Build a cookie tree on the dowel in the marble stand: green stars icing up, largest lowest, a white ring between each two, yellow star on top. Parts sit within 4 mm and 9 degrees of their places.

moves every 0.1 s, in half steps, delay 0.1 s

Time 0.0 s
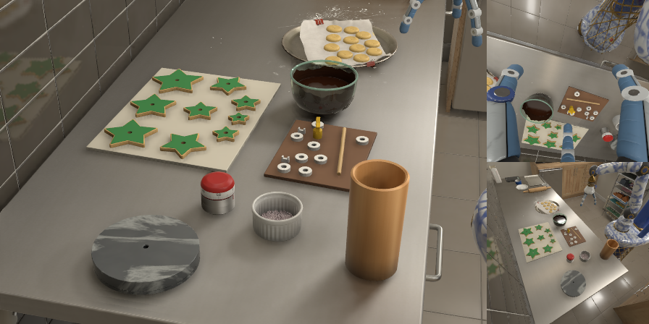C533 R598649605501600500453500412142t500418647i571541647m429541647e632568533

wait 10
B502497502
B507489507
B514478515
B520467522
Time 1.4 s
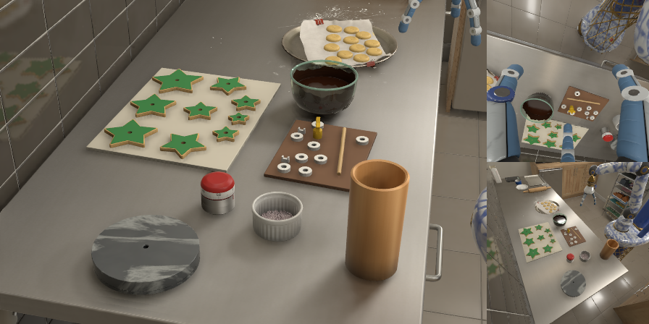C533 R597648606501600500453500412142t500418647i571541647m429541647e632568535

B526459527
B530453531
B533450533
B534448534
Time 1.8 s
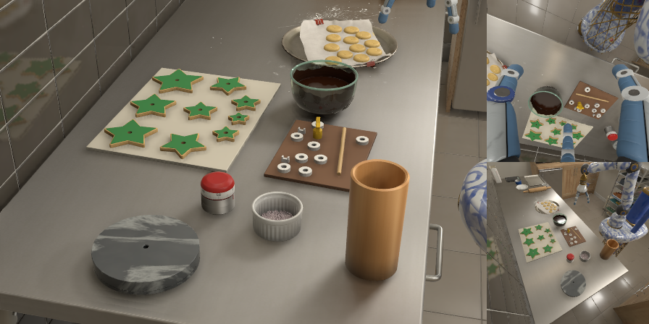C533 R587649622501600500461500408142t500418647i571541647m429541647e628568554

B534448535
B532451533
B528457529
B523465524
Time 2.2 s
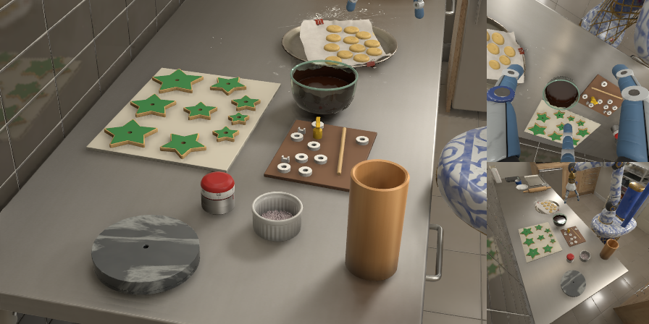C533 R573649641501600500470500405142t500418647i571541647m429541647e620568577

B517474518
B510484510
hold
hold
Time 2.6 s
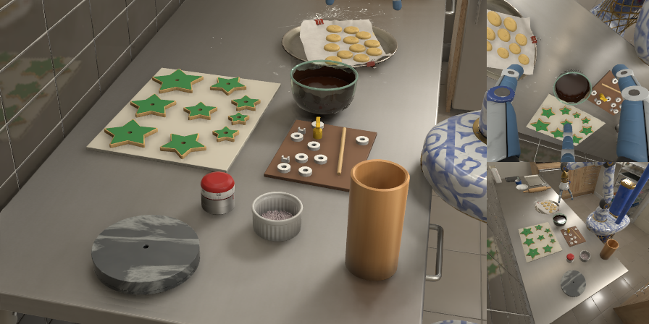C533 R564649650501600500476500403142t500418647i571541647m429541647e615568589

hold
hold
hold
hold
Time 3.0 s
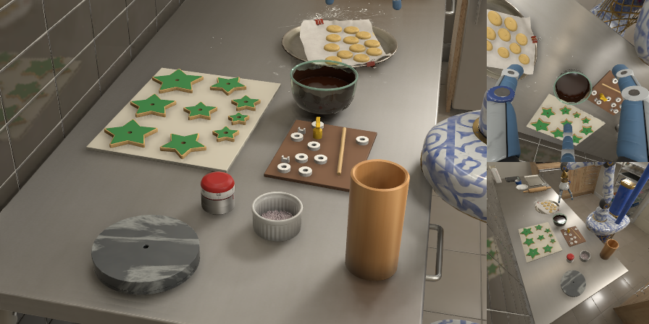C533 R564649650501600500476500403142t500418647i571541647m429541647e615568589

R497500488500504500500t500501500i499500500m501500500
R495500479500508500500t500507500i494497500m506497500
R493500471500512500500t500512500i490494500m510494500
R492502465500516500500t500511500i490494500m510494500
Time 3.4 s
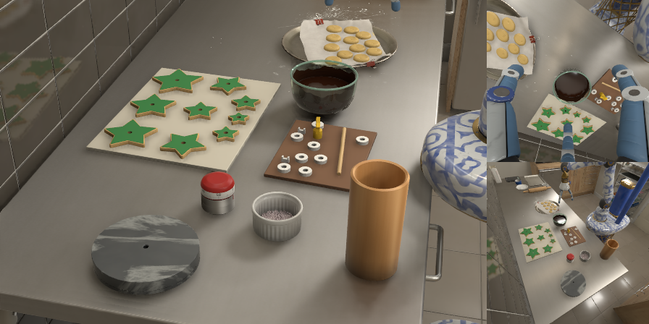C533 R564649648501600500473500404142t500420647i569540647m431540647e616568588

R488502456500518500500t500509499i491495499m509495499
R485502446498522500500t500506500i491495500m509495500
R484502438498526500500t500505500i491494500m509494500
R483502434498528500500t500505500i490494500m510494500
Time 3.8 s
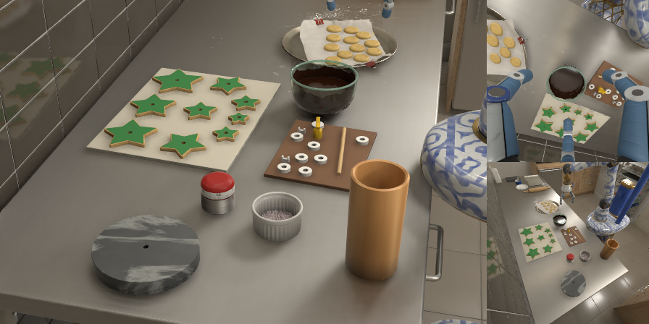C533 R561649638501600500459500409115t500433647i556533647m444533647e619567584

R482502432500528500500t500507500i490494500m510494500
R482504430498528500500t500508500i490494500m510494500
R481504428498528500500t500508500i490494499m510494499
R481504428498530500500t500508500i490494495m510494495
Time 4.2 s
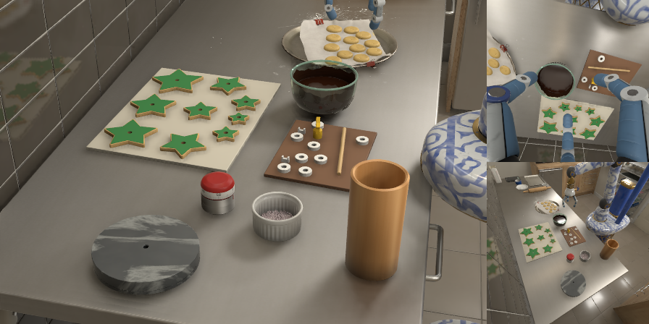C533 R558650623500600500441500419093t500441647i545526647m455526647e622566579

R482506432498530500500t500508500i490494491m510494491
R483512434498530500500t500509500i489494487m511494487
R483516436498530500500t500510497i490494490m510494490
R485522438498530500500t500512492i490494494m510494494
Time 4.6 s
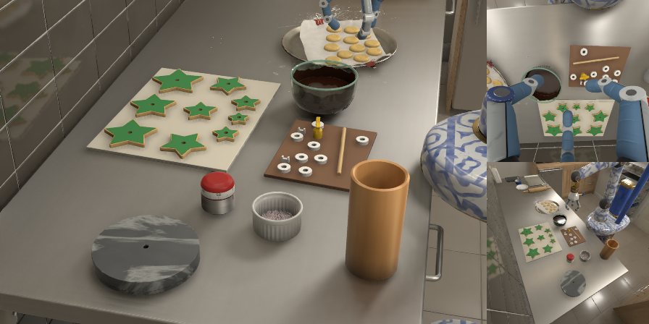C533 R554652608500600500424500435065t500451647i532518638m468518638e624565575

R484530442500530500500t500512489i490495498m510495498
R486540448500530500500t500512489i495497500m505497500
R489546451498530500500t500510493i495498500m505498500
R489548453498530500500t500508496
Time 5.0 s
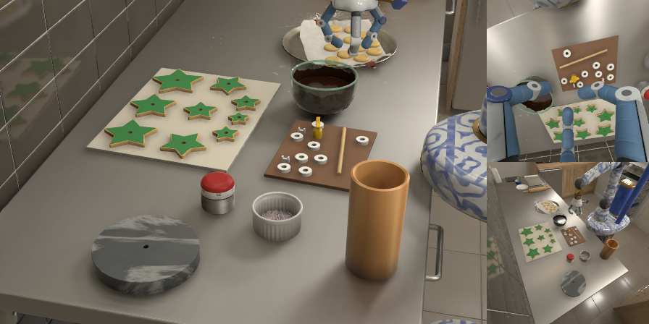C533 R550658595500600501411501454038t500466636i521512633m479512633e623566575

R490554455498530500500t500506499i498499500m502499500
R490558459498530500500t500505500
R491558461500530500500t500505500
R491558461500530500500t500504499i498499499m502499499
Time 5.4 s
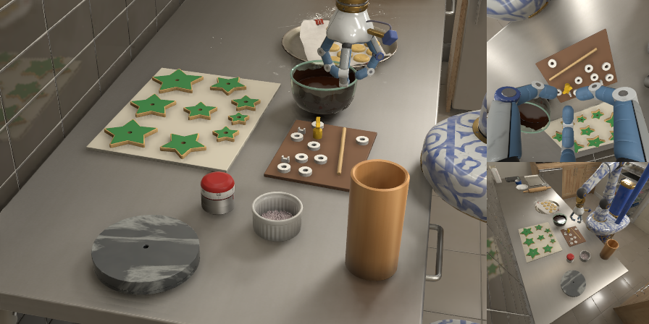C533 R548670585500600500403500476029t500475633i519511633m481511633e617566576

R491556463500528500500t500504498i495497497m505497497
R492556465498528500500t500501500i501500500m499500500
R490550467499526502500i502501501m498501501
R493546469500522502500
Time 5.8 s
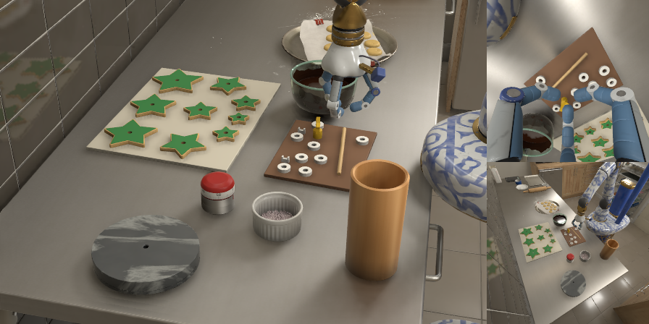C533 R546683577501600500400501497022t500480631i516509631m484509631e608568578

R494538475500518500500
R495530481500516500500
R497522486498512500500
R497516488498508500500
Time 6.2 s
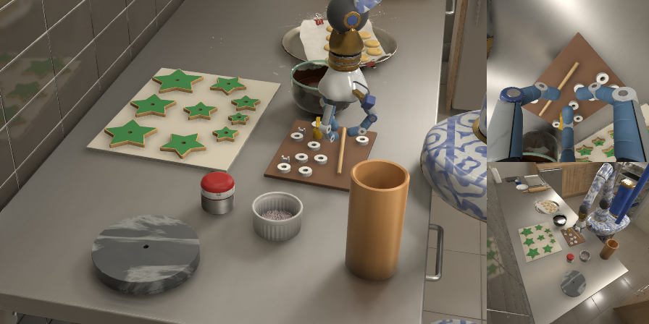C533 R544692571501600500401501512027t500479632i519511633m481511633e600571577

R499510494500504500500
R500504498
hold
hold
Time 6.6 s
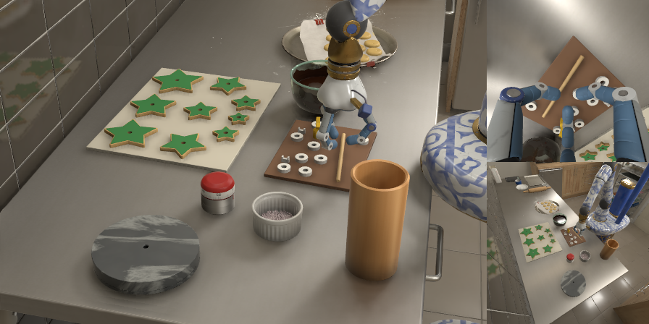C533 R544695570501600500401501516027t500479632i519511633m481511633e598572577

hold
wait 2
R496498482500502502500
R494498464
R494498458
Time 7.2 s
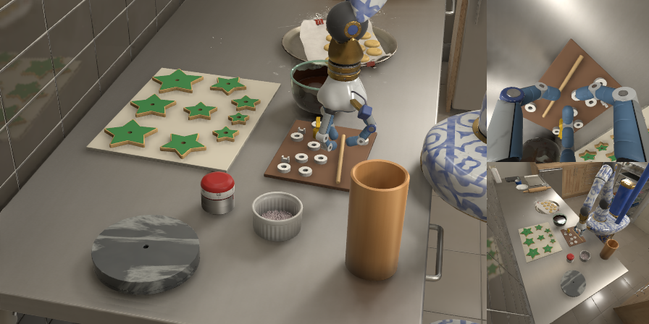C533 R543695567500600500401500517027t500479632i519511633m481511633e598572577

R496500466
R497500480
R498500490
hold
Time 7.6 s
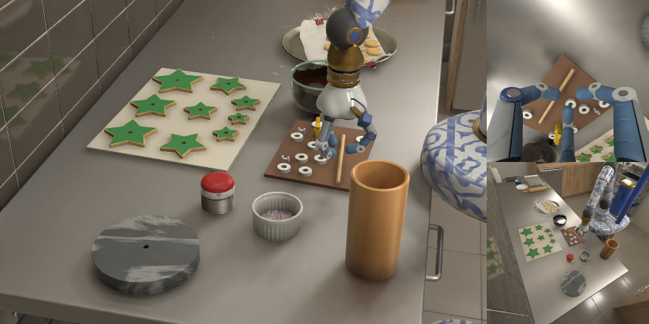C533 R542694561500600501401500517027t500479632i519511633m481511633e597572574

hold
hold
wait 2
R502512500
R501526498
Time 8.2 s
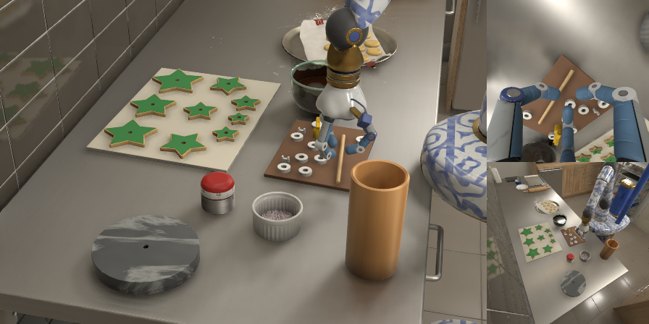C533 R542695561500600500401500517027t500479632i519511633m481511633e597572574

R501540498
R503546497500498500500
R501540498
R500528500
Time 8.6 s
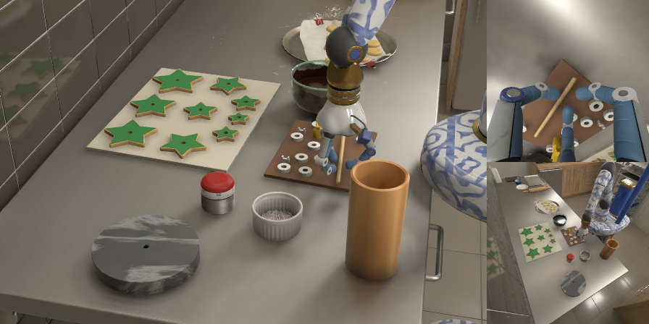C533 R543704560500600500401500516027t500479632i519511633m481511633e591575574

R500514500
R500504500
hold
hold
R500502500
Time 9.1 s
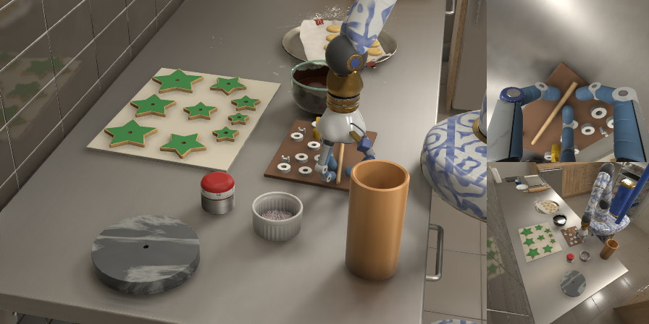C533 R543707560500600500401500516027t500479632i519511633m481511633e587577573

R500504500
R500504500
R500504500
R500504502
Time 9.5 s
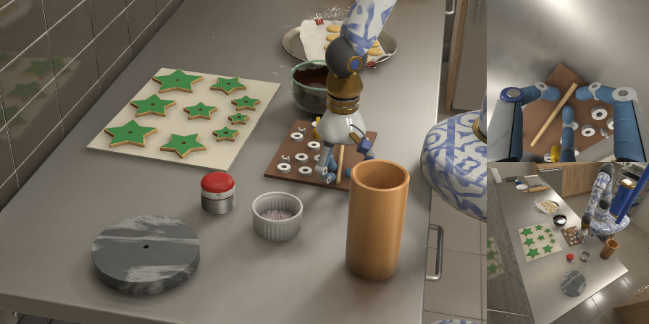C533 R543708560500600500401500516027t500479632i519511633m481511633e587577573

hold
R500502500
hold
R500502500
R500504500
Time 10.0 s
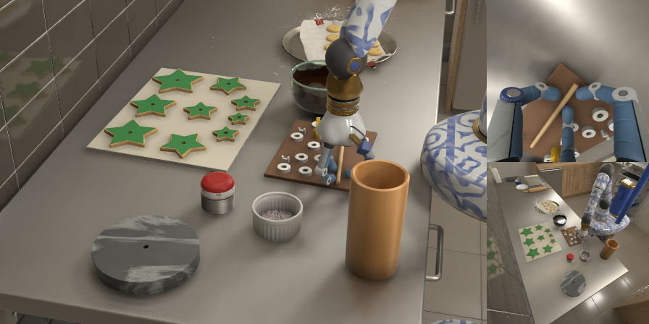C533 R543708560500600500401500516027t500479632i519511633m481511633e586578573

R500500500
hold
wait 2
Rm501500500
hold
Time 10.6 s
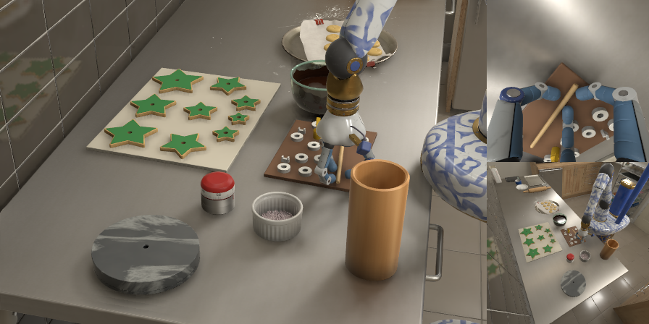C533 R543708560500600500401500516027t500479632i519511633m481511633e586578573

Rt500502500i498499500m502499500
Rt500505500i496497500m504497500
Rm504497500
Rt500504500i496497500m504497500
R500502500t500503500i495498500m504498500
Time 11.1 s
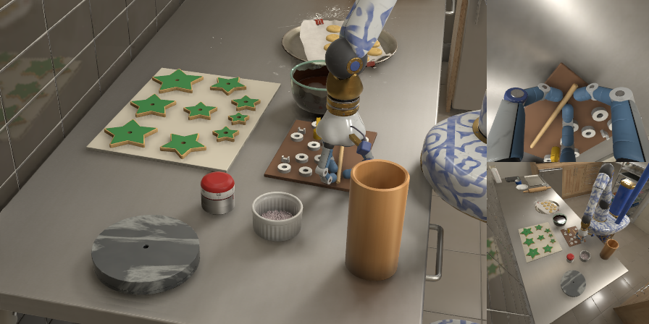C533 R543708560500600500401500516018t500483632i516509633m485509633e586578573

Rt500504500i495498500m504498500
Ri496498500m504498500
Rt500504500i496497500m504498500
Rt500498500i496497500m504497500
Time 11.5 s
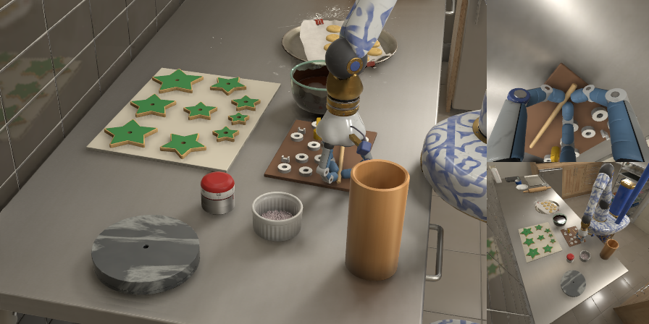C533 R543708560500600500401500516010t500486633i511507633m489507633e586578573

Rt500498500i496497500m504497500
Ri495497500m505497500
R500500500i495497500m505497500
Ri497498500m503498500
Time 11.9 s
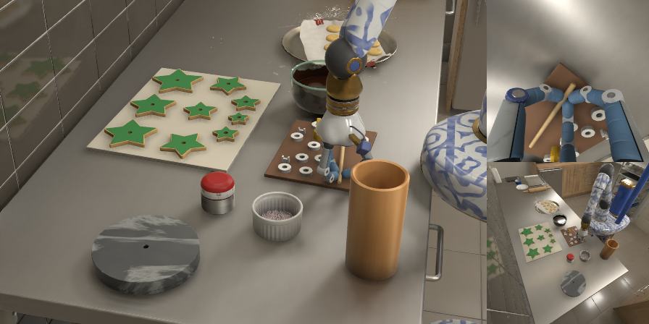C533 R542708560500600500401500516006t500484633i508505633m492505633e586578573

R502502500t500503498i497498497m502498497
Rt500505497i496498495m504498495
hold
Rt500505498i495497496m505497496
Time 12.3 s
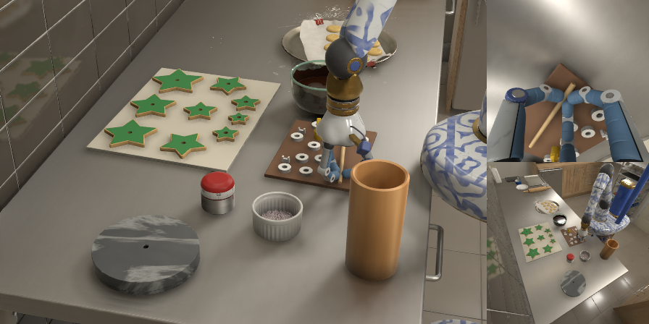C533 R543708560500600500401500516005t500485632i507504632m493504632e586578573

Ri495497497m505497497
hold
hold
R500486500
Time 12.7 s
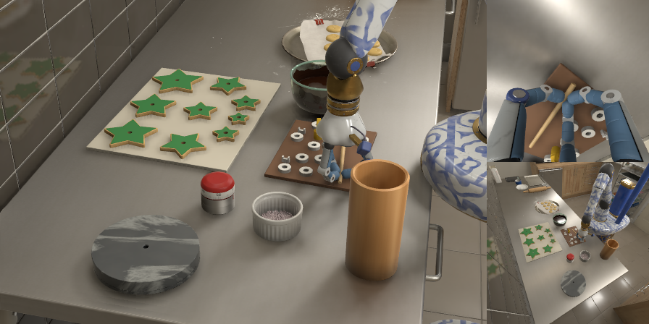C533 R543708560500600500401500516004t500486632i507505633m493504632e586578573

R496468499498502500500
R486446493492510502500
R474428486486518503500
R464412478484528504500
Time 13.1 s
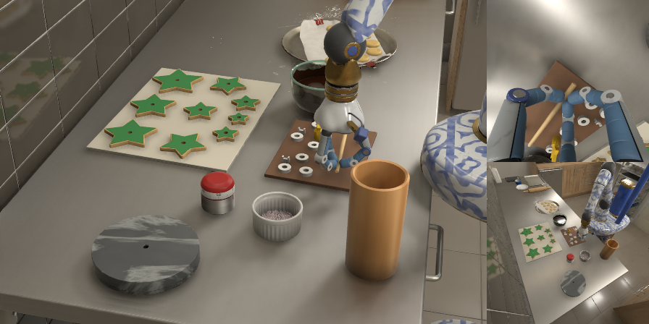C533 R541699559498600496402499521004t500486632i507505633m493504633e591575574

R456398469486536503500
R451394466490540502500
R451394466492542502500
R451394466485538508500
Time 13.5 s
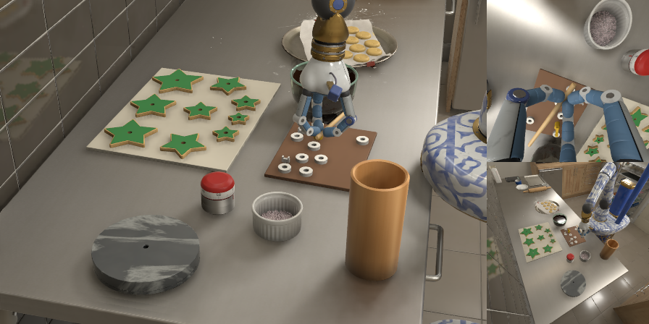C533 R531677552494599489412500547004t500486632i507505633m493504633e601570574

R453392468479534515500
R454392470474530520500
R452396468473528525500
R444402464471526527500
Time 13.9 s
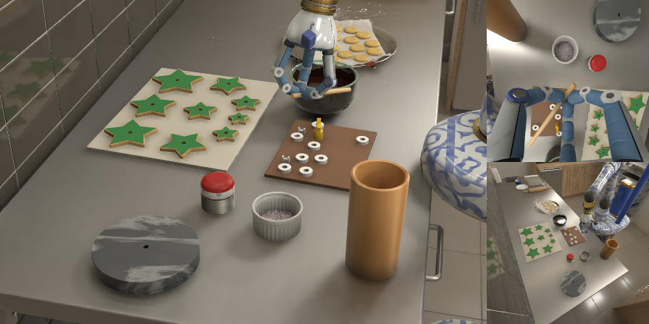C533 R521653544478595476426500567004t500486632i507505633m493504633e609568573

R437414457470524532500
R422436448471522534500
R412458438474522537500
R406482434476520536500
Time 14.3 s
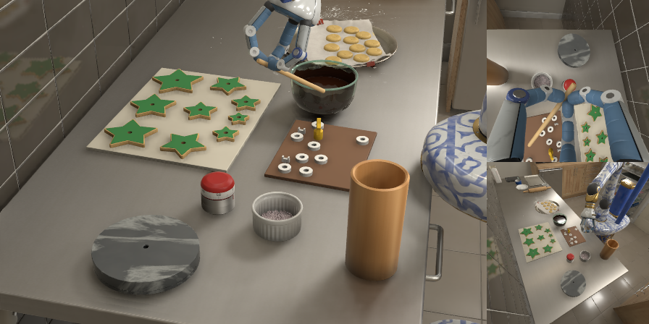C533 R505636533453580464439500579004t500486632i507505633m493504633e613567572

R404498432476520536500
R402504432478518538500
R401506429480516539500
R405516428481518541500
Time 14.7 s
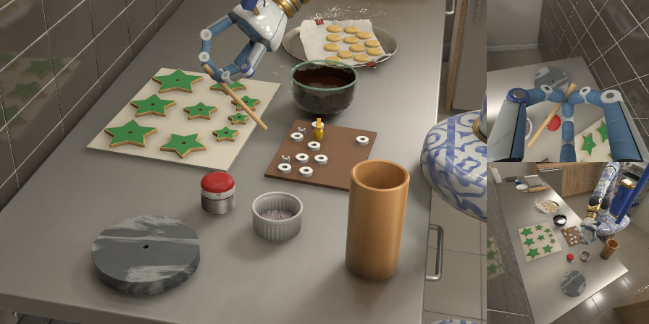C533 R483634518429558460451500587004t500486632i507505633m493504633e602570571

R407528429481518543500
R418552437482518545500e374582507
R430576446482516547500e372602495
R451588458484514545500e383612484
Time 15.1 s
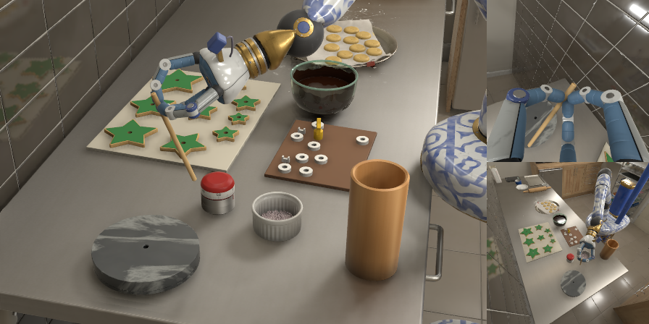C533 R463642504411528465463500593004t500486632i507505633m493504633e579582571

R470590470486512538500
R485572481490508527500
R495550487496504517500
R499526494498502511500
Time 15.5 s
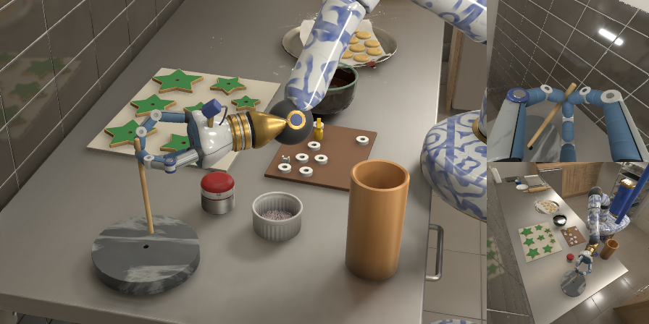C533 R456657499404503471471501596004t500486632i507505633m493504633e560604566

hold
R500502500
hold
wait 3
R500502500
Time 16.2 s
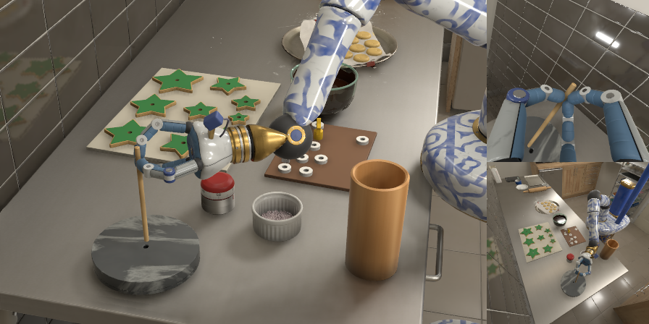C533 R456659499404500472472500596004t500486632i507505633m493504633e557608565

R500506502
R501508504
R501508506502500501500
R501508506
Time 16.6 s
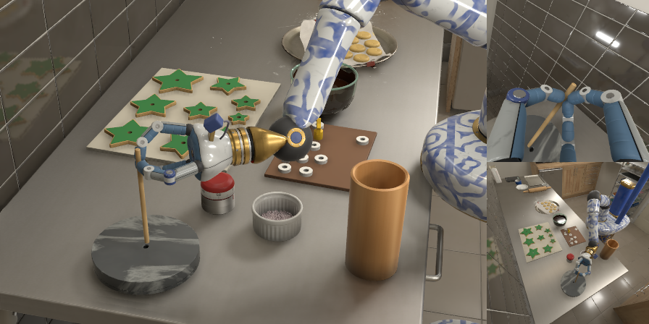C533 R456661499404500472472500596004t500486632i507505633m493504633e557609565

R501508506
R499508506502500500500
R499508504
R499506502
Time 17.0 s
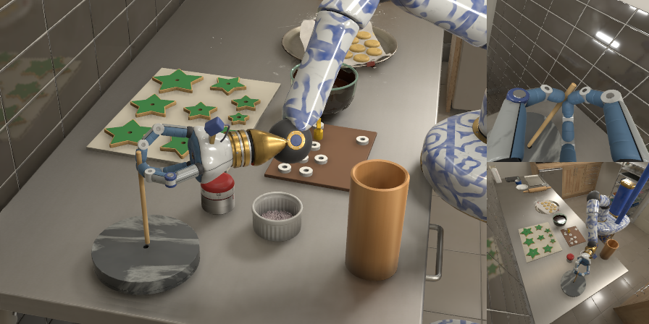C533 R456663500404500472472498596004t500486632i507505633m493504633e556609566

R498506500
R498506500
R498506500
R498506500
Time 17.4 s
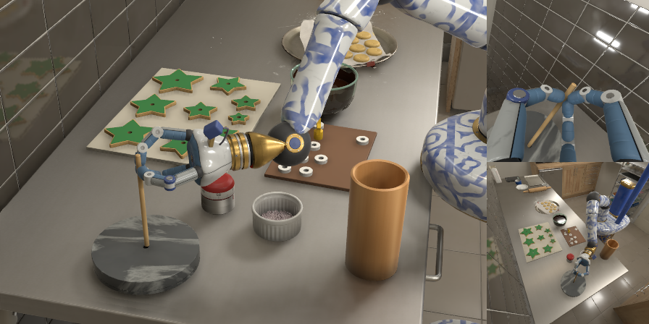C533 R456664500404500472472498596004t500486632i507505633m493504633e556610565

R498506500
R500506500500500502500
R502508500
R502510500
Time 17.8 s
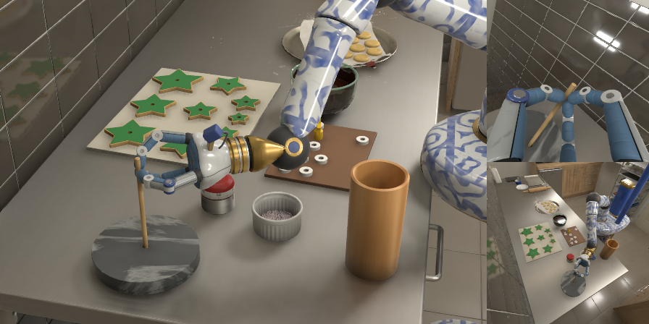C533 R455666501404499472472498596004t500486632i507505633m493504633e555612565

R500510500
R500510500
R500508500
R500506500
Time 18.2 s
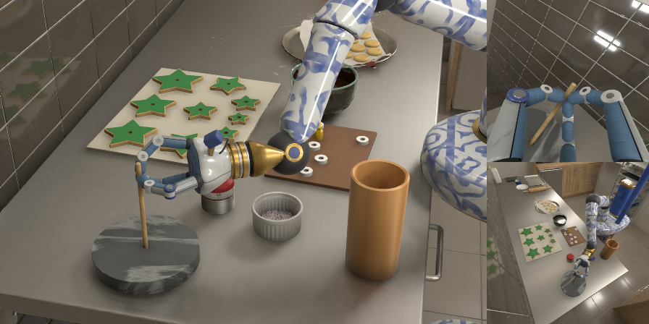C533 R455668500404499472472498596004t500486632i507505633m493504633e554613565

R500504500
R502504500
R502504501
R500504502
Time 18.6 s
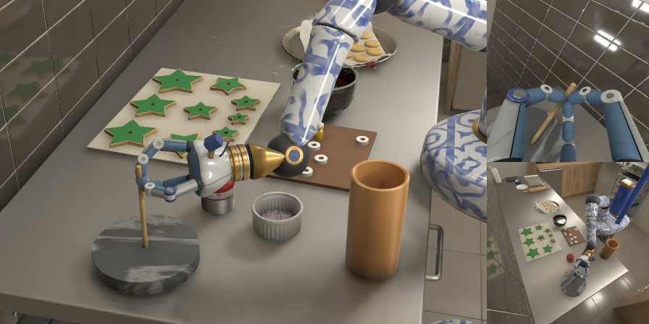C533 R456669500404499472472498596004t500486632i507505633m493504633e554614565

R500504500
R500504500
R500504500
R500506500
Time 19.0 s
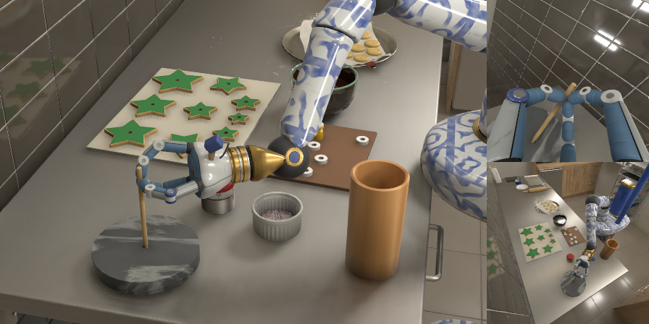C533 R456670500404499472472498596004t500486632i507505633m493504633e554615565

R500500500
hold
hold
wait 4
Rt500501499i498498497m502499497
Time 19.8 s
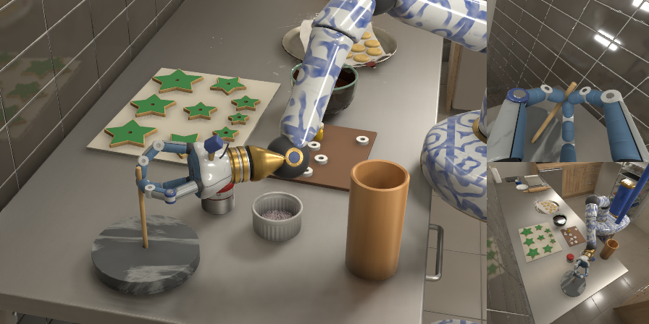C533 R455670500404499472472498596004t500486632i507505633m493504633e554615565

Rt500495500i507503499m493503499
Rt500488502i515507500m486508500
Rt500488501i516509501m484509501
Ri512507501m488507501
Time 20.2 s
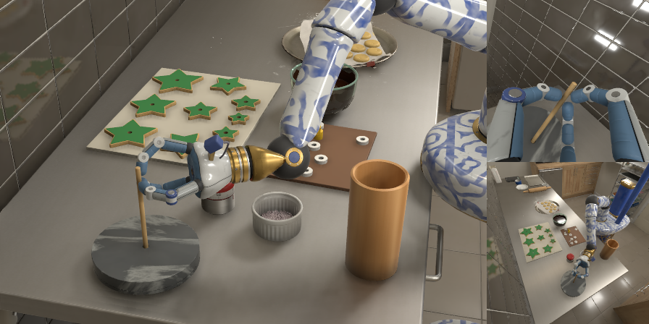C533 R455670500404499472472498596021t500479633i515508632m485508632e554615565

hold
hold
hold
hold
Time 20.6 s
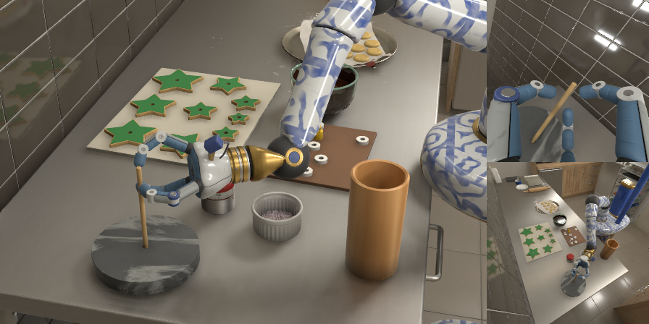C533 R455670500404499472472498596038t500473633i523514633m477514633e554615565

hold
R500498500
R500496500
R514496505
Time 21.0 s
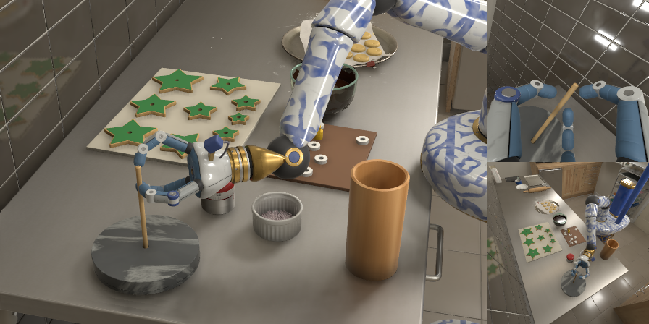C533 R455670500404499472472498596038t500473633i523514633m477514633e554615565

R531496511
R549482517503498495500
R564464520507494488500
R572464537514490482500
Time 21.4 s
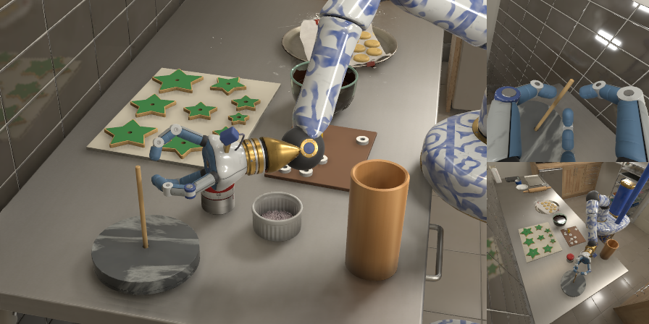C533 R464667503405502470470497595038t500473633i523514633m476514633e556609567

R576480552519488477500
R571506566521486475500
R562530574521486475500
R559544579521486477500
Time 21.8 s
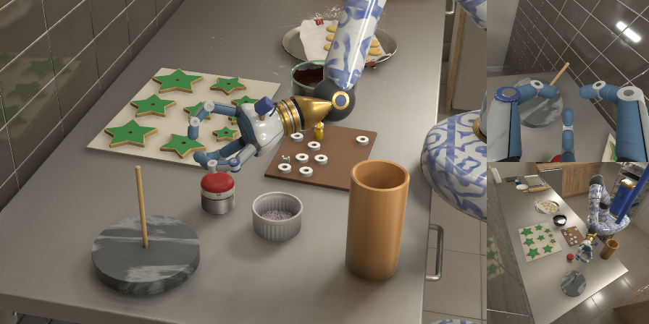C533 R480666515410522463460489591038t500473633i523514633m476514633e569591576

R557548577521486477500
R559548577521488477500
R559548577522488479500
R559548577522486479500
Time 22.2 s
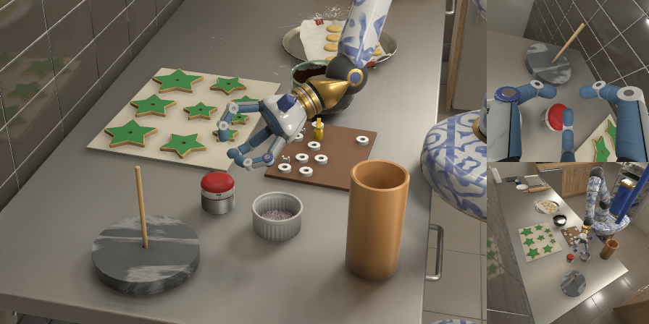C533 R493677531419542460449482584038t500473633i523514633m476514633e579584585

R557546577522486479500
R559546577524486480500
R561546576524486480500
R559544577525486482500
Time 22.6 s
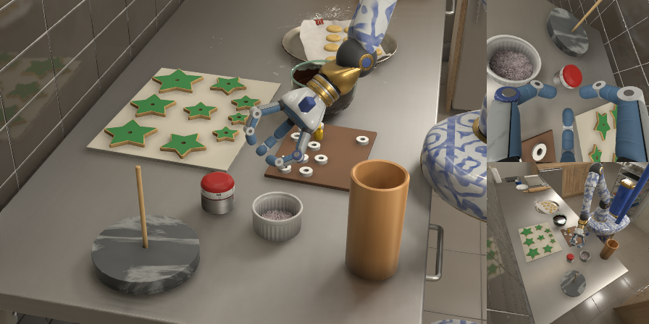C533 R506688548430560461438476575038t500473633i523514633m476514633e586581593

R559542577525486482500
R559540577525488482500
R556536571523488484500
R544530556520490487500
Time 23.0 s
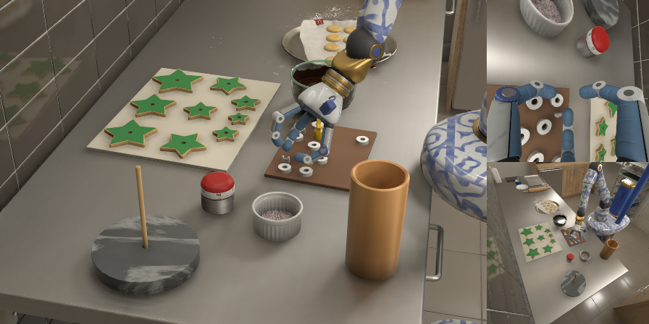C533 R519697565441574467428471564038t500473633i523514633m476514633e592579600

R530522540514494491500
R515512521507496494500
R506504509503498497500
hold
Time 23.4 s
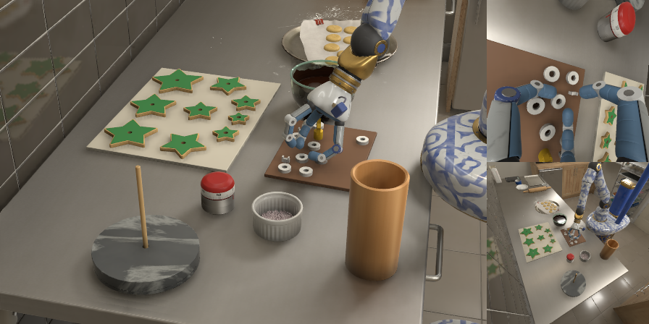C533 R525701573447580471424470558038t500473633i523514633m476514633e595579603

hold
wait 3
R500500500
R499504502
R495508503
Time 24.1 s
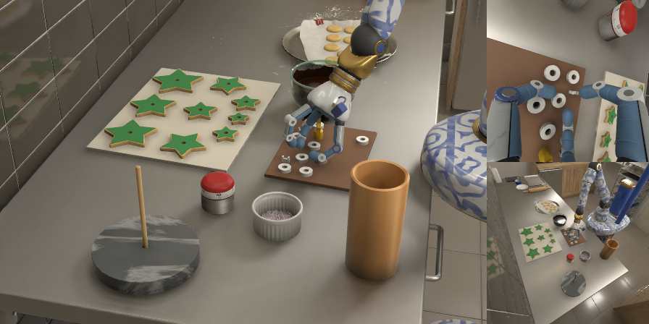C533 R525701573447580472424470558038t500473633i523514633m476514633e595579603

R495510503
R495508503
R495508503500500502500
R495508503
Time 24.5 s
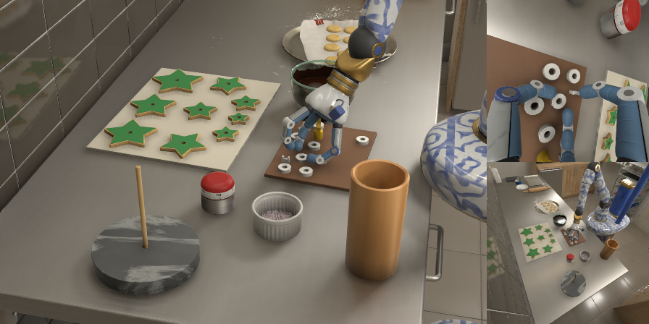C533 R524703574447580472424470558038t500473633i523514633m476514633e593581604

R498508500
R500508502
R500506500
R500504500
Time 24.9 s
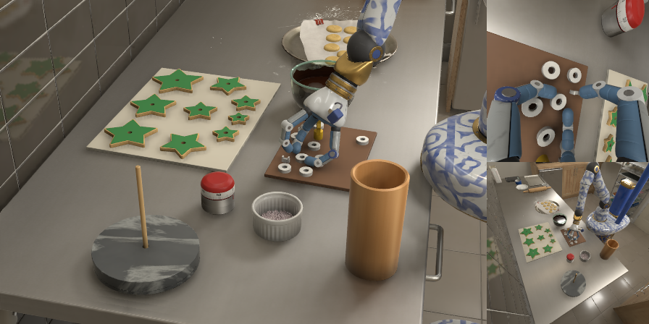C533 R523705574447580472424470558038t500473633i523514633m476514633e590582604

hold
R500500500
hold
hold
Rt500499500
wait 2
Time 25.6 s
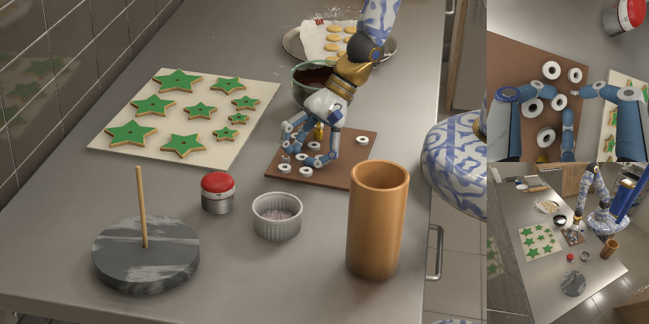C533 R523706574447580472424470557038t500473633i523514633m476514633e590582604

Rt500499500
Rt500502500i498499500m502499500
Rt500508500i493496500m507496500
Rt500512500i489494500m511494500
Rt500511500i489494500m511494500
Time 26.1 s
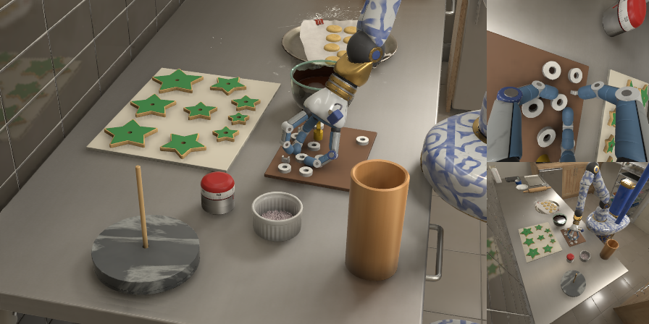C533 R523706574447580472424470557030t500478633i520512633m480512633e590582604

Rt500501500i495497500m501499499
Rt500498498i499499499m502496497
Rt500500497i498499498m505494495
Rt500503497i497498497m506495496
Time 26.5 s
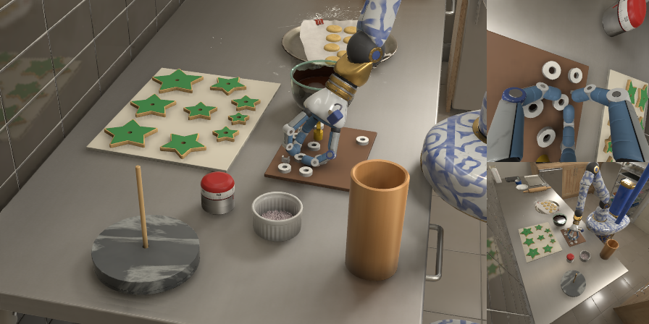C533 R523706574447580472424470557021t500479633i513508633m483511633e590582604

Rm505496497
Rt500505498
R500498500i499499499m503495498
R500486500
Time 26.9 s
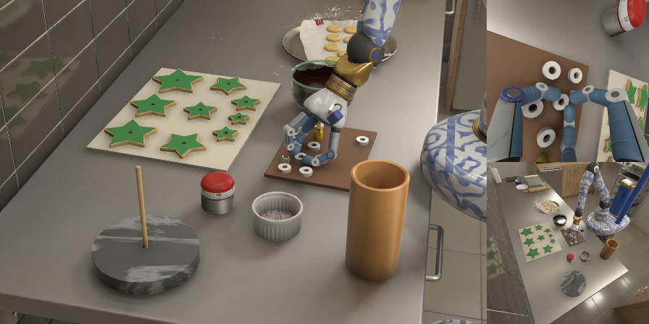C533 R523706574447580472424470557017t500480632i510506630m486511633e590582604

R497476505
R481476525500508500500
R462482548500516500500
R449492565500520500500
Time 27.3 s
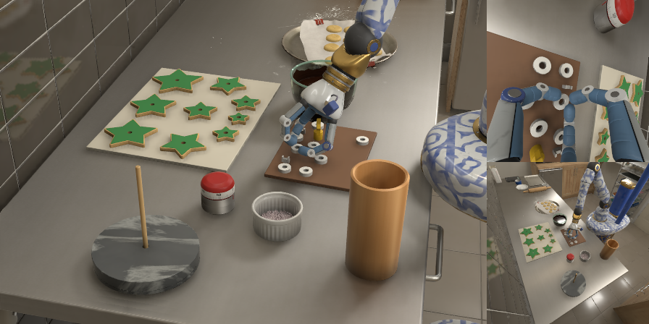C533 R520701578445580474426469560017t500480633i510506630m486511633e594581605

R442496577500524500500
R439498582500526500500m502494498
R437498582500526500500
R437500582500526500500
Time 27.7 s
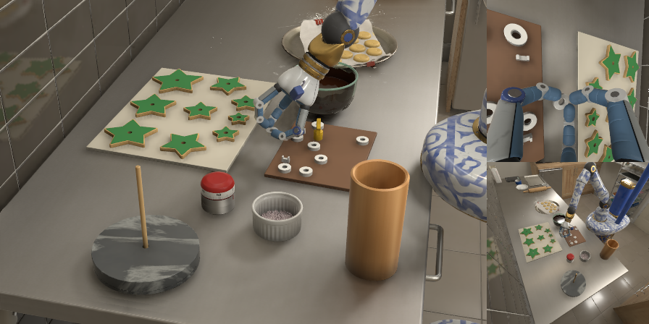C533 R507700595442580484438470573016t500480633i510506630m486511633e593584611

R439500582502526501500
R439498582502526501500
R437498582500526500500
R437498582500526500500
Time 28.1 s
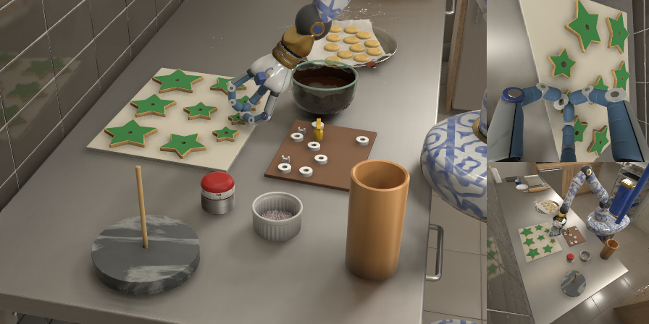C533 R494700613440580495453470583017t500480633i510506630m485510633e588590616

R435498583502526501500
R437498581502526501500
R437500581502526501500
R435498581502526501500
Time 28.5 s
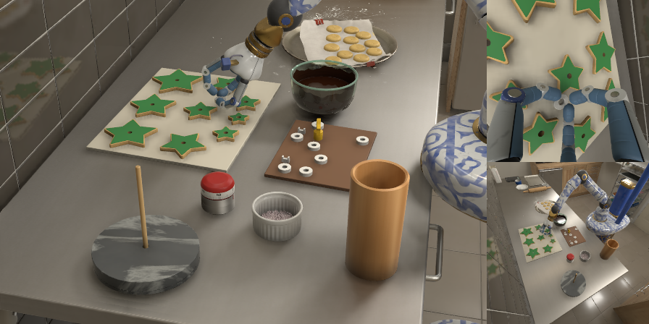C533 R480700632441580506470471591016t500480633i510506630m485510633e581597618

R437498581502526500500e457550502
R437498581502526500500e458558504
R434498579502526501500e455566500
R436498577502526501500
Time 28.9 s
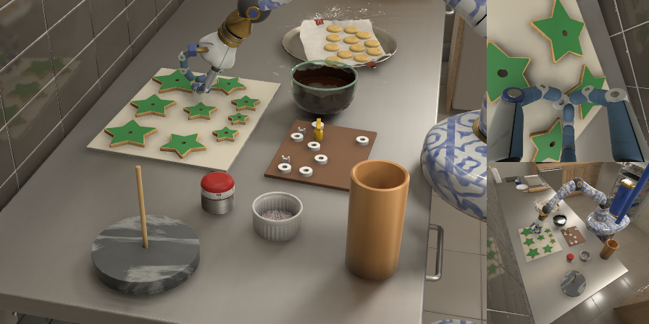C533 R466700650444581518488471595016t500480633i510506630m485510633e573609620

R441498571502524501500
R455498554502516501500
R469498534502510501500
R481498517502506501500
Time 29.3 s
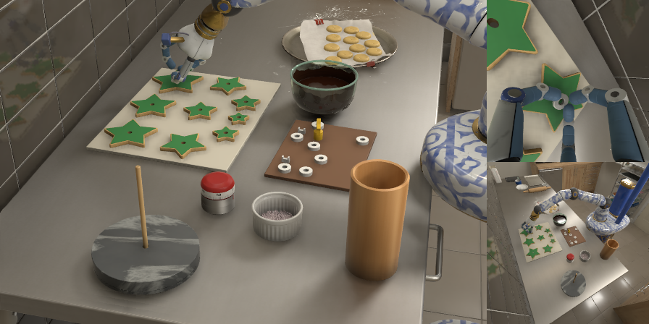C533 R456700664447581526502470596016t500480633i510506630m485510633e563626619

R491500506
R498500500500502502500
hold
hold
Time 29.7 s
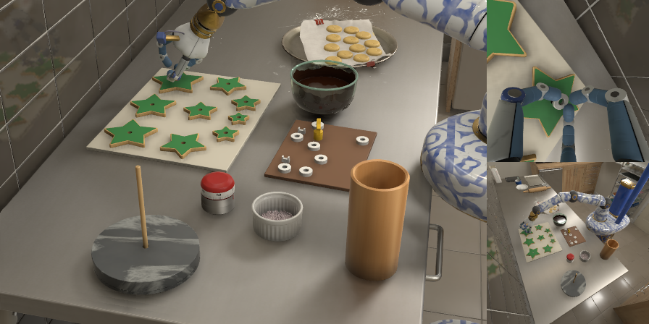C533 R454700665447580528505470595016t500480633i510506630m485510633e561631618

hold
hold
R504506499
R510512498
R508514498
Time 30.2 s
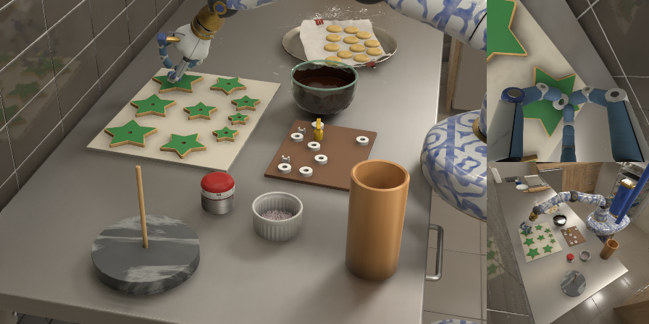C533 R455701665447580528505470595016t500480633i510506630m485510633e561630618

R503512497
hold
R500502500
hold
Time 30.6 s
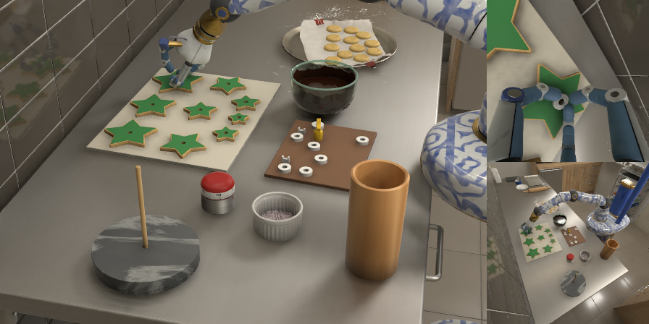C533 R456703665447580528505470595016t500480633i510506630m485510633e562629619

hold
Rt500503498m502496498
Rt500501499m501498499
Rt500499500m499500500
Rt500498500i501501500m499501500
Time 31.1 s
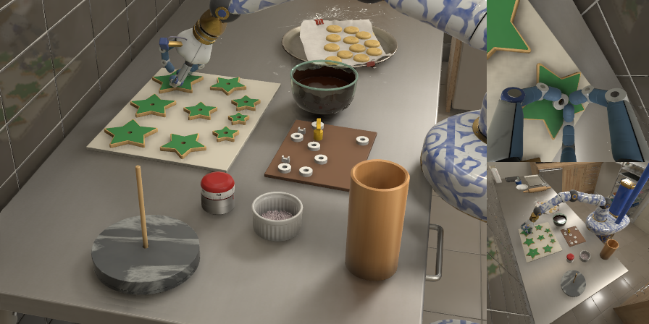C533 R456703665447580528505470595017t500480633i510506630m485510633e562630619

Rt500498500i502501500m498501500
Rt500497500i503502500m497502500
Rt500495500i508504501m494503500
Rt500495500i509505502
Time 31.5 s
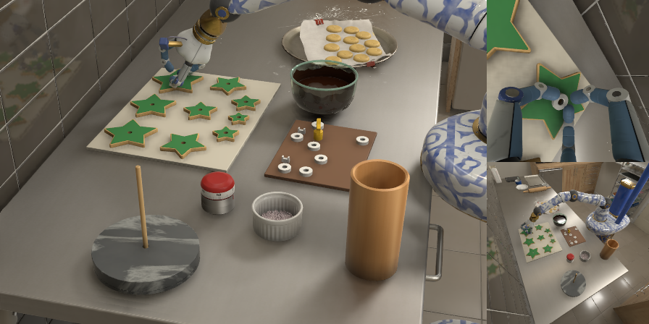C533 R456703665447580528505470595022t500477633i512507630m483512633e562630619

Rt500498500i508505502m496501499
Ri505503502
Ri503502501
hold
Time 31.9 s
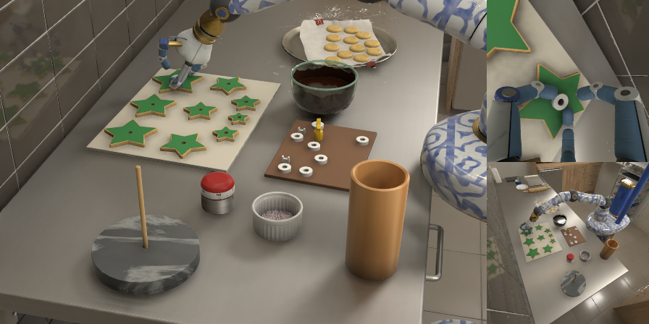C533 R456703665447580528505470595034t500474633i521512632m478513633e562630619

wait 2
R502484500t500498500i503502500m498501500
R507468503499498504500t500493501i507504502m493504502
R522462507493498512500t500489506i512507509m488506509
R536466512488496519500t500486511i513507512m487507512
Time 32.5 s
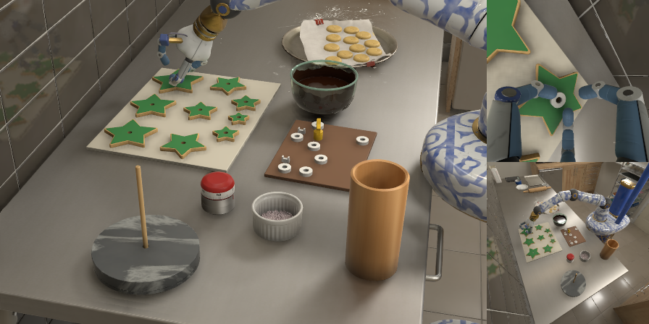C533 R456700665446579528505470595039t500472633i524514633m476514633e563627619

R533472511490496519500t500490510
R524480505493498514500
R513490501496498507500t500497503
hold
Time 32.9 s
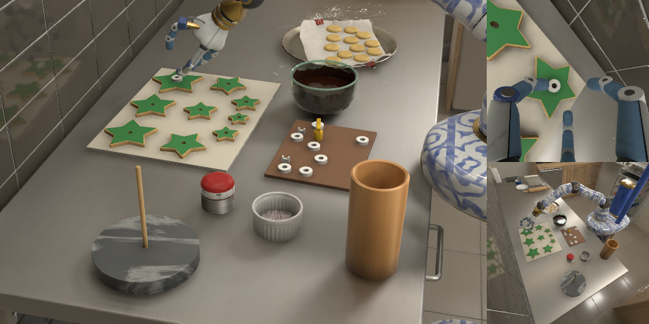C533 R462694667436573521506477597068t500459644i537521644m463521644e573617626

Rt500500499
Rt500500499
Rt500485501i502502502m506496502
hold
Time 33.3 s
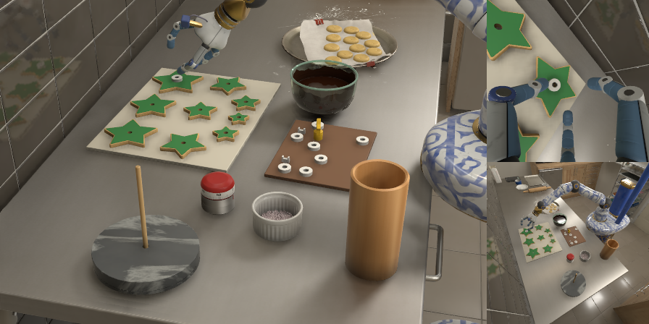C533 R462693667435573520506478597069t500458644i537521645m463521645e574617627

Rt500486501m507496502
Rt500490501m506497501
Rm504498500
Rt500495500
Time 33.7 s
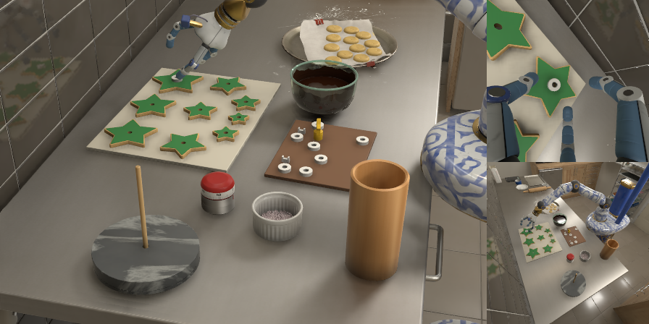C533 R463693667435573520506479597077t500440647i539523646m471517647e574617628

hold
hold
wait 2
R495510503t500499500
R491520504498500500500
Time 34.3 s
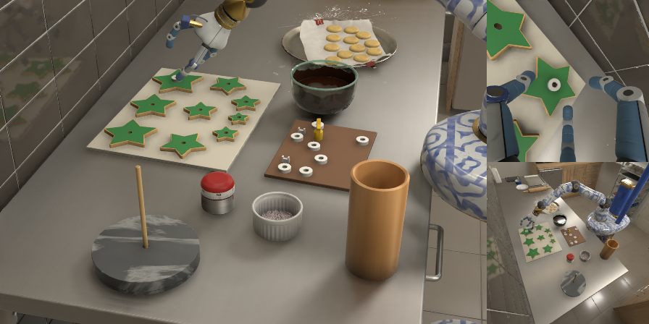C533 R462693667435573520506478597078t500436646i539523646m472516647e574617628

R489530505
R491530504498498499500
R495526503
R500520500500500500500
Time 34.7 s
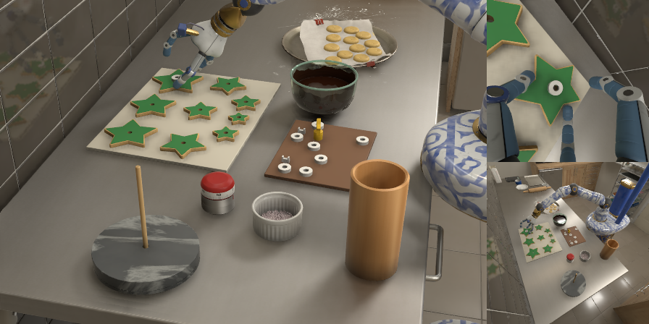C533 R460700668435574518505480598078t500436646i539523646m472516647e572623629

hold
R500504498t500499500
Rt500497501m499499500
R500502500t500498501m498499500
Rt500509501m497498500
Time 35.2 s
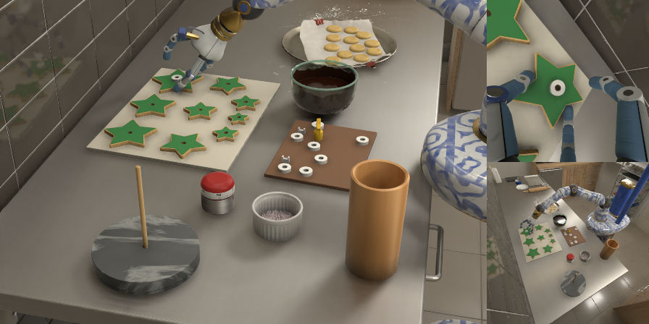C533 R460701668435574518505480598078t500435647i539523646m473516646e572625629

Rt500514500m499500500
Rt500515500
Rt500514499m498499501
Rt500514499m498496501
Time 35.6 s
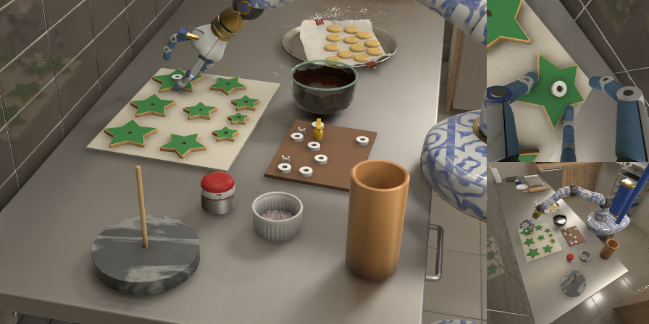C533 R460701668435574518505480598075t500442647i539523646m473518646e572625629

Rt500512498m498493501
Rt500510499m500492501
Rt500507499m502491500
Rt500504500m503490499
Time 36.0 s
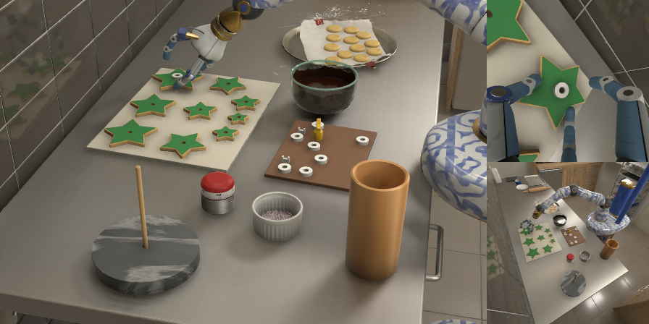C533 R460701668435574519505480598073t500446646i539523646m472521647e572624629

hold
hold
hold
R500496500t500500501m498495499
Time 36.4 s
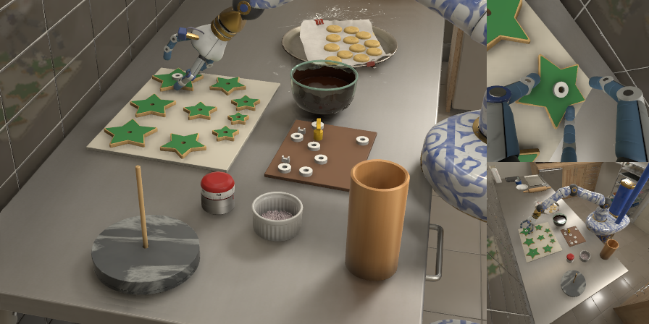C533 R460701668435574519505480598074t500444646i539523646m473520647e572624629

R500492500500500502500m498494499
R500486500512500507500
R502478500519502512500m500493498
R501478498514502509500t500505501m502493498
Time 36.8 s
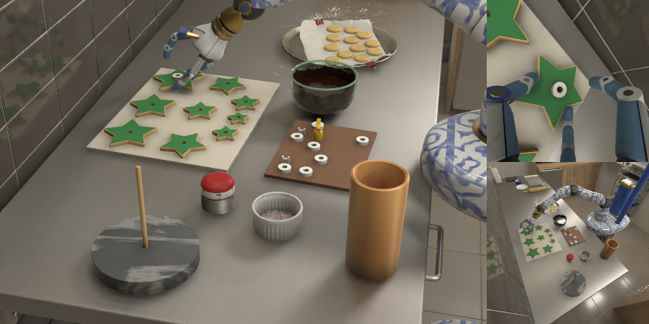C533 R460700668433571521506476597076t500441647i539523646m470517647e572622628

R502482500t500507500m505493498
R500490502
hold
hold
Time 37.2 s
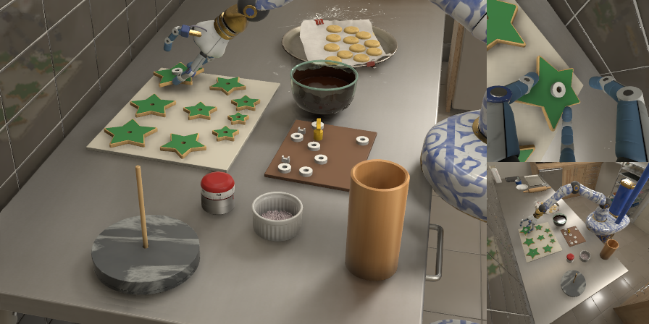C533 R460696668431567526507470595076t500442647i539523646m469516647e571617624

hold
R502496500503500512500
R503492497503500522500
R503484485502500516500
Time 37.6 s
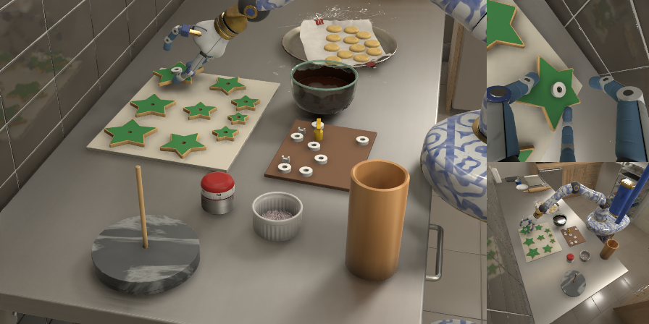C533 R460696668429565527508470595076t500442647i539523646m469517647e571616624

R499476469
R495462444
R495450425500498500500
R495442415
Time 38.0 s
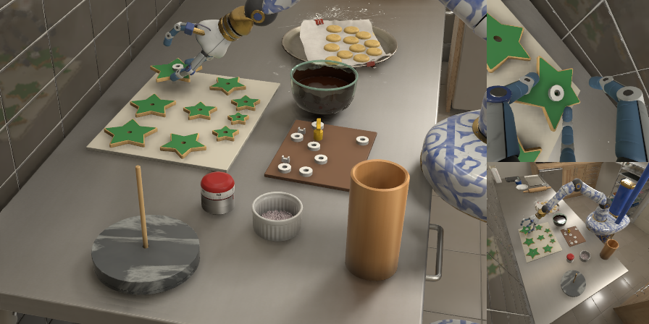C533 R460691661424559527510470595076t500442647i539523646m469517647e571609618

R492440414500498500500
R492440412
R492440412
R492440412500498498500
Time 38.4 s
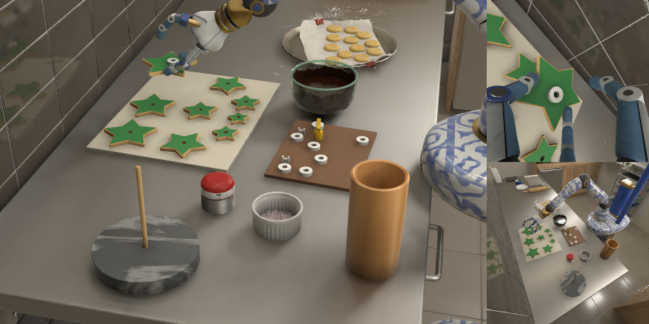C533 R458678641423559526509470595076t500442647i539523646m469517647e571597602

R492440412
R493444409500498500500
R493448407
R492456403500498500500
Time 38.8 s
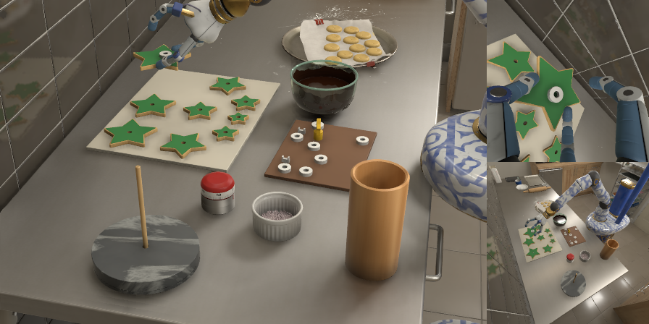C533 R456665621423559524507470595076t500442647i539523646m469517647e573588586

R489466400
R489476398500498500500
R490482396
R490488396500498500500e506506429
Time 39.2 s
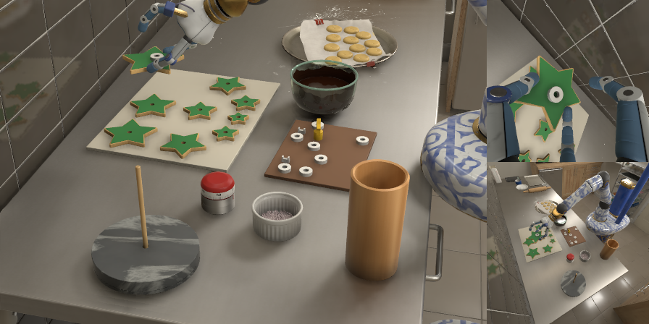C533 R455658599423559523505470595076t500442647i539523646m469517647e575586568

R490492394e505510433
R490494394500498500500
R490492394
R490494394500498500500
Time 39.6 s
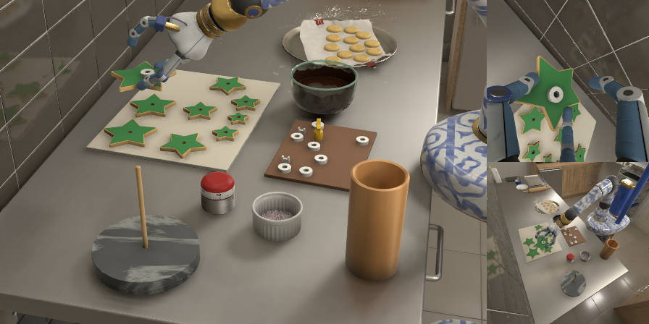C533 R452655576422559522504470595076t500442647i539523646m469517647e576588553

R490492394
R491492393500498500500
R491494393
R490494394500496500500
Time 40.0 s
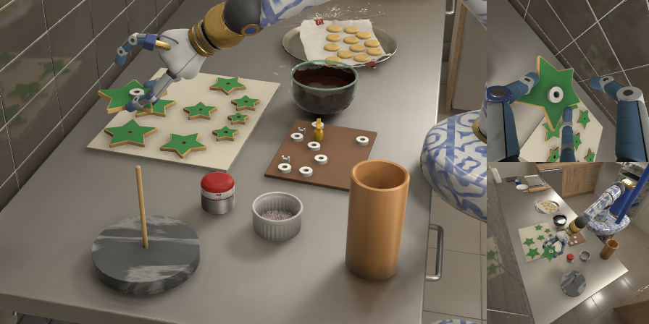C533 R451654552422559521503470595076t500442647i539523646m469517647e577593540

R488492394
R490492394500498502500
R491492391500498502500
R490492396500496500500
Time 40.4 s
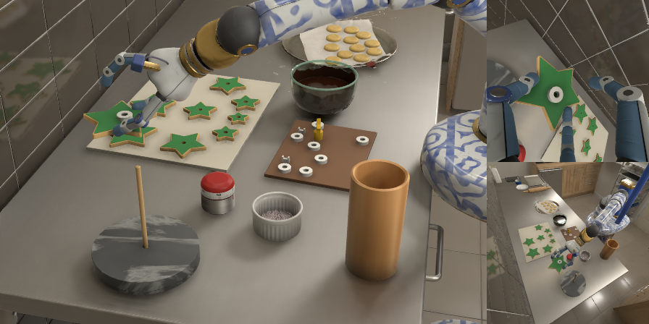C533 R449653529422559520502470595076t500442647i539523646m469517647e576600530

R490494406
R492496430
R495496454
R497496478
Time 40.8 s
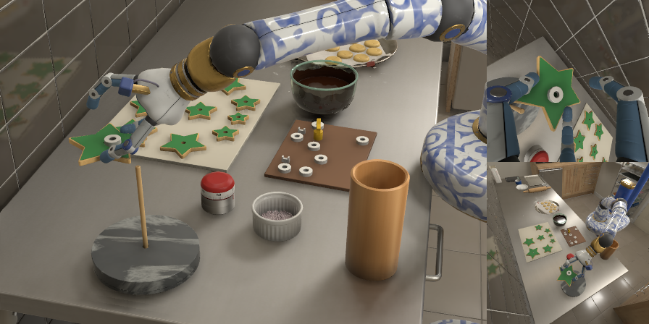C533 R447651509422559519500470595076t500442647i539523646m469517647e572611525

hold
R500500500
hold
R500498500
hold
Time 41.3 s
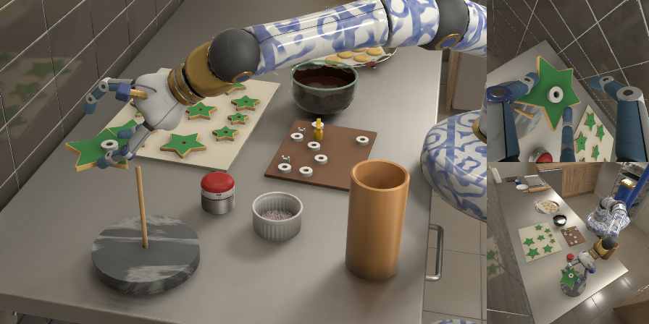C533 R447651506422559519500470595076t500442647i539523646m469517647e571613524

hold
R500498500500498498500
R498498500499498496500
R498498500501500494500
R498500500500500492500
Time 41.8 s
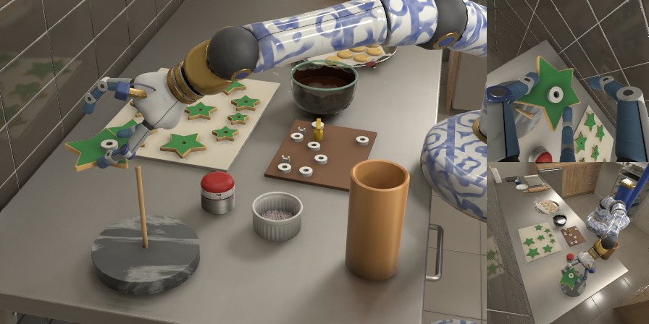C533 R447651506422560518499470595076t500442647i539523646m469517647e571613525

R496500499498500490500
R496498501497500488500
R498498500498500490500
R498498500499500494500
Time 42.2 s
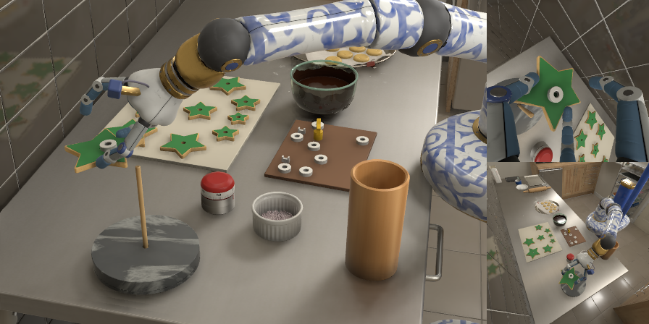C533 R446651506427566518497471596076t500442647i539523646m469517647e565618529

R500498500499500496500
hold
hold
R500500500
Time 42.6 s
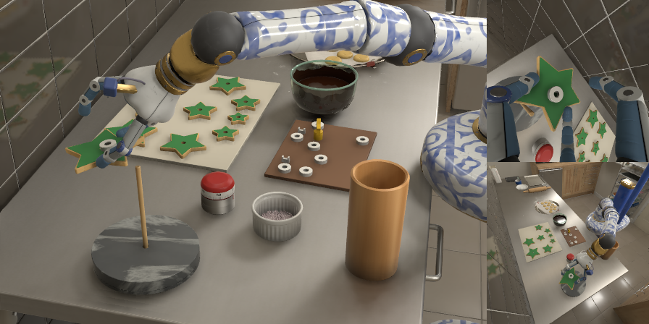C533 R446651506430569518496472596076t500442647i539523646m469517647e561623531

hold
hold
hold
hold
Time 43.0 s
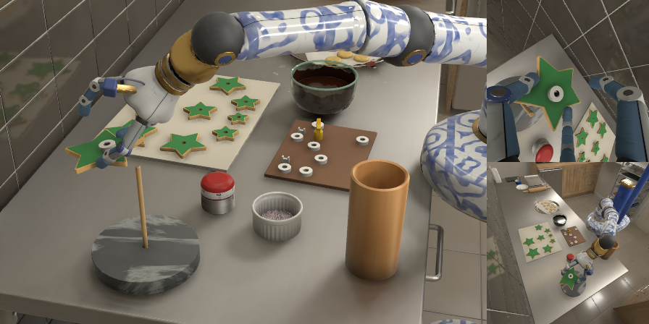C533 R446651506429569518496472596076t500442647i539523646m469517647e561623532

hold
hold
hold
hold
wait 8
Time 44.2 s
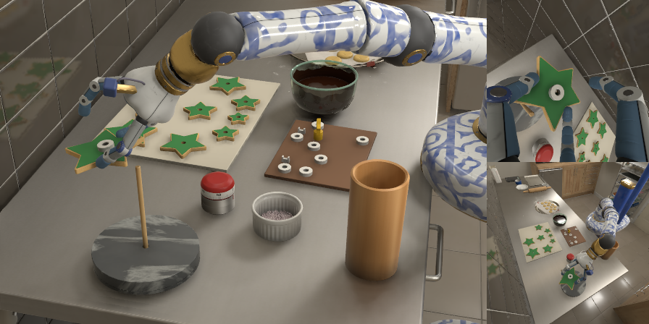C533 R446651506429569517496472596076t500442647i539523646m469517647e561623532

hold
hold
hold
hold
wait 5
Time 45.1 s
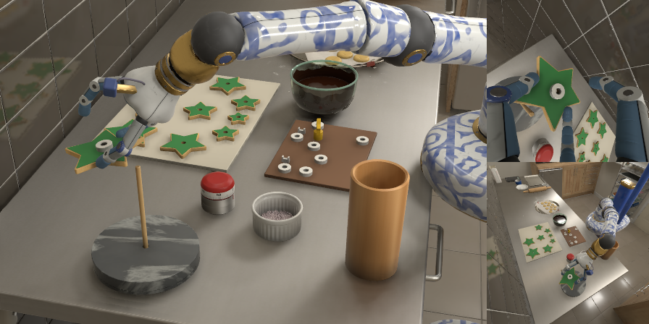C533 R446651506429569517496472596076t500442647i539523646m469517647e561623532

hold
hold
hold
hold
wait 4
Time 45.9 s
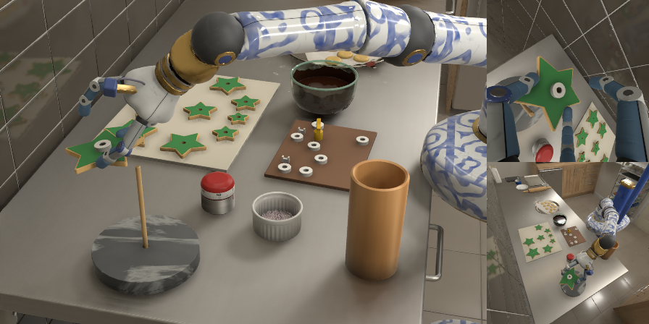C533 R446651506429569517496472596076t500442647i539523646m469517647e561623532

hold
hold
R500498500500500502500
R500498500501500504500
R502500501501500506500
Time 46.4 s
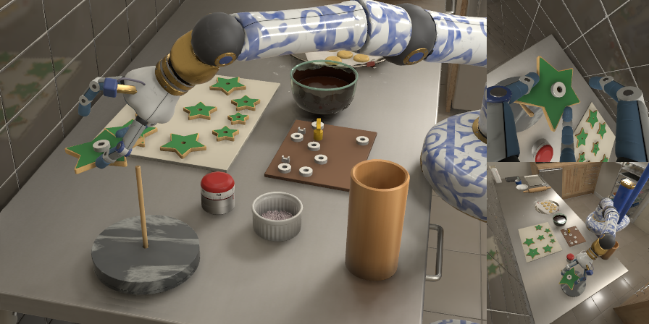C533 R446651506429568518496472596076t500442647i539523646m469517647e562622531

R504500501502500508500
R506498501502500510500
R504498499500500510500
R504500501500500510500
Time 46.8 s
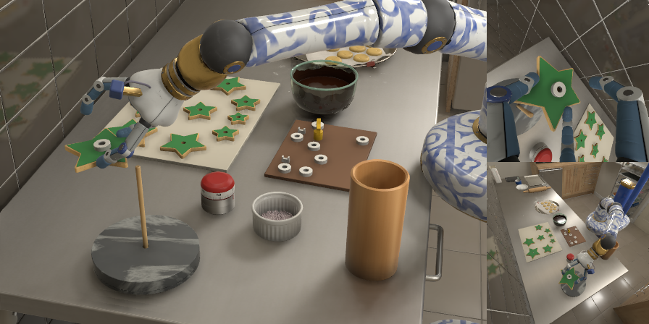C533 R446651506425563518498470595076t500442647i539523646m469517647e567616527

hold
R502500500501500504500
hold
hold
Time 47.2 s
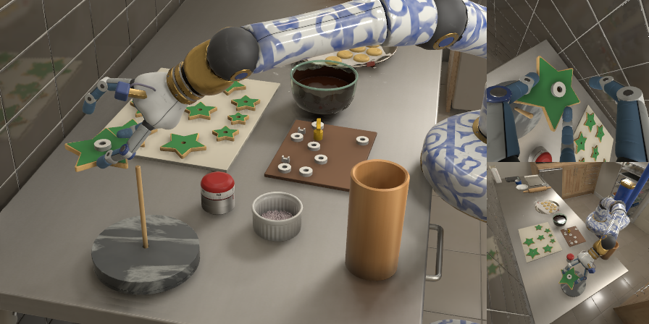C533 R447651506422560519499470595076t500442647i539523646m469517647e571613525

hold
hold
hold
R519502495500502502500
R539506493
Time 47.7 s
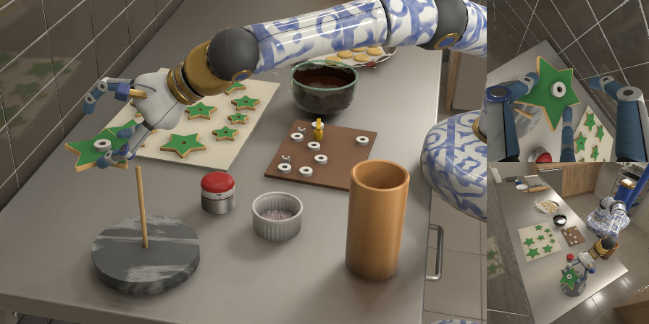C533 R447651506422560519499470595076t500442647i539523646m469517647e571613525

R557506489500502502500
R561510490500502502500
R543516492500502502500
R521518495e516494490
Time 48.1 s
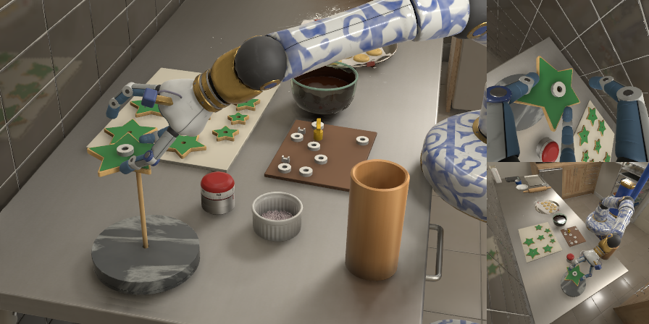C533 R457653503421558520501469595076t500442647i539523646m469517647e583605519

R506520501
R502518501
R502522500
R500528500
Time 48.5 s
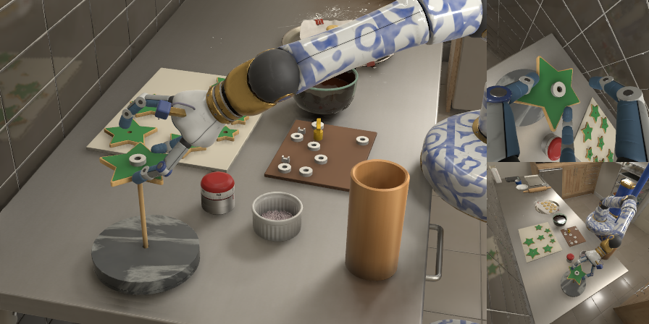C533 R460657503421558520502469595076t500442647i539523646m469517647e585605517

R498540500
R498554500
R498570500
R500580500
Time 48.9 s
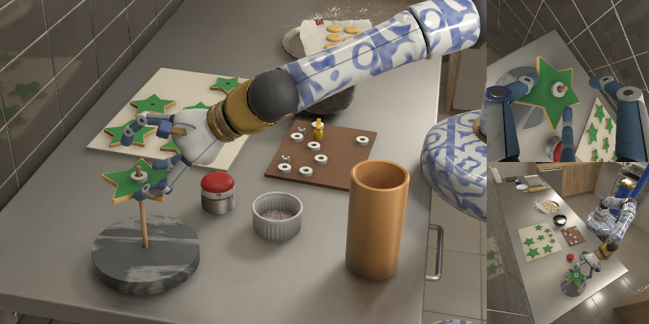C533 R460666503421558520502469595076t500442647i539523646m469517647e584609514

R500586500
R500586500
R500574502
R502556501
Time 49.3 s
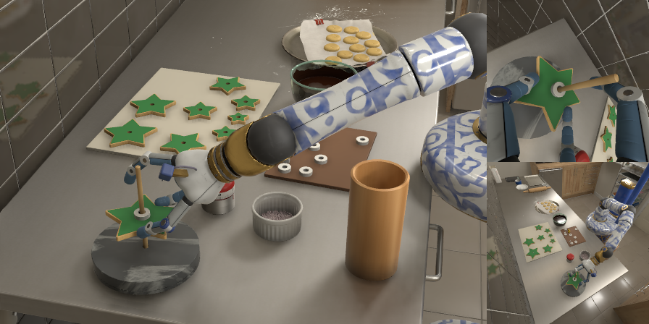C533 R460685503421558520502469595076t500442647i539523646m469517647e583620510

R502538500
R500524500
hold
hold
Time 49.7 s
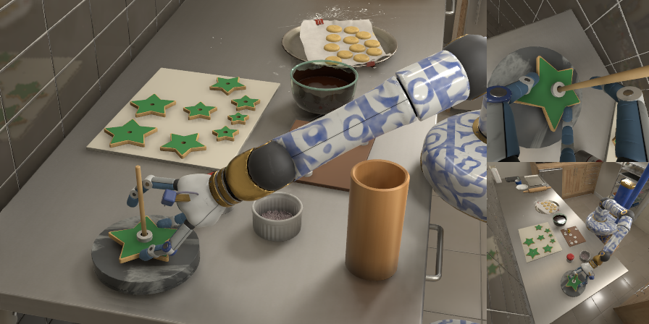C533 R460694503421558520502469595076t500442647i539523646m469517647e582626508

hold
hold
R500500500t500493499m495503500
Rt500490498
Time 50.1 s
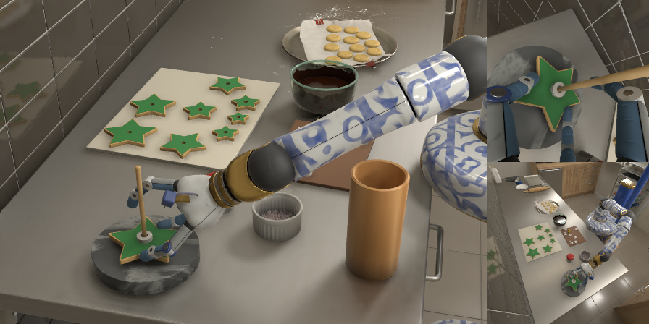C533 R460695503421558520502469595076t500442647i539523646m469517647e582626508

Rt500490498m495503500
Rt500494499m495503500
Rt500499501m498502500
Rt500501502m500501500
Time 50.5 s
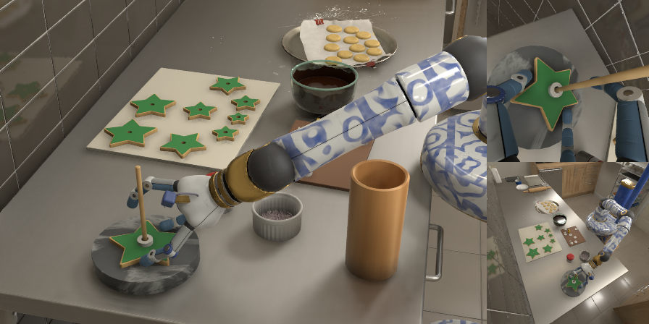C533 R460695503421558520502469595087t500432645i539523646m464520647e582626508

hold
Rt500500501
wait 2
R504484499t500514499i495497495m503499493
R512468499500498500500t500519500i491494489m508496487
R542468494501488496500t500518500i489493487m508495487
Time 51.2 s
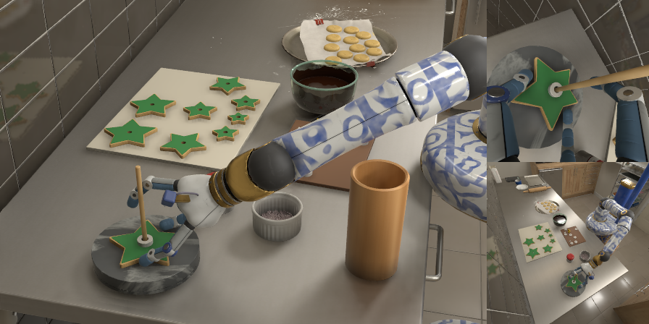C533 R460693503421558520502469595084t500435647i538522646m465520646e582625508

R570472494500480492500t500513500i490494491m508495492
R588474514502474489500t500512495i497498496m503498497
R592478540502470489500t500512490i497499498m503499499
R585482566502468489500t500511487i497499499m502499499
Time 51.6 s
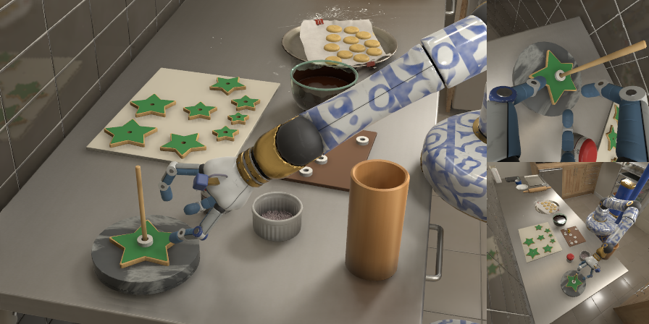C533 R473687503422561510487469594053t500456646i526515633m474515633e592609509

R581484584503468487500t500511490
R576486589503470487500t500507498i497498499m503498499e511406598
R576490589504468489500i491495496m509494496e510420603
R576496587506468488500t500497501i500499500m500499500e505432608
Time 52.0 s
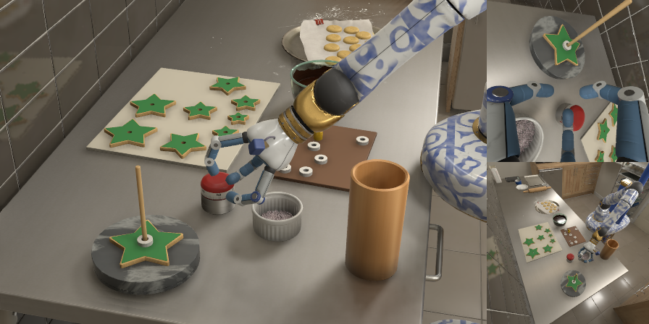C533 R491683519426567493463469588040t500470634i523514632m476514632e598588525

R576502589506468488500t500501497i502501501m498501501e502442606
R574516588506468488500t500504497i503501502m497502502e497460591
R571532586506468488500t500504498i502501501m498502501e490480570
R568546581507468488500e476498545
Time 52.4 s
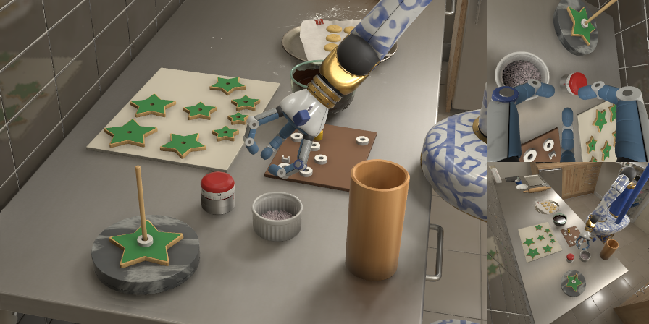C533 R507684538434572479441469574038t500471633i522513632m478513632e600576546

R563556576508470490500
R555556567506472492500
R546548557507476494500
R532534542505484495500
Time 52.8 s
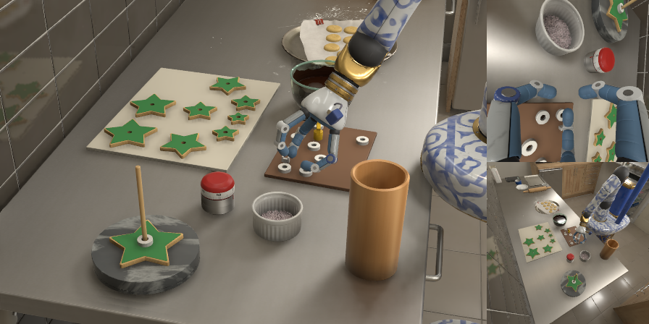C533 R521695554445578469424469557037t500473633i523513632m477514632e592577552

R520522526503490495500
R511512514501494498500
hold
hold
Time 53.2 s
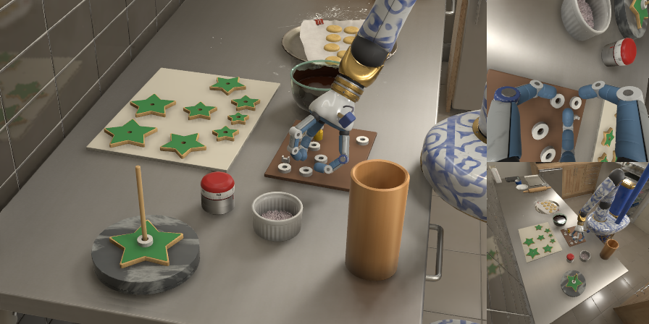C533 R526701561450580466418470549037t500473633i523513632m477514632e586580554

R500500500
hold
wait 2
R498502500
R496504501
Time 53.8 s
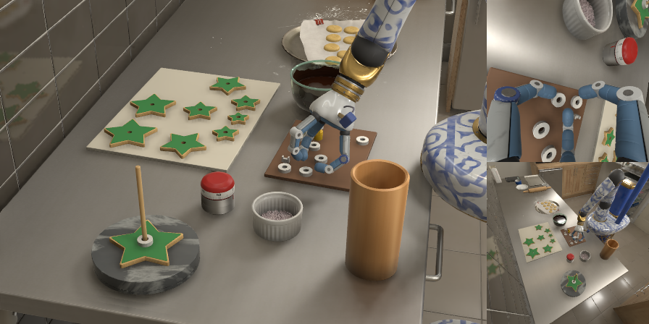C533 R526701561451580466418470549037t500473633i523513632m477514632e586580554

R494508501
R495508503
R495508503
R495508503500498500500
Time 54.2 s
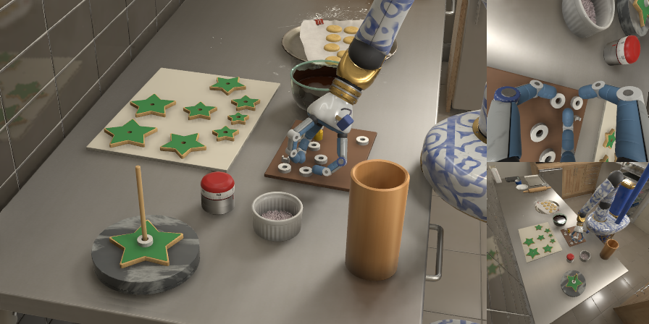C533 R525703561451580466418470549037t500473633i523513632m477514632e584582553

R496508501
R498508500
R500508500
R500506500
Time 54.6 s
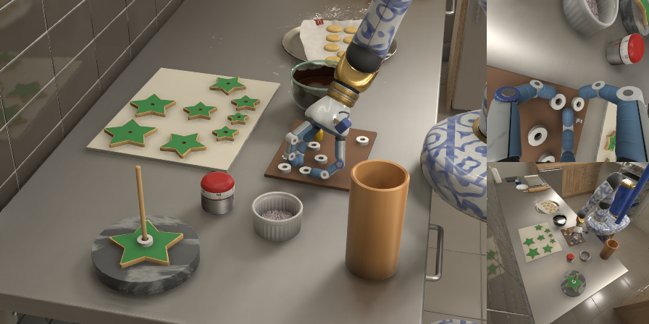C533 R524705561451580466418470548037t500473633i523513632m477514632e582583553

hold
R500502500
R500504500
hold
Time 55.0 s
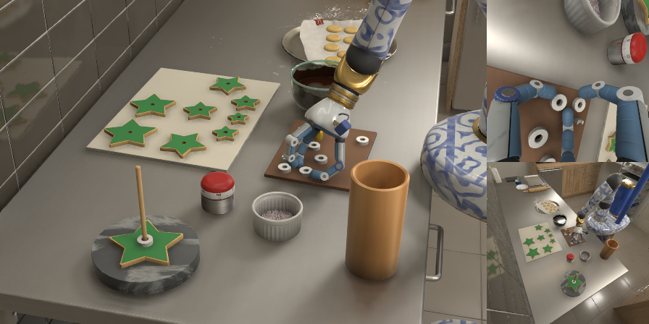C533 R524706561451580466418470548037t500473633i523513632m477514632e581584553

R500502500
R500504500e498506490
R500500500
Re501496504
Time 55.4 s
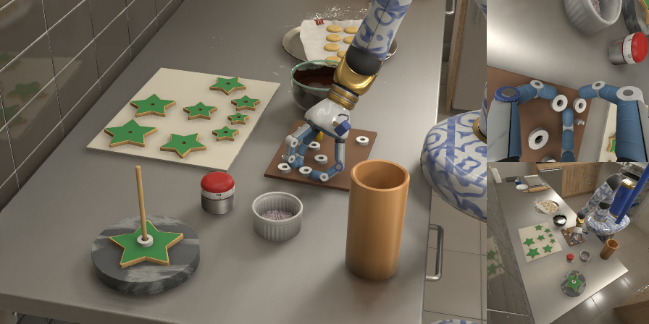C533 R524706561451580466417471548037t500474632i523513632m477514632e580585552

hold
hold
hold
hold
hold
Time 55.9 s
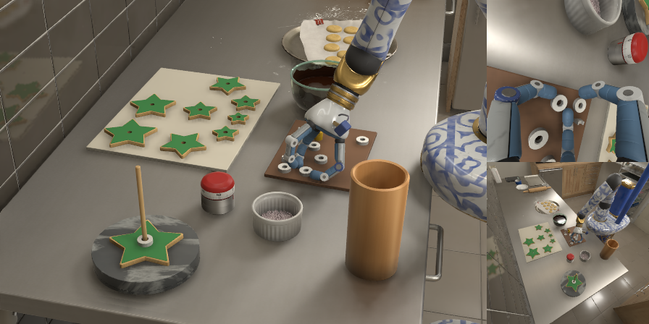C533 R524706561451580466418470548037t500473632i523513632m477514632e580584553

Rt500504500i497499500m503498500
Rt500509500i492496500m507495500
Rt500512500i490494500m510494500
Rt500510500i490494500m510494500
Rt500498499i500500499m501498498
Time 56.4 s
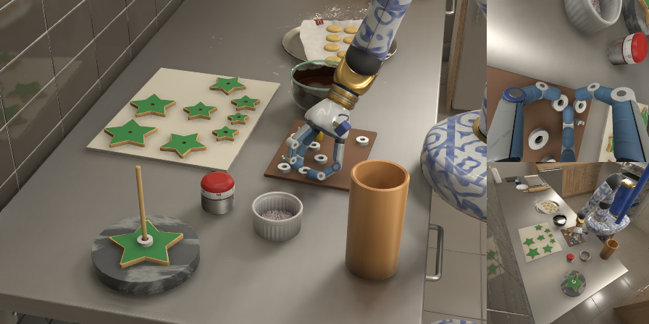C533 R524706561451580466418470548024t500480634i516509633m482512634e580585553

Rt500499497i500500498m503495495
Ri501501497m503494494
Rt500505498i496498498m505495497
R500496502i497498499m504496499
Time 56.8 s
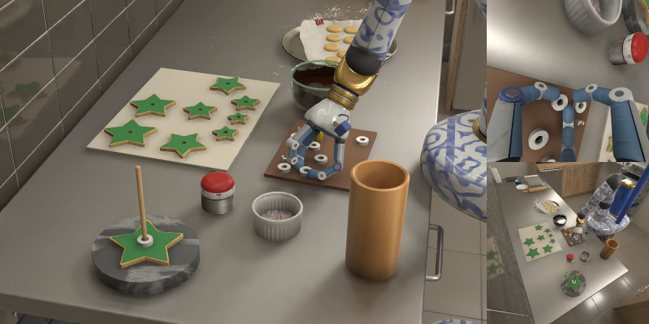C533 R524706561451580466418470548022t500478632i514508630m484510631e580585553

R500484502m503496499
R495468503500502500500m503495498
R476454510500508498500
R455448519502514500500
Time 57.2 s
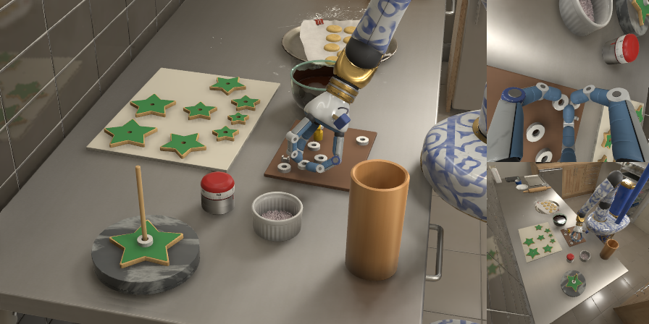C533 R523701562451580467418470549019t500480633i511507630m484511633e583582554

R444446525505524503500
R440450524507530504500
R442458524510534508500e522492487
R446466523511534510500m503494497e513498478
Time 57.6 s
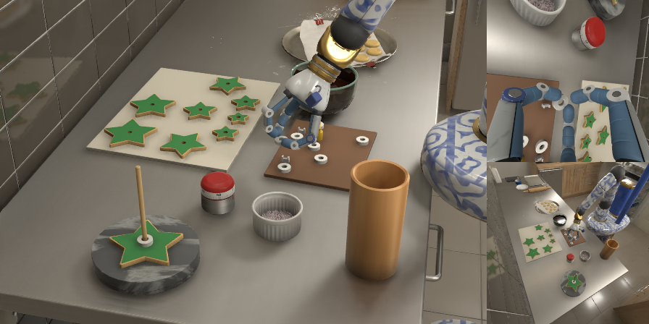C533 R511690568443580480430466562018t500481633i511506630m484511633e591577557

R448472522511534510500e507502476
R446476523511534510500e499510469
R444482523512536509500
R440488526513536511500
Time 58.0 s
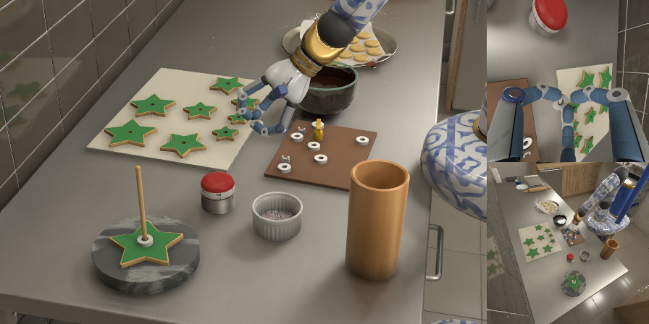C533 R498684573435576501450457575018t500481633i511506630m484510633e592577552

R437490527511534512500
R431492529511534512500
R422498535509534510500
R414502536507532511500
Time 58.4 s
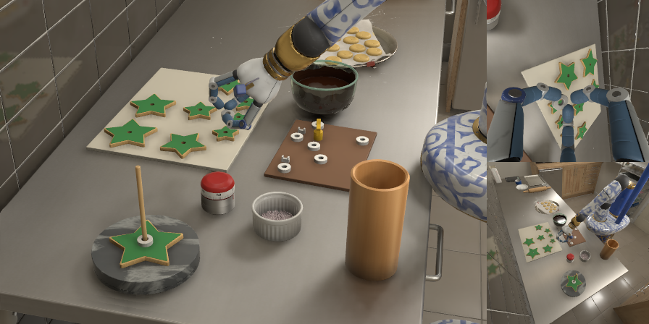C533 R484682580433570524475448581018t500481633i511506630m484510633e586584543

R409504542502526510500
R405510541499518506500
R405520543494510501500
R405530543489502496500
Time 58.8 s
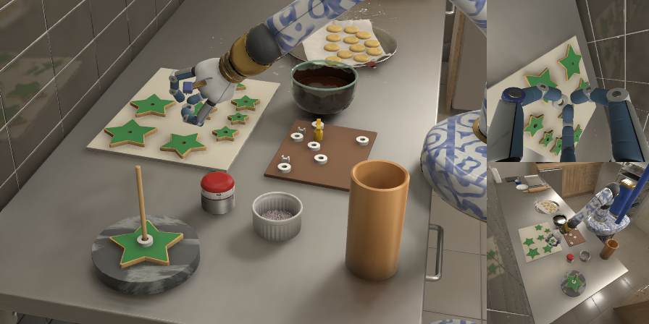C533 R464683588435567536492447584018t500481633i511506630m484510633e572594547

R409538542485494495500
R413544541480488494500
R418550538479484490500
R428548533479482490500
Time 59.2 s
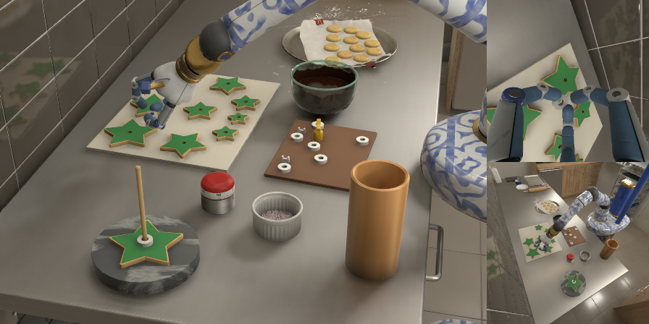C533 R445692597438574526487458590018t500481633i511506630m484510633e558606573

R447538527482482492500
R466524520486484495500
R484512510493490497500
R495506503
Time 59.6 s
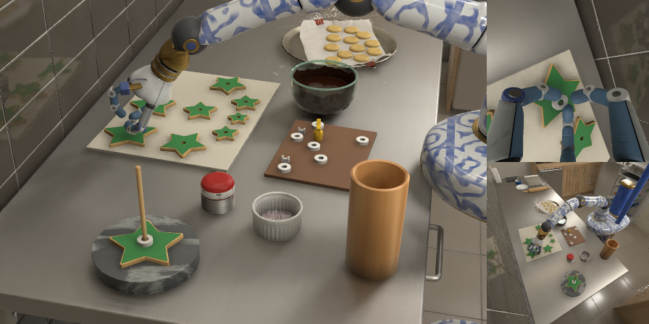C533 R435699602442580510474470592018t500481633i511506630m484510633e551626592

R498502500499498502500
hold
hold
hold
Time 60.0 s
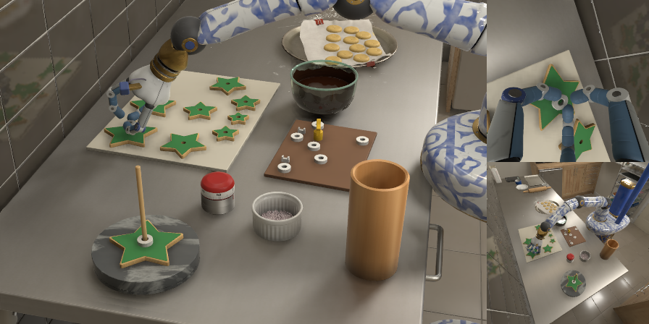C533 R435699602441580509473470592018t500481633i511506630m484510633e551628593

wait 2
R498508500
R497516503
R497518503
R498512500
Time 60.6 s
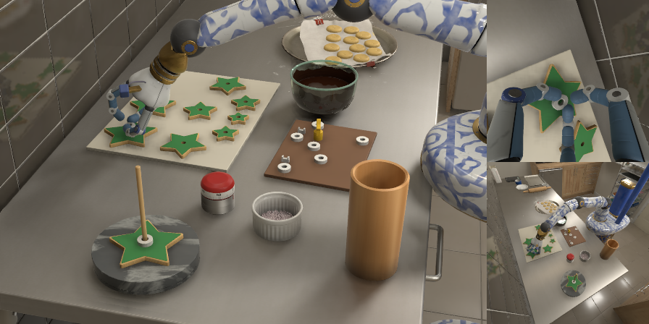C533 R435701602441580509473470592018t500481633i511506630m484510633e550630593

R500508500
hold
hold
hold
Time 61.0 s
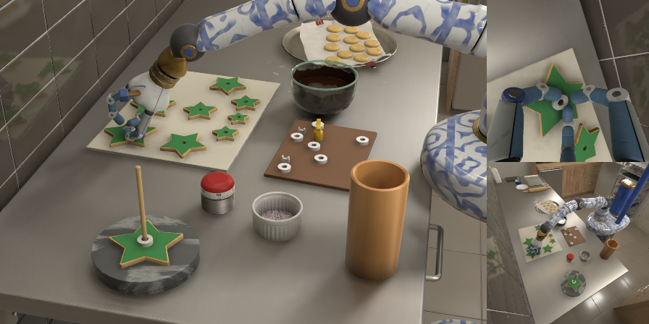C533 R434703602441580509473470592018t500481633i511506630m484510633e550631593

Rt500502499m501497499
Rt500501500m501500500
Rt500499500i501501500m499501500
Rt500498500i502501500m498501500
Rt500497500i503502500m497501500
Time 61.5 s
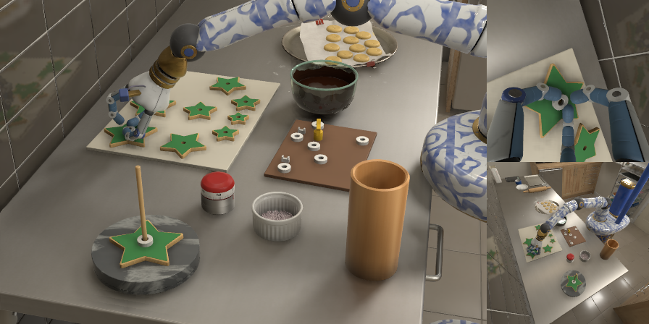C533 R434703602441580509473470592019t500481633i512507630m483510633e550631593

Rt500496500i503502500m497501500
Rt500495500i507504502m496502500
Ri507504502
hold
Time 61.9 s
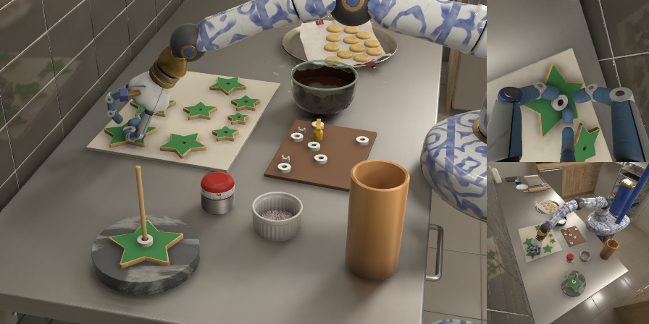C533 R434703602441580509473470592027t500476633i515509630m480512633e550631593

Ri504502501m499500499
hold
Rt500501500
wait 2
R502484500500502500500t500495500i505503501m495503501
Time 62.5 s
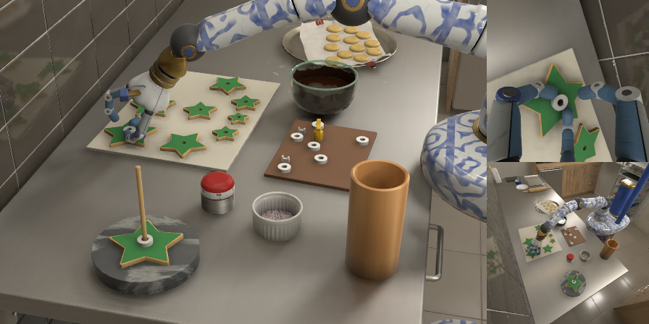C533 R434703602441580509473470592034t500475633i521512632m478512632e550631593

R504470501498506500500t500491503i510506505m490506505
R515468505493516506500t500487509i514508512m487508511
R525474509488526511500t500487511m491505509
R529478512486532511500i507504507m493504507
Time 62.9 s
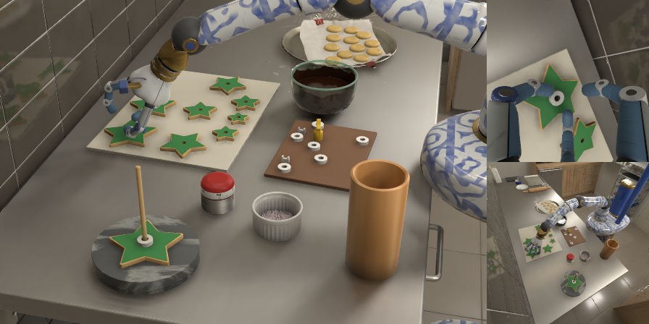C533 R436698603440579511479472594052t500467636i530517637m470517637e552625593

R529480510486530511500t500493505
R523484509492524510500t500498501
R514490507495516505500t500501500i500500501
R507496503497508503500t500501499
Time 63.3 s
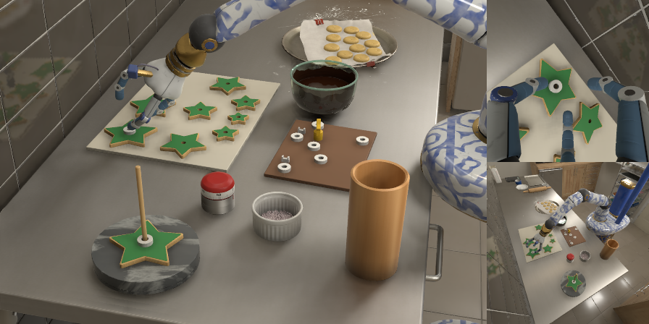C533 R441694605436575517502480598070t500456646i537521644m463521644e555613588

hold
hold
hold
Rt500485502i502501502m506497503
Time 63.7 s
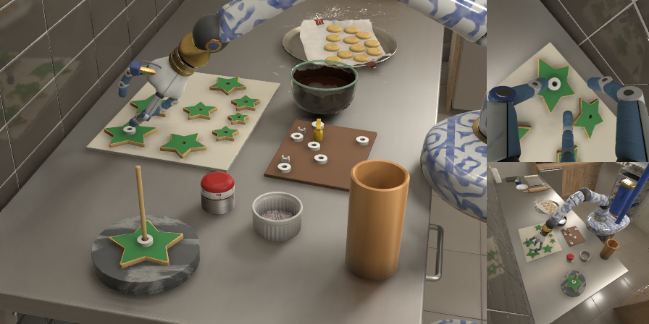C533 R442694605435574518506481598069t500458645i537521645m463521644e556612587

Rt500485501
Rt500486500m506496502
Rt500490500m508495500
hold
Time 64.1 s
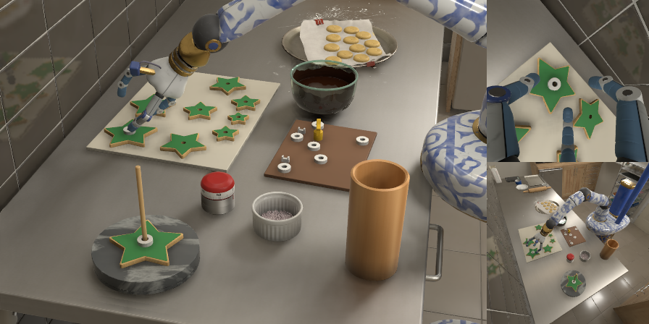C533 R442694605435574518506481598077t500442646i539522647m468518647e556612587

hold
Rm502499500
Rt500499500
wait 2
R494510501t500499500
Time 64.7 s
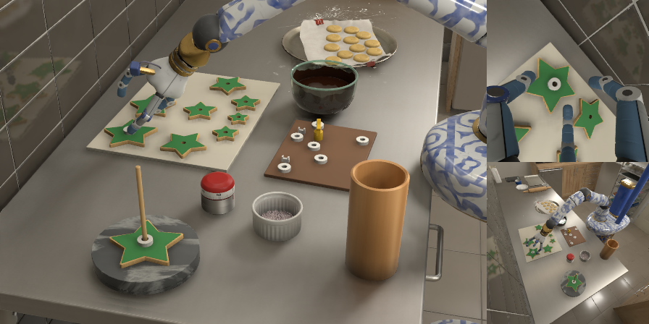C533 R442694605435574518506481598076t500437646i539522647m474515647e556612587

R488520501502500500500
R488530501t500499500
R492532500
R494526501
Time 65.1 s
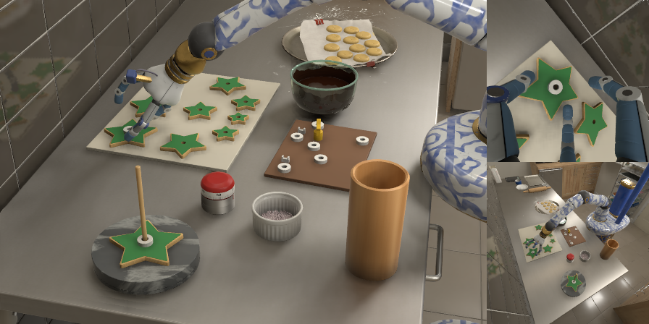C533 R440699605436574519506480598077t500436646i539522647m474515647e554616586

R498518500
R500510500
Rt500499500
Rt500497500
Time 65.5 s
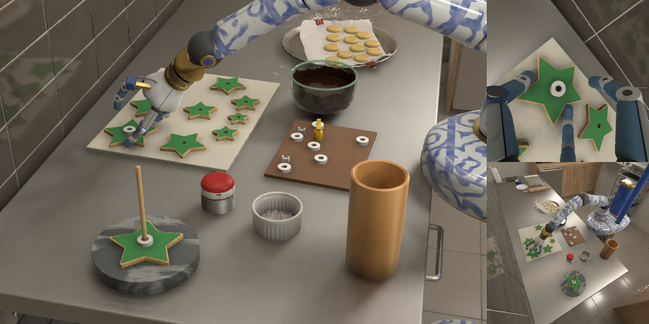C533 R439702605435574519506480598076t500436646i539522647m474515646e552619586

hold
Rt500512501m498499501
Rt500517501m497500501
hold
Rt500510500m495499501
Rm495496500
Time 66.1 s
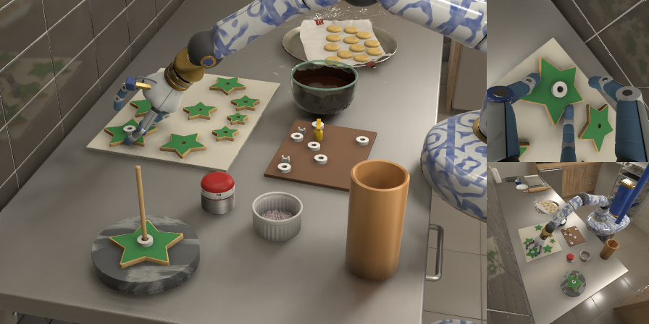C533 R439702605435574518505480598071t500445648i539522647m475517647e552619586

Rm495495500
R503504503500500500500m496494500
Rm497493500
hold
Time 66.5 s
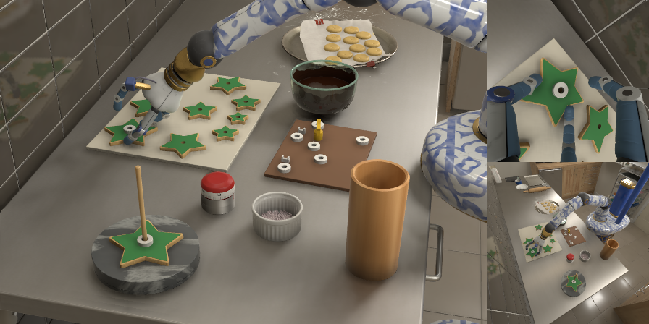C533 R439702605435574519505480598070t500447648i539522647m474518646e552619586

Rm499492501
hold
hold
R500500502m499497500
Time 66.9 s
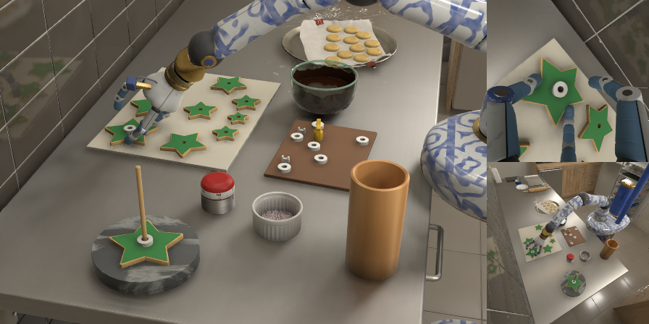C533 R439702605435574519505480598070t500446648i539522647m474517647e552619586

R500494500502500501500
R500488502510500506500m500497499
R502480500517500510500t500505500m502496499
R502476500512502509500t500504500
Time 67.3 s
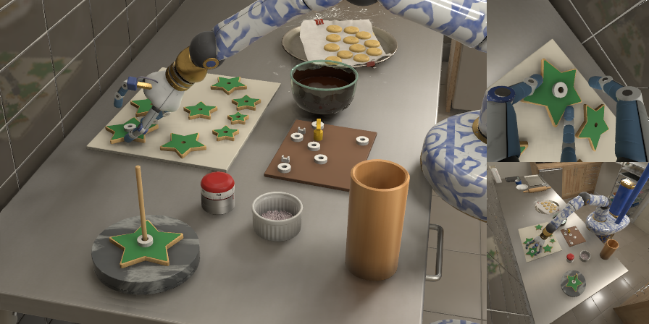C533 R439700606433571522506475597071t500448648i539522647m472519648e553617583

R500480500t500503500
R500490502
R500496500
hold
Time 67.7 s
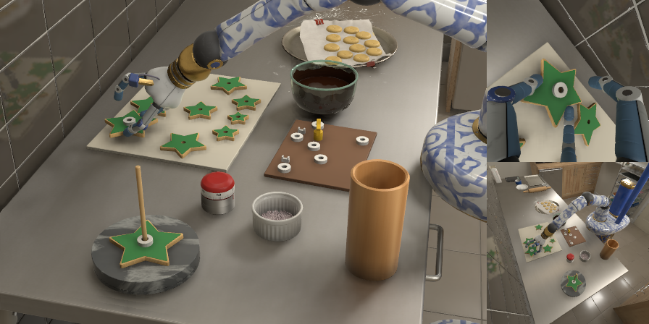C533 R439697606431568525507472596071t500448648i539522647m472519648e553615577

hold
R500496500499500502500
R501490498497500505500
R501482487497496505500
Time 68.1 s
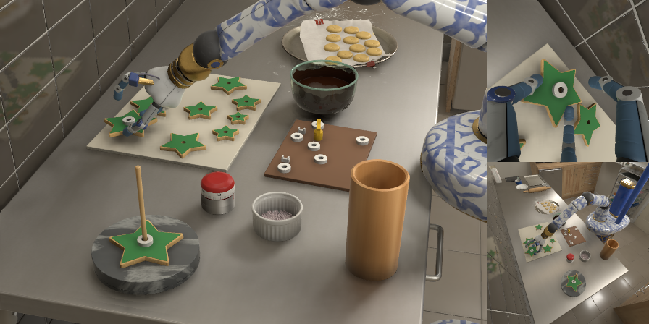C533 R439696605430567525508473596071t500448648i539522647m472519648e553615577

R502474473499492502500
R504460454500490500500
R503446436500486500500e522460499
R506438427500484500500
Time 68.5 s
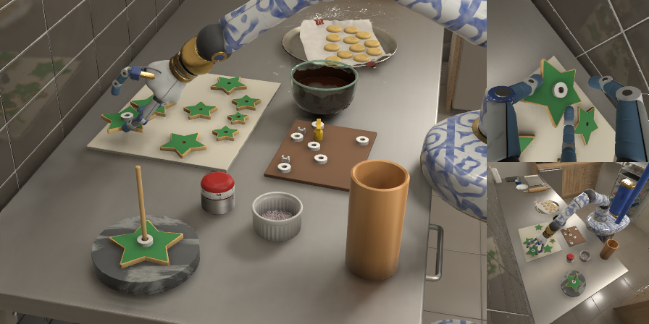C533 R440689597428566520502473596071t500448648i539522647m472519648e556610576

R505436425500482500500
R504436421500482498500
R504436419500482498500
R505440417500482500500
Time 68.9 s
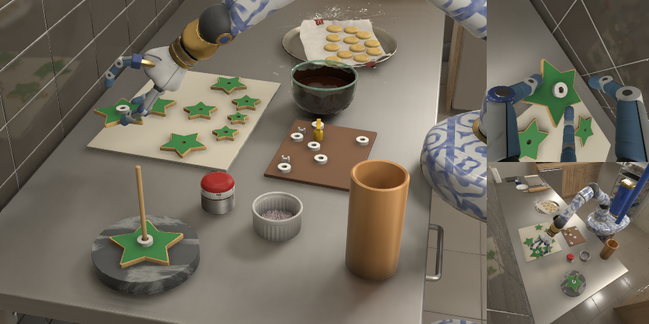C533 R441675580426567511490473596071t500448648i539522647m472519648e561601576

R504448413500480500500
R505456408498480500500
R505464408498482500500
R506472404500482500500
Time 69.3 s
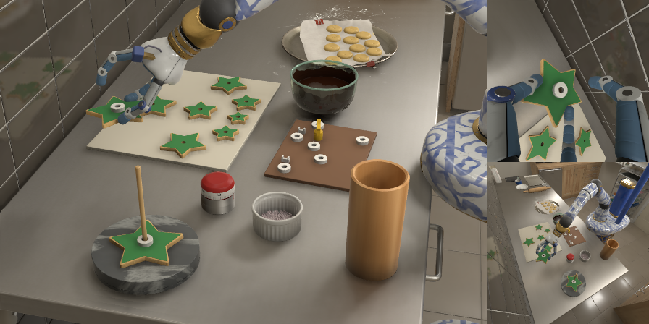C533 R442664561425566500476473593071t500448648i539522647m472519648e565596574

R505478400500482500500
R504480401500482500500e494506485
R505482398500482500500
R506484402500482500500
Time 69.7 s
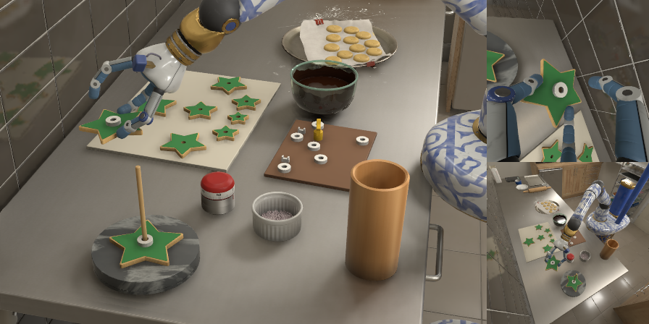C533 R443659539426567490464473589071t500448648i539522647m472519648e565596569

R505484400498480500500
R505482400498480500500
R506482402500482500500
R506484404500484500500
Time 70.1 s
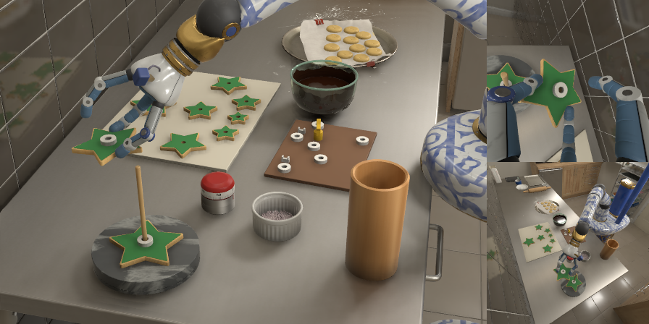C533 R444656517428567480452473583071t500448648i539522647m472519648e563599564

R504484413500484500500
R503488436498488500500
R501492461499492502500
R501494479
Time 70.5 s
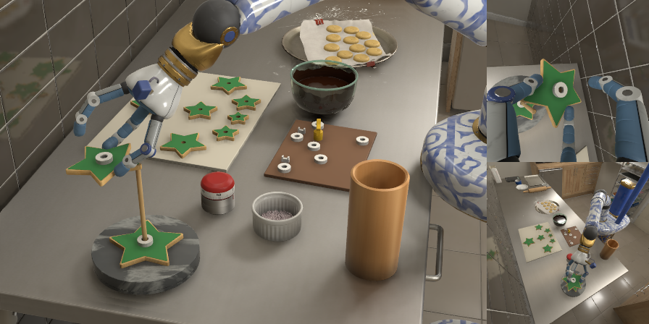C533 R445653500431567473444474578071t500448648i539522647m472519648e560605557

R500498492
hold
hold
hold
hold
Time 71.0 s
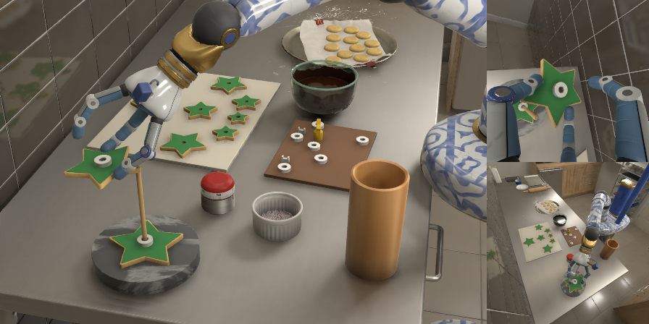C533 R445653498431566472443473578071t500448648i539522647m472519648e560606555

hold
R517502510
R533506519
R548506530499500502500
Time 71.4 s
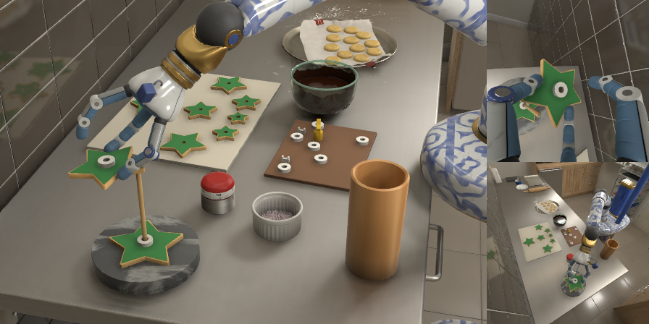C533 R448653499431566472443473578071t500448648i539522647m472519648e561604556

R553512533499500502500
R542516523
R524520513
R508520506
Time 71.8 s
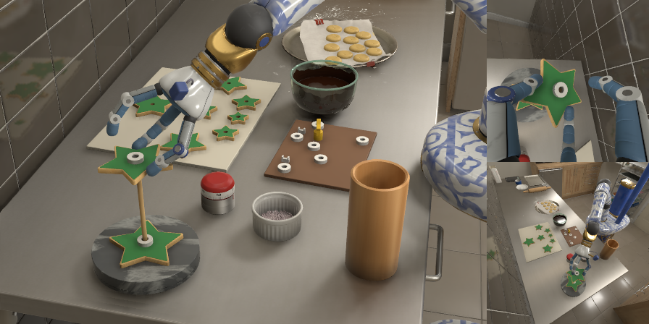C533 R457656504429565471443473578071t500448648i539522647m472519648e569592561

R503516503
R500518502
R500522500
R503534497
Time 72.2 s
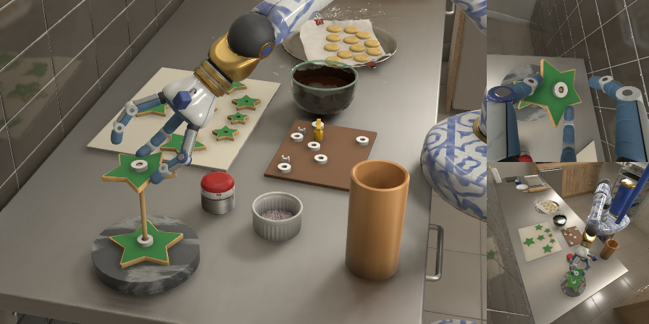C533 R457661505430565471443473578071t500448648i539522647m472519648e569592560

R505546495
R505562497
R503572497
R502578500
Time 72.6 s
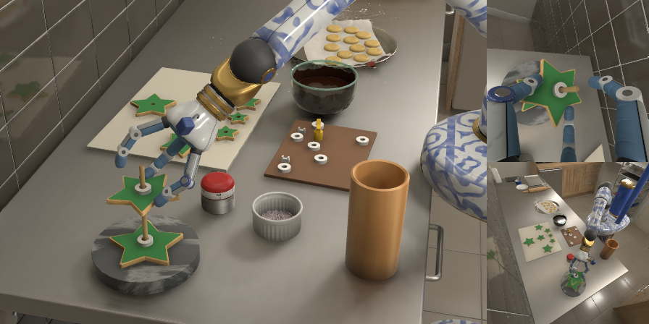C533 R458672504430565471443473577071t500448648i539522647m472519648e568595556

R500580502
R500568502
R502552500
R502534500
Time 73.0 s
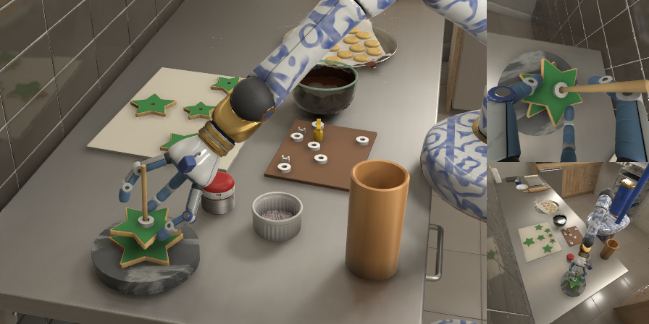C533 R458688504430565471443473577071t500448648i539522647m472519648e565601549

R502522501
R502510501
hold
R502500501500500500500
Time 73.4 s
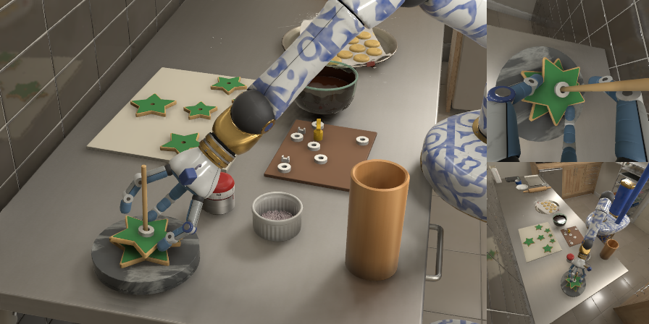C533 R458692504430565471443473577070t500448648i539522647m473520648e564604546

hold
hold
Rt500490499m496503500
hold
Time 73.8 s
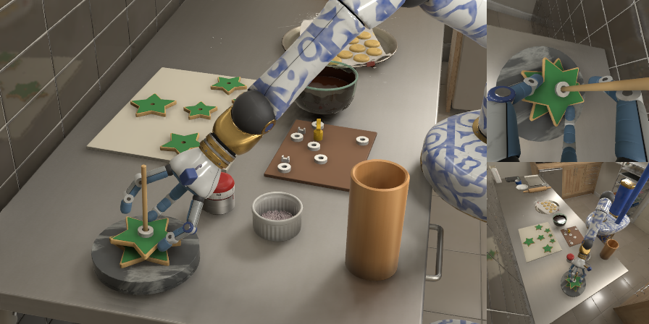C533 R458693504429565471443473577071t500448648i539522647m473520648e564604546

Rt500490499
Rt500492499m495501500
Rt500496500m496499500
Rt500499500m497498499
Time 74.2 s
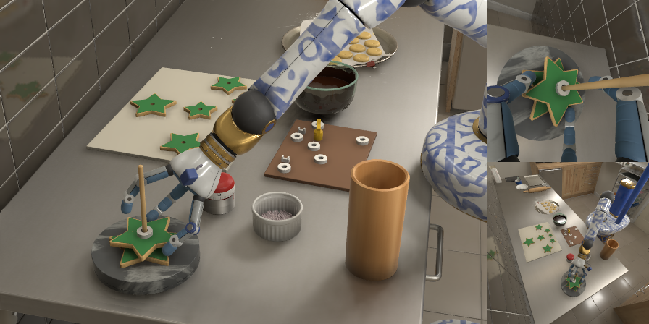C533 R458693504430565471443473577082t500436646i539522647m468522648e564604546

Rt500502500
Rm499499499
Rm499499500
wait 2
R504480501500502500500t500511500i495497494m501499493
R511460504500506500500t500517500i490494487m506497486
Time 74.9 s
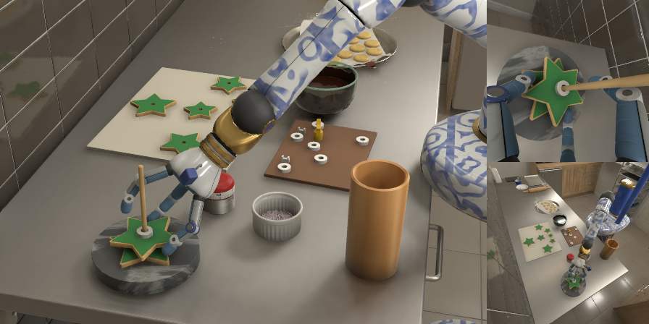C533 R458692504430565471443473577082t500437646i539522647m466520647e564604546

R532442513501518498500t500516500i489494487m507496487
R555438524504530493500t500512498i491495491m508496492
R572448545504542493500t500511492i497498496m503498497
R579466568504548493500t500512489i497499499m503498499e595458439
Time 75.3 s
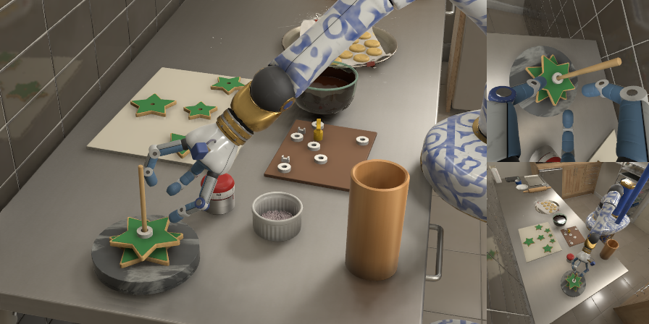C533 R467680508428567484455473585054t500456645i526515633m474515633e575595541

R579490584504550491500t500512489i497499500m502499500
R576512595504550491500t500510494i499500500m501499500
R574522598504550489500t500503501i494496497m506497497
R574524598504550489500t500496503i499499500m501500500
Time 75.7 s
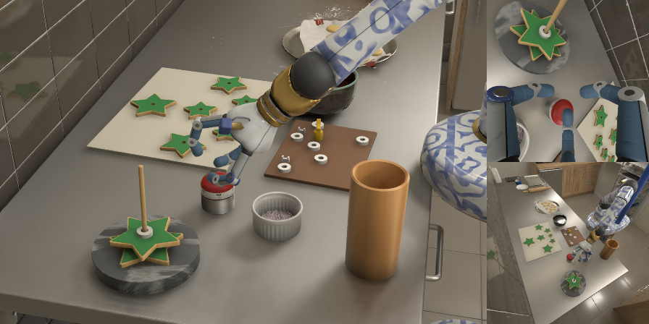C533 R484680528431572510486473595041t500470634i524514633m476514633e592588530

R575526602504550489500t500500498
R577526599502548489500t500503496
R576528597500548490500e509498496
R571534594500550490500t500503499m499500500e496502499
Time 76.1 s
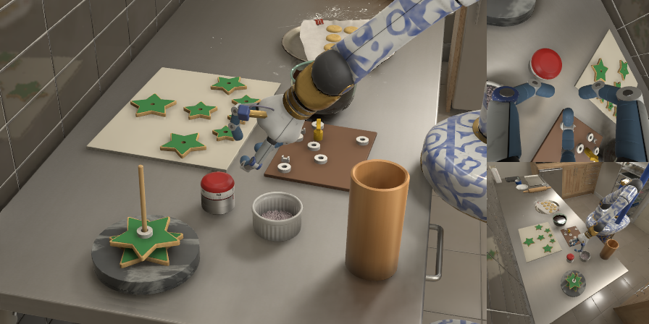C533 R501686550444576533518472594039t500471633i523513633m477514633e599587526

R560550581500548490500t500502500e477520491
R546562563500544490500
R528556541500532492500
R515540521499520496500
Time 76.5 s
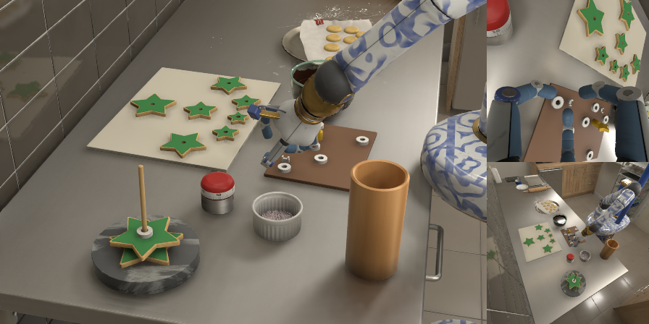C533 R513697566463580548546471584038t500473633i523513633m477514633e595590524

R509520510500510498500
R503508503
hold
hold
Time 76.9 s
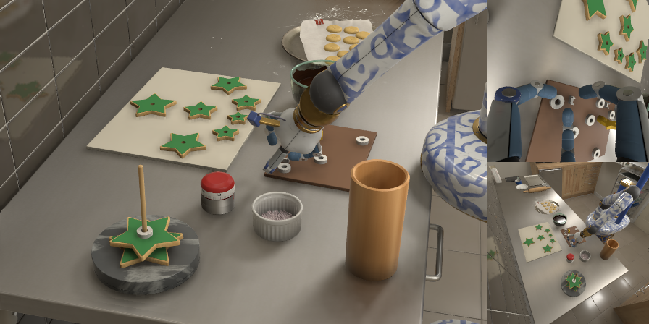C533 R514701568467580550551470581037t500473633i523513633m477514633e591594523

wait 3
R502502501
R502504501
R505508503
R505510503
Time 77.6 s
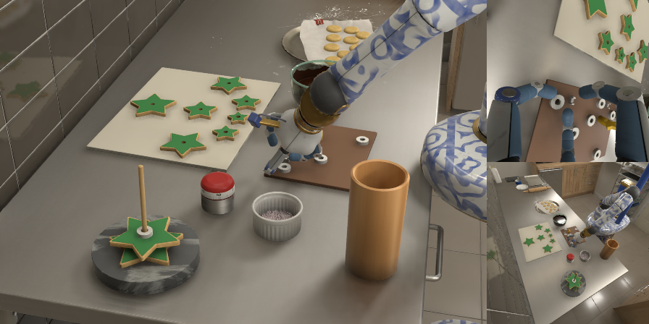C533 R514702568467580550551470581037t500473633i523513633m477514633e591594522

R505508503500500498500
R503508503
R503508503
R502510500
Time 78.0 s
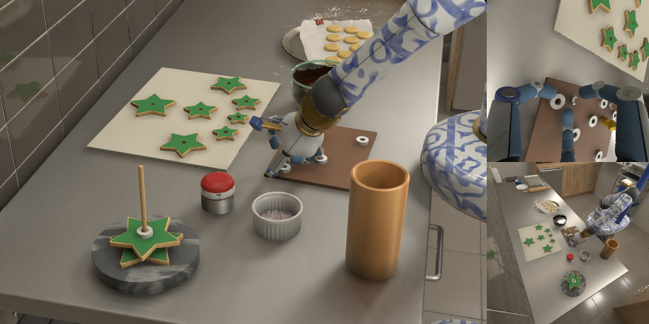C533 R515704569468581550551470581037t500473633i523513633m477514633e590595522

R500508500
R500504500
R500502500
R500502500
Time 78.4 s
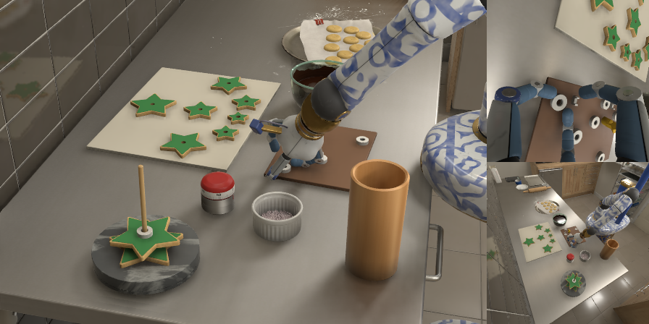C533 R515705569468581550551470581037t500473633i523513633m477514633e590596522

R500504500
hold
R500500500
hold
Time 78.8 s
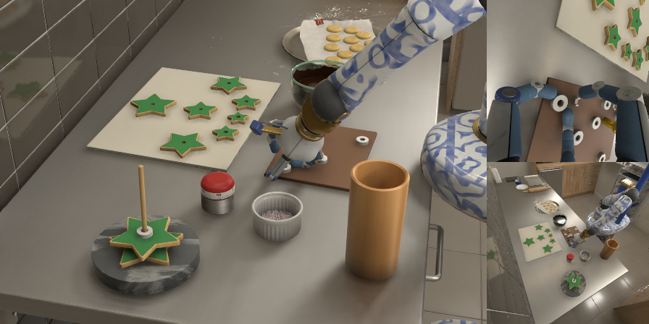C533 R515706569468581550551470581037t500473633i523513633m477514632e589597521

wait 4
Ri499500500
Rt500506500i495497500m505497500
Rt500511500i490494500m510494500
Rt500511500i490494500m510494500
Rt500501500i496498500m503498500
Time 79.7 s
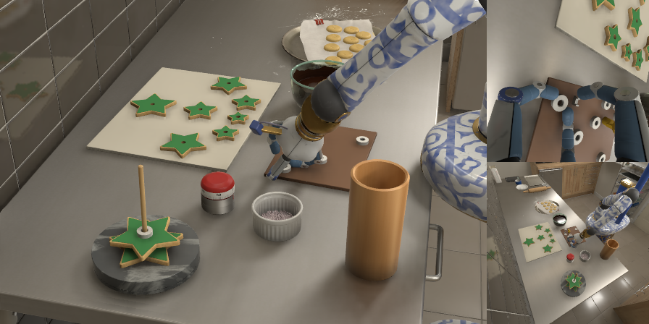C533 R515706569468581550551470581029t500478633i519511633m480512633e589597521

Rt500498498i500500498m501497497
Rt500499497i500500497m502495495
Rm502496496
Rt500505498i497498498m504496498
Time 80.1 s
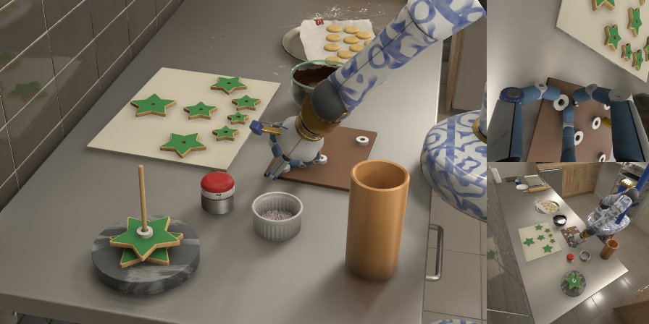C533 R515706569468581550551470581023t500478632i514508631m483511632e589597521

R500490502
R499476502t500505499
R482472519500494500500i499499500m503495498
R456480541500488500500
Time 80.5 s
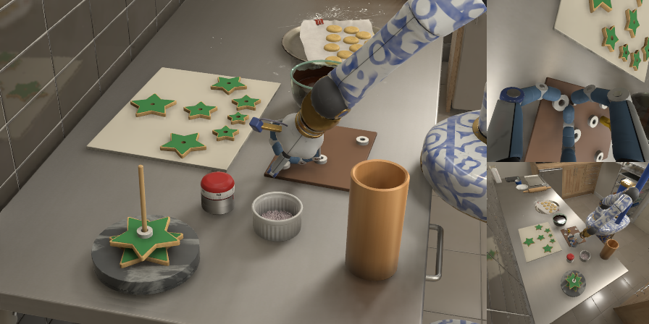C533 R515704569468581550551470581020t500480632i512507630m484511632e590595522

R436490560500484500500
R426494569500480502500
R423496574500478502500
R421498576500476502500
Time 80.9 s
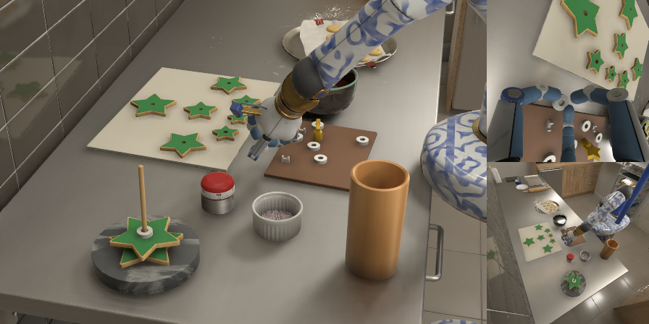C533 R503701580463581546541470586019t500480632i512506630m484511632e582594532

R419498576500476502500
R421498574500476500500
R420498572500476500500
R419498574500476502500
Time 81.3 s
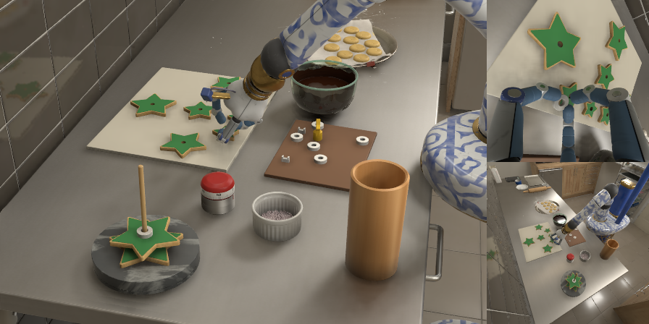C533 R485700596456580539526470592019t500480632i512506630m484510632e570595551

R420498572499478502500
R420498572499478502500
R417498575499476502500
R418500572500476502500
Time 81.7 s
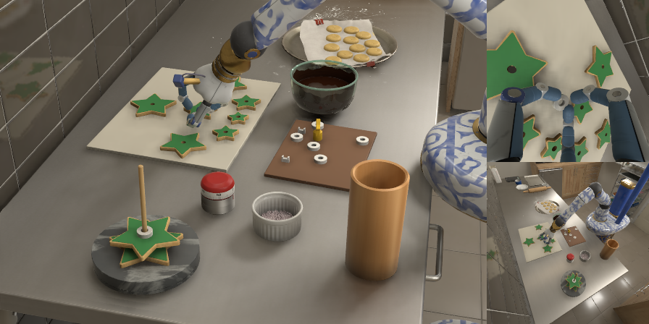C533 R467700612450580532511470595019t500480632i512506630m484510632e561600575

R420498570500476502500
R423498567499478502500m502494498
R437498558499482502500
R458500539499486502500
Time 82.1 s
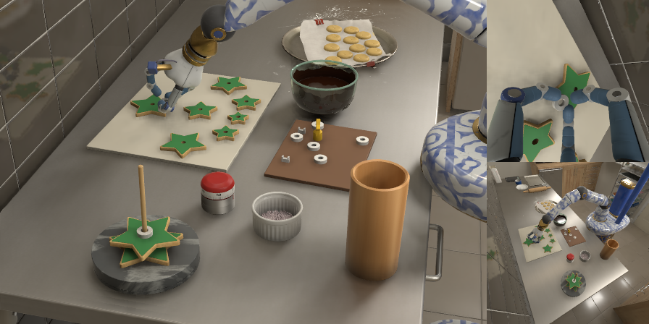C533 R450699628445581523495470595019t500480632i512506630m484510632e557615598

R476500520
R488500509500496502500
hold
hold
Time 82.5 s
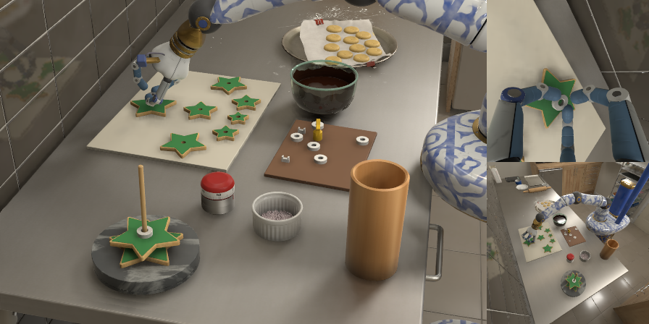C533 R443699634443580519489470595019t500480633i512506630m483509632e555626604

hold
hold
hold
R500508502
R500516502
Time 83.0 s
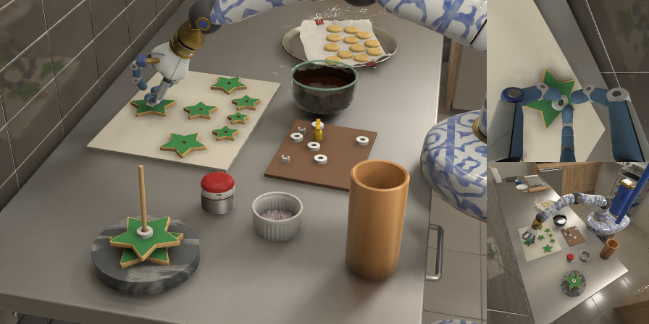C533 R443699634443580519489470595019t500480633i512506630m483509632e555626604

R500518502
R500512500
R500506500
hold
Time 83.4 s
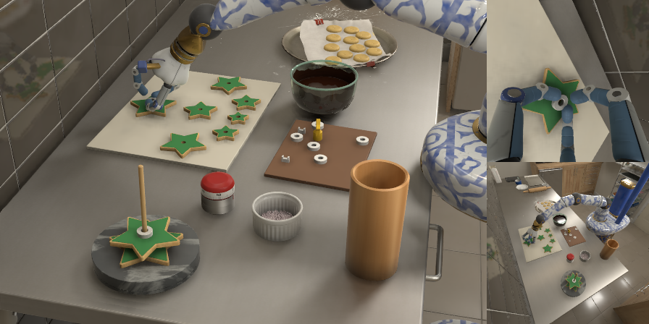C533 R443703634443580519489470595019t500480633i512506630m483509632e555628604

hold
hold
Rt500502499m501498499
Rt500499500m501500500
Ri501501500m499500500
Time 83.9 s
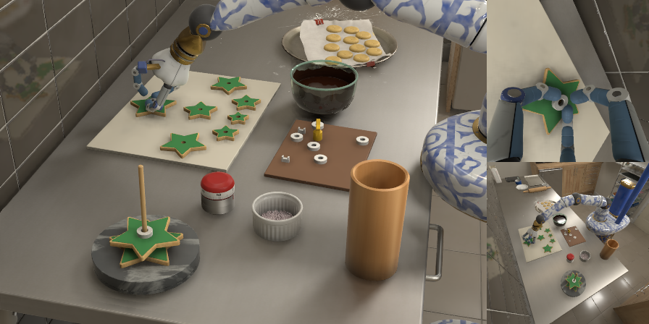C533 R443703634443580519489470595019t500480633i512506630m483509633e555628604

Rt500498500i502501500m498501500
Rt500498500i503502500m497501500
Rt500497499i503502500m497501499
Rt500495500i507504502m496502500
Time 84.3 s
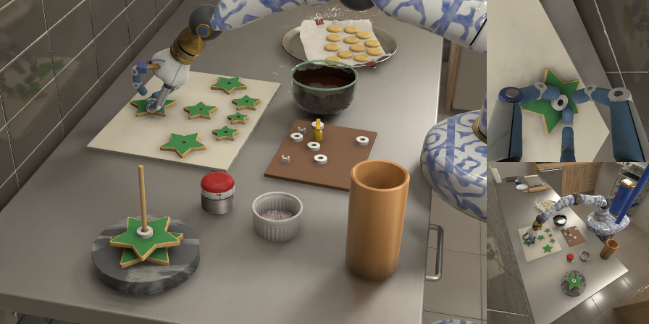C533 R443703634443580519489470595024t500477633i514508630m481511633e555628604

Rt500497500i507504502m497502500
Rt500499500
Ri504502501
Ri502501501
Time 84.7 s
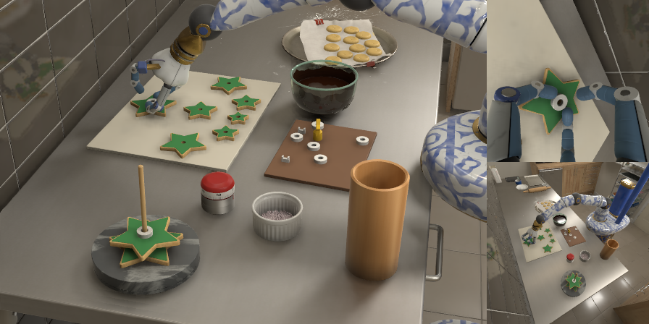C533 R443703634443580519489470595034t500474632i521512632m478513633e555628604

hold
Ri501501501
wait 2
R504482501499502502500t500495500i505503500m496503500
R511466502495506505500t500491504i510506505m491506505
R524462507488514511500t500487509i513507511m487507511
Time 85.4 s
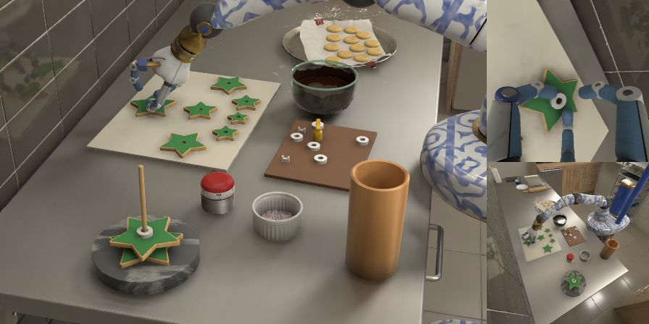C533 R444701634442580519490471595039t500472632i524514633m476514633e555626604

R536468512484520518500t500487512i509505510m491505510
R533476511488518517500i506504507m493504507
R524484507491514512500t500496504
R511492504t500498501
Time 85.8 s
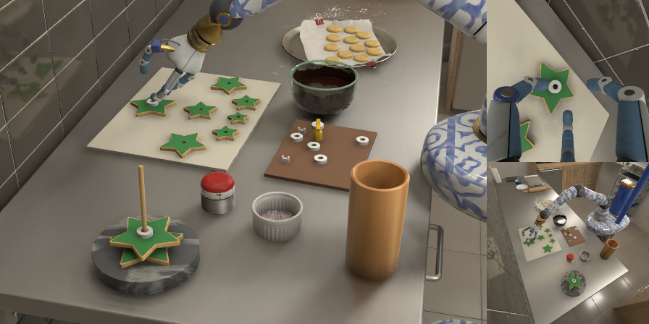C533 R450694636436574519505479598067t500458645i536521644m464521644e561613605

Rt500500499i501500501
hold
hold
Rt500485502i502501502m506496502
Rt500485502m506497503
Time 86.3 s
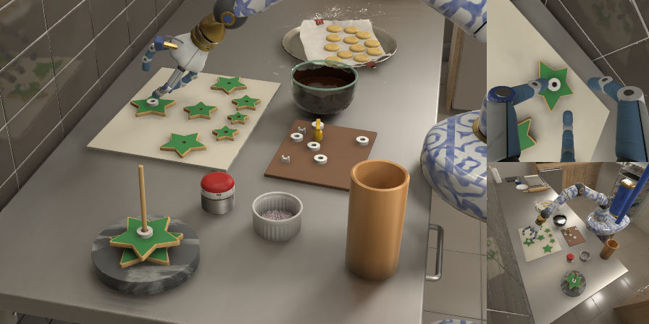C533 R451694636435574519507481598069t500458644i537521645m463521645e562611605

Rt500486501m506497502
Rt500493500m508496500
Rm509495499
Rm508495500
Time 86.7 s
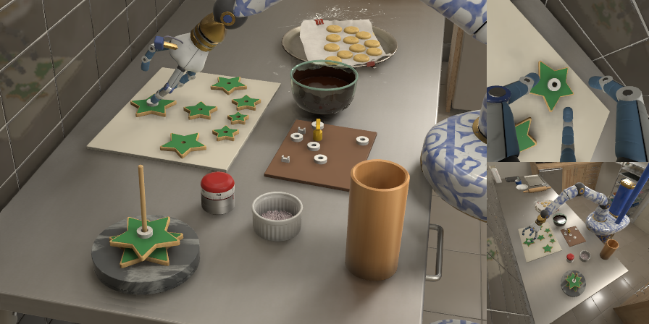C533 R451694636435574519507481598076t500442646i539522647m469518647e562611605

hold
hold
hold
R496510501498500500500
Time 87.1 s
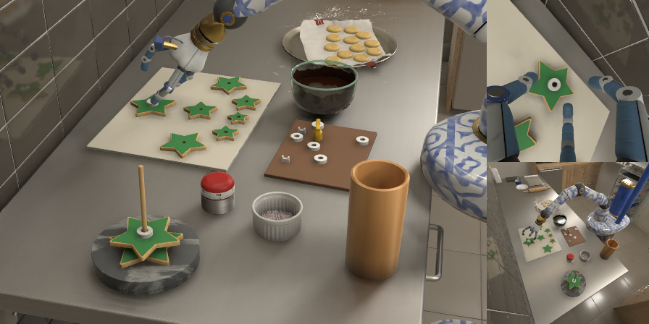C533 R451694636435574519507481598071t500441646i539522647m477513647e562611605

R492522502
R490530502
R490532500
R494528501
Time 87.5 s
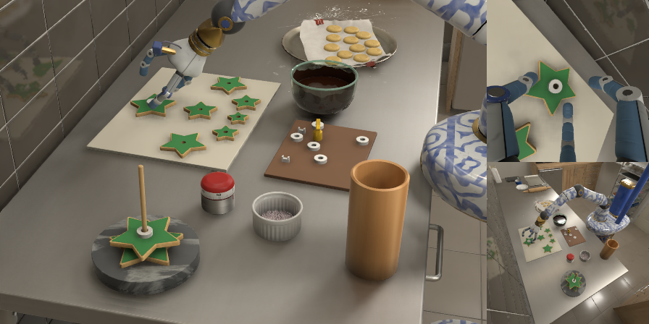C533 R449698637435574518507482598071t500440646i539522647m477513647e561615606

R498520500
R500508500
R500504500500498500500m499500500
R500504500t500498501m497500499
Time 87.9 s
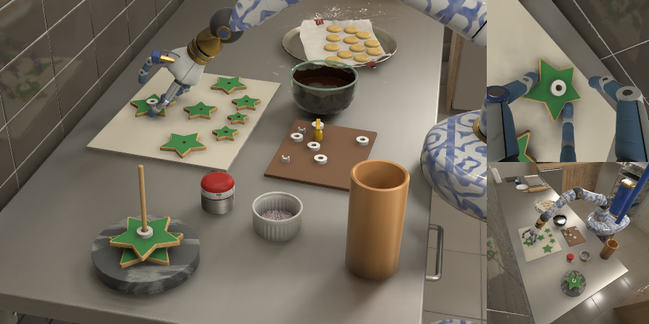C533 R448702637435574518507482598071t500441646i539522647m478513647e559618606

hold
Rt500511501m496500500
Rt500515500m496500501
Rm497500502
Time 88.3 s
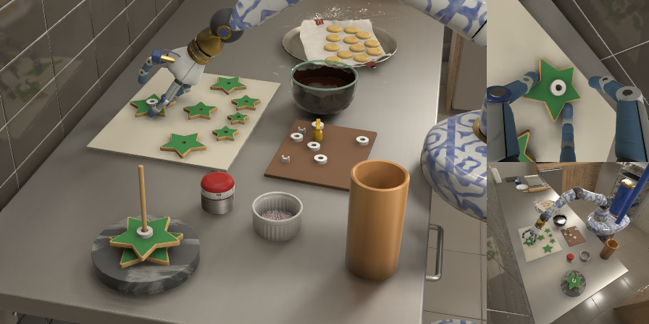C533 R448702636435574518506482598071t500441647i539522647m477513646e559618607

Rm498498502
Rm499495502
Rm499493501
Rm500492501
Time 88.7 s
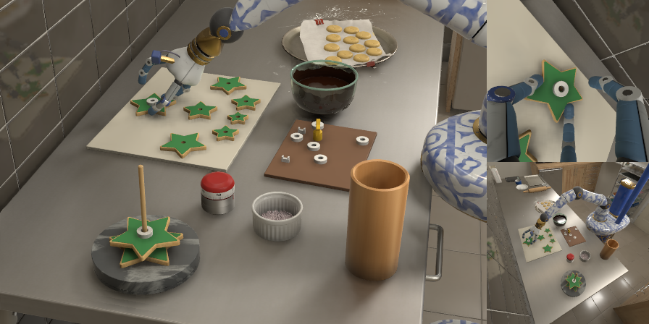C533 R448702636435574518506482598066t500449647i539522647m477515647e559618607

Rm500492500
Rm500492499
Rm500492498
hold
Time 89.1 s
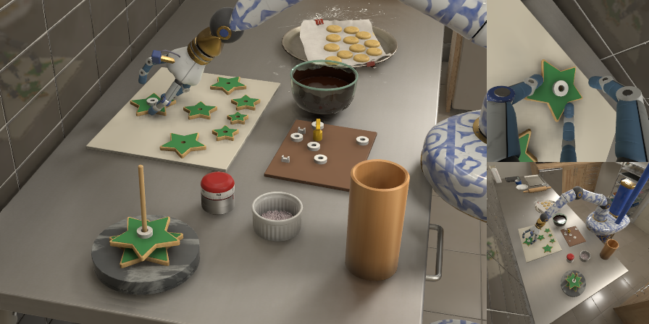C533 R449702636435574518506481598066t500448647i539522647m478515648e559618606

hold
R500498500m499498500
R500494500500500502500
R502486500510502506500
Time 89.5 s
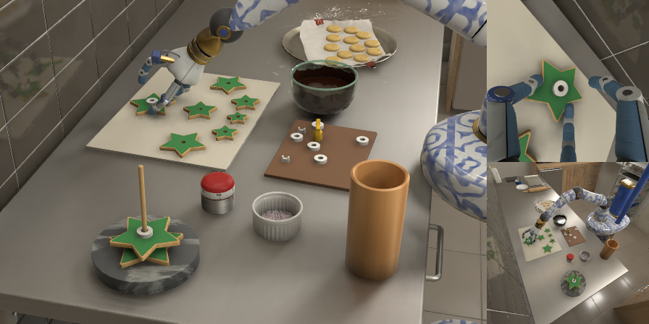C533 R448702636435574518506481598067t500449647i539522647m477516647e559618607

R502478501517502510500t500505500m502496499
R502478500512500509500
R500482500505500503500t500503500
R500490502
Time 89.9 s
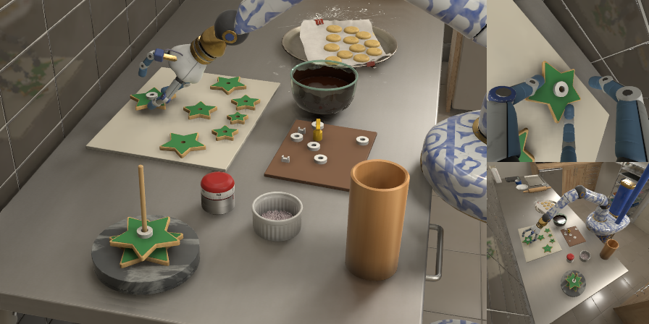C533 R449698636431568524508474596067t500450647i539522647m475517648e559614601

hold
hold
hold
R500496500501500504500
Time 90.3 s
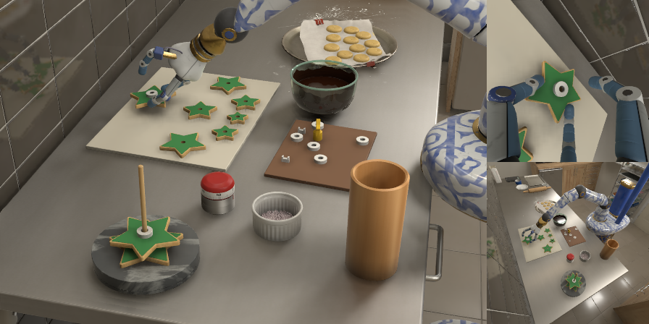C533 R448697637431568524508474596067t500450647i539522647m475517648e559613600

R501490498500500508500
R504486483
R506484464
R506478437
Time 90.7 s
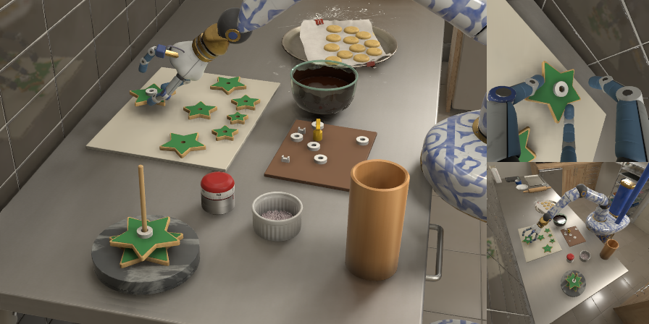C533 R449695634429566524509474596067t500450647i539522647m475517648e560611599

R507468416
R509462407500498500500
R510462403
R510462401
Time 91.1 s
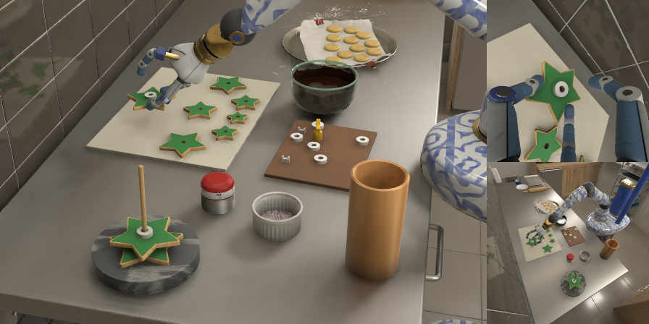C533 R451688616428566523508474596067t500450647i539522647m475517648e561603584

R509462399
R507462400500498500500
R508462402
R510462401
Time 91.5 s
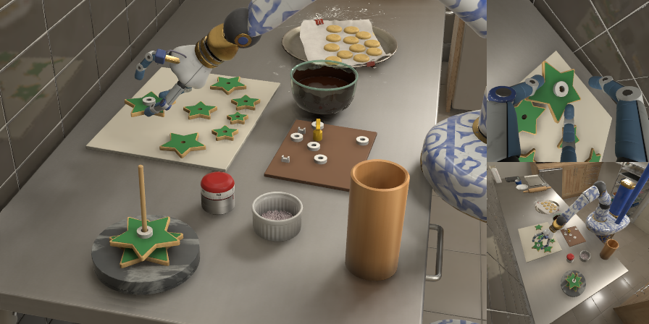C533 R453680593428566522506474596067t500450647i539522647m475517648e565596566

R509462399502498500500e528486434
R507462400e530488442
R508462404500498500500e530492444
R509464399
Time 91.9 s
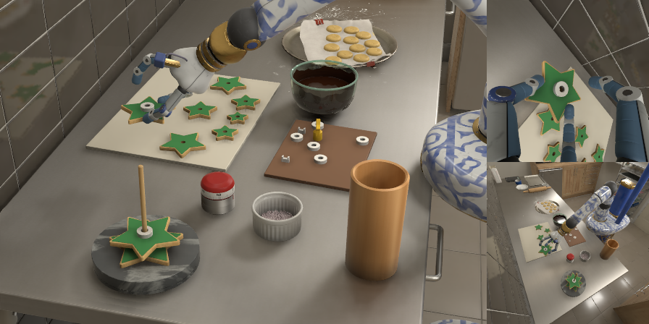C533 R455671571428565522505473596067t500450647i539522647m475517648e571593551

R507464400
R507464400500498500500
R507464400
R510462401500498498500
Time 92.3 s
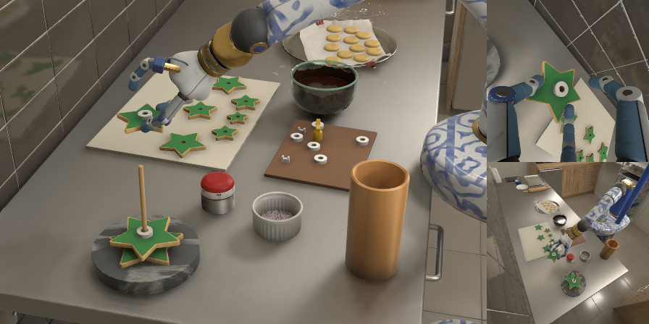C533 R457664549427565521504474596067t500450647i539522647m475517648e578593539

R507462400
R507464406500498500500
R506468412
R507476433
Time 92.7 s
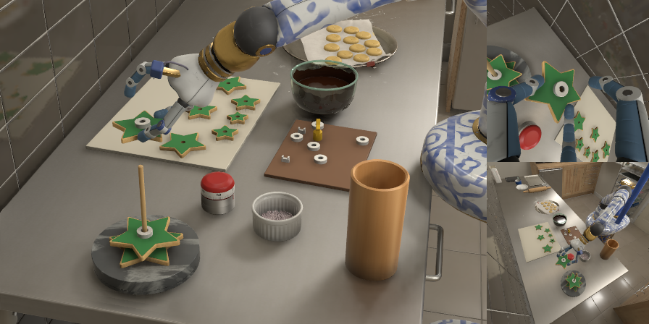C533 R459655528428566520503474596067t500450647i539522647m475517648e582594531

R504484456500498500500
R501492479
R500496492
hold
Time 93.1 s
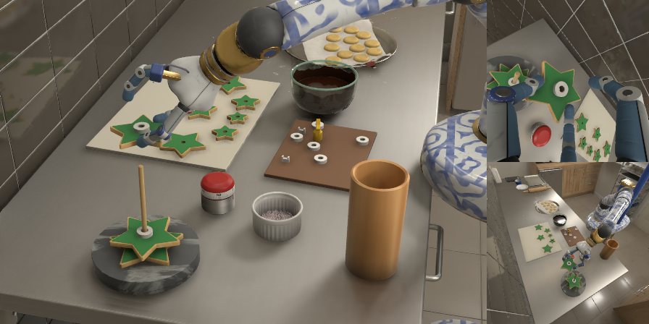C533 R460653519428566520502473596067t500450647i539522647m475517648e583596528

hold
hold
hold
hold
R502502483
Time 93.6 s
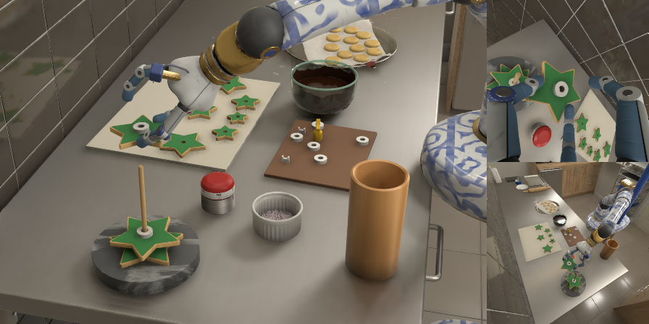C533 R460652519427566520502473596067t500450647i539522647m475517648e583596528

R502506463
R502508446
R502508440
R504512446
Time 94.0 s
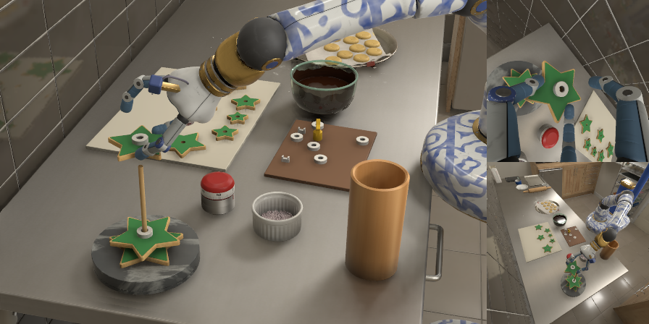C533 R460654511428566520502473596067t500450647i539522647m475517648e582600525

R505516458
R501516479
R501516494
R500516500
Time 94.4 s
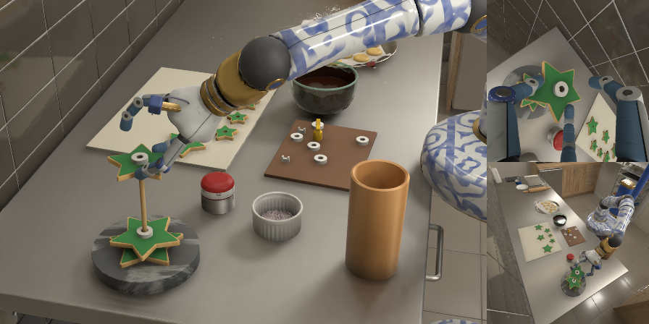C533 R461657503427566520503473596067t500450647i539522647m475517648e581605521

R500518502
R498526500
R496536499
R496548499
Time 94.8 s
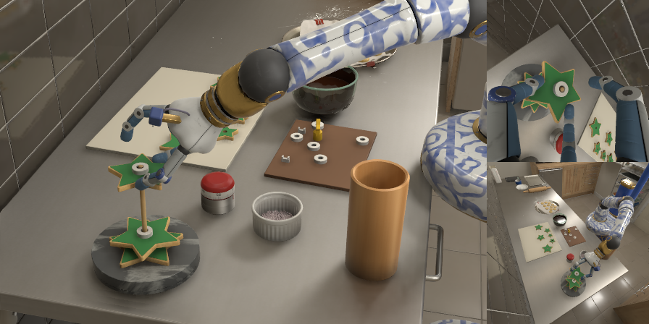C533 R461663503427566520502474596067t500450647i539522647m475517648e581606520

R496560499
R498570500
R500578500
R500568500
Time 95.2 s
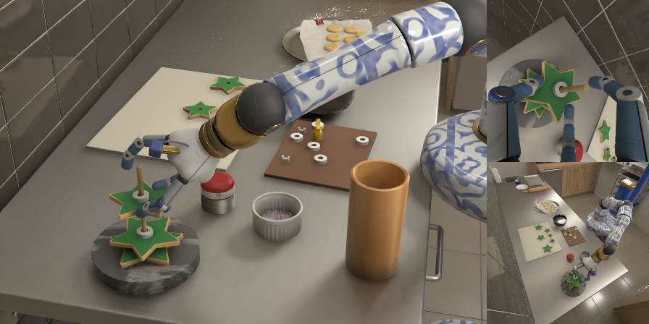C533 R460677503427566520502473596067t500450647i539522647m475517648e579612517

R500552500
R500534502
R500520502
R500508500
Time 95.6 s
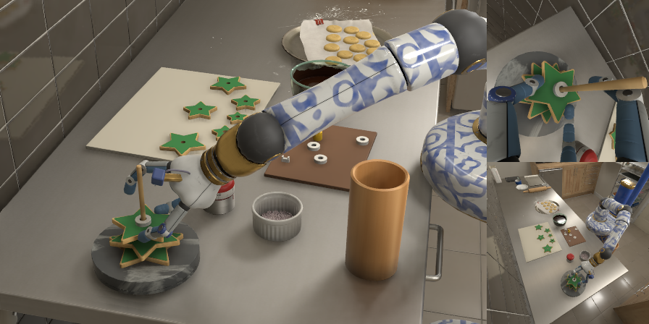C533 R460687503427566520502473596067t500450647i539522647m475517648e578618514

hold
hold
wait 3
R500498502500500502500
hold
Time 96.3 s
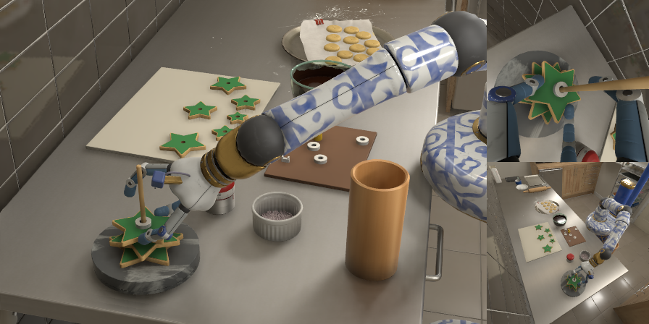C533 R460688503427566520502474596067t500450647i539522647m475517648e578619514

hold
Rt500491500m496502500
hold
Rt500491500
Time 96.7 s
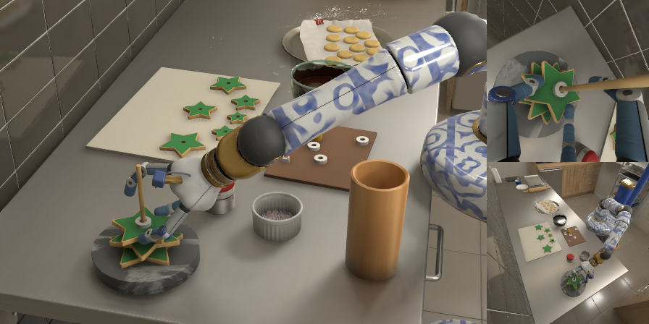C533 R460688503427565520503473596068t500449647i539522647m475517648e579619513

Rt500492499m497501500
Rt500496499m498500499
Rt500499499m498499499
Rt500502500
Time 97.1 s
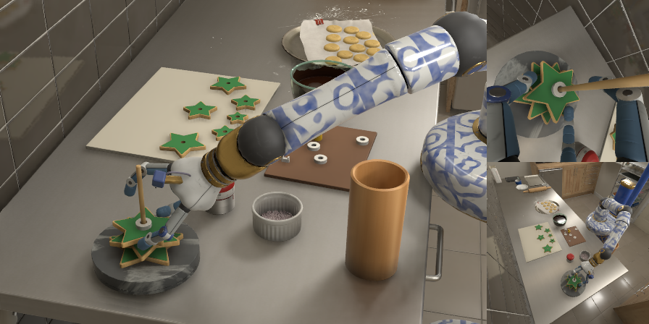C533 R460688503427565520503473596079t500438647i539522647m471519648e579619513

hold
hold
R506482499500498498500t500509500i495497494m497501493
R516468496500494498500t500515500i490495488m502498487
R546466493499484496500t500514500i489494487m503498487e534432515
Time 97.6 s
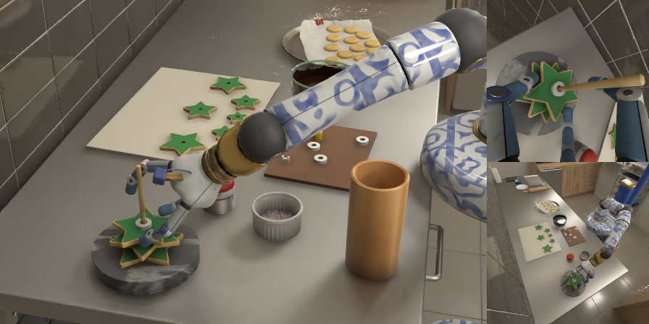C533 R460685503427566519501473596073t500444647i536521644m469518644e579618514

R573472495500474492500t500512497i490495491m507496492
R578476510501470485500t500511492i497498496m502499497
R570480529501470479500t500512488i497498499m503499499
R561482541500472475500t500511489i498498500m502499500
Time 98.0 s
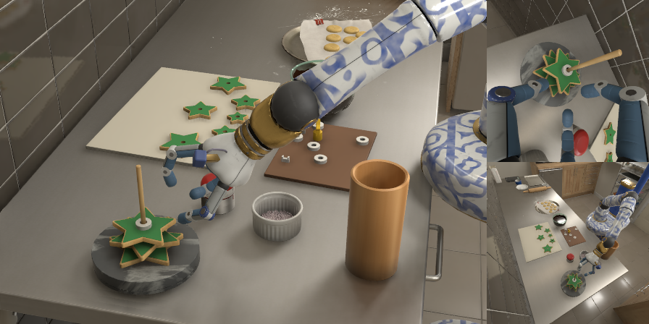C533 R475680503430571505481474595049t500461642i526515633m475514633e587600520

R555482549500474473500t500509494i499499499m502499499
R549482552499474471500t500502502i494496497m507496497
R546482557499474469500t500496503i499500500m501499500
R547484559497474470500t500500498
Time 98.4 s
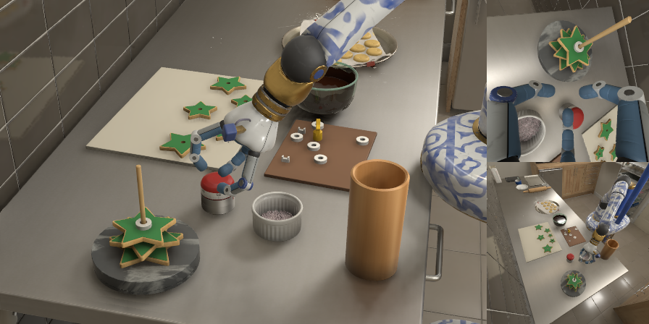C533 R487676513445583493458479588038t500470636i522513631m479512631e587584541

R547488559495474470500t500503496
R549492562496474472500t500505496
R552496566496472472500t500503499m499501500
R555498567494470475500t500502500
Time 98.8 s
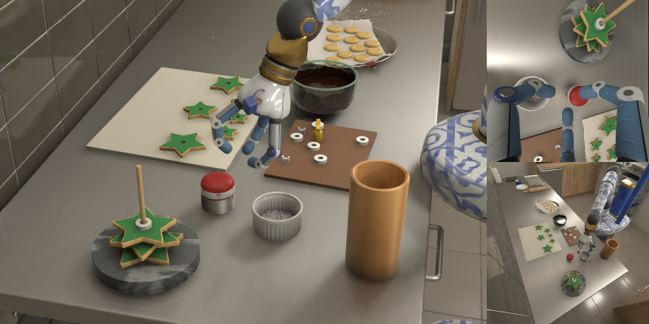C533 R498674526465592482438492578038t500471633i523514633m477513633e587578561

R558500573493468479500
R561504576492468485500
R563510578491466490500
R560520574493464497500
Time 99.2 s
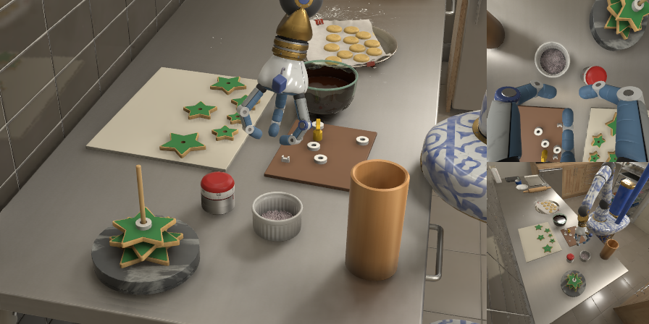C533 R512675542482594471421504561038t500473633i523514633m477514633e591575575

R558530571495464503500
R554540563496466509500
R551550558497468513500
R547556553498470517500
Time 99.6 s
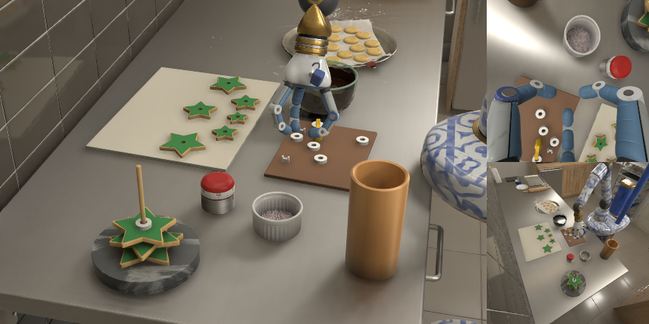C533 R524682556486592463408501538038t500473633i523514633m477514633e596573584

R542560548501470520500
R541562544503470522500
R538558540503472522500
R530546532503478520500
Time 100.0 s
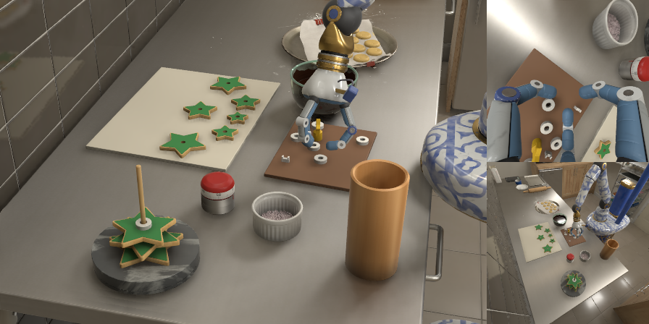C533 R533695566480589459402486517038t500473633i523514633m477514633e597576595

R520532522504484516500
R511518512502490510500
hold
hold
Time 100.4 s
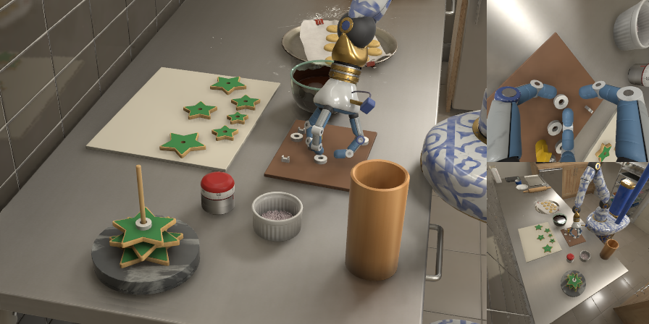C533 R536701570475587457403475506038t500473633i523514633m477514633e598580607

hold
R500500500
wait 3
R498502500
R494506501
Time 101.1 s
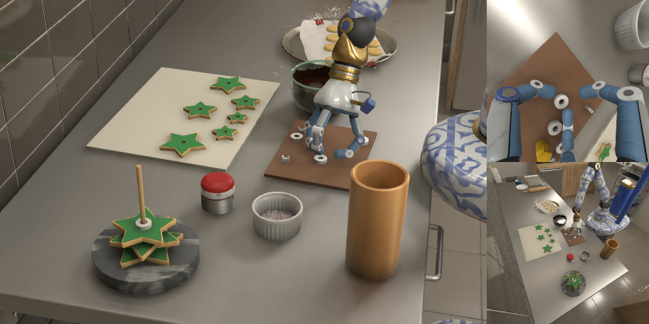C533 R536701570475587458403475507038t500473633i523514633m477514633e598580607

R492508502
R492508502
R492508502
R492508502
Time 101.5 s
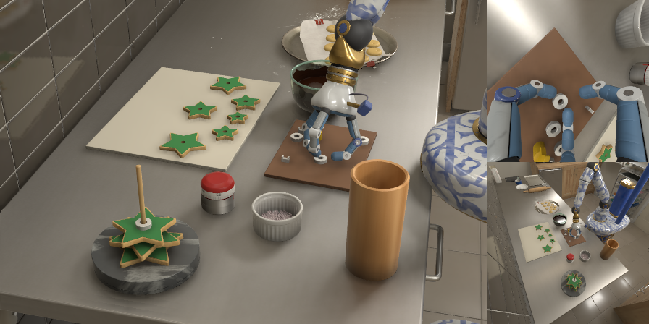C533 R535703570475587457403475507038t500473633i523514633m477514633e596581608

R492506502
R494506501498500499500
R498508500
R500508500500500500500
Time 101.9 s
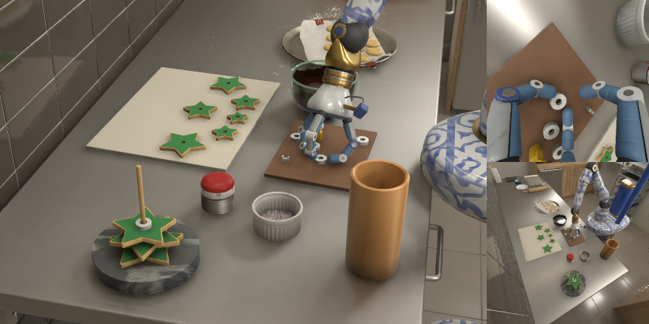C533 R533705571475587457403476507038t500473633i523514633m477514633e594583609

hold
R500502500
R500500500
hold
hold
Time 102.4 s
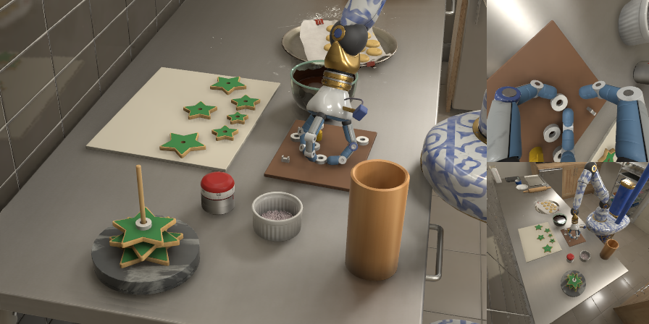C533 R533706571476587457403476507038t500473633i523514633m477514632e593584610

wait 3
Rt500505500i495497500m505497500
Rt500511500i490494500m509494500
Rt500511500i489494500m510494500
Rt500510500i493496500m509495500
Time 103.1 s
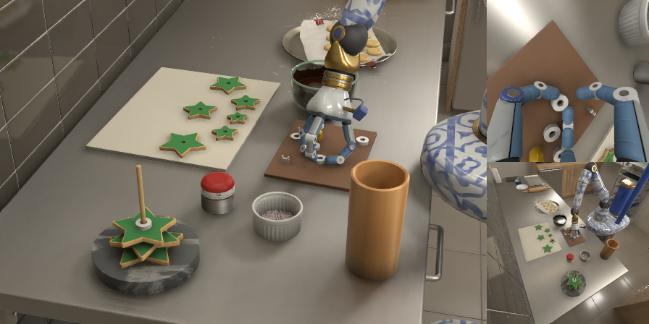C533 R533706571476587457403476507026t500479633i518510633m481512633e593584610

Rt500496499i495497500m499499499
Rt500499497i499499498m503495496
Rt500501496i497498496m505493494
Rm505496497
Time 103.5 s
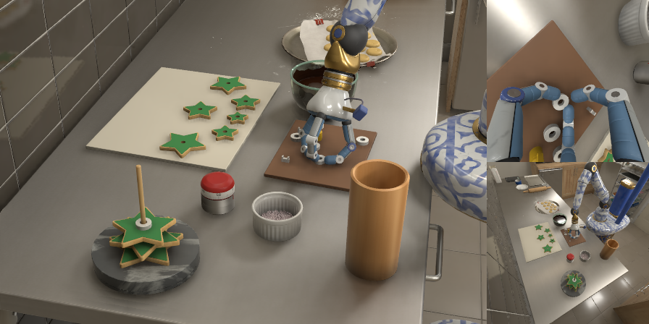C533 R533706571476587457403476507020t500479633i512507632m483511633e593584610

Rt500505498i498498498
hold
R500490500m503495498
R498476500
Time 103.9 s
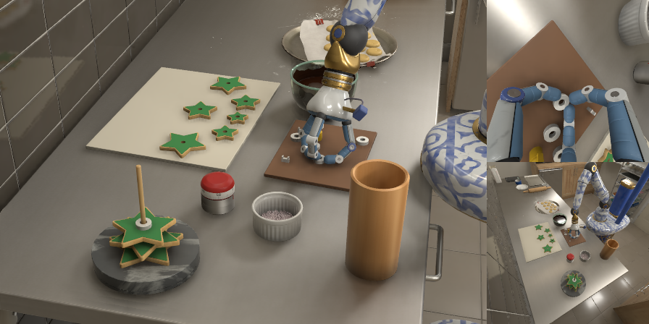C533 R533706571476587457403476507017t500480632i510505629m485511633e593584610

R479468507500508500500
R448468516500520500500
R421470523500528502500
R405474526500534502500
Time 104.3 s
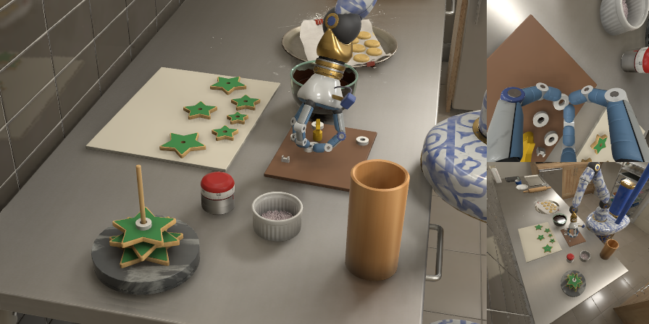C533 R525699573472587460404476516016t500480632i510505629m485511633e594581606

R400478528500538502500
R396482528500538502500
R394490529500538502500
R394498529500538502500
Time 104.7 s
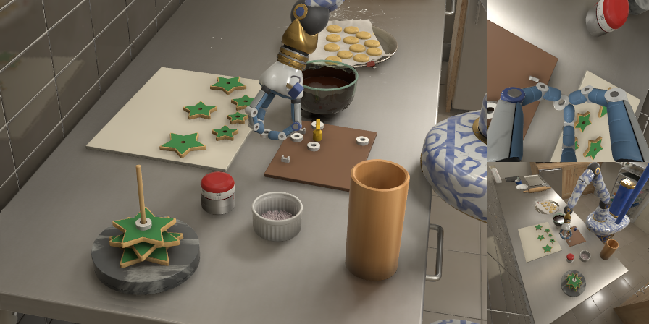C533 R503695579462587469412476541016t500480632i510505629m485511633e587582599

R396504528500540502500
R396510528501540504500t500503499m502494498
R398516528501538504500
R402518527500536502500
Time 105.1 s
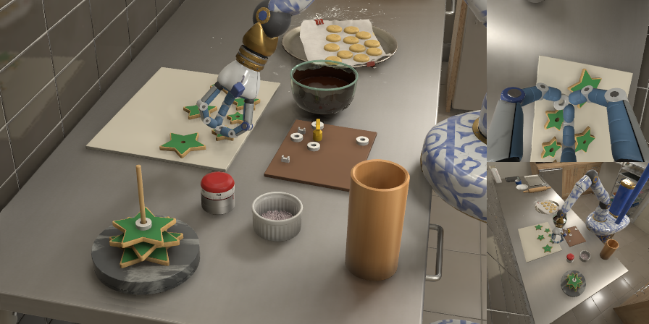C533 R480696585454587481428476565016t500480632i510505629m485510633e574589592

R419516523500530502500
R442512516503522503500
R465508510503514503500
R485504506
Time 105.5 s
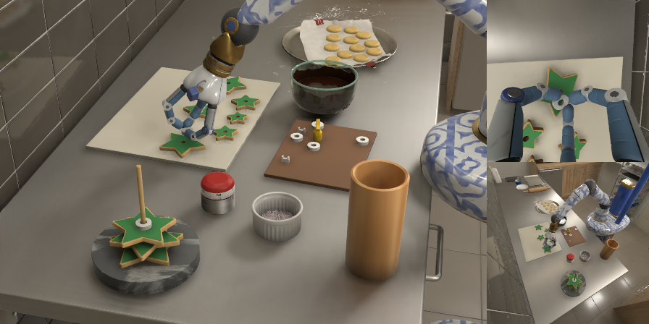C533 R465699590451587490441476577017t500480633i510505629m484510633e563599584

hold
R500500502500502500500
R500500500
hold
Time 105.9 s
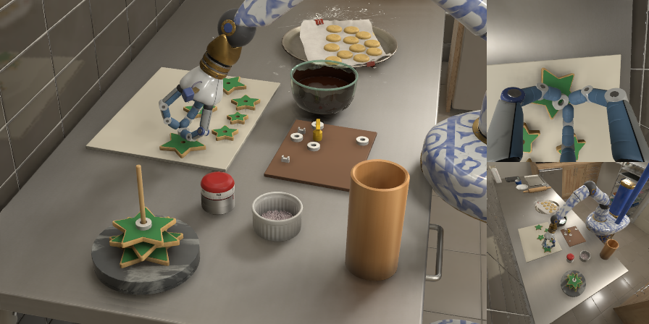C533 R464700590451587491443476579017t500480633i510505629m484510633e562601583

hold
hold
R497508495
R494516491
R496518493
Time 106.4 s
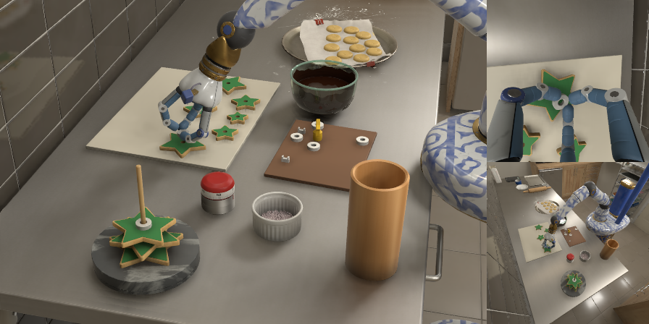C533 R463701589451587491443476579017t500480633i510505629m484510633e561602582

R499516496
R500510498
hold
hold
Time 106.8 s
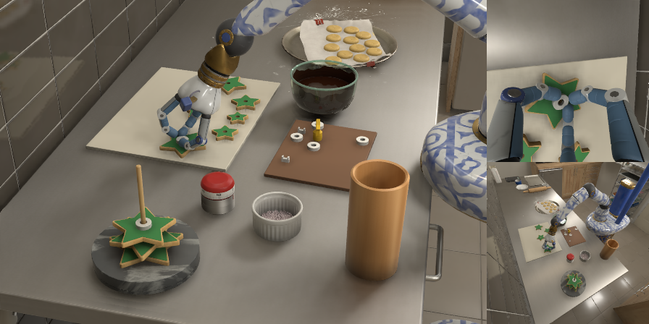C533 R463704589451587491443476579017t500480633i510505629m484510633e560604582

hold
Rt500502499m502497498
Rt500499500m501500500
Ri501501500m499501500
Rt500498500i502501500m498501500
Rt500498500i503502500m497501500
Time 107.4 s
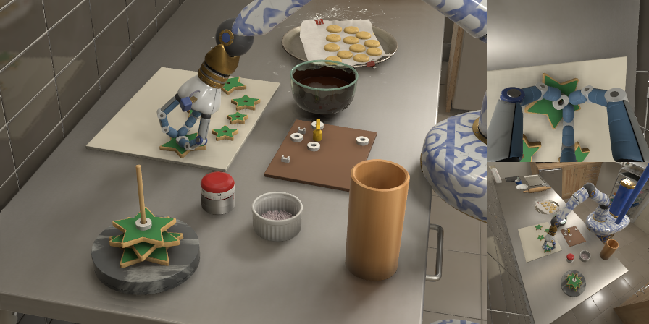C533 R463704589451587491443476579017t500479633i510505629m484510633e560604582

Rt500497500i503502500m497501500
Rt500494500i509505502m495502500
Rt500496500i509505503
Rt500499500i508505503
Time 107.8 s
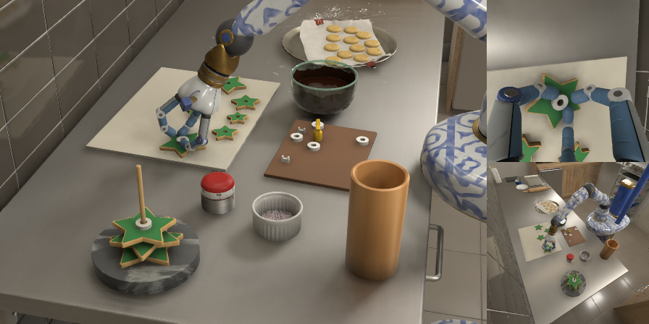C533 R463704589451587491443476579025t500476633i514507630m481511633e560604582

hold
Rt500501500m500500499
hold
hold
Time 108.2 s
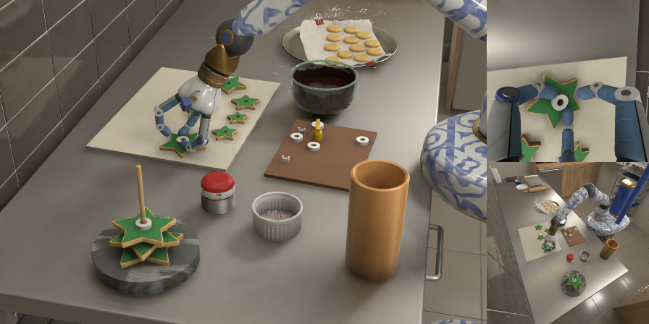C533 R463704589451587491443476579034t500475633i521512632m478513633e560604582

hold
R500486502t500498500i503502500m498501500
R503474503497500503500t500493501i507504502m493504502
R511472510490500509500t500489505i512507508m488507508
R519476518483500514500t500485512i510506510m489506510
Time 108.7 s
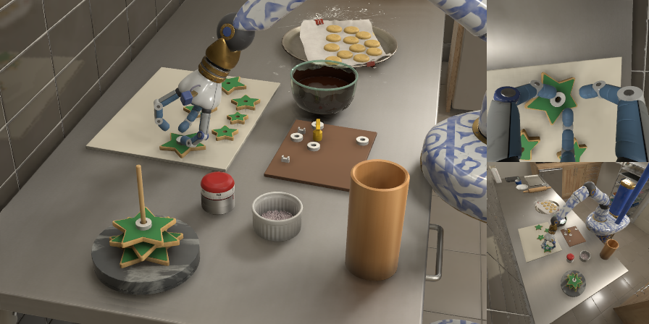C533 R463700589449586490444476579042t500471633i525514633m475514634e561602583

R522478524479500517500i508505509m492505509
R521482522479500517500i505503506m495503506
R516486515485500514500i503502503
R511492510490500511500t500497501
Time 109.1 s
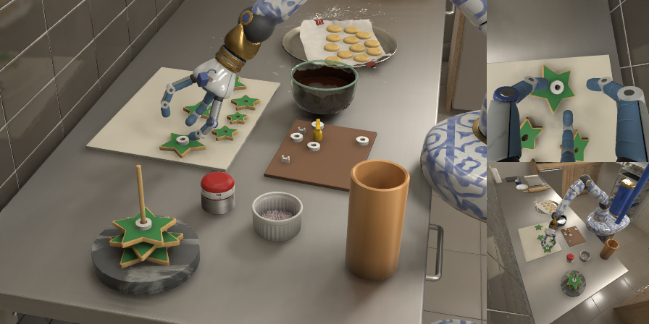C533 R467695593439576479447481583067t500458645i536521644m464521644e569598601

R505496505493498506500t500500499
hold
hold
hold
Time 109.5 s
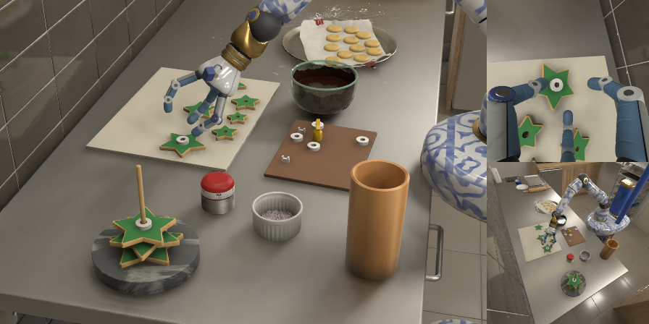C533 R468694594436573475447482583069t500458644i537521645m463521645e573599609

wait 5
Rt500486502i502501501m506497502
R500500500
Rt500488502i502501502m506496502
Rm508495501
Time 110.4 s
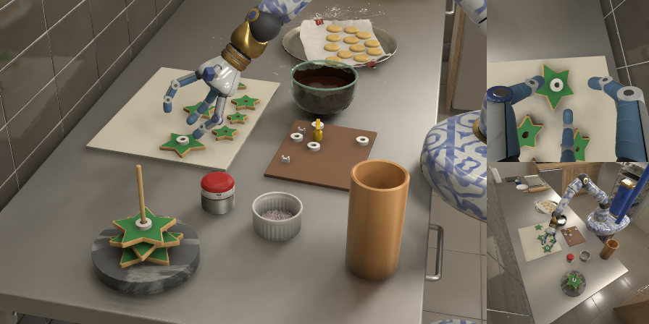C533 R468694594436573475447482583074t500448646i538522646m467520647e573599609

Rm509495500
Rm509495499
hold
hold
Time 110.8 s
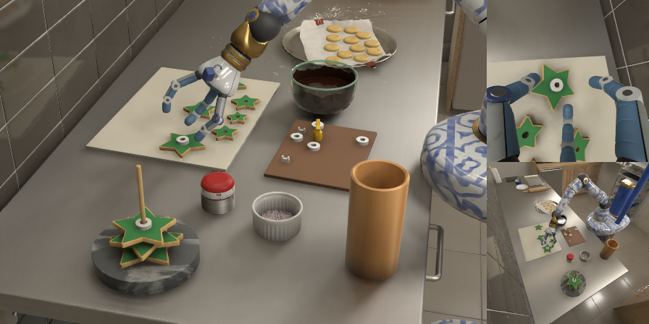C533 R468694594436573475447482583071t500444647i539523647m475514647e573599609

hold
R496510499
R489520498500502500500
R489526498
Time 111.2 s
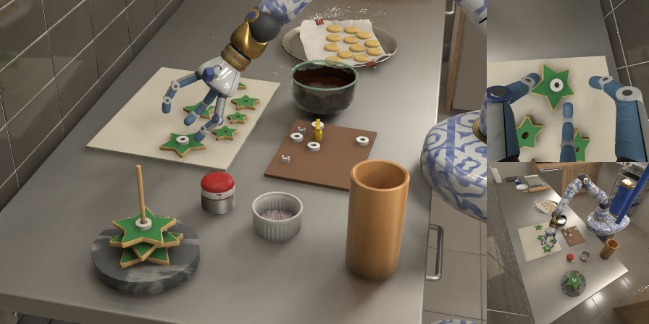C533 R467695594436573475447482583068t500444647i539523647m478513647e572600609

R491526498
R496524499
R498518500
hold
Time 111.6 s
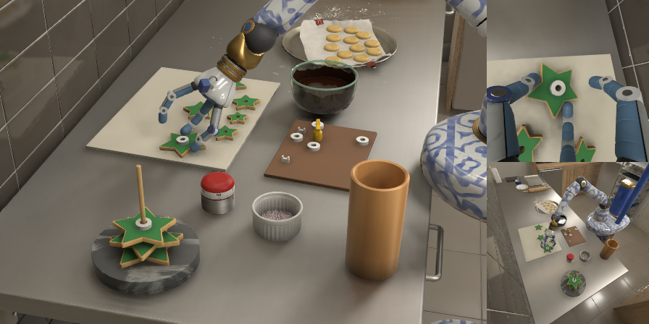C533 R465701594436573476448482583068t500444647i539523647m478513647e569604610

hold
R500504500
R500504500502500500500
Rt500499500m499499501
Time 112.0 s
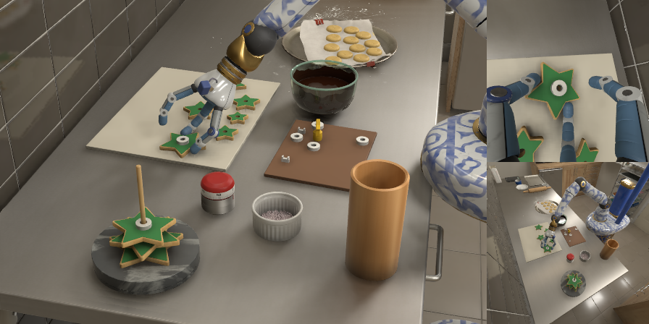C533 R465701594436573475448483584068t500444647i539523647m479513646e569605611

Rt500498500m499498501
hold
R500506500500500500500t500497500m498498501
R500506500498500499500m498498500
Rm497499500
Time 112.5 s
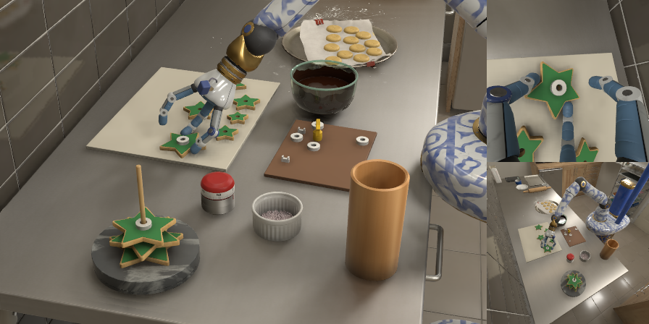C533 R465701594436573476448483584068t500443647i539523647m480512647e569605610

R500506498m495499500
Rt500499501m493500501
hold
Rt500513500m498501501
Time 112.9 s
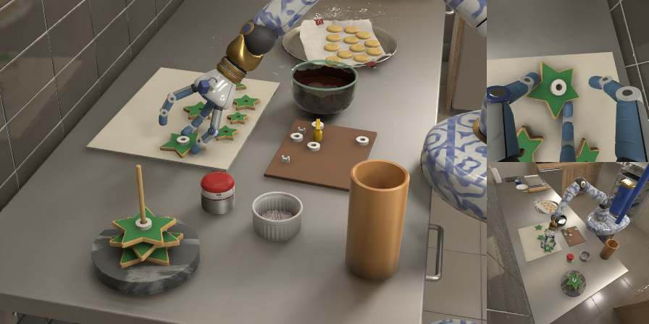C533 R465702594437573475448484584068t500442647i539523647m480512646e569605610

Rt500515500m497502502
Rt500515499
Rm495500502
Rm493498502
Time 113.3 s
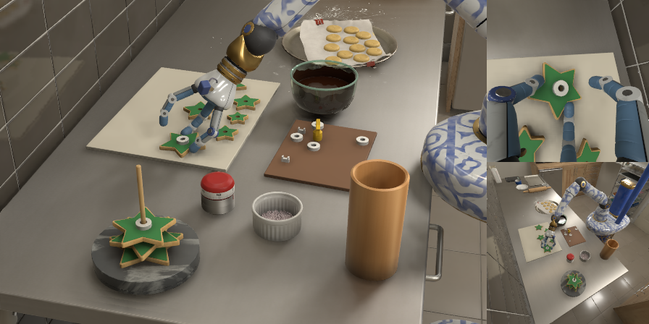C533 R466702594437573475448484584063t500451647i539523647m481514646e569605610

Rm492496502
hold
Rm492496502
Rm491497502
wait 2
Rm491497502
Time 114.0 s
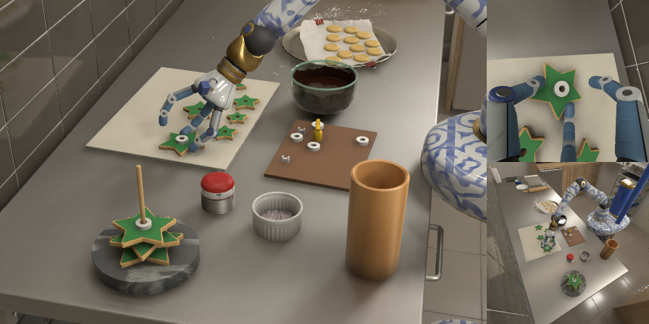C533 R465702594437573475448483584062t500452647i539523647m480515647e569605610

Rm493499501
R500500502m496499501
R500496502
R500490502502500508500t500508500m497498501
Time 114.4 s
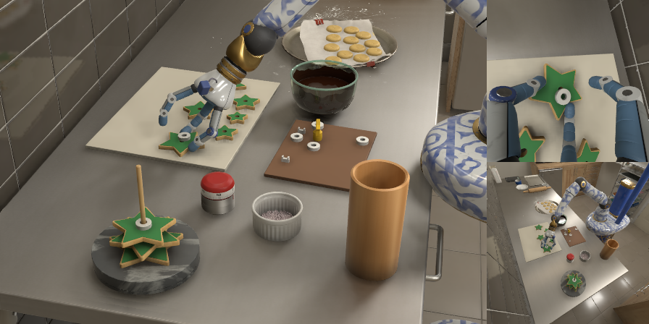C533 R465702594437573475448484584063t500453647i539523647m479516647e569605610

R502484500506500519500t500508499m499497500
R502480500506500517500t500508499m503495499
R500480500m504495499
R500488498t500505499m504496498
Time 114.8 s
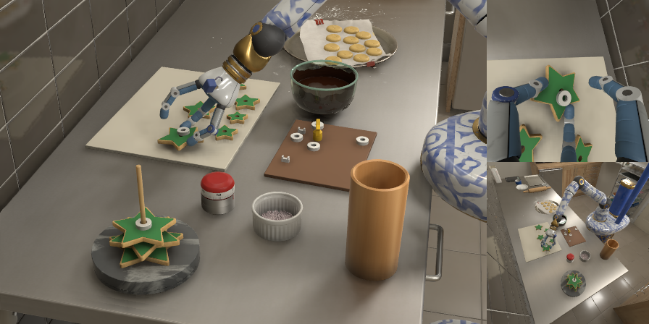C533 R465698594430568478450476583063t500457647i539523647m475518648e573606618

hold
hold
hold
R500496498513500501500
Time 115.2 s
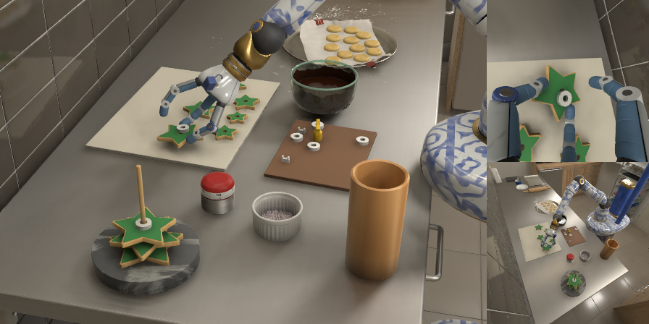C533 R465697594430568478450476583063t500458647i539523647m475519648e574605618

R500490498521500501500
R499480488515500501500
R496470476
R493452461502498500500
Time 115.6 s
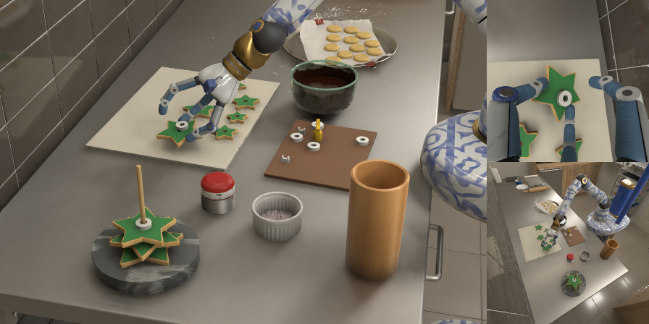C533 R465694592429569484450467580063t500458647i539523647m475519648e573601612

R492436447
R490428439500498500500
R489426435500498500500
R486426431500498500500
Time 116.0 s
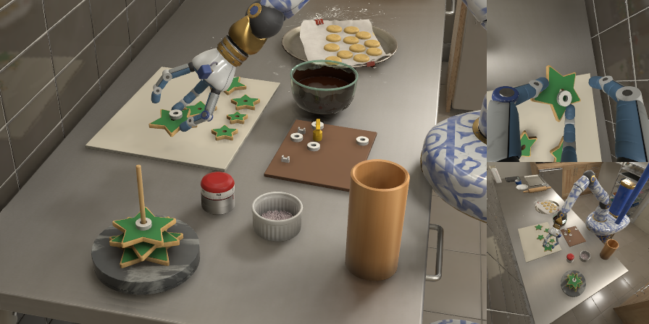C533 R463681580430569483448467579063t500458647i539523647m475519648e574592597

R487430425500498502500
R486438421500496502500
R486448415
R485458409500498500500
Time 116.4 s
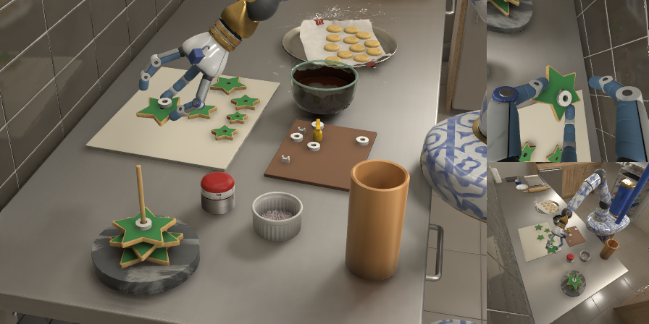C533 R461666563430569481447467578063t500458647i539523647m475519648e576585578

R484466405500496500500
R484472403
R484476403499498502500
R483476401499496502500
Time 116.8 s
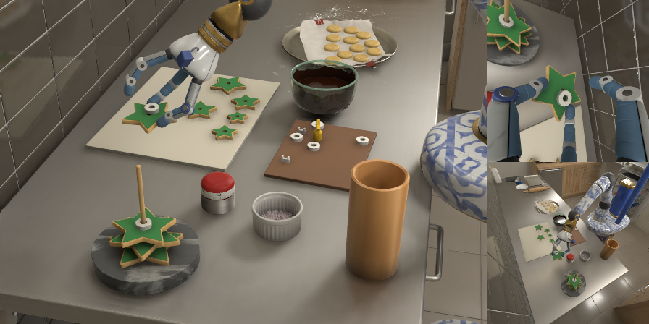C533 R457659542431569480445467577063t500458647i539523647m475519648e577585563

R484476403
R484478407500498500500
R486482413500496500500
R490486439
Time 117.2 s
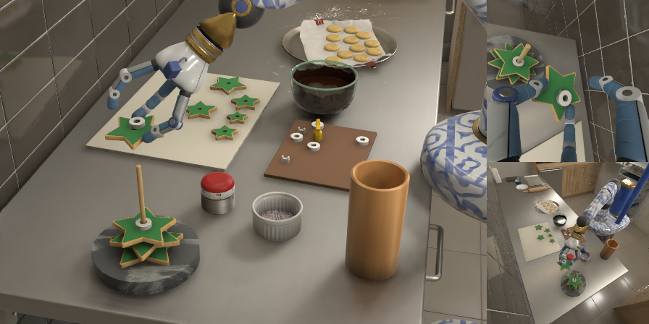C533 R454655521431570479443467575063t500458647i539523647m475519648e576590549

R493490463
R498494482
R500496492
R500500498
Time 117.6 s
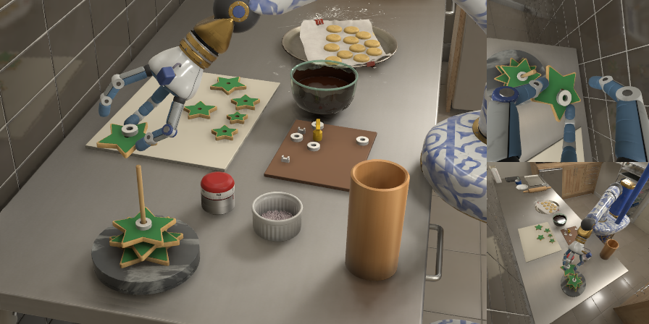C533 R453653514431569478443467575063t500458647i539523647m475519648e575593544

hold
hold
hold
hold
R500500502494500499500
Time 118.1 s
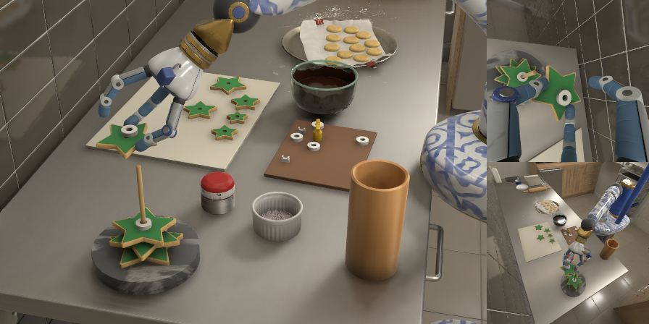C533 R453653514431569478443467575063t500458647i539523647m475519648e575593543

R500500502491500498500
R499498502497500497500
R500496498505500497500
R501498496510500498500
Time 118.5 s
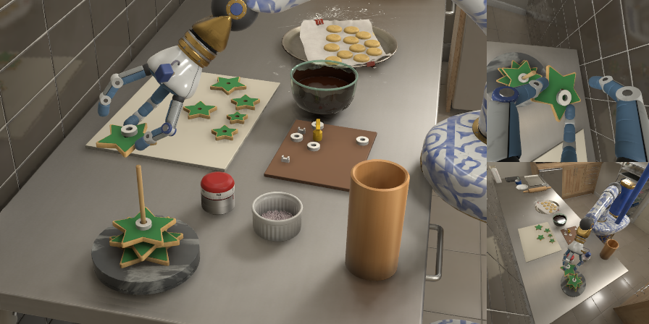C533 R453653514433570476442470576063t500458647i539523647m475519648e574593545

R500498498510500498500
R500498498508500498500
R500498500506500499500
R500498500504500499500
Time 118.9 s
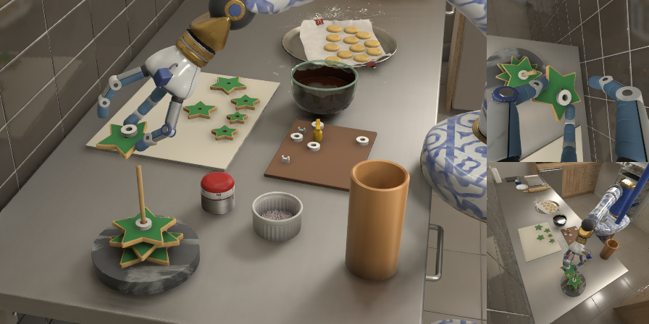C533 R453653513434572481442466574063t500458647i539523647m475519648e574595542

hold
hold
R500500500
hold
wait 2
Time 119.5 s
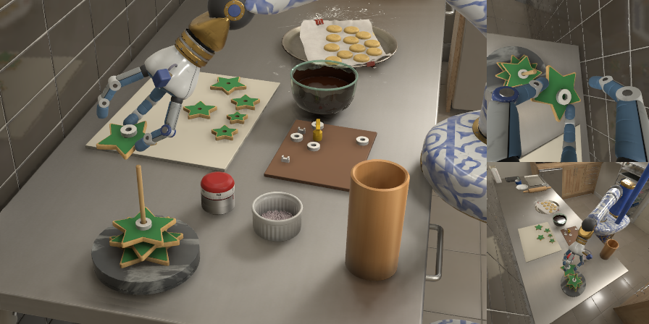C533 R453653513434573482441465573063t500458647i539523647m475519648e573596541

hold
hold
hold
hold
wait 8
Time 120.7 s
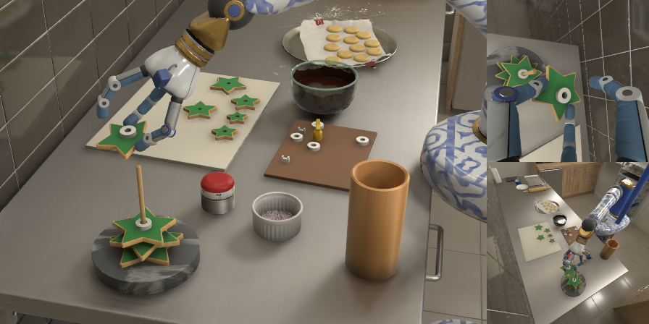C533 R453653513434573482441465573063t500458647i539523647m475519648e573596541

hold
hold
hold
hold
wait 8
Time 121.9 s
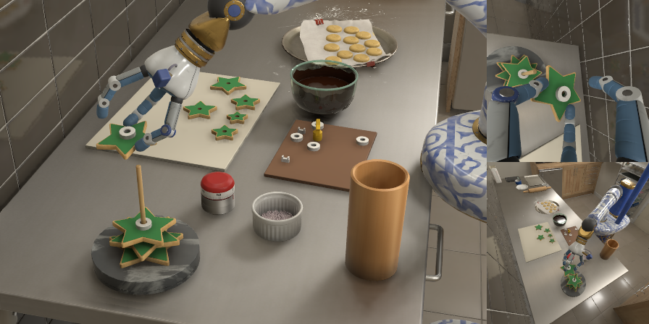C533 R453653513434573482441465573063t500458647i539523647m475519648e573596541

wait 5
R500500500498500500500
R500500502494500501500
R503500503492500502500
R503500503491500504500
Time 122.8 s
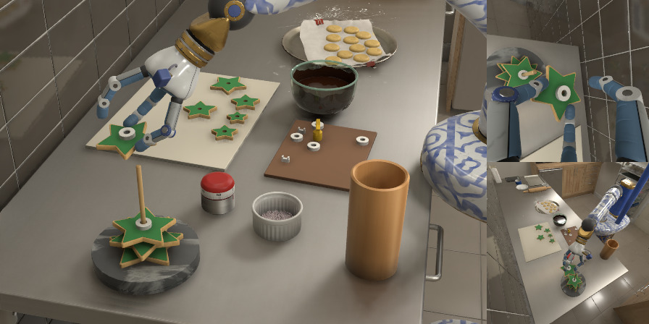C533 R453653513434572480442467574063t500458647i539523647m475519648e573595542

R501500504490500502500
R501500504490500502500
R500500502492500502500
hold
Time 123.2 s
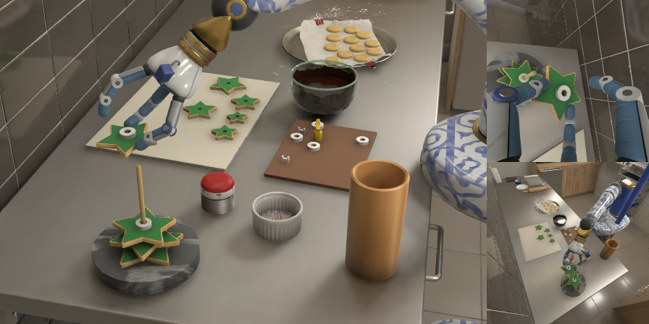C533 R453653514432569475442471576063t500458647i539523647m475519648e574593545

R500500500498500500500
hold
hold
hold
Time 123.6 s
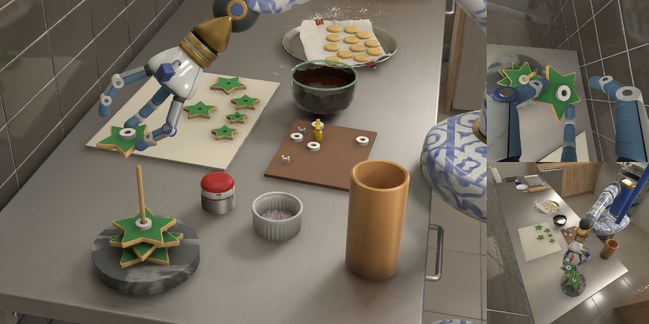C533 R453653514432568474442472577063t500458647i539523647m475519648e574593546

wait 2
R500498500502500501500
R500498500506500499500
R500498498509500496500
R499498496509500496500
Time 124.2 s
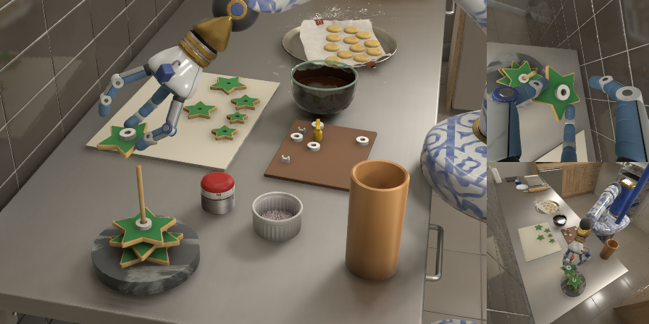C533 R453653514432570476442470576063t500458647i539523647m475519648e574593545

R500498498509500496500
R500498498507500496500
R500498498506500499500
R500500498504500499500
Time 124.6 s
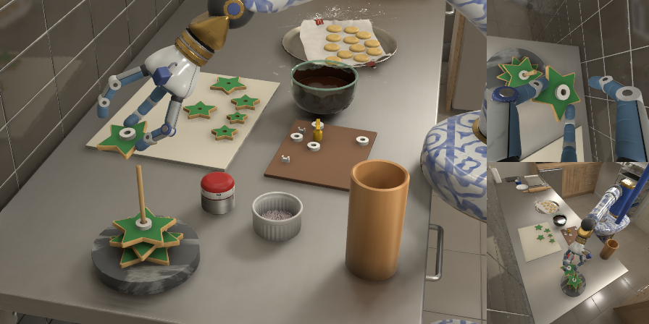C533 R453653513434573480441467574063t500458647i539523647m475519648e573595542

hold
R500498502498500500500
R500498502495500503500
R501500504493500504500
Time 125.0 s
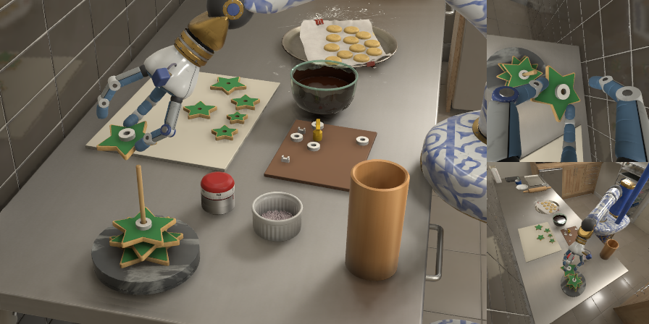C533 R453653513434573480441467574063t500458647i539523647m475519648e573596542

R501502504491500504500
R503502503491500504500
R503498503491500504500
hold
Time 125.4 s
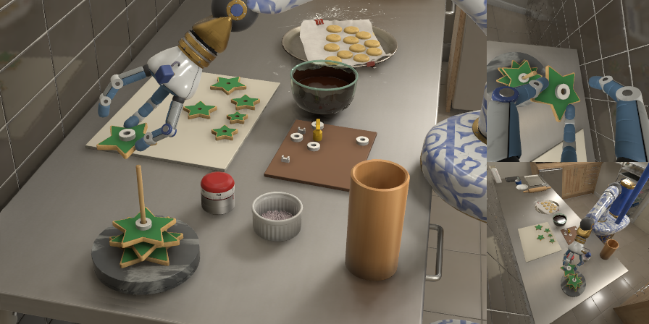C533 R453653514432569476442470576063t500458647i539523647m475519648e574593545

R500500502496500501500
hold
hold
R500500500
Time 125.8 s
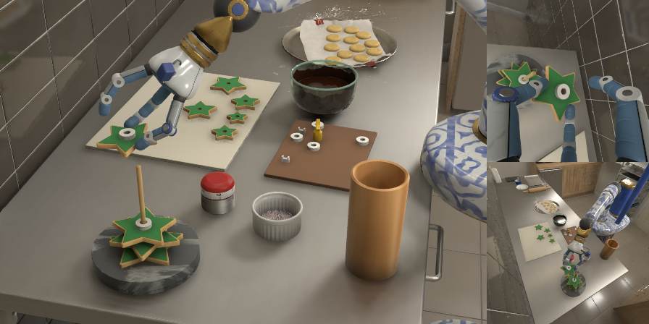C533 R453653514431568474443472577063t500458647i539523647m475519648e574592546

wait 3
R509502484499500502500
R517506467
R524508453497500503500
R525510449497500503500
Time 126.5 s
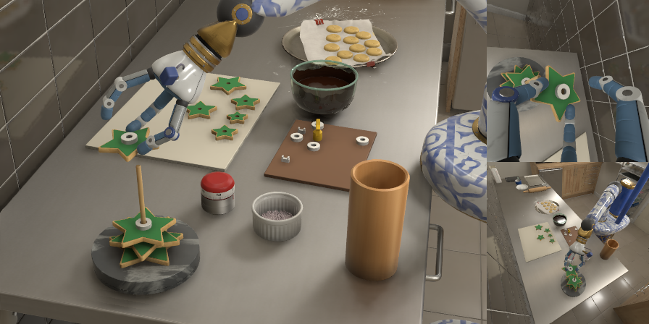C533 R455654510431567473443472577063t500458647i539523647m475519648e575592545

R518514463499500502500
R510520481
R501520496
R500518500
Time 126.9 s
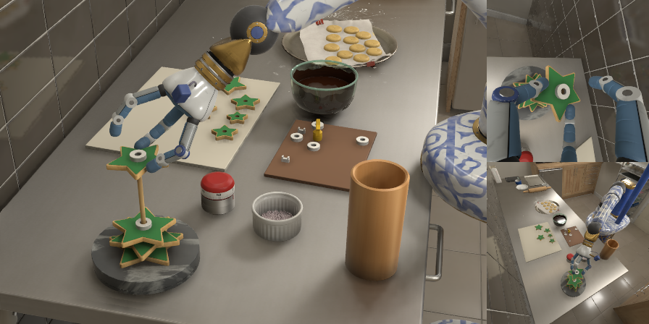C533 R459657502430566473443472578063t500458647i539523647m475519648e578592541

R500518502
R500524502
R498536500
R498550500
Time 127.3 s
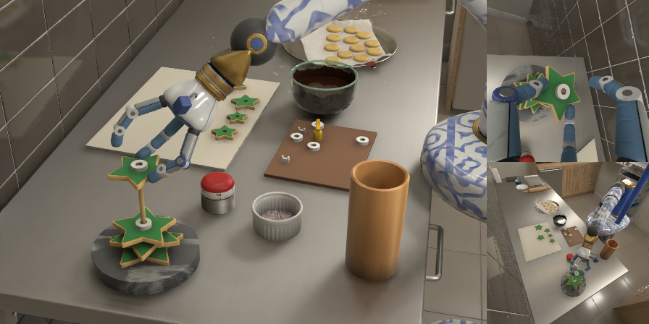C533 R459662502430566472443472577063t500458647i539523647m475519648e576593541

R500566500
R500572500
R500564500
R500552502
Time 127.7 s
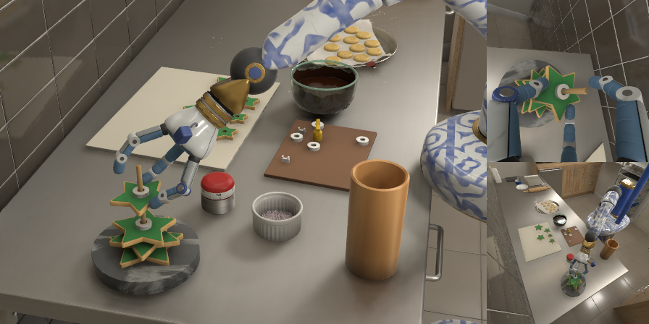C533 R458675502430566472443472578063t500458647i539523647m475519648e572597542

R502536501
R502522500
R500510500
hold
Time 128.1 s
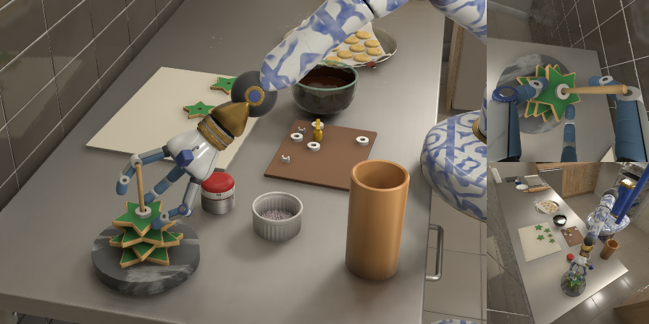C533 R458684502430565472443472578063t500458647i539523647m475519648e568600544

hold
hold
hold
hold
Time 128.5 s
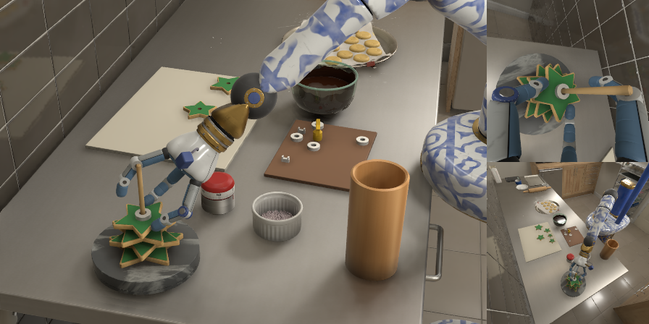C533 R458684502430565472443472578063t500458647i539523647m475519648e568601544

R501500498
R501500496
hold
hold
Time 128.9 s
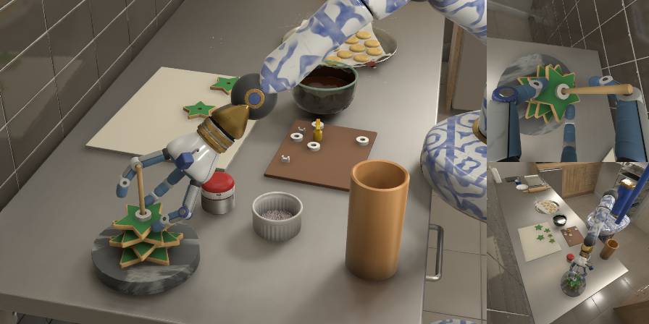C533 R458684502430565472443472578063t500458647i539523647m475519648e568601544

hold
Rt500492501m497502500
hold
Rt500492500
Rt500492500m497501500
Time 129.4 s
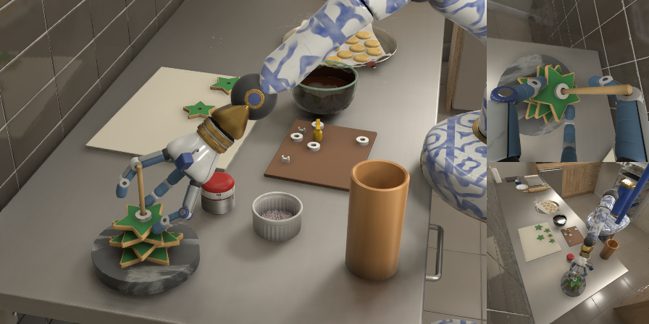C533 R458684502430565472443472578068t500452647i539523647m474520648e568601543

Rt500493499m497499499
Rm497498499
hold
hold
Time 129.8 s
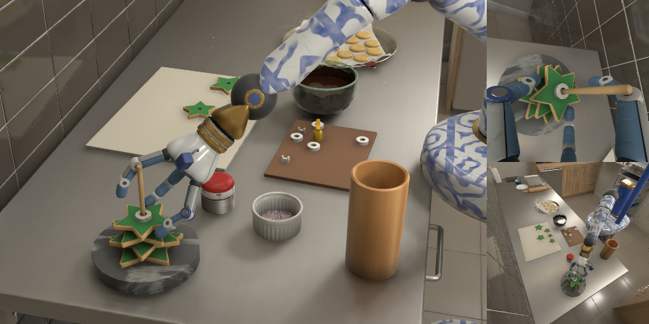C533 R458684502430565472443472578075t500444647i539523647m471519647e568601543

Rm499499500
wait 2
R500480500t500507500i495497494m497501493
R500456500t500513500i490494488m502499487
R501432498t500513498i489494486m504498487
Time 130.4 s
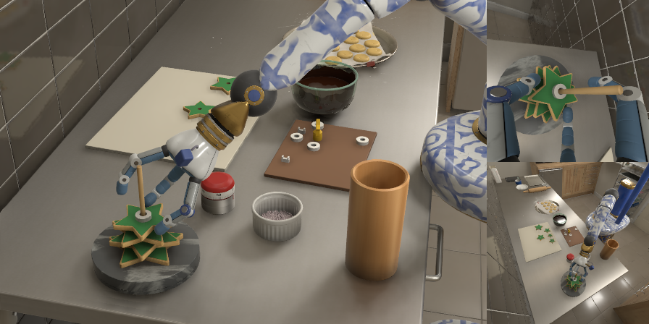C533 R458681502430565472443472578071t500447646i536521644m469518644e569600543

R502416500t500512495i491495491m507496492
R508406506502498500500t500511491i497498496m503499497
R521412520501494498500t500512488i497498499m503499499
R552452547503486495500t500511491i497498499m502499499
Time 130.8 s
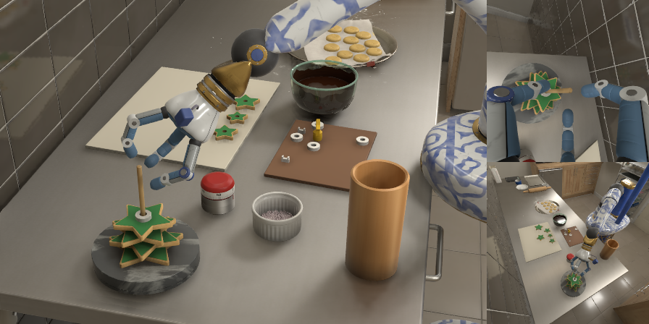C533 R460663503430566472442472577048t500463640i526515633m475515633e575594542

R579496574504478493500t500507497m503498499
R593514583506474492500t500501503i491495496m509494496
R597518582506472492500t500495502i499500500m500499500
R597520580506472490500t500499498e544464590
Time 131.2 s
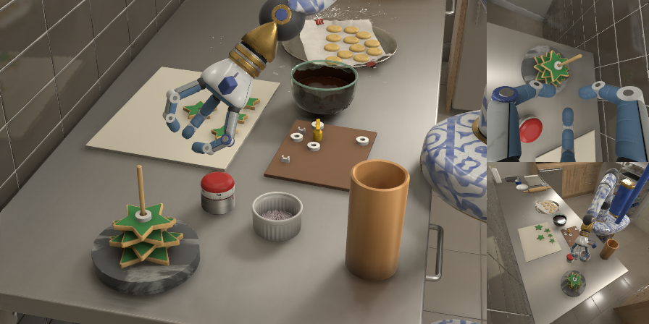C533 R476661518438569463430472565035t500471636i521512631m480512631e583581560

R597520582508472490500t500502497
R595520583508472490500t500504497i502501501
R595522583506472492500
R597522582506472492500t500502499
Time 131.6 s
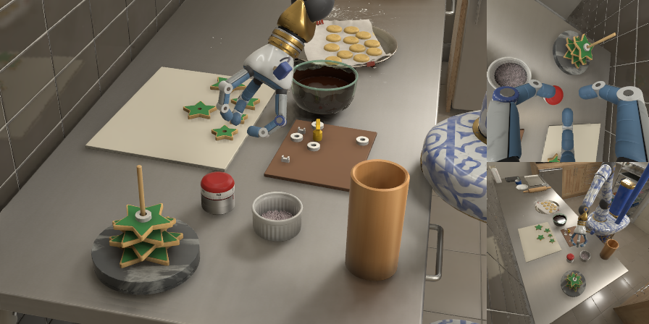C533 R497665535450574456417472548038t500471633i523513632m477513632e594574577

R595520581508472492500
R593526581508472492500t500501500
R593534581508472492500
R590542578509472494500
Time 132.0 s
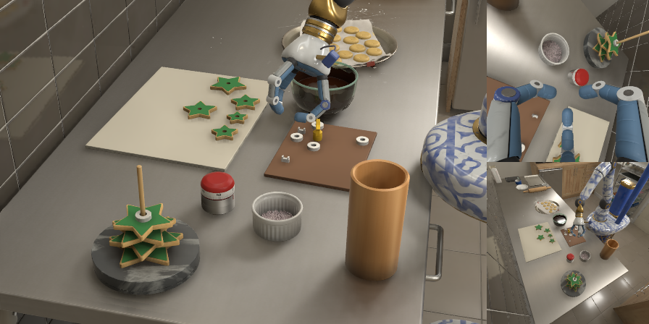C533 R518670553462578451408473529038t500473632i523513633m477513632e605570583

R590552576509472494500
R587562572509472494500
R584568569511472495500
R581570567511472495500
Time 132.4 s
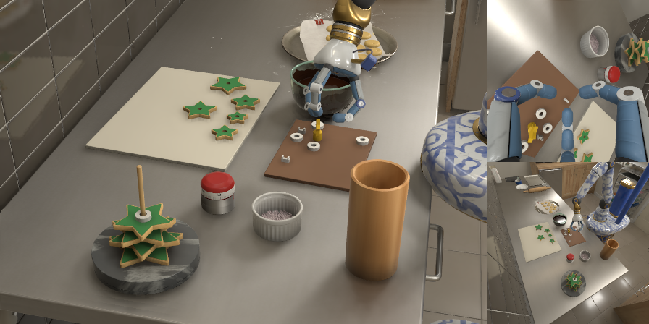C533 R537681570474582449404474508038t500473632i523513633m477513632e608570587

R579570568509472496500
R572566563509474496500
R566558554510478498500
R548542540508484498500
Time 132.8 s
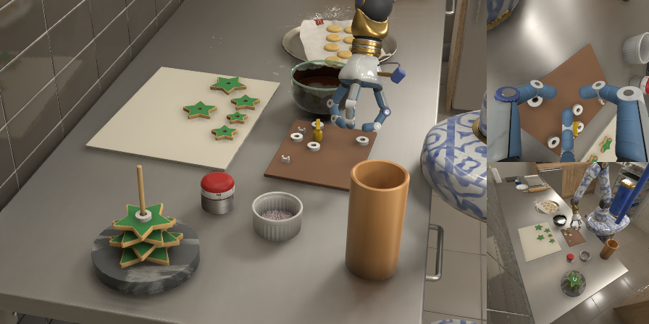C533 R553696584484586451404475488038t500473632i523513633m477513632e604573597

R533528525503490497500
R515514513503494497500
R505506505
hold
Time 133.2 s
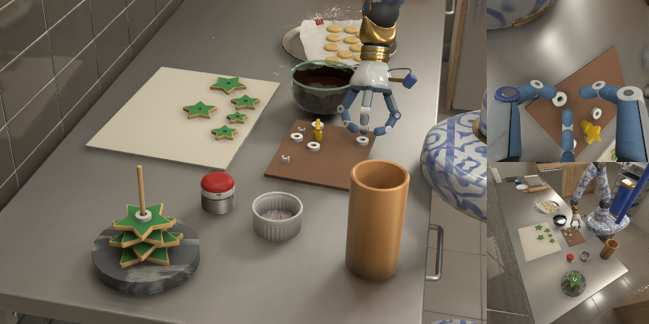C533 R559701589488587452405476480038t500473632i523513633m477513632e603575602

R500500500500500500500
hold
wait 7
R500502500
R498506500
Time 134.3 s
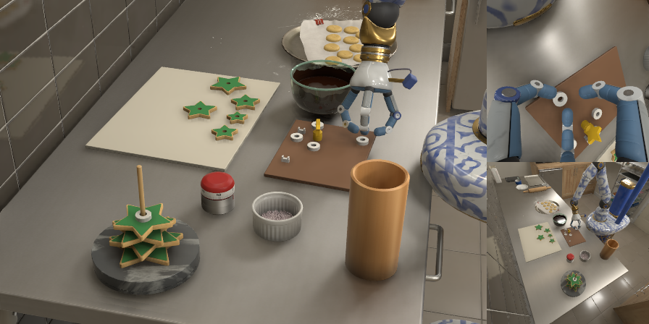C533 R559701589488587452405476480038t500473632i523513633m477513632e603575602

R496508499498500500500
R493510497
R494510499498500500500
R494508499499500502500
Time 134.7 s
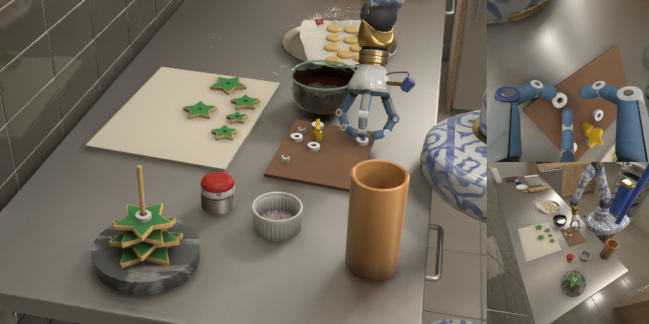C533 R558703589488587451405476481038t500473632i523513633m477513632e601577604

R496508499
R498510499
R500508500
R500506500
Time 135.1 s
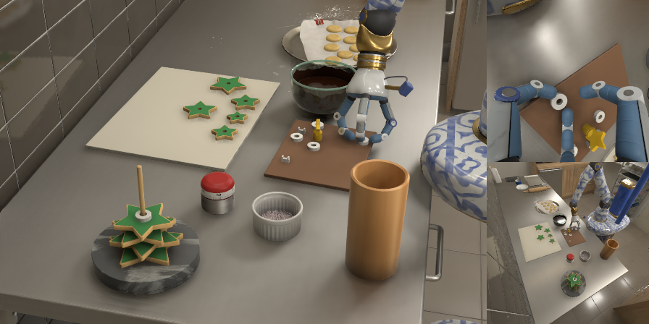C533 R557705588487586451405475481038t500473632i523513633m477513632e600578606

hold
R500502500
R500504500
R500500500m500501501
hold
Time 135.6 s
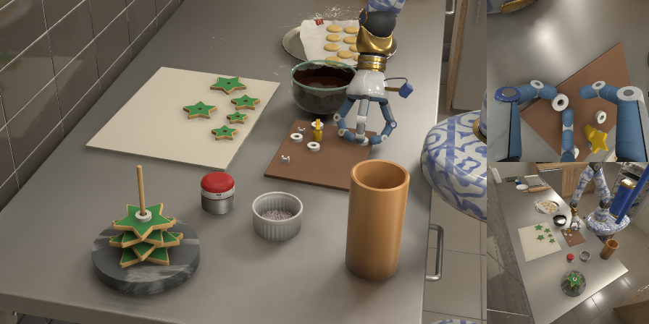C533 R557706588487586451405475481037t500473632i523513633m477513632e599579606

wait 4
Rt500501500i499499500m501499500
Rt500507500i494496500m506496500
Rt500512500i490494500m510493500
Ri489494500m510493500
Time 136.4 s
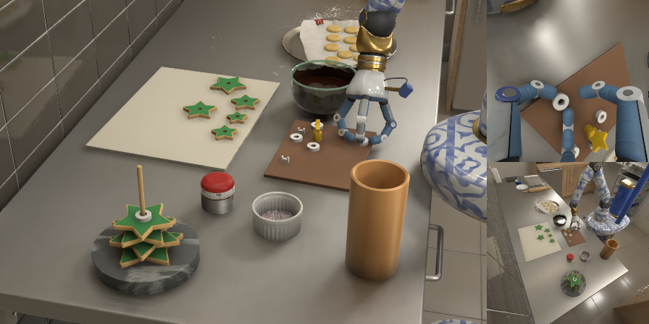C533 R557706588487586451405475481034t500475632i522513633m478513633e599579606

Rt500498500i498499500m501499499
Rt500498498i500500498m502496496
Rt500499497i501500497m503495494
Rt500504498i497498498m505495497
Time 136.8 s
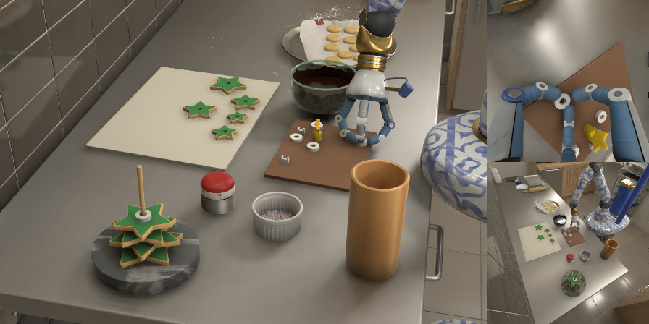C533 R557706588487586451405475481023t500478633i515508632m483511633e599579606

R500498500t500505498m504496498
R500488500m503496499
R499474502500502500500
R494452508498508500500
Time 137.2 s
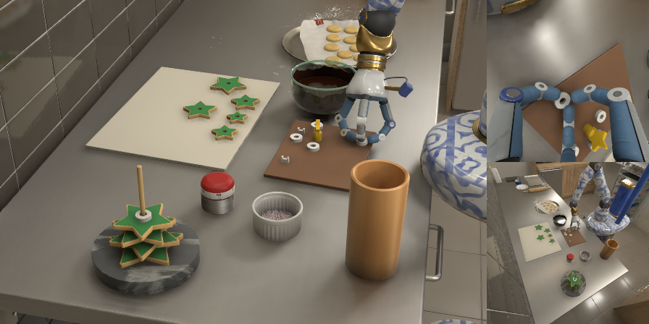C533 R557705588487586451405475481020t500479632i512507630m485511632e600578606

R483434516498518500500
R470426530500528500500
R458430539500534500500
R446442552498536500500
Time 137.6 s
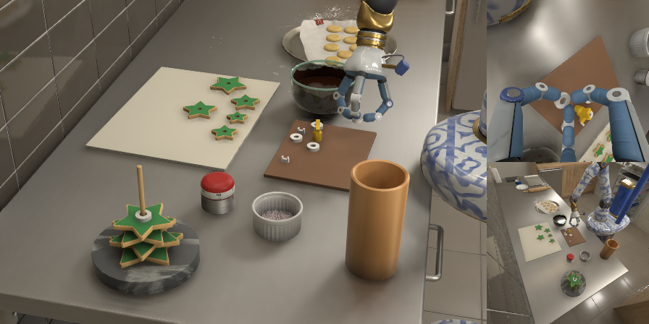C533 R554692592481586453403475493019t500480632i512507630m485510632e607572597

R438458560498536500500
R432476567500536500500m502495498
R429490572500536502500
R427498575500536502500
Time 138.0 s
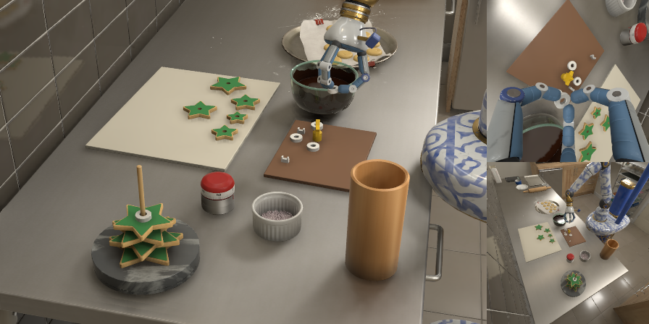C533 R540682605470586459405476519019t500480632i512507630m485510632e608572596

R427502575500534502500
R425502573500534502500
R425502573500536502500
R425508573500536502500
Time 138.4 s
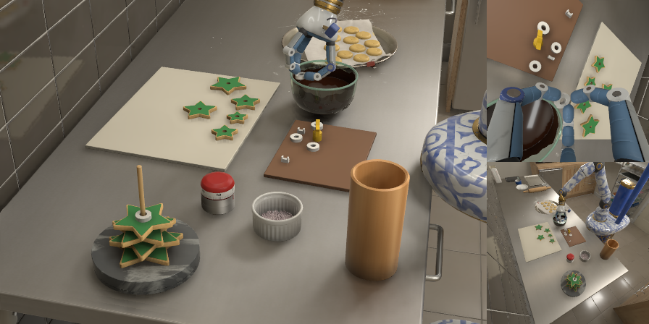C533 R524682621461586468413476543019t500480632i512507630m484510632e600577603

R427514573502536501500
R426522571502536501500
R430530570502536501500
R430538568500536502500
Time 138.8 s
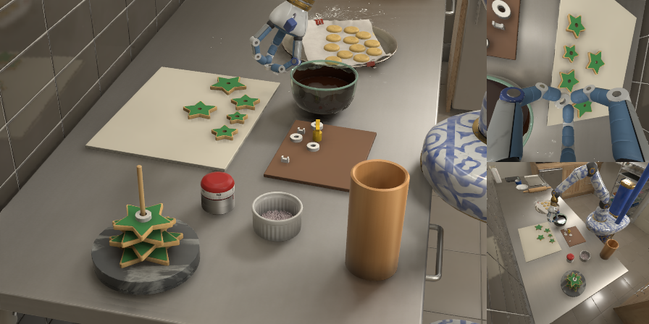C533 R508685637454586479427476564019t500480632i512507630m484510632e590585609

R432542567501536504500
R435544564503534503500
R440542559502532501500
R451532546502524501500
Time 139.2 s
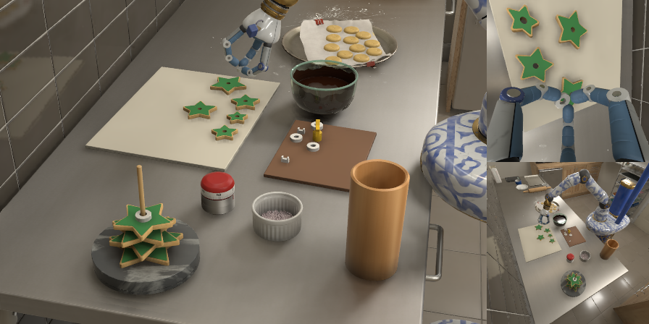C533 R493694652450586492446476581019t500480632i512507630m484510632e578597613

R468522530502516501500
R483512516502510501500
R494504508
hold
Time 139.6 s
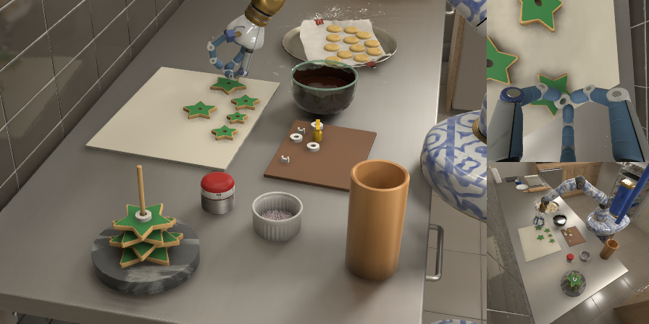C533 R485699659449586499457476587019t500480632i512507630m484510632e572605614

hold
R500500500
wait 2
R503508493
R505518486
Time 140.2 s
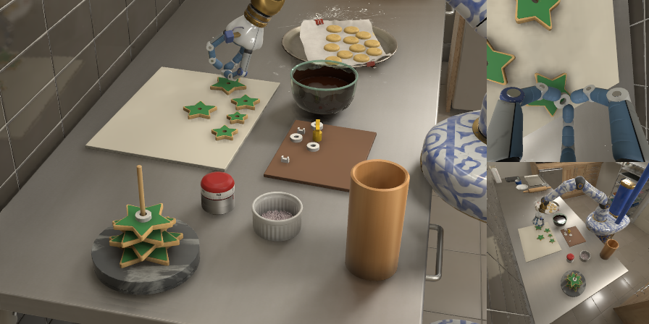C533 R485699659449586500458475587019t500480632i512507630m484510632e572605614

R506520488
R503518495
R502512500
hold
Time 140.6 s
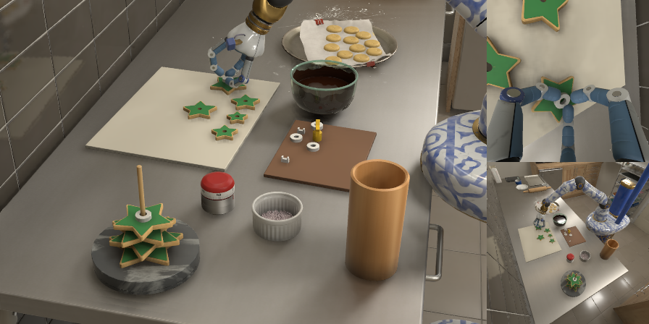C533 R485703657449586500458475587019t500480632i512507630m484510632e572605615

hold
hold
Rt500502499m501497499
Rt500501500m501500500
Rt500499500i501501500m499501500
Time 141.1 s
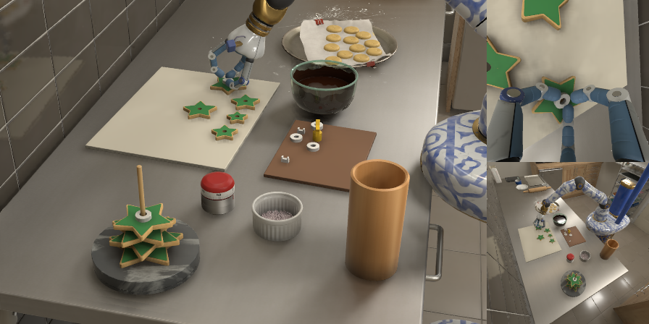C533 R485704657449586500458475587019t500480632i512507630m484510632e572606615

Rt500498500i502501500m498501500
Rt500497500i503502500m497501500
Rt500496500i503502500m497501500
Rt500496500i507504501m496502500
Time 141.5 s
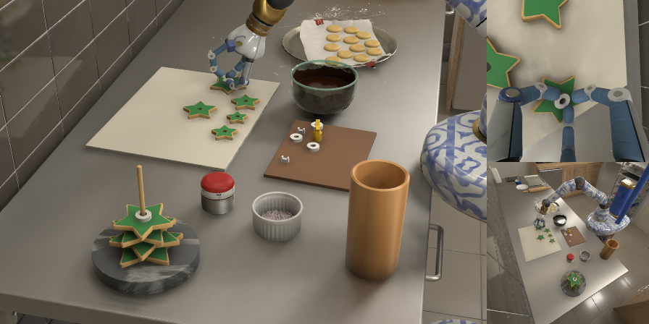C533 R485704657449586500458475587022t500478632i513507630m483511633e572606615

Rt500498500i507504502m496502500
Rm497501500
hold
Ri502501501
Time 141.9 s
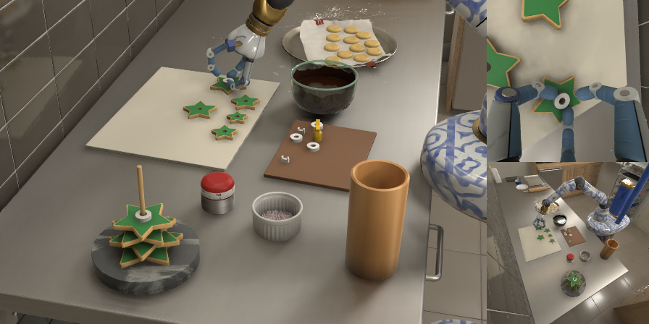C533 R485704657449586500458475587033t500475632i520511632m479513633e572606615

hold
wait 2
R502484500t500495501i505503500m495503500
R502472501497498503500t500491504i510506505m491505505
R508472508490492511500t500487509i511506509m489506509
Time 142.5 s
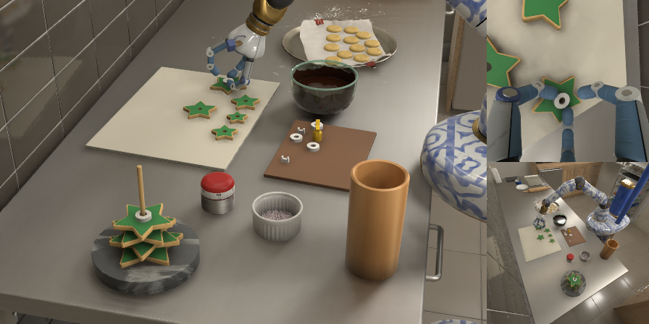C533 R485702657449586500458475587036t500474632i522513633m477513633e572605615

R514478515483484516500t500487511i511507511m489507511
R517480519482482519500
R514482517482482519500t500494505m496502504
R511486514483486516500t500498501
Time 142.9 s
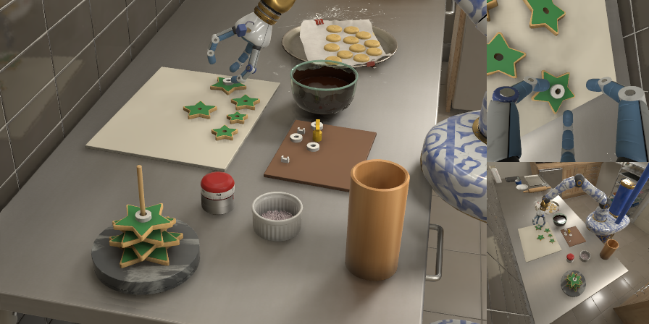C533 R488697660441580486452479585066t500459643i536521644m464521644e579605623

R509490510488490511500t500499500
Rt500501499
hold
hold
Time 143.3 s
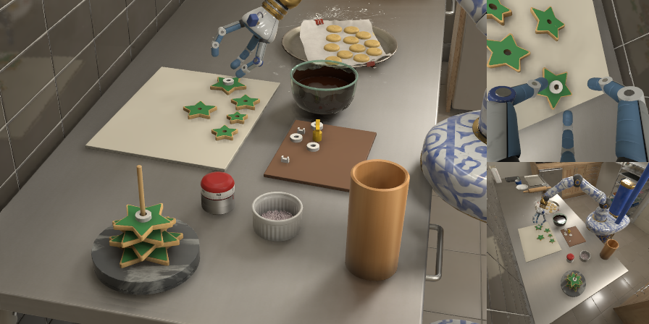C533 R490694662436573475447482583069t500457645i537521645m463521645e583608630

R500500502
Rt500490502i502501502m507496502
Rm506497503
hold
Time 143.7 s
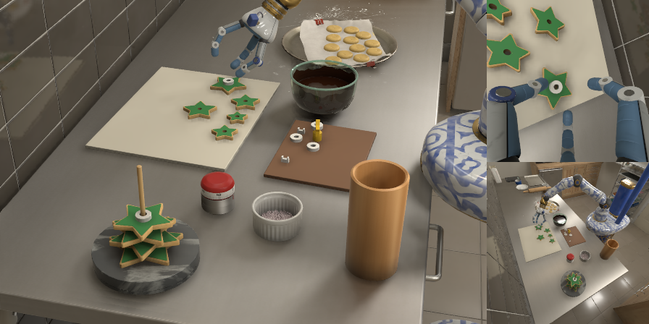C533 R490694662436573475447482583069t500456645i537522645m464521645e583609630

Rm508496501
Rm509495500
Rm510494499
Rm508495499
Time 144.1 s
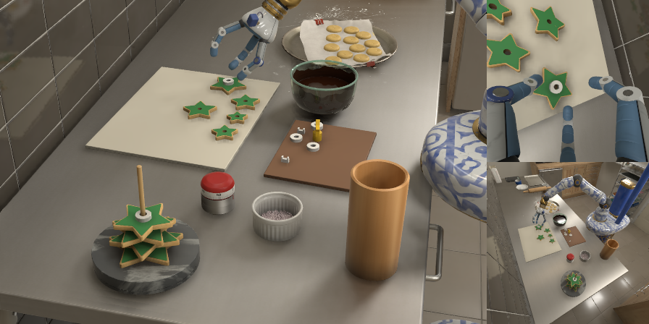C533 R490694662436573475447482583070t500448647i539523646m472516648e583609630

Rm505497499
hold
hold
R496510499
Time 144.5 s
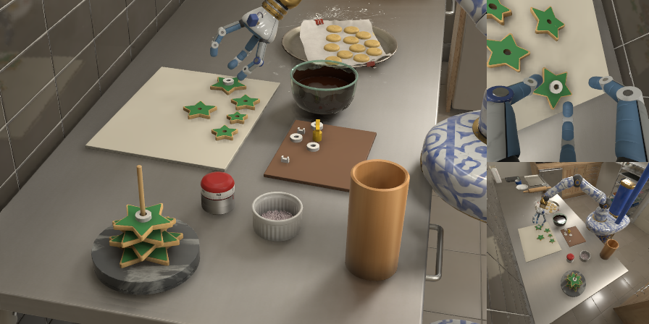C533 R490694662436573475447482583064t500448647i539523646m480512647e583609630

R493522497498498500500
R494530499
R494530501
R498526499
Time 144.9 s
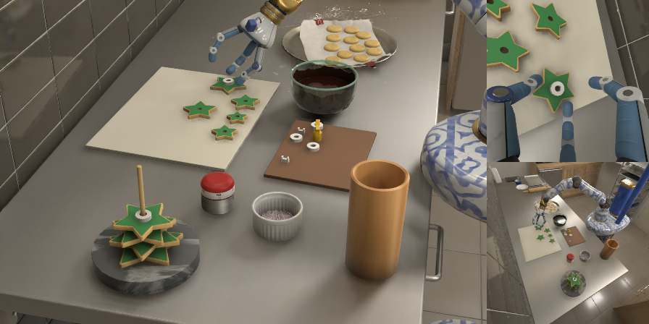C533 R488698662436573474447483583064t500448647i539523646m480512647e582612631

R498516499
R500508500
hold
Rt500499500m498499501
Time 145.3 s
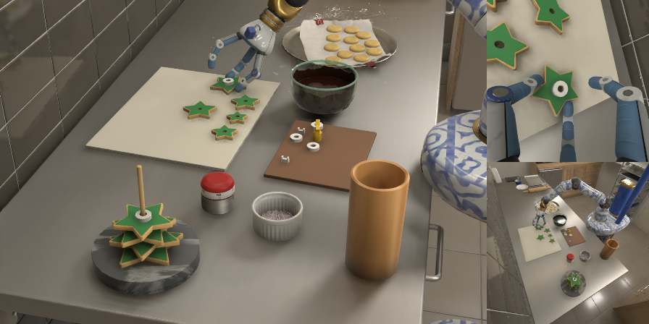C533 R488702661436572474447483583063t500448646i539523646m481512646e581614632

Rt500498500m497499501
Rt500510500
Rt500512500m495499502
hold
Rm493498502
Rm492496502
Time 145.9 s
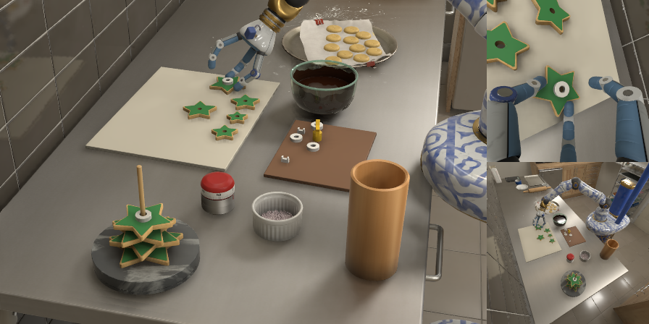C533 R488702661436573474447483583059t500455647i539523646m482513647e581614632

Rm492496501
hold
hold
hold
Rm493496501
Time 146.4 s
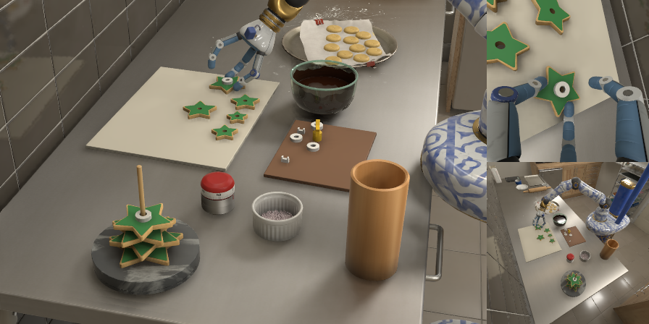C533 R488702661436573474447482583059t500455647i539523646m481513647e581614632

hold
Rm494495501
hold
Rm495495501
Rm495494501
Rm498497501
hold
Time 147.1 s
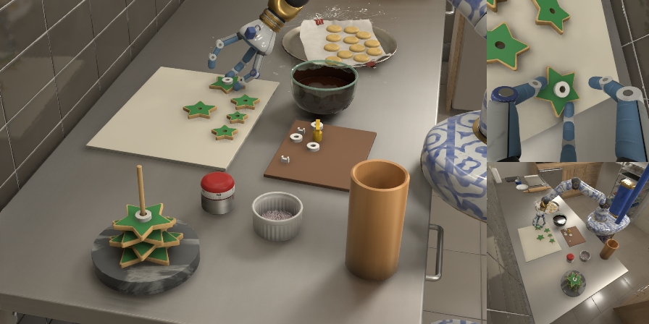C533 R488702662436573475447482583059t500456647i539523646m481513647e581614632

Rm497497501
R500502498
hold
R500500500
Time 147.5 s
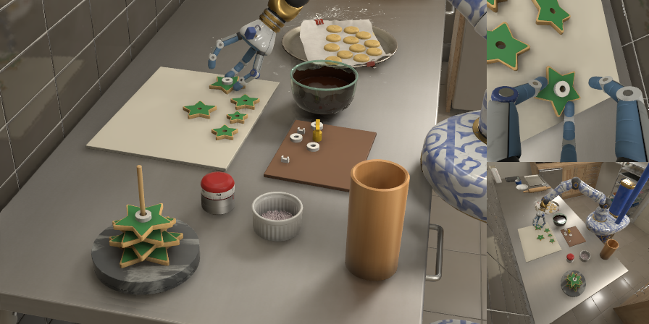C533 R488702661436573475447482583059t500456647i539523646m481514647e581614632

R500498500
R500496500
R500492500501500504500
R501486498508500515500m500496500
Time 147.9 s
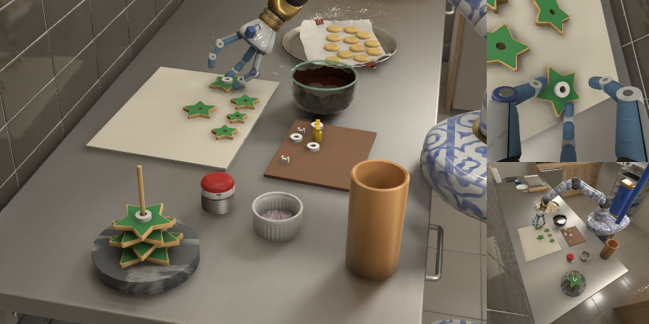C533 R488701661436572474447482583060t500456647i539523646m479514648e581614632

R503482497510500518500
R502480500507500511500t500505500m503497499
R500486500t500506500
hold
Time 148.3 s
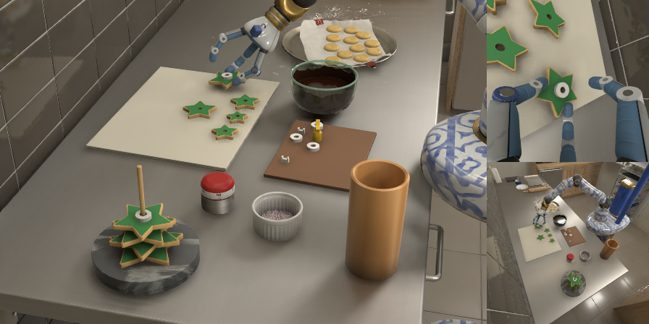C533 R488697661429567478449473582060t500457647i539523646m477514649e586610633

hold
R500498500
hold
hold
R500496500501500504500
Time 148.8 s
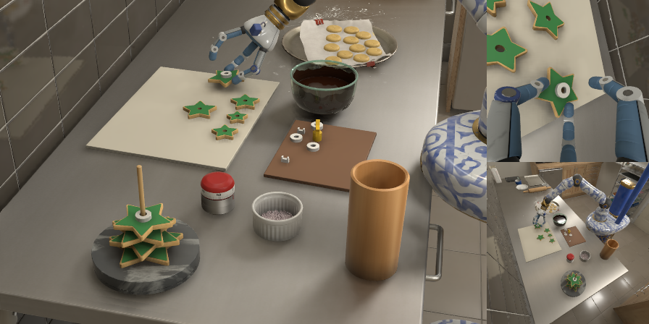C533 R488697661429567478449473582059t500459647i539523646m477515649e586610633

R499492496501500506500
R498490482501498504500
R491490463500496502500
R481486437500492502500
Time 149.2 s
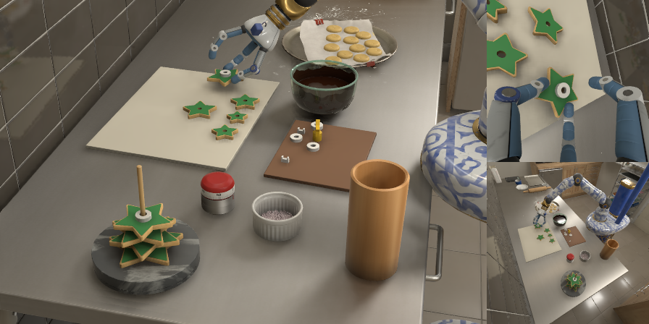C533 R487695659427565478449471581059t500459647i539523646m477515649e588609633

R476480415500488500500
R473476402500486500500e483468461
R472476400500486500500e482470459
R472476398500486498500e483476463
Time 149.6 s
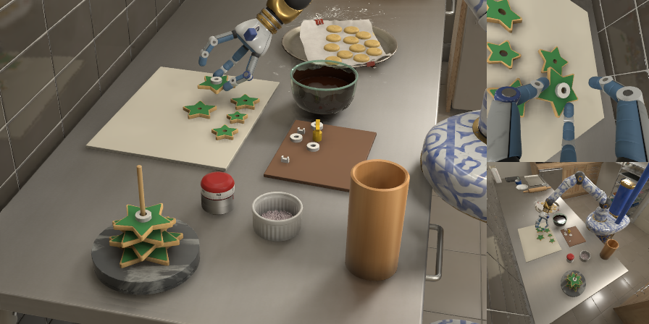C533 R482691640429565472443470576059t500459647i539523646m477515649e586603627

R472476398500484498500e483478463
R472474398500484500500e483480463
R470474398498486500500e483484463
R471472402500486500500e483486461
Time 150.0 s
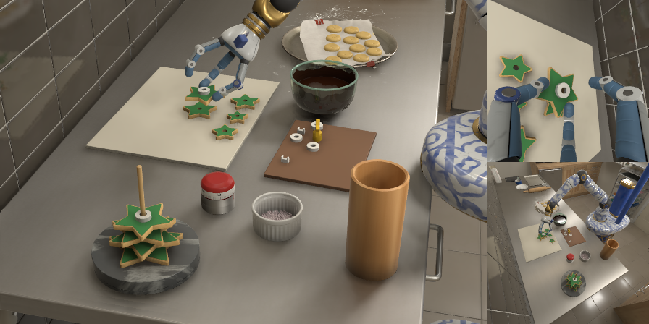C533 R476685617433565464434470569059t500459647i539523646m477515649e582598619

R471472400500486500500e482486459
R471470400500486500500e480488457
R471468400498486500500e479490456
R471468400499486502500
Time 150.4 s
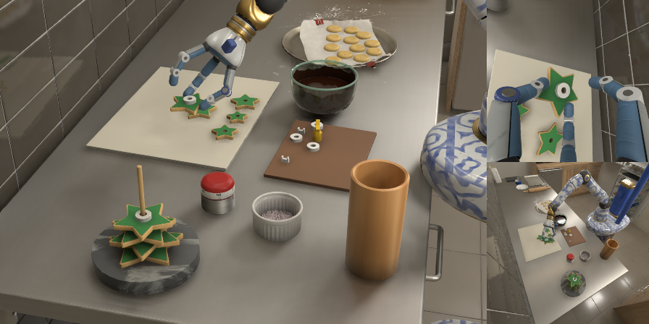C533 R470679595437565457427471562059t500459647i539523646m477515649e578595610

R471468400500486502500
R473468402500486500500
R471468402500486500500
R471468400498486500500
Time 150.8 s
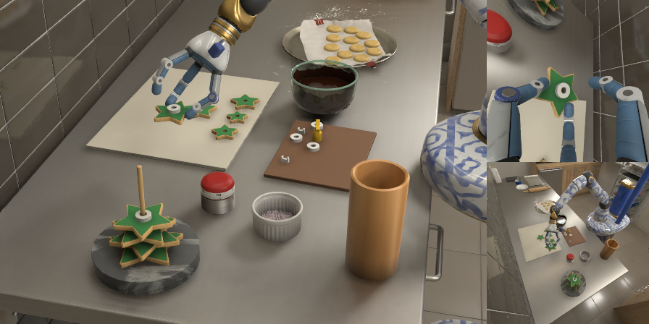C533 R464672572442565451421471554059t500459647i539523646m477515649e573594600

R470468398498486500500
R471466400500486502500
R471466400500486502500
R471468400498486500500
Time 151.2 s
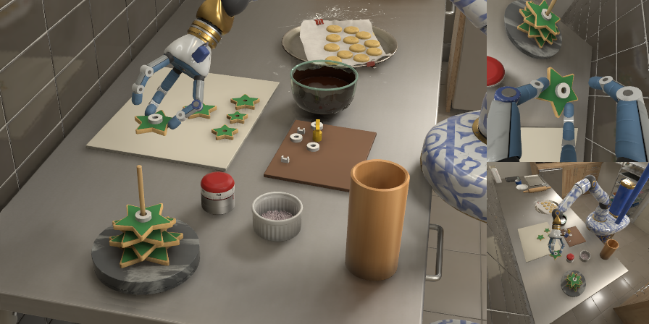C533 R458665550448565445416470545059t500459647i539523646m477515649e568595589

R471468400498486500500
R470466398499486502500
R471466400499486502500
R471468402498486500500
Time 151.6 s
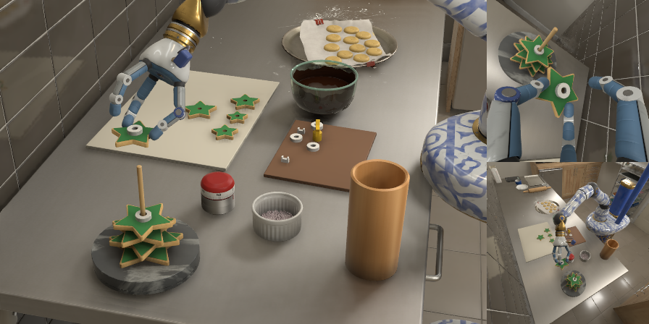C533 R452658528454565440411471536059t500459647i539523646m477515649e561601578

R473472410500488502500
R480478433499490502500
R488484456499494502500
R491490479
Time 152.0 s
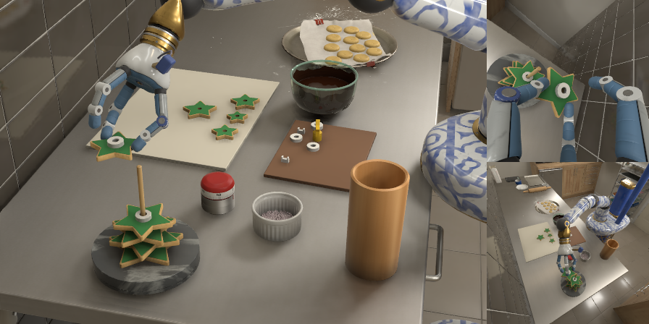C533 R447654511459565436409471528059t500459647i539523646m477515649e554614566

R496494493
hold
R500498500
hold
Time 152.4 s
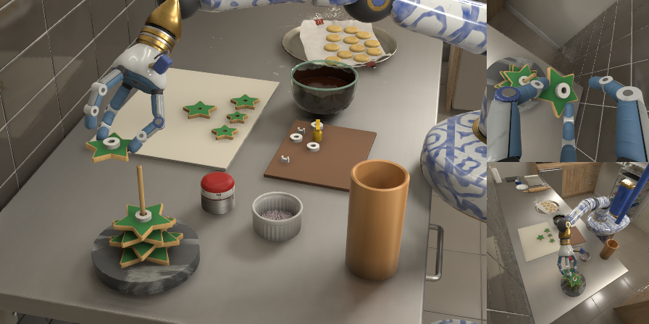C533 R447653509459565436409470528059t500459647i539523646m477515649e552618564

hold
hold
R515502494
R530506487500498500500
R545506481502498500500
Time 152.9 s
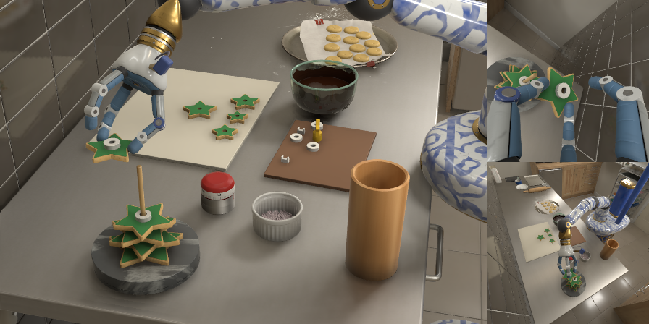C533 R448653508459565436409470528059t500459647i539523646m477515649e554615564

R549510480
R538516485
R521518493
R506518499
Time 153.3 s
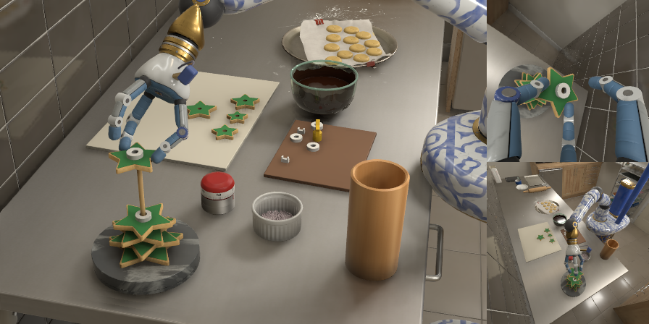C533 R457655504459565436409470527059t500459647i539523646m477515649e560603566

R502516500
R500518500
R500520500
R500530498
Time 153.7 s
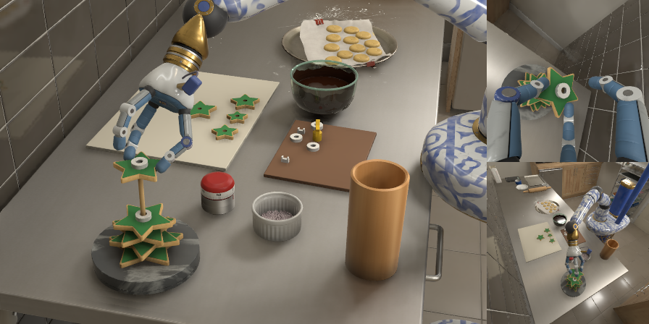C533 R457659504460565436409470527059t500459647i539523646m477515649e560603566

R497542497502500500500
R496556499
R498560499
R500554500
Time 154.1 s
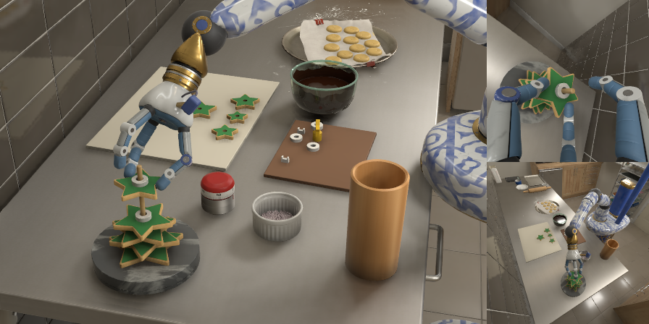C533 R457668503460566436408470527059t500459647i539523646m477515649e558607567

R500542500
R500530502
R500518502
R502510500
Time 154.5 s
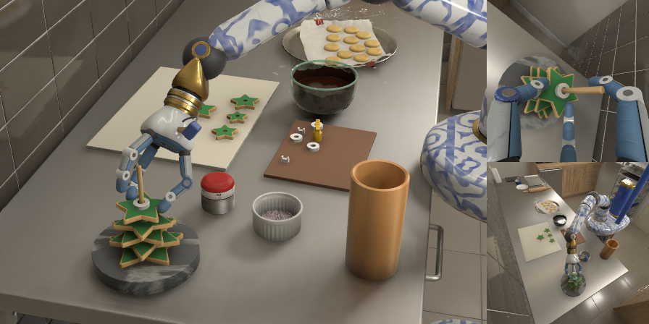C533 R456678503460566436409470527059t500459647i539523646m477515649e555611568

hold
hold
hold
Rt500492501m497502500
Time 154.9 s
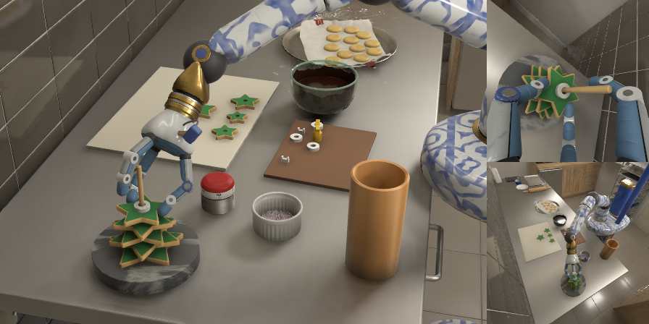C533 R457679503460566436409470527059t500459647i539523646m478516649e555611568

Rm498501499
Rt500491500
Rt500495499m497501499
Rm497500499
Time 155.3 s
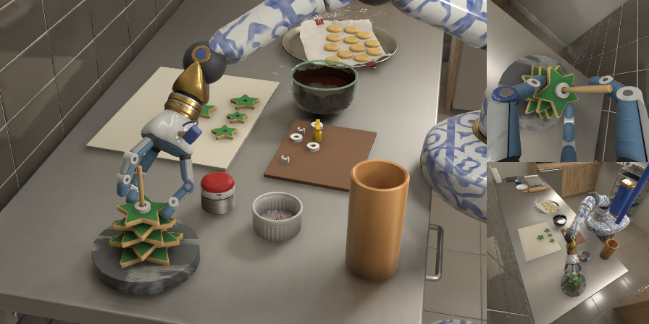C533 R457680503460566436408470527065t500451648i539523646m476516648e555611568

Rt500499499m497500499
hold
hold
hold
R500482500t500505500i495497495m494503494
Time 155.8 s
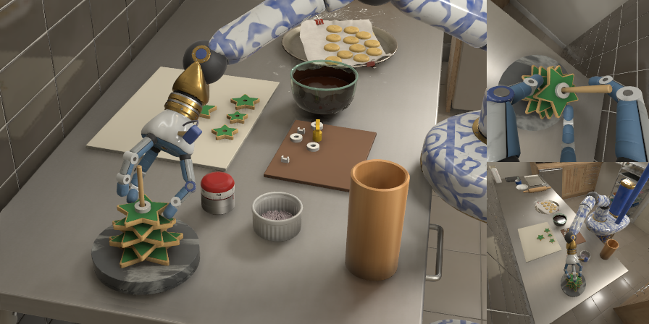C533 R457680503460566436408470527069t500449647i539523646m473517647e555611568

R500460500t500511495i491494488m499500487
R502436500t500512493i490494487m500499487
R501420504t500512490i491495491m505497491
R512424524500496498500t500512490i497498496m501499497
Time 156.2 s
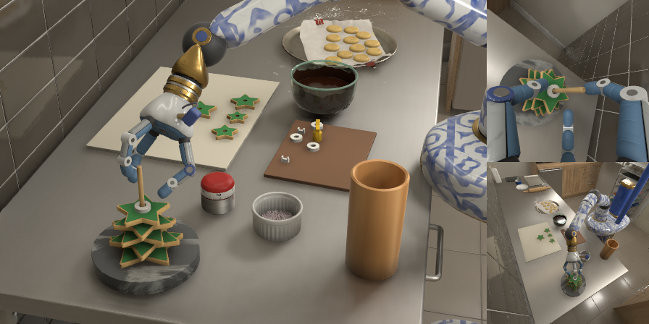C533 R457669503460566436408470527053t500460642i529516635m473516634e557608567

R527438547501492498500t500511493i497498499m503498499
R544472574506488499500i497498500
R556504592505486497500t500502502i494497497m505497497e535456551
R563518602507484496500t500492505i498499500m501499500
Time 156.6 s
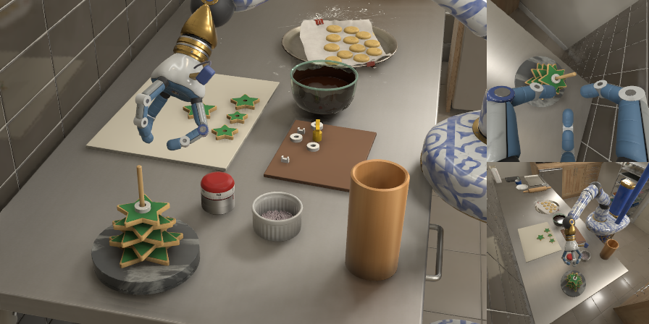C533 R464660515464568435407470520040t500472633i525514633m476514633e563599572

R563520602507484496500t500497500
R563520602507484496500t500501497
R563520602507482496500t500505496
R565520602507482496500
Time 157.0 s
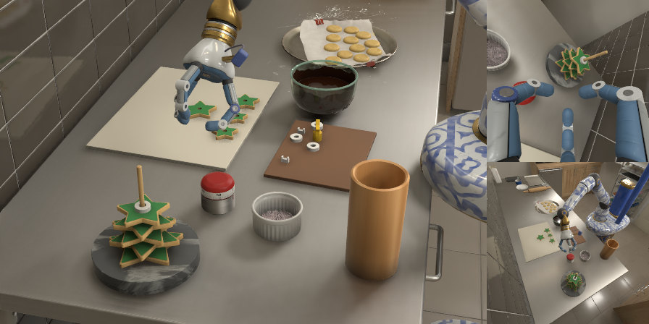C533 R478664537473571435405471508040t500470634i523513633m477513633e570591584

R565520602507484496500t500504499i498499499m502499499
R565520604507484496500t500502500i500500499m500501500
R563520602507482496500t500501500i501500500m500501500
R563520602508482498500i501501500m499500500
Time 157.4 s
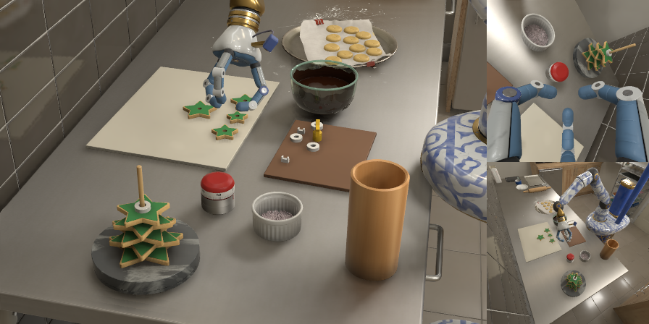C533 R492668560481575436404472495036t500473633i522513632m477513632e577587594

R563520602508482498500
R562520600508484498500
R563520602508484498500
R563518602508482498500
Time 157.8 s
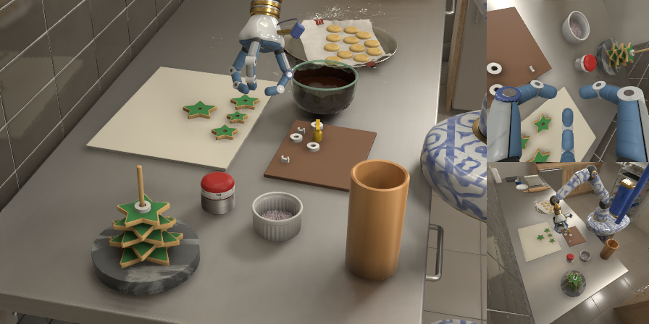C533 R505672582489578439405473482038t500473633i523514632m477513632e582586602

R563518602508482498500
R563518602508484498500
R563516602508484500500
R565514602508482500500
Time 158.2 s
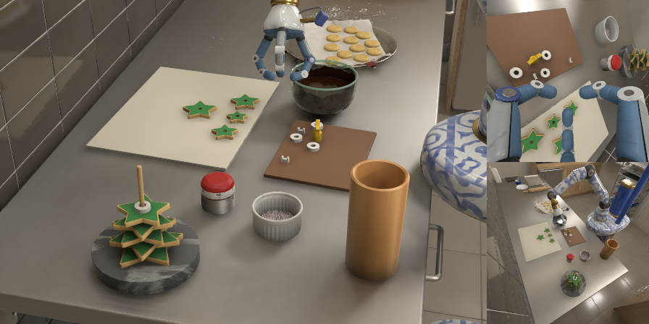C533 R519676604496581442408474470038t500473633i523514632m477513632e587587609

R562514600508482500500
R561514601506484501500
R562514600506484501500
R559512593508486500500
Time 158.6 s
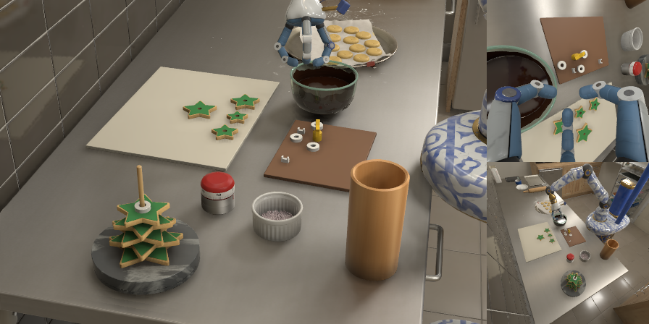C533 R533679627502584446413475457038t500473633i523514632m477513632e590589616

R549510579506488501500
R536506557504490501500
R523506538504492499500
R510504518
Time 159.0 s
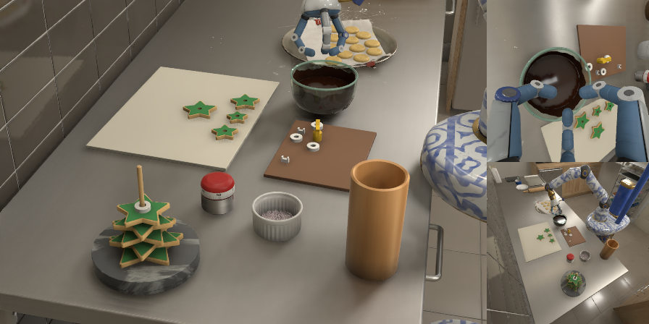C533 R543681643506586450417476450038t500473633i523514632m477513632e593592623

R503500505
hold
hold
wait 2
R500500498
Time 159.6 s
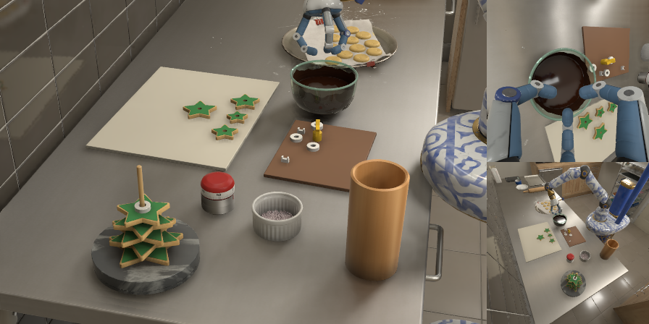C533 R544681644507587450418477448038t500473633i523514632m477513632e593593624

R498500499
hold
hold
hold
B500502500
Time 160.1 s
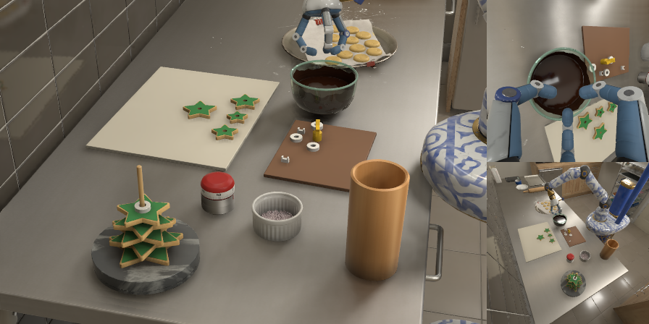C533 R543681644507587450418477448038t500473633i523514632m477513632e593593624

B499508500
B498517500
B497527500
B497534501
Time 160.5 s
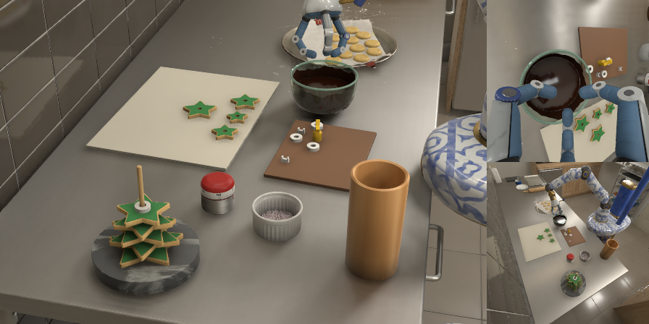C533 R543681639507587450418477448038t500473633i523514632m477513632e593593620

B496540501
B496545501
R501498498 B495549500
B495552500
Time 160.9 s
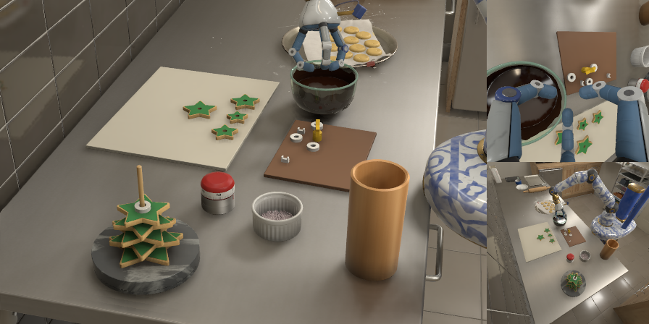C533 R540681621507587450418477448038t500473633i523514632m477513632e590593603

B495551501
B495549501
B495546500
B496542500
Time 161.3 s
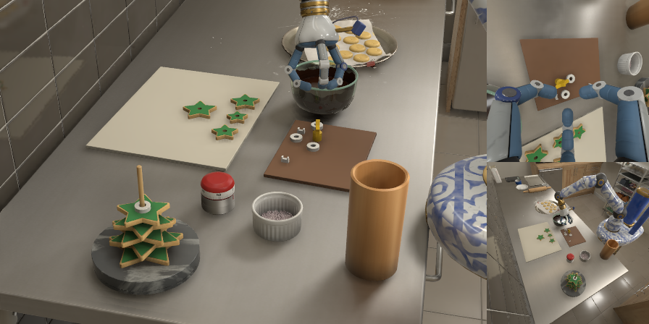C533 R537681598507587451418477448038t500473633i523514632m477513632e587593581

B497536501
B497528501
B498519500
B499510500
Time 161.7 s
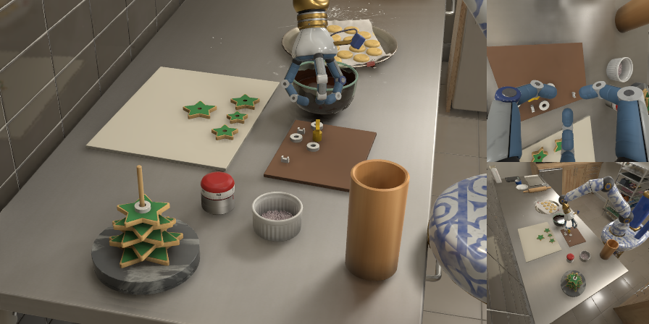C533 R534681583507587451418477448038t500473633i523514632m477513632e584593565

hold
hold
hold
hold
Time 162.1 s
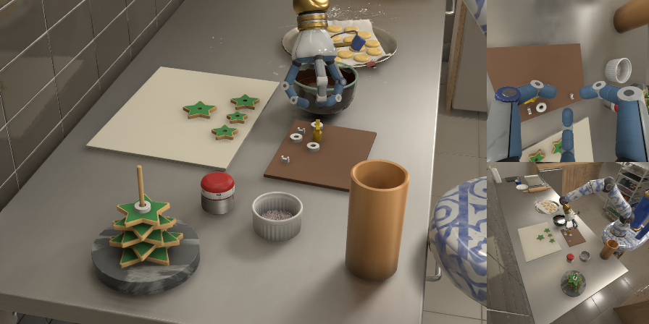C533 R534681582507587451418477448038t500473633i523514632m477513632e584593562

R500512500
R500526502
R503544503
R503560503498502502500
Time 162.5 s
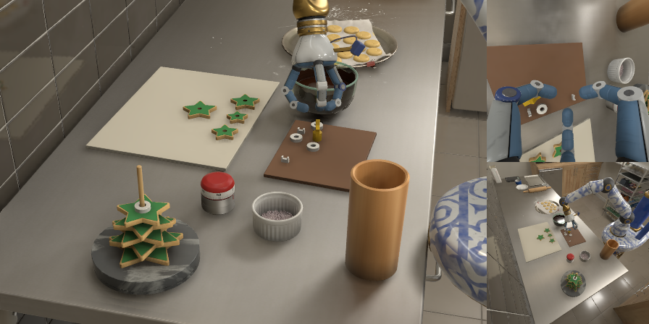C533 R534685583507587450418477448038t500473633i523514632m477513632e583594563

R503564503
R503560503
R501544504500500502500
R500528502
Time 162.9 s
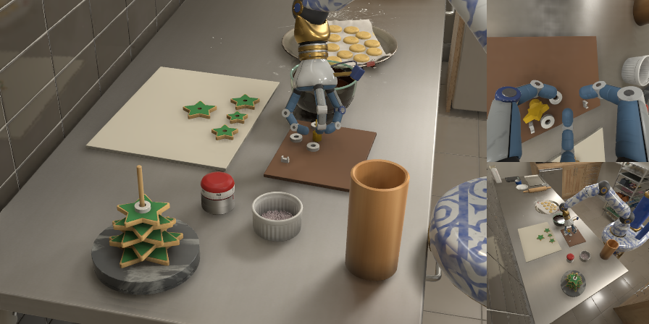C533 R535698583506586449418475449038t500473633i523514632m477513632e582600567

R502514500
R500504500
R500500500
hold
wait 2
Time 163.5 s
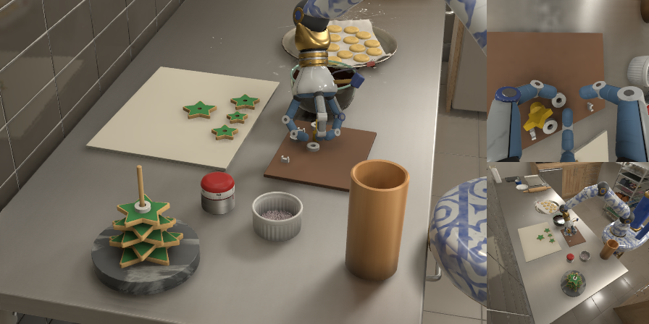C533 R535701583505586450418475449038t500473633i523514632m477513632e581602569

hold
R500502500
R498506500
R496508499
R495510497
R495510497
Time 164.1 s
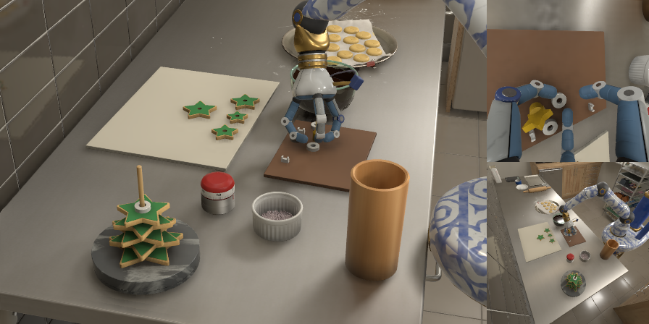C533 R534702583505586449418475449038t500473633i523514632m477513632e581602569

R496508499
R496508501
R498508500
R500508500
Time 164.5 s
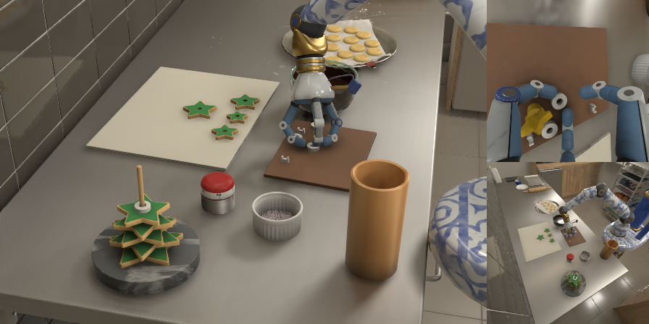C533 R533704583505586449418475449038t500473633i523514632m477513632e580604569

hold
R500504500
hold
R500502500
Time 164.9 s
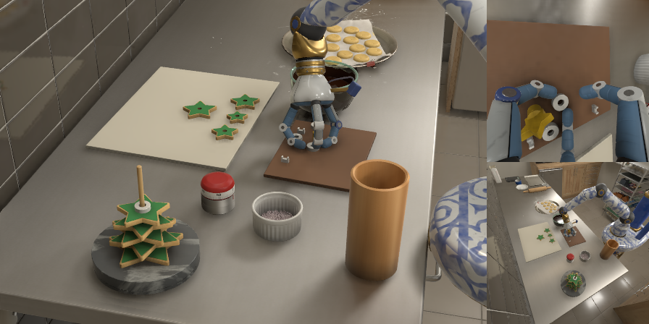C533 R533706583505586450418475449037t500474633i523514632m477513632e579604570

R500500500
hold
hold
Rt500499500
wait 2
Rt500505500i496497500m504498500
Rt500511500i491495500m509495500
Rt500512500i490494500m510495500
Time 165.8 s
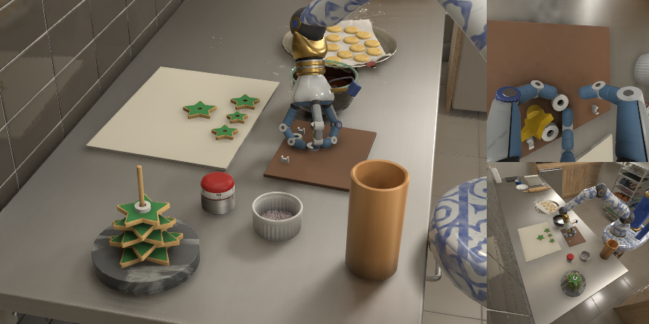C533 R533706583505586450418475449034t500475633i522513632m478512632e579604570

Rt500510500i490494500m510495500
Rt500498499i500500499m502497498
Rt500499497i500500498m503494495
hold
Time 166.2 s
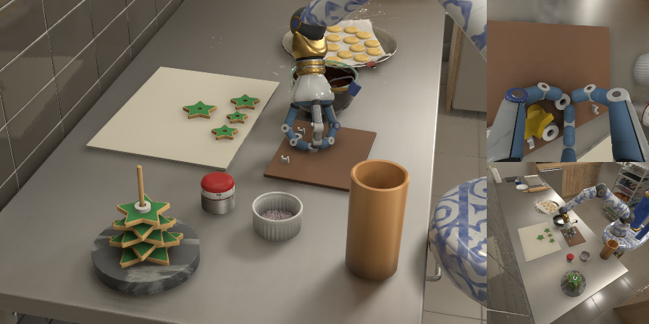C533 R533706583505586450418475449021t500480634i514508632m483512634e579604570

Rt500506497i496498498m505494497
R500492500m505495498
R500478500
R498456500500506500500t500505498
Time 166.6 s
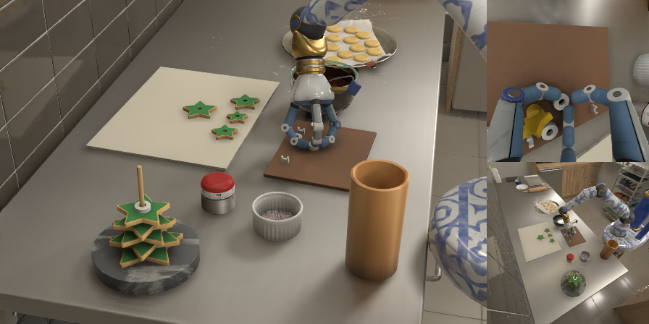C533 R533704583505586449418475449019t500480633i511507630m484511633e580604570

R497432503500516500500
R497412503498524500500
R495400505498530500500
R495394507498534500500
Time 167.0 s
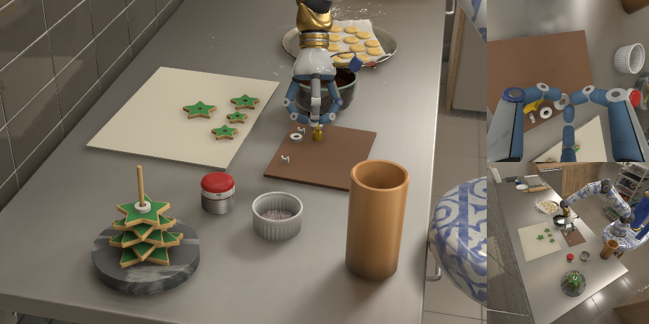C533 R532688584498586449412475460017t500481633i510506630m485511633e584597566

R493390506500536500500m503493497
R493392506500536500500
R493392506498534500500
R493392506498534500500
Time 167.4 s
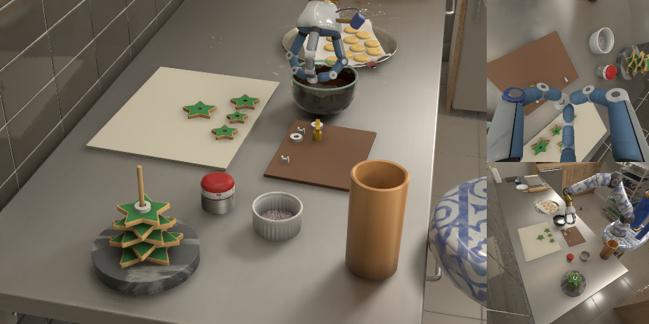C533 R531665585485586452404475485017t500481633i510506630m484510633e591586558

R492392508498536500500
R484400512498536500500
R472410521498536500500
R458428530498538500500
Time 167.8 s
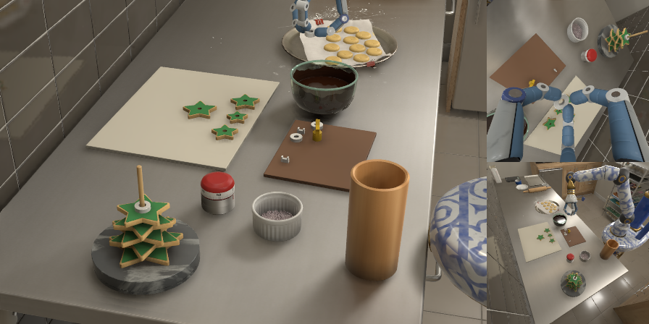C533 R528642587472586458404475511017t500481633i510506630m484510633e596579551

R442450542498538500500
R428470551498536502500
R418488562500536502500
R412502563500536502500
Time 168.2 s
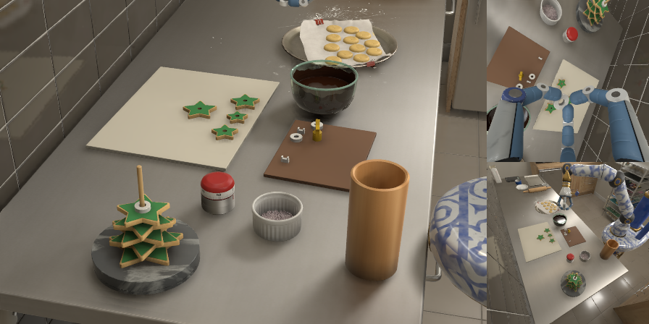C533 R514632597462586466411475538017t500481633i510506630m484510633e591583554

R412514563500538502500
R417530560500538502500
R428548551500538502500
R440566542502538502500
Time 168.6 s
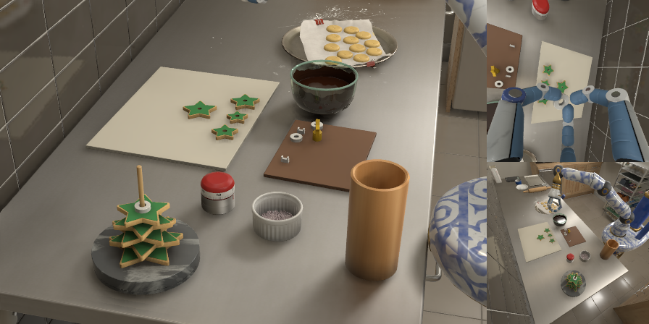C533 R496636610454586478425476561017t500481633i510506630m484509633e579598563

R451584536502538502500
R460598530502538502500
R465604526502536502500
R468604524502536500500
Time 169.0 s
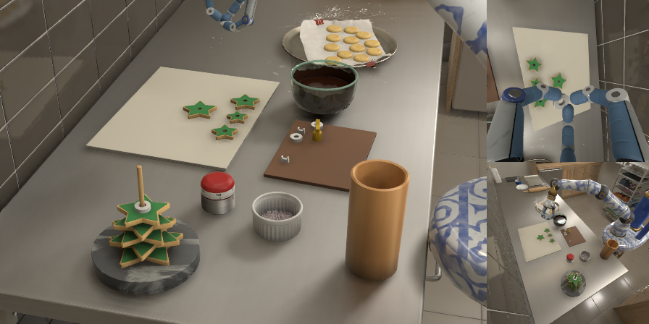C533 R485654617450586492445475579017t500481633i510506630m484509633e573603563

R468606524502536500500
R468608524502536502500
R470604523502536502500
R470604521502536500500
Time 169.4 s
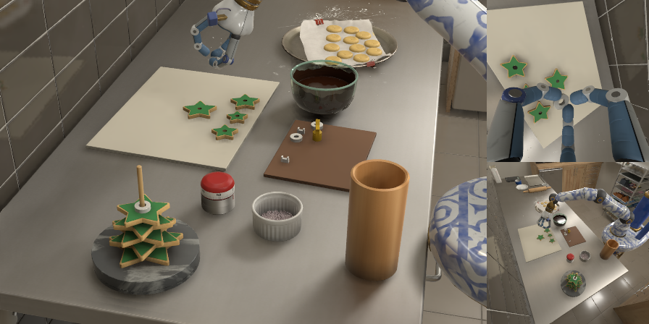C533 R478676623449586505468475591017t500481633i510506630m484509633e568608562

R470600521502534500500
R473586518502528500500
R482562512502520500500
R490538509502512500500
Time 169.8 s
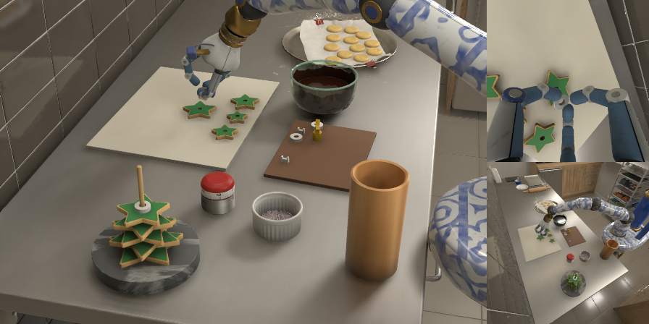C533 R472696627452586517489475596017t500481633i510506630m484509633e560620562

R495520503
hold
R500502500
hold
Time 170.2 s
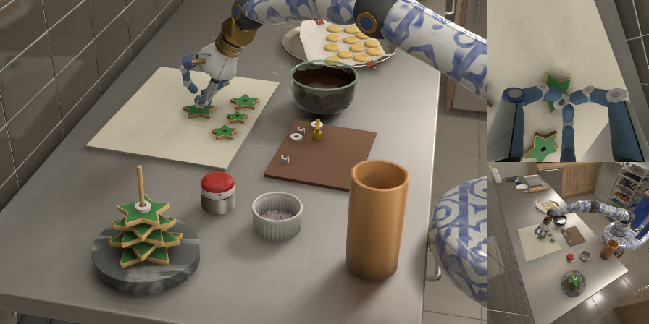C533 R471699628453586519492475596017t500481633i510506630m484509633e558624562

hold
R500500500500502500500
hold
hold
hold
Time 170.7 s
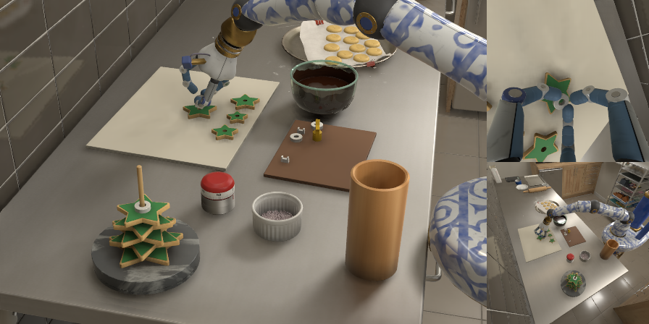C533 R471699628453586519493475596017t500481633i510506630m484509633e558624562

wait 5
R497508497
R492516494
R493518495
R498516498
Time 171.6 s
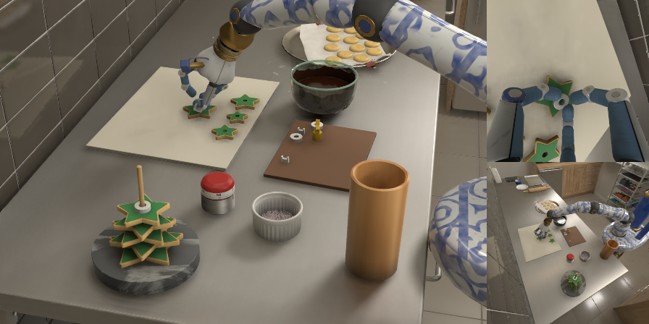C533 R470702627453586519493475596017t500481633i510506630m484509633e557626561

R500510500
hold
hold
Rt500503498m502496498
Rt500501499m501499499
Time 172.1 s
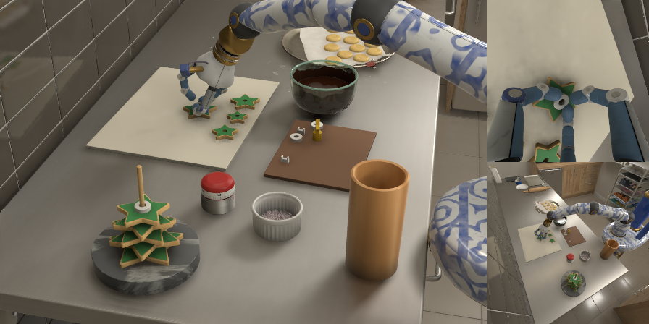C533 R470703627453586519493475596017t500481633i510506630m484509633e557627562

Rt500499500m499500500
Rt500498500i501501500m499501500
Rt500498500i502501500m498501500
Rt500497500i503502500m497501500
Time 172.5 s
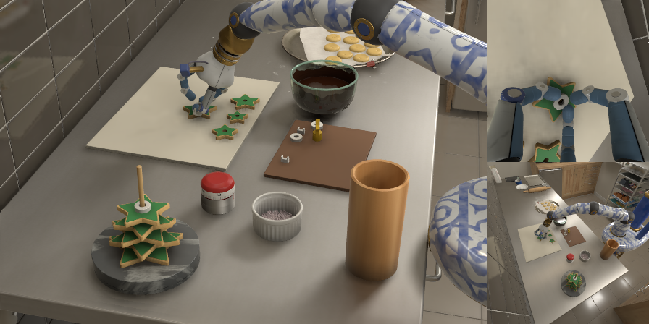C533 R470703627453586519493475596019t500479633i511507630m483510633e557627562

Rt500495500i507504501m495503500
Ri509505502
Ri508504502
hold
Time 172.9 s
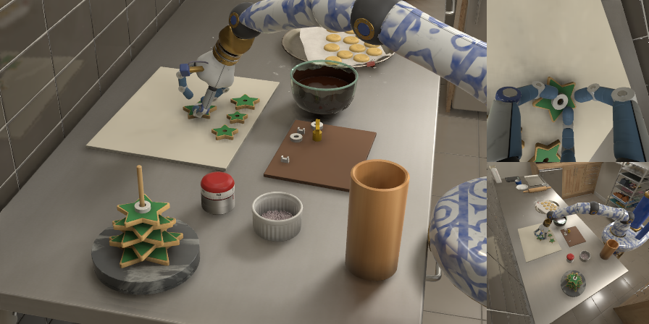C533 R470703627453586519493475596031t500474633i518511631m479513633e557627562

Rt500500499i503501501
Rm500500499
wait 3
R500488500500500502500t500495500i505503500m495503500
R502476500499500504500t500491504i510506506m490505506
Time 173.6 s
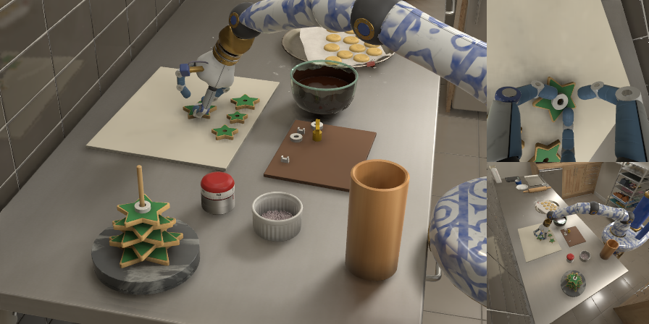C533 R470703627453586519493475596035t500474632i522512632m478513632e557627562

R515472501496502511500t500487510i514508513m486508513
R525472502494502520500t500489511m489506511
R529476502494502526500
R527482502495504524500t500496504i502501502m498501502
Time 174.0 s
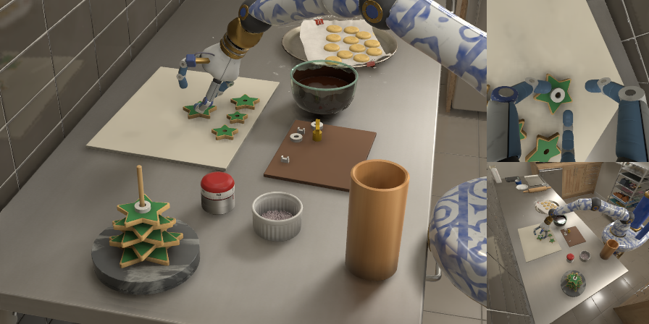C533 R472698628446582518496476597063t500462641i535520643m465520643e561619563

R521488501496502517500t500495503
R512492499497500513500t500498500
R506496501497500507500
hold
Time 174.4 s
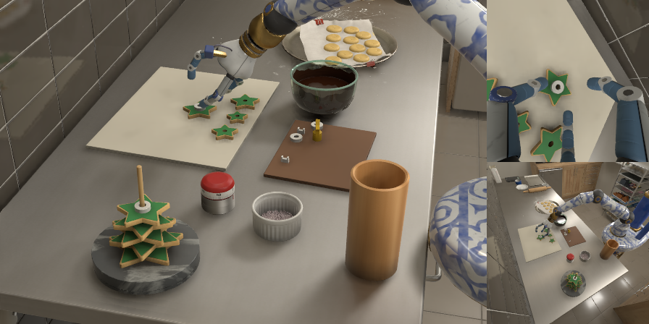C533 R476694628434573517501479598070t500456646i537521645m463521645e571611569

hold
Rt500496502i502502502m507496502
Rm505497503
Rm506496502
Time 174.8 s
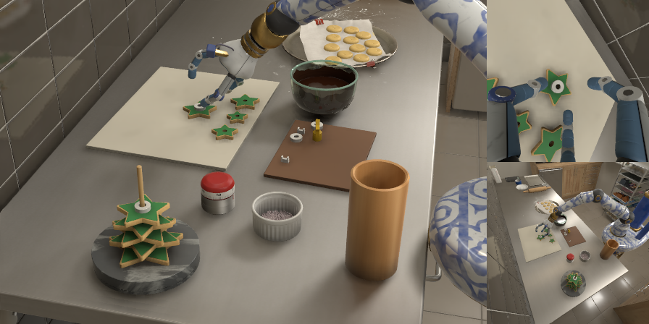C533 R476694628434573516501480598069t500455646i538522646m465520646e572611569

Rm508495501
Rm509495499
Rm509495499
hold
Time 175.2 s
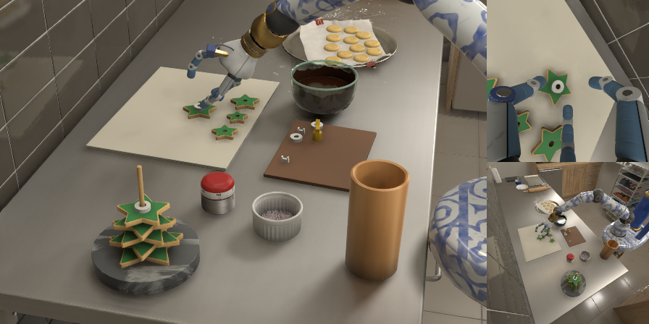C533 R476694628434573516501480598065t500453647i539523647m474515647e572612569

hold
hold
R494508501
R490520502
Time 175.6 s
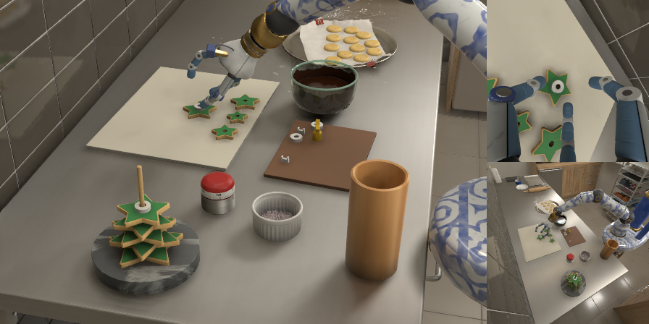C533 R476694628434573516501480598062t500453647i539523647m478513646e572612569

R488528503
R491530504498502500500
R495526503
R498520500
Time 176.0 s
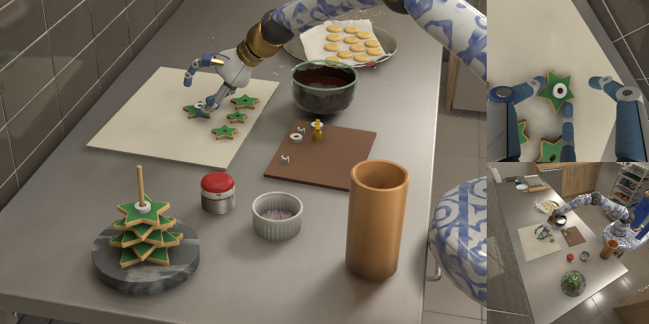C533 R474701629434573516502481598062t500453647i539523647m478513646e570617570

hold
R502504500
Rt500499500m499499501
hold
Rt500510501m498498502
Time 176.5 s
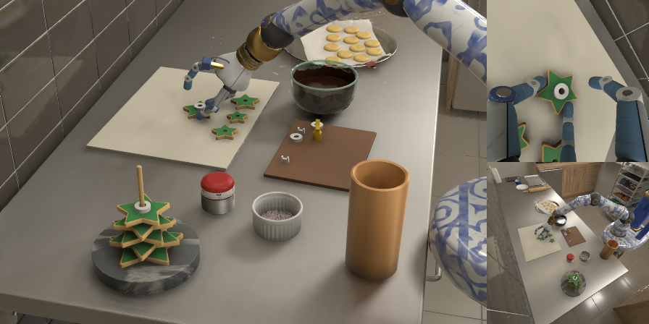C533 R474702629434573516502481598061t500453646i539523647m479513646e569618571

Rm497498502
Rt500509500m496498501
Rt500505500m494498501
Rt500504499m492498500
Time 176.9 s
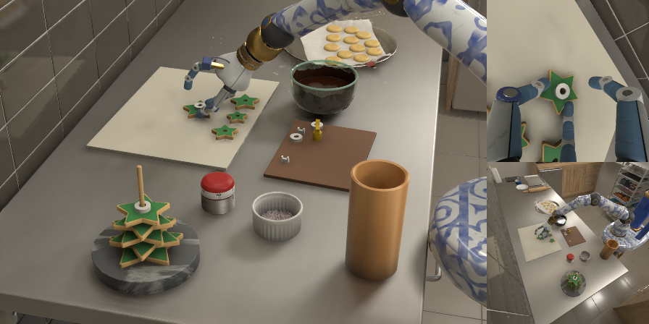C533 R474702629434573516502481598056t500460648i539523647m480513647e569618571

Rm493497499
Rm493496499
hold
hold
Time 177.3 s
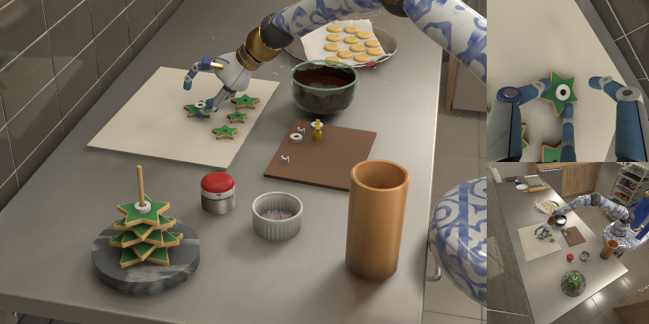C533 R474702629434573516502480598056t500461647i539523647m479513645e569618571

Rm495495502
Rm498494501
Rm500493501
Rm501493501
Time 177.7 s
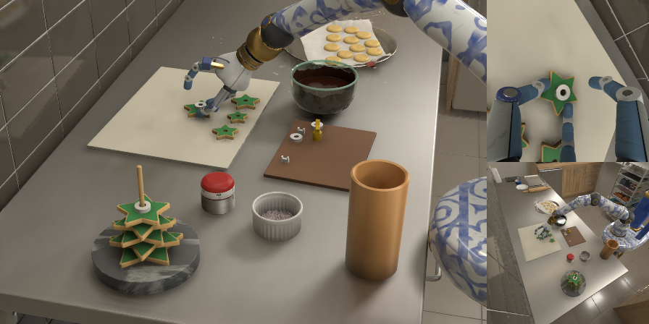C533 R474702629434573516502480598056t500461647i539523647m479512646e569618571

Rm500493501
hold
Rm499497500
hold
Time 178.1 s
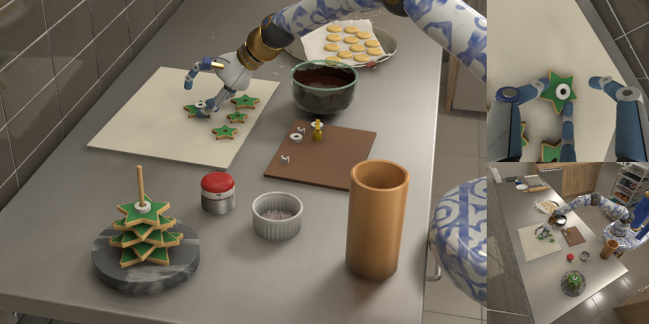C533 R474702629434573516502480598056t500460647i539523647m480511647e569618571

hold
R498502498m498497500
hold
R500500498
hold
R500496500
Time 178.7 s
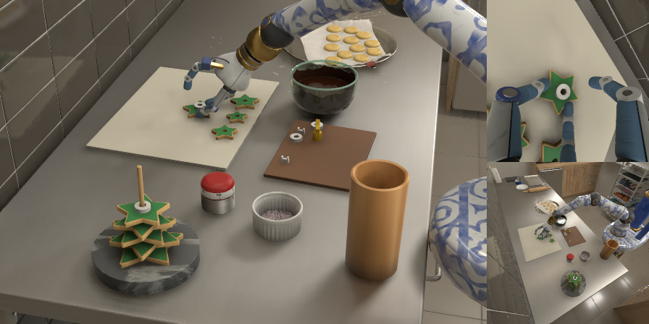C533 R474702629434573516502480598056t500460647i539523647m480513647e569618571

R500492500502500502500
R502486500514500507500
R502482498523500509500t500503500m502497499
R503482497515500505500
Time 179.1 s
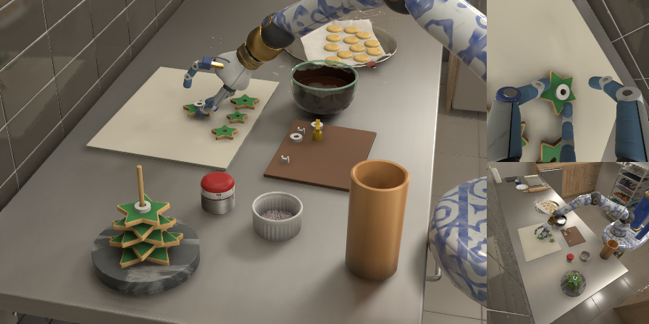C533 R474700629432571519503476597057t500461647i539523647m477512648e571616571

R500484498
hold
R500496500
hold
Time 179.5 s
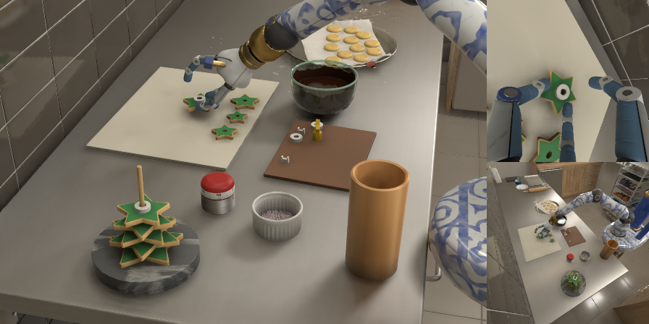C533 R474697629431568524504470595057t500461648i539523647m477512648e574613572

hold
R500496500498500500500
R500492498496500501500
R496488484498496500500
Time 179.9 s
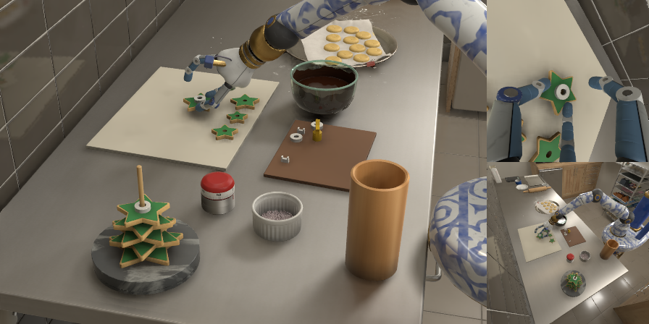C533 R474697629430568524504470595057t500461648i539523647m477512648e574613571

R494484464500494500500
R490476439500490500500
R486468419498484500500
R483464407498482500500
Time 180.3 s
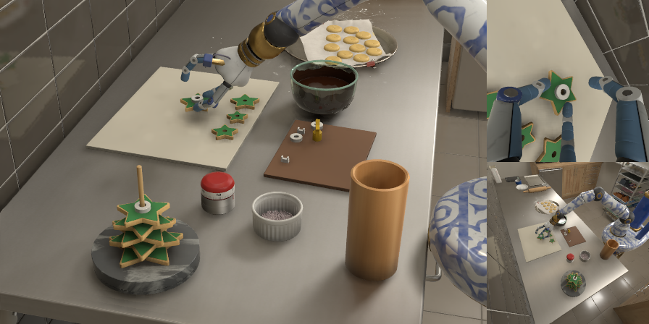C533 R472693621429568520499471596057t500461648i539523647m477512648e575608569

R482464404500482498500
R480462402500482498500
R480462404500482500500
R482462404498482500500
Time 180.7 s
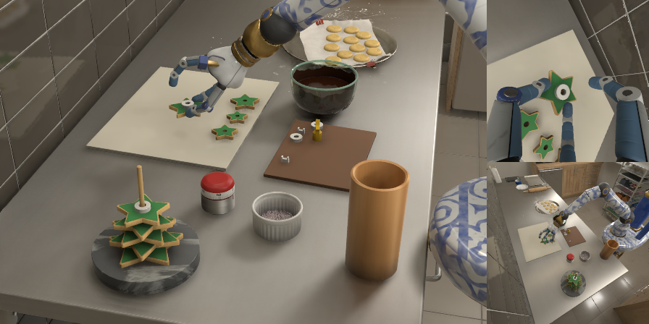C533 R468685600427568510487471595057t500461648i539523647m477512648e576599563

R482462404498482500500
R480462402500480500500
R480462402500480500500e493470452
R480462402498482500500e493472450
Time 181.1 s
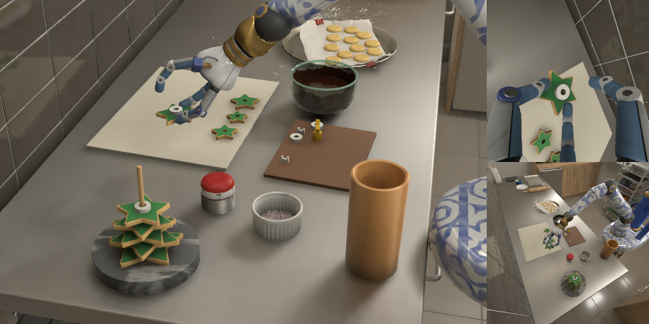C533 R464677578426568500474471592057t500461648i539523647m477512648e577592555

R480462402498482500500e496476456
R481462406500482500500e497480458
R480462404500482500500e495482458
R480462402500482500500e495484458
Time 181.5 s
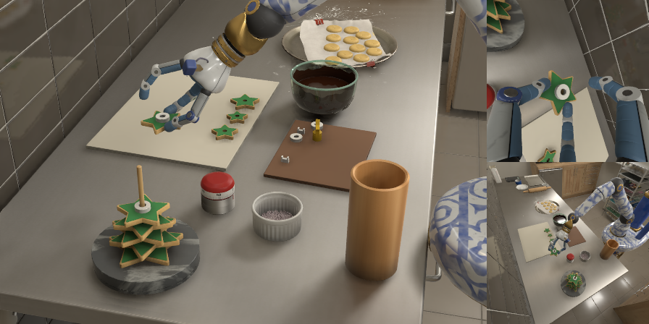C533 R460669556427568490461471588057t500461648i539523647m477512648e575587545

R480462402500480500500e493488461
R480460404500480500500e494490463
R480462404498482500500
R481462406498484500500
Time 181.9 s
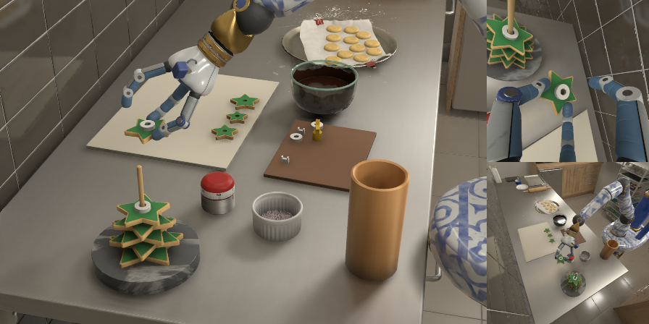C533 R456660534430568480449471581057t500461648i539523647m477512648e574584536

R482466414500484500500
R487474435500488500500
R491484459498492500500
R496492480
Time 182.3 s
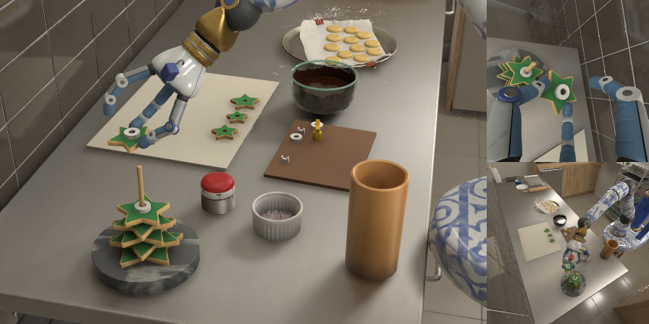C533 R453653516432568472441471575057t500461648i539523647m477512648e572583528

R498496492
hold
R500500502500498500500
R500500502
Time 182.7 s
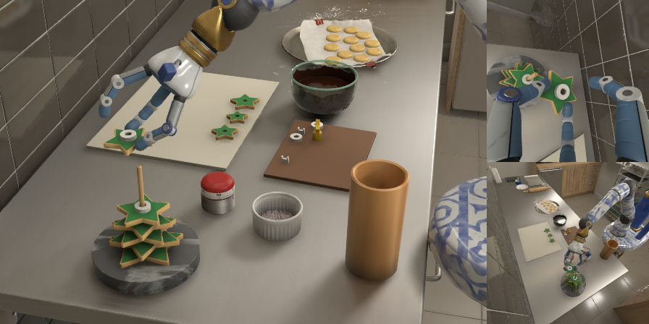C533 R452652513433568471439472574057t500461648i539523647m477512648e572583528

hold
hold
R509502484
R515506468
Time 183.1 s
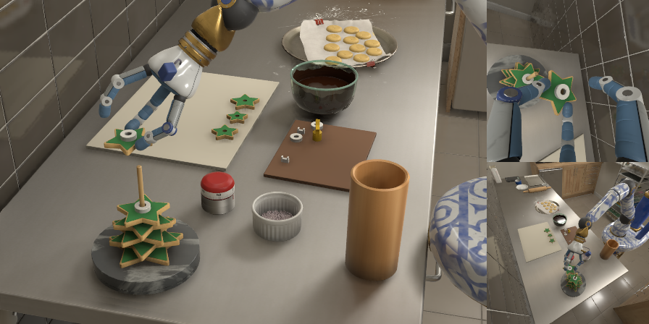C533 R452652513433568470439472574057t500461648i539523647m477512648e572583528

R523510456500502500500
R524512453
R517516467
R507520486
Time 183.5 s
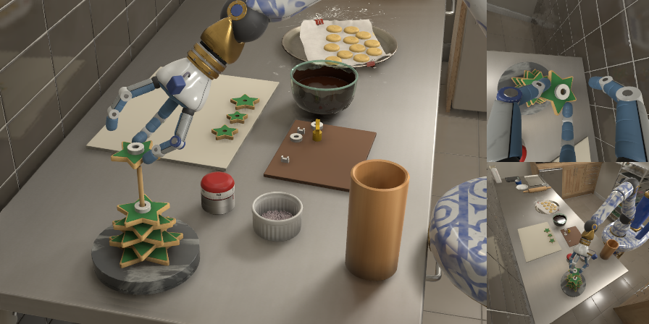C533 R457654505433568471439472574057t500461648i539523647m477512648e574580525

R502520498
R500518500
R500520500
R500526500
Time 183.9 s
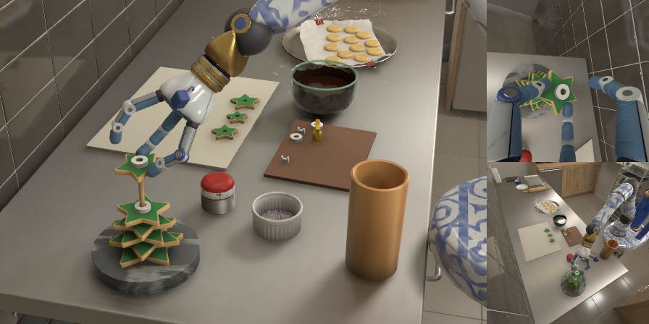C533 R457658503433568471439472574057t500461648i539523647m477512648e574581525

R500538500
R500550500
R498552500
R498546500
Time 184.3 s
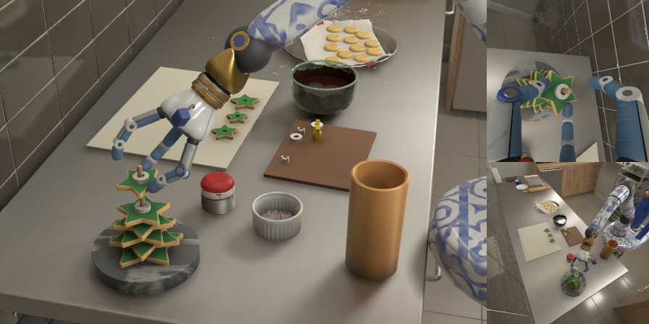C533 R457667502433568470439472574057t500461648i539523647m477512648e570584529

R500532500
R502520500
R502510500
hold
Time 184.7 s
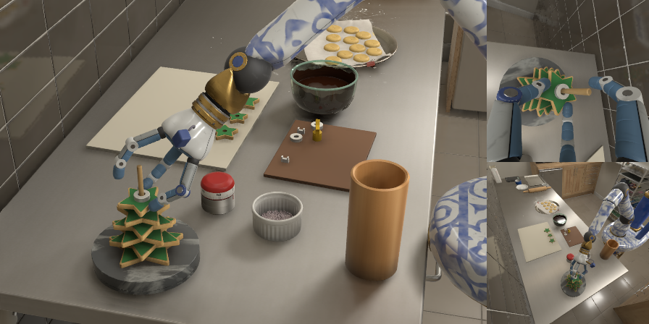C533 R457674502432568470439472574057t500461648i539523647m477512648e567588533

hold
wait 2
R500500498
R498500498
R498500498
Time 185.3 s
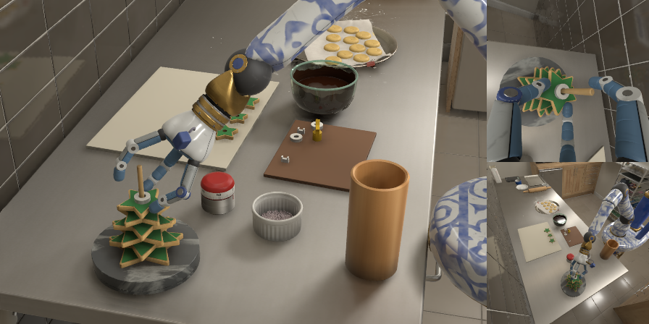C533 R457675502433568470439472574057t500461648i539523647m477512648e567588533

R498500498
hold
hold
Rt500493500m497502500
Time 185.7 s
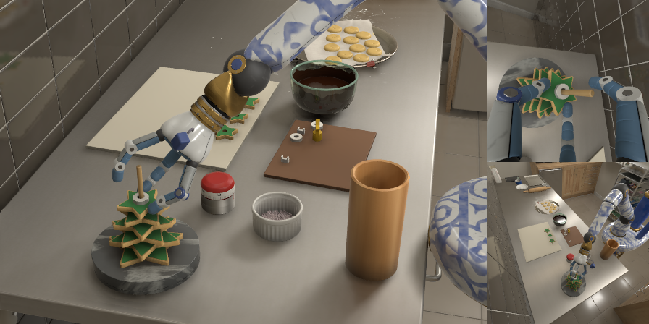C533 R456675502433568470439472574057t500461648i539523647m477512648e567589533

Rt500492501m498501500
Rt500491501
Rt500494500m498501500
Rt500497499
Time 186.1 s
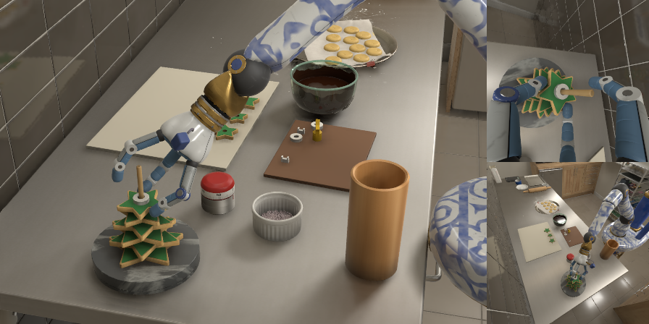C533 R456675502433568470439472574063t500454648i539523647m476513648e567589533

Rm498502500
Rt500500499
Rm498502499
Rm498501499
hold
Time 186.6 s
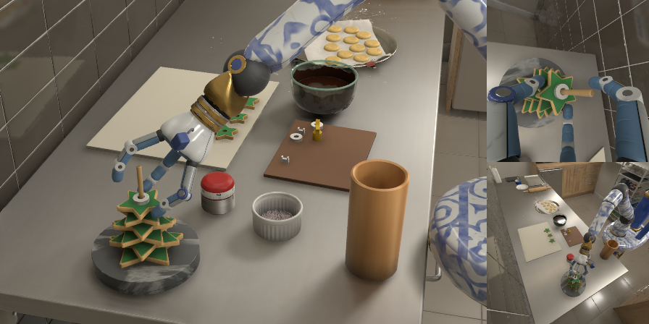C533 R456675502433568470439472574067t500451647i539523647m473515647e567589533

hold
R500480500t500506499i495497494m494503493
R500460500t500511493i490494487m499500486
R500434498t500512491i490494487m501500487
R503420505502502498500t500511488i491494491m505497492
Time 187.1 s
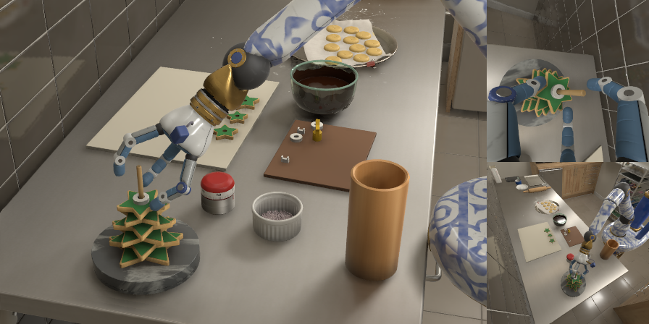C533 R456671502433568470439472574061t500456645i533520642m471517641e568586530

R521432530502516489500t500511491i497498496m502499497
R539452555504530481500i497498499m503499499
R550474569507538476500t500506498i497498500m503499500
R555490578506542474500t500501504i494497498m506497498
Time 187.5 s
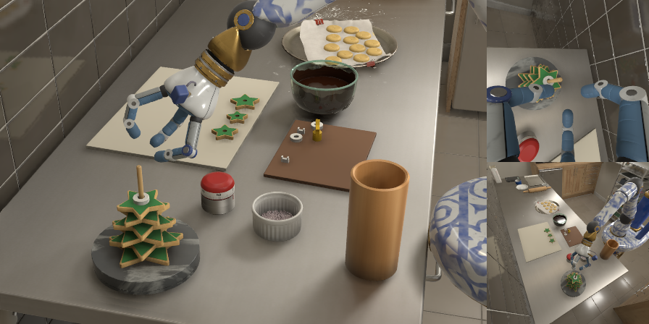C533 R461657508435573479446475580043t500471633i526515633m474515633e576578519

R556496582504544472500t500493504i498499500m501499500
R556500582500544471500t500500499
R557502579500546471500t500502497
R557502579498546474500
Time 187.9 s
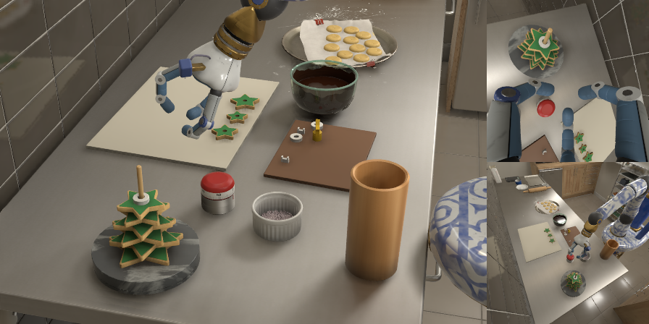C533 R473656526448585500469482593039t500468636i522513632m478513632e581575512

R555500580497546476500t500502499
R556502582495548479500t500501499
R556502584494548481500
R556502582492548483500
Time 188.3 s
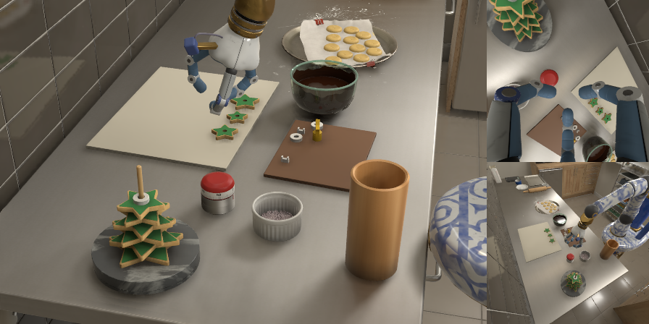C533 R486656544466593513501487599038t500473633i523513633m477513633e582575511

R556502582493548487500
R556502582494550491500
R557500581497550495500
R557500579499550496500
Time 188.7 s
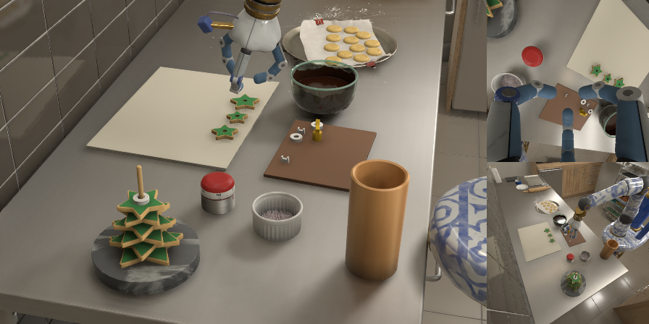C533 R499656563480597517536491593037t500473632i523513633m477513633e580576514

R557500579502552498500
R555504580504552499500
R551514570508550500500
R545526562513548501500
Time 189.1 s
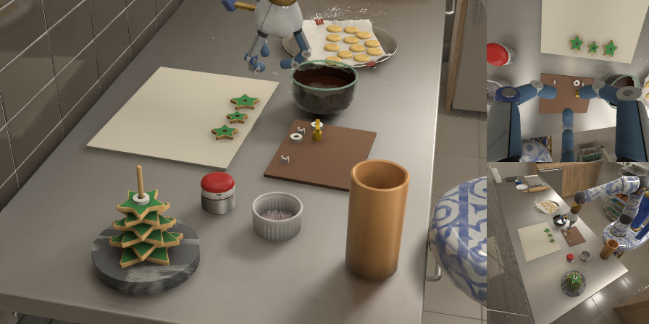C533 R511657580489597523569490572037t500473632i523513633m477513633e580576517

R536544549516548500500
R527562539518548498500
R517578529520548496500
R513590520520546496500
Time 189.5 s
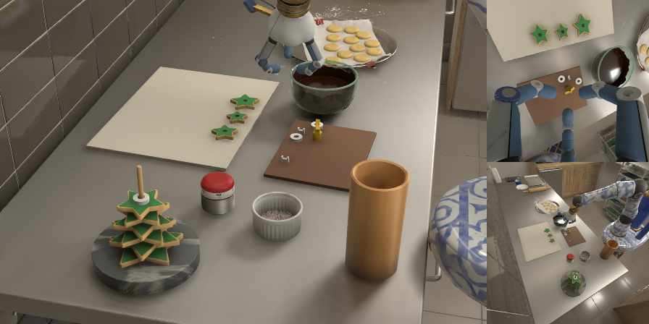C533 R520666592500594535590484541037t500473632i523513633m477513633e573580515

R510596516521546493500
R510596516523544491500
R507590515520540489500
R507576513516536490500
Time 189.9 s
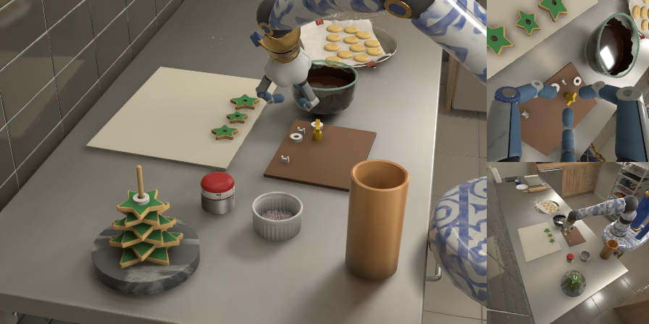C533 R523687597519587546597476504037t500473632i523513633m477513633e555597510

R506556509511526493500
R503536505507514496500
R503518503504508499500
hold
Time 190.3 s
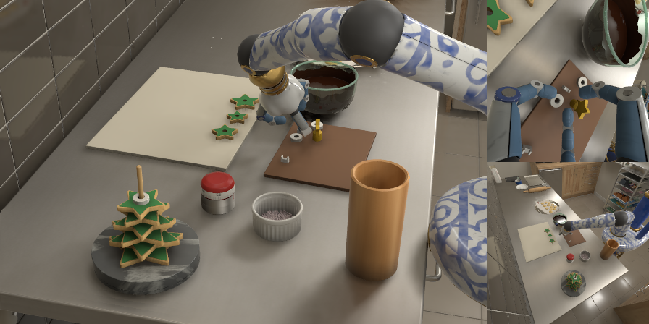C533 R524700599534581548594471482037t500473632i523513633m477513633e545613509

hold
hold
hold
hold
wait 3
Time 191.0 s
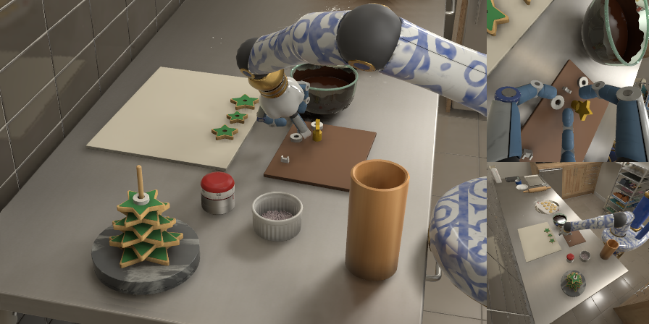C533 R525700599535581548594471481037t500473632i523513633m477513633e545614509

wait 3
R500502500
R502506498
R503508497500502498500
R505508497
R506510499
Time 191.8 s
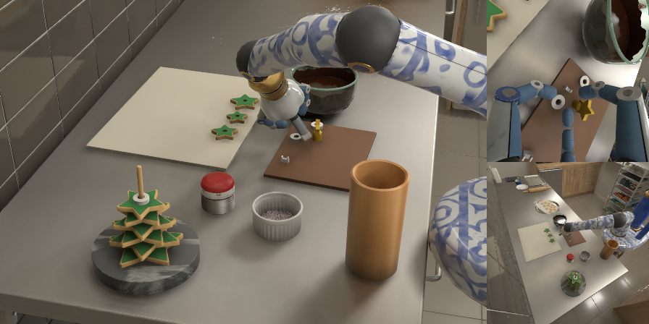C533 R525702599536580548593470480037t500473632i523513633m477513633e544615509

R505510497500502498500
R503508497
R500508500
R500508500
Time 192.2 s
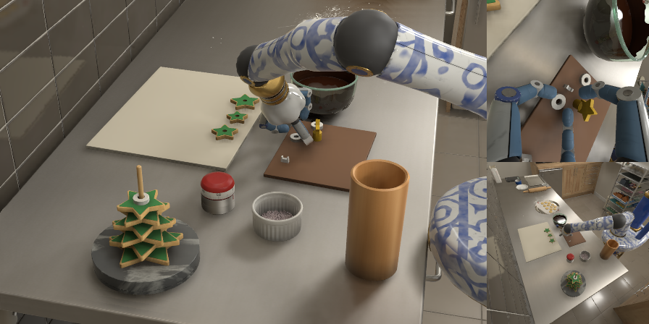C533 R526704598537580547593469479037t500473632i523513633m477513633e544616509

R500506500
hold
R500502500
R500502500
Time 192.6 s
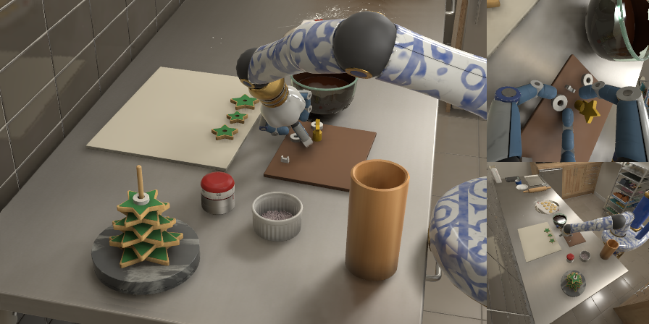C533 R526705598537580547593470479037t500473632i523513633m477513633e543617509

R500502500
R500504500
hold
R502502500
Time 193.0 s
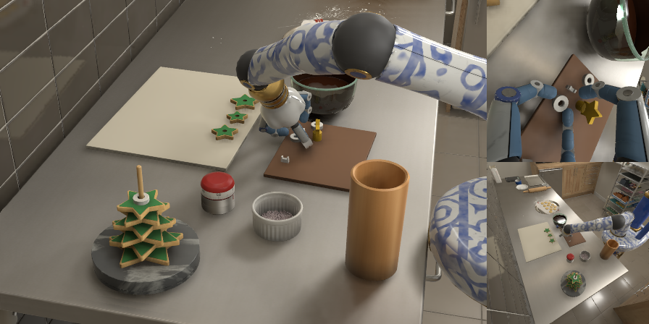C533 R526706598537580547593470479037t500473632i523513633m477513633e543617509

R502502500
R500504500
hold
R500504500
hold
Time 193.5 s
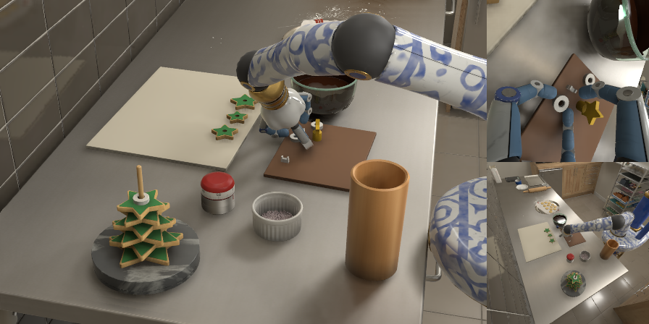C533 R526706598537580547593470479037t500473632i523513633m477514632e543618509

R500500500
hold
Rt500500501
hold
Rm499499501
hold
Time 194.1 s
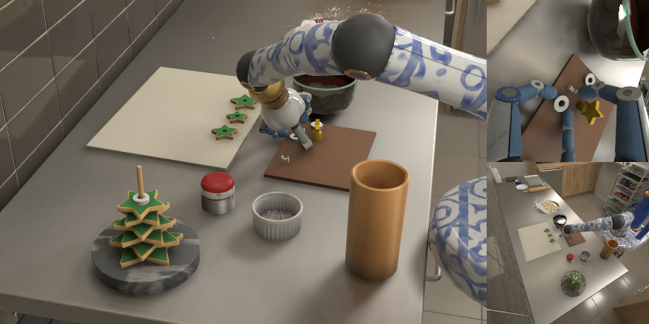C533 R526706598537580547593470479037t500474633i523513633m477514633e543618509

hold
Rt500504500i496498500m503497500
R500500502t500510500i491495500m508495500
Rt500512500i490494500m510493500
Rt500510500i491494500m510494500
Rt500498498i500500498m502497497
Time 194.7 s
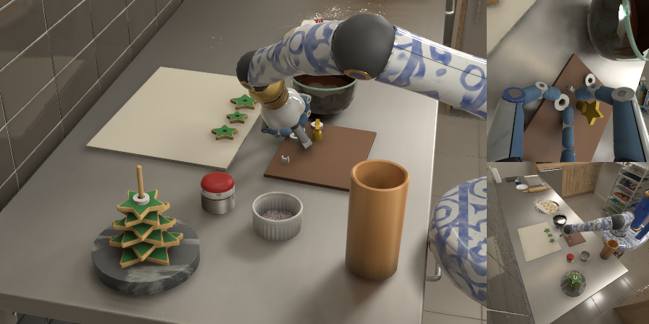C533 R526706598537580547593470479025t500480634i516510633m481512634e543618509

Rt500499496i500500497m503495494
hold
Rt500506498i496498499m506494497
R500494500m505495499
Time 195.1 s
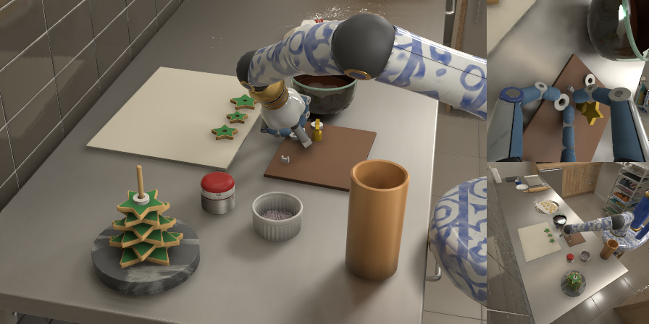C533 R526706598537580547593470479022t500479632i514508630m484511632e543618509

R500482500500498500500
R494474510500494500500m504494497
R481476533500484500500
R469484554500474500500
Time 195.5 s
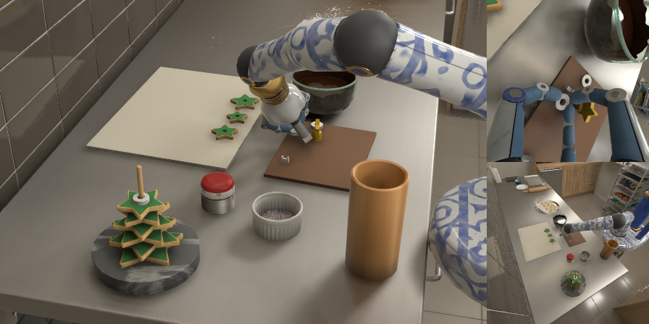C533 R525703599536580548593470481017t500481633i510506630m485511633e544616509

R462490566500466500500
R459494571500462500500
R457496573502462500500
R455496574502462500500
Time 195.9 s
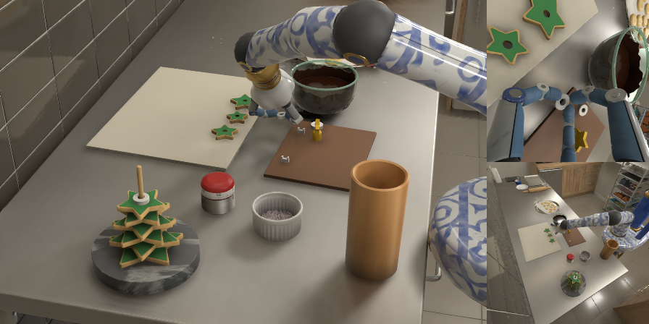C533 R517700613524580554595469503017t500481633i510506630m485511633e544615518

R455496574500462500500m503493497
R457496573500462502500
R461496570500464502500
R465496561500468502500
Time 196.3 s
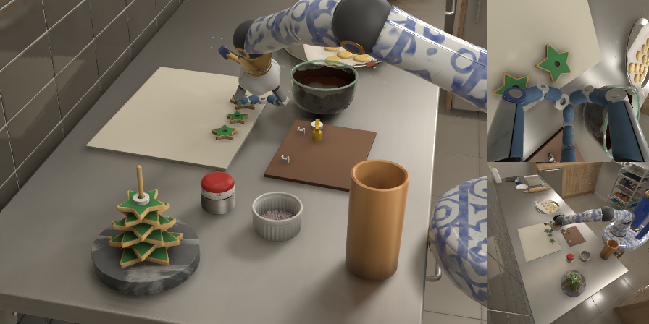C533 R507700629509580559590469529017t500481633i510506630m484510633e546617532

R473496545500476502500
R483498526500486502500
R492500512
R497500505500496500500
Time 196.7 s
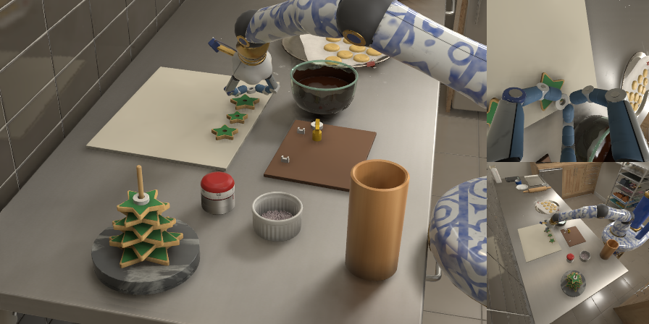C533 R501699639498580559584469545017t500481633i510506630m484510633e548619542

R500500500500498500500
hold
hold
hold
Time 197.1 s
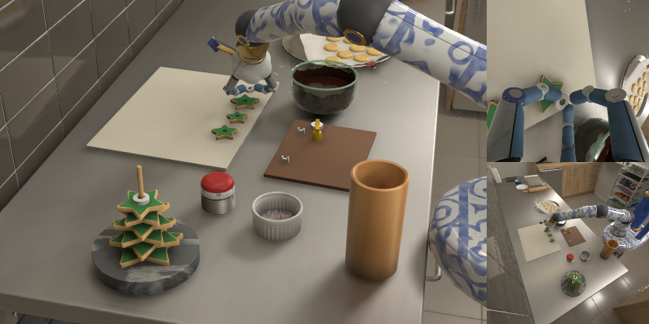C533 R500699639497580559583469546017t500481633i510506630m484510633e548619542

hold
R491508496
R482516492
R484520493
R489518496
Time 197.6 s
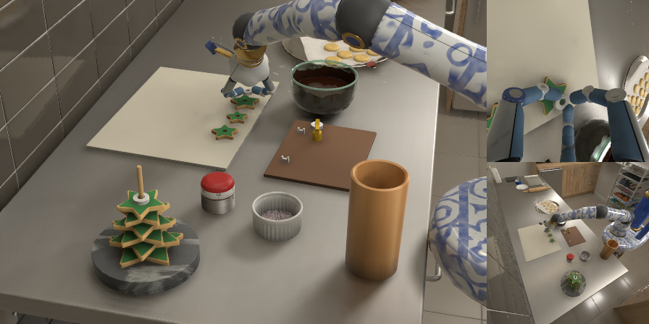C533 R499701638497580559583469546017t500481633i510506630m484510633e548621542

R496512499
hold
hold
hold
hold
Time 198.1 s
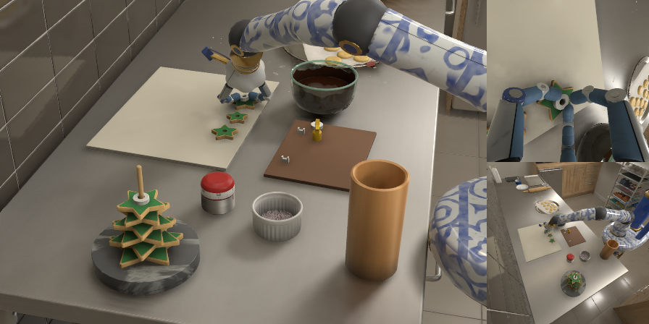C533 R497704638497580559584469546017t500481633i510506630m484510633e547623542

Rt500502499m502497499
Rt500501500m501500500
Rt500499500i501501500m499500500
Rt500498500i502501500m498501500
Rt500497499i503502500m497501499
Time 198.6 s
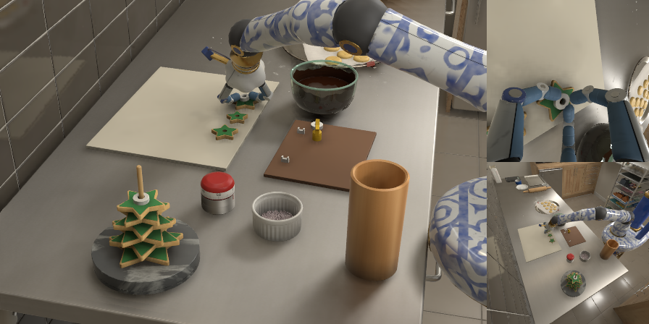C533 R497704638497580559584469546018t500480634i510506630m484511634e547623542

Rt500497499i503502500m497501499
Rt500494499i509505501m494502499
Rt500496500i509505502m496501500
Rt500498500
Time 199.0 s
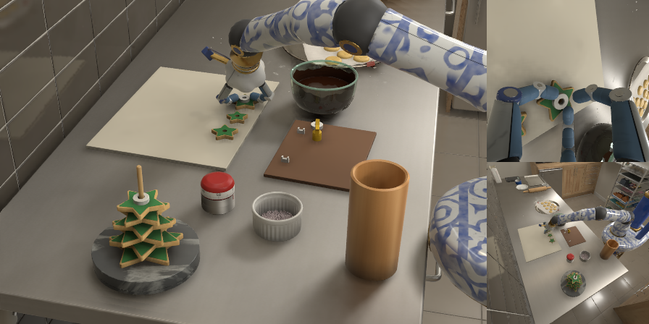C533 R497703638497580559584469546029t500475633i516510631m479512633e547623542

hold
Ri502501501
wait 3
R502484498500502502500t500495500i505503500m495503500
R503468493503504503500t500491503i510505505m491506505
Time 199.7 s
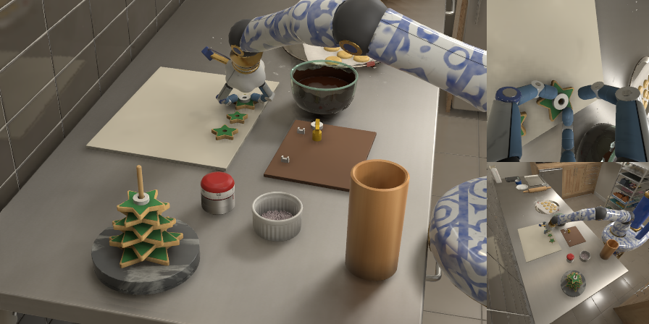C533 R497703638497580559584469546035t500474633i522513632m478512633e547623542

R508464482509510510500t500488509i513507511m487508511
R512470473512518516500t500488512i509505510m491505510
R510478473511518514500i507504507m493504507
R509484484509512510500i503502503
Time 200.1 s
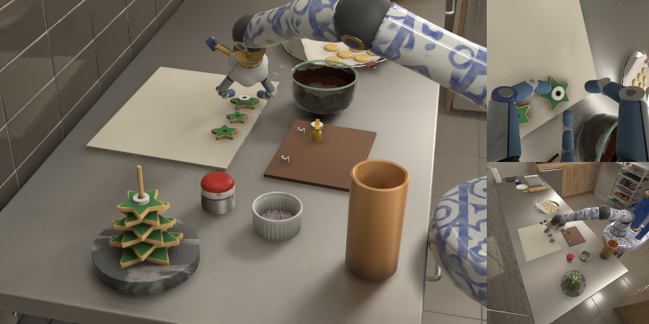C533 R498697635496577564589474538061t500462641i534519642m466520642e546617534

R505492493505506505500t500497501
Rt500499499
hold
hold
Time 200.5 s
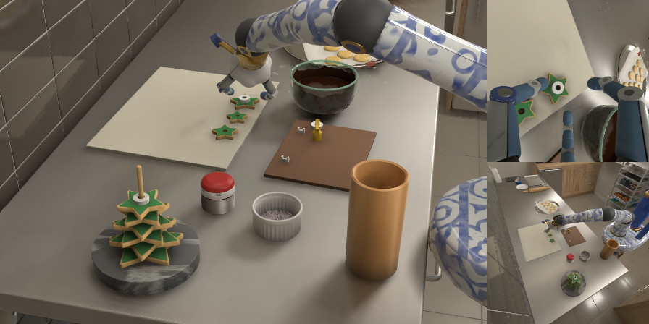C533 R499695632496574567592476531069t500457645i537521645m463521645e545616529

hold
hold
Rt500503502i502501502m506497503
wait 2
Rm508495501
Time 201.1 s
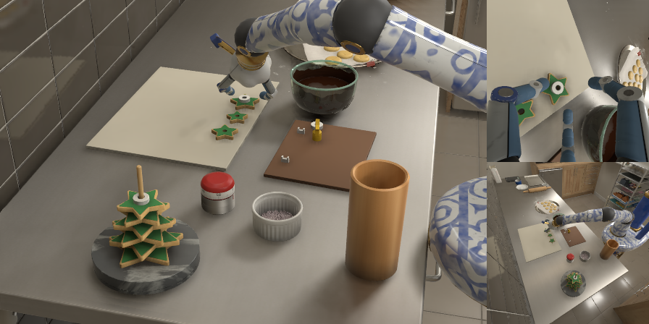C533 R499695632496574567592476531067t500460646i539522646m466520647e545617529

Rm509494499
Rm510494499
hold
hold
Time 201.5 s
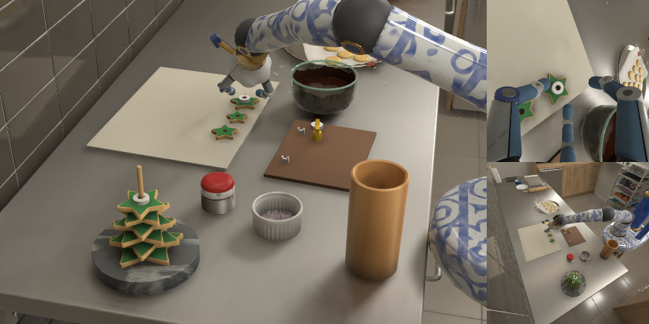C533 R499695632496574567592476531059t500461646i539522647m475514647e545617529

hold
R501512504
R500524508
R500530510
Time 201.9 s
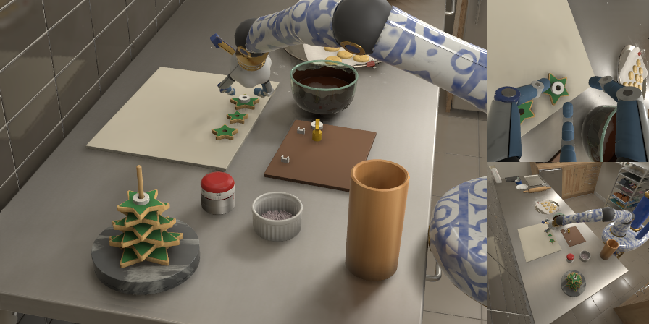C533 R500696633496574567592476531056t500461646i539522647m479512647e545617529

R500532508
R501528504
R500520502
R500510500
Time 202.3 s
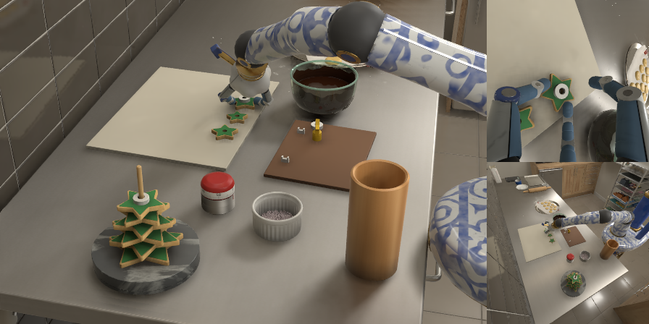C533 R499702634496574567592476531056t500461646i539522647m479512647e544622531

Rm499500500
Rt500498501
Rm498499501
Rt500507501m497499501
Rt500506502m496499501
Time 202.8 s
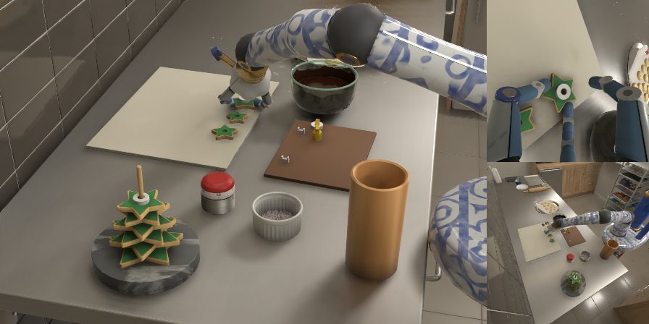C533 R499703634496574567592477531056t500462647i539522647m479513647e544622531

Rm496498501
R502504502t500508501m495497501
Rt500511498m495496500
Rt500515496m495495500
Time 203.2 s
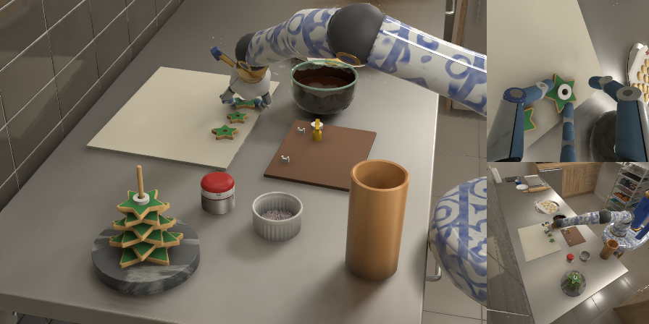C533 R499703634495574567592477532053t500467649i539522647m479513647e544622531

Rm495494500
hold
hold
hold
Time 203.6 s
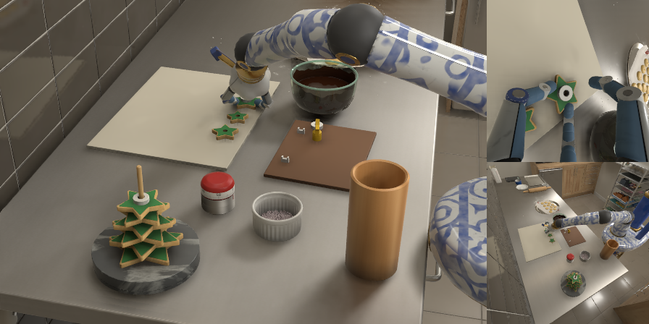C533 R499703634496574567592476531051t500471648i539522647m478514646e544622531

Rt500500498m498496500
R502504502t500499498
hold
R500500502t500504498m497496501
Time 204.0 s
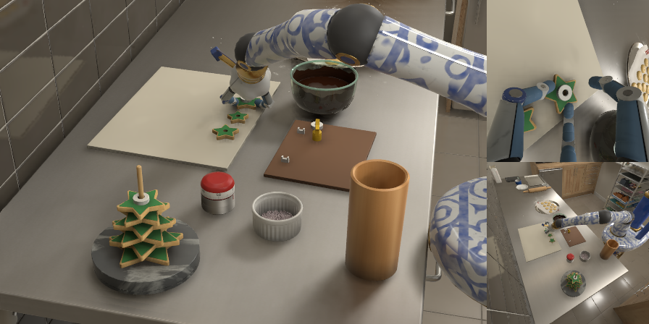C533 R500703634496574567592476531052t500468647i539522647m479514646e544622531

Rt500508498
R500500500t500506499
Rt500505500
hold
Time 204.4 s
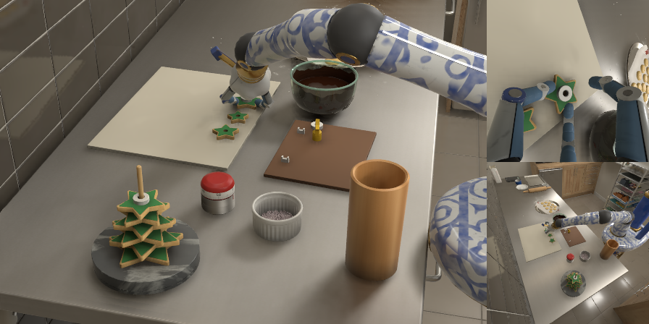C533 R499703634496574567592476531052t500469646i539522647m478514647e544622531

R500500500t500504500m498496500
Rt500505500
Rt500506499
Rt500507498
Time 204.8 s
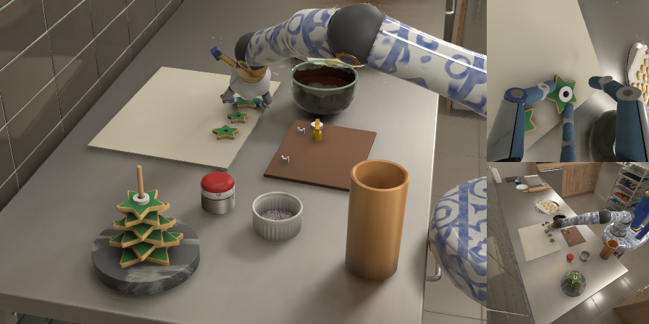C533 R499703634496574567592476531052t500469648i539522647m477514647e544622531

hold
Rt500496500m502497500
Rm502496500
Rt500496500
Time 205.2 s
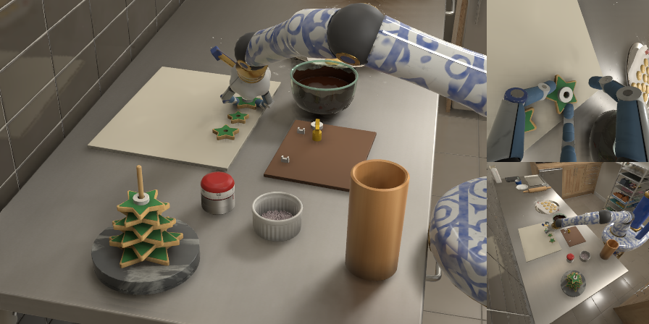C533 R499703634496574567592476531053t500468648i539522647m477515647e544622531

Rt500496499
Rt500496499m501497499
Rt500496499
Rt500494500m501498500
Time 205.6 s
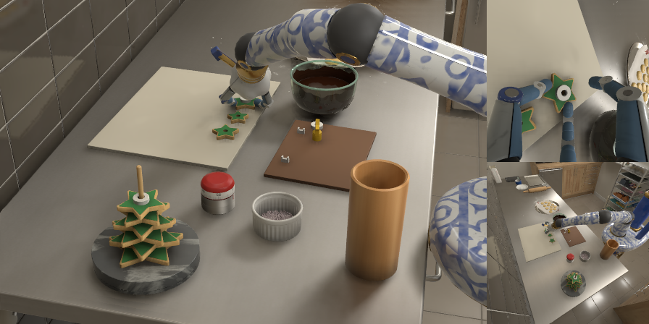C533 R500703634496574567592476531055t500463647i539522647m479512647e544622531

Rt500493501m501498500
Rt500493501
Rm501499500
Rt500495501
Rt500497501
Rt500498501
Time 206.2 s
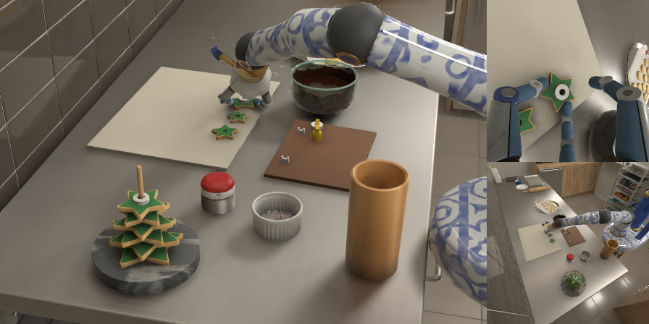C533 R500703634496574567592476531057t500458647i539522647m480510647e544622531

R500498500t500500501
R500488500t500501501
R500476500t500502500
R500472500t500502499
R500478500
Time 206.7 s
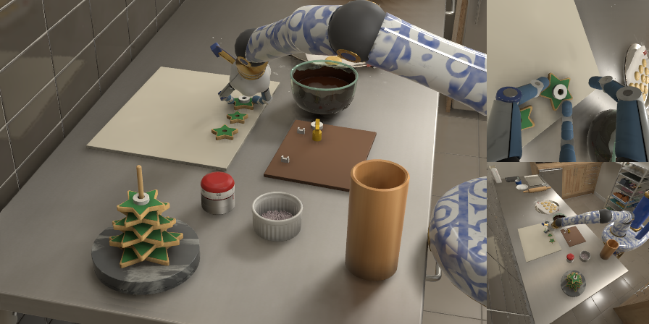C533 R499700634496574567592476532056t500458648i539522647m480510647e544620531

R500486500t500501499
hold
R500498502
hold
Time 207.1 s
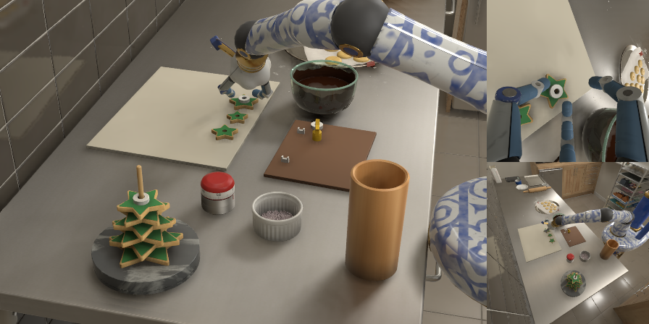C533 R499697634496574567592476531055t500460647i539522647m480510647e545618531

hold
hold
hold
R498516498
R498530498500502500500
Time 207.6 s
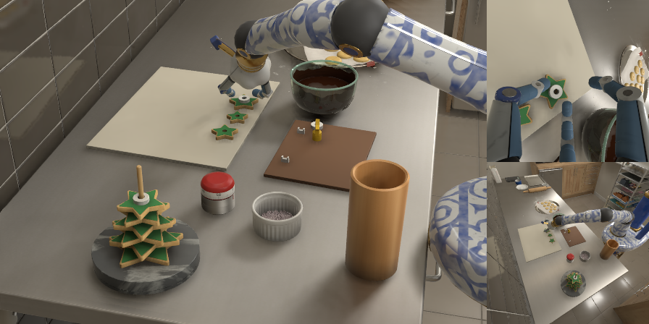C533 R499697634496574567592476531055t500460647i539522647m480510647e545619531

R498532498
R498526498
R500514500
hold
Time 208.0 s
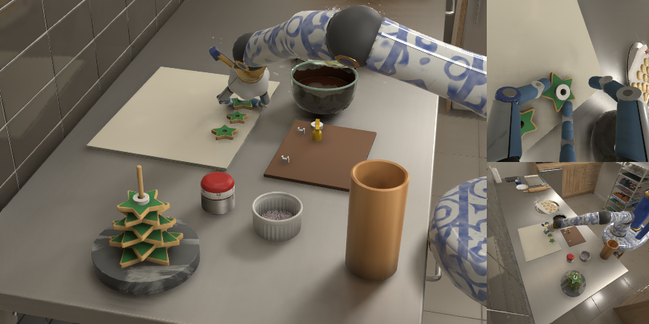C533 R499703634496574568592476531055t500461647i539522647m481510647e543623531

Rt500499500
hold
Rt500498500
hold
Rt500497500
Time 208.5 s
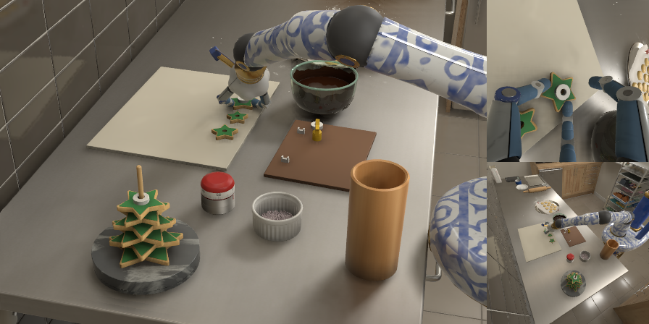C533 R499703634496574567592477531055t500461646i539522647m481510647e543623531

hold
R502504500498500500500t500497501
Rt500498501
R500504500500500500500t500498502
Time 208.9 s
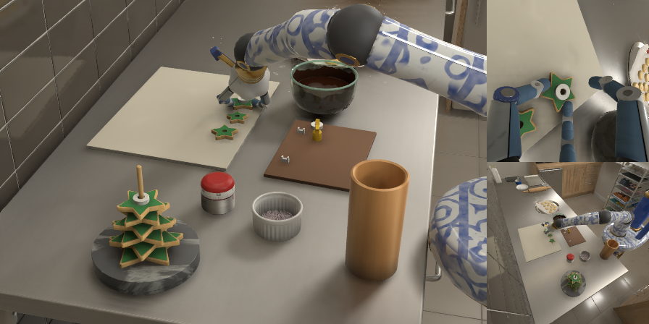C533 R499703634496574567593478531055t500460646i539522647m481510646e543623531

Rt500499502
Rt500500501
hold
Rt500499499
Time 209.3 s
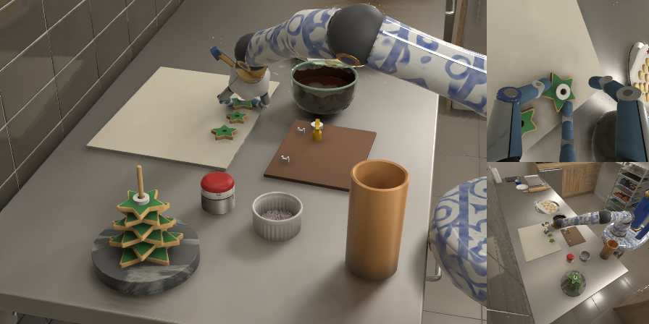C533 R499703634495574567593478531055t500461647i539522647m481510647e544622531

R502506500500500500500
Rt500498498
R502504500500500500500
hold
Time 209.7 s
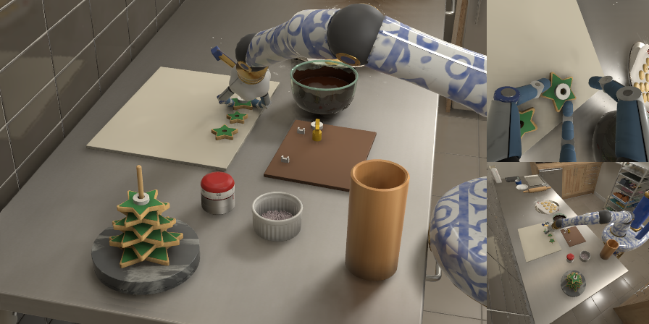C533 R499703634495574567593479531054t500460646i539522647m482510646e543622531

Rt500499500
Rt500500502
Rt500502503
hold
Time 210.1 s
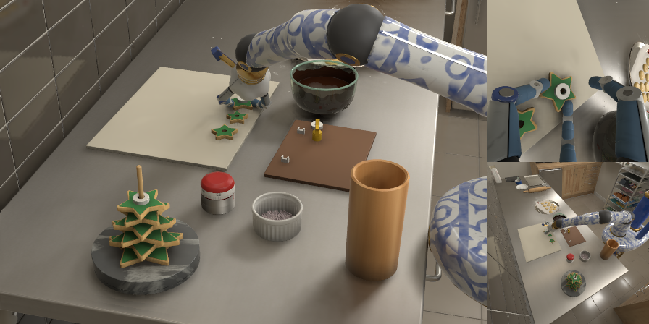C533 R499703634495574567593479531054t500460646i539522647m482510646e543622531

R500504502500500498500t500501500
Rt500499499
Rt500498498
Rt500498498
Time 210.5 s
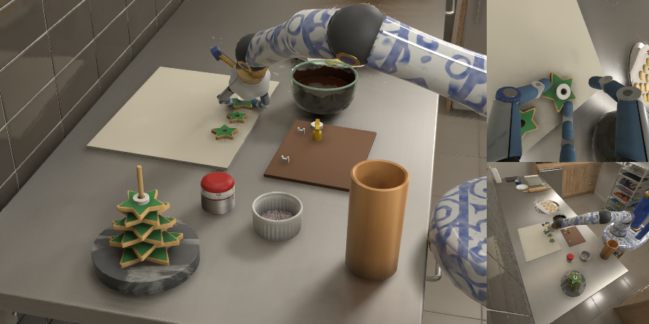C533 R499703634495574567593479531054t500461647i539522647m481511646e544622531

hold
R500500500500500500500t500499500
Rt500500501
Rt500501502
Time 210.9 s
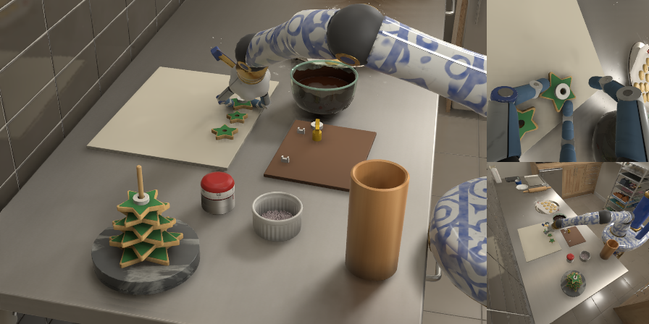C533 R499703634495574567593479531055t500459645i539522647m482510646e543622531

Rt500502502
Rt500503502
Rt500503502
hold
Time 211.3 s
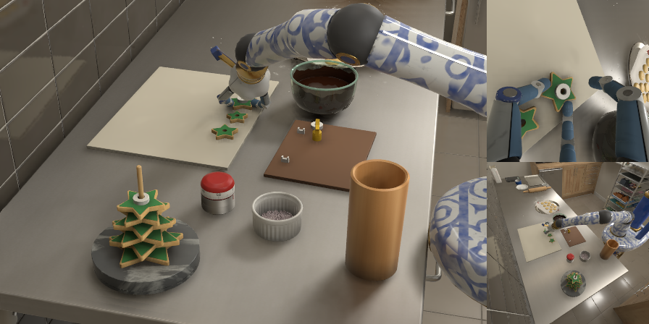C533 R499703634494574567593479531054t500461648i539522647m481510647e544622531

R502504502500500500500t500502500
Rt500500498
R502504502500500500500t500496497
R500504502
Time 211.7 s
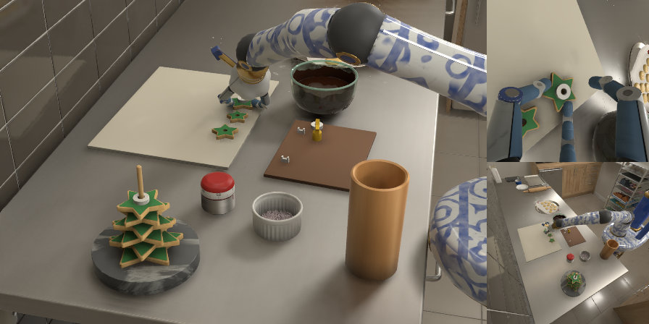C533 R499703634494574567593479531054t500461647i539522647m481511646e544622531

Rt500496497
Rt500499499
Rt500507501
Rt500505502
Rt500505502
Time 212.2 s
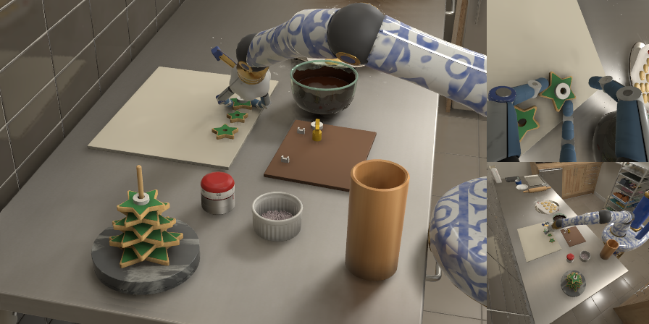C533 R499704634494574567593479531055t500459645i539522647m482510646e544622531

Rt500505502
Rt500504502
Rt500505502
Rt500508500
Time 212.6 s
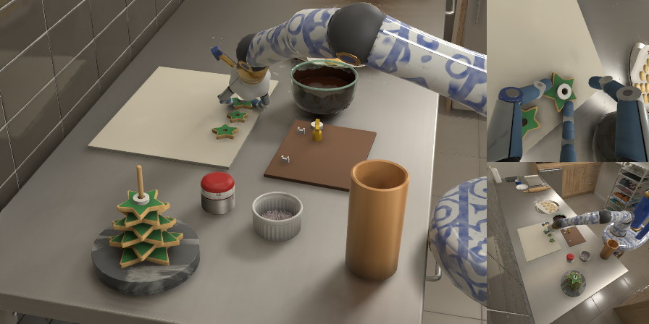C533 R499703634494574567593480531053t500463648i539522647m481512647e544622531

Rt500512498
Rt500516496
Rt500516495
Rt500515495
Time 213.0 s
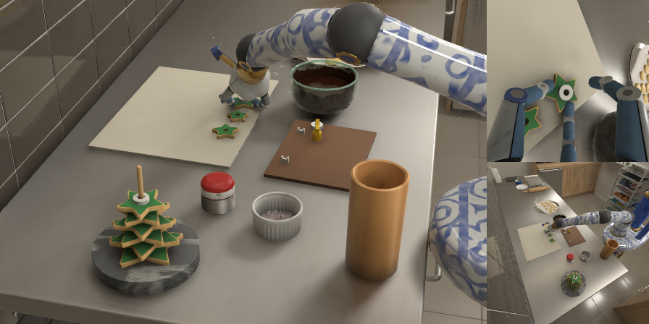C533 R498703634494574567593480531051t500468648i539522647m481514647e544622531

hold
Rt500511495
Rt500505498m500495500
Rt500503498
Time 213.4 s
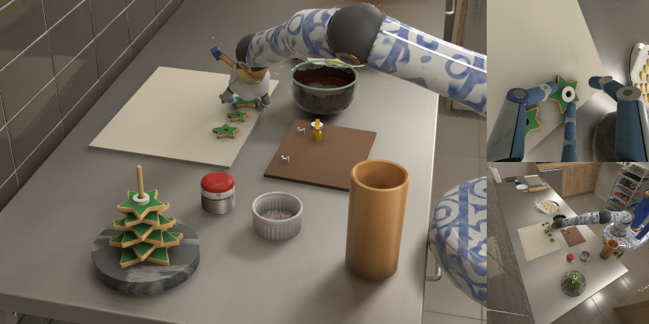C533 R498703634494574567593479531050t500473647i539522647m480518647e544622531

R502500502t500502498
hold
Rt500504498
R500500500
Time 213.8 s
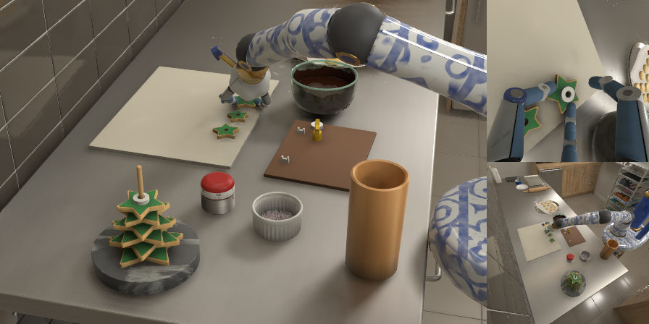C533 R499703634494574567593479531051t500471646i539522647m480517647e544622531

R500498500
R500494500
R500490500503500497500
R500486500512502489500
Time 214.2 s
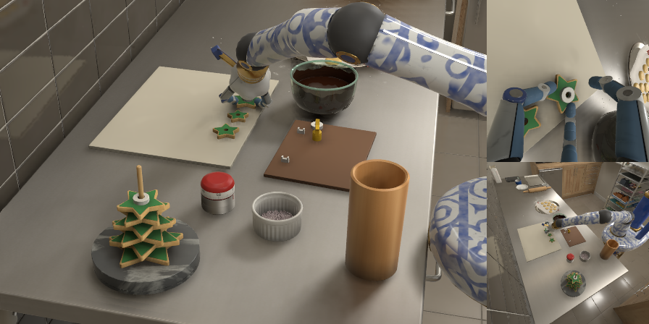C533 R499703634494574567593479531051t500471646i539522647m479517648e544621531

R498482498515502484500
R498480498510500490500
R500484500
hold
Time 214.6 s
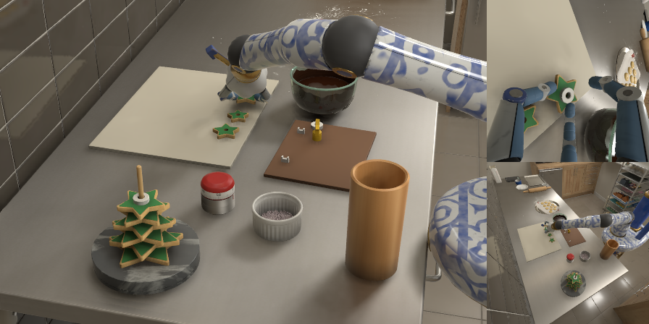C533 R499699634500568573591469529051t500471646i539522647m478517648e542625527

hold
hold
hold
R498496500491500488500
R496492499484500477500
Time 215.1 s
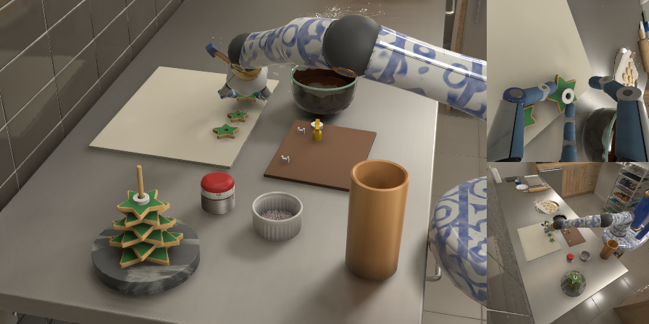C533 R499698634500568573591469529051t500471646i539522647m478517648e542625526

R495486487490496482500
R490482465497490495500
R482472438500482500500
R476466421500476500500
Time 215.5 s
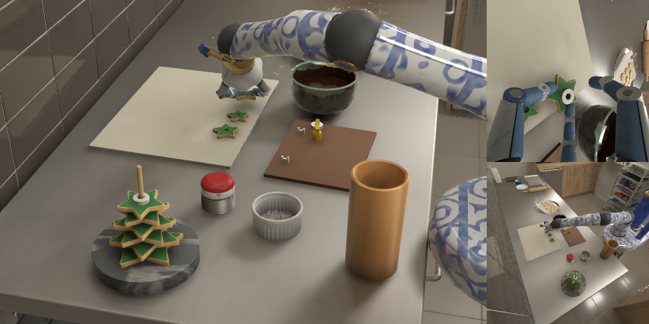C533 R497696630506573568586461534051t500471646i539522647m478517648e543623528

R471462410500472500500
R470460406500470500500
R470458406498470498500
R471460408498470498500
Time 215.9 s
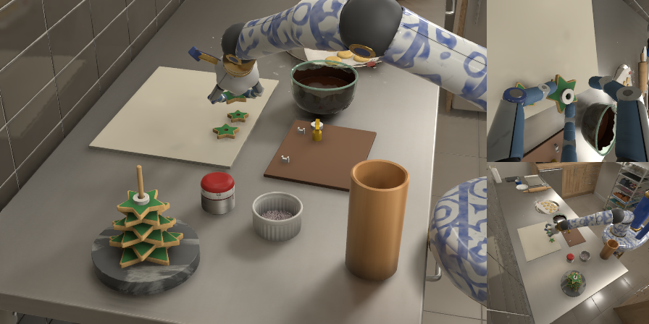C533 R491687612491572568577461551051t500471646i539522647m478517648e547610513

R469462407500470500500
R468462405500470500500
R468464405500470500500
R470466406500472500500
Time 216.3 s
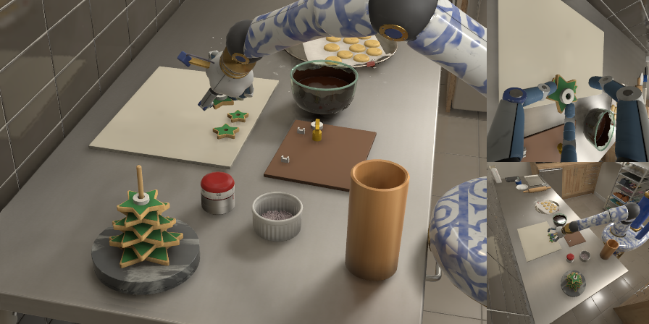C533 R484679591476573564563461568051t500471646i539522647m478517648e555598502

R468468405498472498500
R468470405498470498500
R469470407500470500500
R469468407500470500500
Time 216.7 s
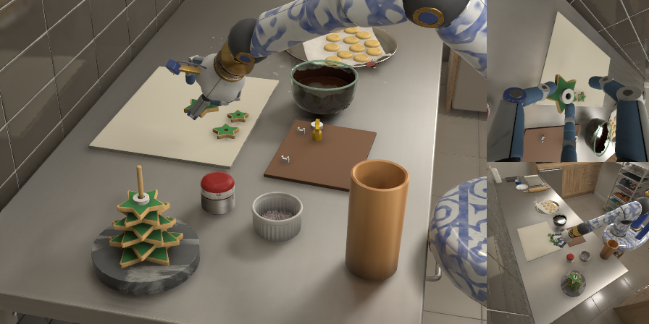C533 R477671569462573557546461580051t500471646i539522647m478517648e563591495

R468468405500470500500
R468468405500470500500e530474497
R468468403498470500500e528478504
R466468405498470500500
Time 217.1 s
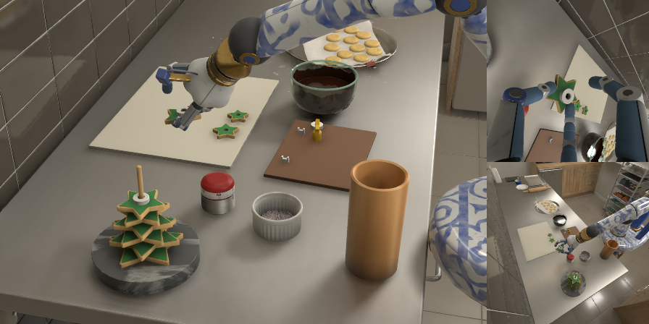C533 R470665548450573547527461588051t500471646i539522647m478517648e570585491

R466470405500468500500
R469470407500468500500
R469470411500470500500
R471472418498474500500
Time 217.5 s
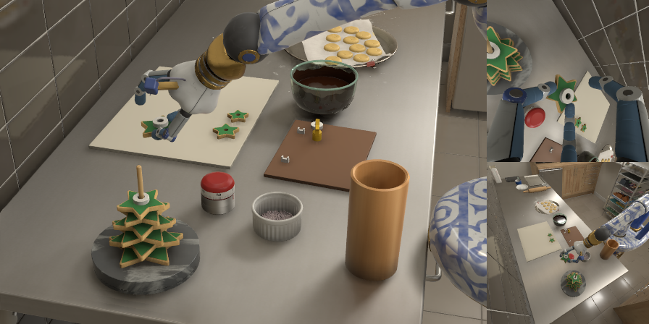C533 R462658527441573534505461592051t500471646i539522647m478517648e574583491

R478480437498480500500
R487486460500488500500
R493492479500494500500
R498498490498496500500
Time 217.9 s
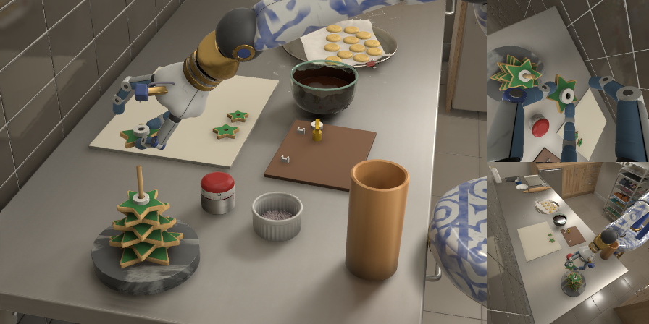C533 R457653512436573525492461592051t500471646i539522647m478517648e575582492

hold
hold
hold
hold
hold
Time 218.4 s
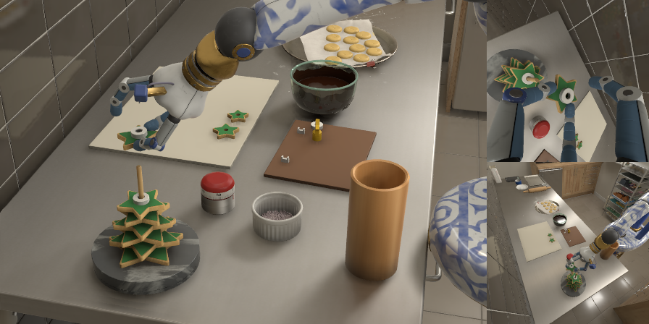C533 R457653511436573523490462592051t500471646i539522647m478517648e575582492

hold
hold
R500500502
hold
R500498502
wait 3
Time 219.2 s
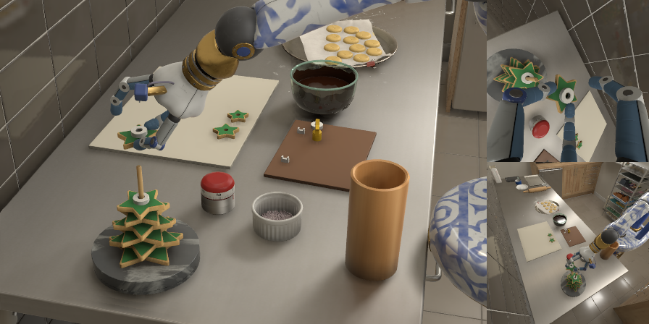C533 R457653511436573523490462592051t500471646i539522647m478517648e575582493

R500500500498500500500
R500500500502500500500
R500500500505500495500
R500498498506500492500
R498498498506500492500
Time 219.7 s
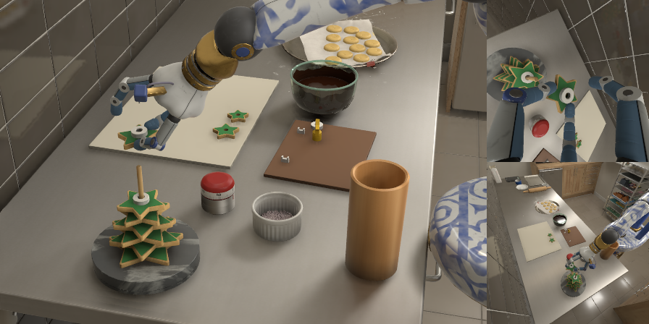C533 R457653511437574524490461591051t500471646i539522647m478517648e575582492

R498500498507500494500
R498500498505500495500
hold
hold
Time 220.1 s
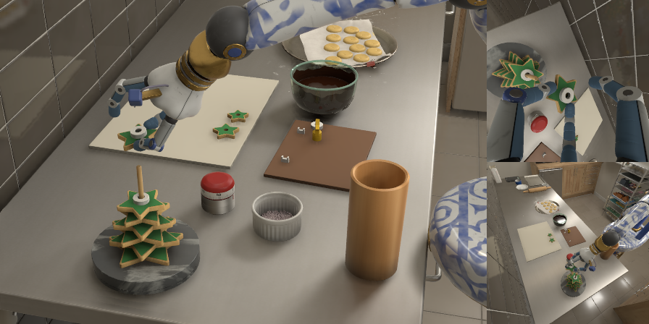C533 R457653511441576528488457589051t500471646i539522647m478517648e573584491

hold
hold
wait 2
R502500502498500502500
R502500502497500505500
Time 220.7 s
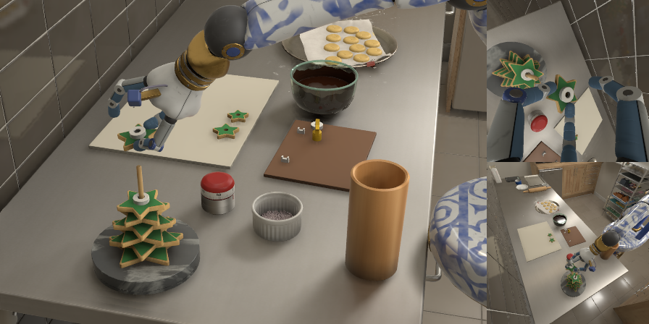C533 R457653511441576528488457589051t500471646i539522647m478517648e573584491

R502498502494500508500
R502498502494500508500
R502498502494500508500
R502500502493500506500
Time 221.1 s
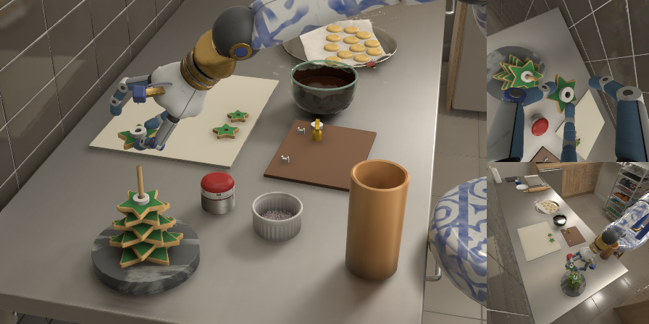C533 R457652511437573525490460591051t500471646i539522647m478517648e574582492

R500500502495500505500
R500500502497500503500
hold
hold
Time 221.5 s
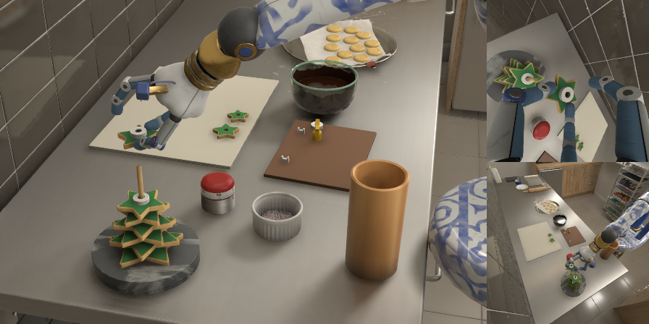C533 R457653511435572522491463593051t500471646i539522647m478517648e575581493

hold
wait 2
R501504485
R503508469
R504510454
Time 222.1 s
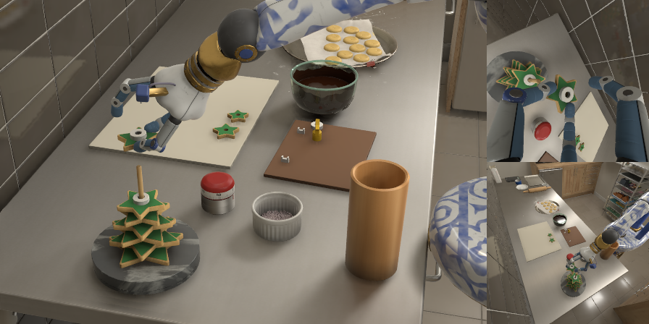C533 R457653509435573522491463593051t500471646i539522647m478517648e575582492

R505512448
R504516462
R501520479498498500500
R501518494
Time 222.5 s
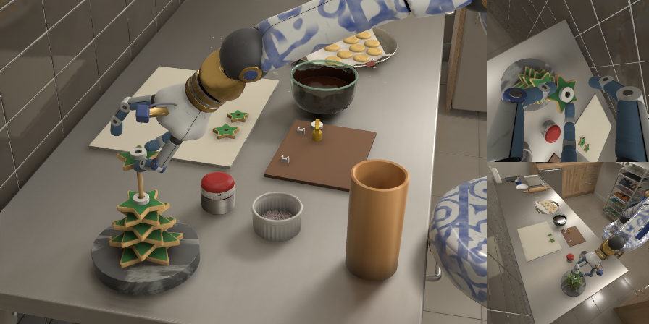C533 R458656500435572522491463593051t500471646i539522647m478517648e576583487

R500516500
R500516498
R500518500
R498528502
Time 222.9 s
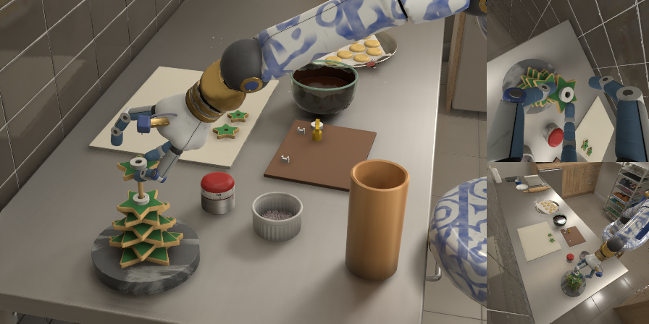C533 R458660500435573521490464593051t500471646i539522647m478517648e575584486

R498536500
R498540500
R500536500
R500526502
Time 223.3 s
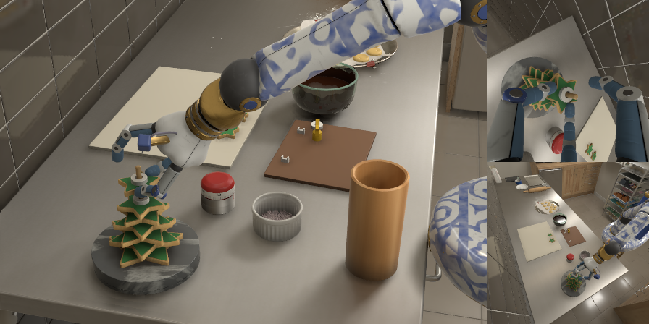C533 R458668500435573521490464593051t500471646i539522647m478517648e572587484

R500518500
R500508500
R500502500
hold
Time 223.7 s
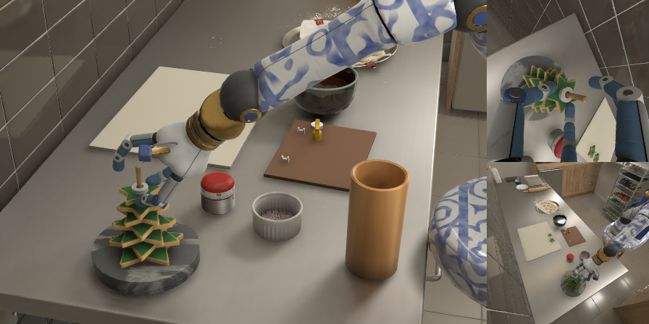C533 R458672500435573521490464593051t500471646i539522647m478517648e571588483

hold
Rt500495500m497502500
hold
hold
Rt500495500m497501499
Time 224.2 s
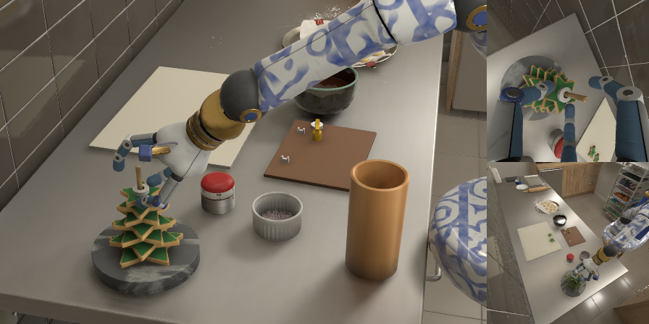C533 R458672500435573521490464593056t500467646i539522647m476518648e571588483

Rm497499499
Rt500497501m496499499
hold
hold
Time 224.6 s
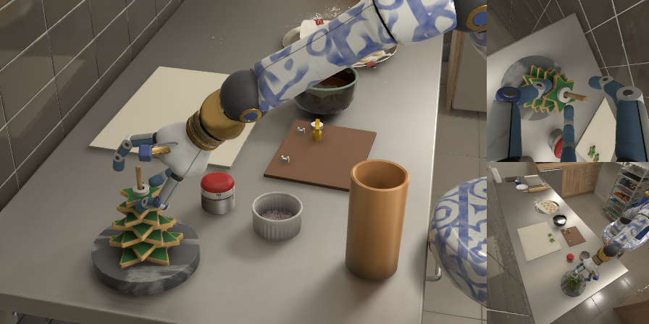C533 R458672500435573521490464593061t500463646i539522647m472517647e571588483

hold
R506482499500502498500t500487500i504502500m485507499
R518466496499502494500t500482500i509505500m481510499
R550466495493504487500t500481500i511507500m480511499
R580478502489506480500
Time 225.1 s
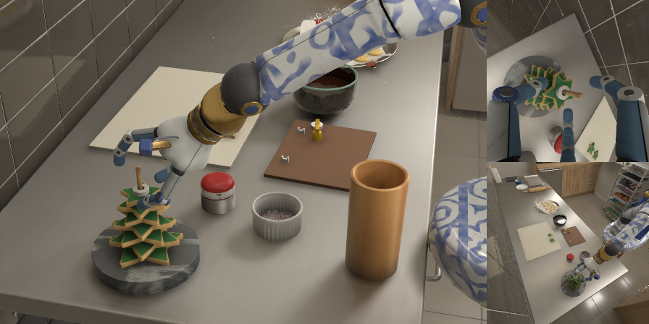C533 R459668499436574521490465593077t500453647i542524647m462522647e573586484

R588492535486508473500i505503500
R580504572483510469500
R568512599483512469500
R562516611485512471500
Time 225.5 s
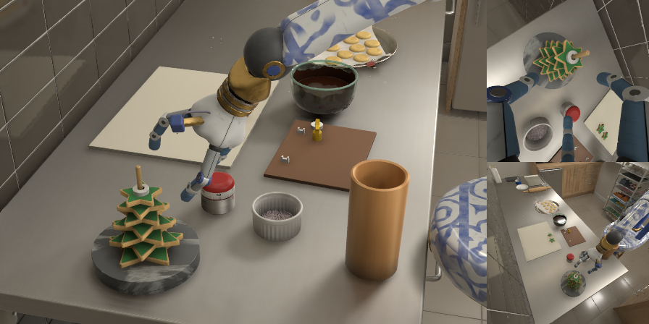C533 R477666507451586517490476597100t500442647i550529647m450529646e581577494

R559518614485512471500
R557516614485514471500
R557518614486514473500
R554518613486516474500
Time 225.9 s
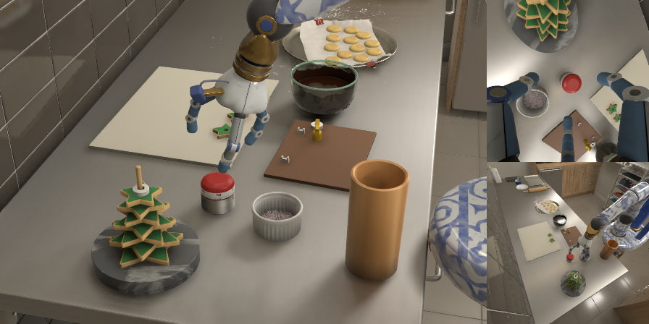C533 R490670531472596510495489599100t500442647i550529647m450529646e580576508

R557518614489520478500
R556518612491524486500
R561516613493528497500
R560516611498526509500
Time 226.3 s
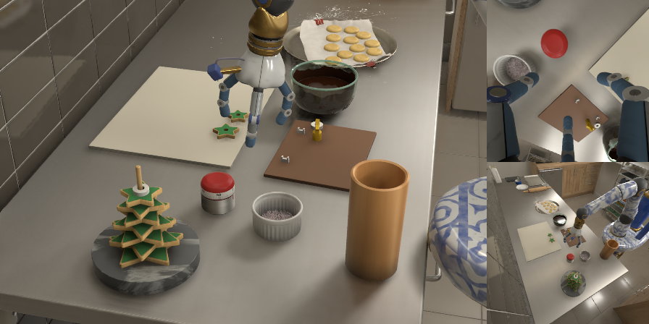C533 R503674556488599503509498600100t500442647i551529647m450529646e576578518

R562518611500522518500
R564520611501520524500
R564524611500518529500
R561532607500516529500
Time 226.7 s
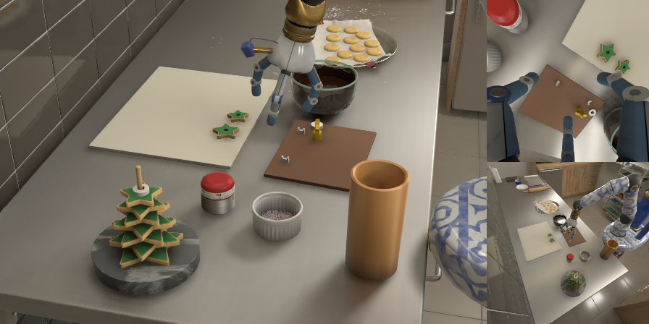C533 R516678580476597504526502597100t500442647i551529647m450529646e582577528

R553548590500514527500
R543560572498510525500
R532550550498508519500
R519534529500504510500
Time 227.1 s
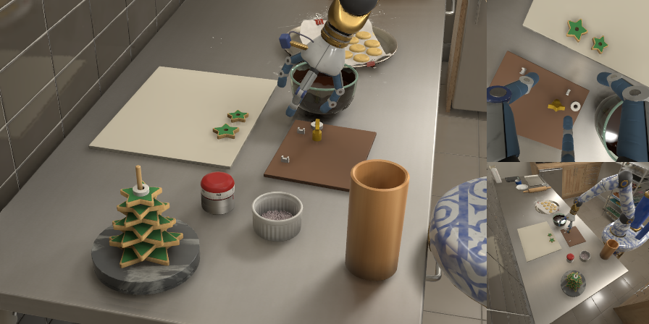C533 R526688600457590505534511593100t500442647i551529647m450529646e587579544

R507518511501502506500
R501508504
hold
hold
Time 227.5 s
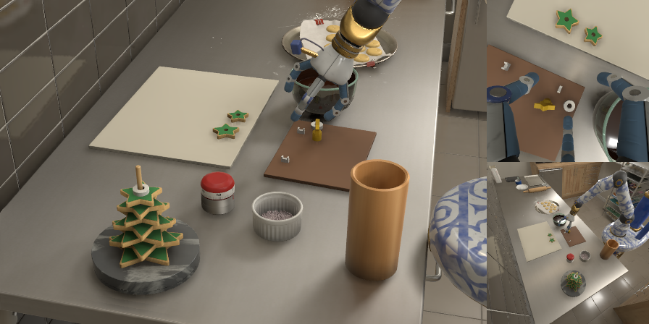C533 R529693605451587506536513592100t500442647i551529647m449529646e589582550

hold
hold
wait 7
R494502501
R490504502
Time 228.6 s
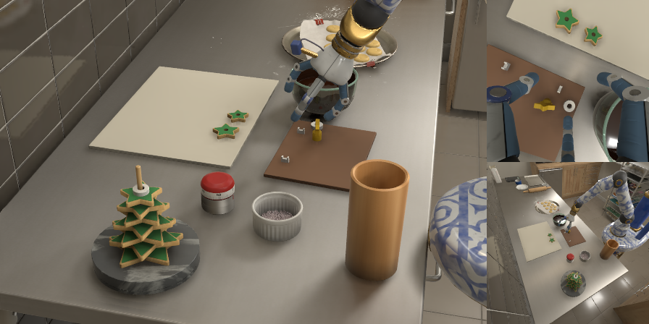C533 R528693605452587506536513592100t500442647i551529647m449529646e589582550

R490504502498498502500
R490504502
R490504502
R488504501
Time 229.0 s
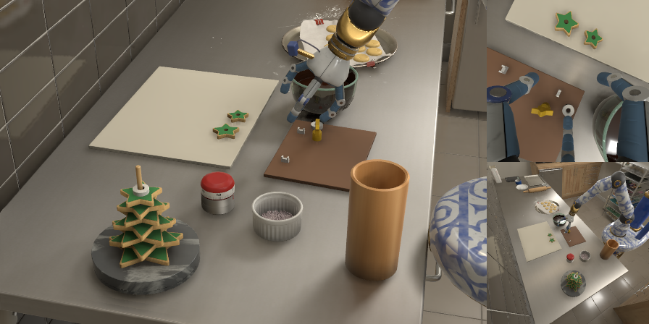C533 R526694605451587505535514593100t500442647i551529647m449529646e588583551

R490504500500500502500
R490504502
R492504502
R496506501
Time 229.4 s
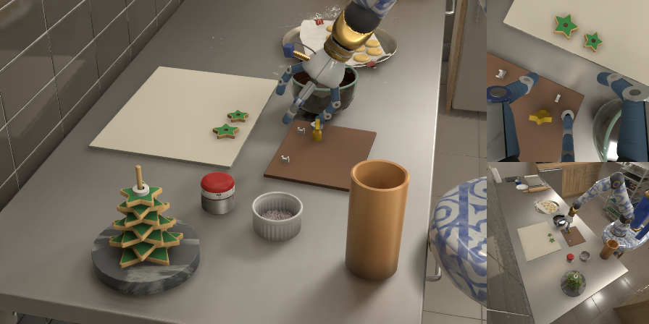C533 R524695606450586505535514593100t500442647i551529647m449529646e587584552

R500506500
R502506500
hold
R500502500
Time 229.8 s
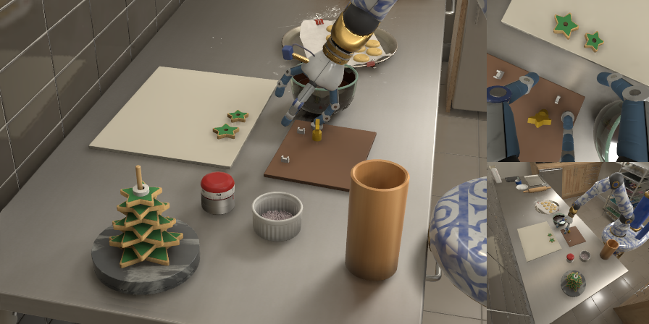C533 R524696605450586506535514593100t500442647i551529647m450529646e586585553

R500504500
R500504500
R500500500m498500501
hold
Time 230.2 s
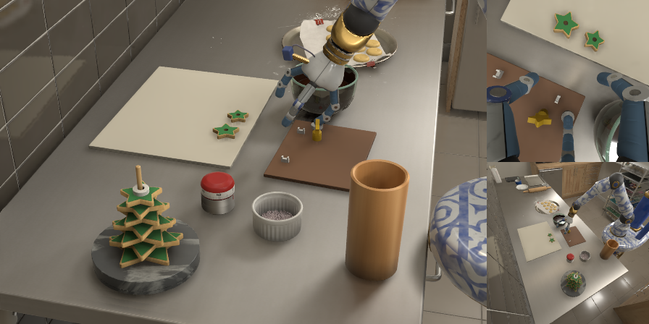C533 R524696605450587506535514593100t500442647i551529647m451529646e586585553

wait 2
Rm497500500
hold
R502500498
R509500494m497501500
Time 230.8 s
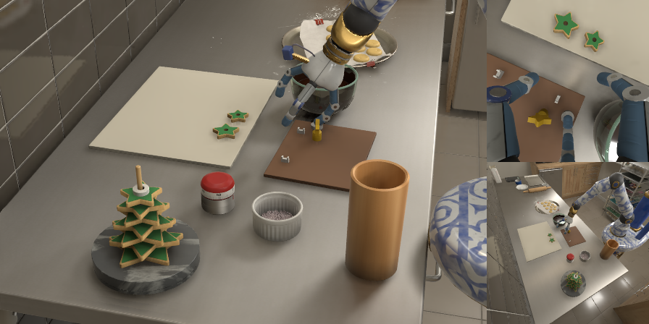C533 R524696605450587506535514593100t500442647i551529647m451529647e586585553

R516500490
R522498487498500500500m496501500
R523500484
R523500484
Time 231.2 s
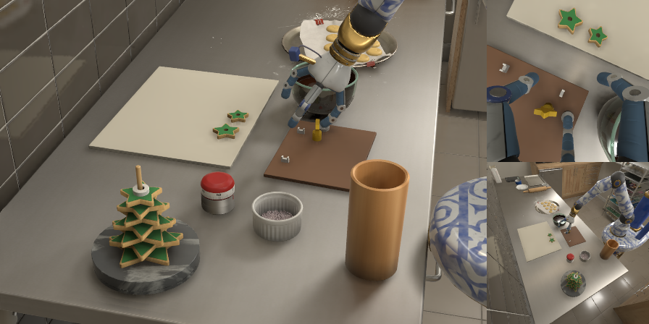C533 R527696603450586505535514593101t500442647i551529647m449529647e589583552

R523500484m497500499
R525500484
R525502484
R523500484
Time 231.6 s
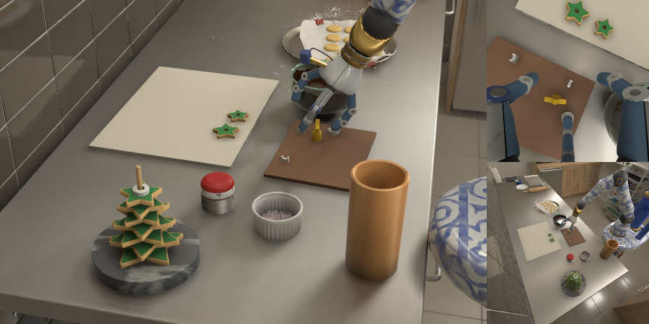C533 R533696600450586505535515593101t500442647i551529647m449529646e592581551

R522498487
R514490491
R505484497
Rm501500500
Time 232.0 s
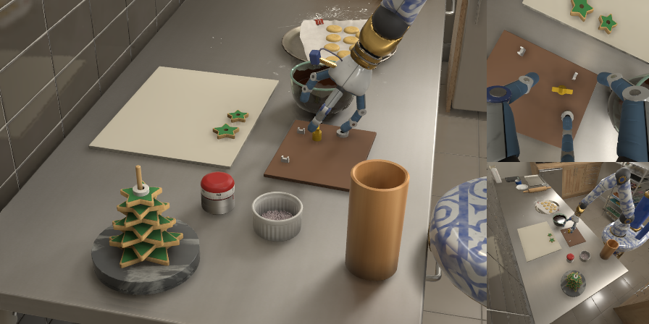C533 R536694598450586505535515593102t500442647i551529647m447529646e595579549

Rm502500501
hold
R500498500
R502498500t500503500i497498500m504498500
R506500499503496497500t500509500i492495500m508496500
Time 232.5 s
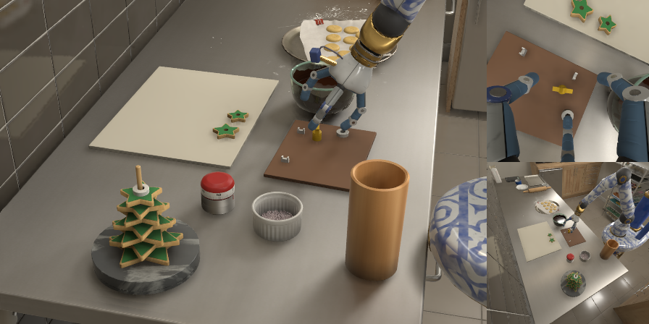C533 R537694597450586505535515593101t500442647i551529647m449529647e595578548

R512500499509492496500t500511500i490494500m510495500
R518500498513488495500t500509500i490494500m510494500
R521500495515484493500t500505500i490494495m510494496
R525500494517482492500t500506497i490494491m510494491
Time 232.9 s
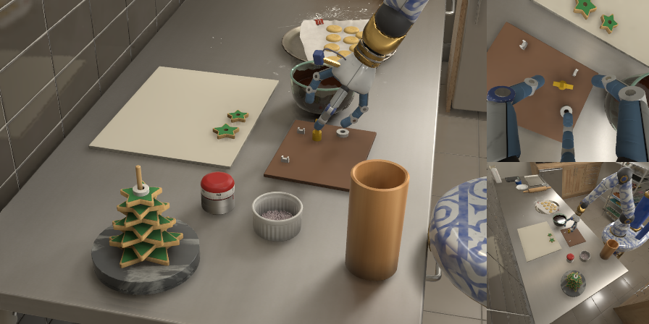C533 R539694597451587508530508595080t500452647i542524647m458525647e597577547

R528500496519482492500t500509492i489494487m510494487
R532502495521482491500t500512488i490494490m510494489
R530502495521482493500t500512489i492495494m508495494
R528502496519482494500t500510493i497498498m504498498
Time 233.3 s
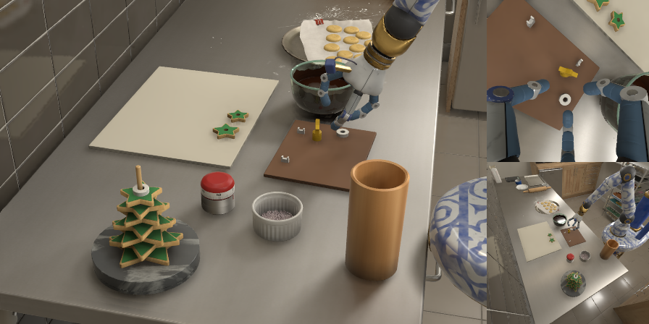C533 R545694597455588514517493598053t500462640i528516635m471517635e600575544

R525502494517482494500i497499499m503498499
R521502495514486497500t500503501i497498498m503498498
R514504497510490498500t500491506i499500500m501499500
R500508502t500495501m501500500
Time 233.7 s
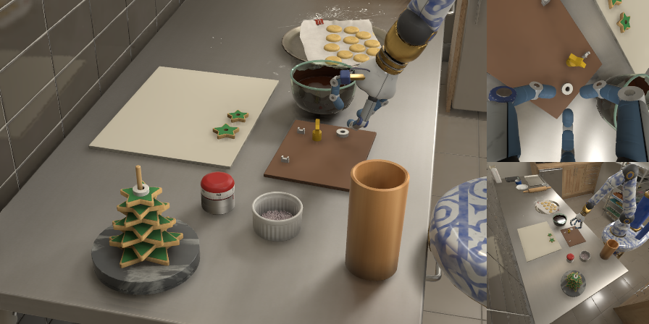C533 R550694596455587521504479598039t500472633i524514632m476514632e605573543

R489514507502498498500t500503498
R484516510t500507495
R483516508
R485516507t500502499
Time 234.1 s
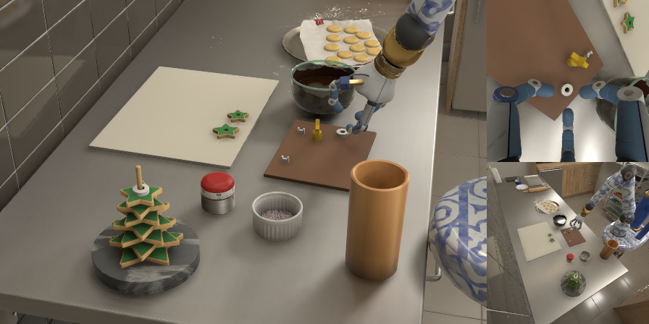C533 R549697597456587522501477597039t500471634i523514633m477514632e604575546

R485514507
R487510507
R491508506
R495506503
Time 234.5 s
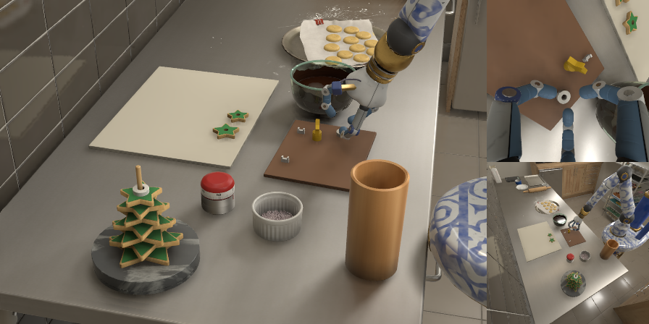C533 R546700599456587522501476597038t500473633i523514633m477514632e602577550

hold
hold
hold
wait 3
R498500502
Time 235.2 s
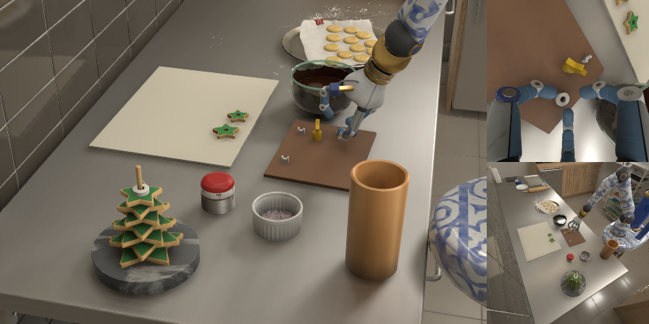C533 R545701599456587522501476597038t500473633i523514633m477514632e602578552

R499504504
R499508506
R500508508
R497508507
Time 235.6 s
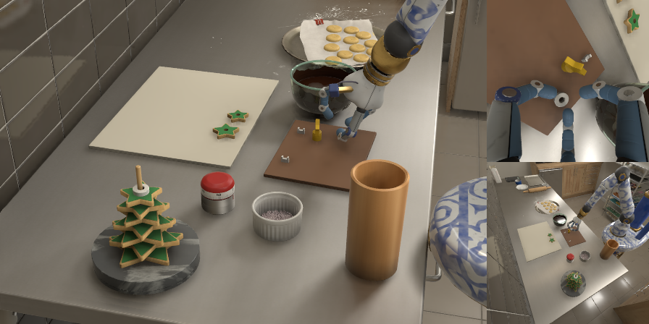C533 R545702600456587522502476597038t500473633i523514633m477514632e601579553

R497508507500500502500
R500508508
R500508508
R499508504
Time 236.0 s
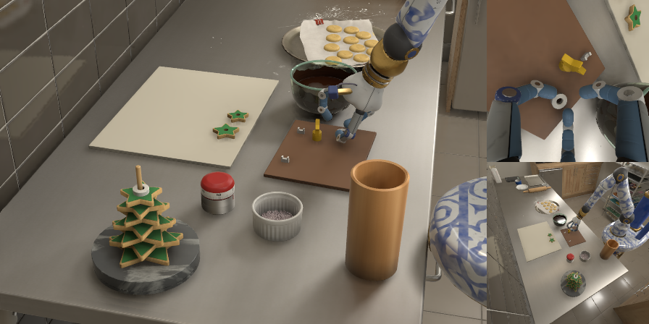C533 R544704602455586522502476597038t500473633i523514633m477514632e601580555

R500506500
R500504500
R500504500
R500504500
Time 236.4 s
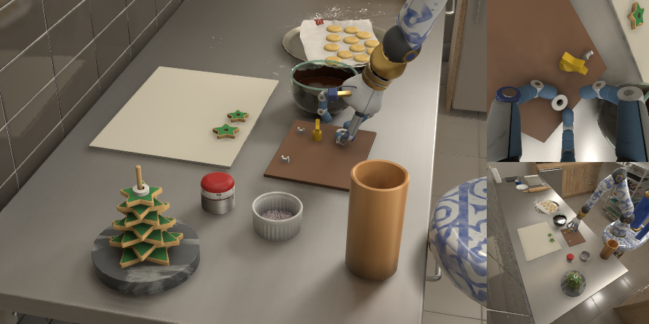C533 R544705603455586522502476597038t500473633i523514633m477514632e600581556

hold
R500504500
hold
R500500500t500499501
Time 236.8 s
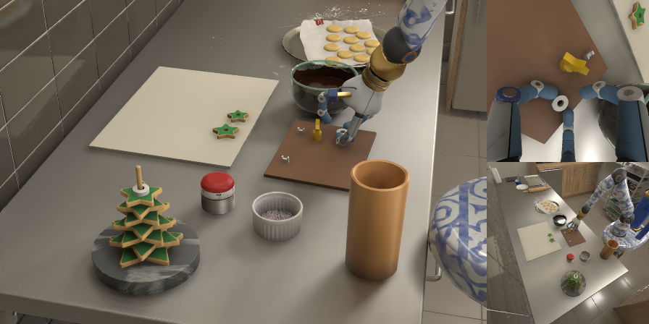C533 R544706602455586522502476597037t500474632i523514633m477514632e599581556

Rt500498501m499499501
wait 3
R500500502m499499501
Rt500504501i496497500m504497500
Rt500510500i491494500m509495500
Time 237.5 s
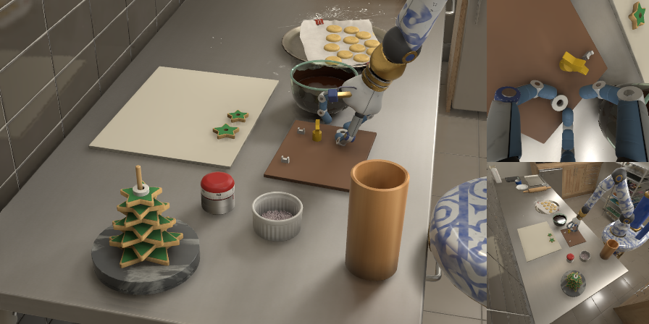C533 R544705602455586522502476597037t500473632i523514633m477513633e600581556

Rt500512500i490494500m511494500
Rt500510500i490495500m509495500
Rt500498498i500500498m501497497
Rt500499496i500500497m502494494
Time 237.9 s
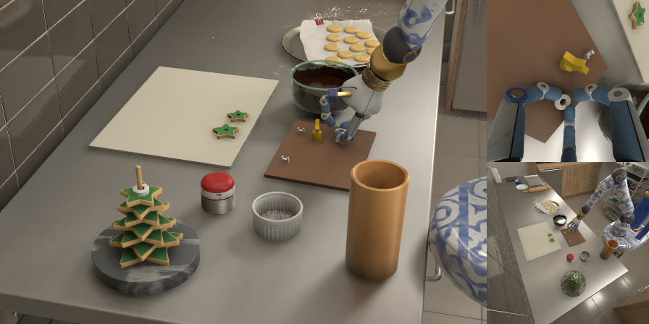C533 R544705602455586522502476597020t500481635i513508633m484513635e600581556

Rm502494494
Rt500506498i496498498m505494497
R500492500t500506499
R498478500i497498500
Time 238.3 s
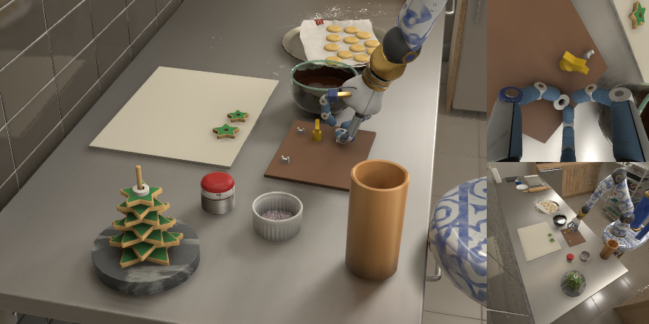C533 R544705602455586522502476597020t500479632i513507630m484510632e600581556

R490460502
R479440505502498502500m504494497
R460432505502496502500
R433438505500494502500
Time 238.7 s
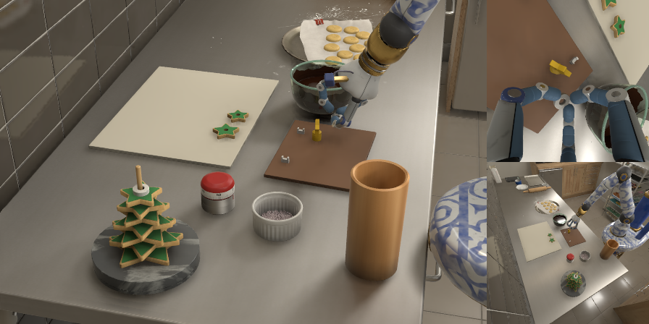C533 R541695603454586522501476597018t500480633i511506630m485510633e601578550

R410456508500492502500
R399482509500492500500
R395498507500494500500
R395508506500494502500
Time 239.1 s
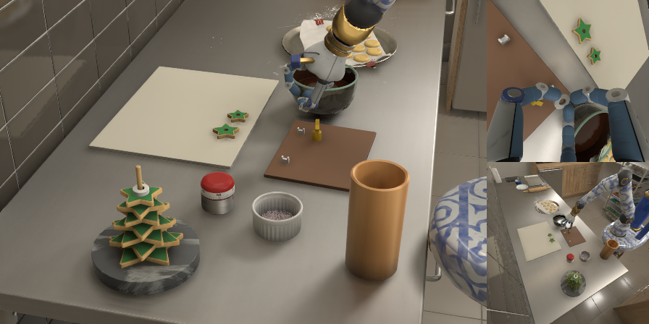C533 R522688604454587519495476597017t500480633i511506630m485510633e590578544

R397516505500492502500
R397526507500492502500
R401534506503494503500
R411540506501494504500m503493497
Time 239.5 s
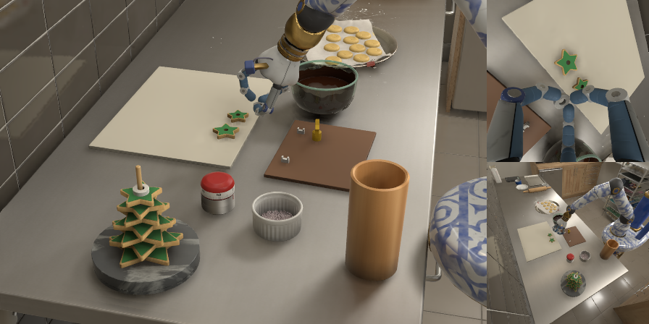C533 R499693605453587516489476597017t500480633i511506630m485510633e575588546

R425538505500494502500
R448528506
R470518503
R488508501
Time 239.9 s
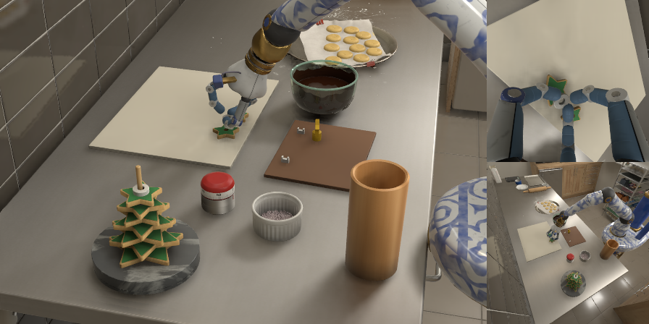C533 R485700605452587515486476596017t500480633i511506630m485509633e564599548

R496504501500498502500
R500500500
hold
hold
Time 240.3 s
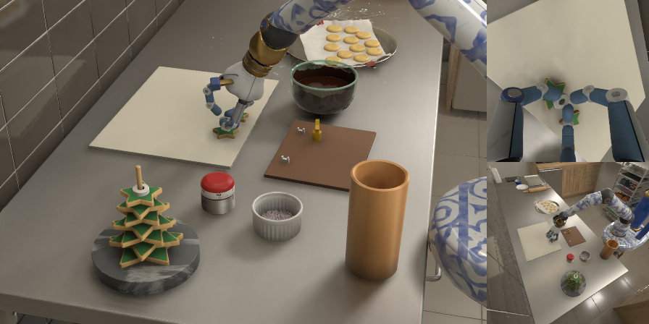C533 R484701605452586515486476596017t500480633i511506630m485509633e563601549

hold
hold
R500504492
R499510486
R499512488
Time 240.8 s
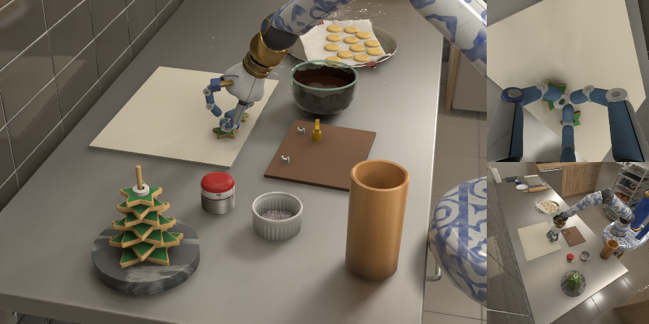C533 R484701604451586515486476596017t500480633i511506630m485509633e563600549

R501512496
R502508500
hold
hold
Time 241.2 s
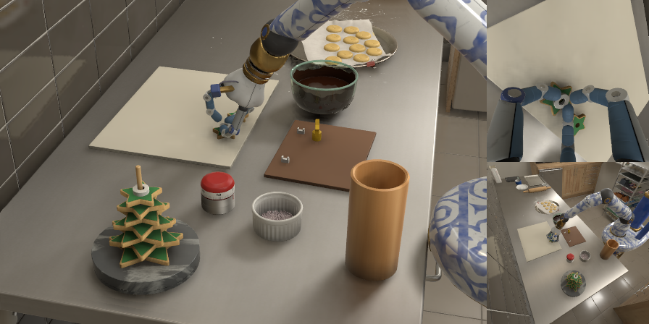C533 R484703603451586515486476596017t500480633i511506630m485509633e563601549

hold
Rt500502499m502497499
Rt500499500m501500500
Ri501501500m499500500
Rt500498500i502501500m498501500
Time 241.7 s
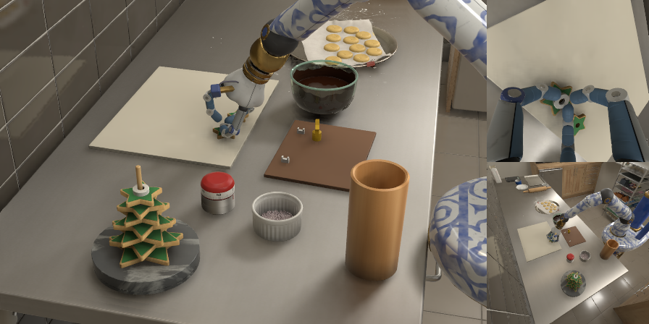C533 R484703603451586515486476596018t500479633i511506630m485509633e563601549

Rt500498500i503502500m497501500
Rt500497500i503502500m497502500
Rt500495499i508505501m495503499
Rt500497500i508504502
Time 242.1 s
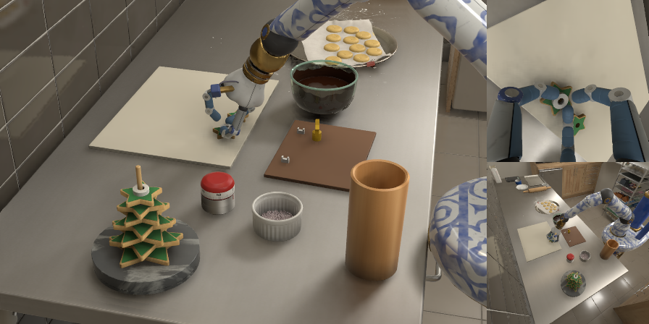C533 R484703603451586515486476596024t500477633i514508630m482511633e563601549

Rt500499500i507504502
hold
hold
hold
hold
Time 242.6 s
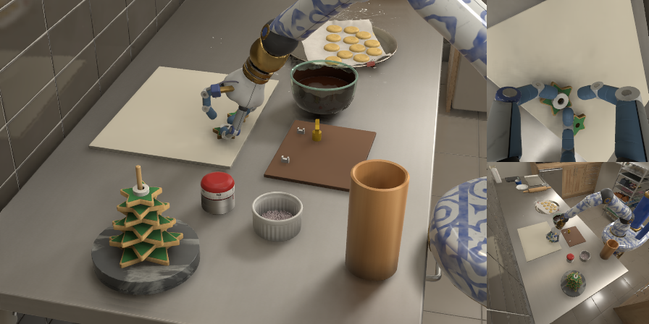C533 R484703603451586515486476596034t500475633i522512632m478513632e563601549

hold
R500488498t500495500i505503501m496502500
R502478498t500493500i506504501m494503500
R509484496500496498500
R513494495500494498500t500497500i503502500
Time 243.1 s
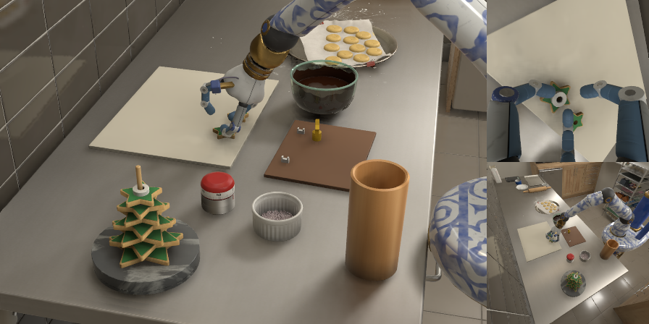C533 R485701603451586514485476596044t500470633i526515633m474515633e564600548

R509498496
R505500497498498500500
hold
hold
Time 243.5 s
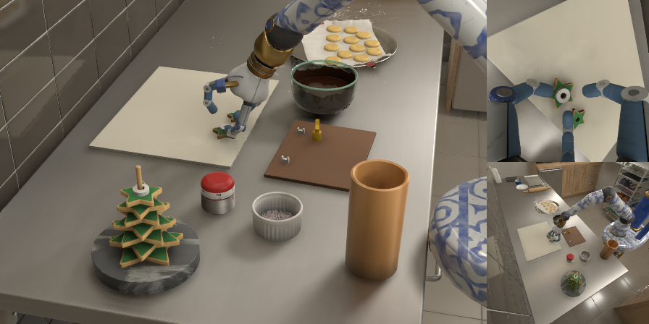C533 R487700602451587512482476596048t500468633i528516633m472516633e565598549

hold
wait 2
R500502500
R498506500
R496508501
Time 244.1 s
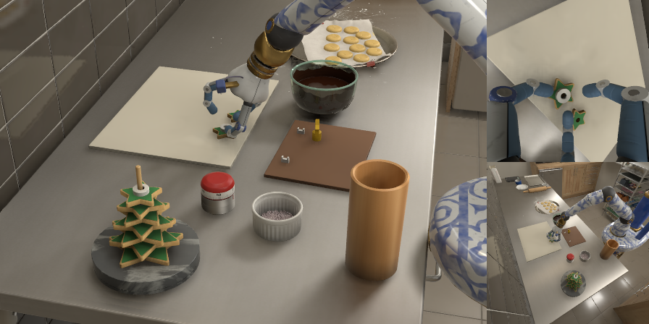C533 R486701602451587512482477596048t500468633i528516633m472516633e565598549

R497510503502500498500
R496510501
R496510499500498500500
R496510501
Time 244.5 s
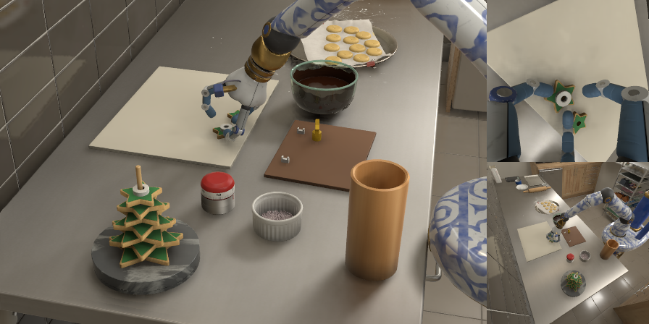C533 R485703602452587513482476595048t500468633i528516633m472516633e564600549

R498510502
R500508500
hold
R500502500
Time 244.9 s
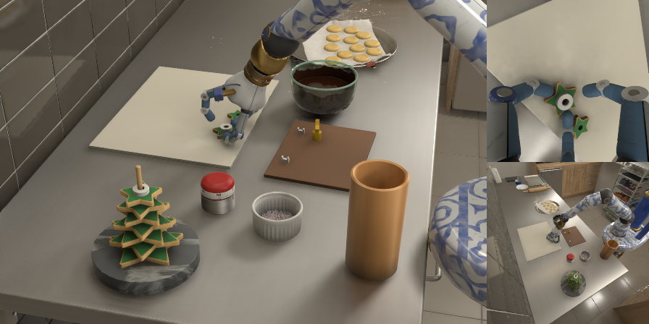C533 R485705602452587512481476595048t500468633i528516633m472516633e564601550

R500502500
R500504500
hold
R500502500
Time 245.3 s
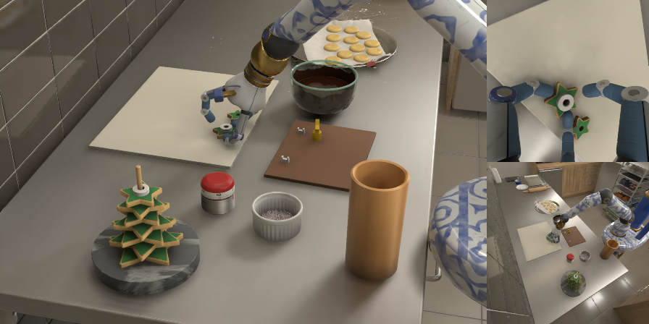C533 R485706602452587512481476595048t500468633i528516633m472516633e563602551

R500504500
hold
R500500500
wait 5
Rt500502500i497498500m503498500
Rt500508500i493495500m508495500
Rt500511500i490494500m510494500
Rt500506500i495497500m504498500
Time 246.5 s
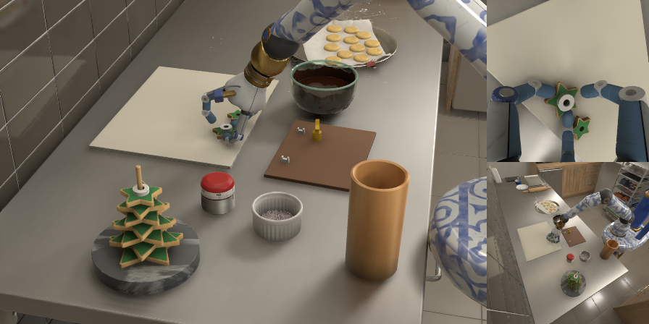C533 R485706602452587512481476595039t500473633i524514633m476514633e563602551

Rt500499500i495498500m499500500
Rt500501498i499499498m503496497
Rt500504497i496498497m506494496
Rm506495497
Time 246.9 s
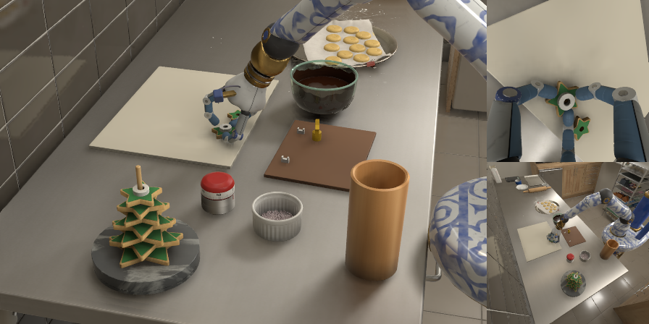C533 R485706602452587512481476595033t500474633i518511632m477514633e563602551

hold
hold
hold
hold
R500498500
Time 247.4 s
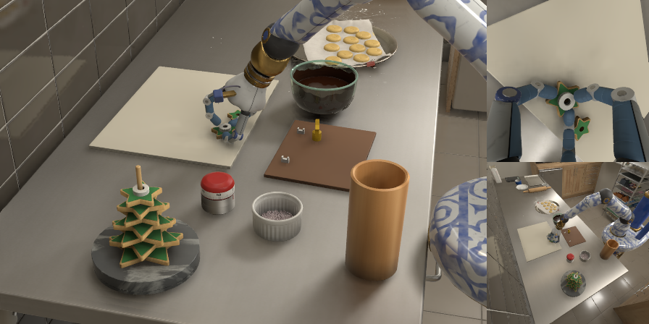C533 R485706602452587512481476595031t500474633i516509630m479514633e563602551

R500494500
R500488500
R500482500498500500500
R500478502496500501500
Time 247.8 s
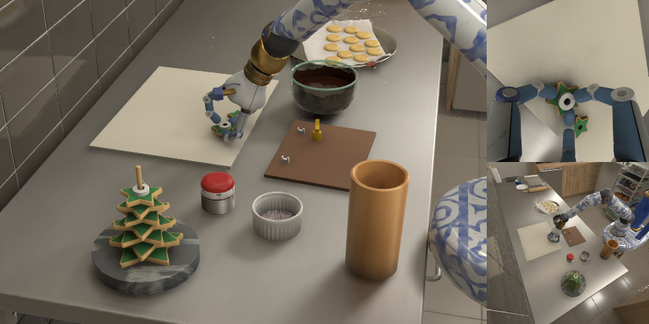C533 R485704602452587512481477595030t500474633i516509630m479514633e564601550

R500480502
R502484500
Rm503494498
hold
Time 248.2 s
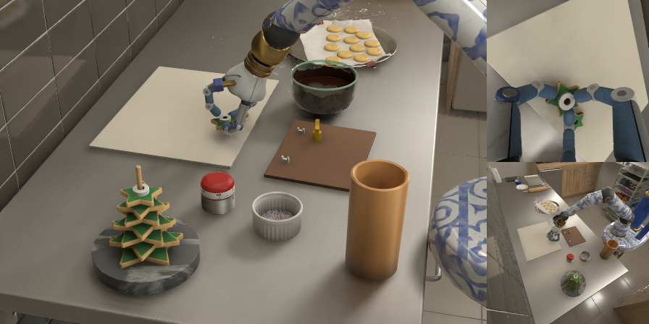C533 R485700602452587511481478596030t500474633i516509630m479514633e565600550

hold
hold
hold
R500498500
R500496500
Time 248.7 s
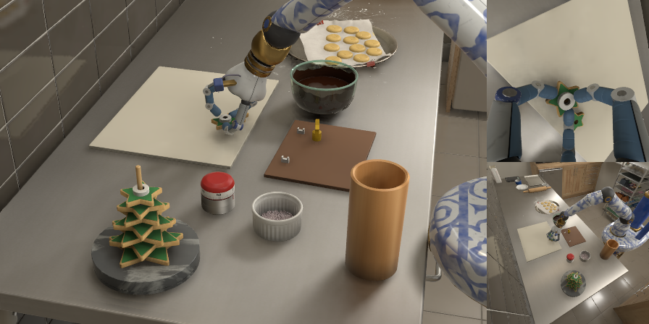C533 R485700602452587511481478596031t500474633i516509630m478514633e565599549

R498492498
R495486485500498500500
R489482468500494500500
R482474447500490500500
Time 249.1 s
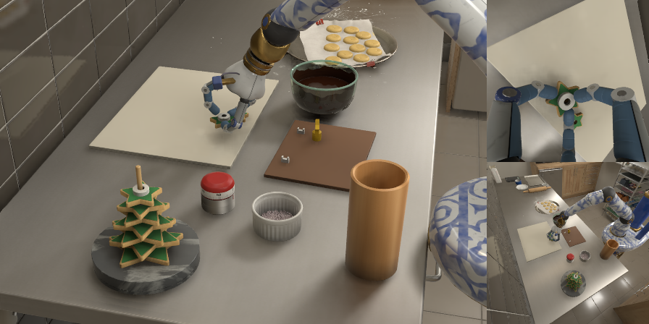C533 R484698600452587510480478596031t500474633i516509630m478514633e565598548

R474468430500486500500
R469462417500484498500
R468460413500482498500
R468462413500482500500
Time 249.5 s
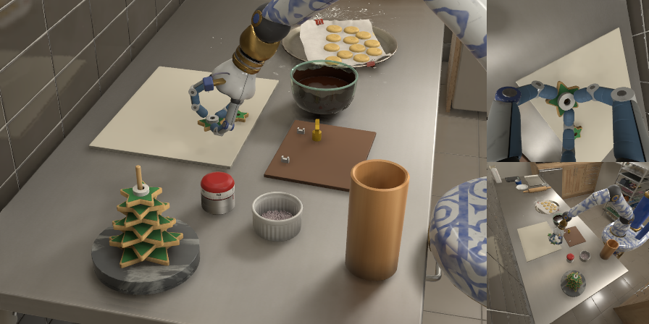C533 R479691583451587505470478593031t500474633i516509630m478514633e565594541

R468460413498482500500
R467460411498482500500
R468460413500482500500m503493497
R468460413500482500500
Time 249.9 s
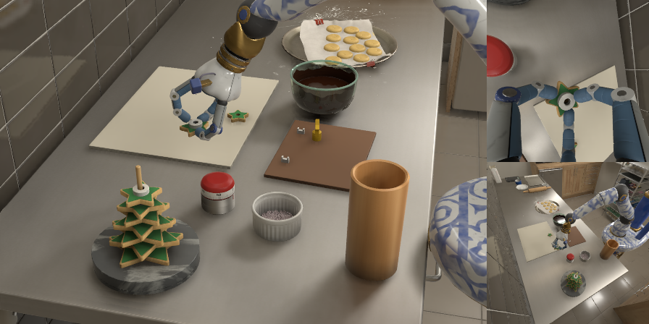C533 R472682564451587498458478588031t500474633i516509630m478514633e566589532

R467458411498482500500
R468460413498482500500
R468460413500482500500
R465458411500484500500
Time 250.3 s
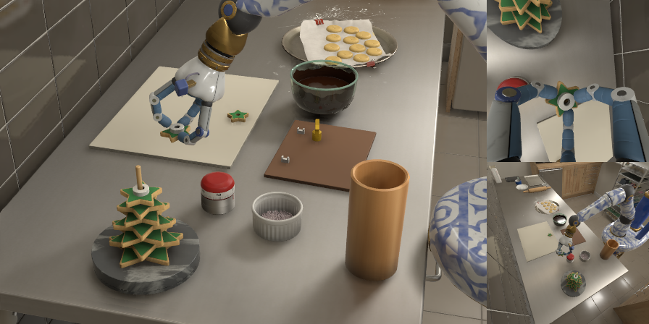C533 R465673544452587492446478581031t500474633i516509630m478513633e566587524

R467460411498484500500
R468460413498482500500
R466460413500482500500
R468462415500482500500
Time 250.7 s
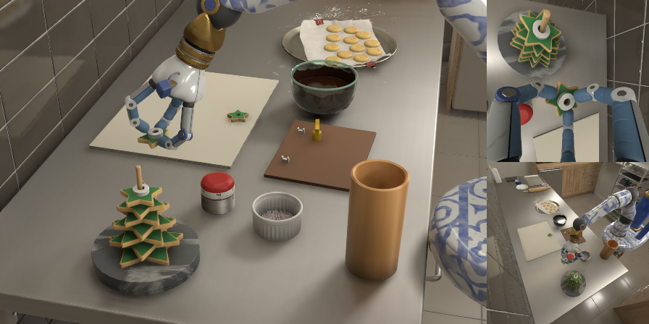C533 R458664525454587485436478574031t500474633i516509630m478513633e565587517

R473466424498484502500
R479474443498488502500
R486484464500492500500
R494492481
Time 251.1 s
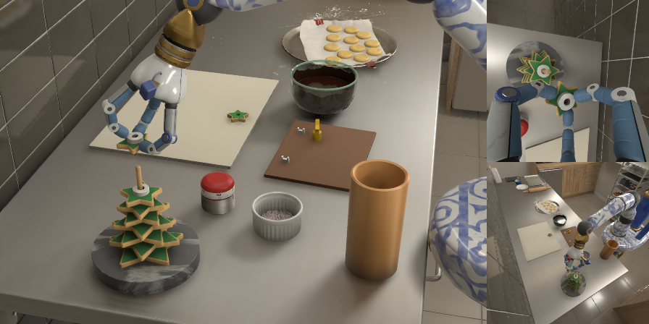C533 R453658510455587481429478567031t500474633i516509630m478513633e562590513

R497496495
hold
hold
hold
hold
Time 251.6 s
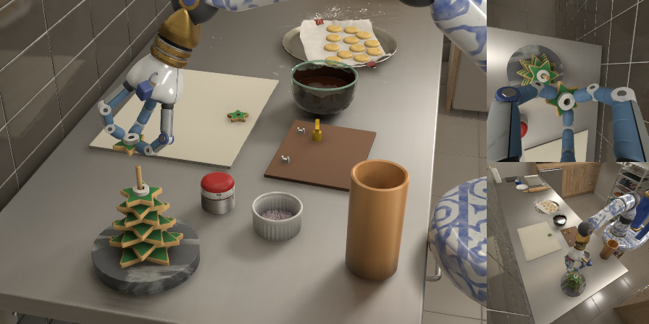C533 R452657509455587480428478566031t500474633i516509630m478513633e561591512

hold
R507502484500498502500
R511506469500496502500
R515510460502496502500
R515514460504496501500
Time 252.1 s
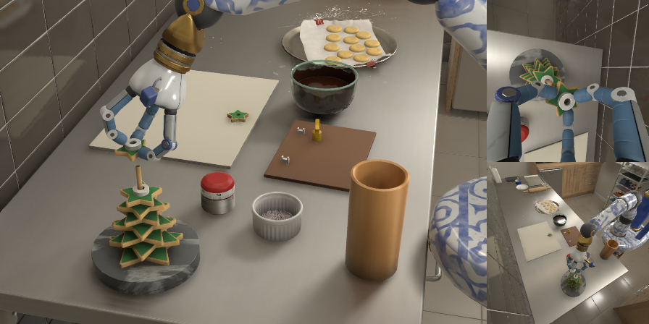C533 R454658504455587480427477565031t500474633i516509630m478513633e562589511

R511516475
R504516491
R500516500
R500516500
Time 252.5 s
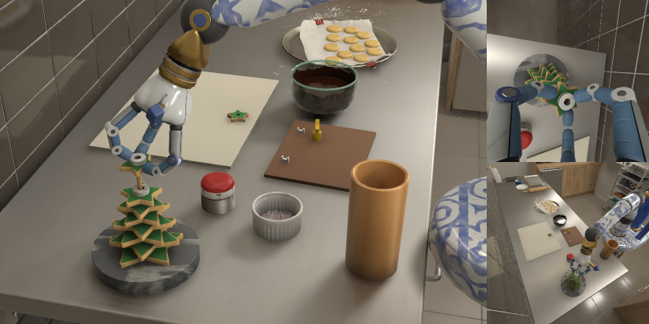C533 R456662500455587481427476563031t500474633i516509630m478513633e564588508

R500516500
R500518500
R500518502
R500516502
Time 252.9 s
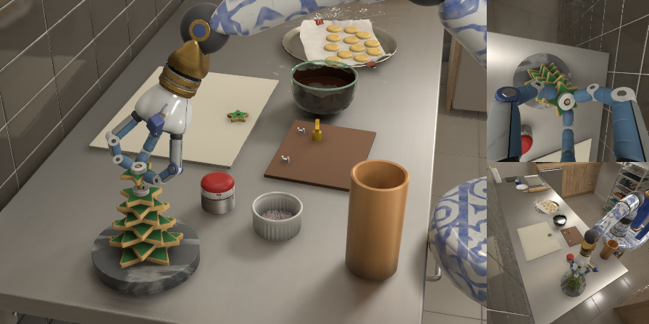C533 R456666500455587481427476563031t500474633i516509630m478513633e563589508

R500516500
R500518500
R498516500
R498514500
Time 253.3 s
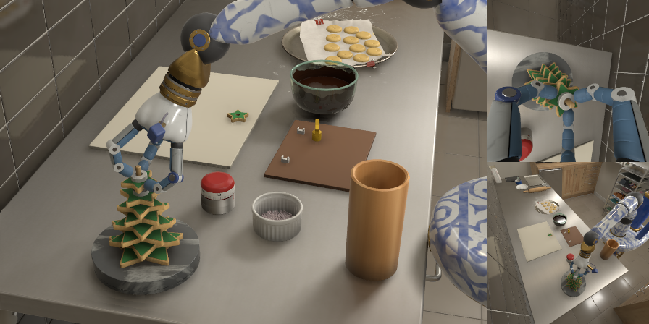C533 R456670500455587481427476563031t500474633i516509630m478513633e562590508

R500508500
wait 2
Rt500503498m503495498
Rt500501499m501498499
Rt500499500m499500500
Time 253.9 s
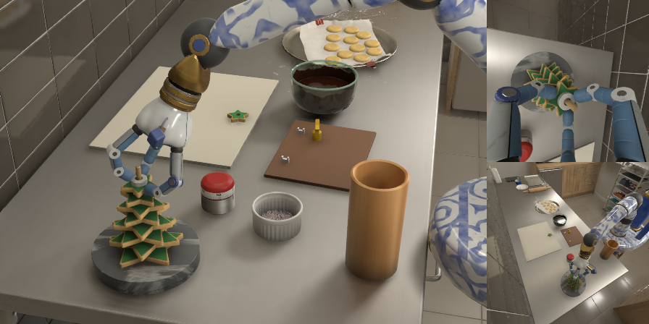C533 R455671500455587481427476563031t500474633i516509630m478513633e561590509

Rt500499500i501501500m499501500
Rt500498500i502501500m498501500
Rt500497500i503502500m498501500
Rt500494500i507504501m495503501
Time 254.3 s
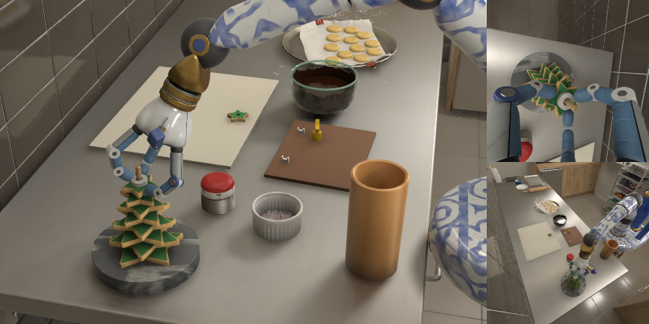C533 R455671500455587481427476563034t500472633i516510630m476514633e561590509

Rt500496500i509505502
Ri508504502m498501499
hold
Ri503502501
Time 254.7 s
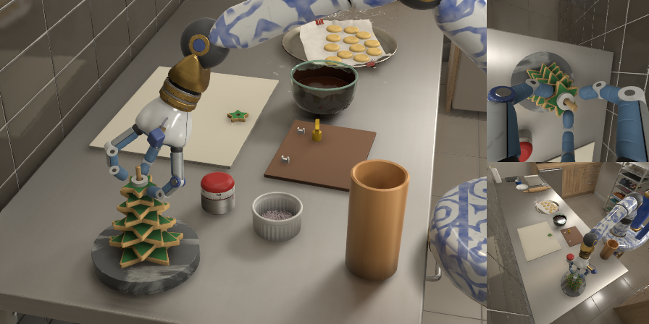C533 R455671500455587481427476563046t500468633i524514632m472517634e561590509

R500498500
R500494500t500501500
R505480503
R516468507501502496500
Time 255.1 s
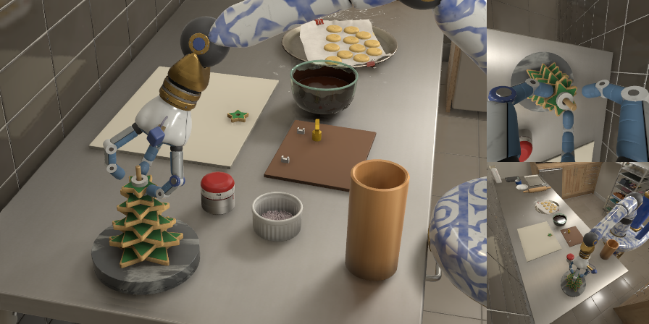C533 R455670500455587481427476563047t500468633i527516632m473516632e561590509

R544470521503506487500
R568480538506510480500
R568498563507512476500e520482498
R554514584508512473500
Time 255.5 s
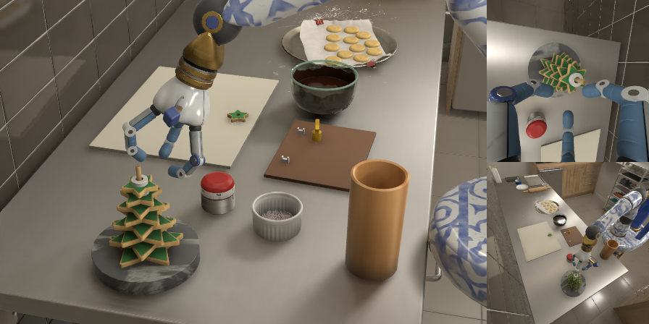C533 R466665506463592486428481567047t500468633i527516632m473516632e567585508

R536528596508512472500
R525532599506514472500
R521534602506514474500
R519534600505516476500
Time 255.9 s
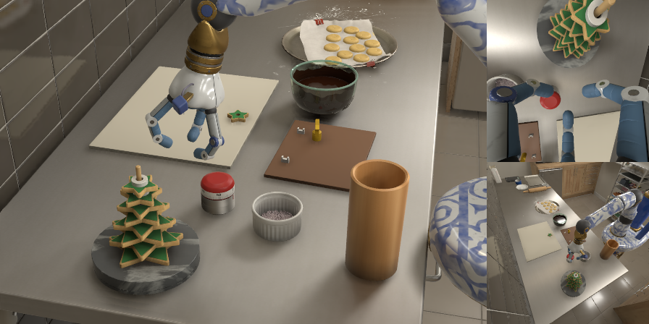C533 R474671527481598493432492573047t500468633i527516632m473516632e564588512

R519532600503518479500
R521532600504520483500
R523534599504522489500
R523534601502524498500
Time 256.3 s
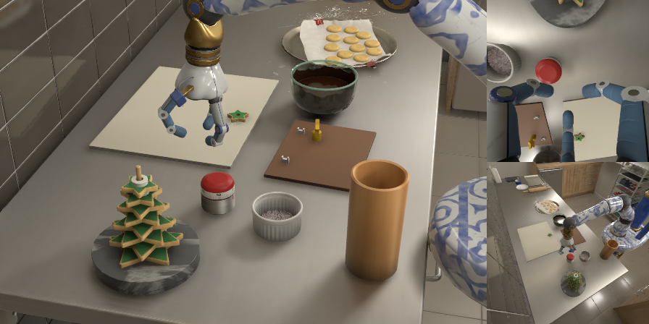C533 R479678549495600498442499582047t500468633i527516632m473516632e556596520

R523532601500524508500
R525532601501522514500
R527532601502518520500
R527532601505516521500
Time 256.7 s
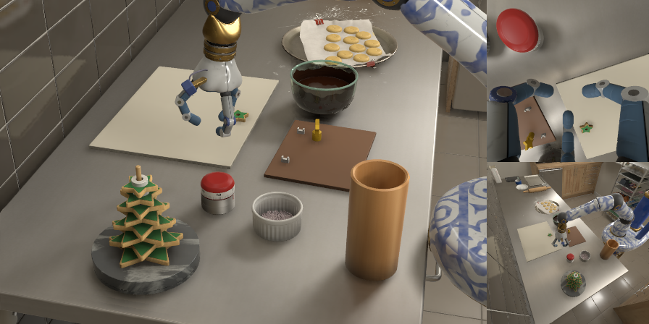C533 R484686572488599499457496590047t500468633i527516632m473516632e556599529

R527530601505516523500
R525530601506514525500
R525532601506514525500
R527532599508512525500
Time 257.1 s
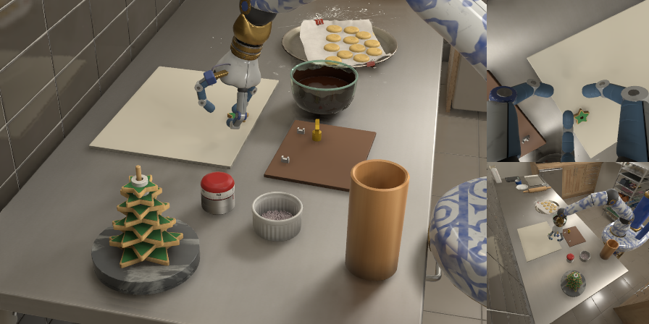C533 R488693594470595504469487594047t500468633i527516632m473516632e561598540

R526530595507512523500
R524528587507510521500e523516556
R517522566506508517500e520516545
R511514541503506512500e517510531
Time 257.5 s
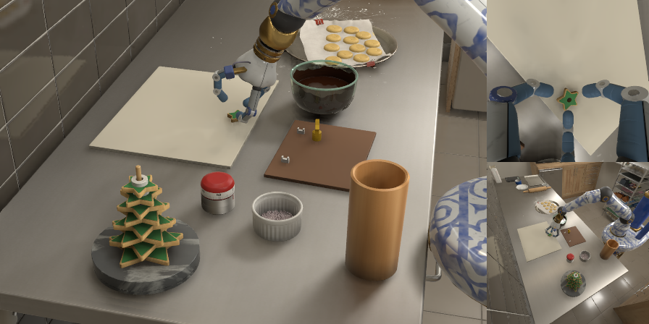C533 R493699614456589511480478596047t500468633i527516632m473516632e566601553

R504506520501502506500
R500502508
hold
hold
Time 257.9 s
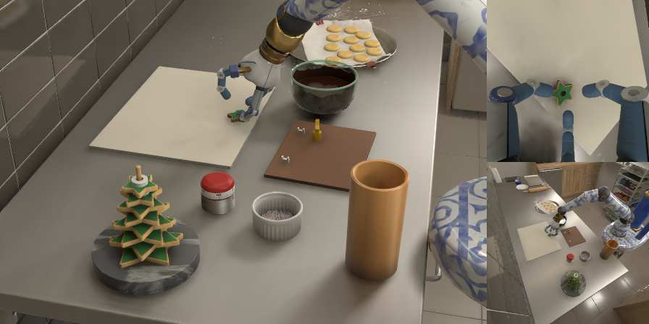C533 R493700618453587513483477596047t500468633i527516632m473516632e568602558

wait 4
Rt500502500i499499500m501499500
R498504500500500502500t500501500i498498499m502498499
R497508503t500501500i499499500m501499500
R497510503i498499499m502499499
R496510501500498500500t500499500i500500501m500500501
R496510501i499499500m501499500
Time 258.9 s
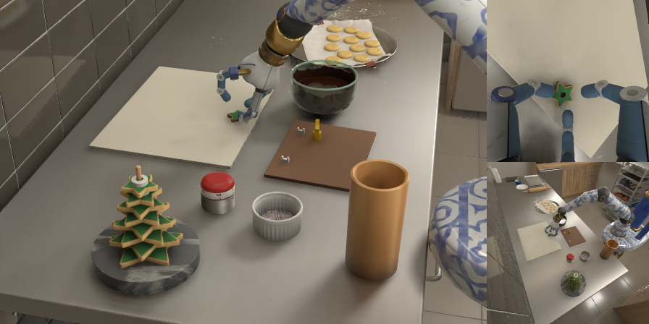C533 R493702619452587513483477596044t500469633i526515632m474515632e568604559

R496510501t500502499i496498499m504498499
R496510501t500505498i493496497m507496497
R498508500t500501500i501501501m499501501
R500506500
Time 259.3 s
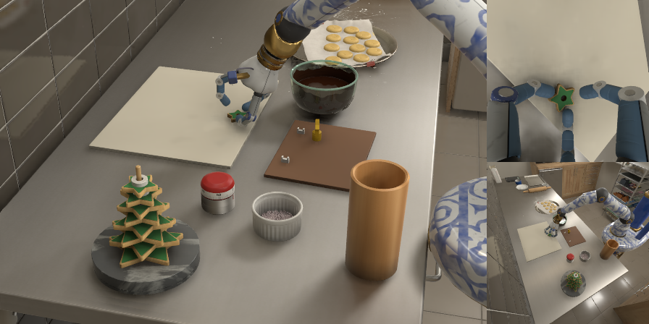C533 R492704619452587512482477596038t500471632i523513631m477513631e567605560

R500504500m495503502
R500504500
hold
R500502500
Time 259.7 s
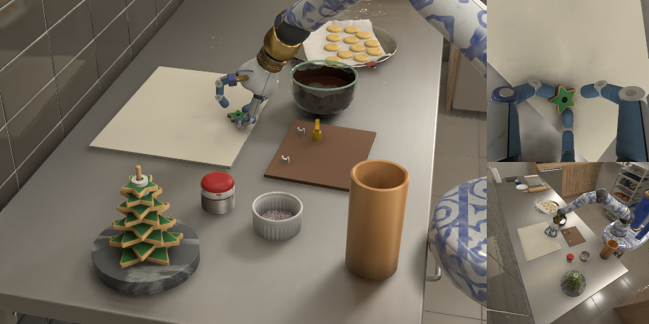C533 R492706619452587512482477596043t500470633i525515633m474515633e567606560

R500502500
R500504500
hold
R500500500
Rm500499500
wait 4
Rt500503500i497498499m502499500
Rt500509500i492495499m507496500
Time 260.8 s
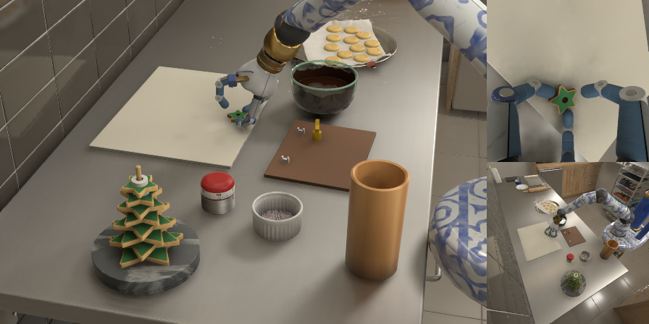C533 R492706619452587512482477596043t500470632i526515633m474515632e567606560

Rt500512500i489494499m510494500
Rt500504500i496498500m505497500
Rt500499499i499500499m502499498
Rt500500497i500500498m502497496
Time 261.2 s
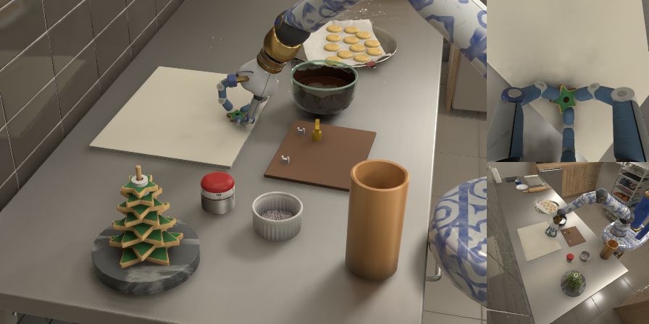C533 R492706619452587512482477596029t500477633i518510632m480513634e567606560

Rt500501498
Rt500504499i497498499m503496499
hold
hold
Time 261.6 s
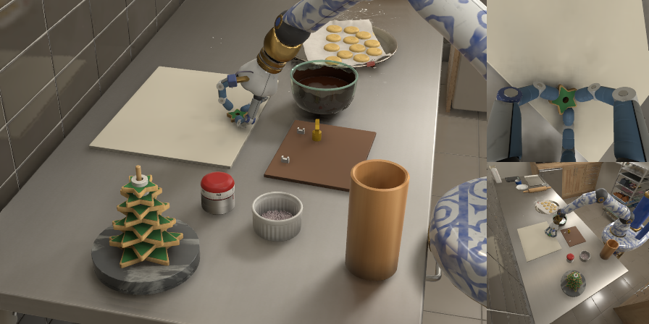C533 R492706619452587512482477596028t500477632i517510630m480513632e567606560

R500498500m503496498
R500494500
R500490500
R500484500498498502500
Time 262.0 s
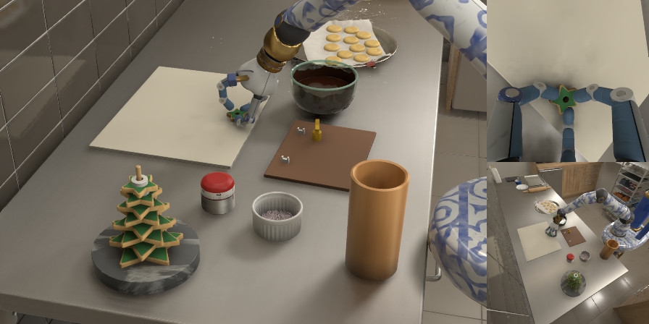C533 R492705619452587512482477596027t500477633i515509630m480513632e567606560

R500478500
R500478502498500500500
R500484500
R500492500
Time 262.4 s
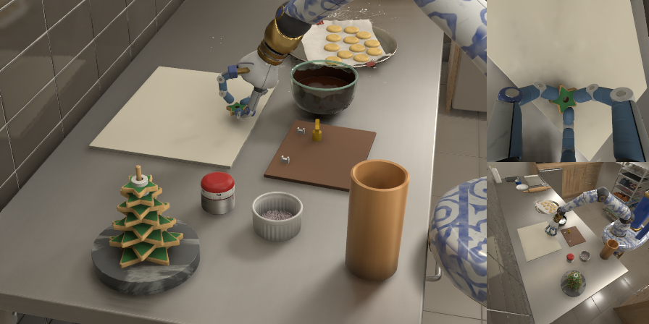C533 R492701619451586511482478596027t500477633i515509630m480513632e568604560

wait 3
Rm503495498
R500496500498500500500
R500494500497500503500
R498488492495500503500
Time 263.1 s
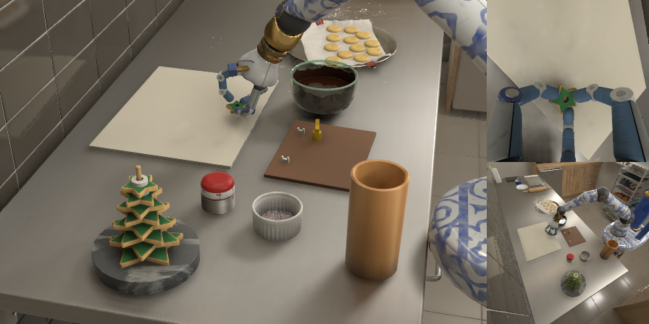C533 R492700619451587510482478596027t500477633i515509630m480512632e569604560

R495482479
R488470458
R480458437
R476448423
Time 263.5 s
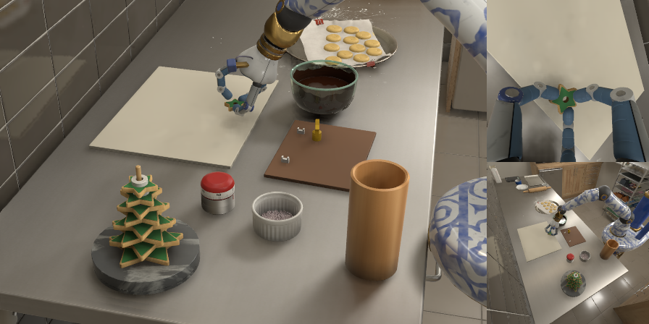C533 R490696614450586508482480596027t500477633i515509630m480512633e569600557

R475444416
R472444414
R472446414
R472448412500498500500
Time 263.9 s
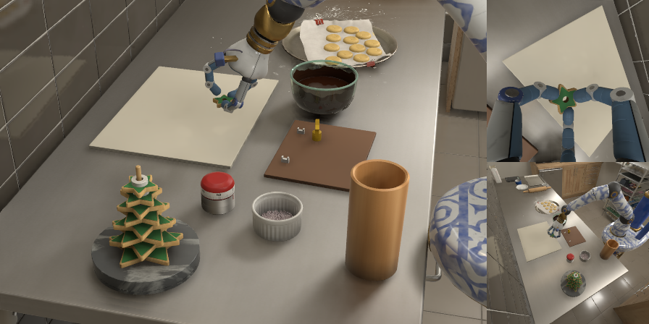C533 R485684596450586509482480596027t500477633i515509630m480512633e570591544

R471452408t500504498m502495498
R470458406
R470464404498500500500
R470470404
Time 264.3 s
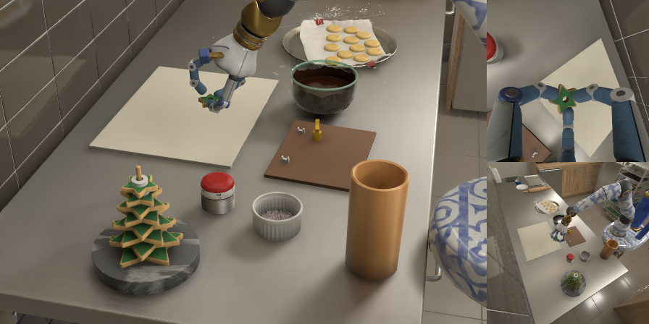C533 R479674576450586509481479596027t500477633i515509630m480512633e571584530

R470472402
R467474401500498500500
R468476403
R470476402
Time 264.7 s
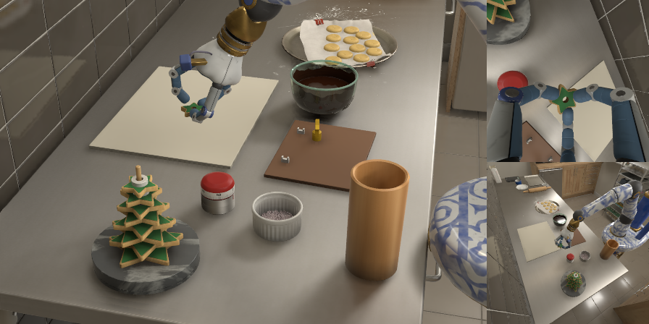C533 R472668554450586508481480596027t500477633i515509630m479512633e572581518

R469476400
R467476401
R467476401498498500500
R470474404
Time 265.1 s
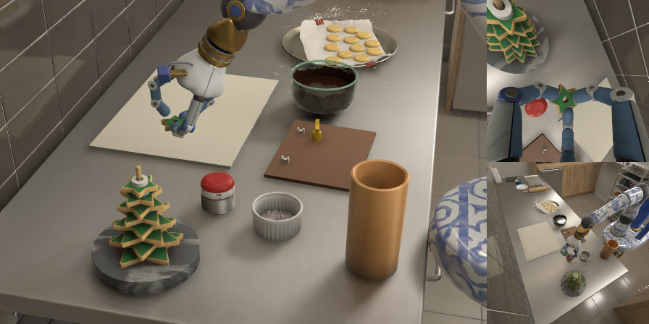C533 R466663533450586509481480596027t500477633i515509630m479512633e571582507

R473476410
R476482423
R482488447
R489492470
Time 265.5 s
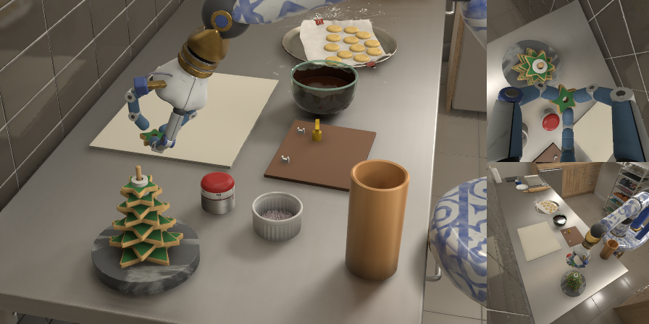C533 R460658513450586508481480596027t500477633i515509630m479512633e570584498

hold
R499498496
hold
hold
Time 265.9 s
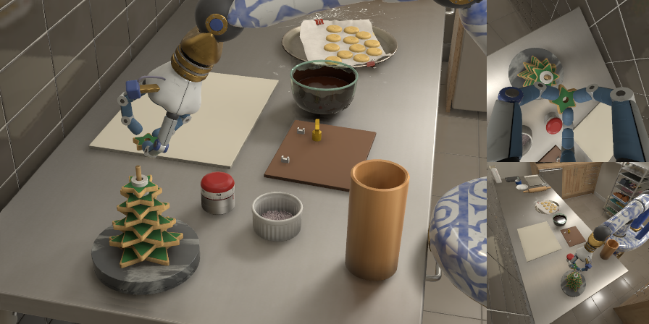C533 R459657509450586508481480596027t500477633i515509630m479512633e569585496

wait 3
R494506483502498500500
R488512466504496499500
R484518458505496497500
R485522462505498497500
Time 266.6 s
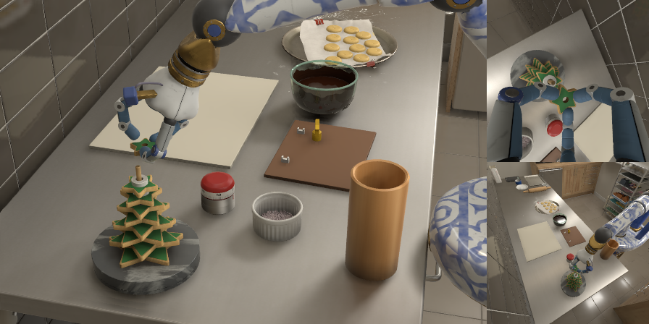C533 R457658506450586508479479595027t500477633i515509630m479512633e568587494

R493522477
R498520492
R500518500
R498520502
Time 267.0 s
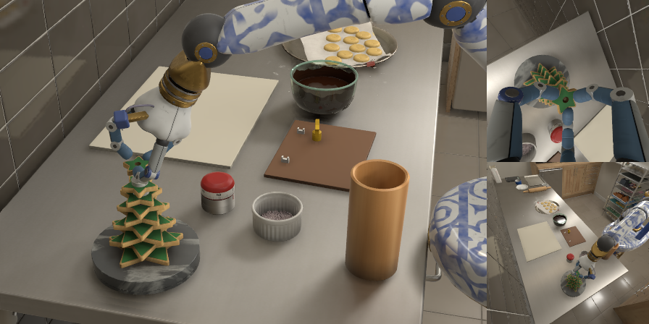C533 R456663500451587510478477595027t500477633i515509630m479512633e565590490

R500518502
R500516502
R500510500
hold
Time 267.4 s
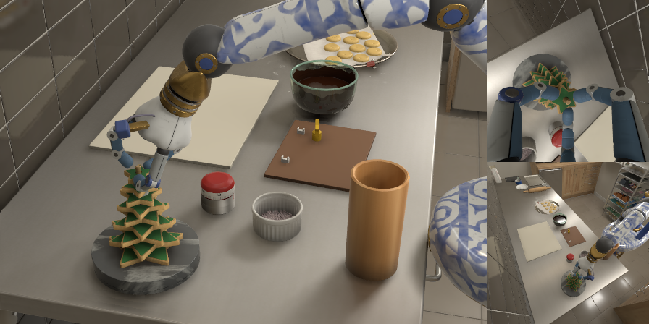C533 R455667501451587510478477595027t500477633i515509630m479512633e565591490

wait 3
Rt500502499m501497499
Rt500501500m501500500
Rt500499500i501501500m499501500
Rt500498500i502501500m498501500
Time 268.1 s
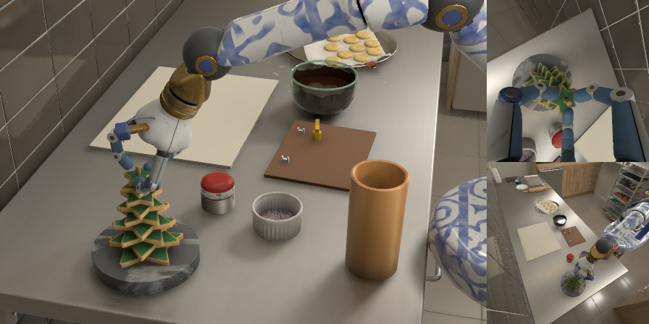C533 R455668500451587510478477595027t500477633i515509630m479513633e564591490

Rt500497500i503502500m497501500
Rt500496500i503502500m497501500
Rt500493500i509505501m494503501
Ri509505502m496502500
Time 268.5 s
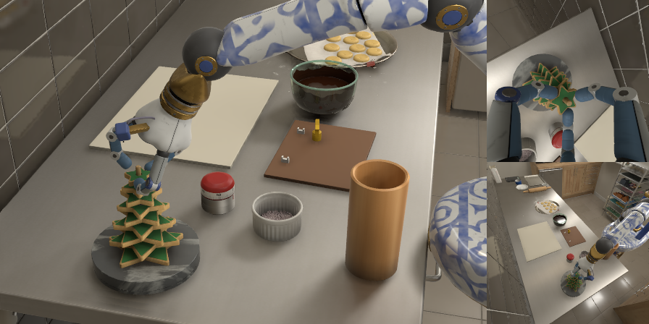C533 R455668500451587510478477595034t500473633i518511630m476514633e564591490

hold
hold
hold
R500496500
R500486500
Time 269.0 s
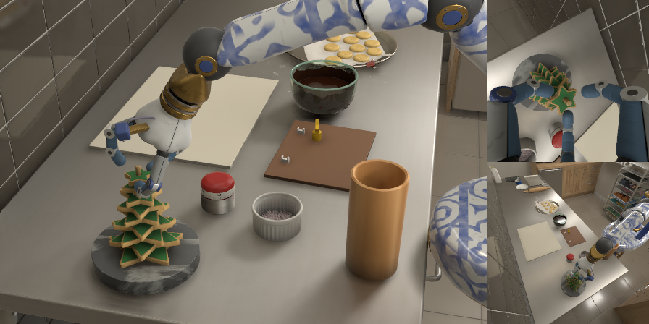C533 R455668500451587510478477595046t500468633i526515632m473516633e564591490

R500470502i501500500
R511464514500498498500
R533472538499498496500
R551492560499498496500
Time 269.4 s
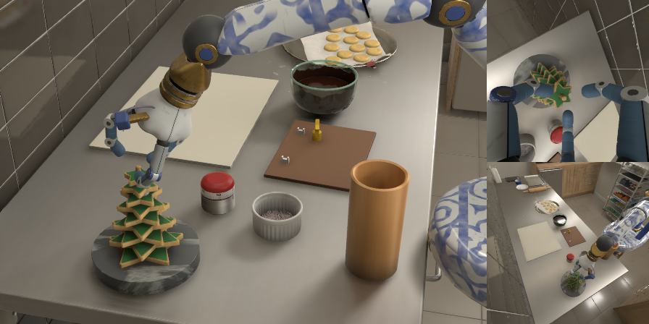C533 R456662501452587510477477595046t500468633i527515632m473516633e566589491

R562516572501496494500
R566532575500496492500
R567536577498496492500
R567536579498496492500
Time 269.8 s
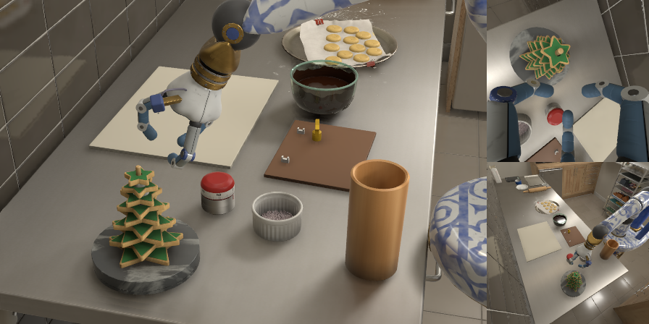C533 R469665516455589508474478594047t500468633i527515632m473516633e573582499

R567536579500496492500
R567536577500496490500
R566536575500496490500
R565534578498496492500e509494533
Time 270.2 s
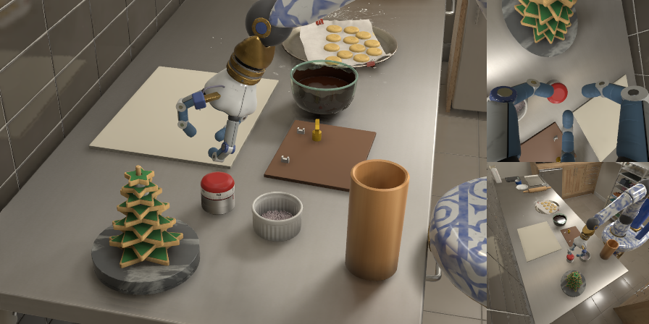C533 R483673533459591506469480593047t500468633i527515632m473516633e578577509

R567536577498496492500e508496535
R567536577500498492500
R567534579500496492500
R567530577500496492500
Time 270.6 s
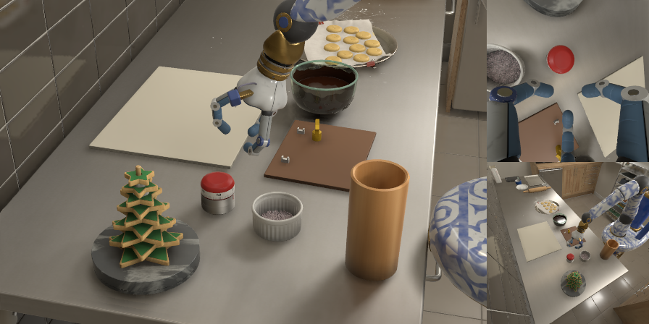C533 R498681550464593504466483592047t500468633i527515632m473516633e580576517

R567528579500496492500
R567524579500496492500
R567520579500496492500
R569518579500496492500
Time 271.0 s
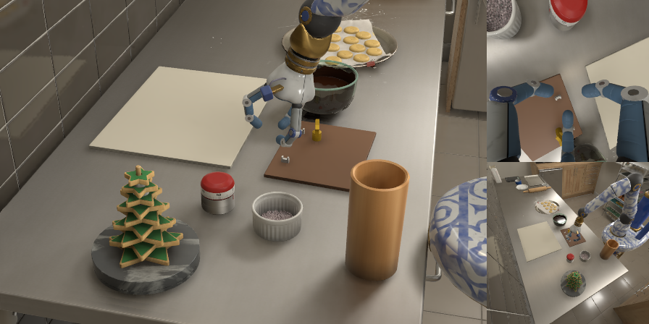C533 R512687568469595502461485591047t500468633i527515632m473516633e582576527

R570516581500496492500
R567516579500496492500
R564514576500498492500
R553510562501498494500
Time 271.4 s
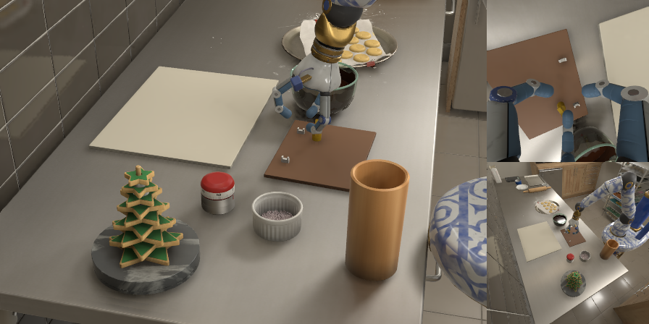C533 R528691585474597501458488590047t500468633i527515632m473516633e584578536

R538508543
R522504526
R509502510500500498500
hold
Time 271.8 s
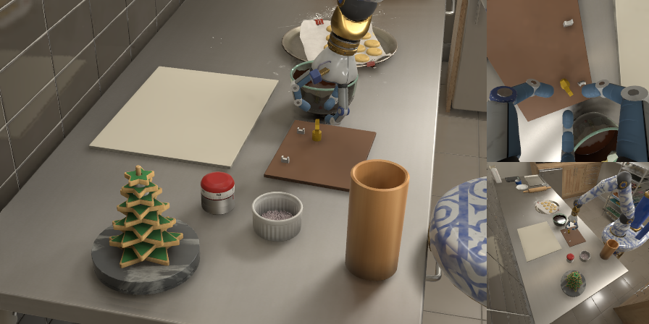C533 R536693596476597501456489589047t500468633i527515632m473516633e585580542

R500500500
hold
hold
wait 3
R502512498
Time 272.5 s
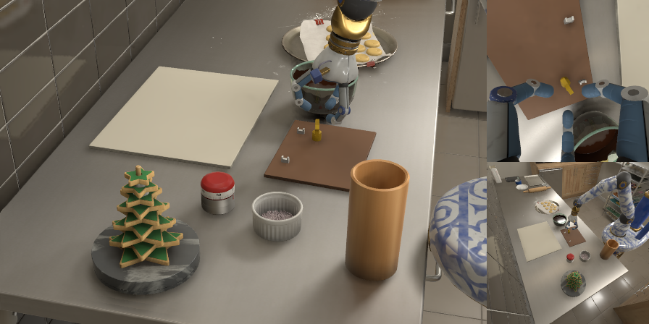C533 R537693596477597501456489589047t500468633i527515632m473516633e584580542

R501526496500500502500
R498538498
R494542499
R492540500
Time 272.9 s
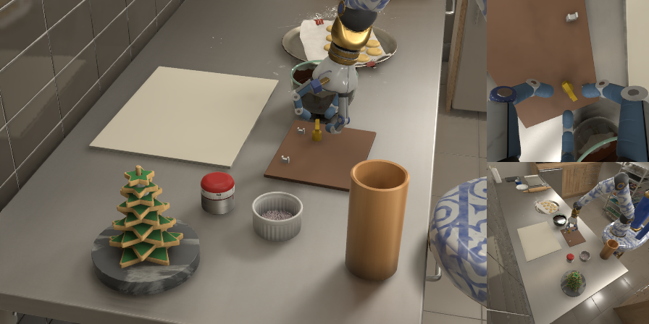C533 R536699596476597501456489589047t500468633i527515632m473516633e583582544

R492534500
R494526501
R496518501
R498508500
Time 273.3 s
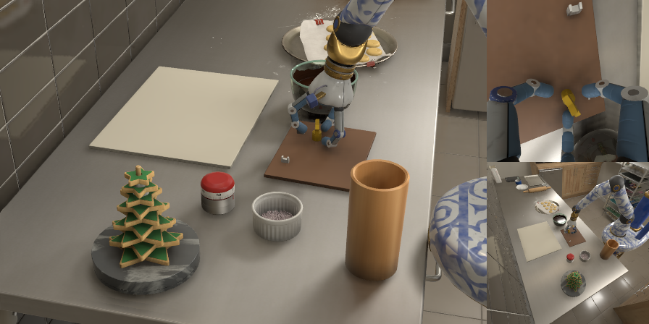C533 R535706596476597500456489589047t500468633i527515632m473516633e580586548

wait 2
R500500500
Rt500502500i498499500m503498500
Rt500504500i496498500m505497500
hold
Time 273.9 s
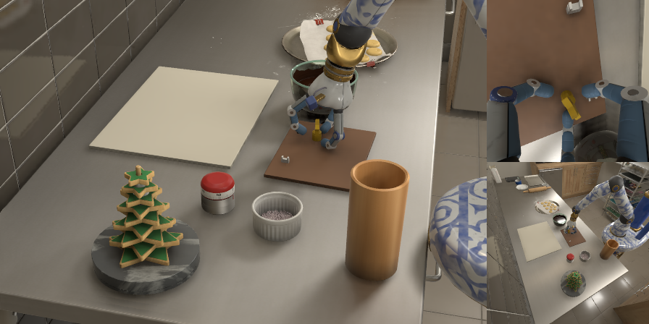C533 R534707596476597501456489589045t500469633i526515632m474515633e579586548

Rt500503500i496498501m505497500
Rt500506500i496498500m505497500
Ri496498500m505497500
Ri495497500m505497500
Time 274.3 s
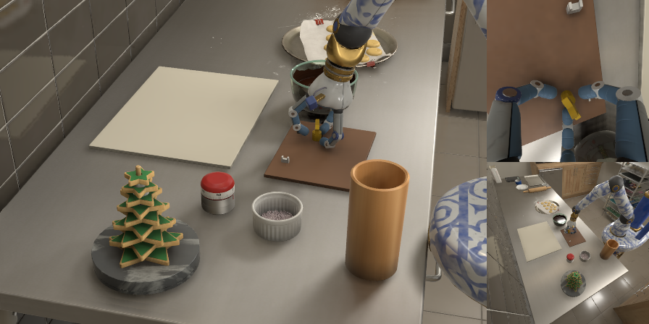C533 R534707596476597501456489589033t500475633i522513633m480512633e579586548

Rt500503500m505497500
Rt500503500i496498500m505497500
Rt500504500i495497500m505497500
Rt500504500m505497500
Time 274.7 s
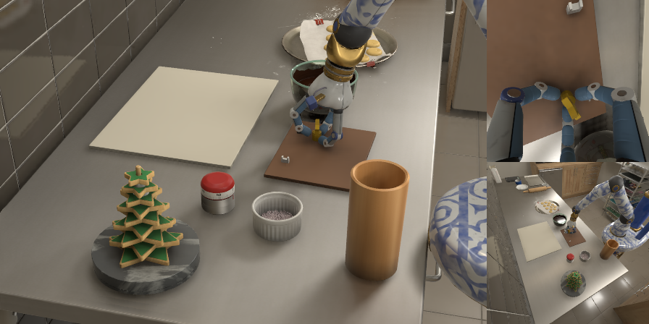C533 R534707596476597501456489589022t500479633i517510633m485508633e579586548

Rt500504500i495497500m505497500
Rt500502499i500500499m501500499
Rt500501498i496498497m503498497
Rt500503497i494497495m506497495
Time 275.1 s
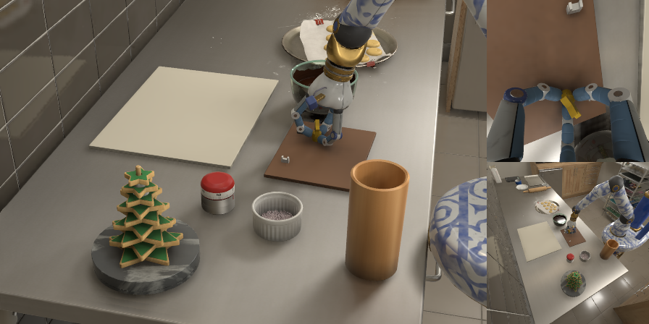C533 R534707596476597501456489589017t500482633i515509633m488507634e579586548

Ri493496496
Ri494497497
Rm505498497
R500496500t500502499i496498498m504499498
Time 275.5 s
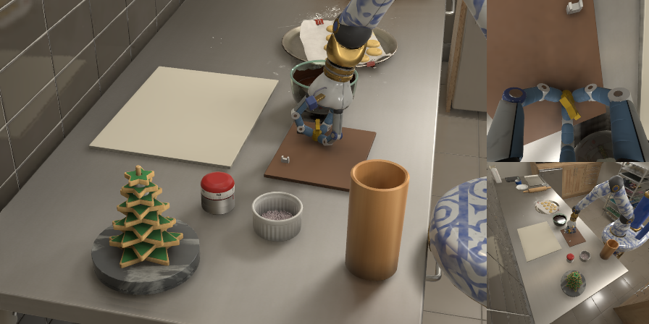C533 R534707596476597501456489589015t500482632i514508632m489506632e579586548

R500486498m503499498
R495472495t500501499
R481458480
R466450460498502500500i497498498
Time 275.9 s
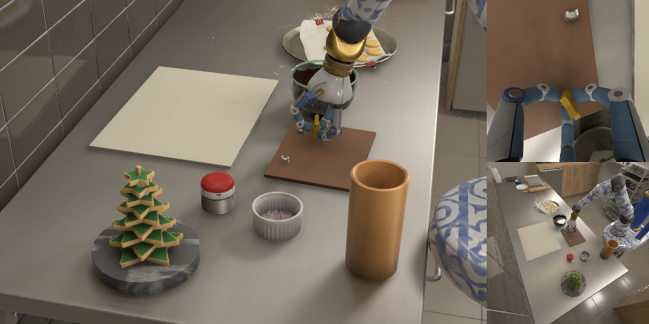C533 R533703595476597501457489589016t500482632i514508632m488506632e580585547

R452448443498504500500
R445446437500504500500
R442446433500504500500
R441446431500504500500
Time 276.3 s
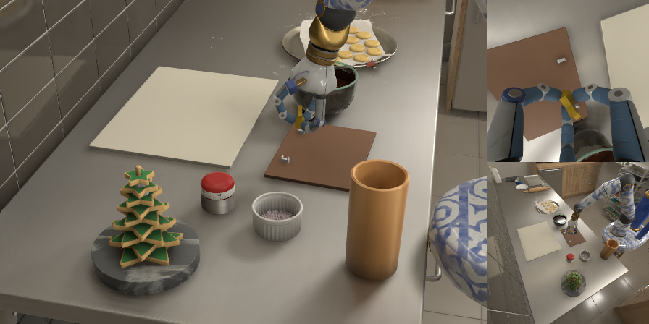C533 R523691582476597501459489590016t500482632i515508632m489506632e581580536

R441448429498504502500
R439450430498504502500
R439456430498504500500
R438460426500504500500
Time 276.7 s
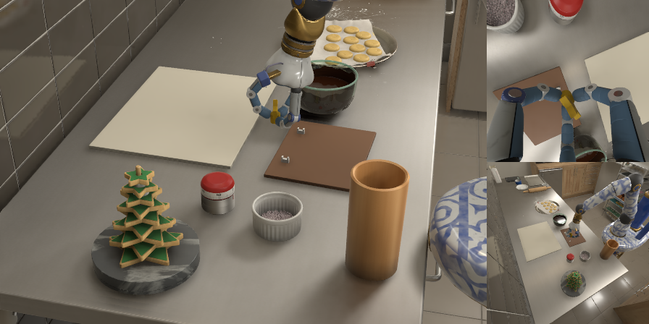C533 R510680567476597502462489592016t500482632i515508632m489506632e581576525

R436466424500504500500
R436470424498504500500
R433474423498504500500
R433476423
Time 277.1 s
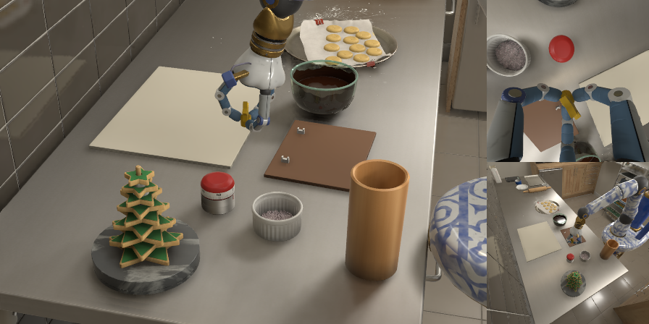C533 R496672550476597502465489593016t500482632i515508632m489506632e579577517

R433476423500504502500
R433476423
R433476423498504500500
R436476424498504500500
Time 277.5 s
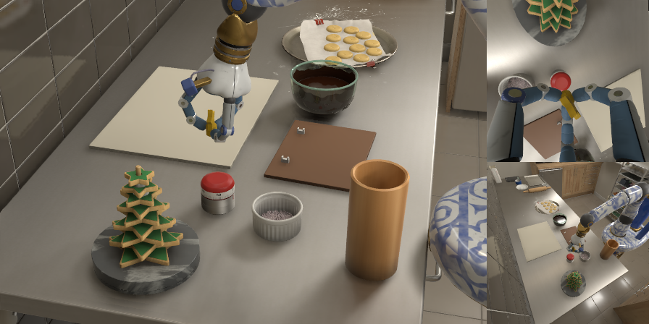C533 R482667533477597504468489594016t500482632i515508632m489506632e572581510

R433476423500504502500t500502499i496497497e462534461
R435476422500504502500m504500499
R436478424i495497497
R442480433498502500500t500503499m505499498
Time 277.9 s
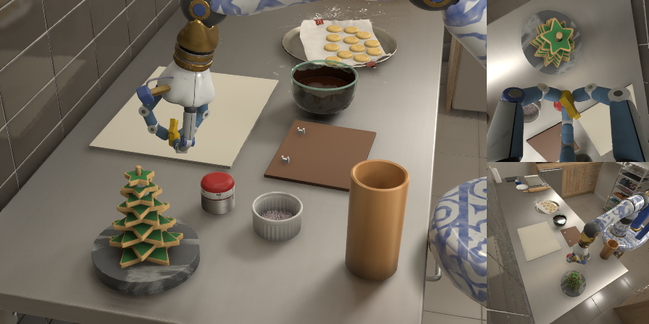C533 R468662516477597504471489595016t500482632i515507632m489506632e564589502

R458484450
R472490467498502502500
R486494485m504499498
R495496495t500502499i496498498m503499498
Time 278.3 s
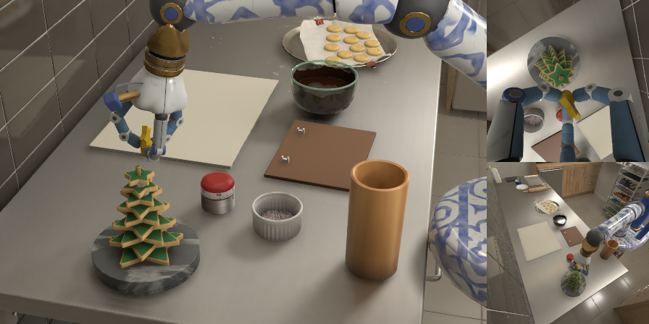C533 R460659506477597504473489596015t500482632i515507632m489506632e556597499

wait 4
R500500500
hold
hold
R493502489500504500500
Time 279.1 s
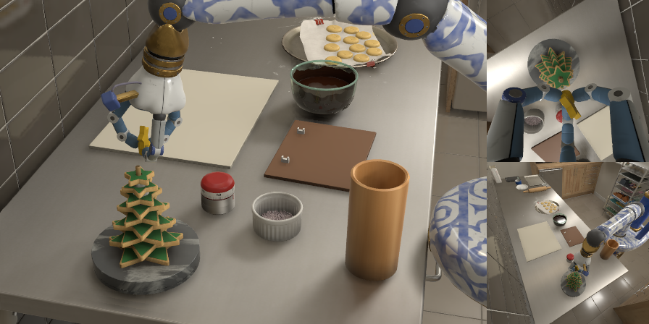C533 R459659506476597504473489596015t500482632i515508632m489506632e556598499

R487508480500510500500
R487514478498510500500
R492514483498506500500
R496508493
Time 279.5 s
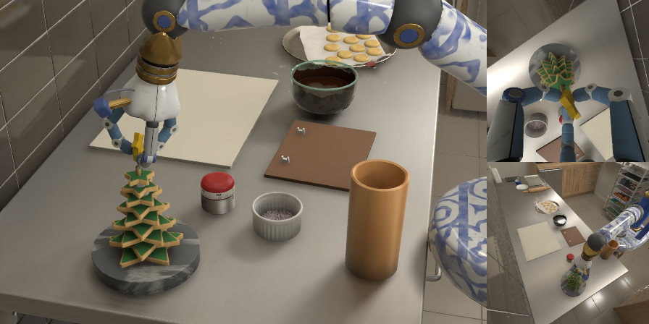C533 R457661502477597505478490597015t500482632i515508632m489506632e554601498

hold
hold
hold
R500502500
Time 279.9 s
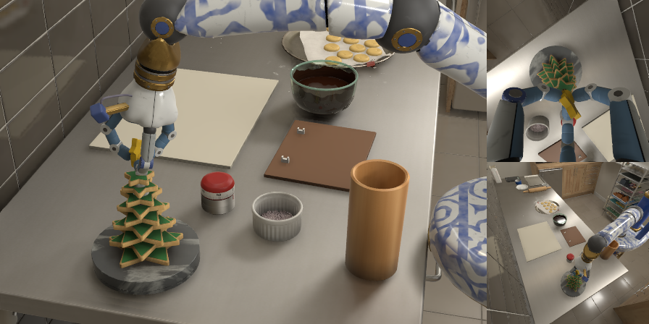C533 R457662501476597505479490597015t500482632i515508632m489506632e553602497

R500506500
R500508500
R500508500
R500510500
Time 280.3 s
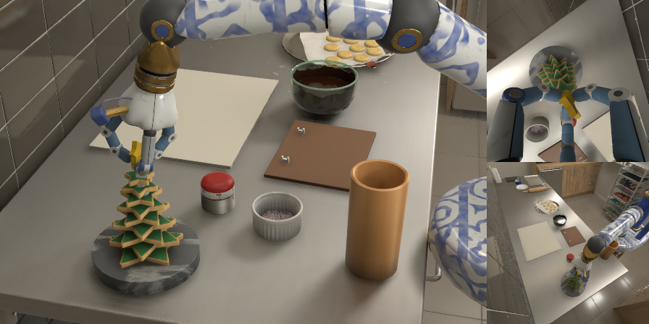C533 R457663501476597505479490597015t500482632i515508632m489506632e553602497

R500510500500502500500
R500510500
R500510502
R500506502
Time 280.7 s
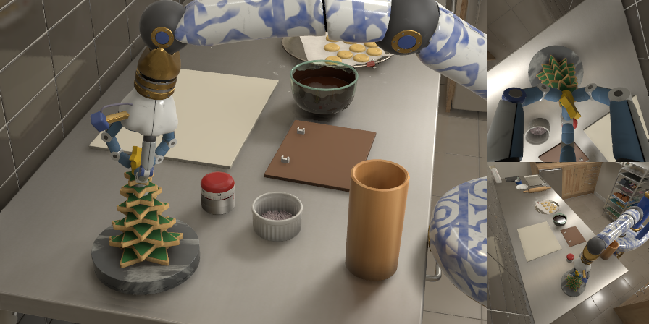C533 R457666501476597505480490597015t500482632i515508632m489506632e553602497

R500502500
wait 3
Rt500501500i498499499m501499500
Rt500501500i499500500m501500500
Rt500499500i501500500m499501500
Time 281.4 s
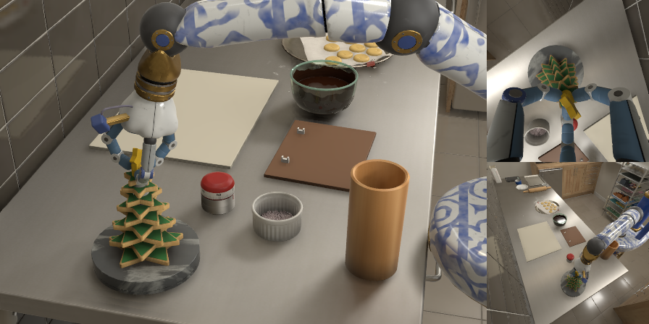C533 R457666501476597505480490597016t500482632i515508632m489506632e553602497

Rt500498500i501501500m498501500
Rt500497500i502501500m498501500
Rt500497500i503501500m497502500
Rt500492501i507504500m490506500
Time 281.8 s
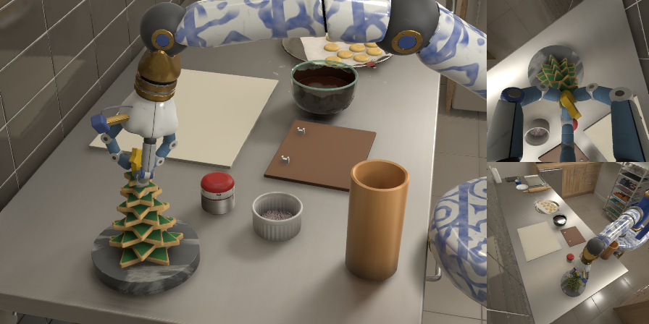C533 R457666501476597505480490597019t500480632i516509632m487507633e553602497

Rt500488502i511507501m486509500
Rt500486506i515509507m483510507
Rt500483513i514509512m485509511
Rt500482512i513508511m483509513
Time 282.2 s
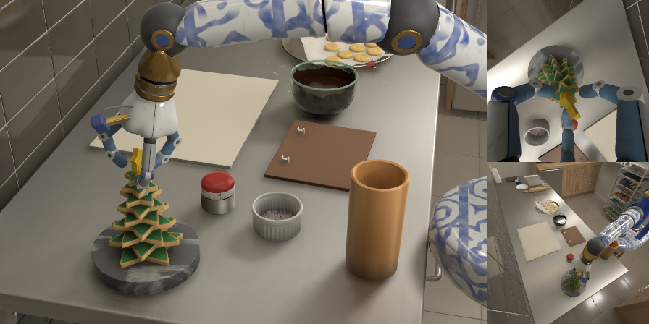C533 R457666501476597505480490597044t500468635i526515634m475515634e553602497

Rt500480508i516510508m485509508
Rt500482502i517510504m483510504
Rt500482500i518511501m483510501
Rt500483499i516509500m483510500
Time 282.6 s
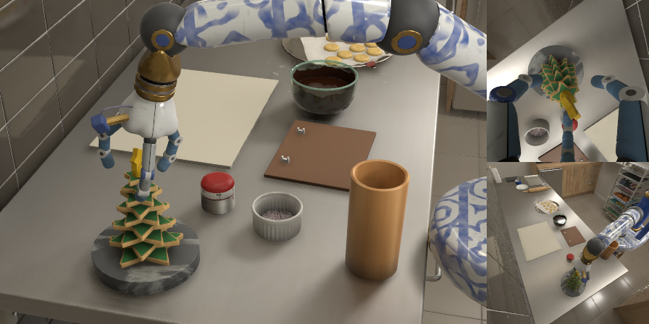C533 R457666501476597505480490597089t500445647i545526647m456526647e553602497

Rt500490499
Rt500495500
Rt500498500
Rt500499500
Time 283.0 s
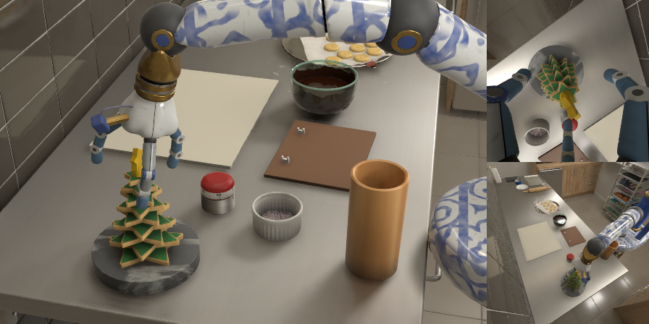C533 R457666501476597505480490597123t500430646i560535647m439535647e553602497

hold
hold
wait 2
R500498500
R502488500
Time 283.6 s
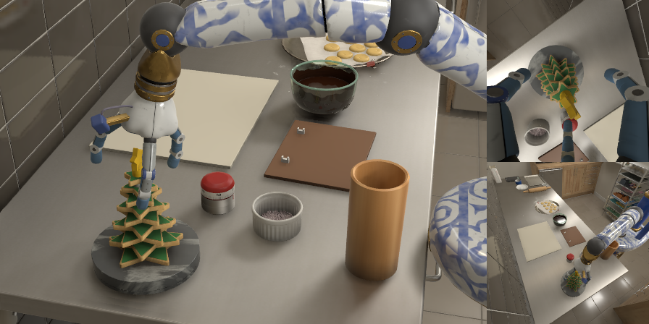C533 R457666501476597505480490597125t500429647i561535647m439535647e553602497

R506474499
R512460497
R514450497
R521448493501500506500
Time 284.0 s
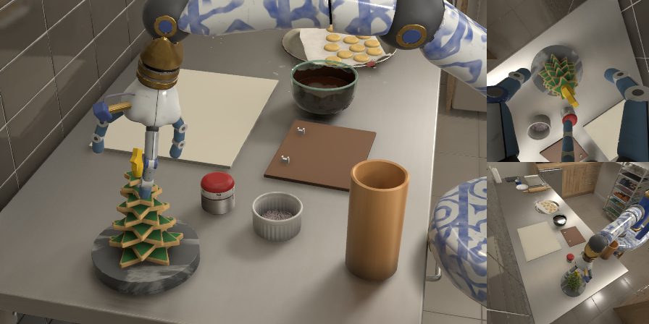C533 R458660501476597505480490597125t500429647i561535647m439535647e554600497

R537456490505500515500
R552466484509500523500
R559478480511502528500
R561488478511502530500
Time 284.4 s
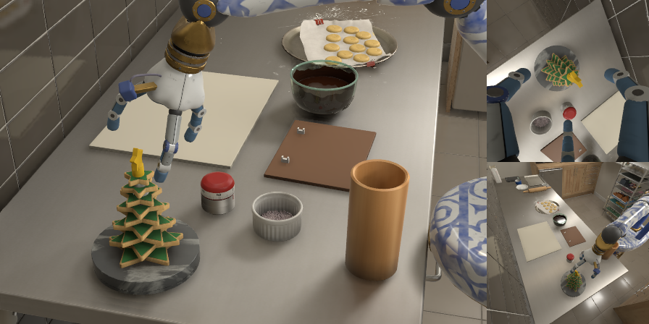C533 R466651498464593509481483597125t500429647i561535647m439535647e567588493

R563492480513500530500
R563492480513500532500
R561492478511502532500
R559494478511502530500
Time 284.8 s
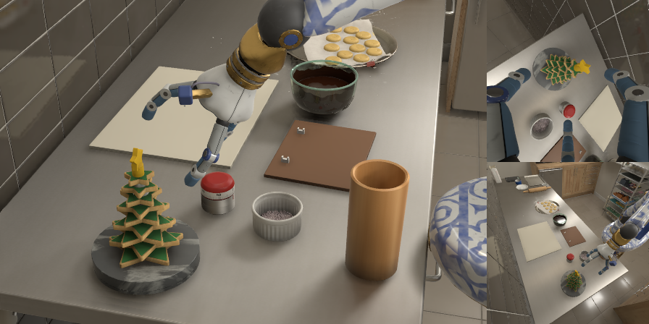C533 R479649494442579517488471595125t500429647i561535647m439535647e590575490

R555496479510500526500
R545498482509500521500
R530496487507500515500
R517496492504500509500
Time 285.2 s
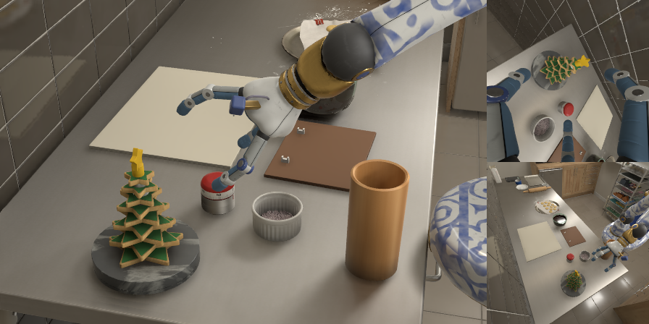C533 R489647490428566522494463593125t500429647i561535647m439535647e607571484

R507498496501502506500
R502498500
R500498498502500500500
hold
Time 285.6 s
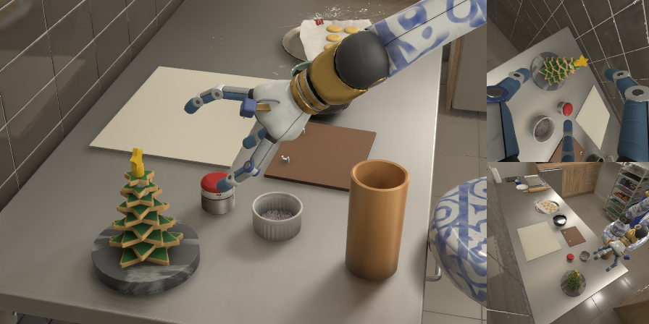C533 R490646490425562523496461592125t500429647i561535647m439535647e611573479

hold
hold
hold
hold
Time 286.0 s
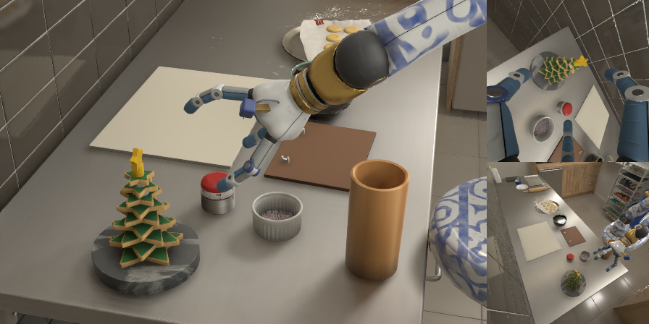C533 R490646490426563523496461592125t500429647i561535647m439535647e611573480

hold
hold
hold
hold
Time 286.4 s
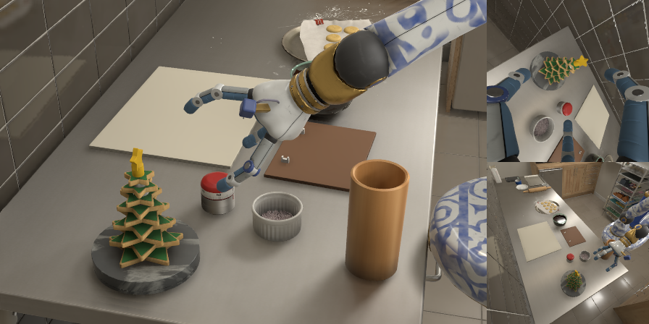C533 R490646490426563523496461592125t500429647i561535647m439535647e611573480

done
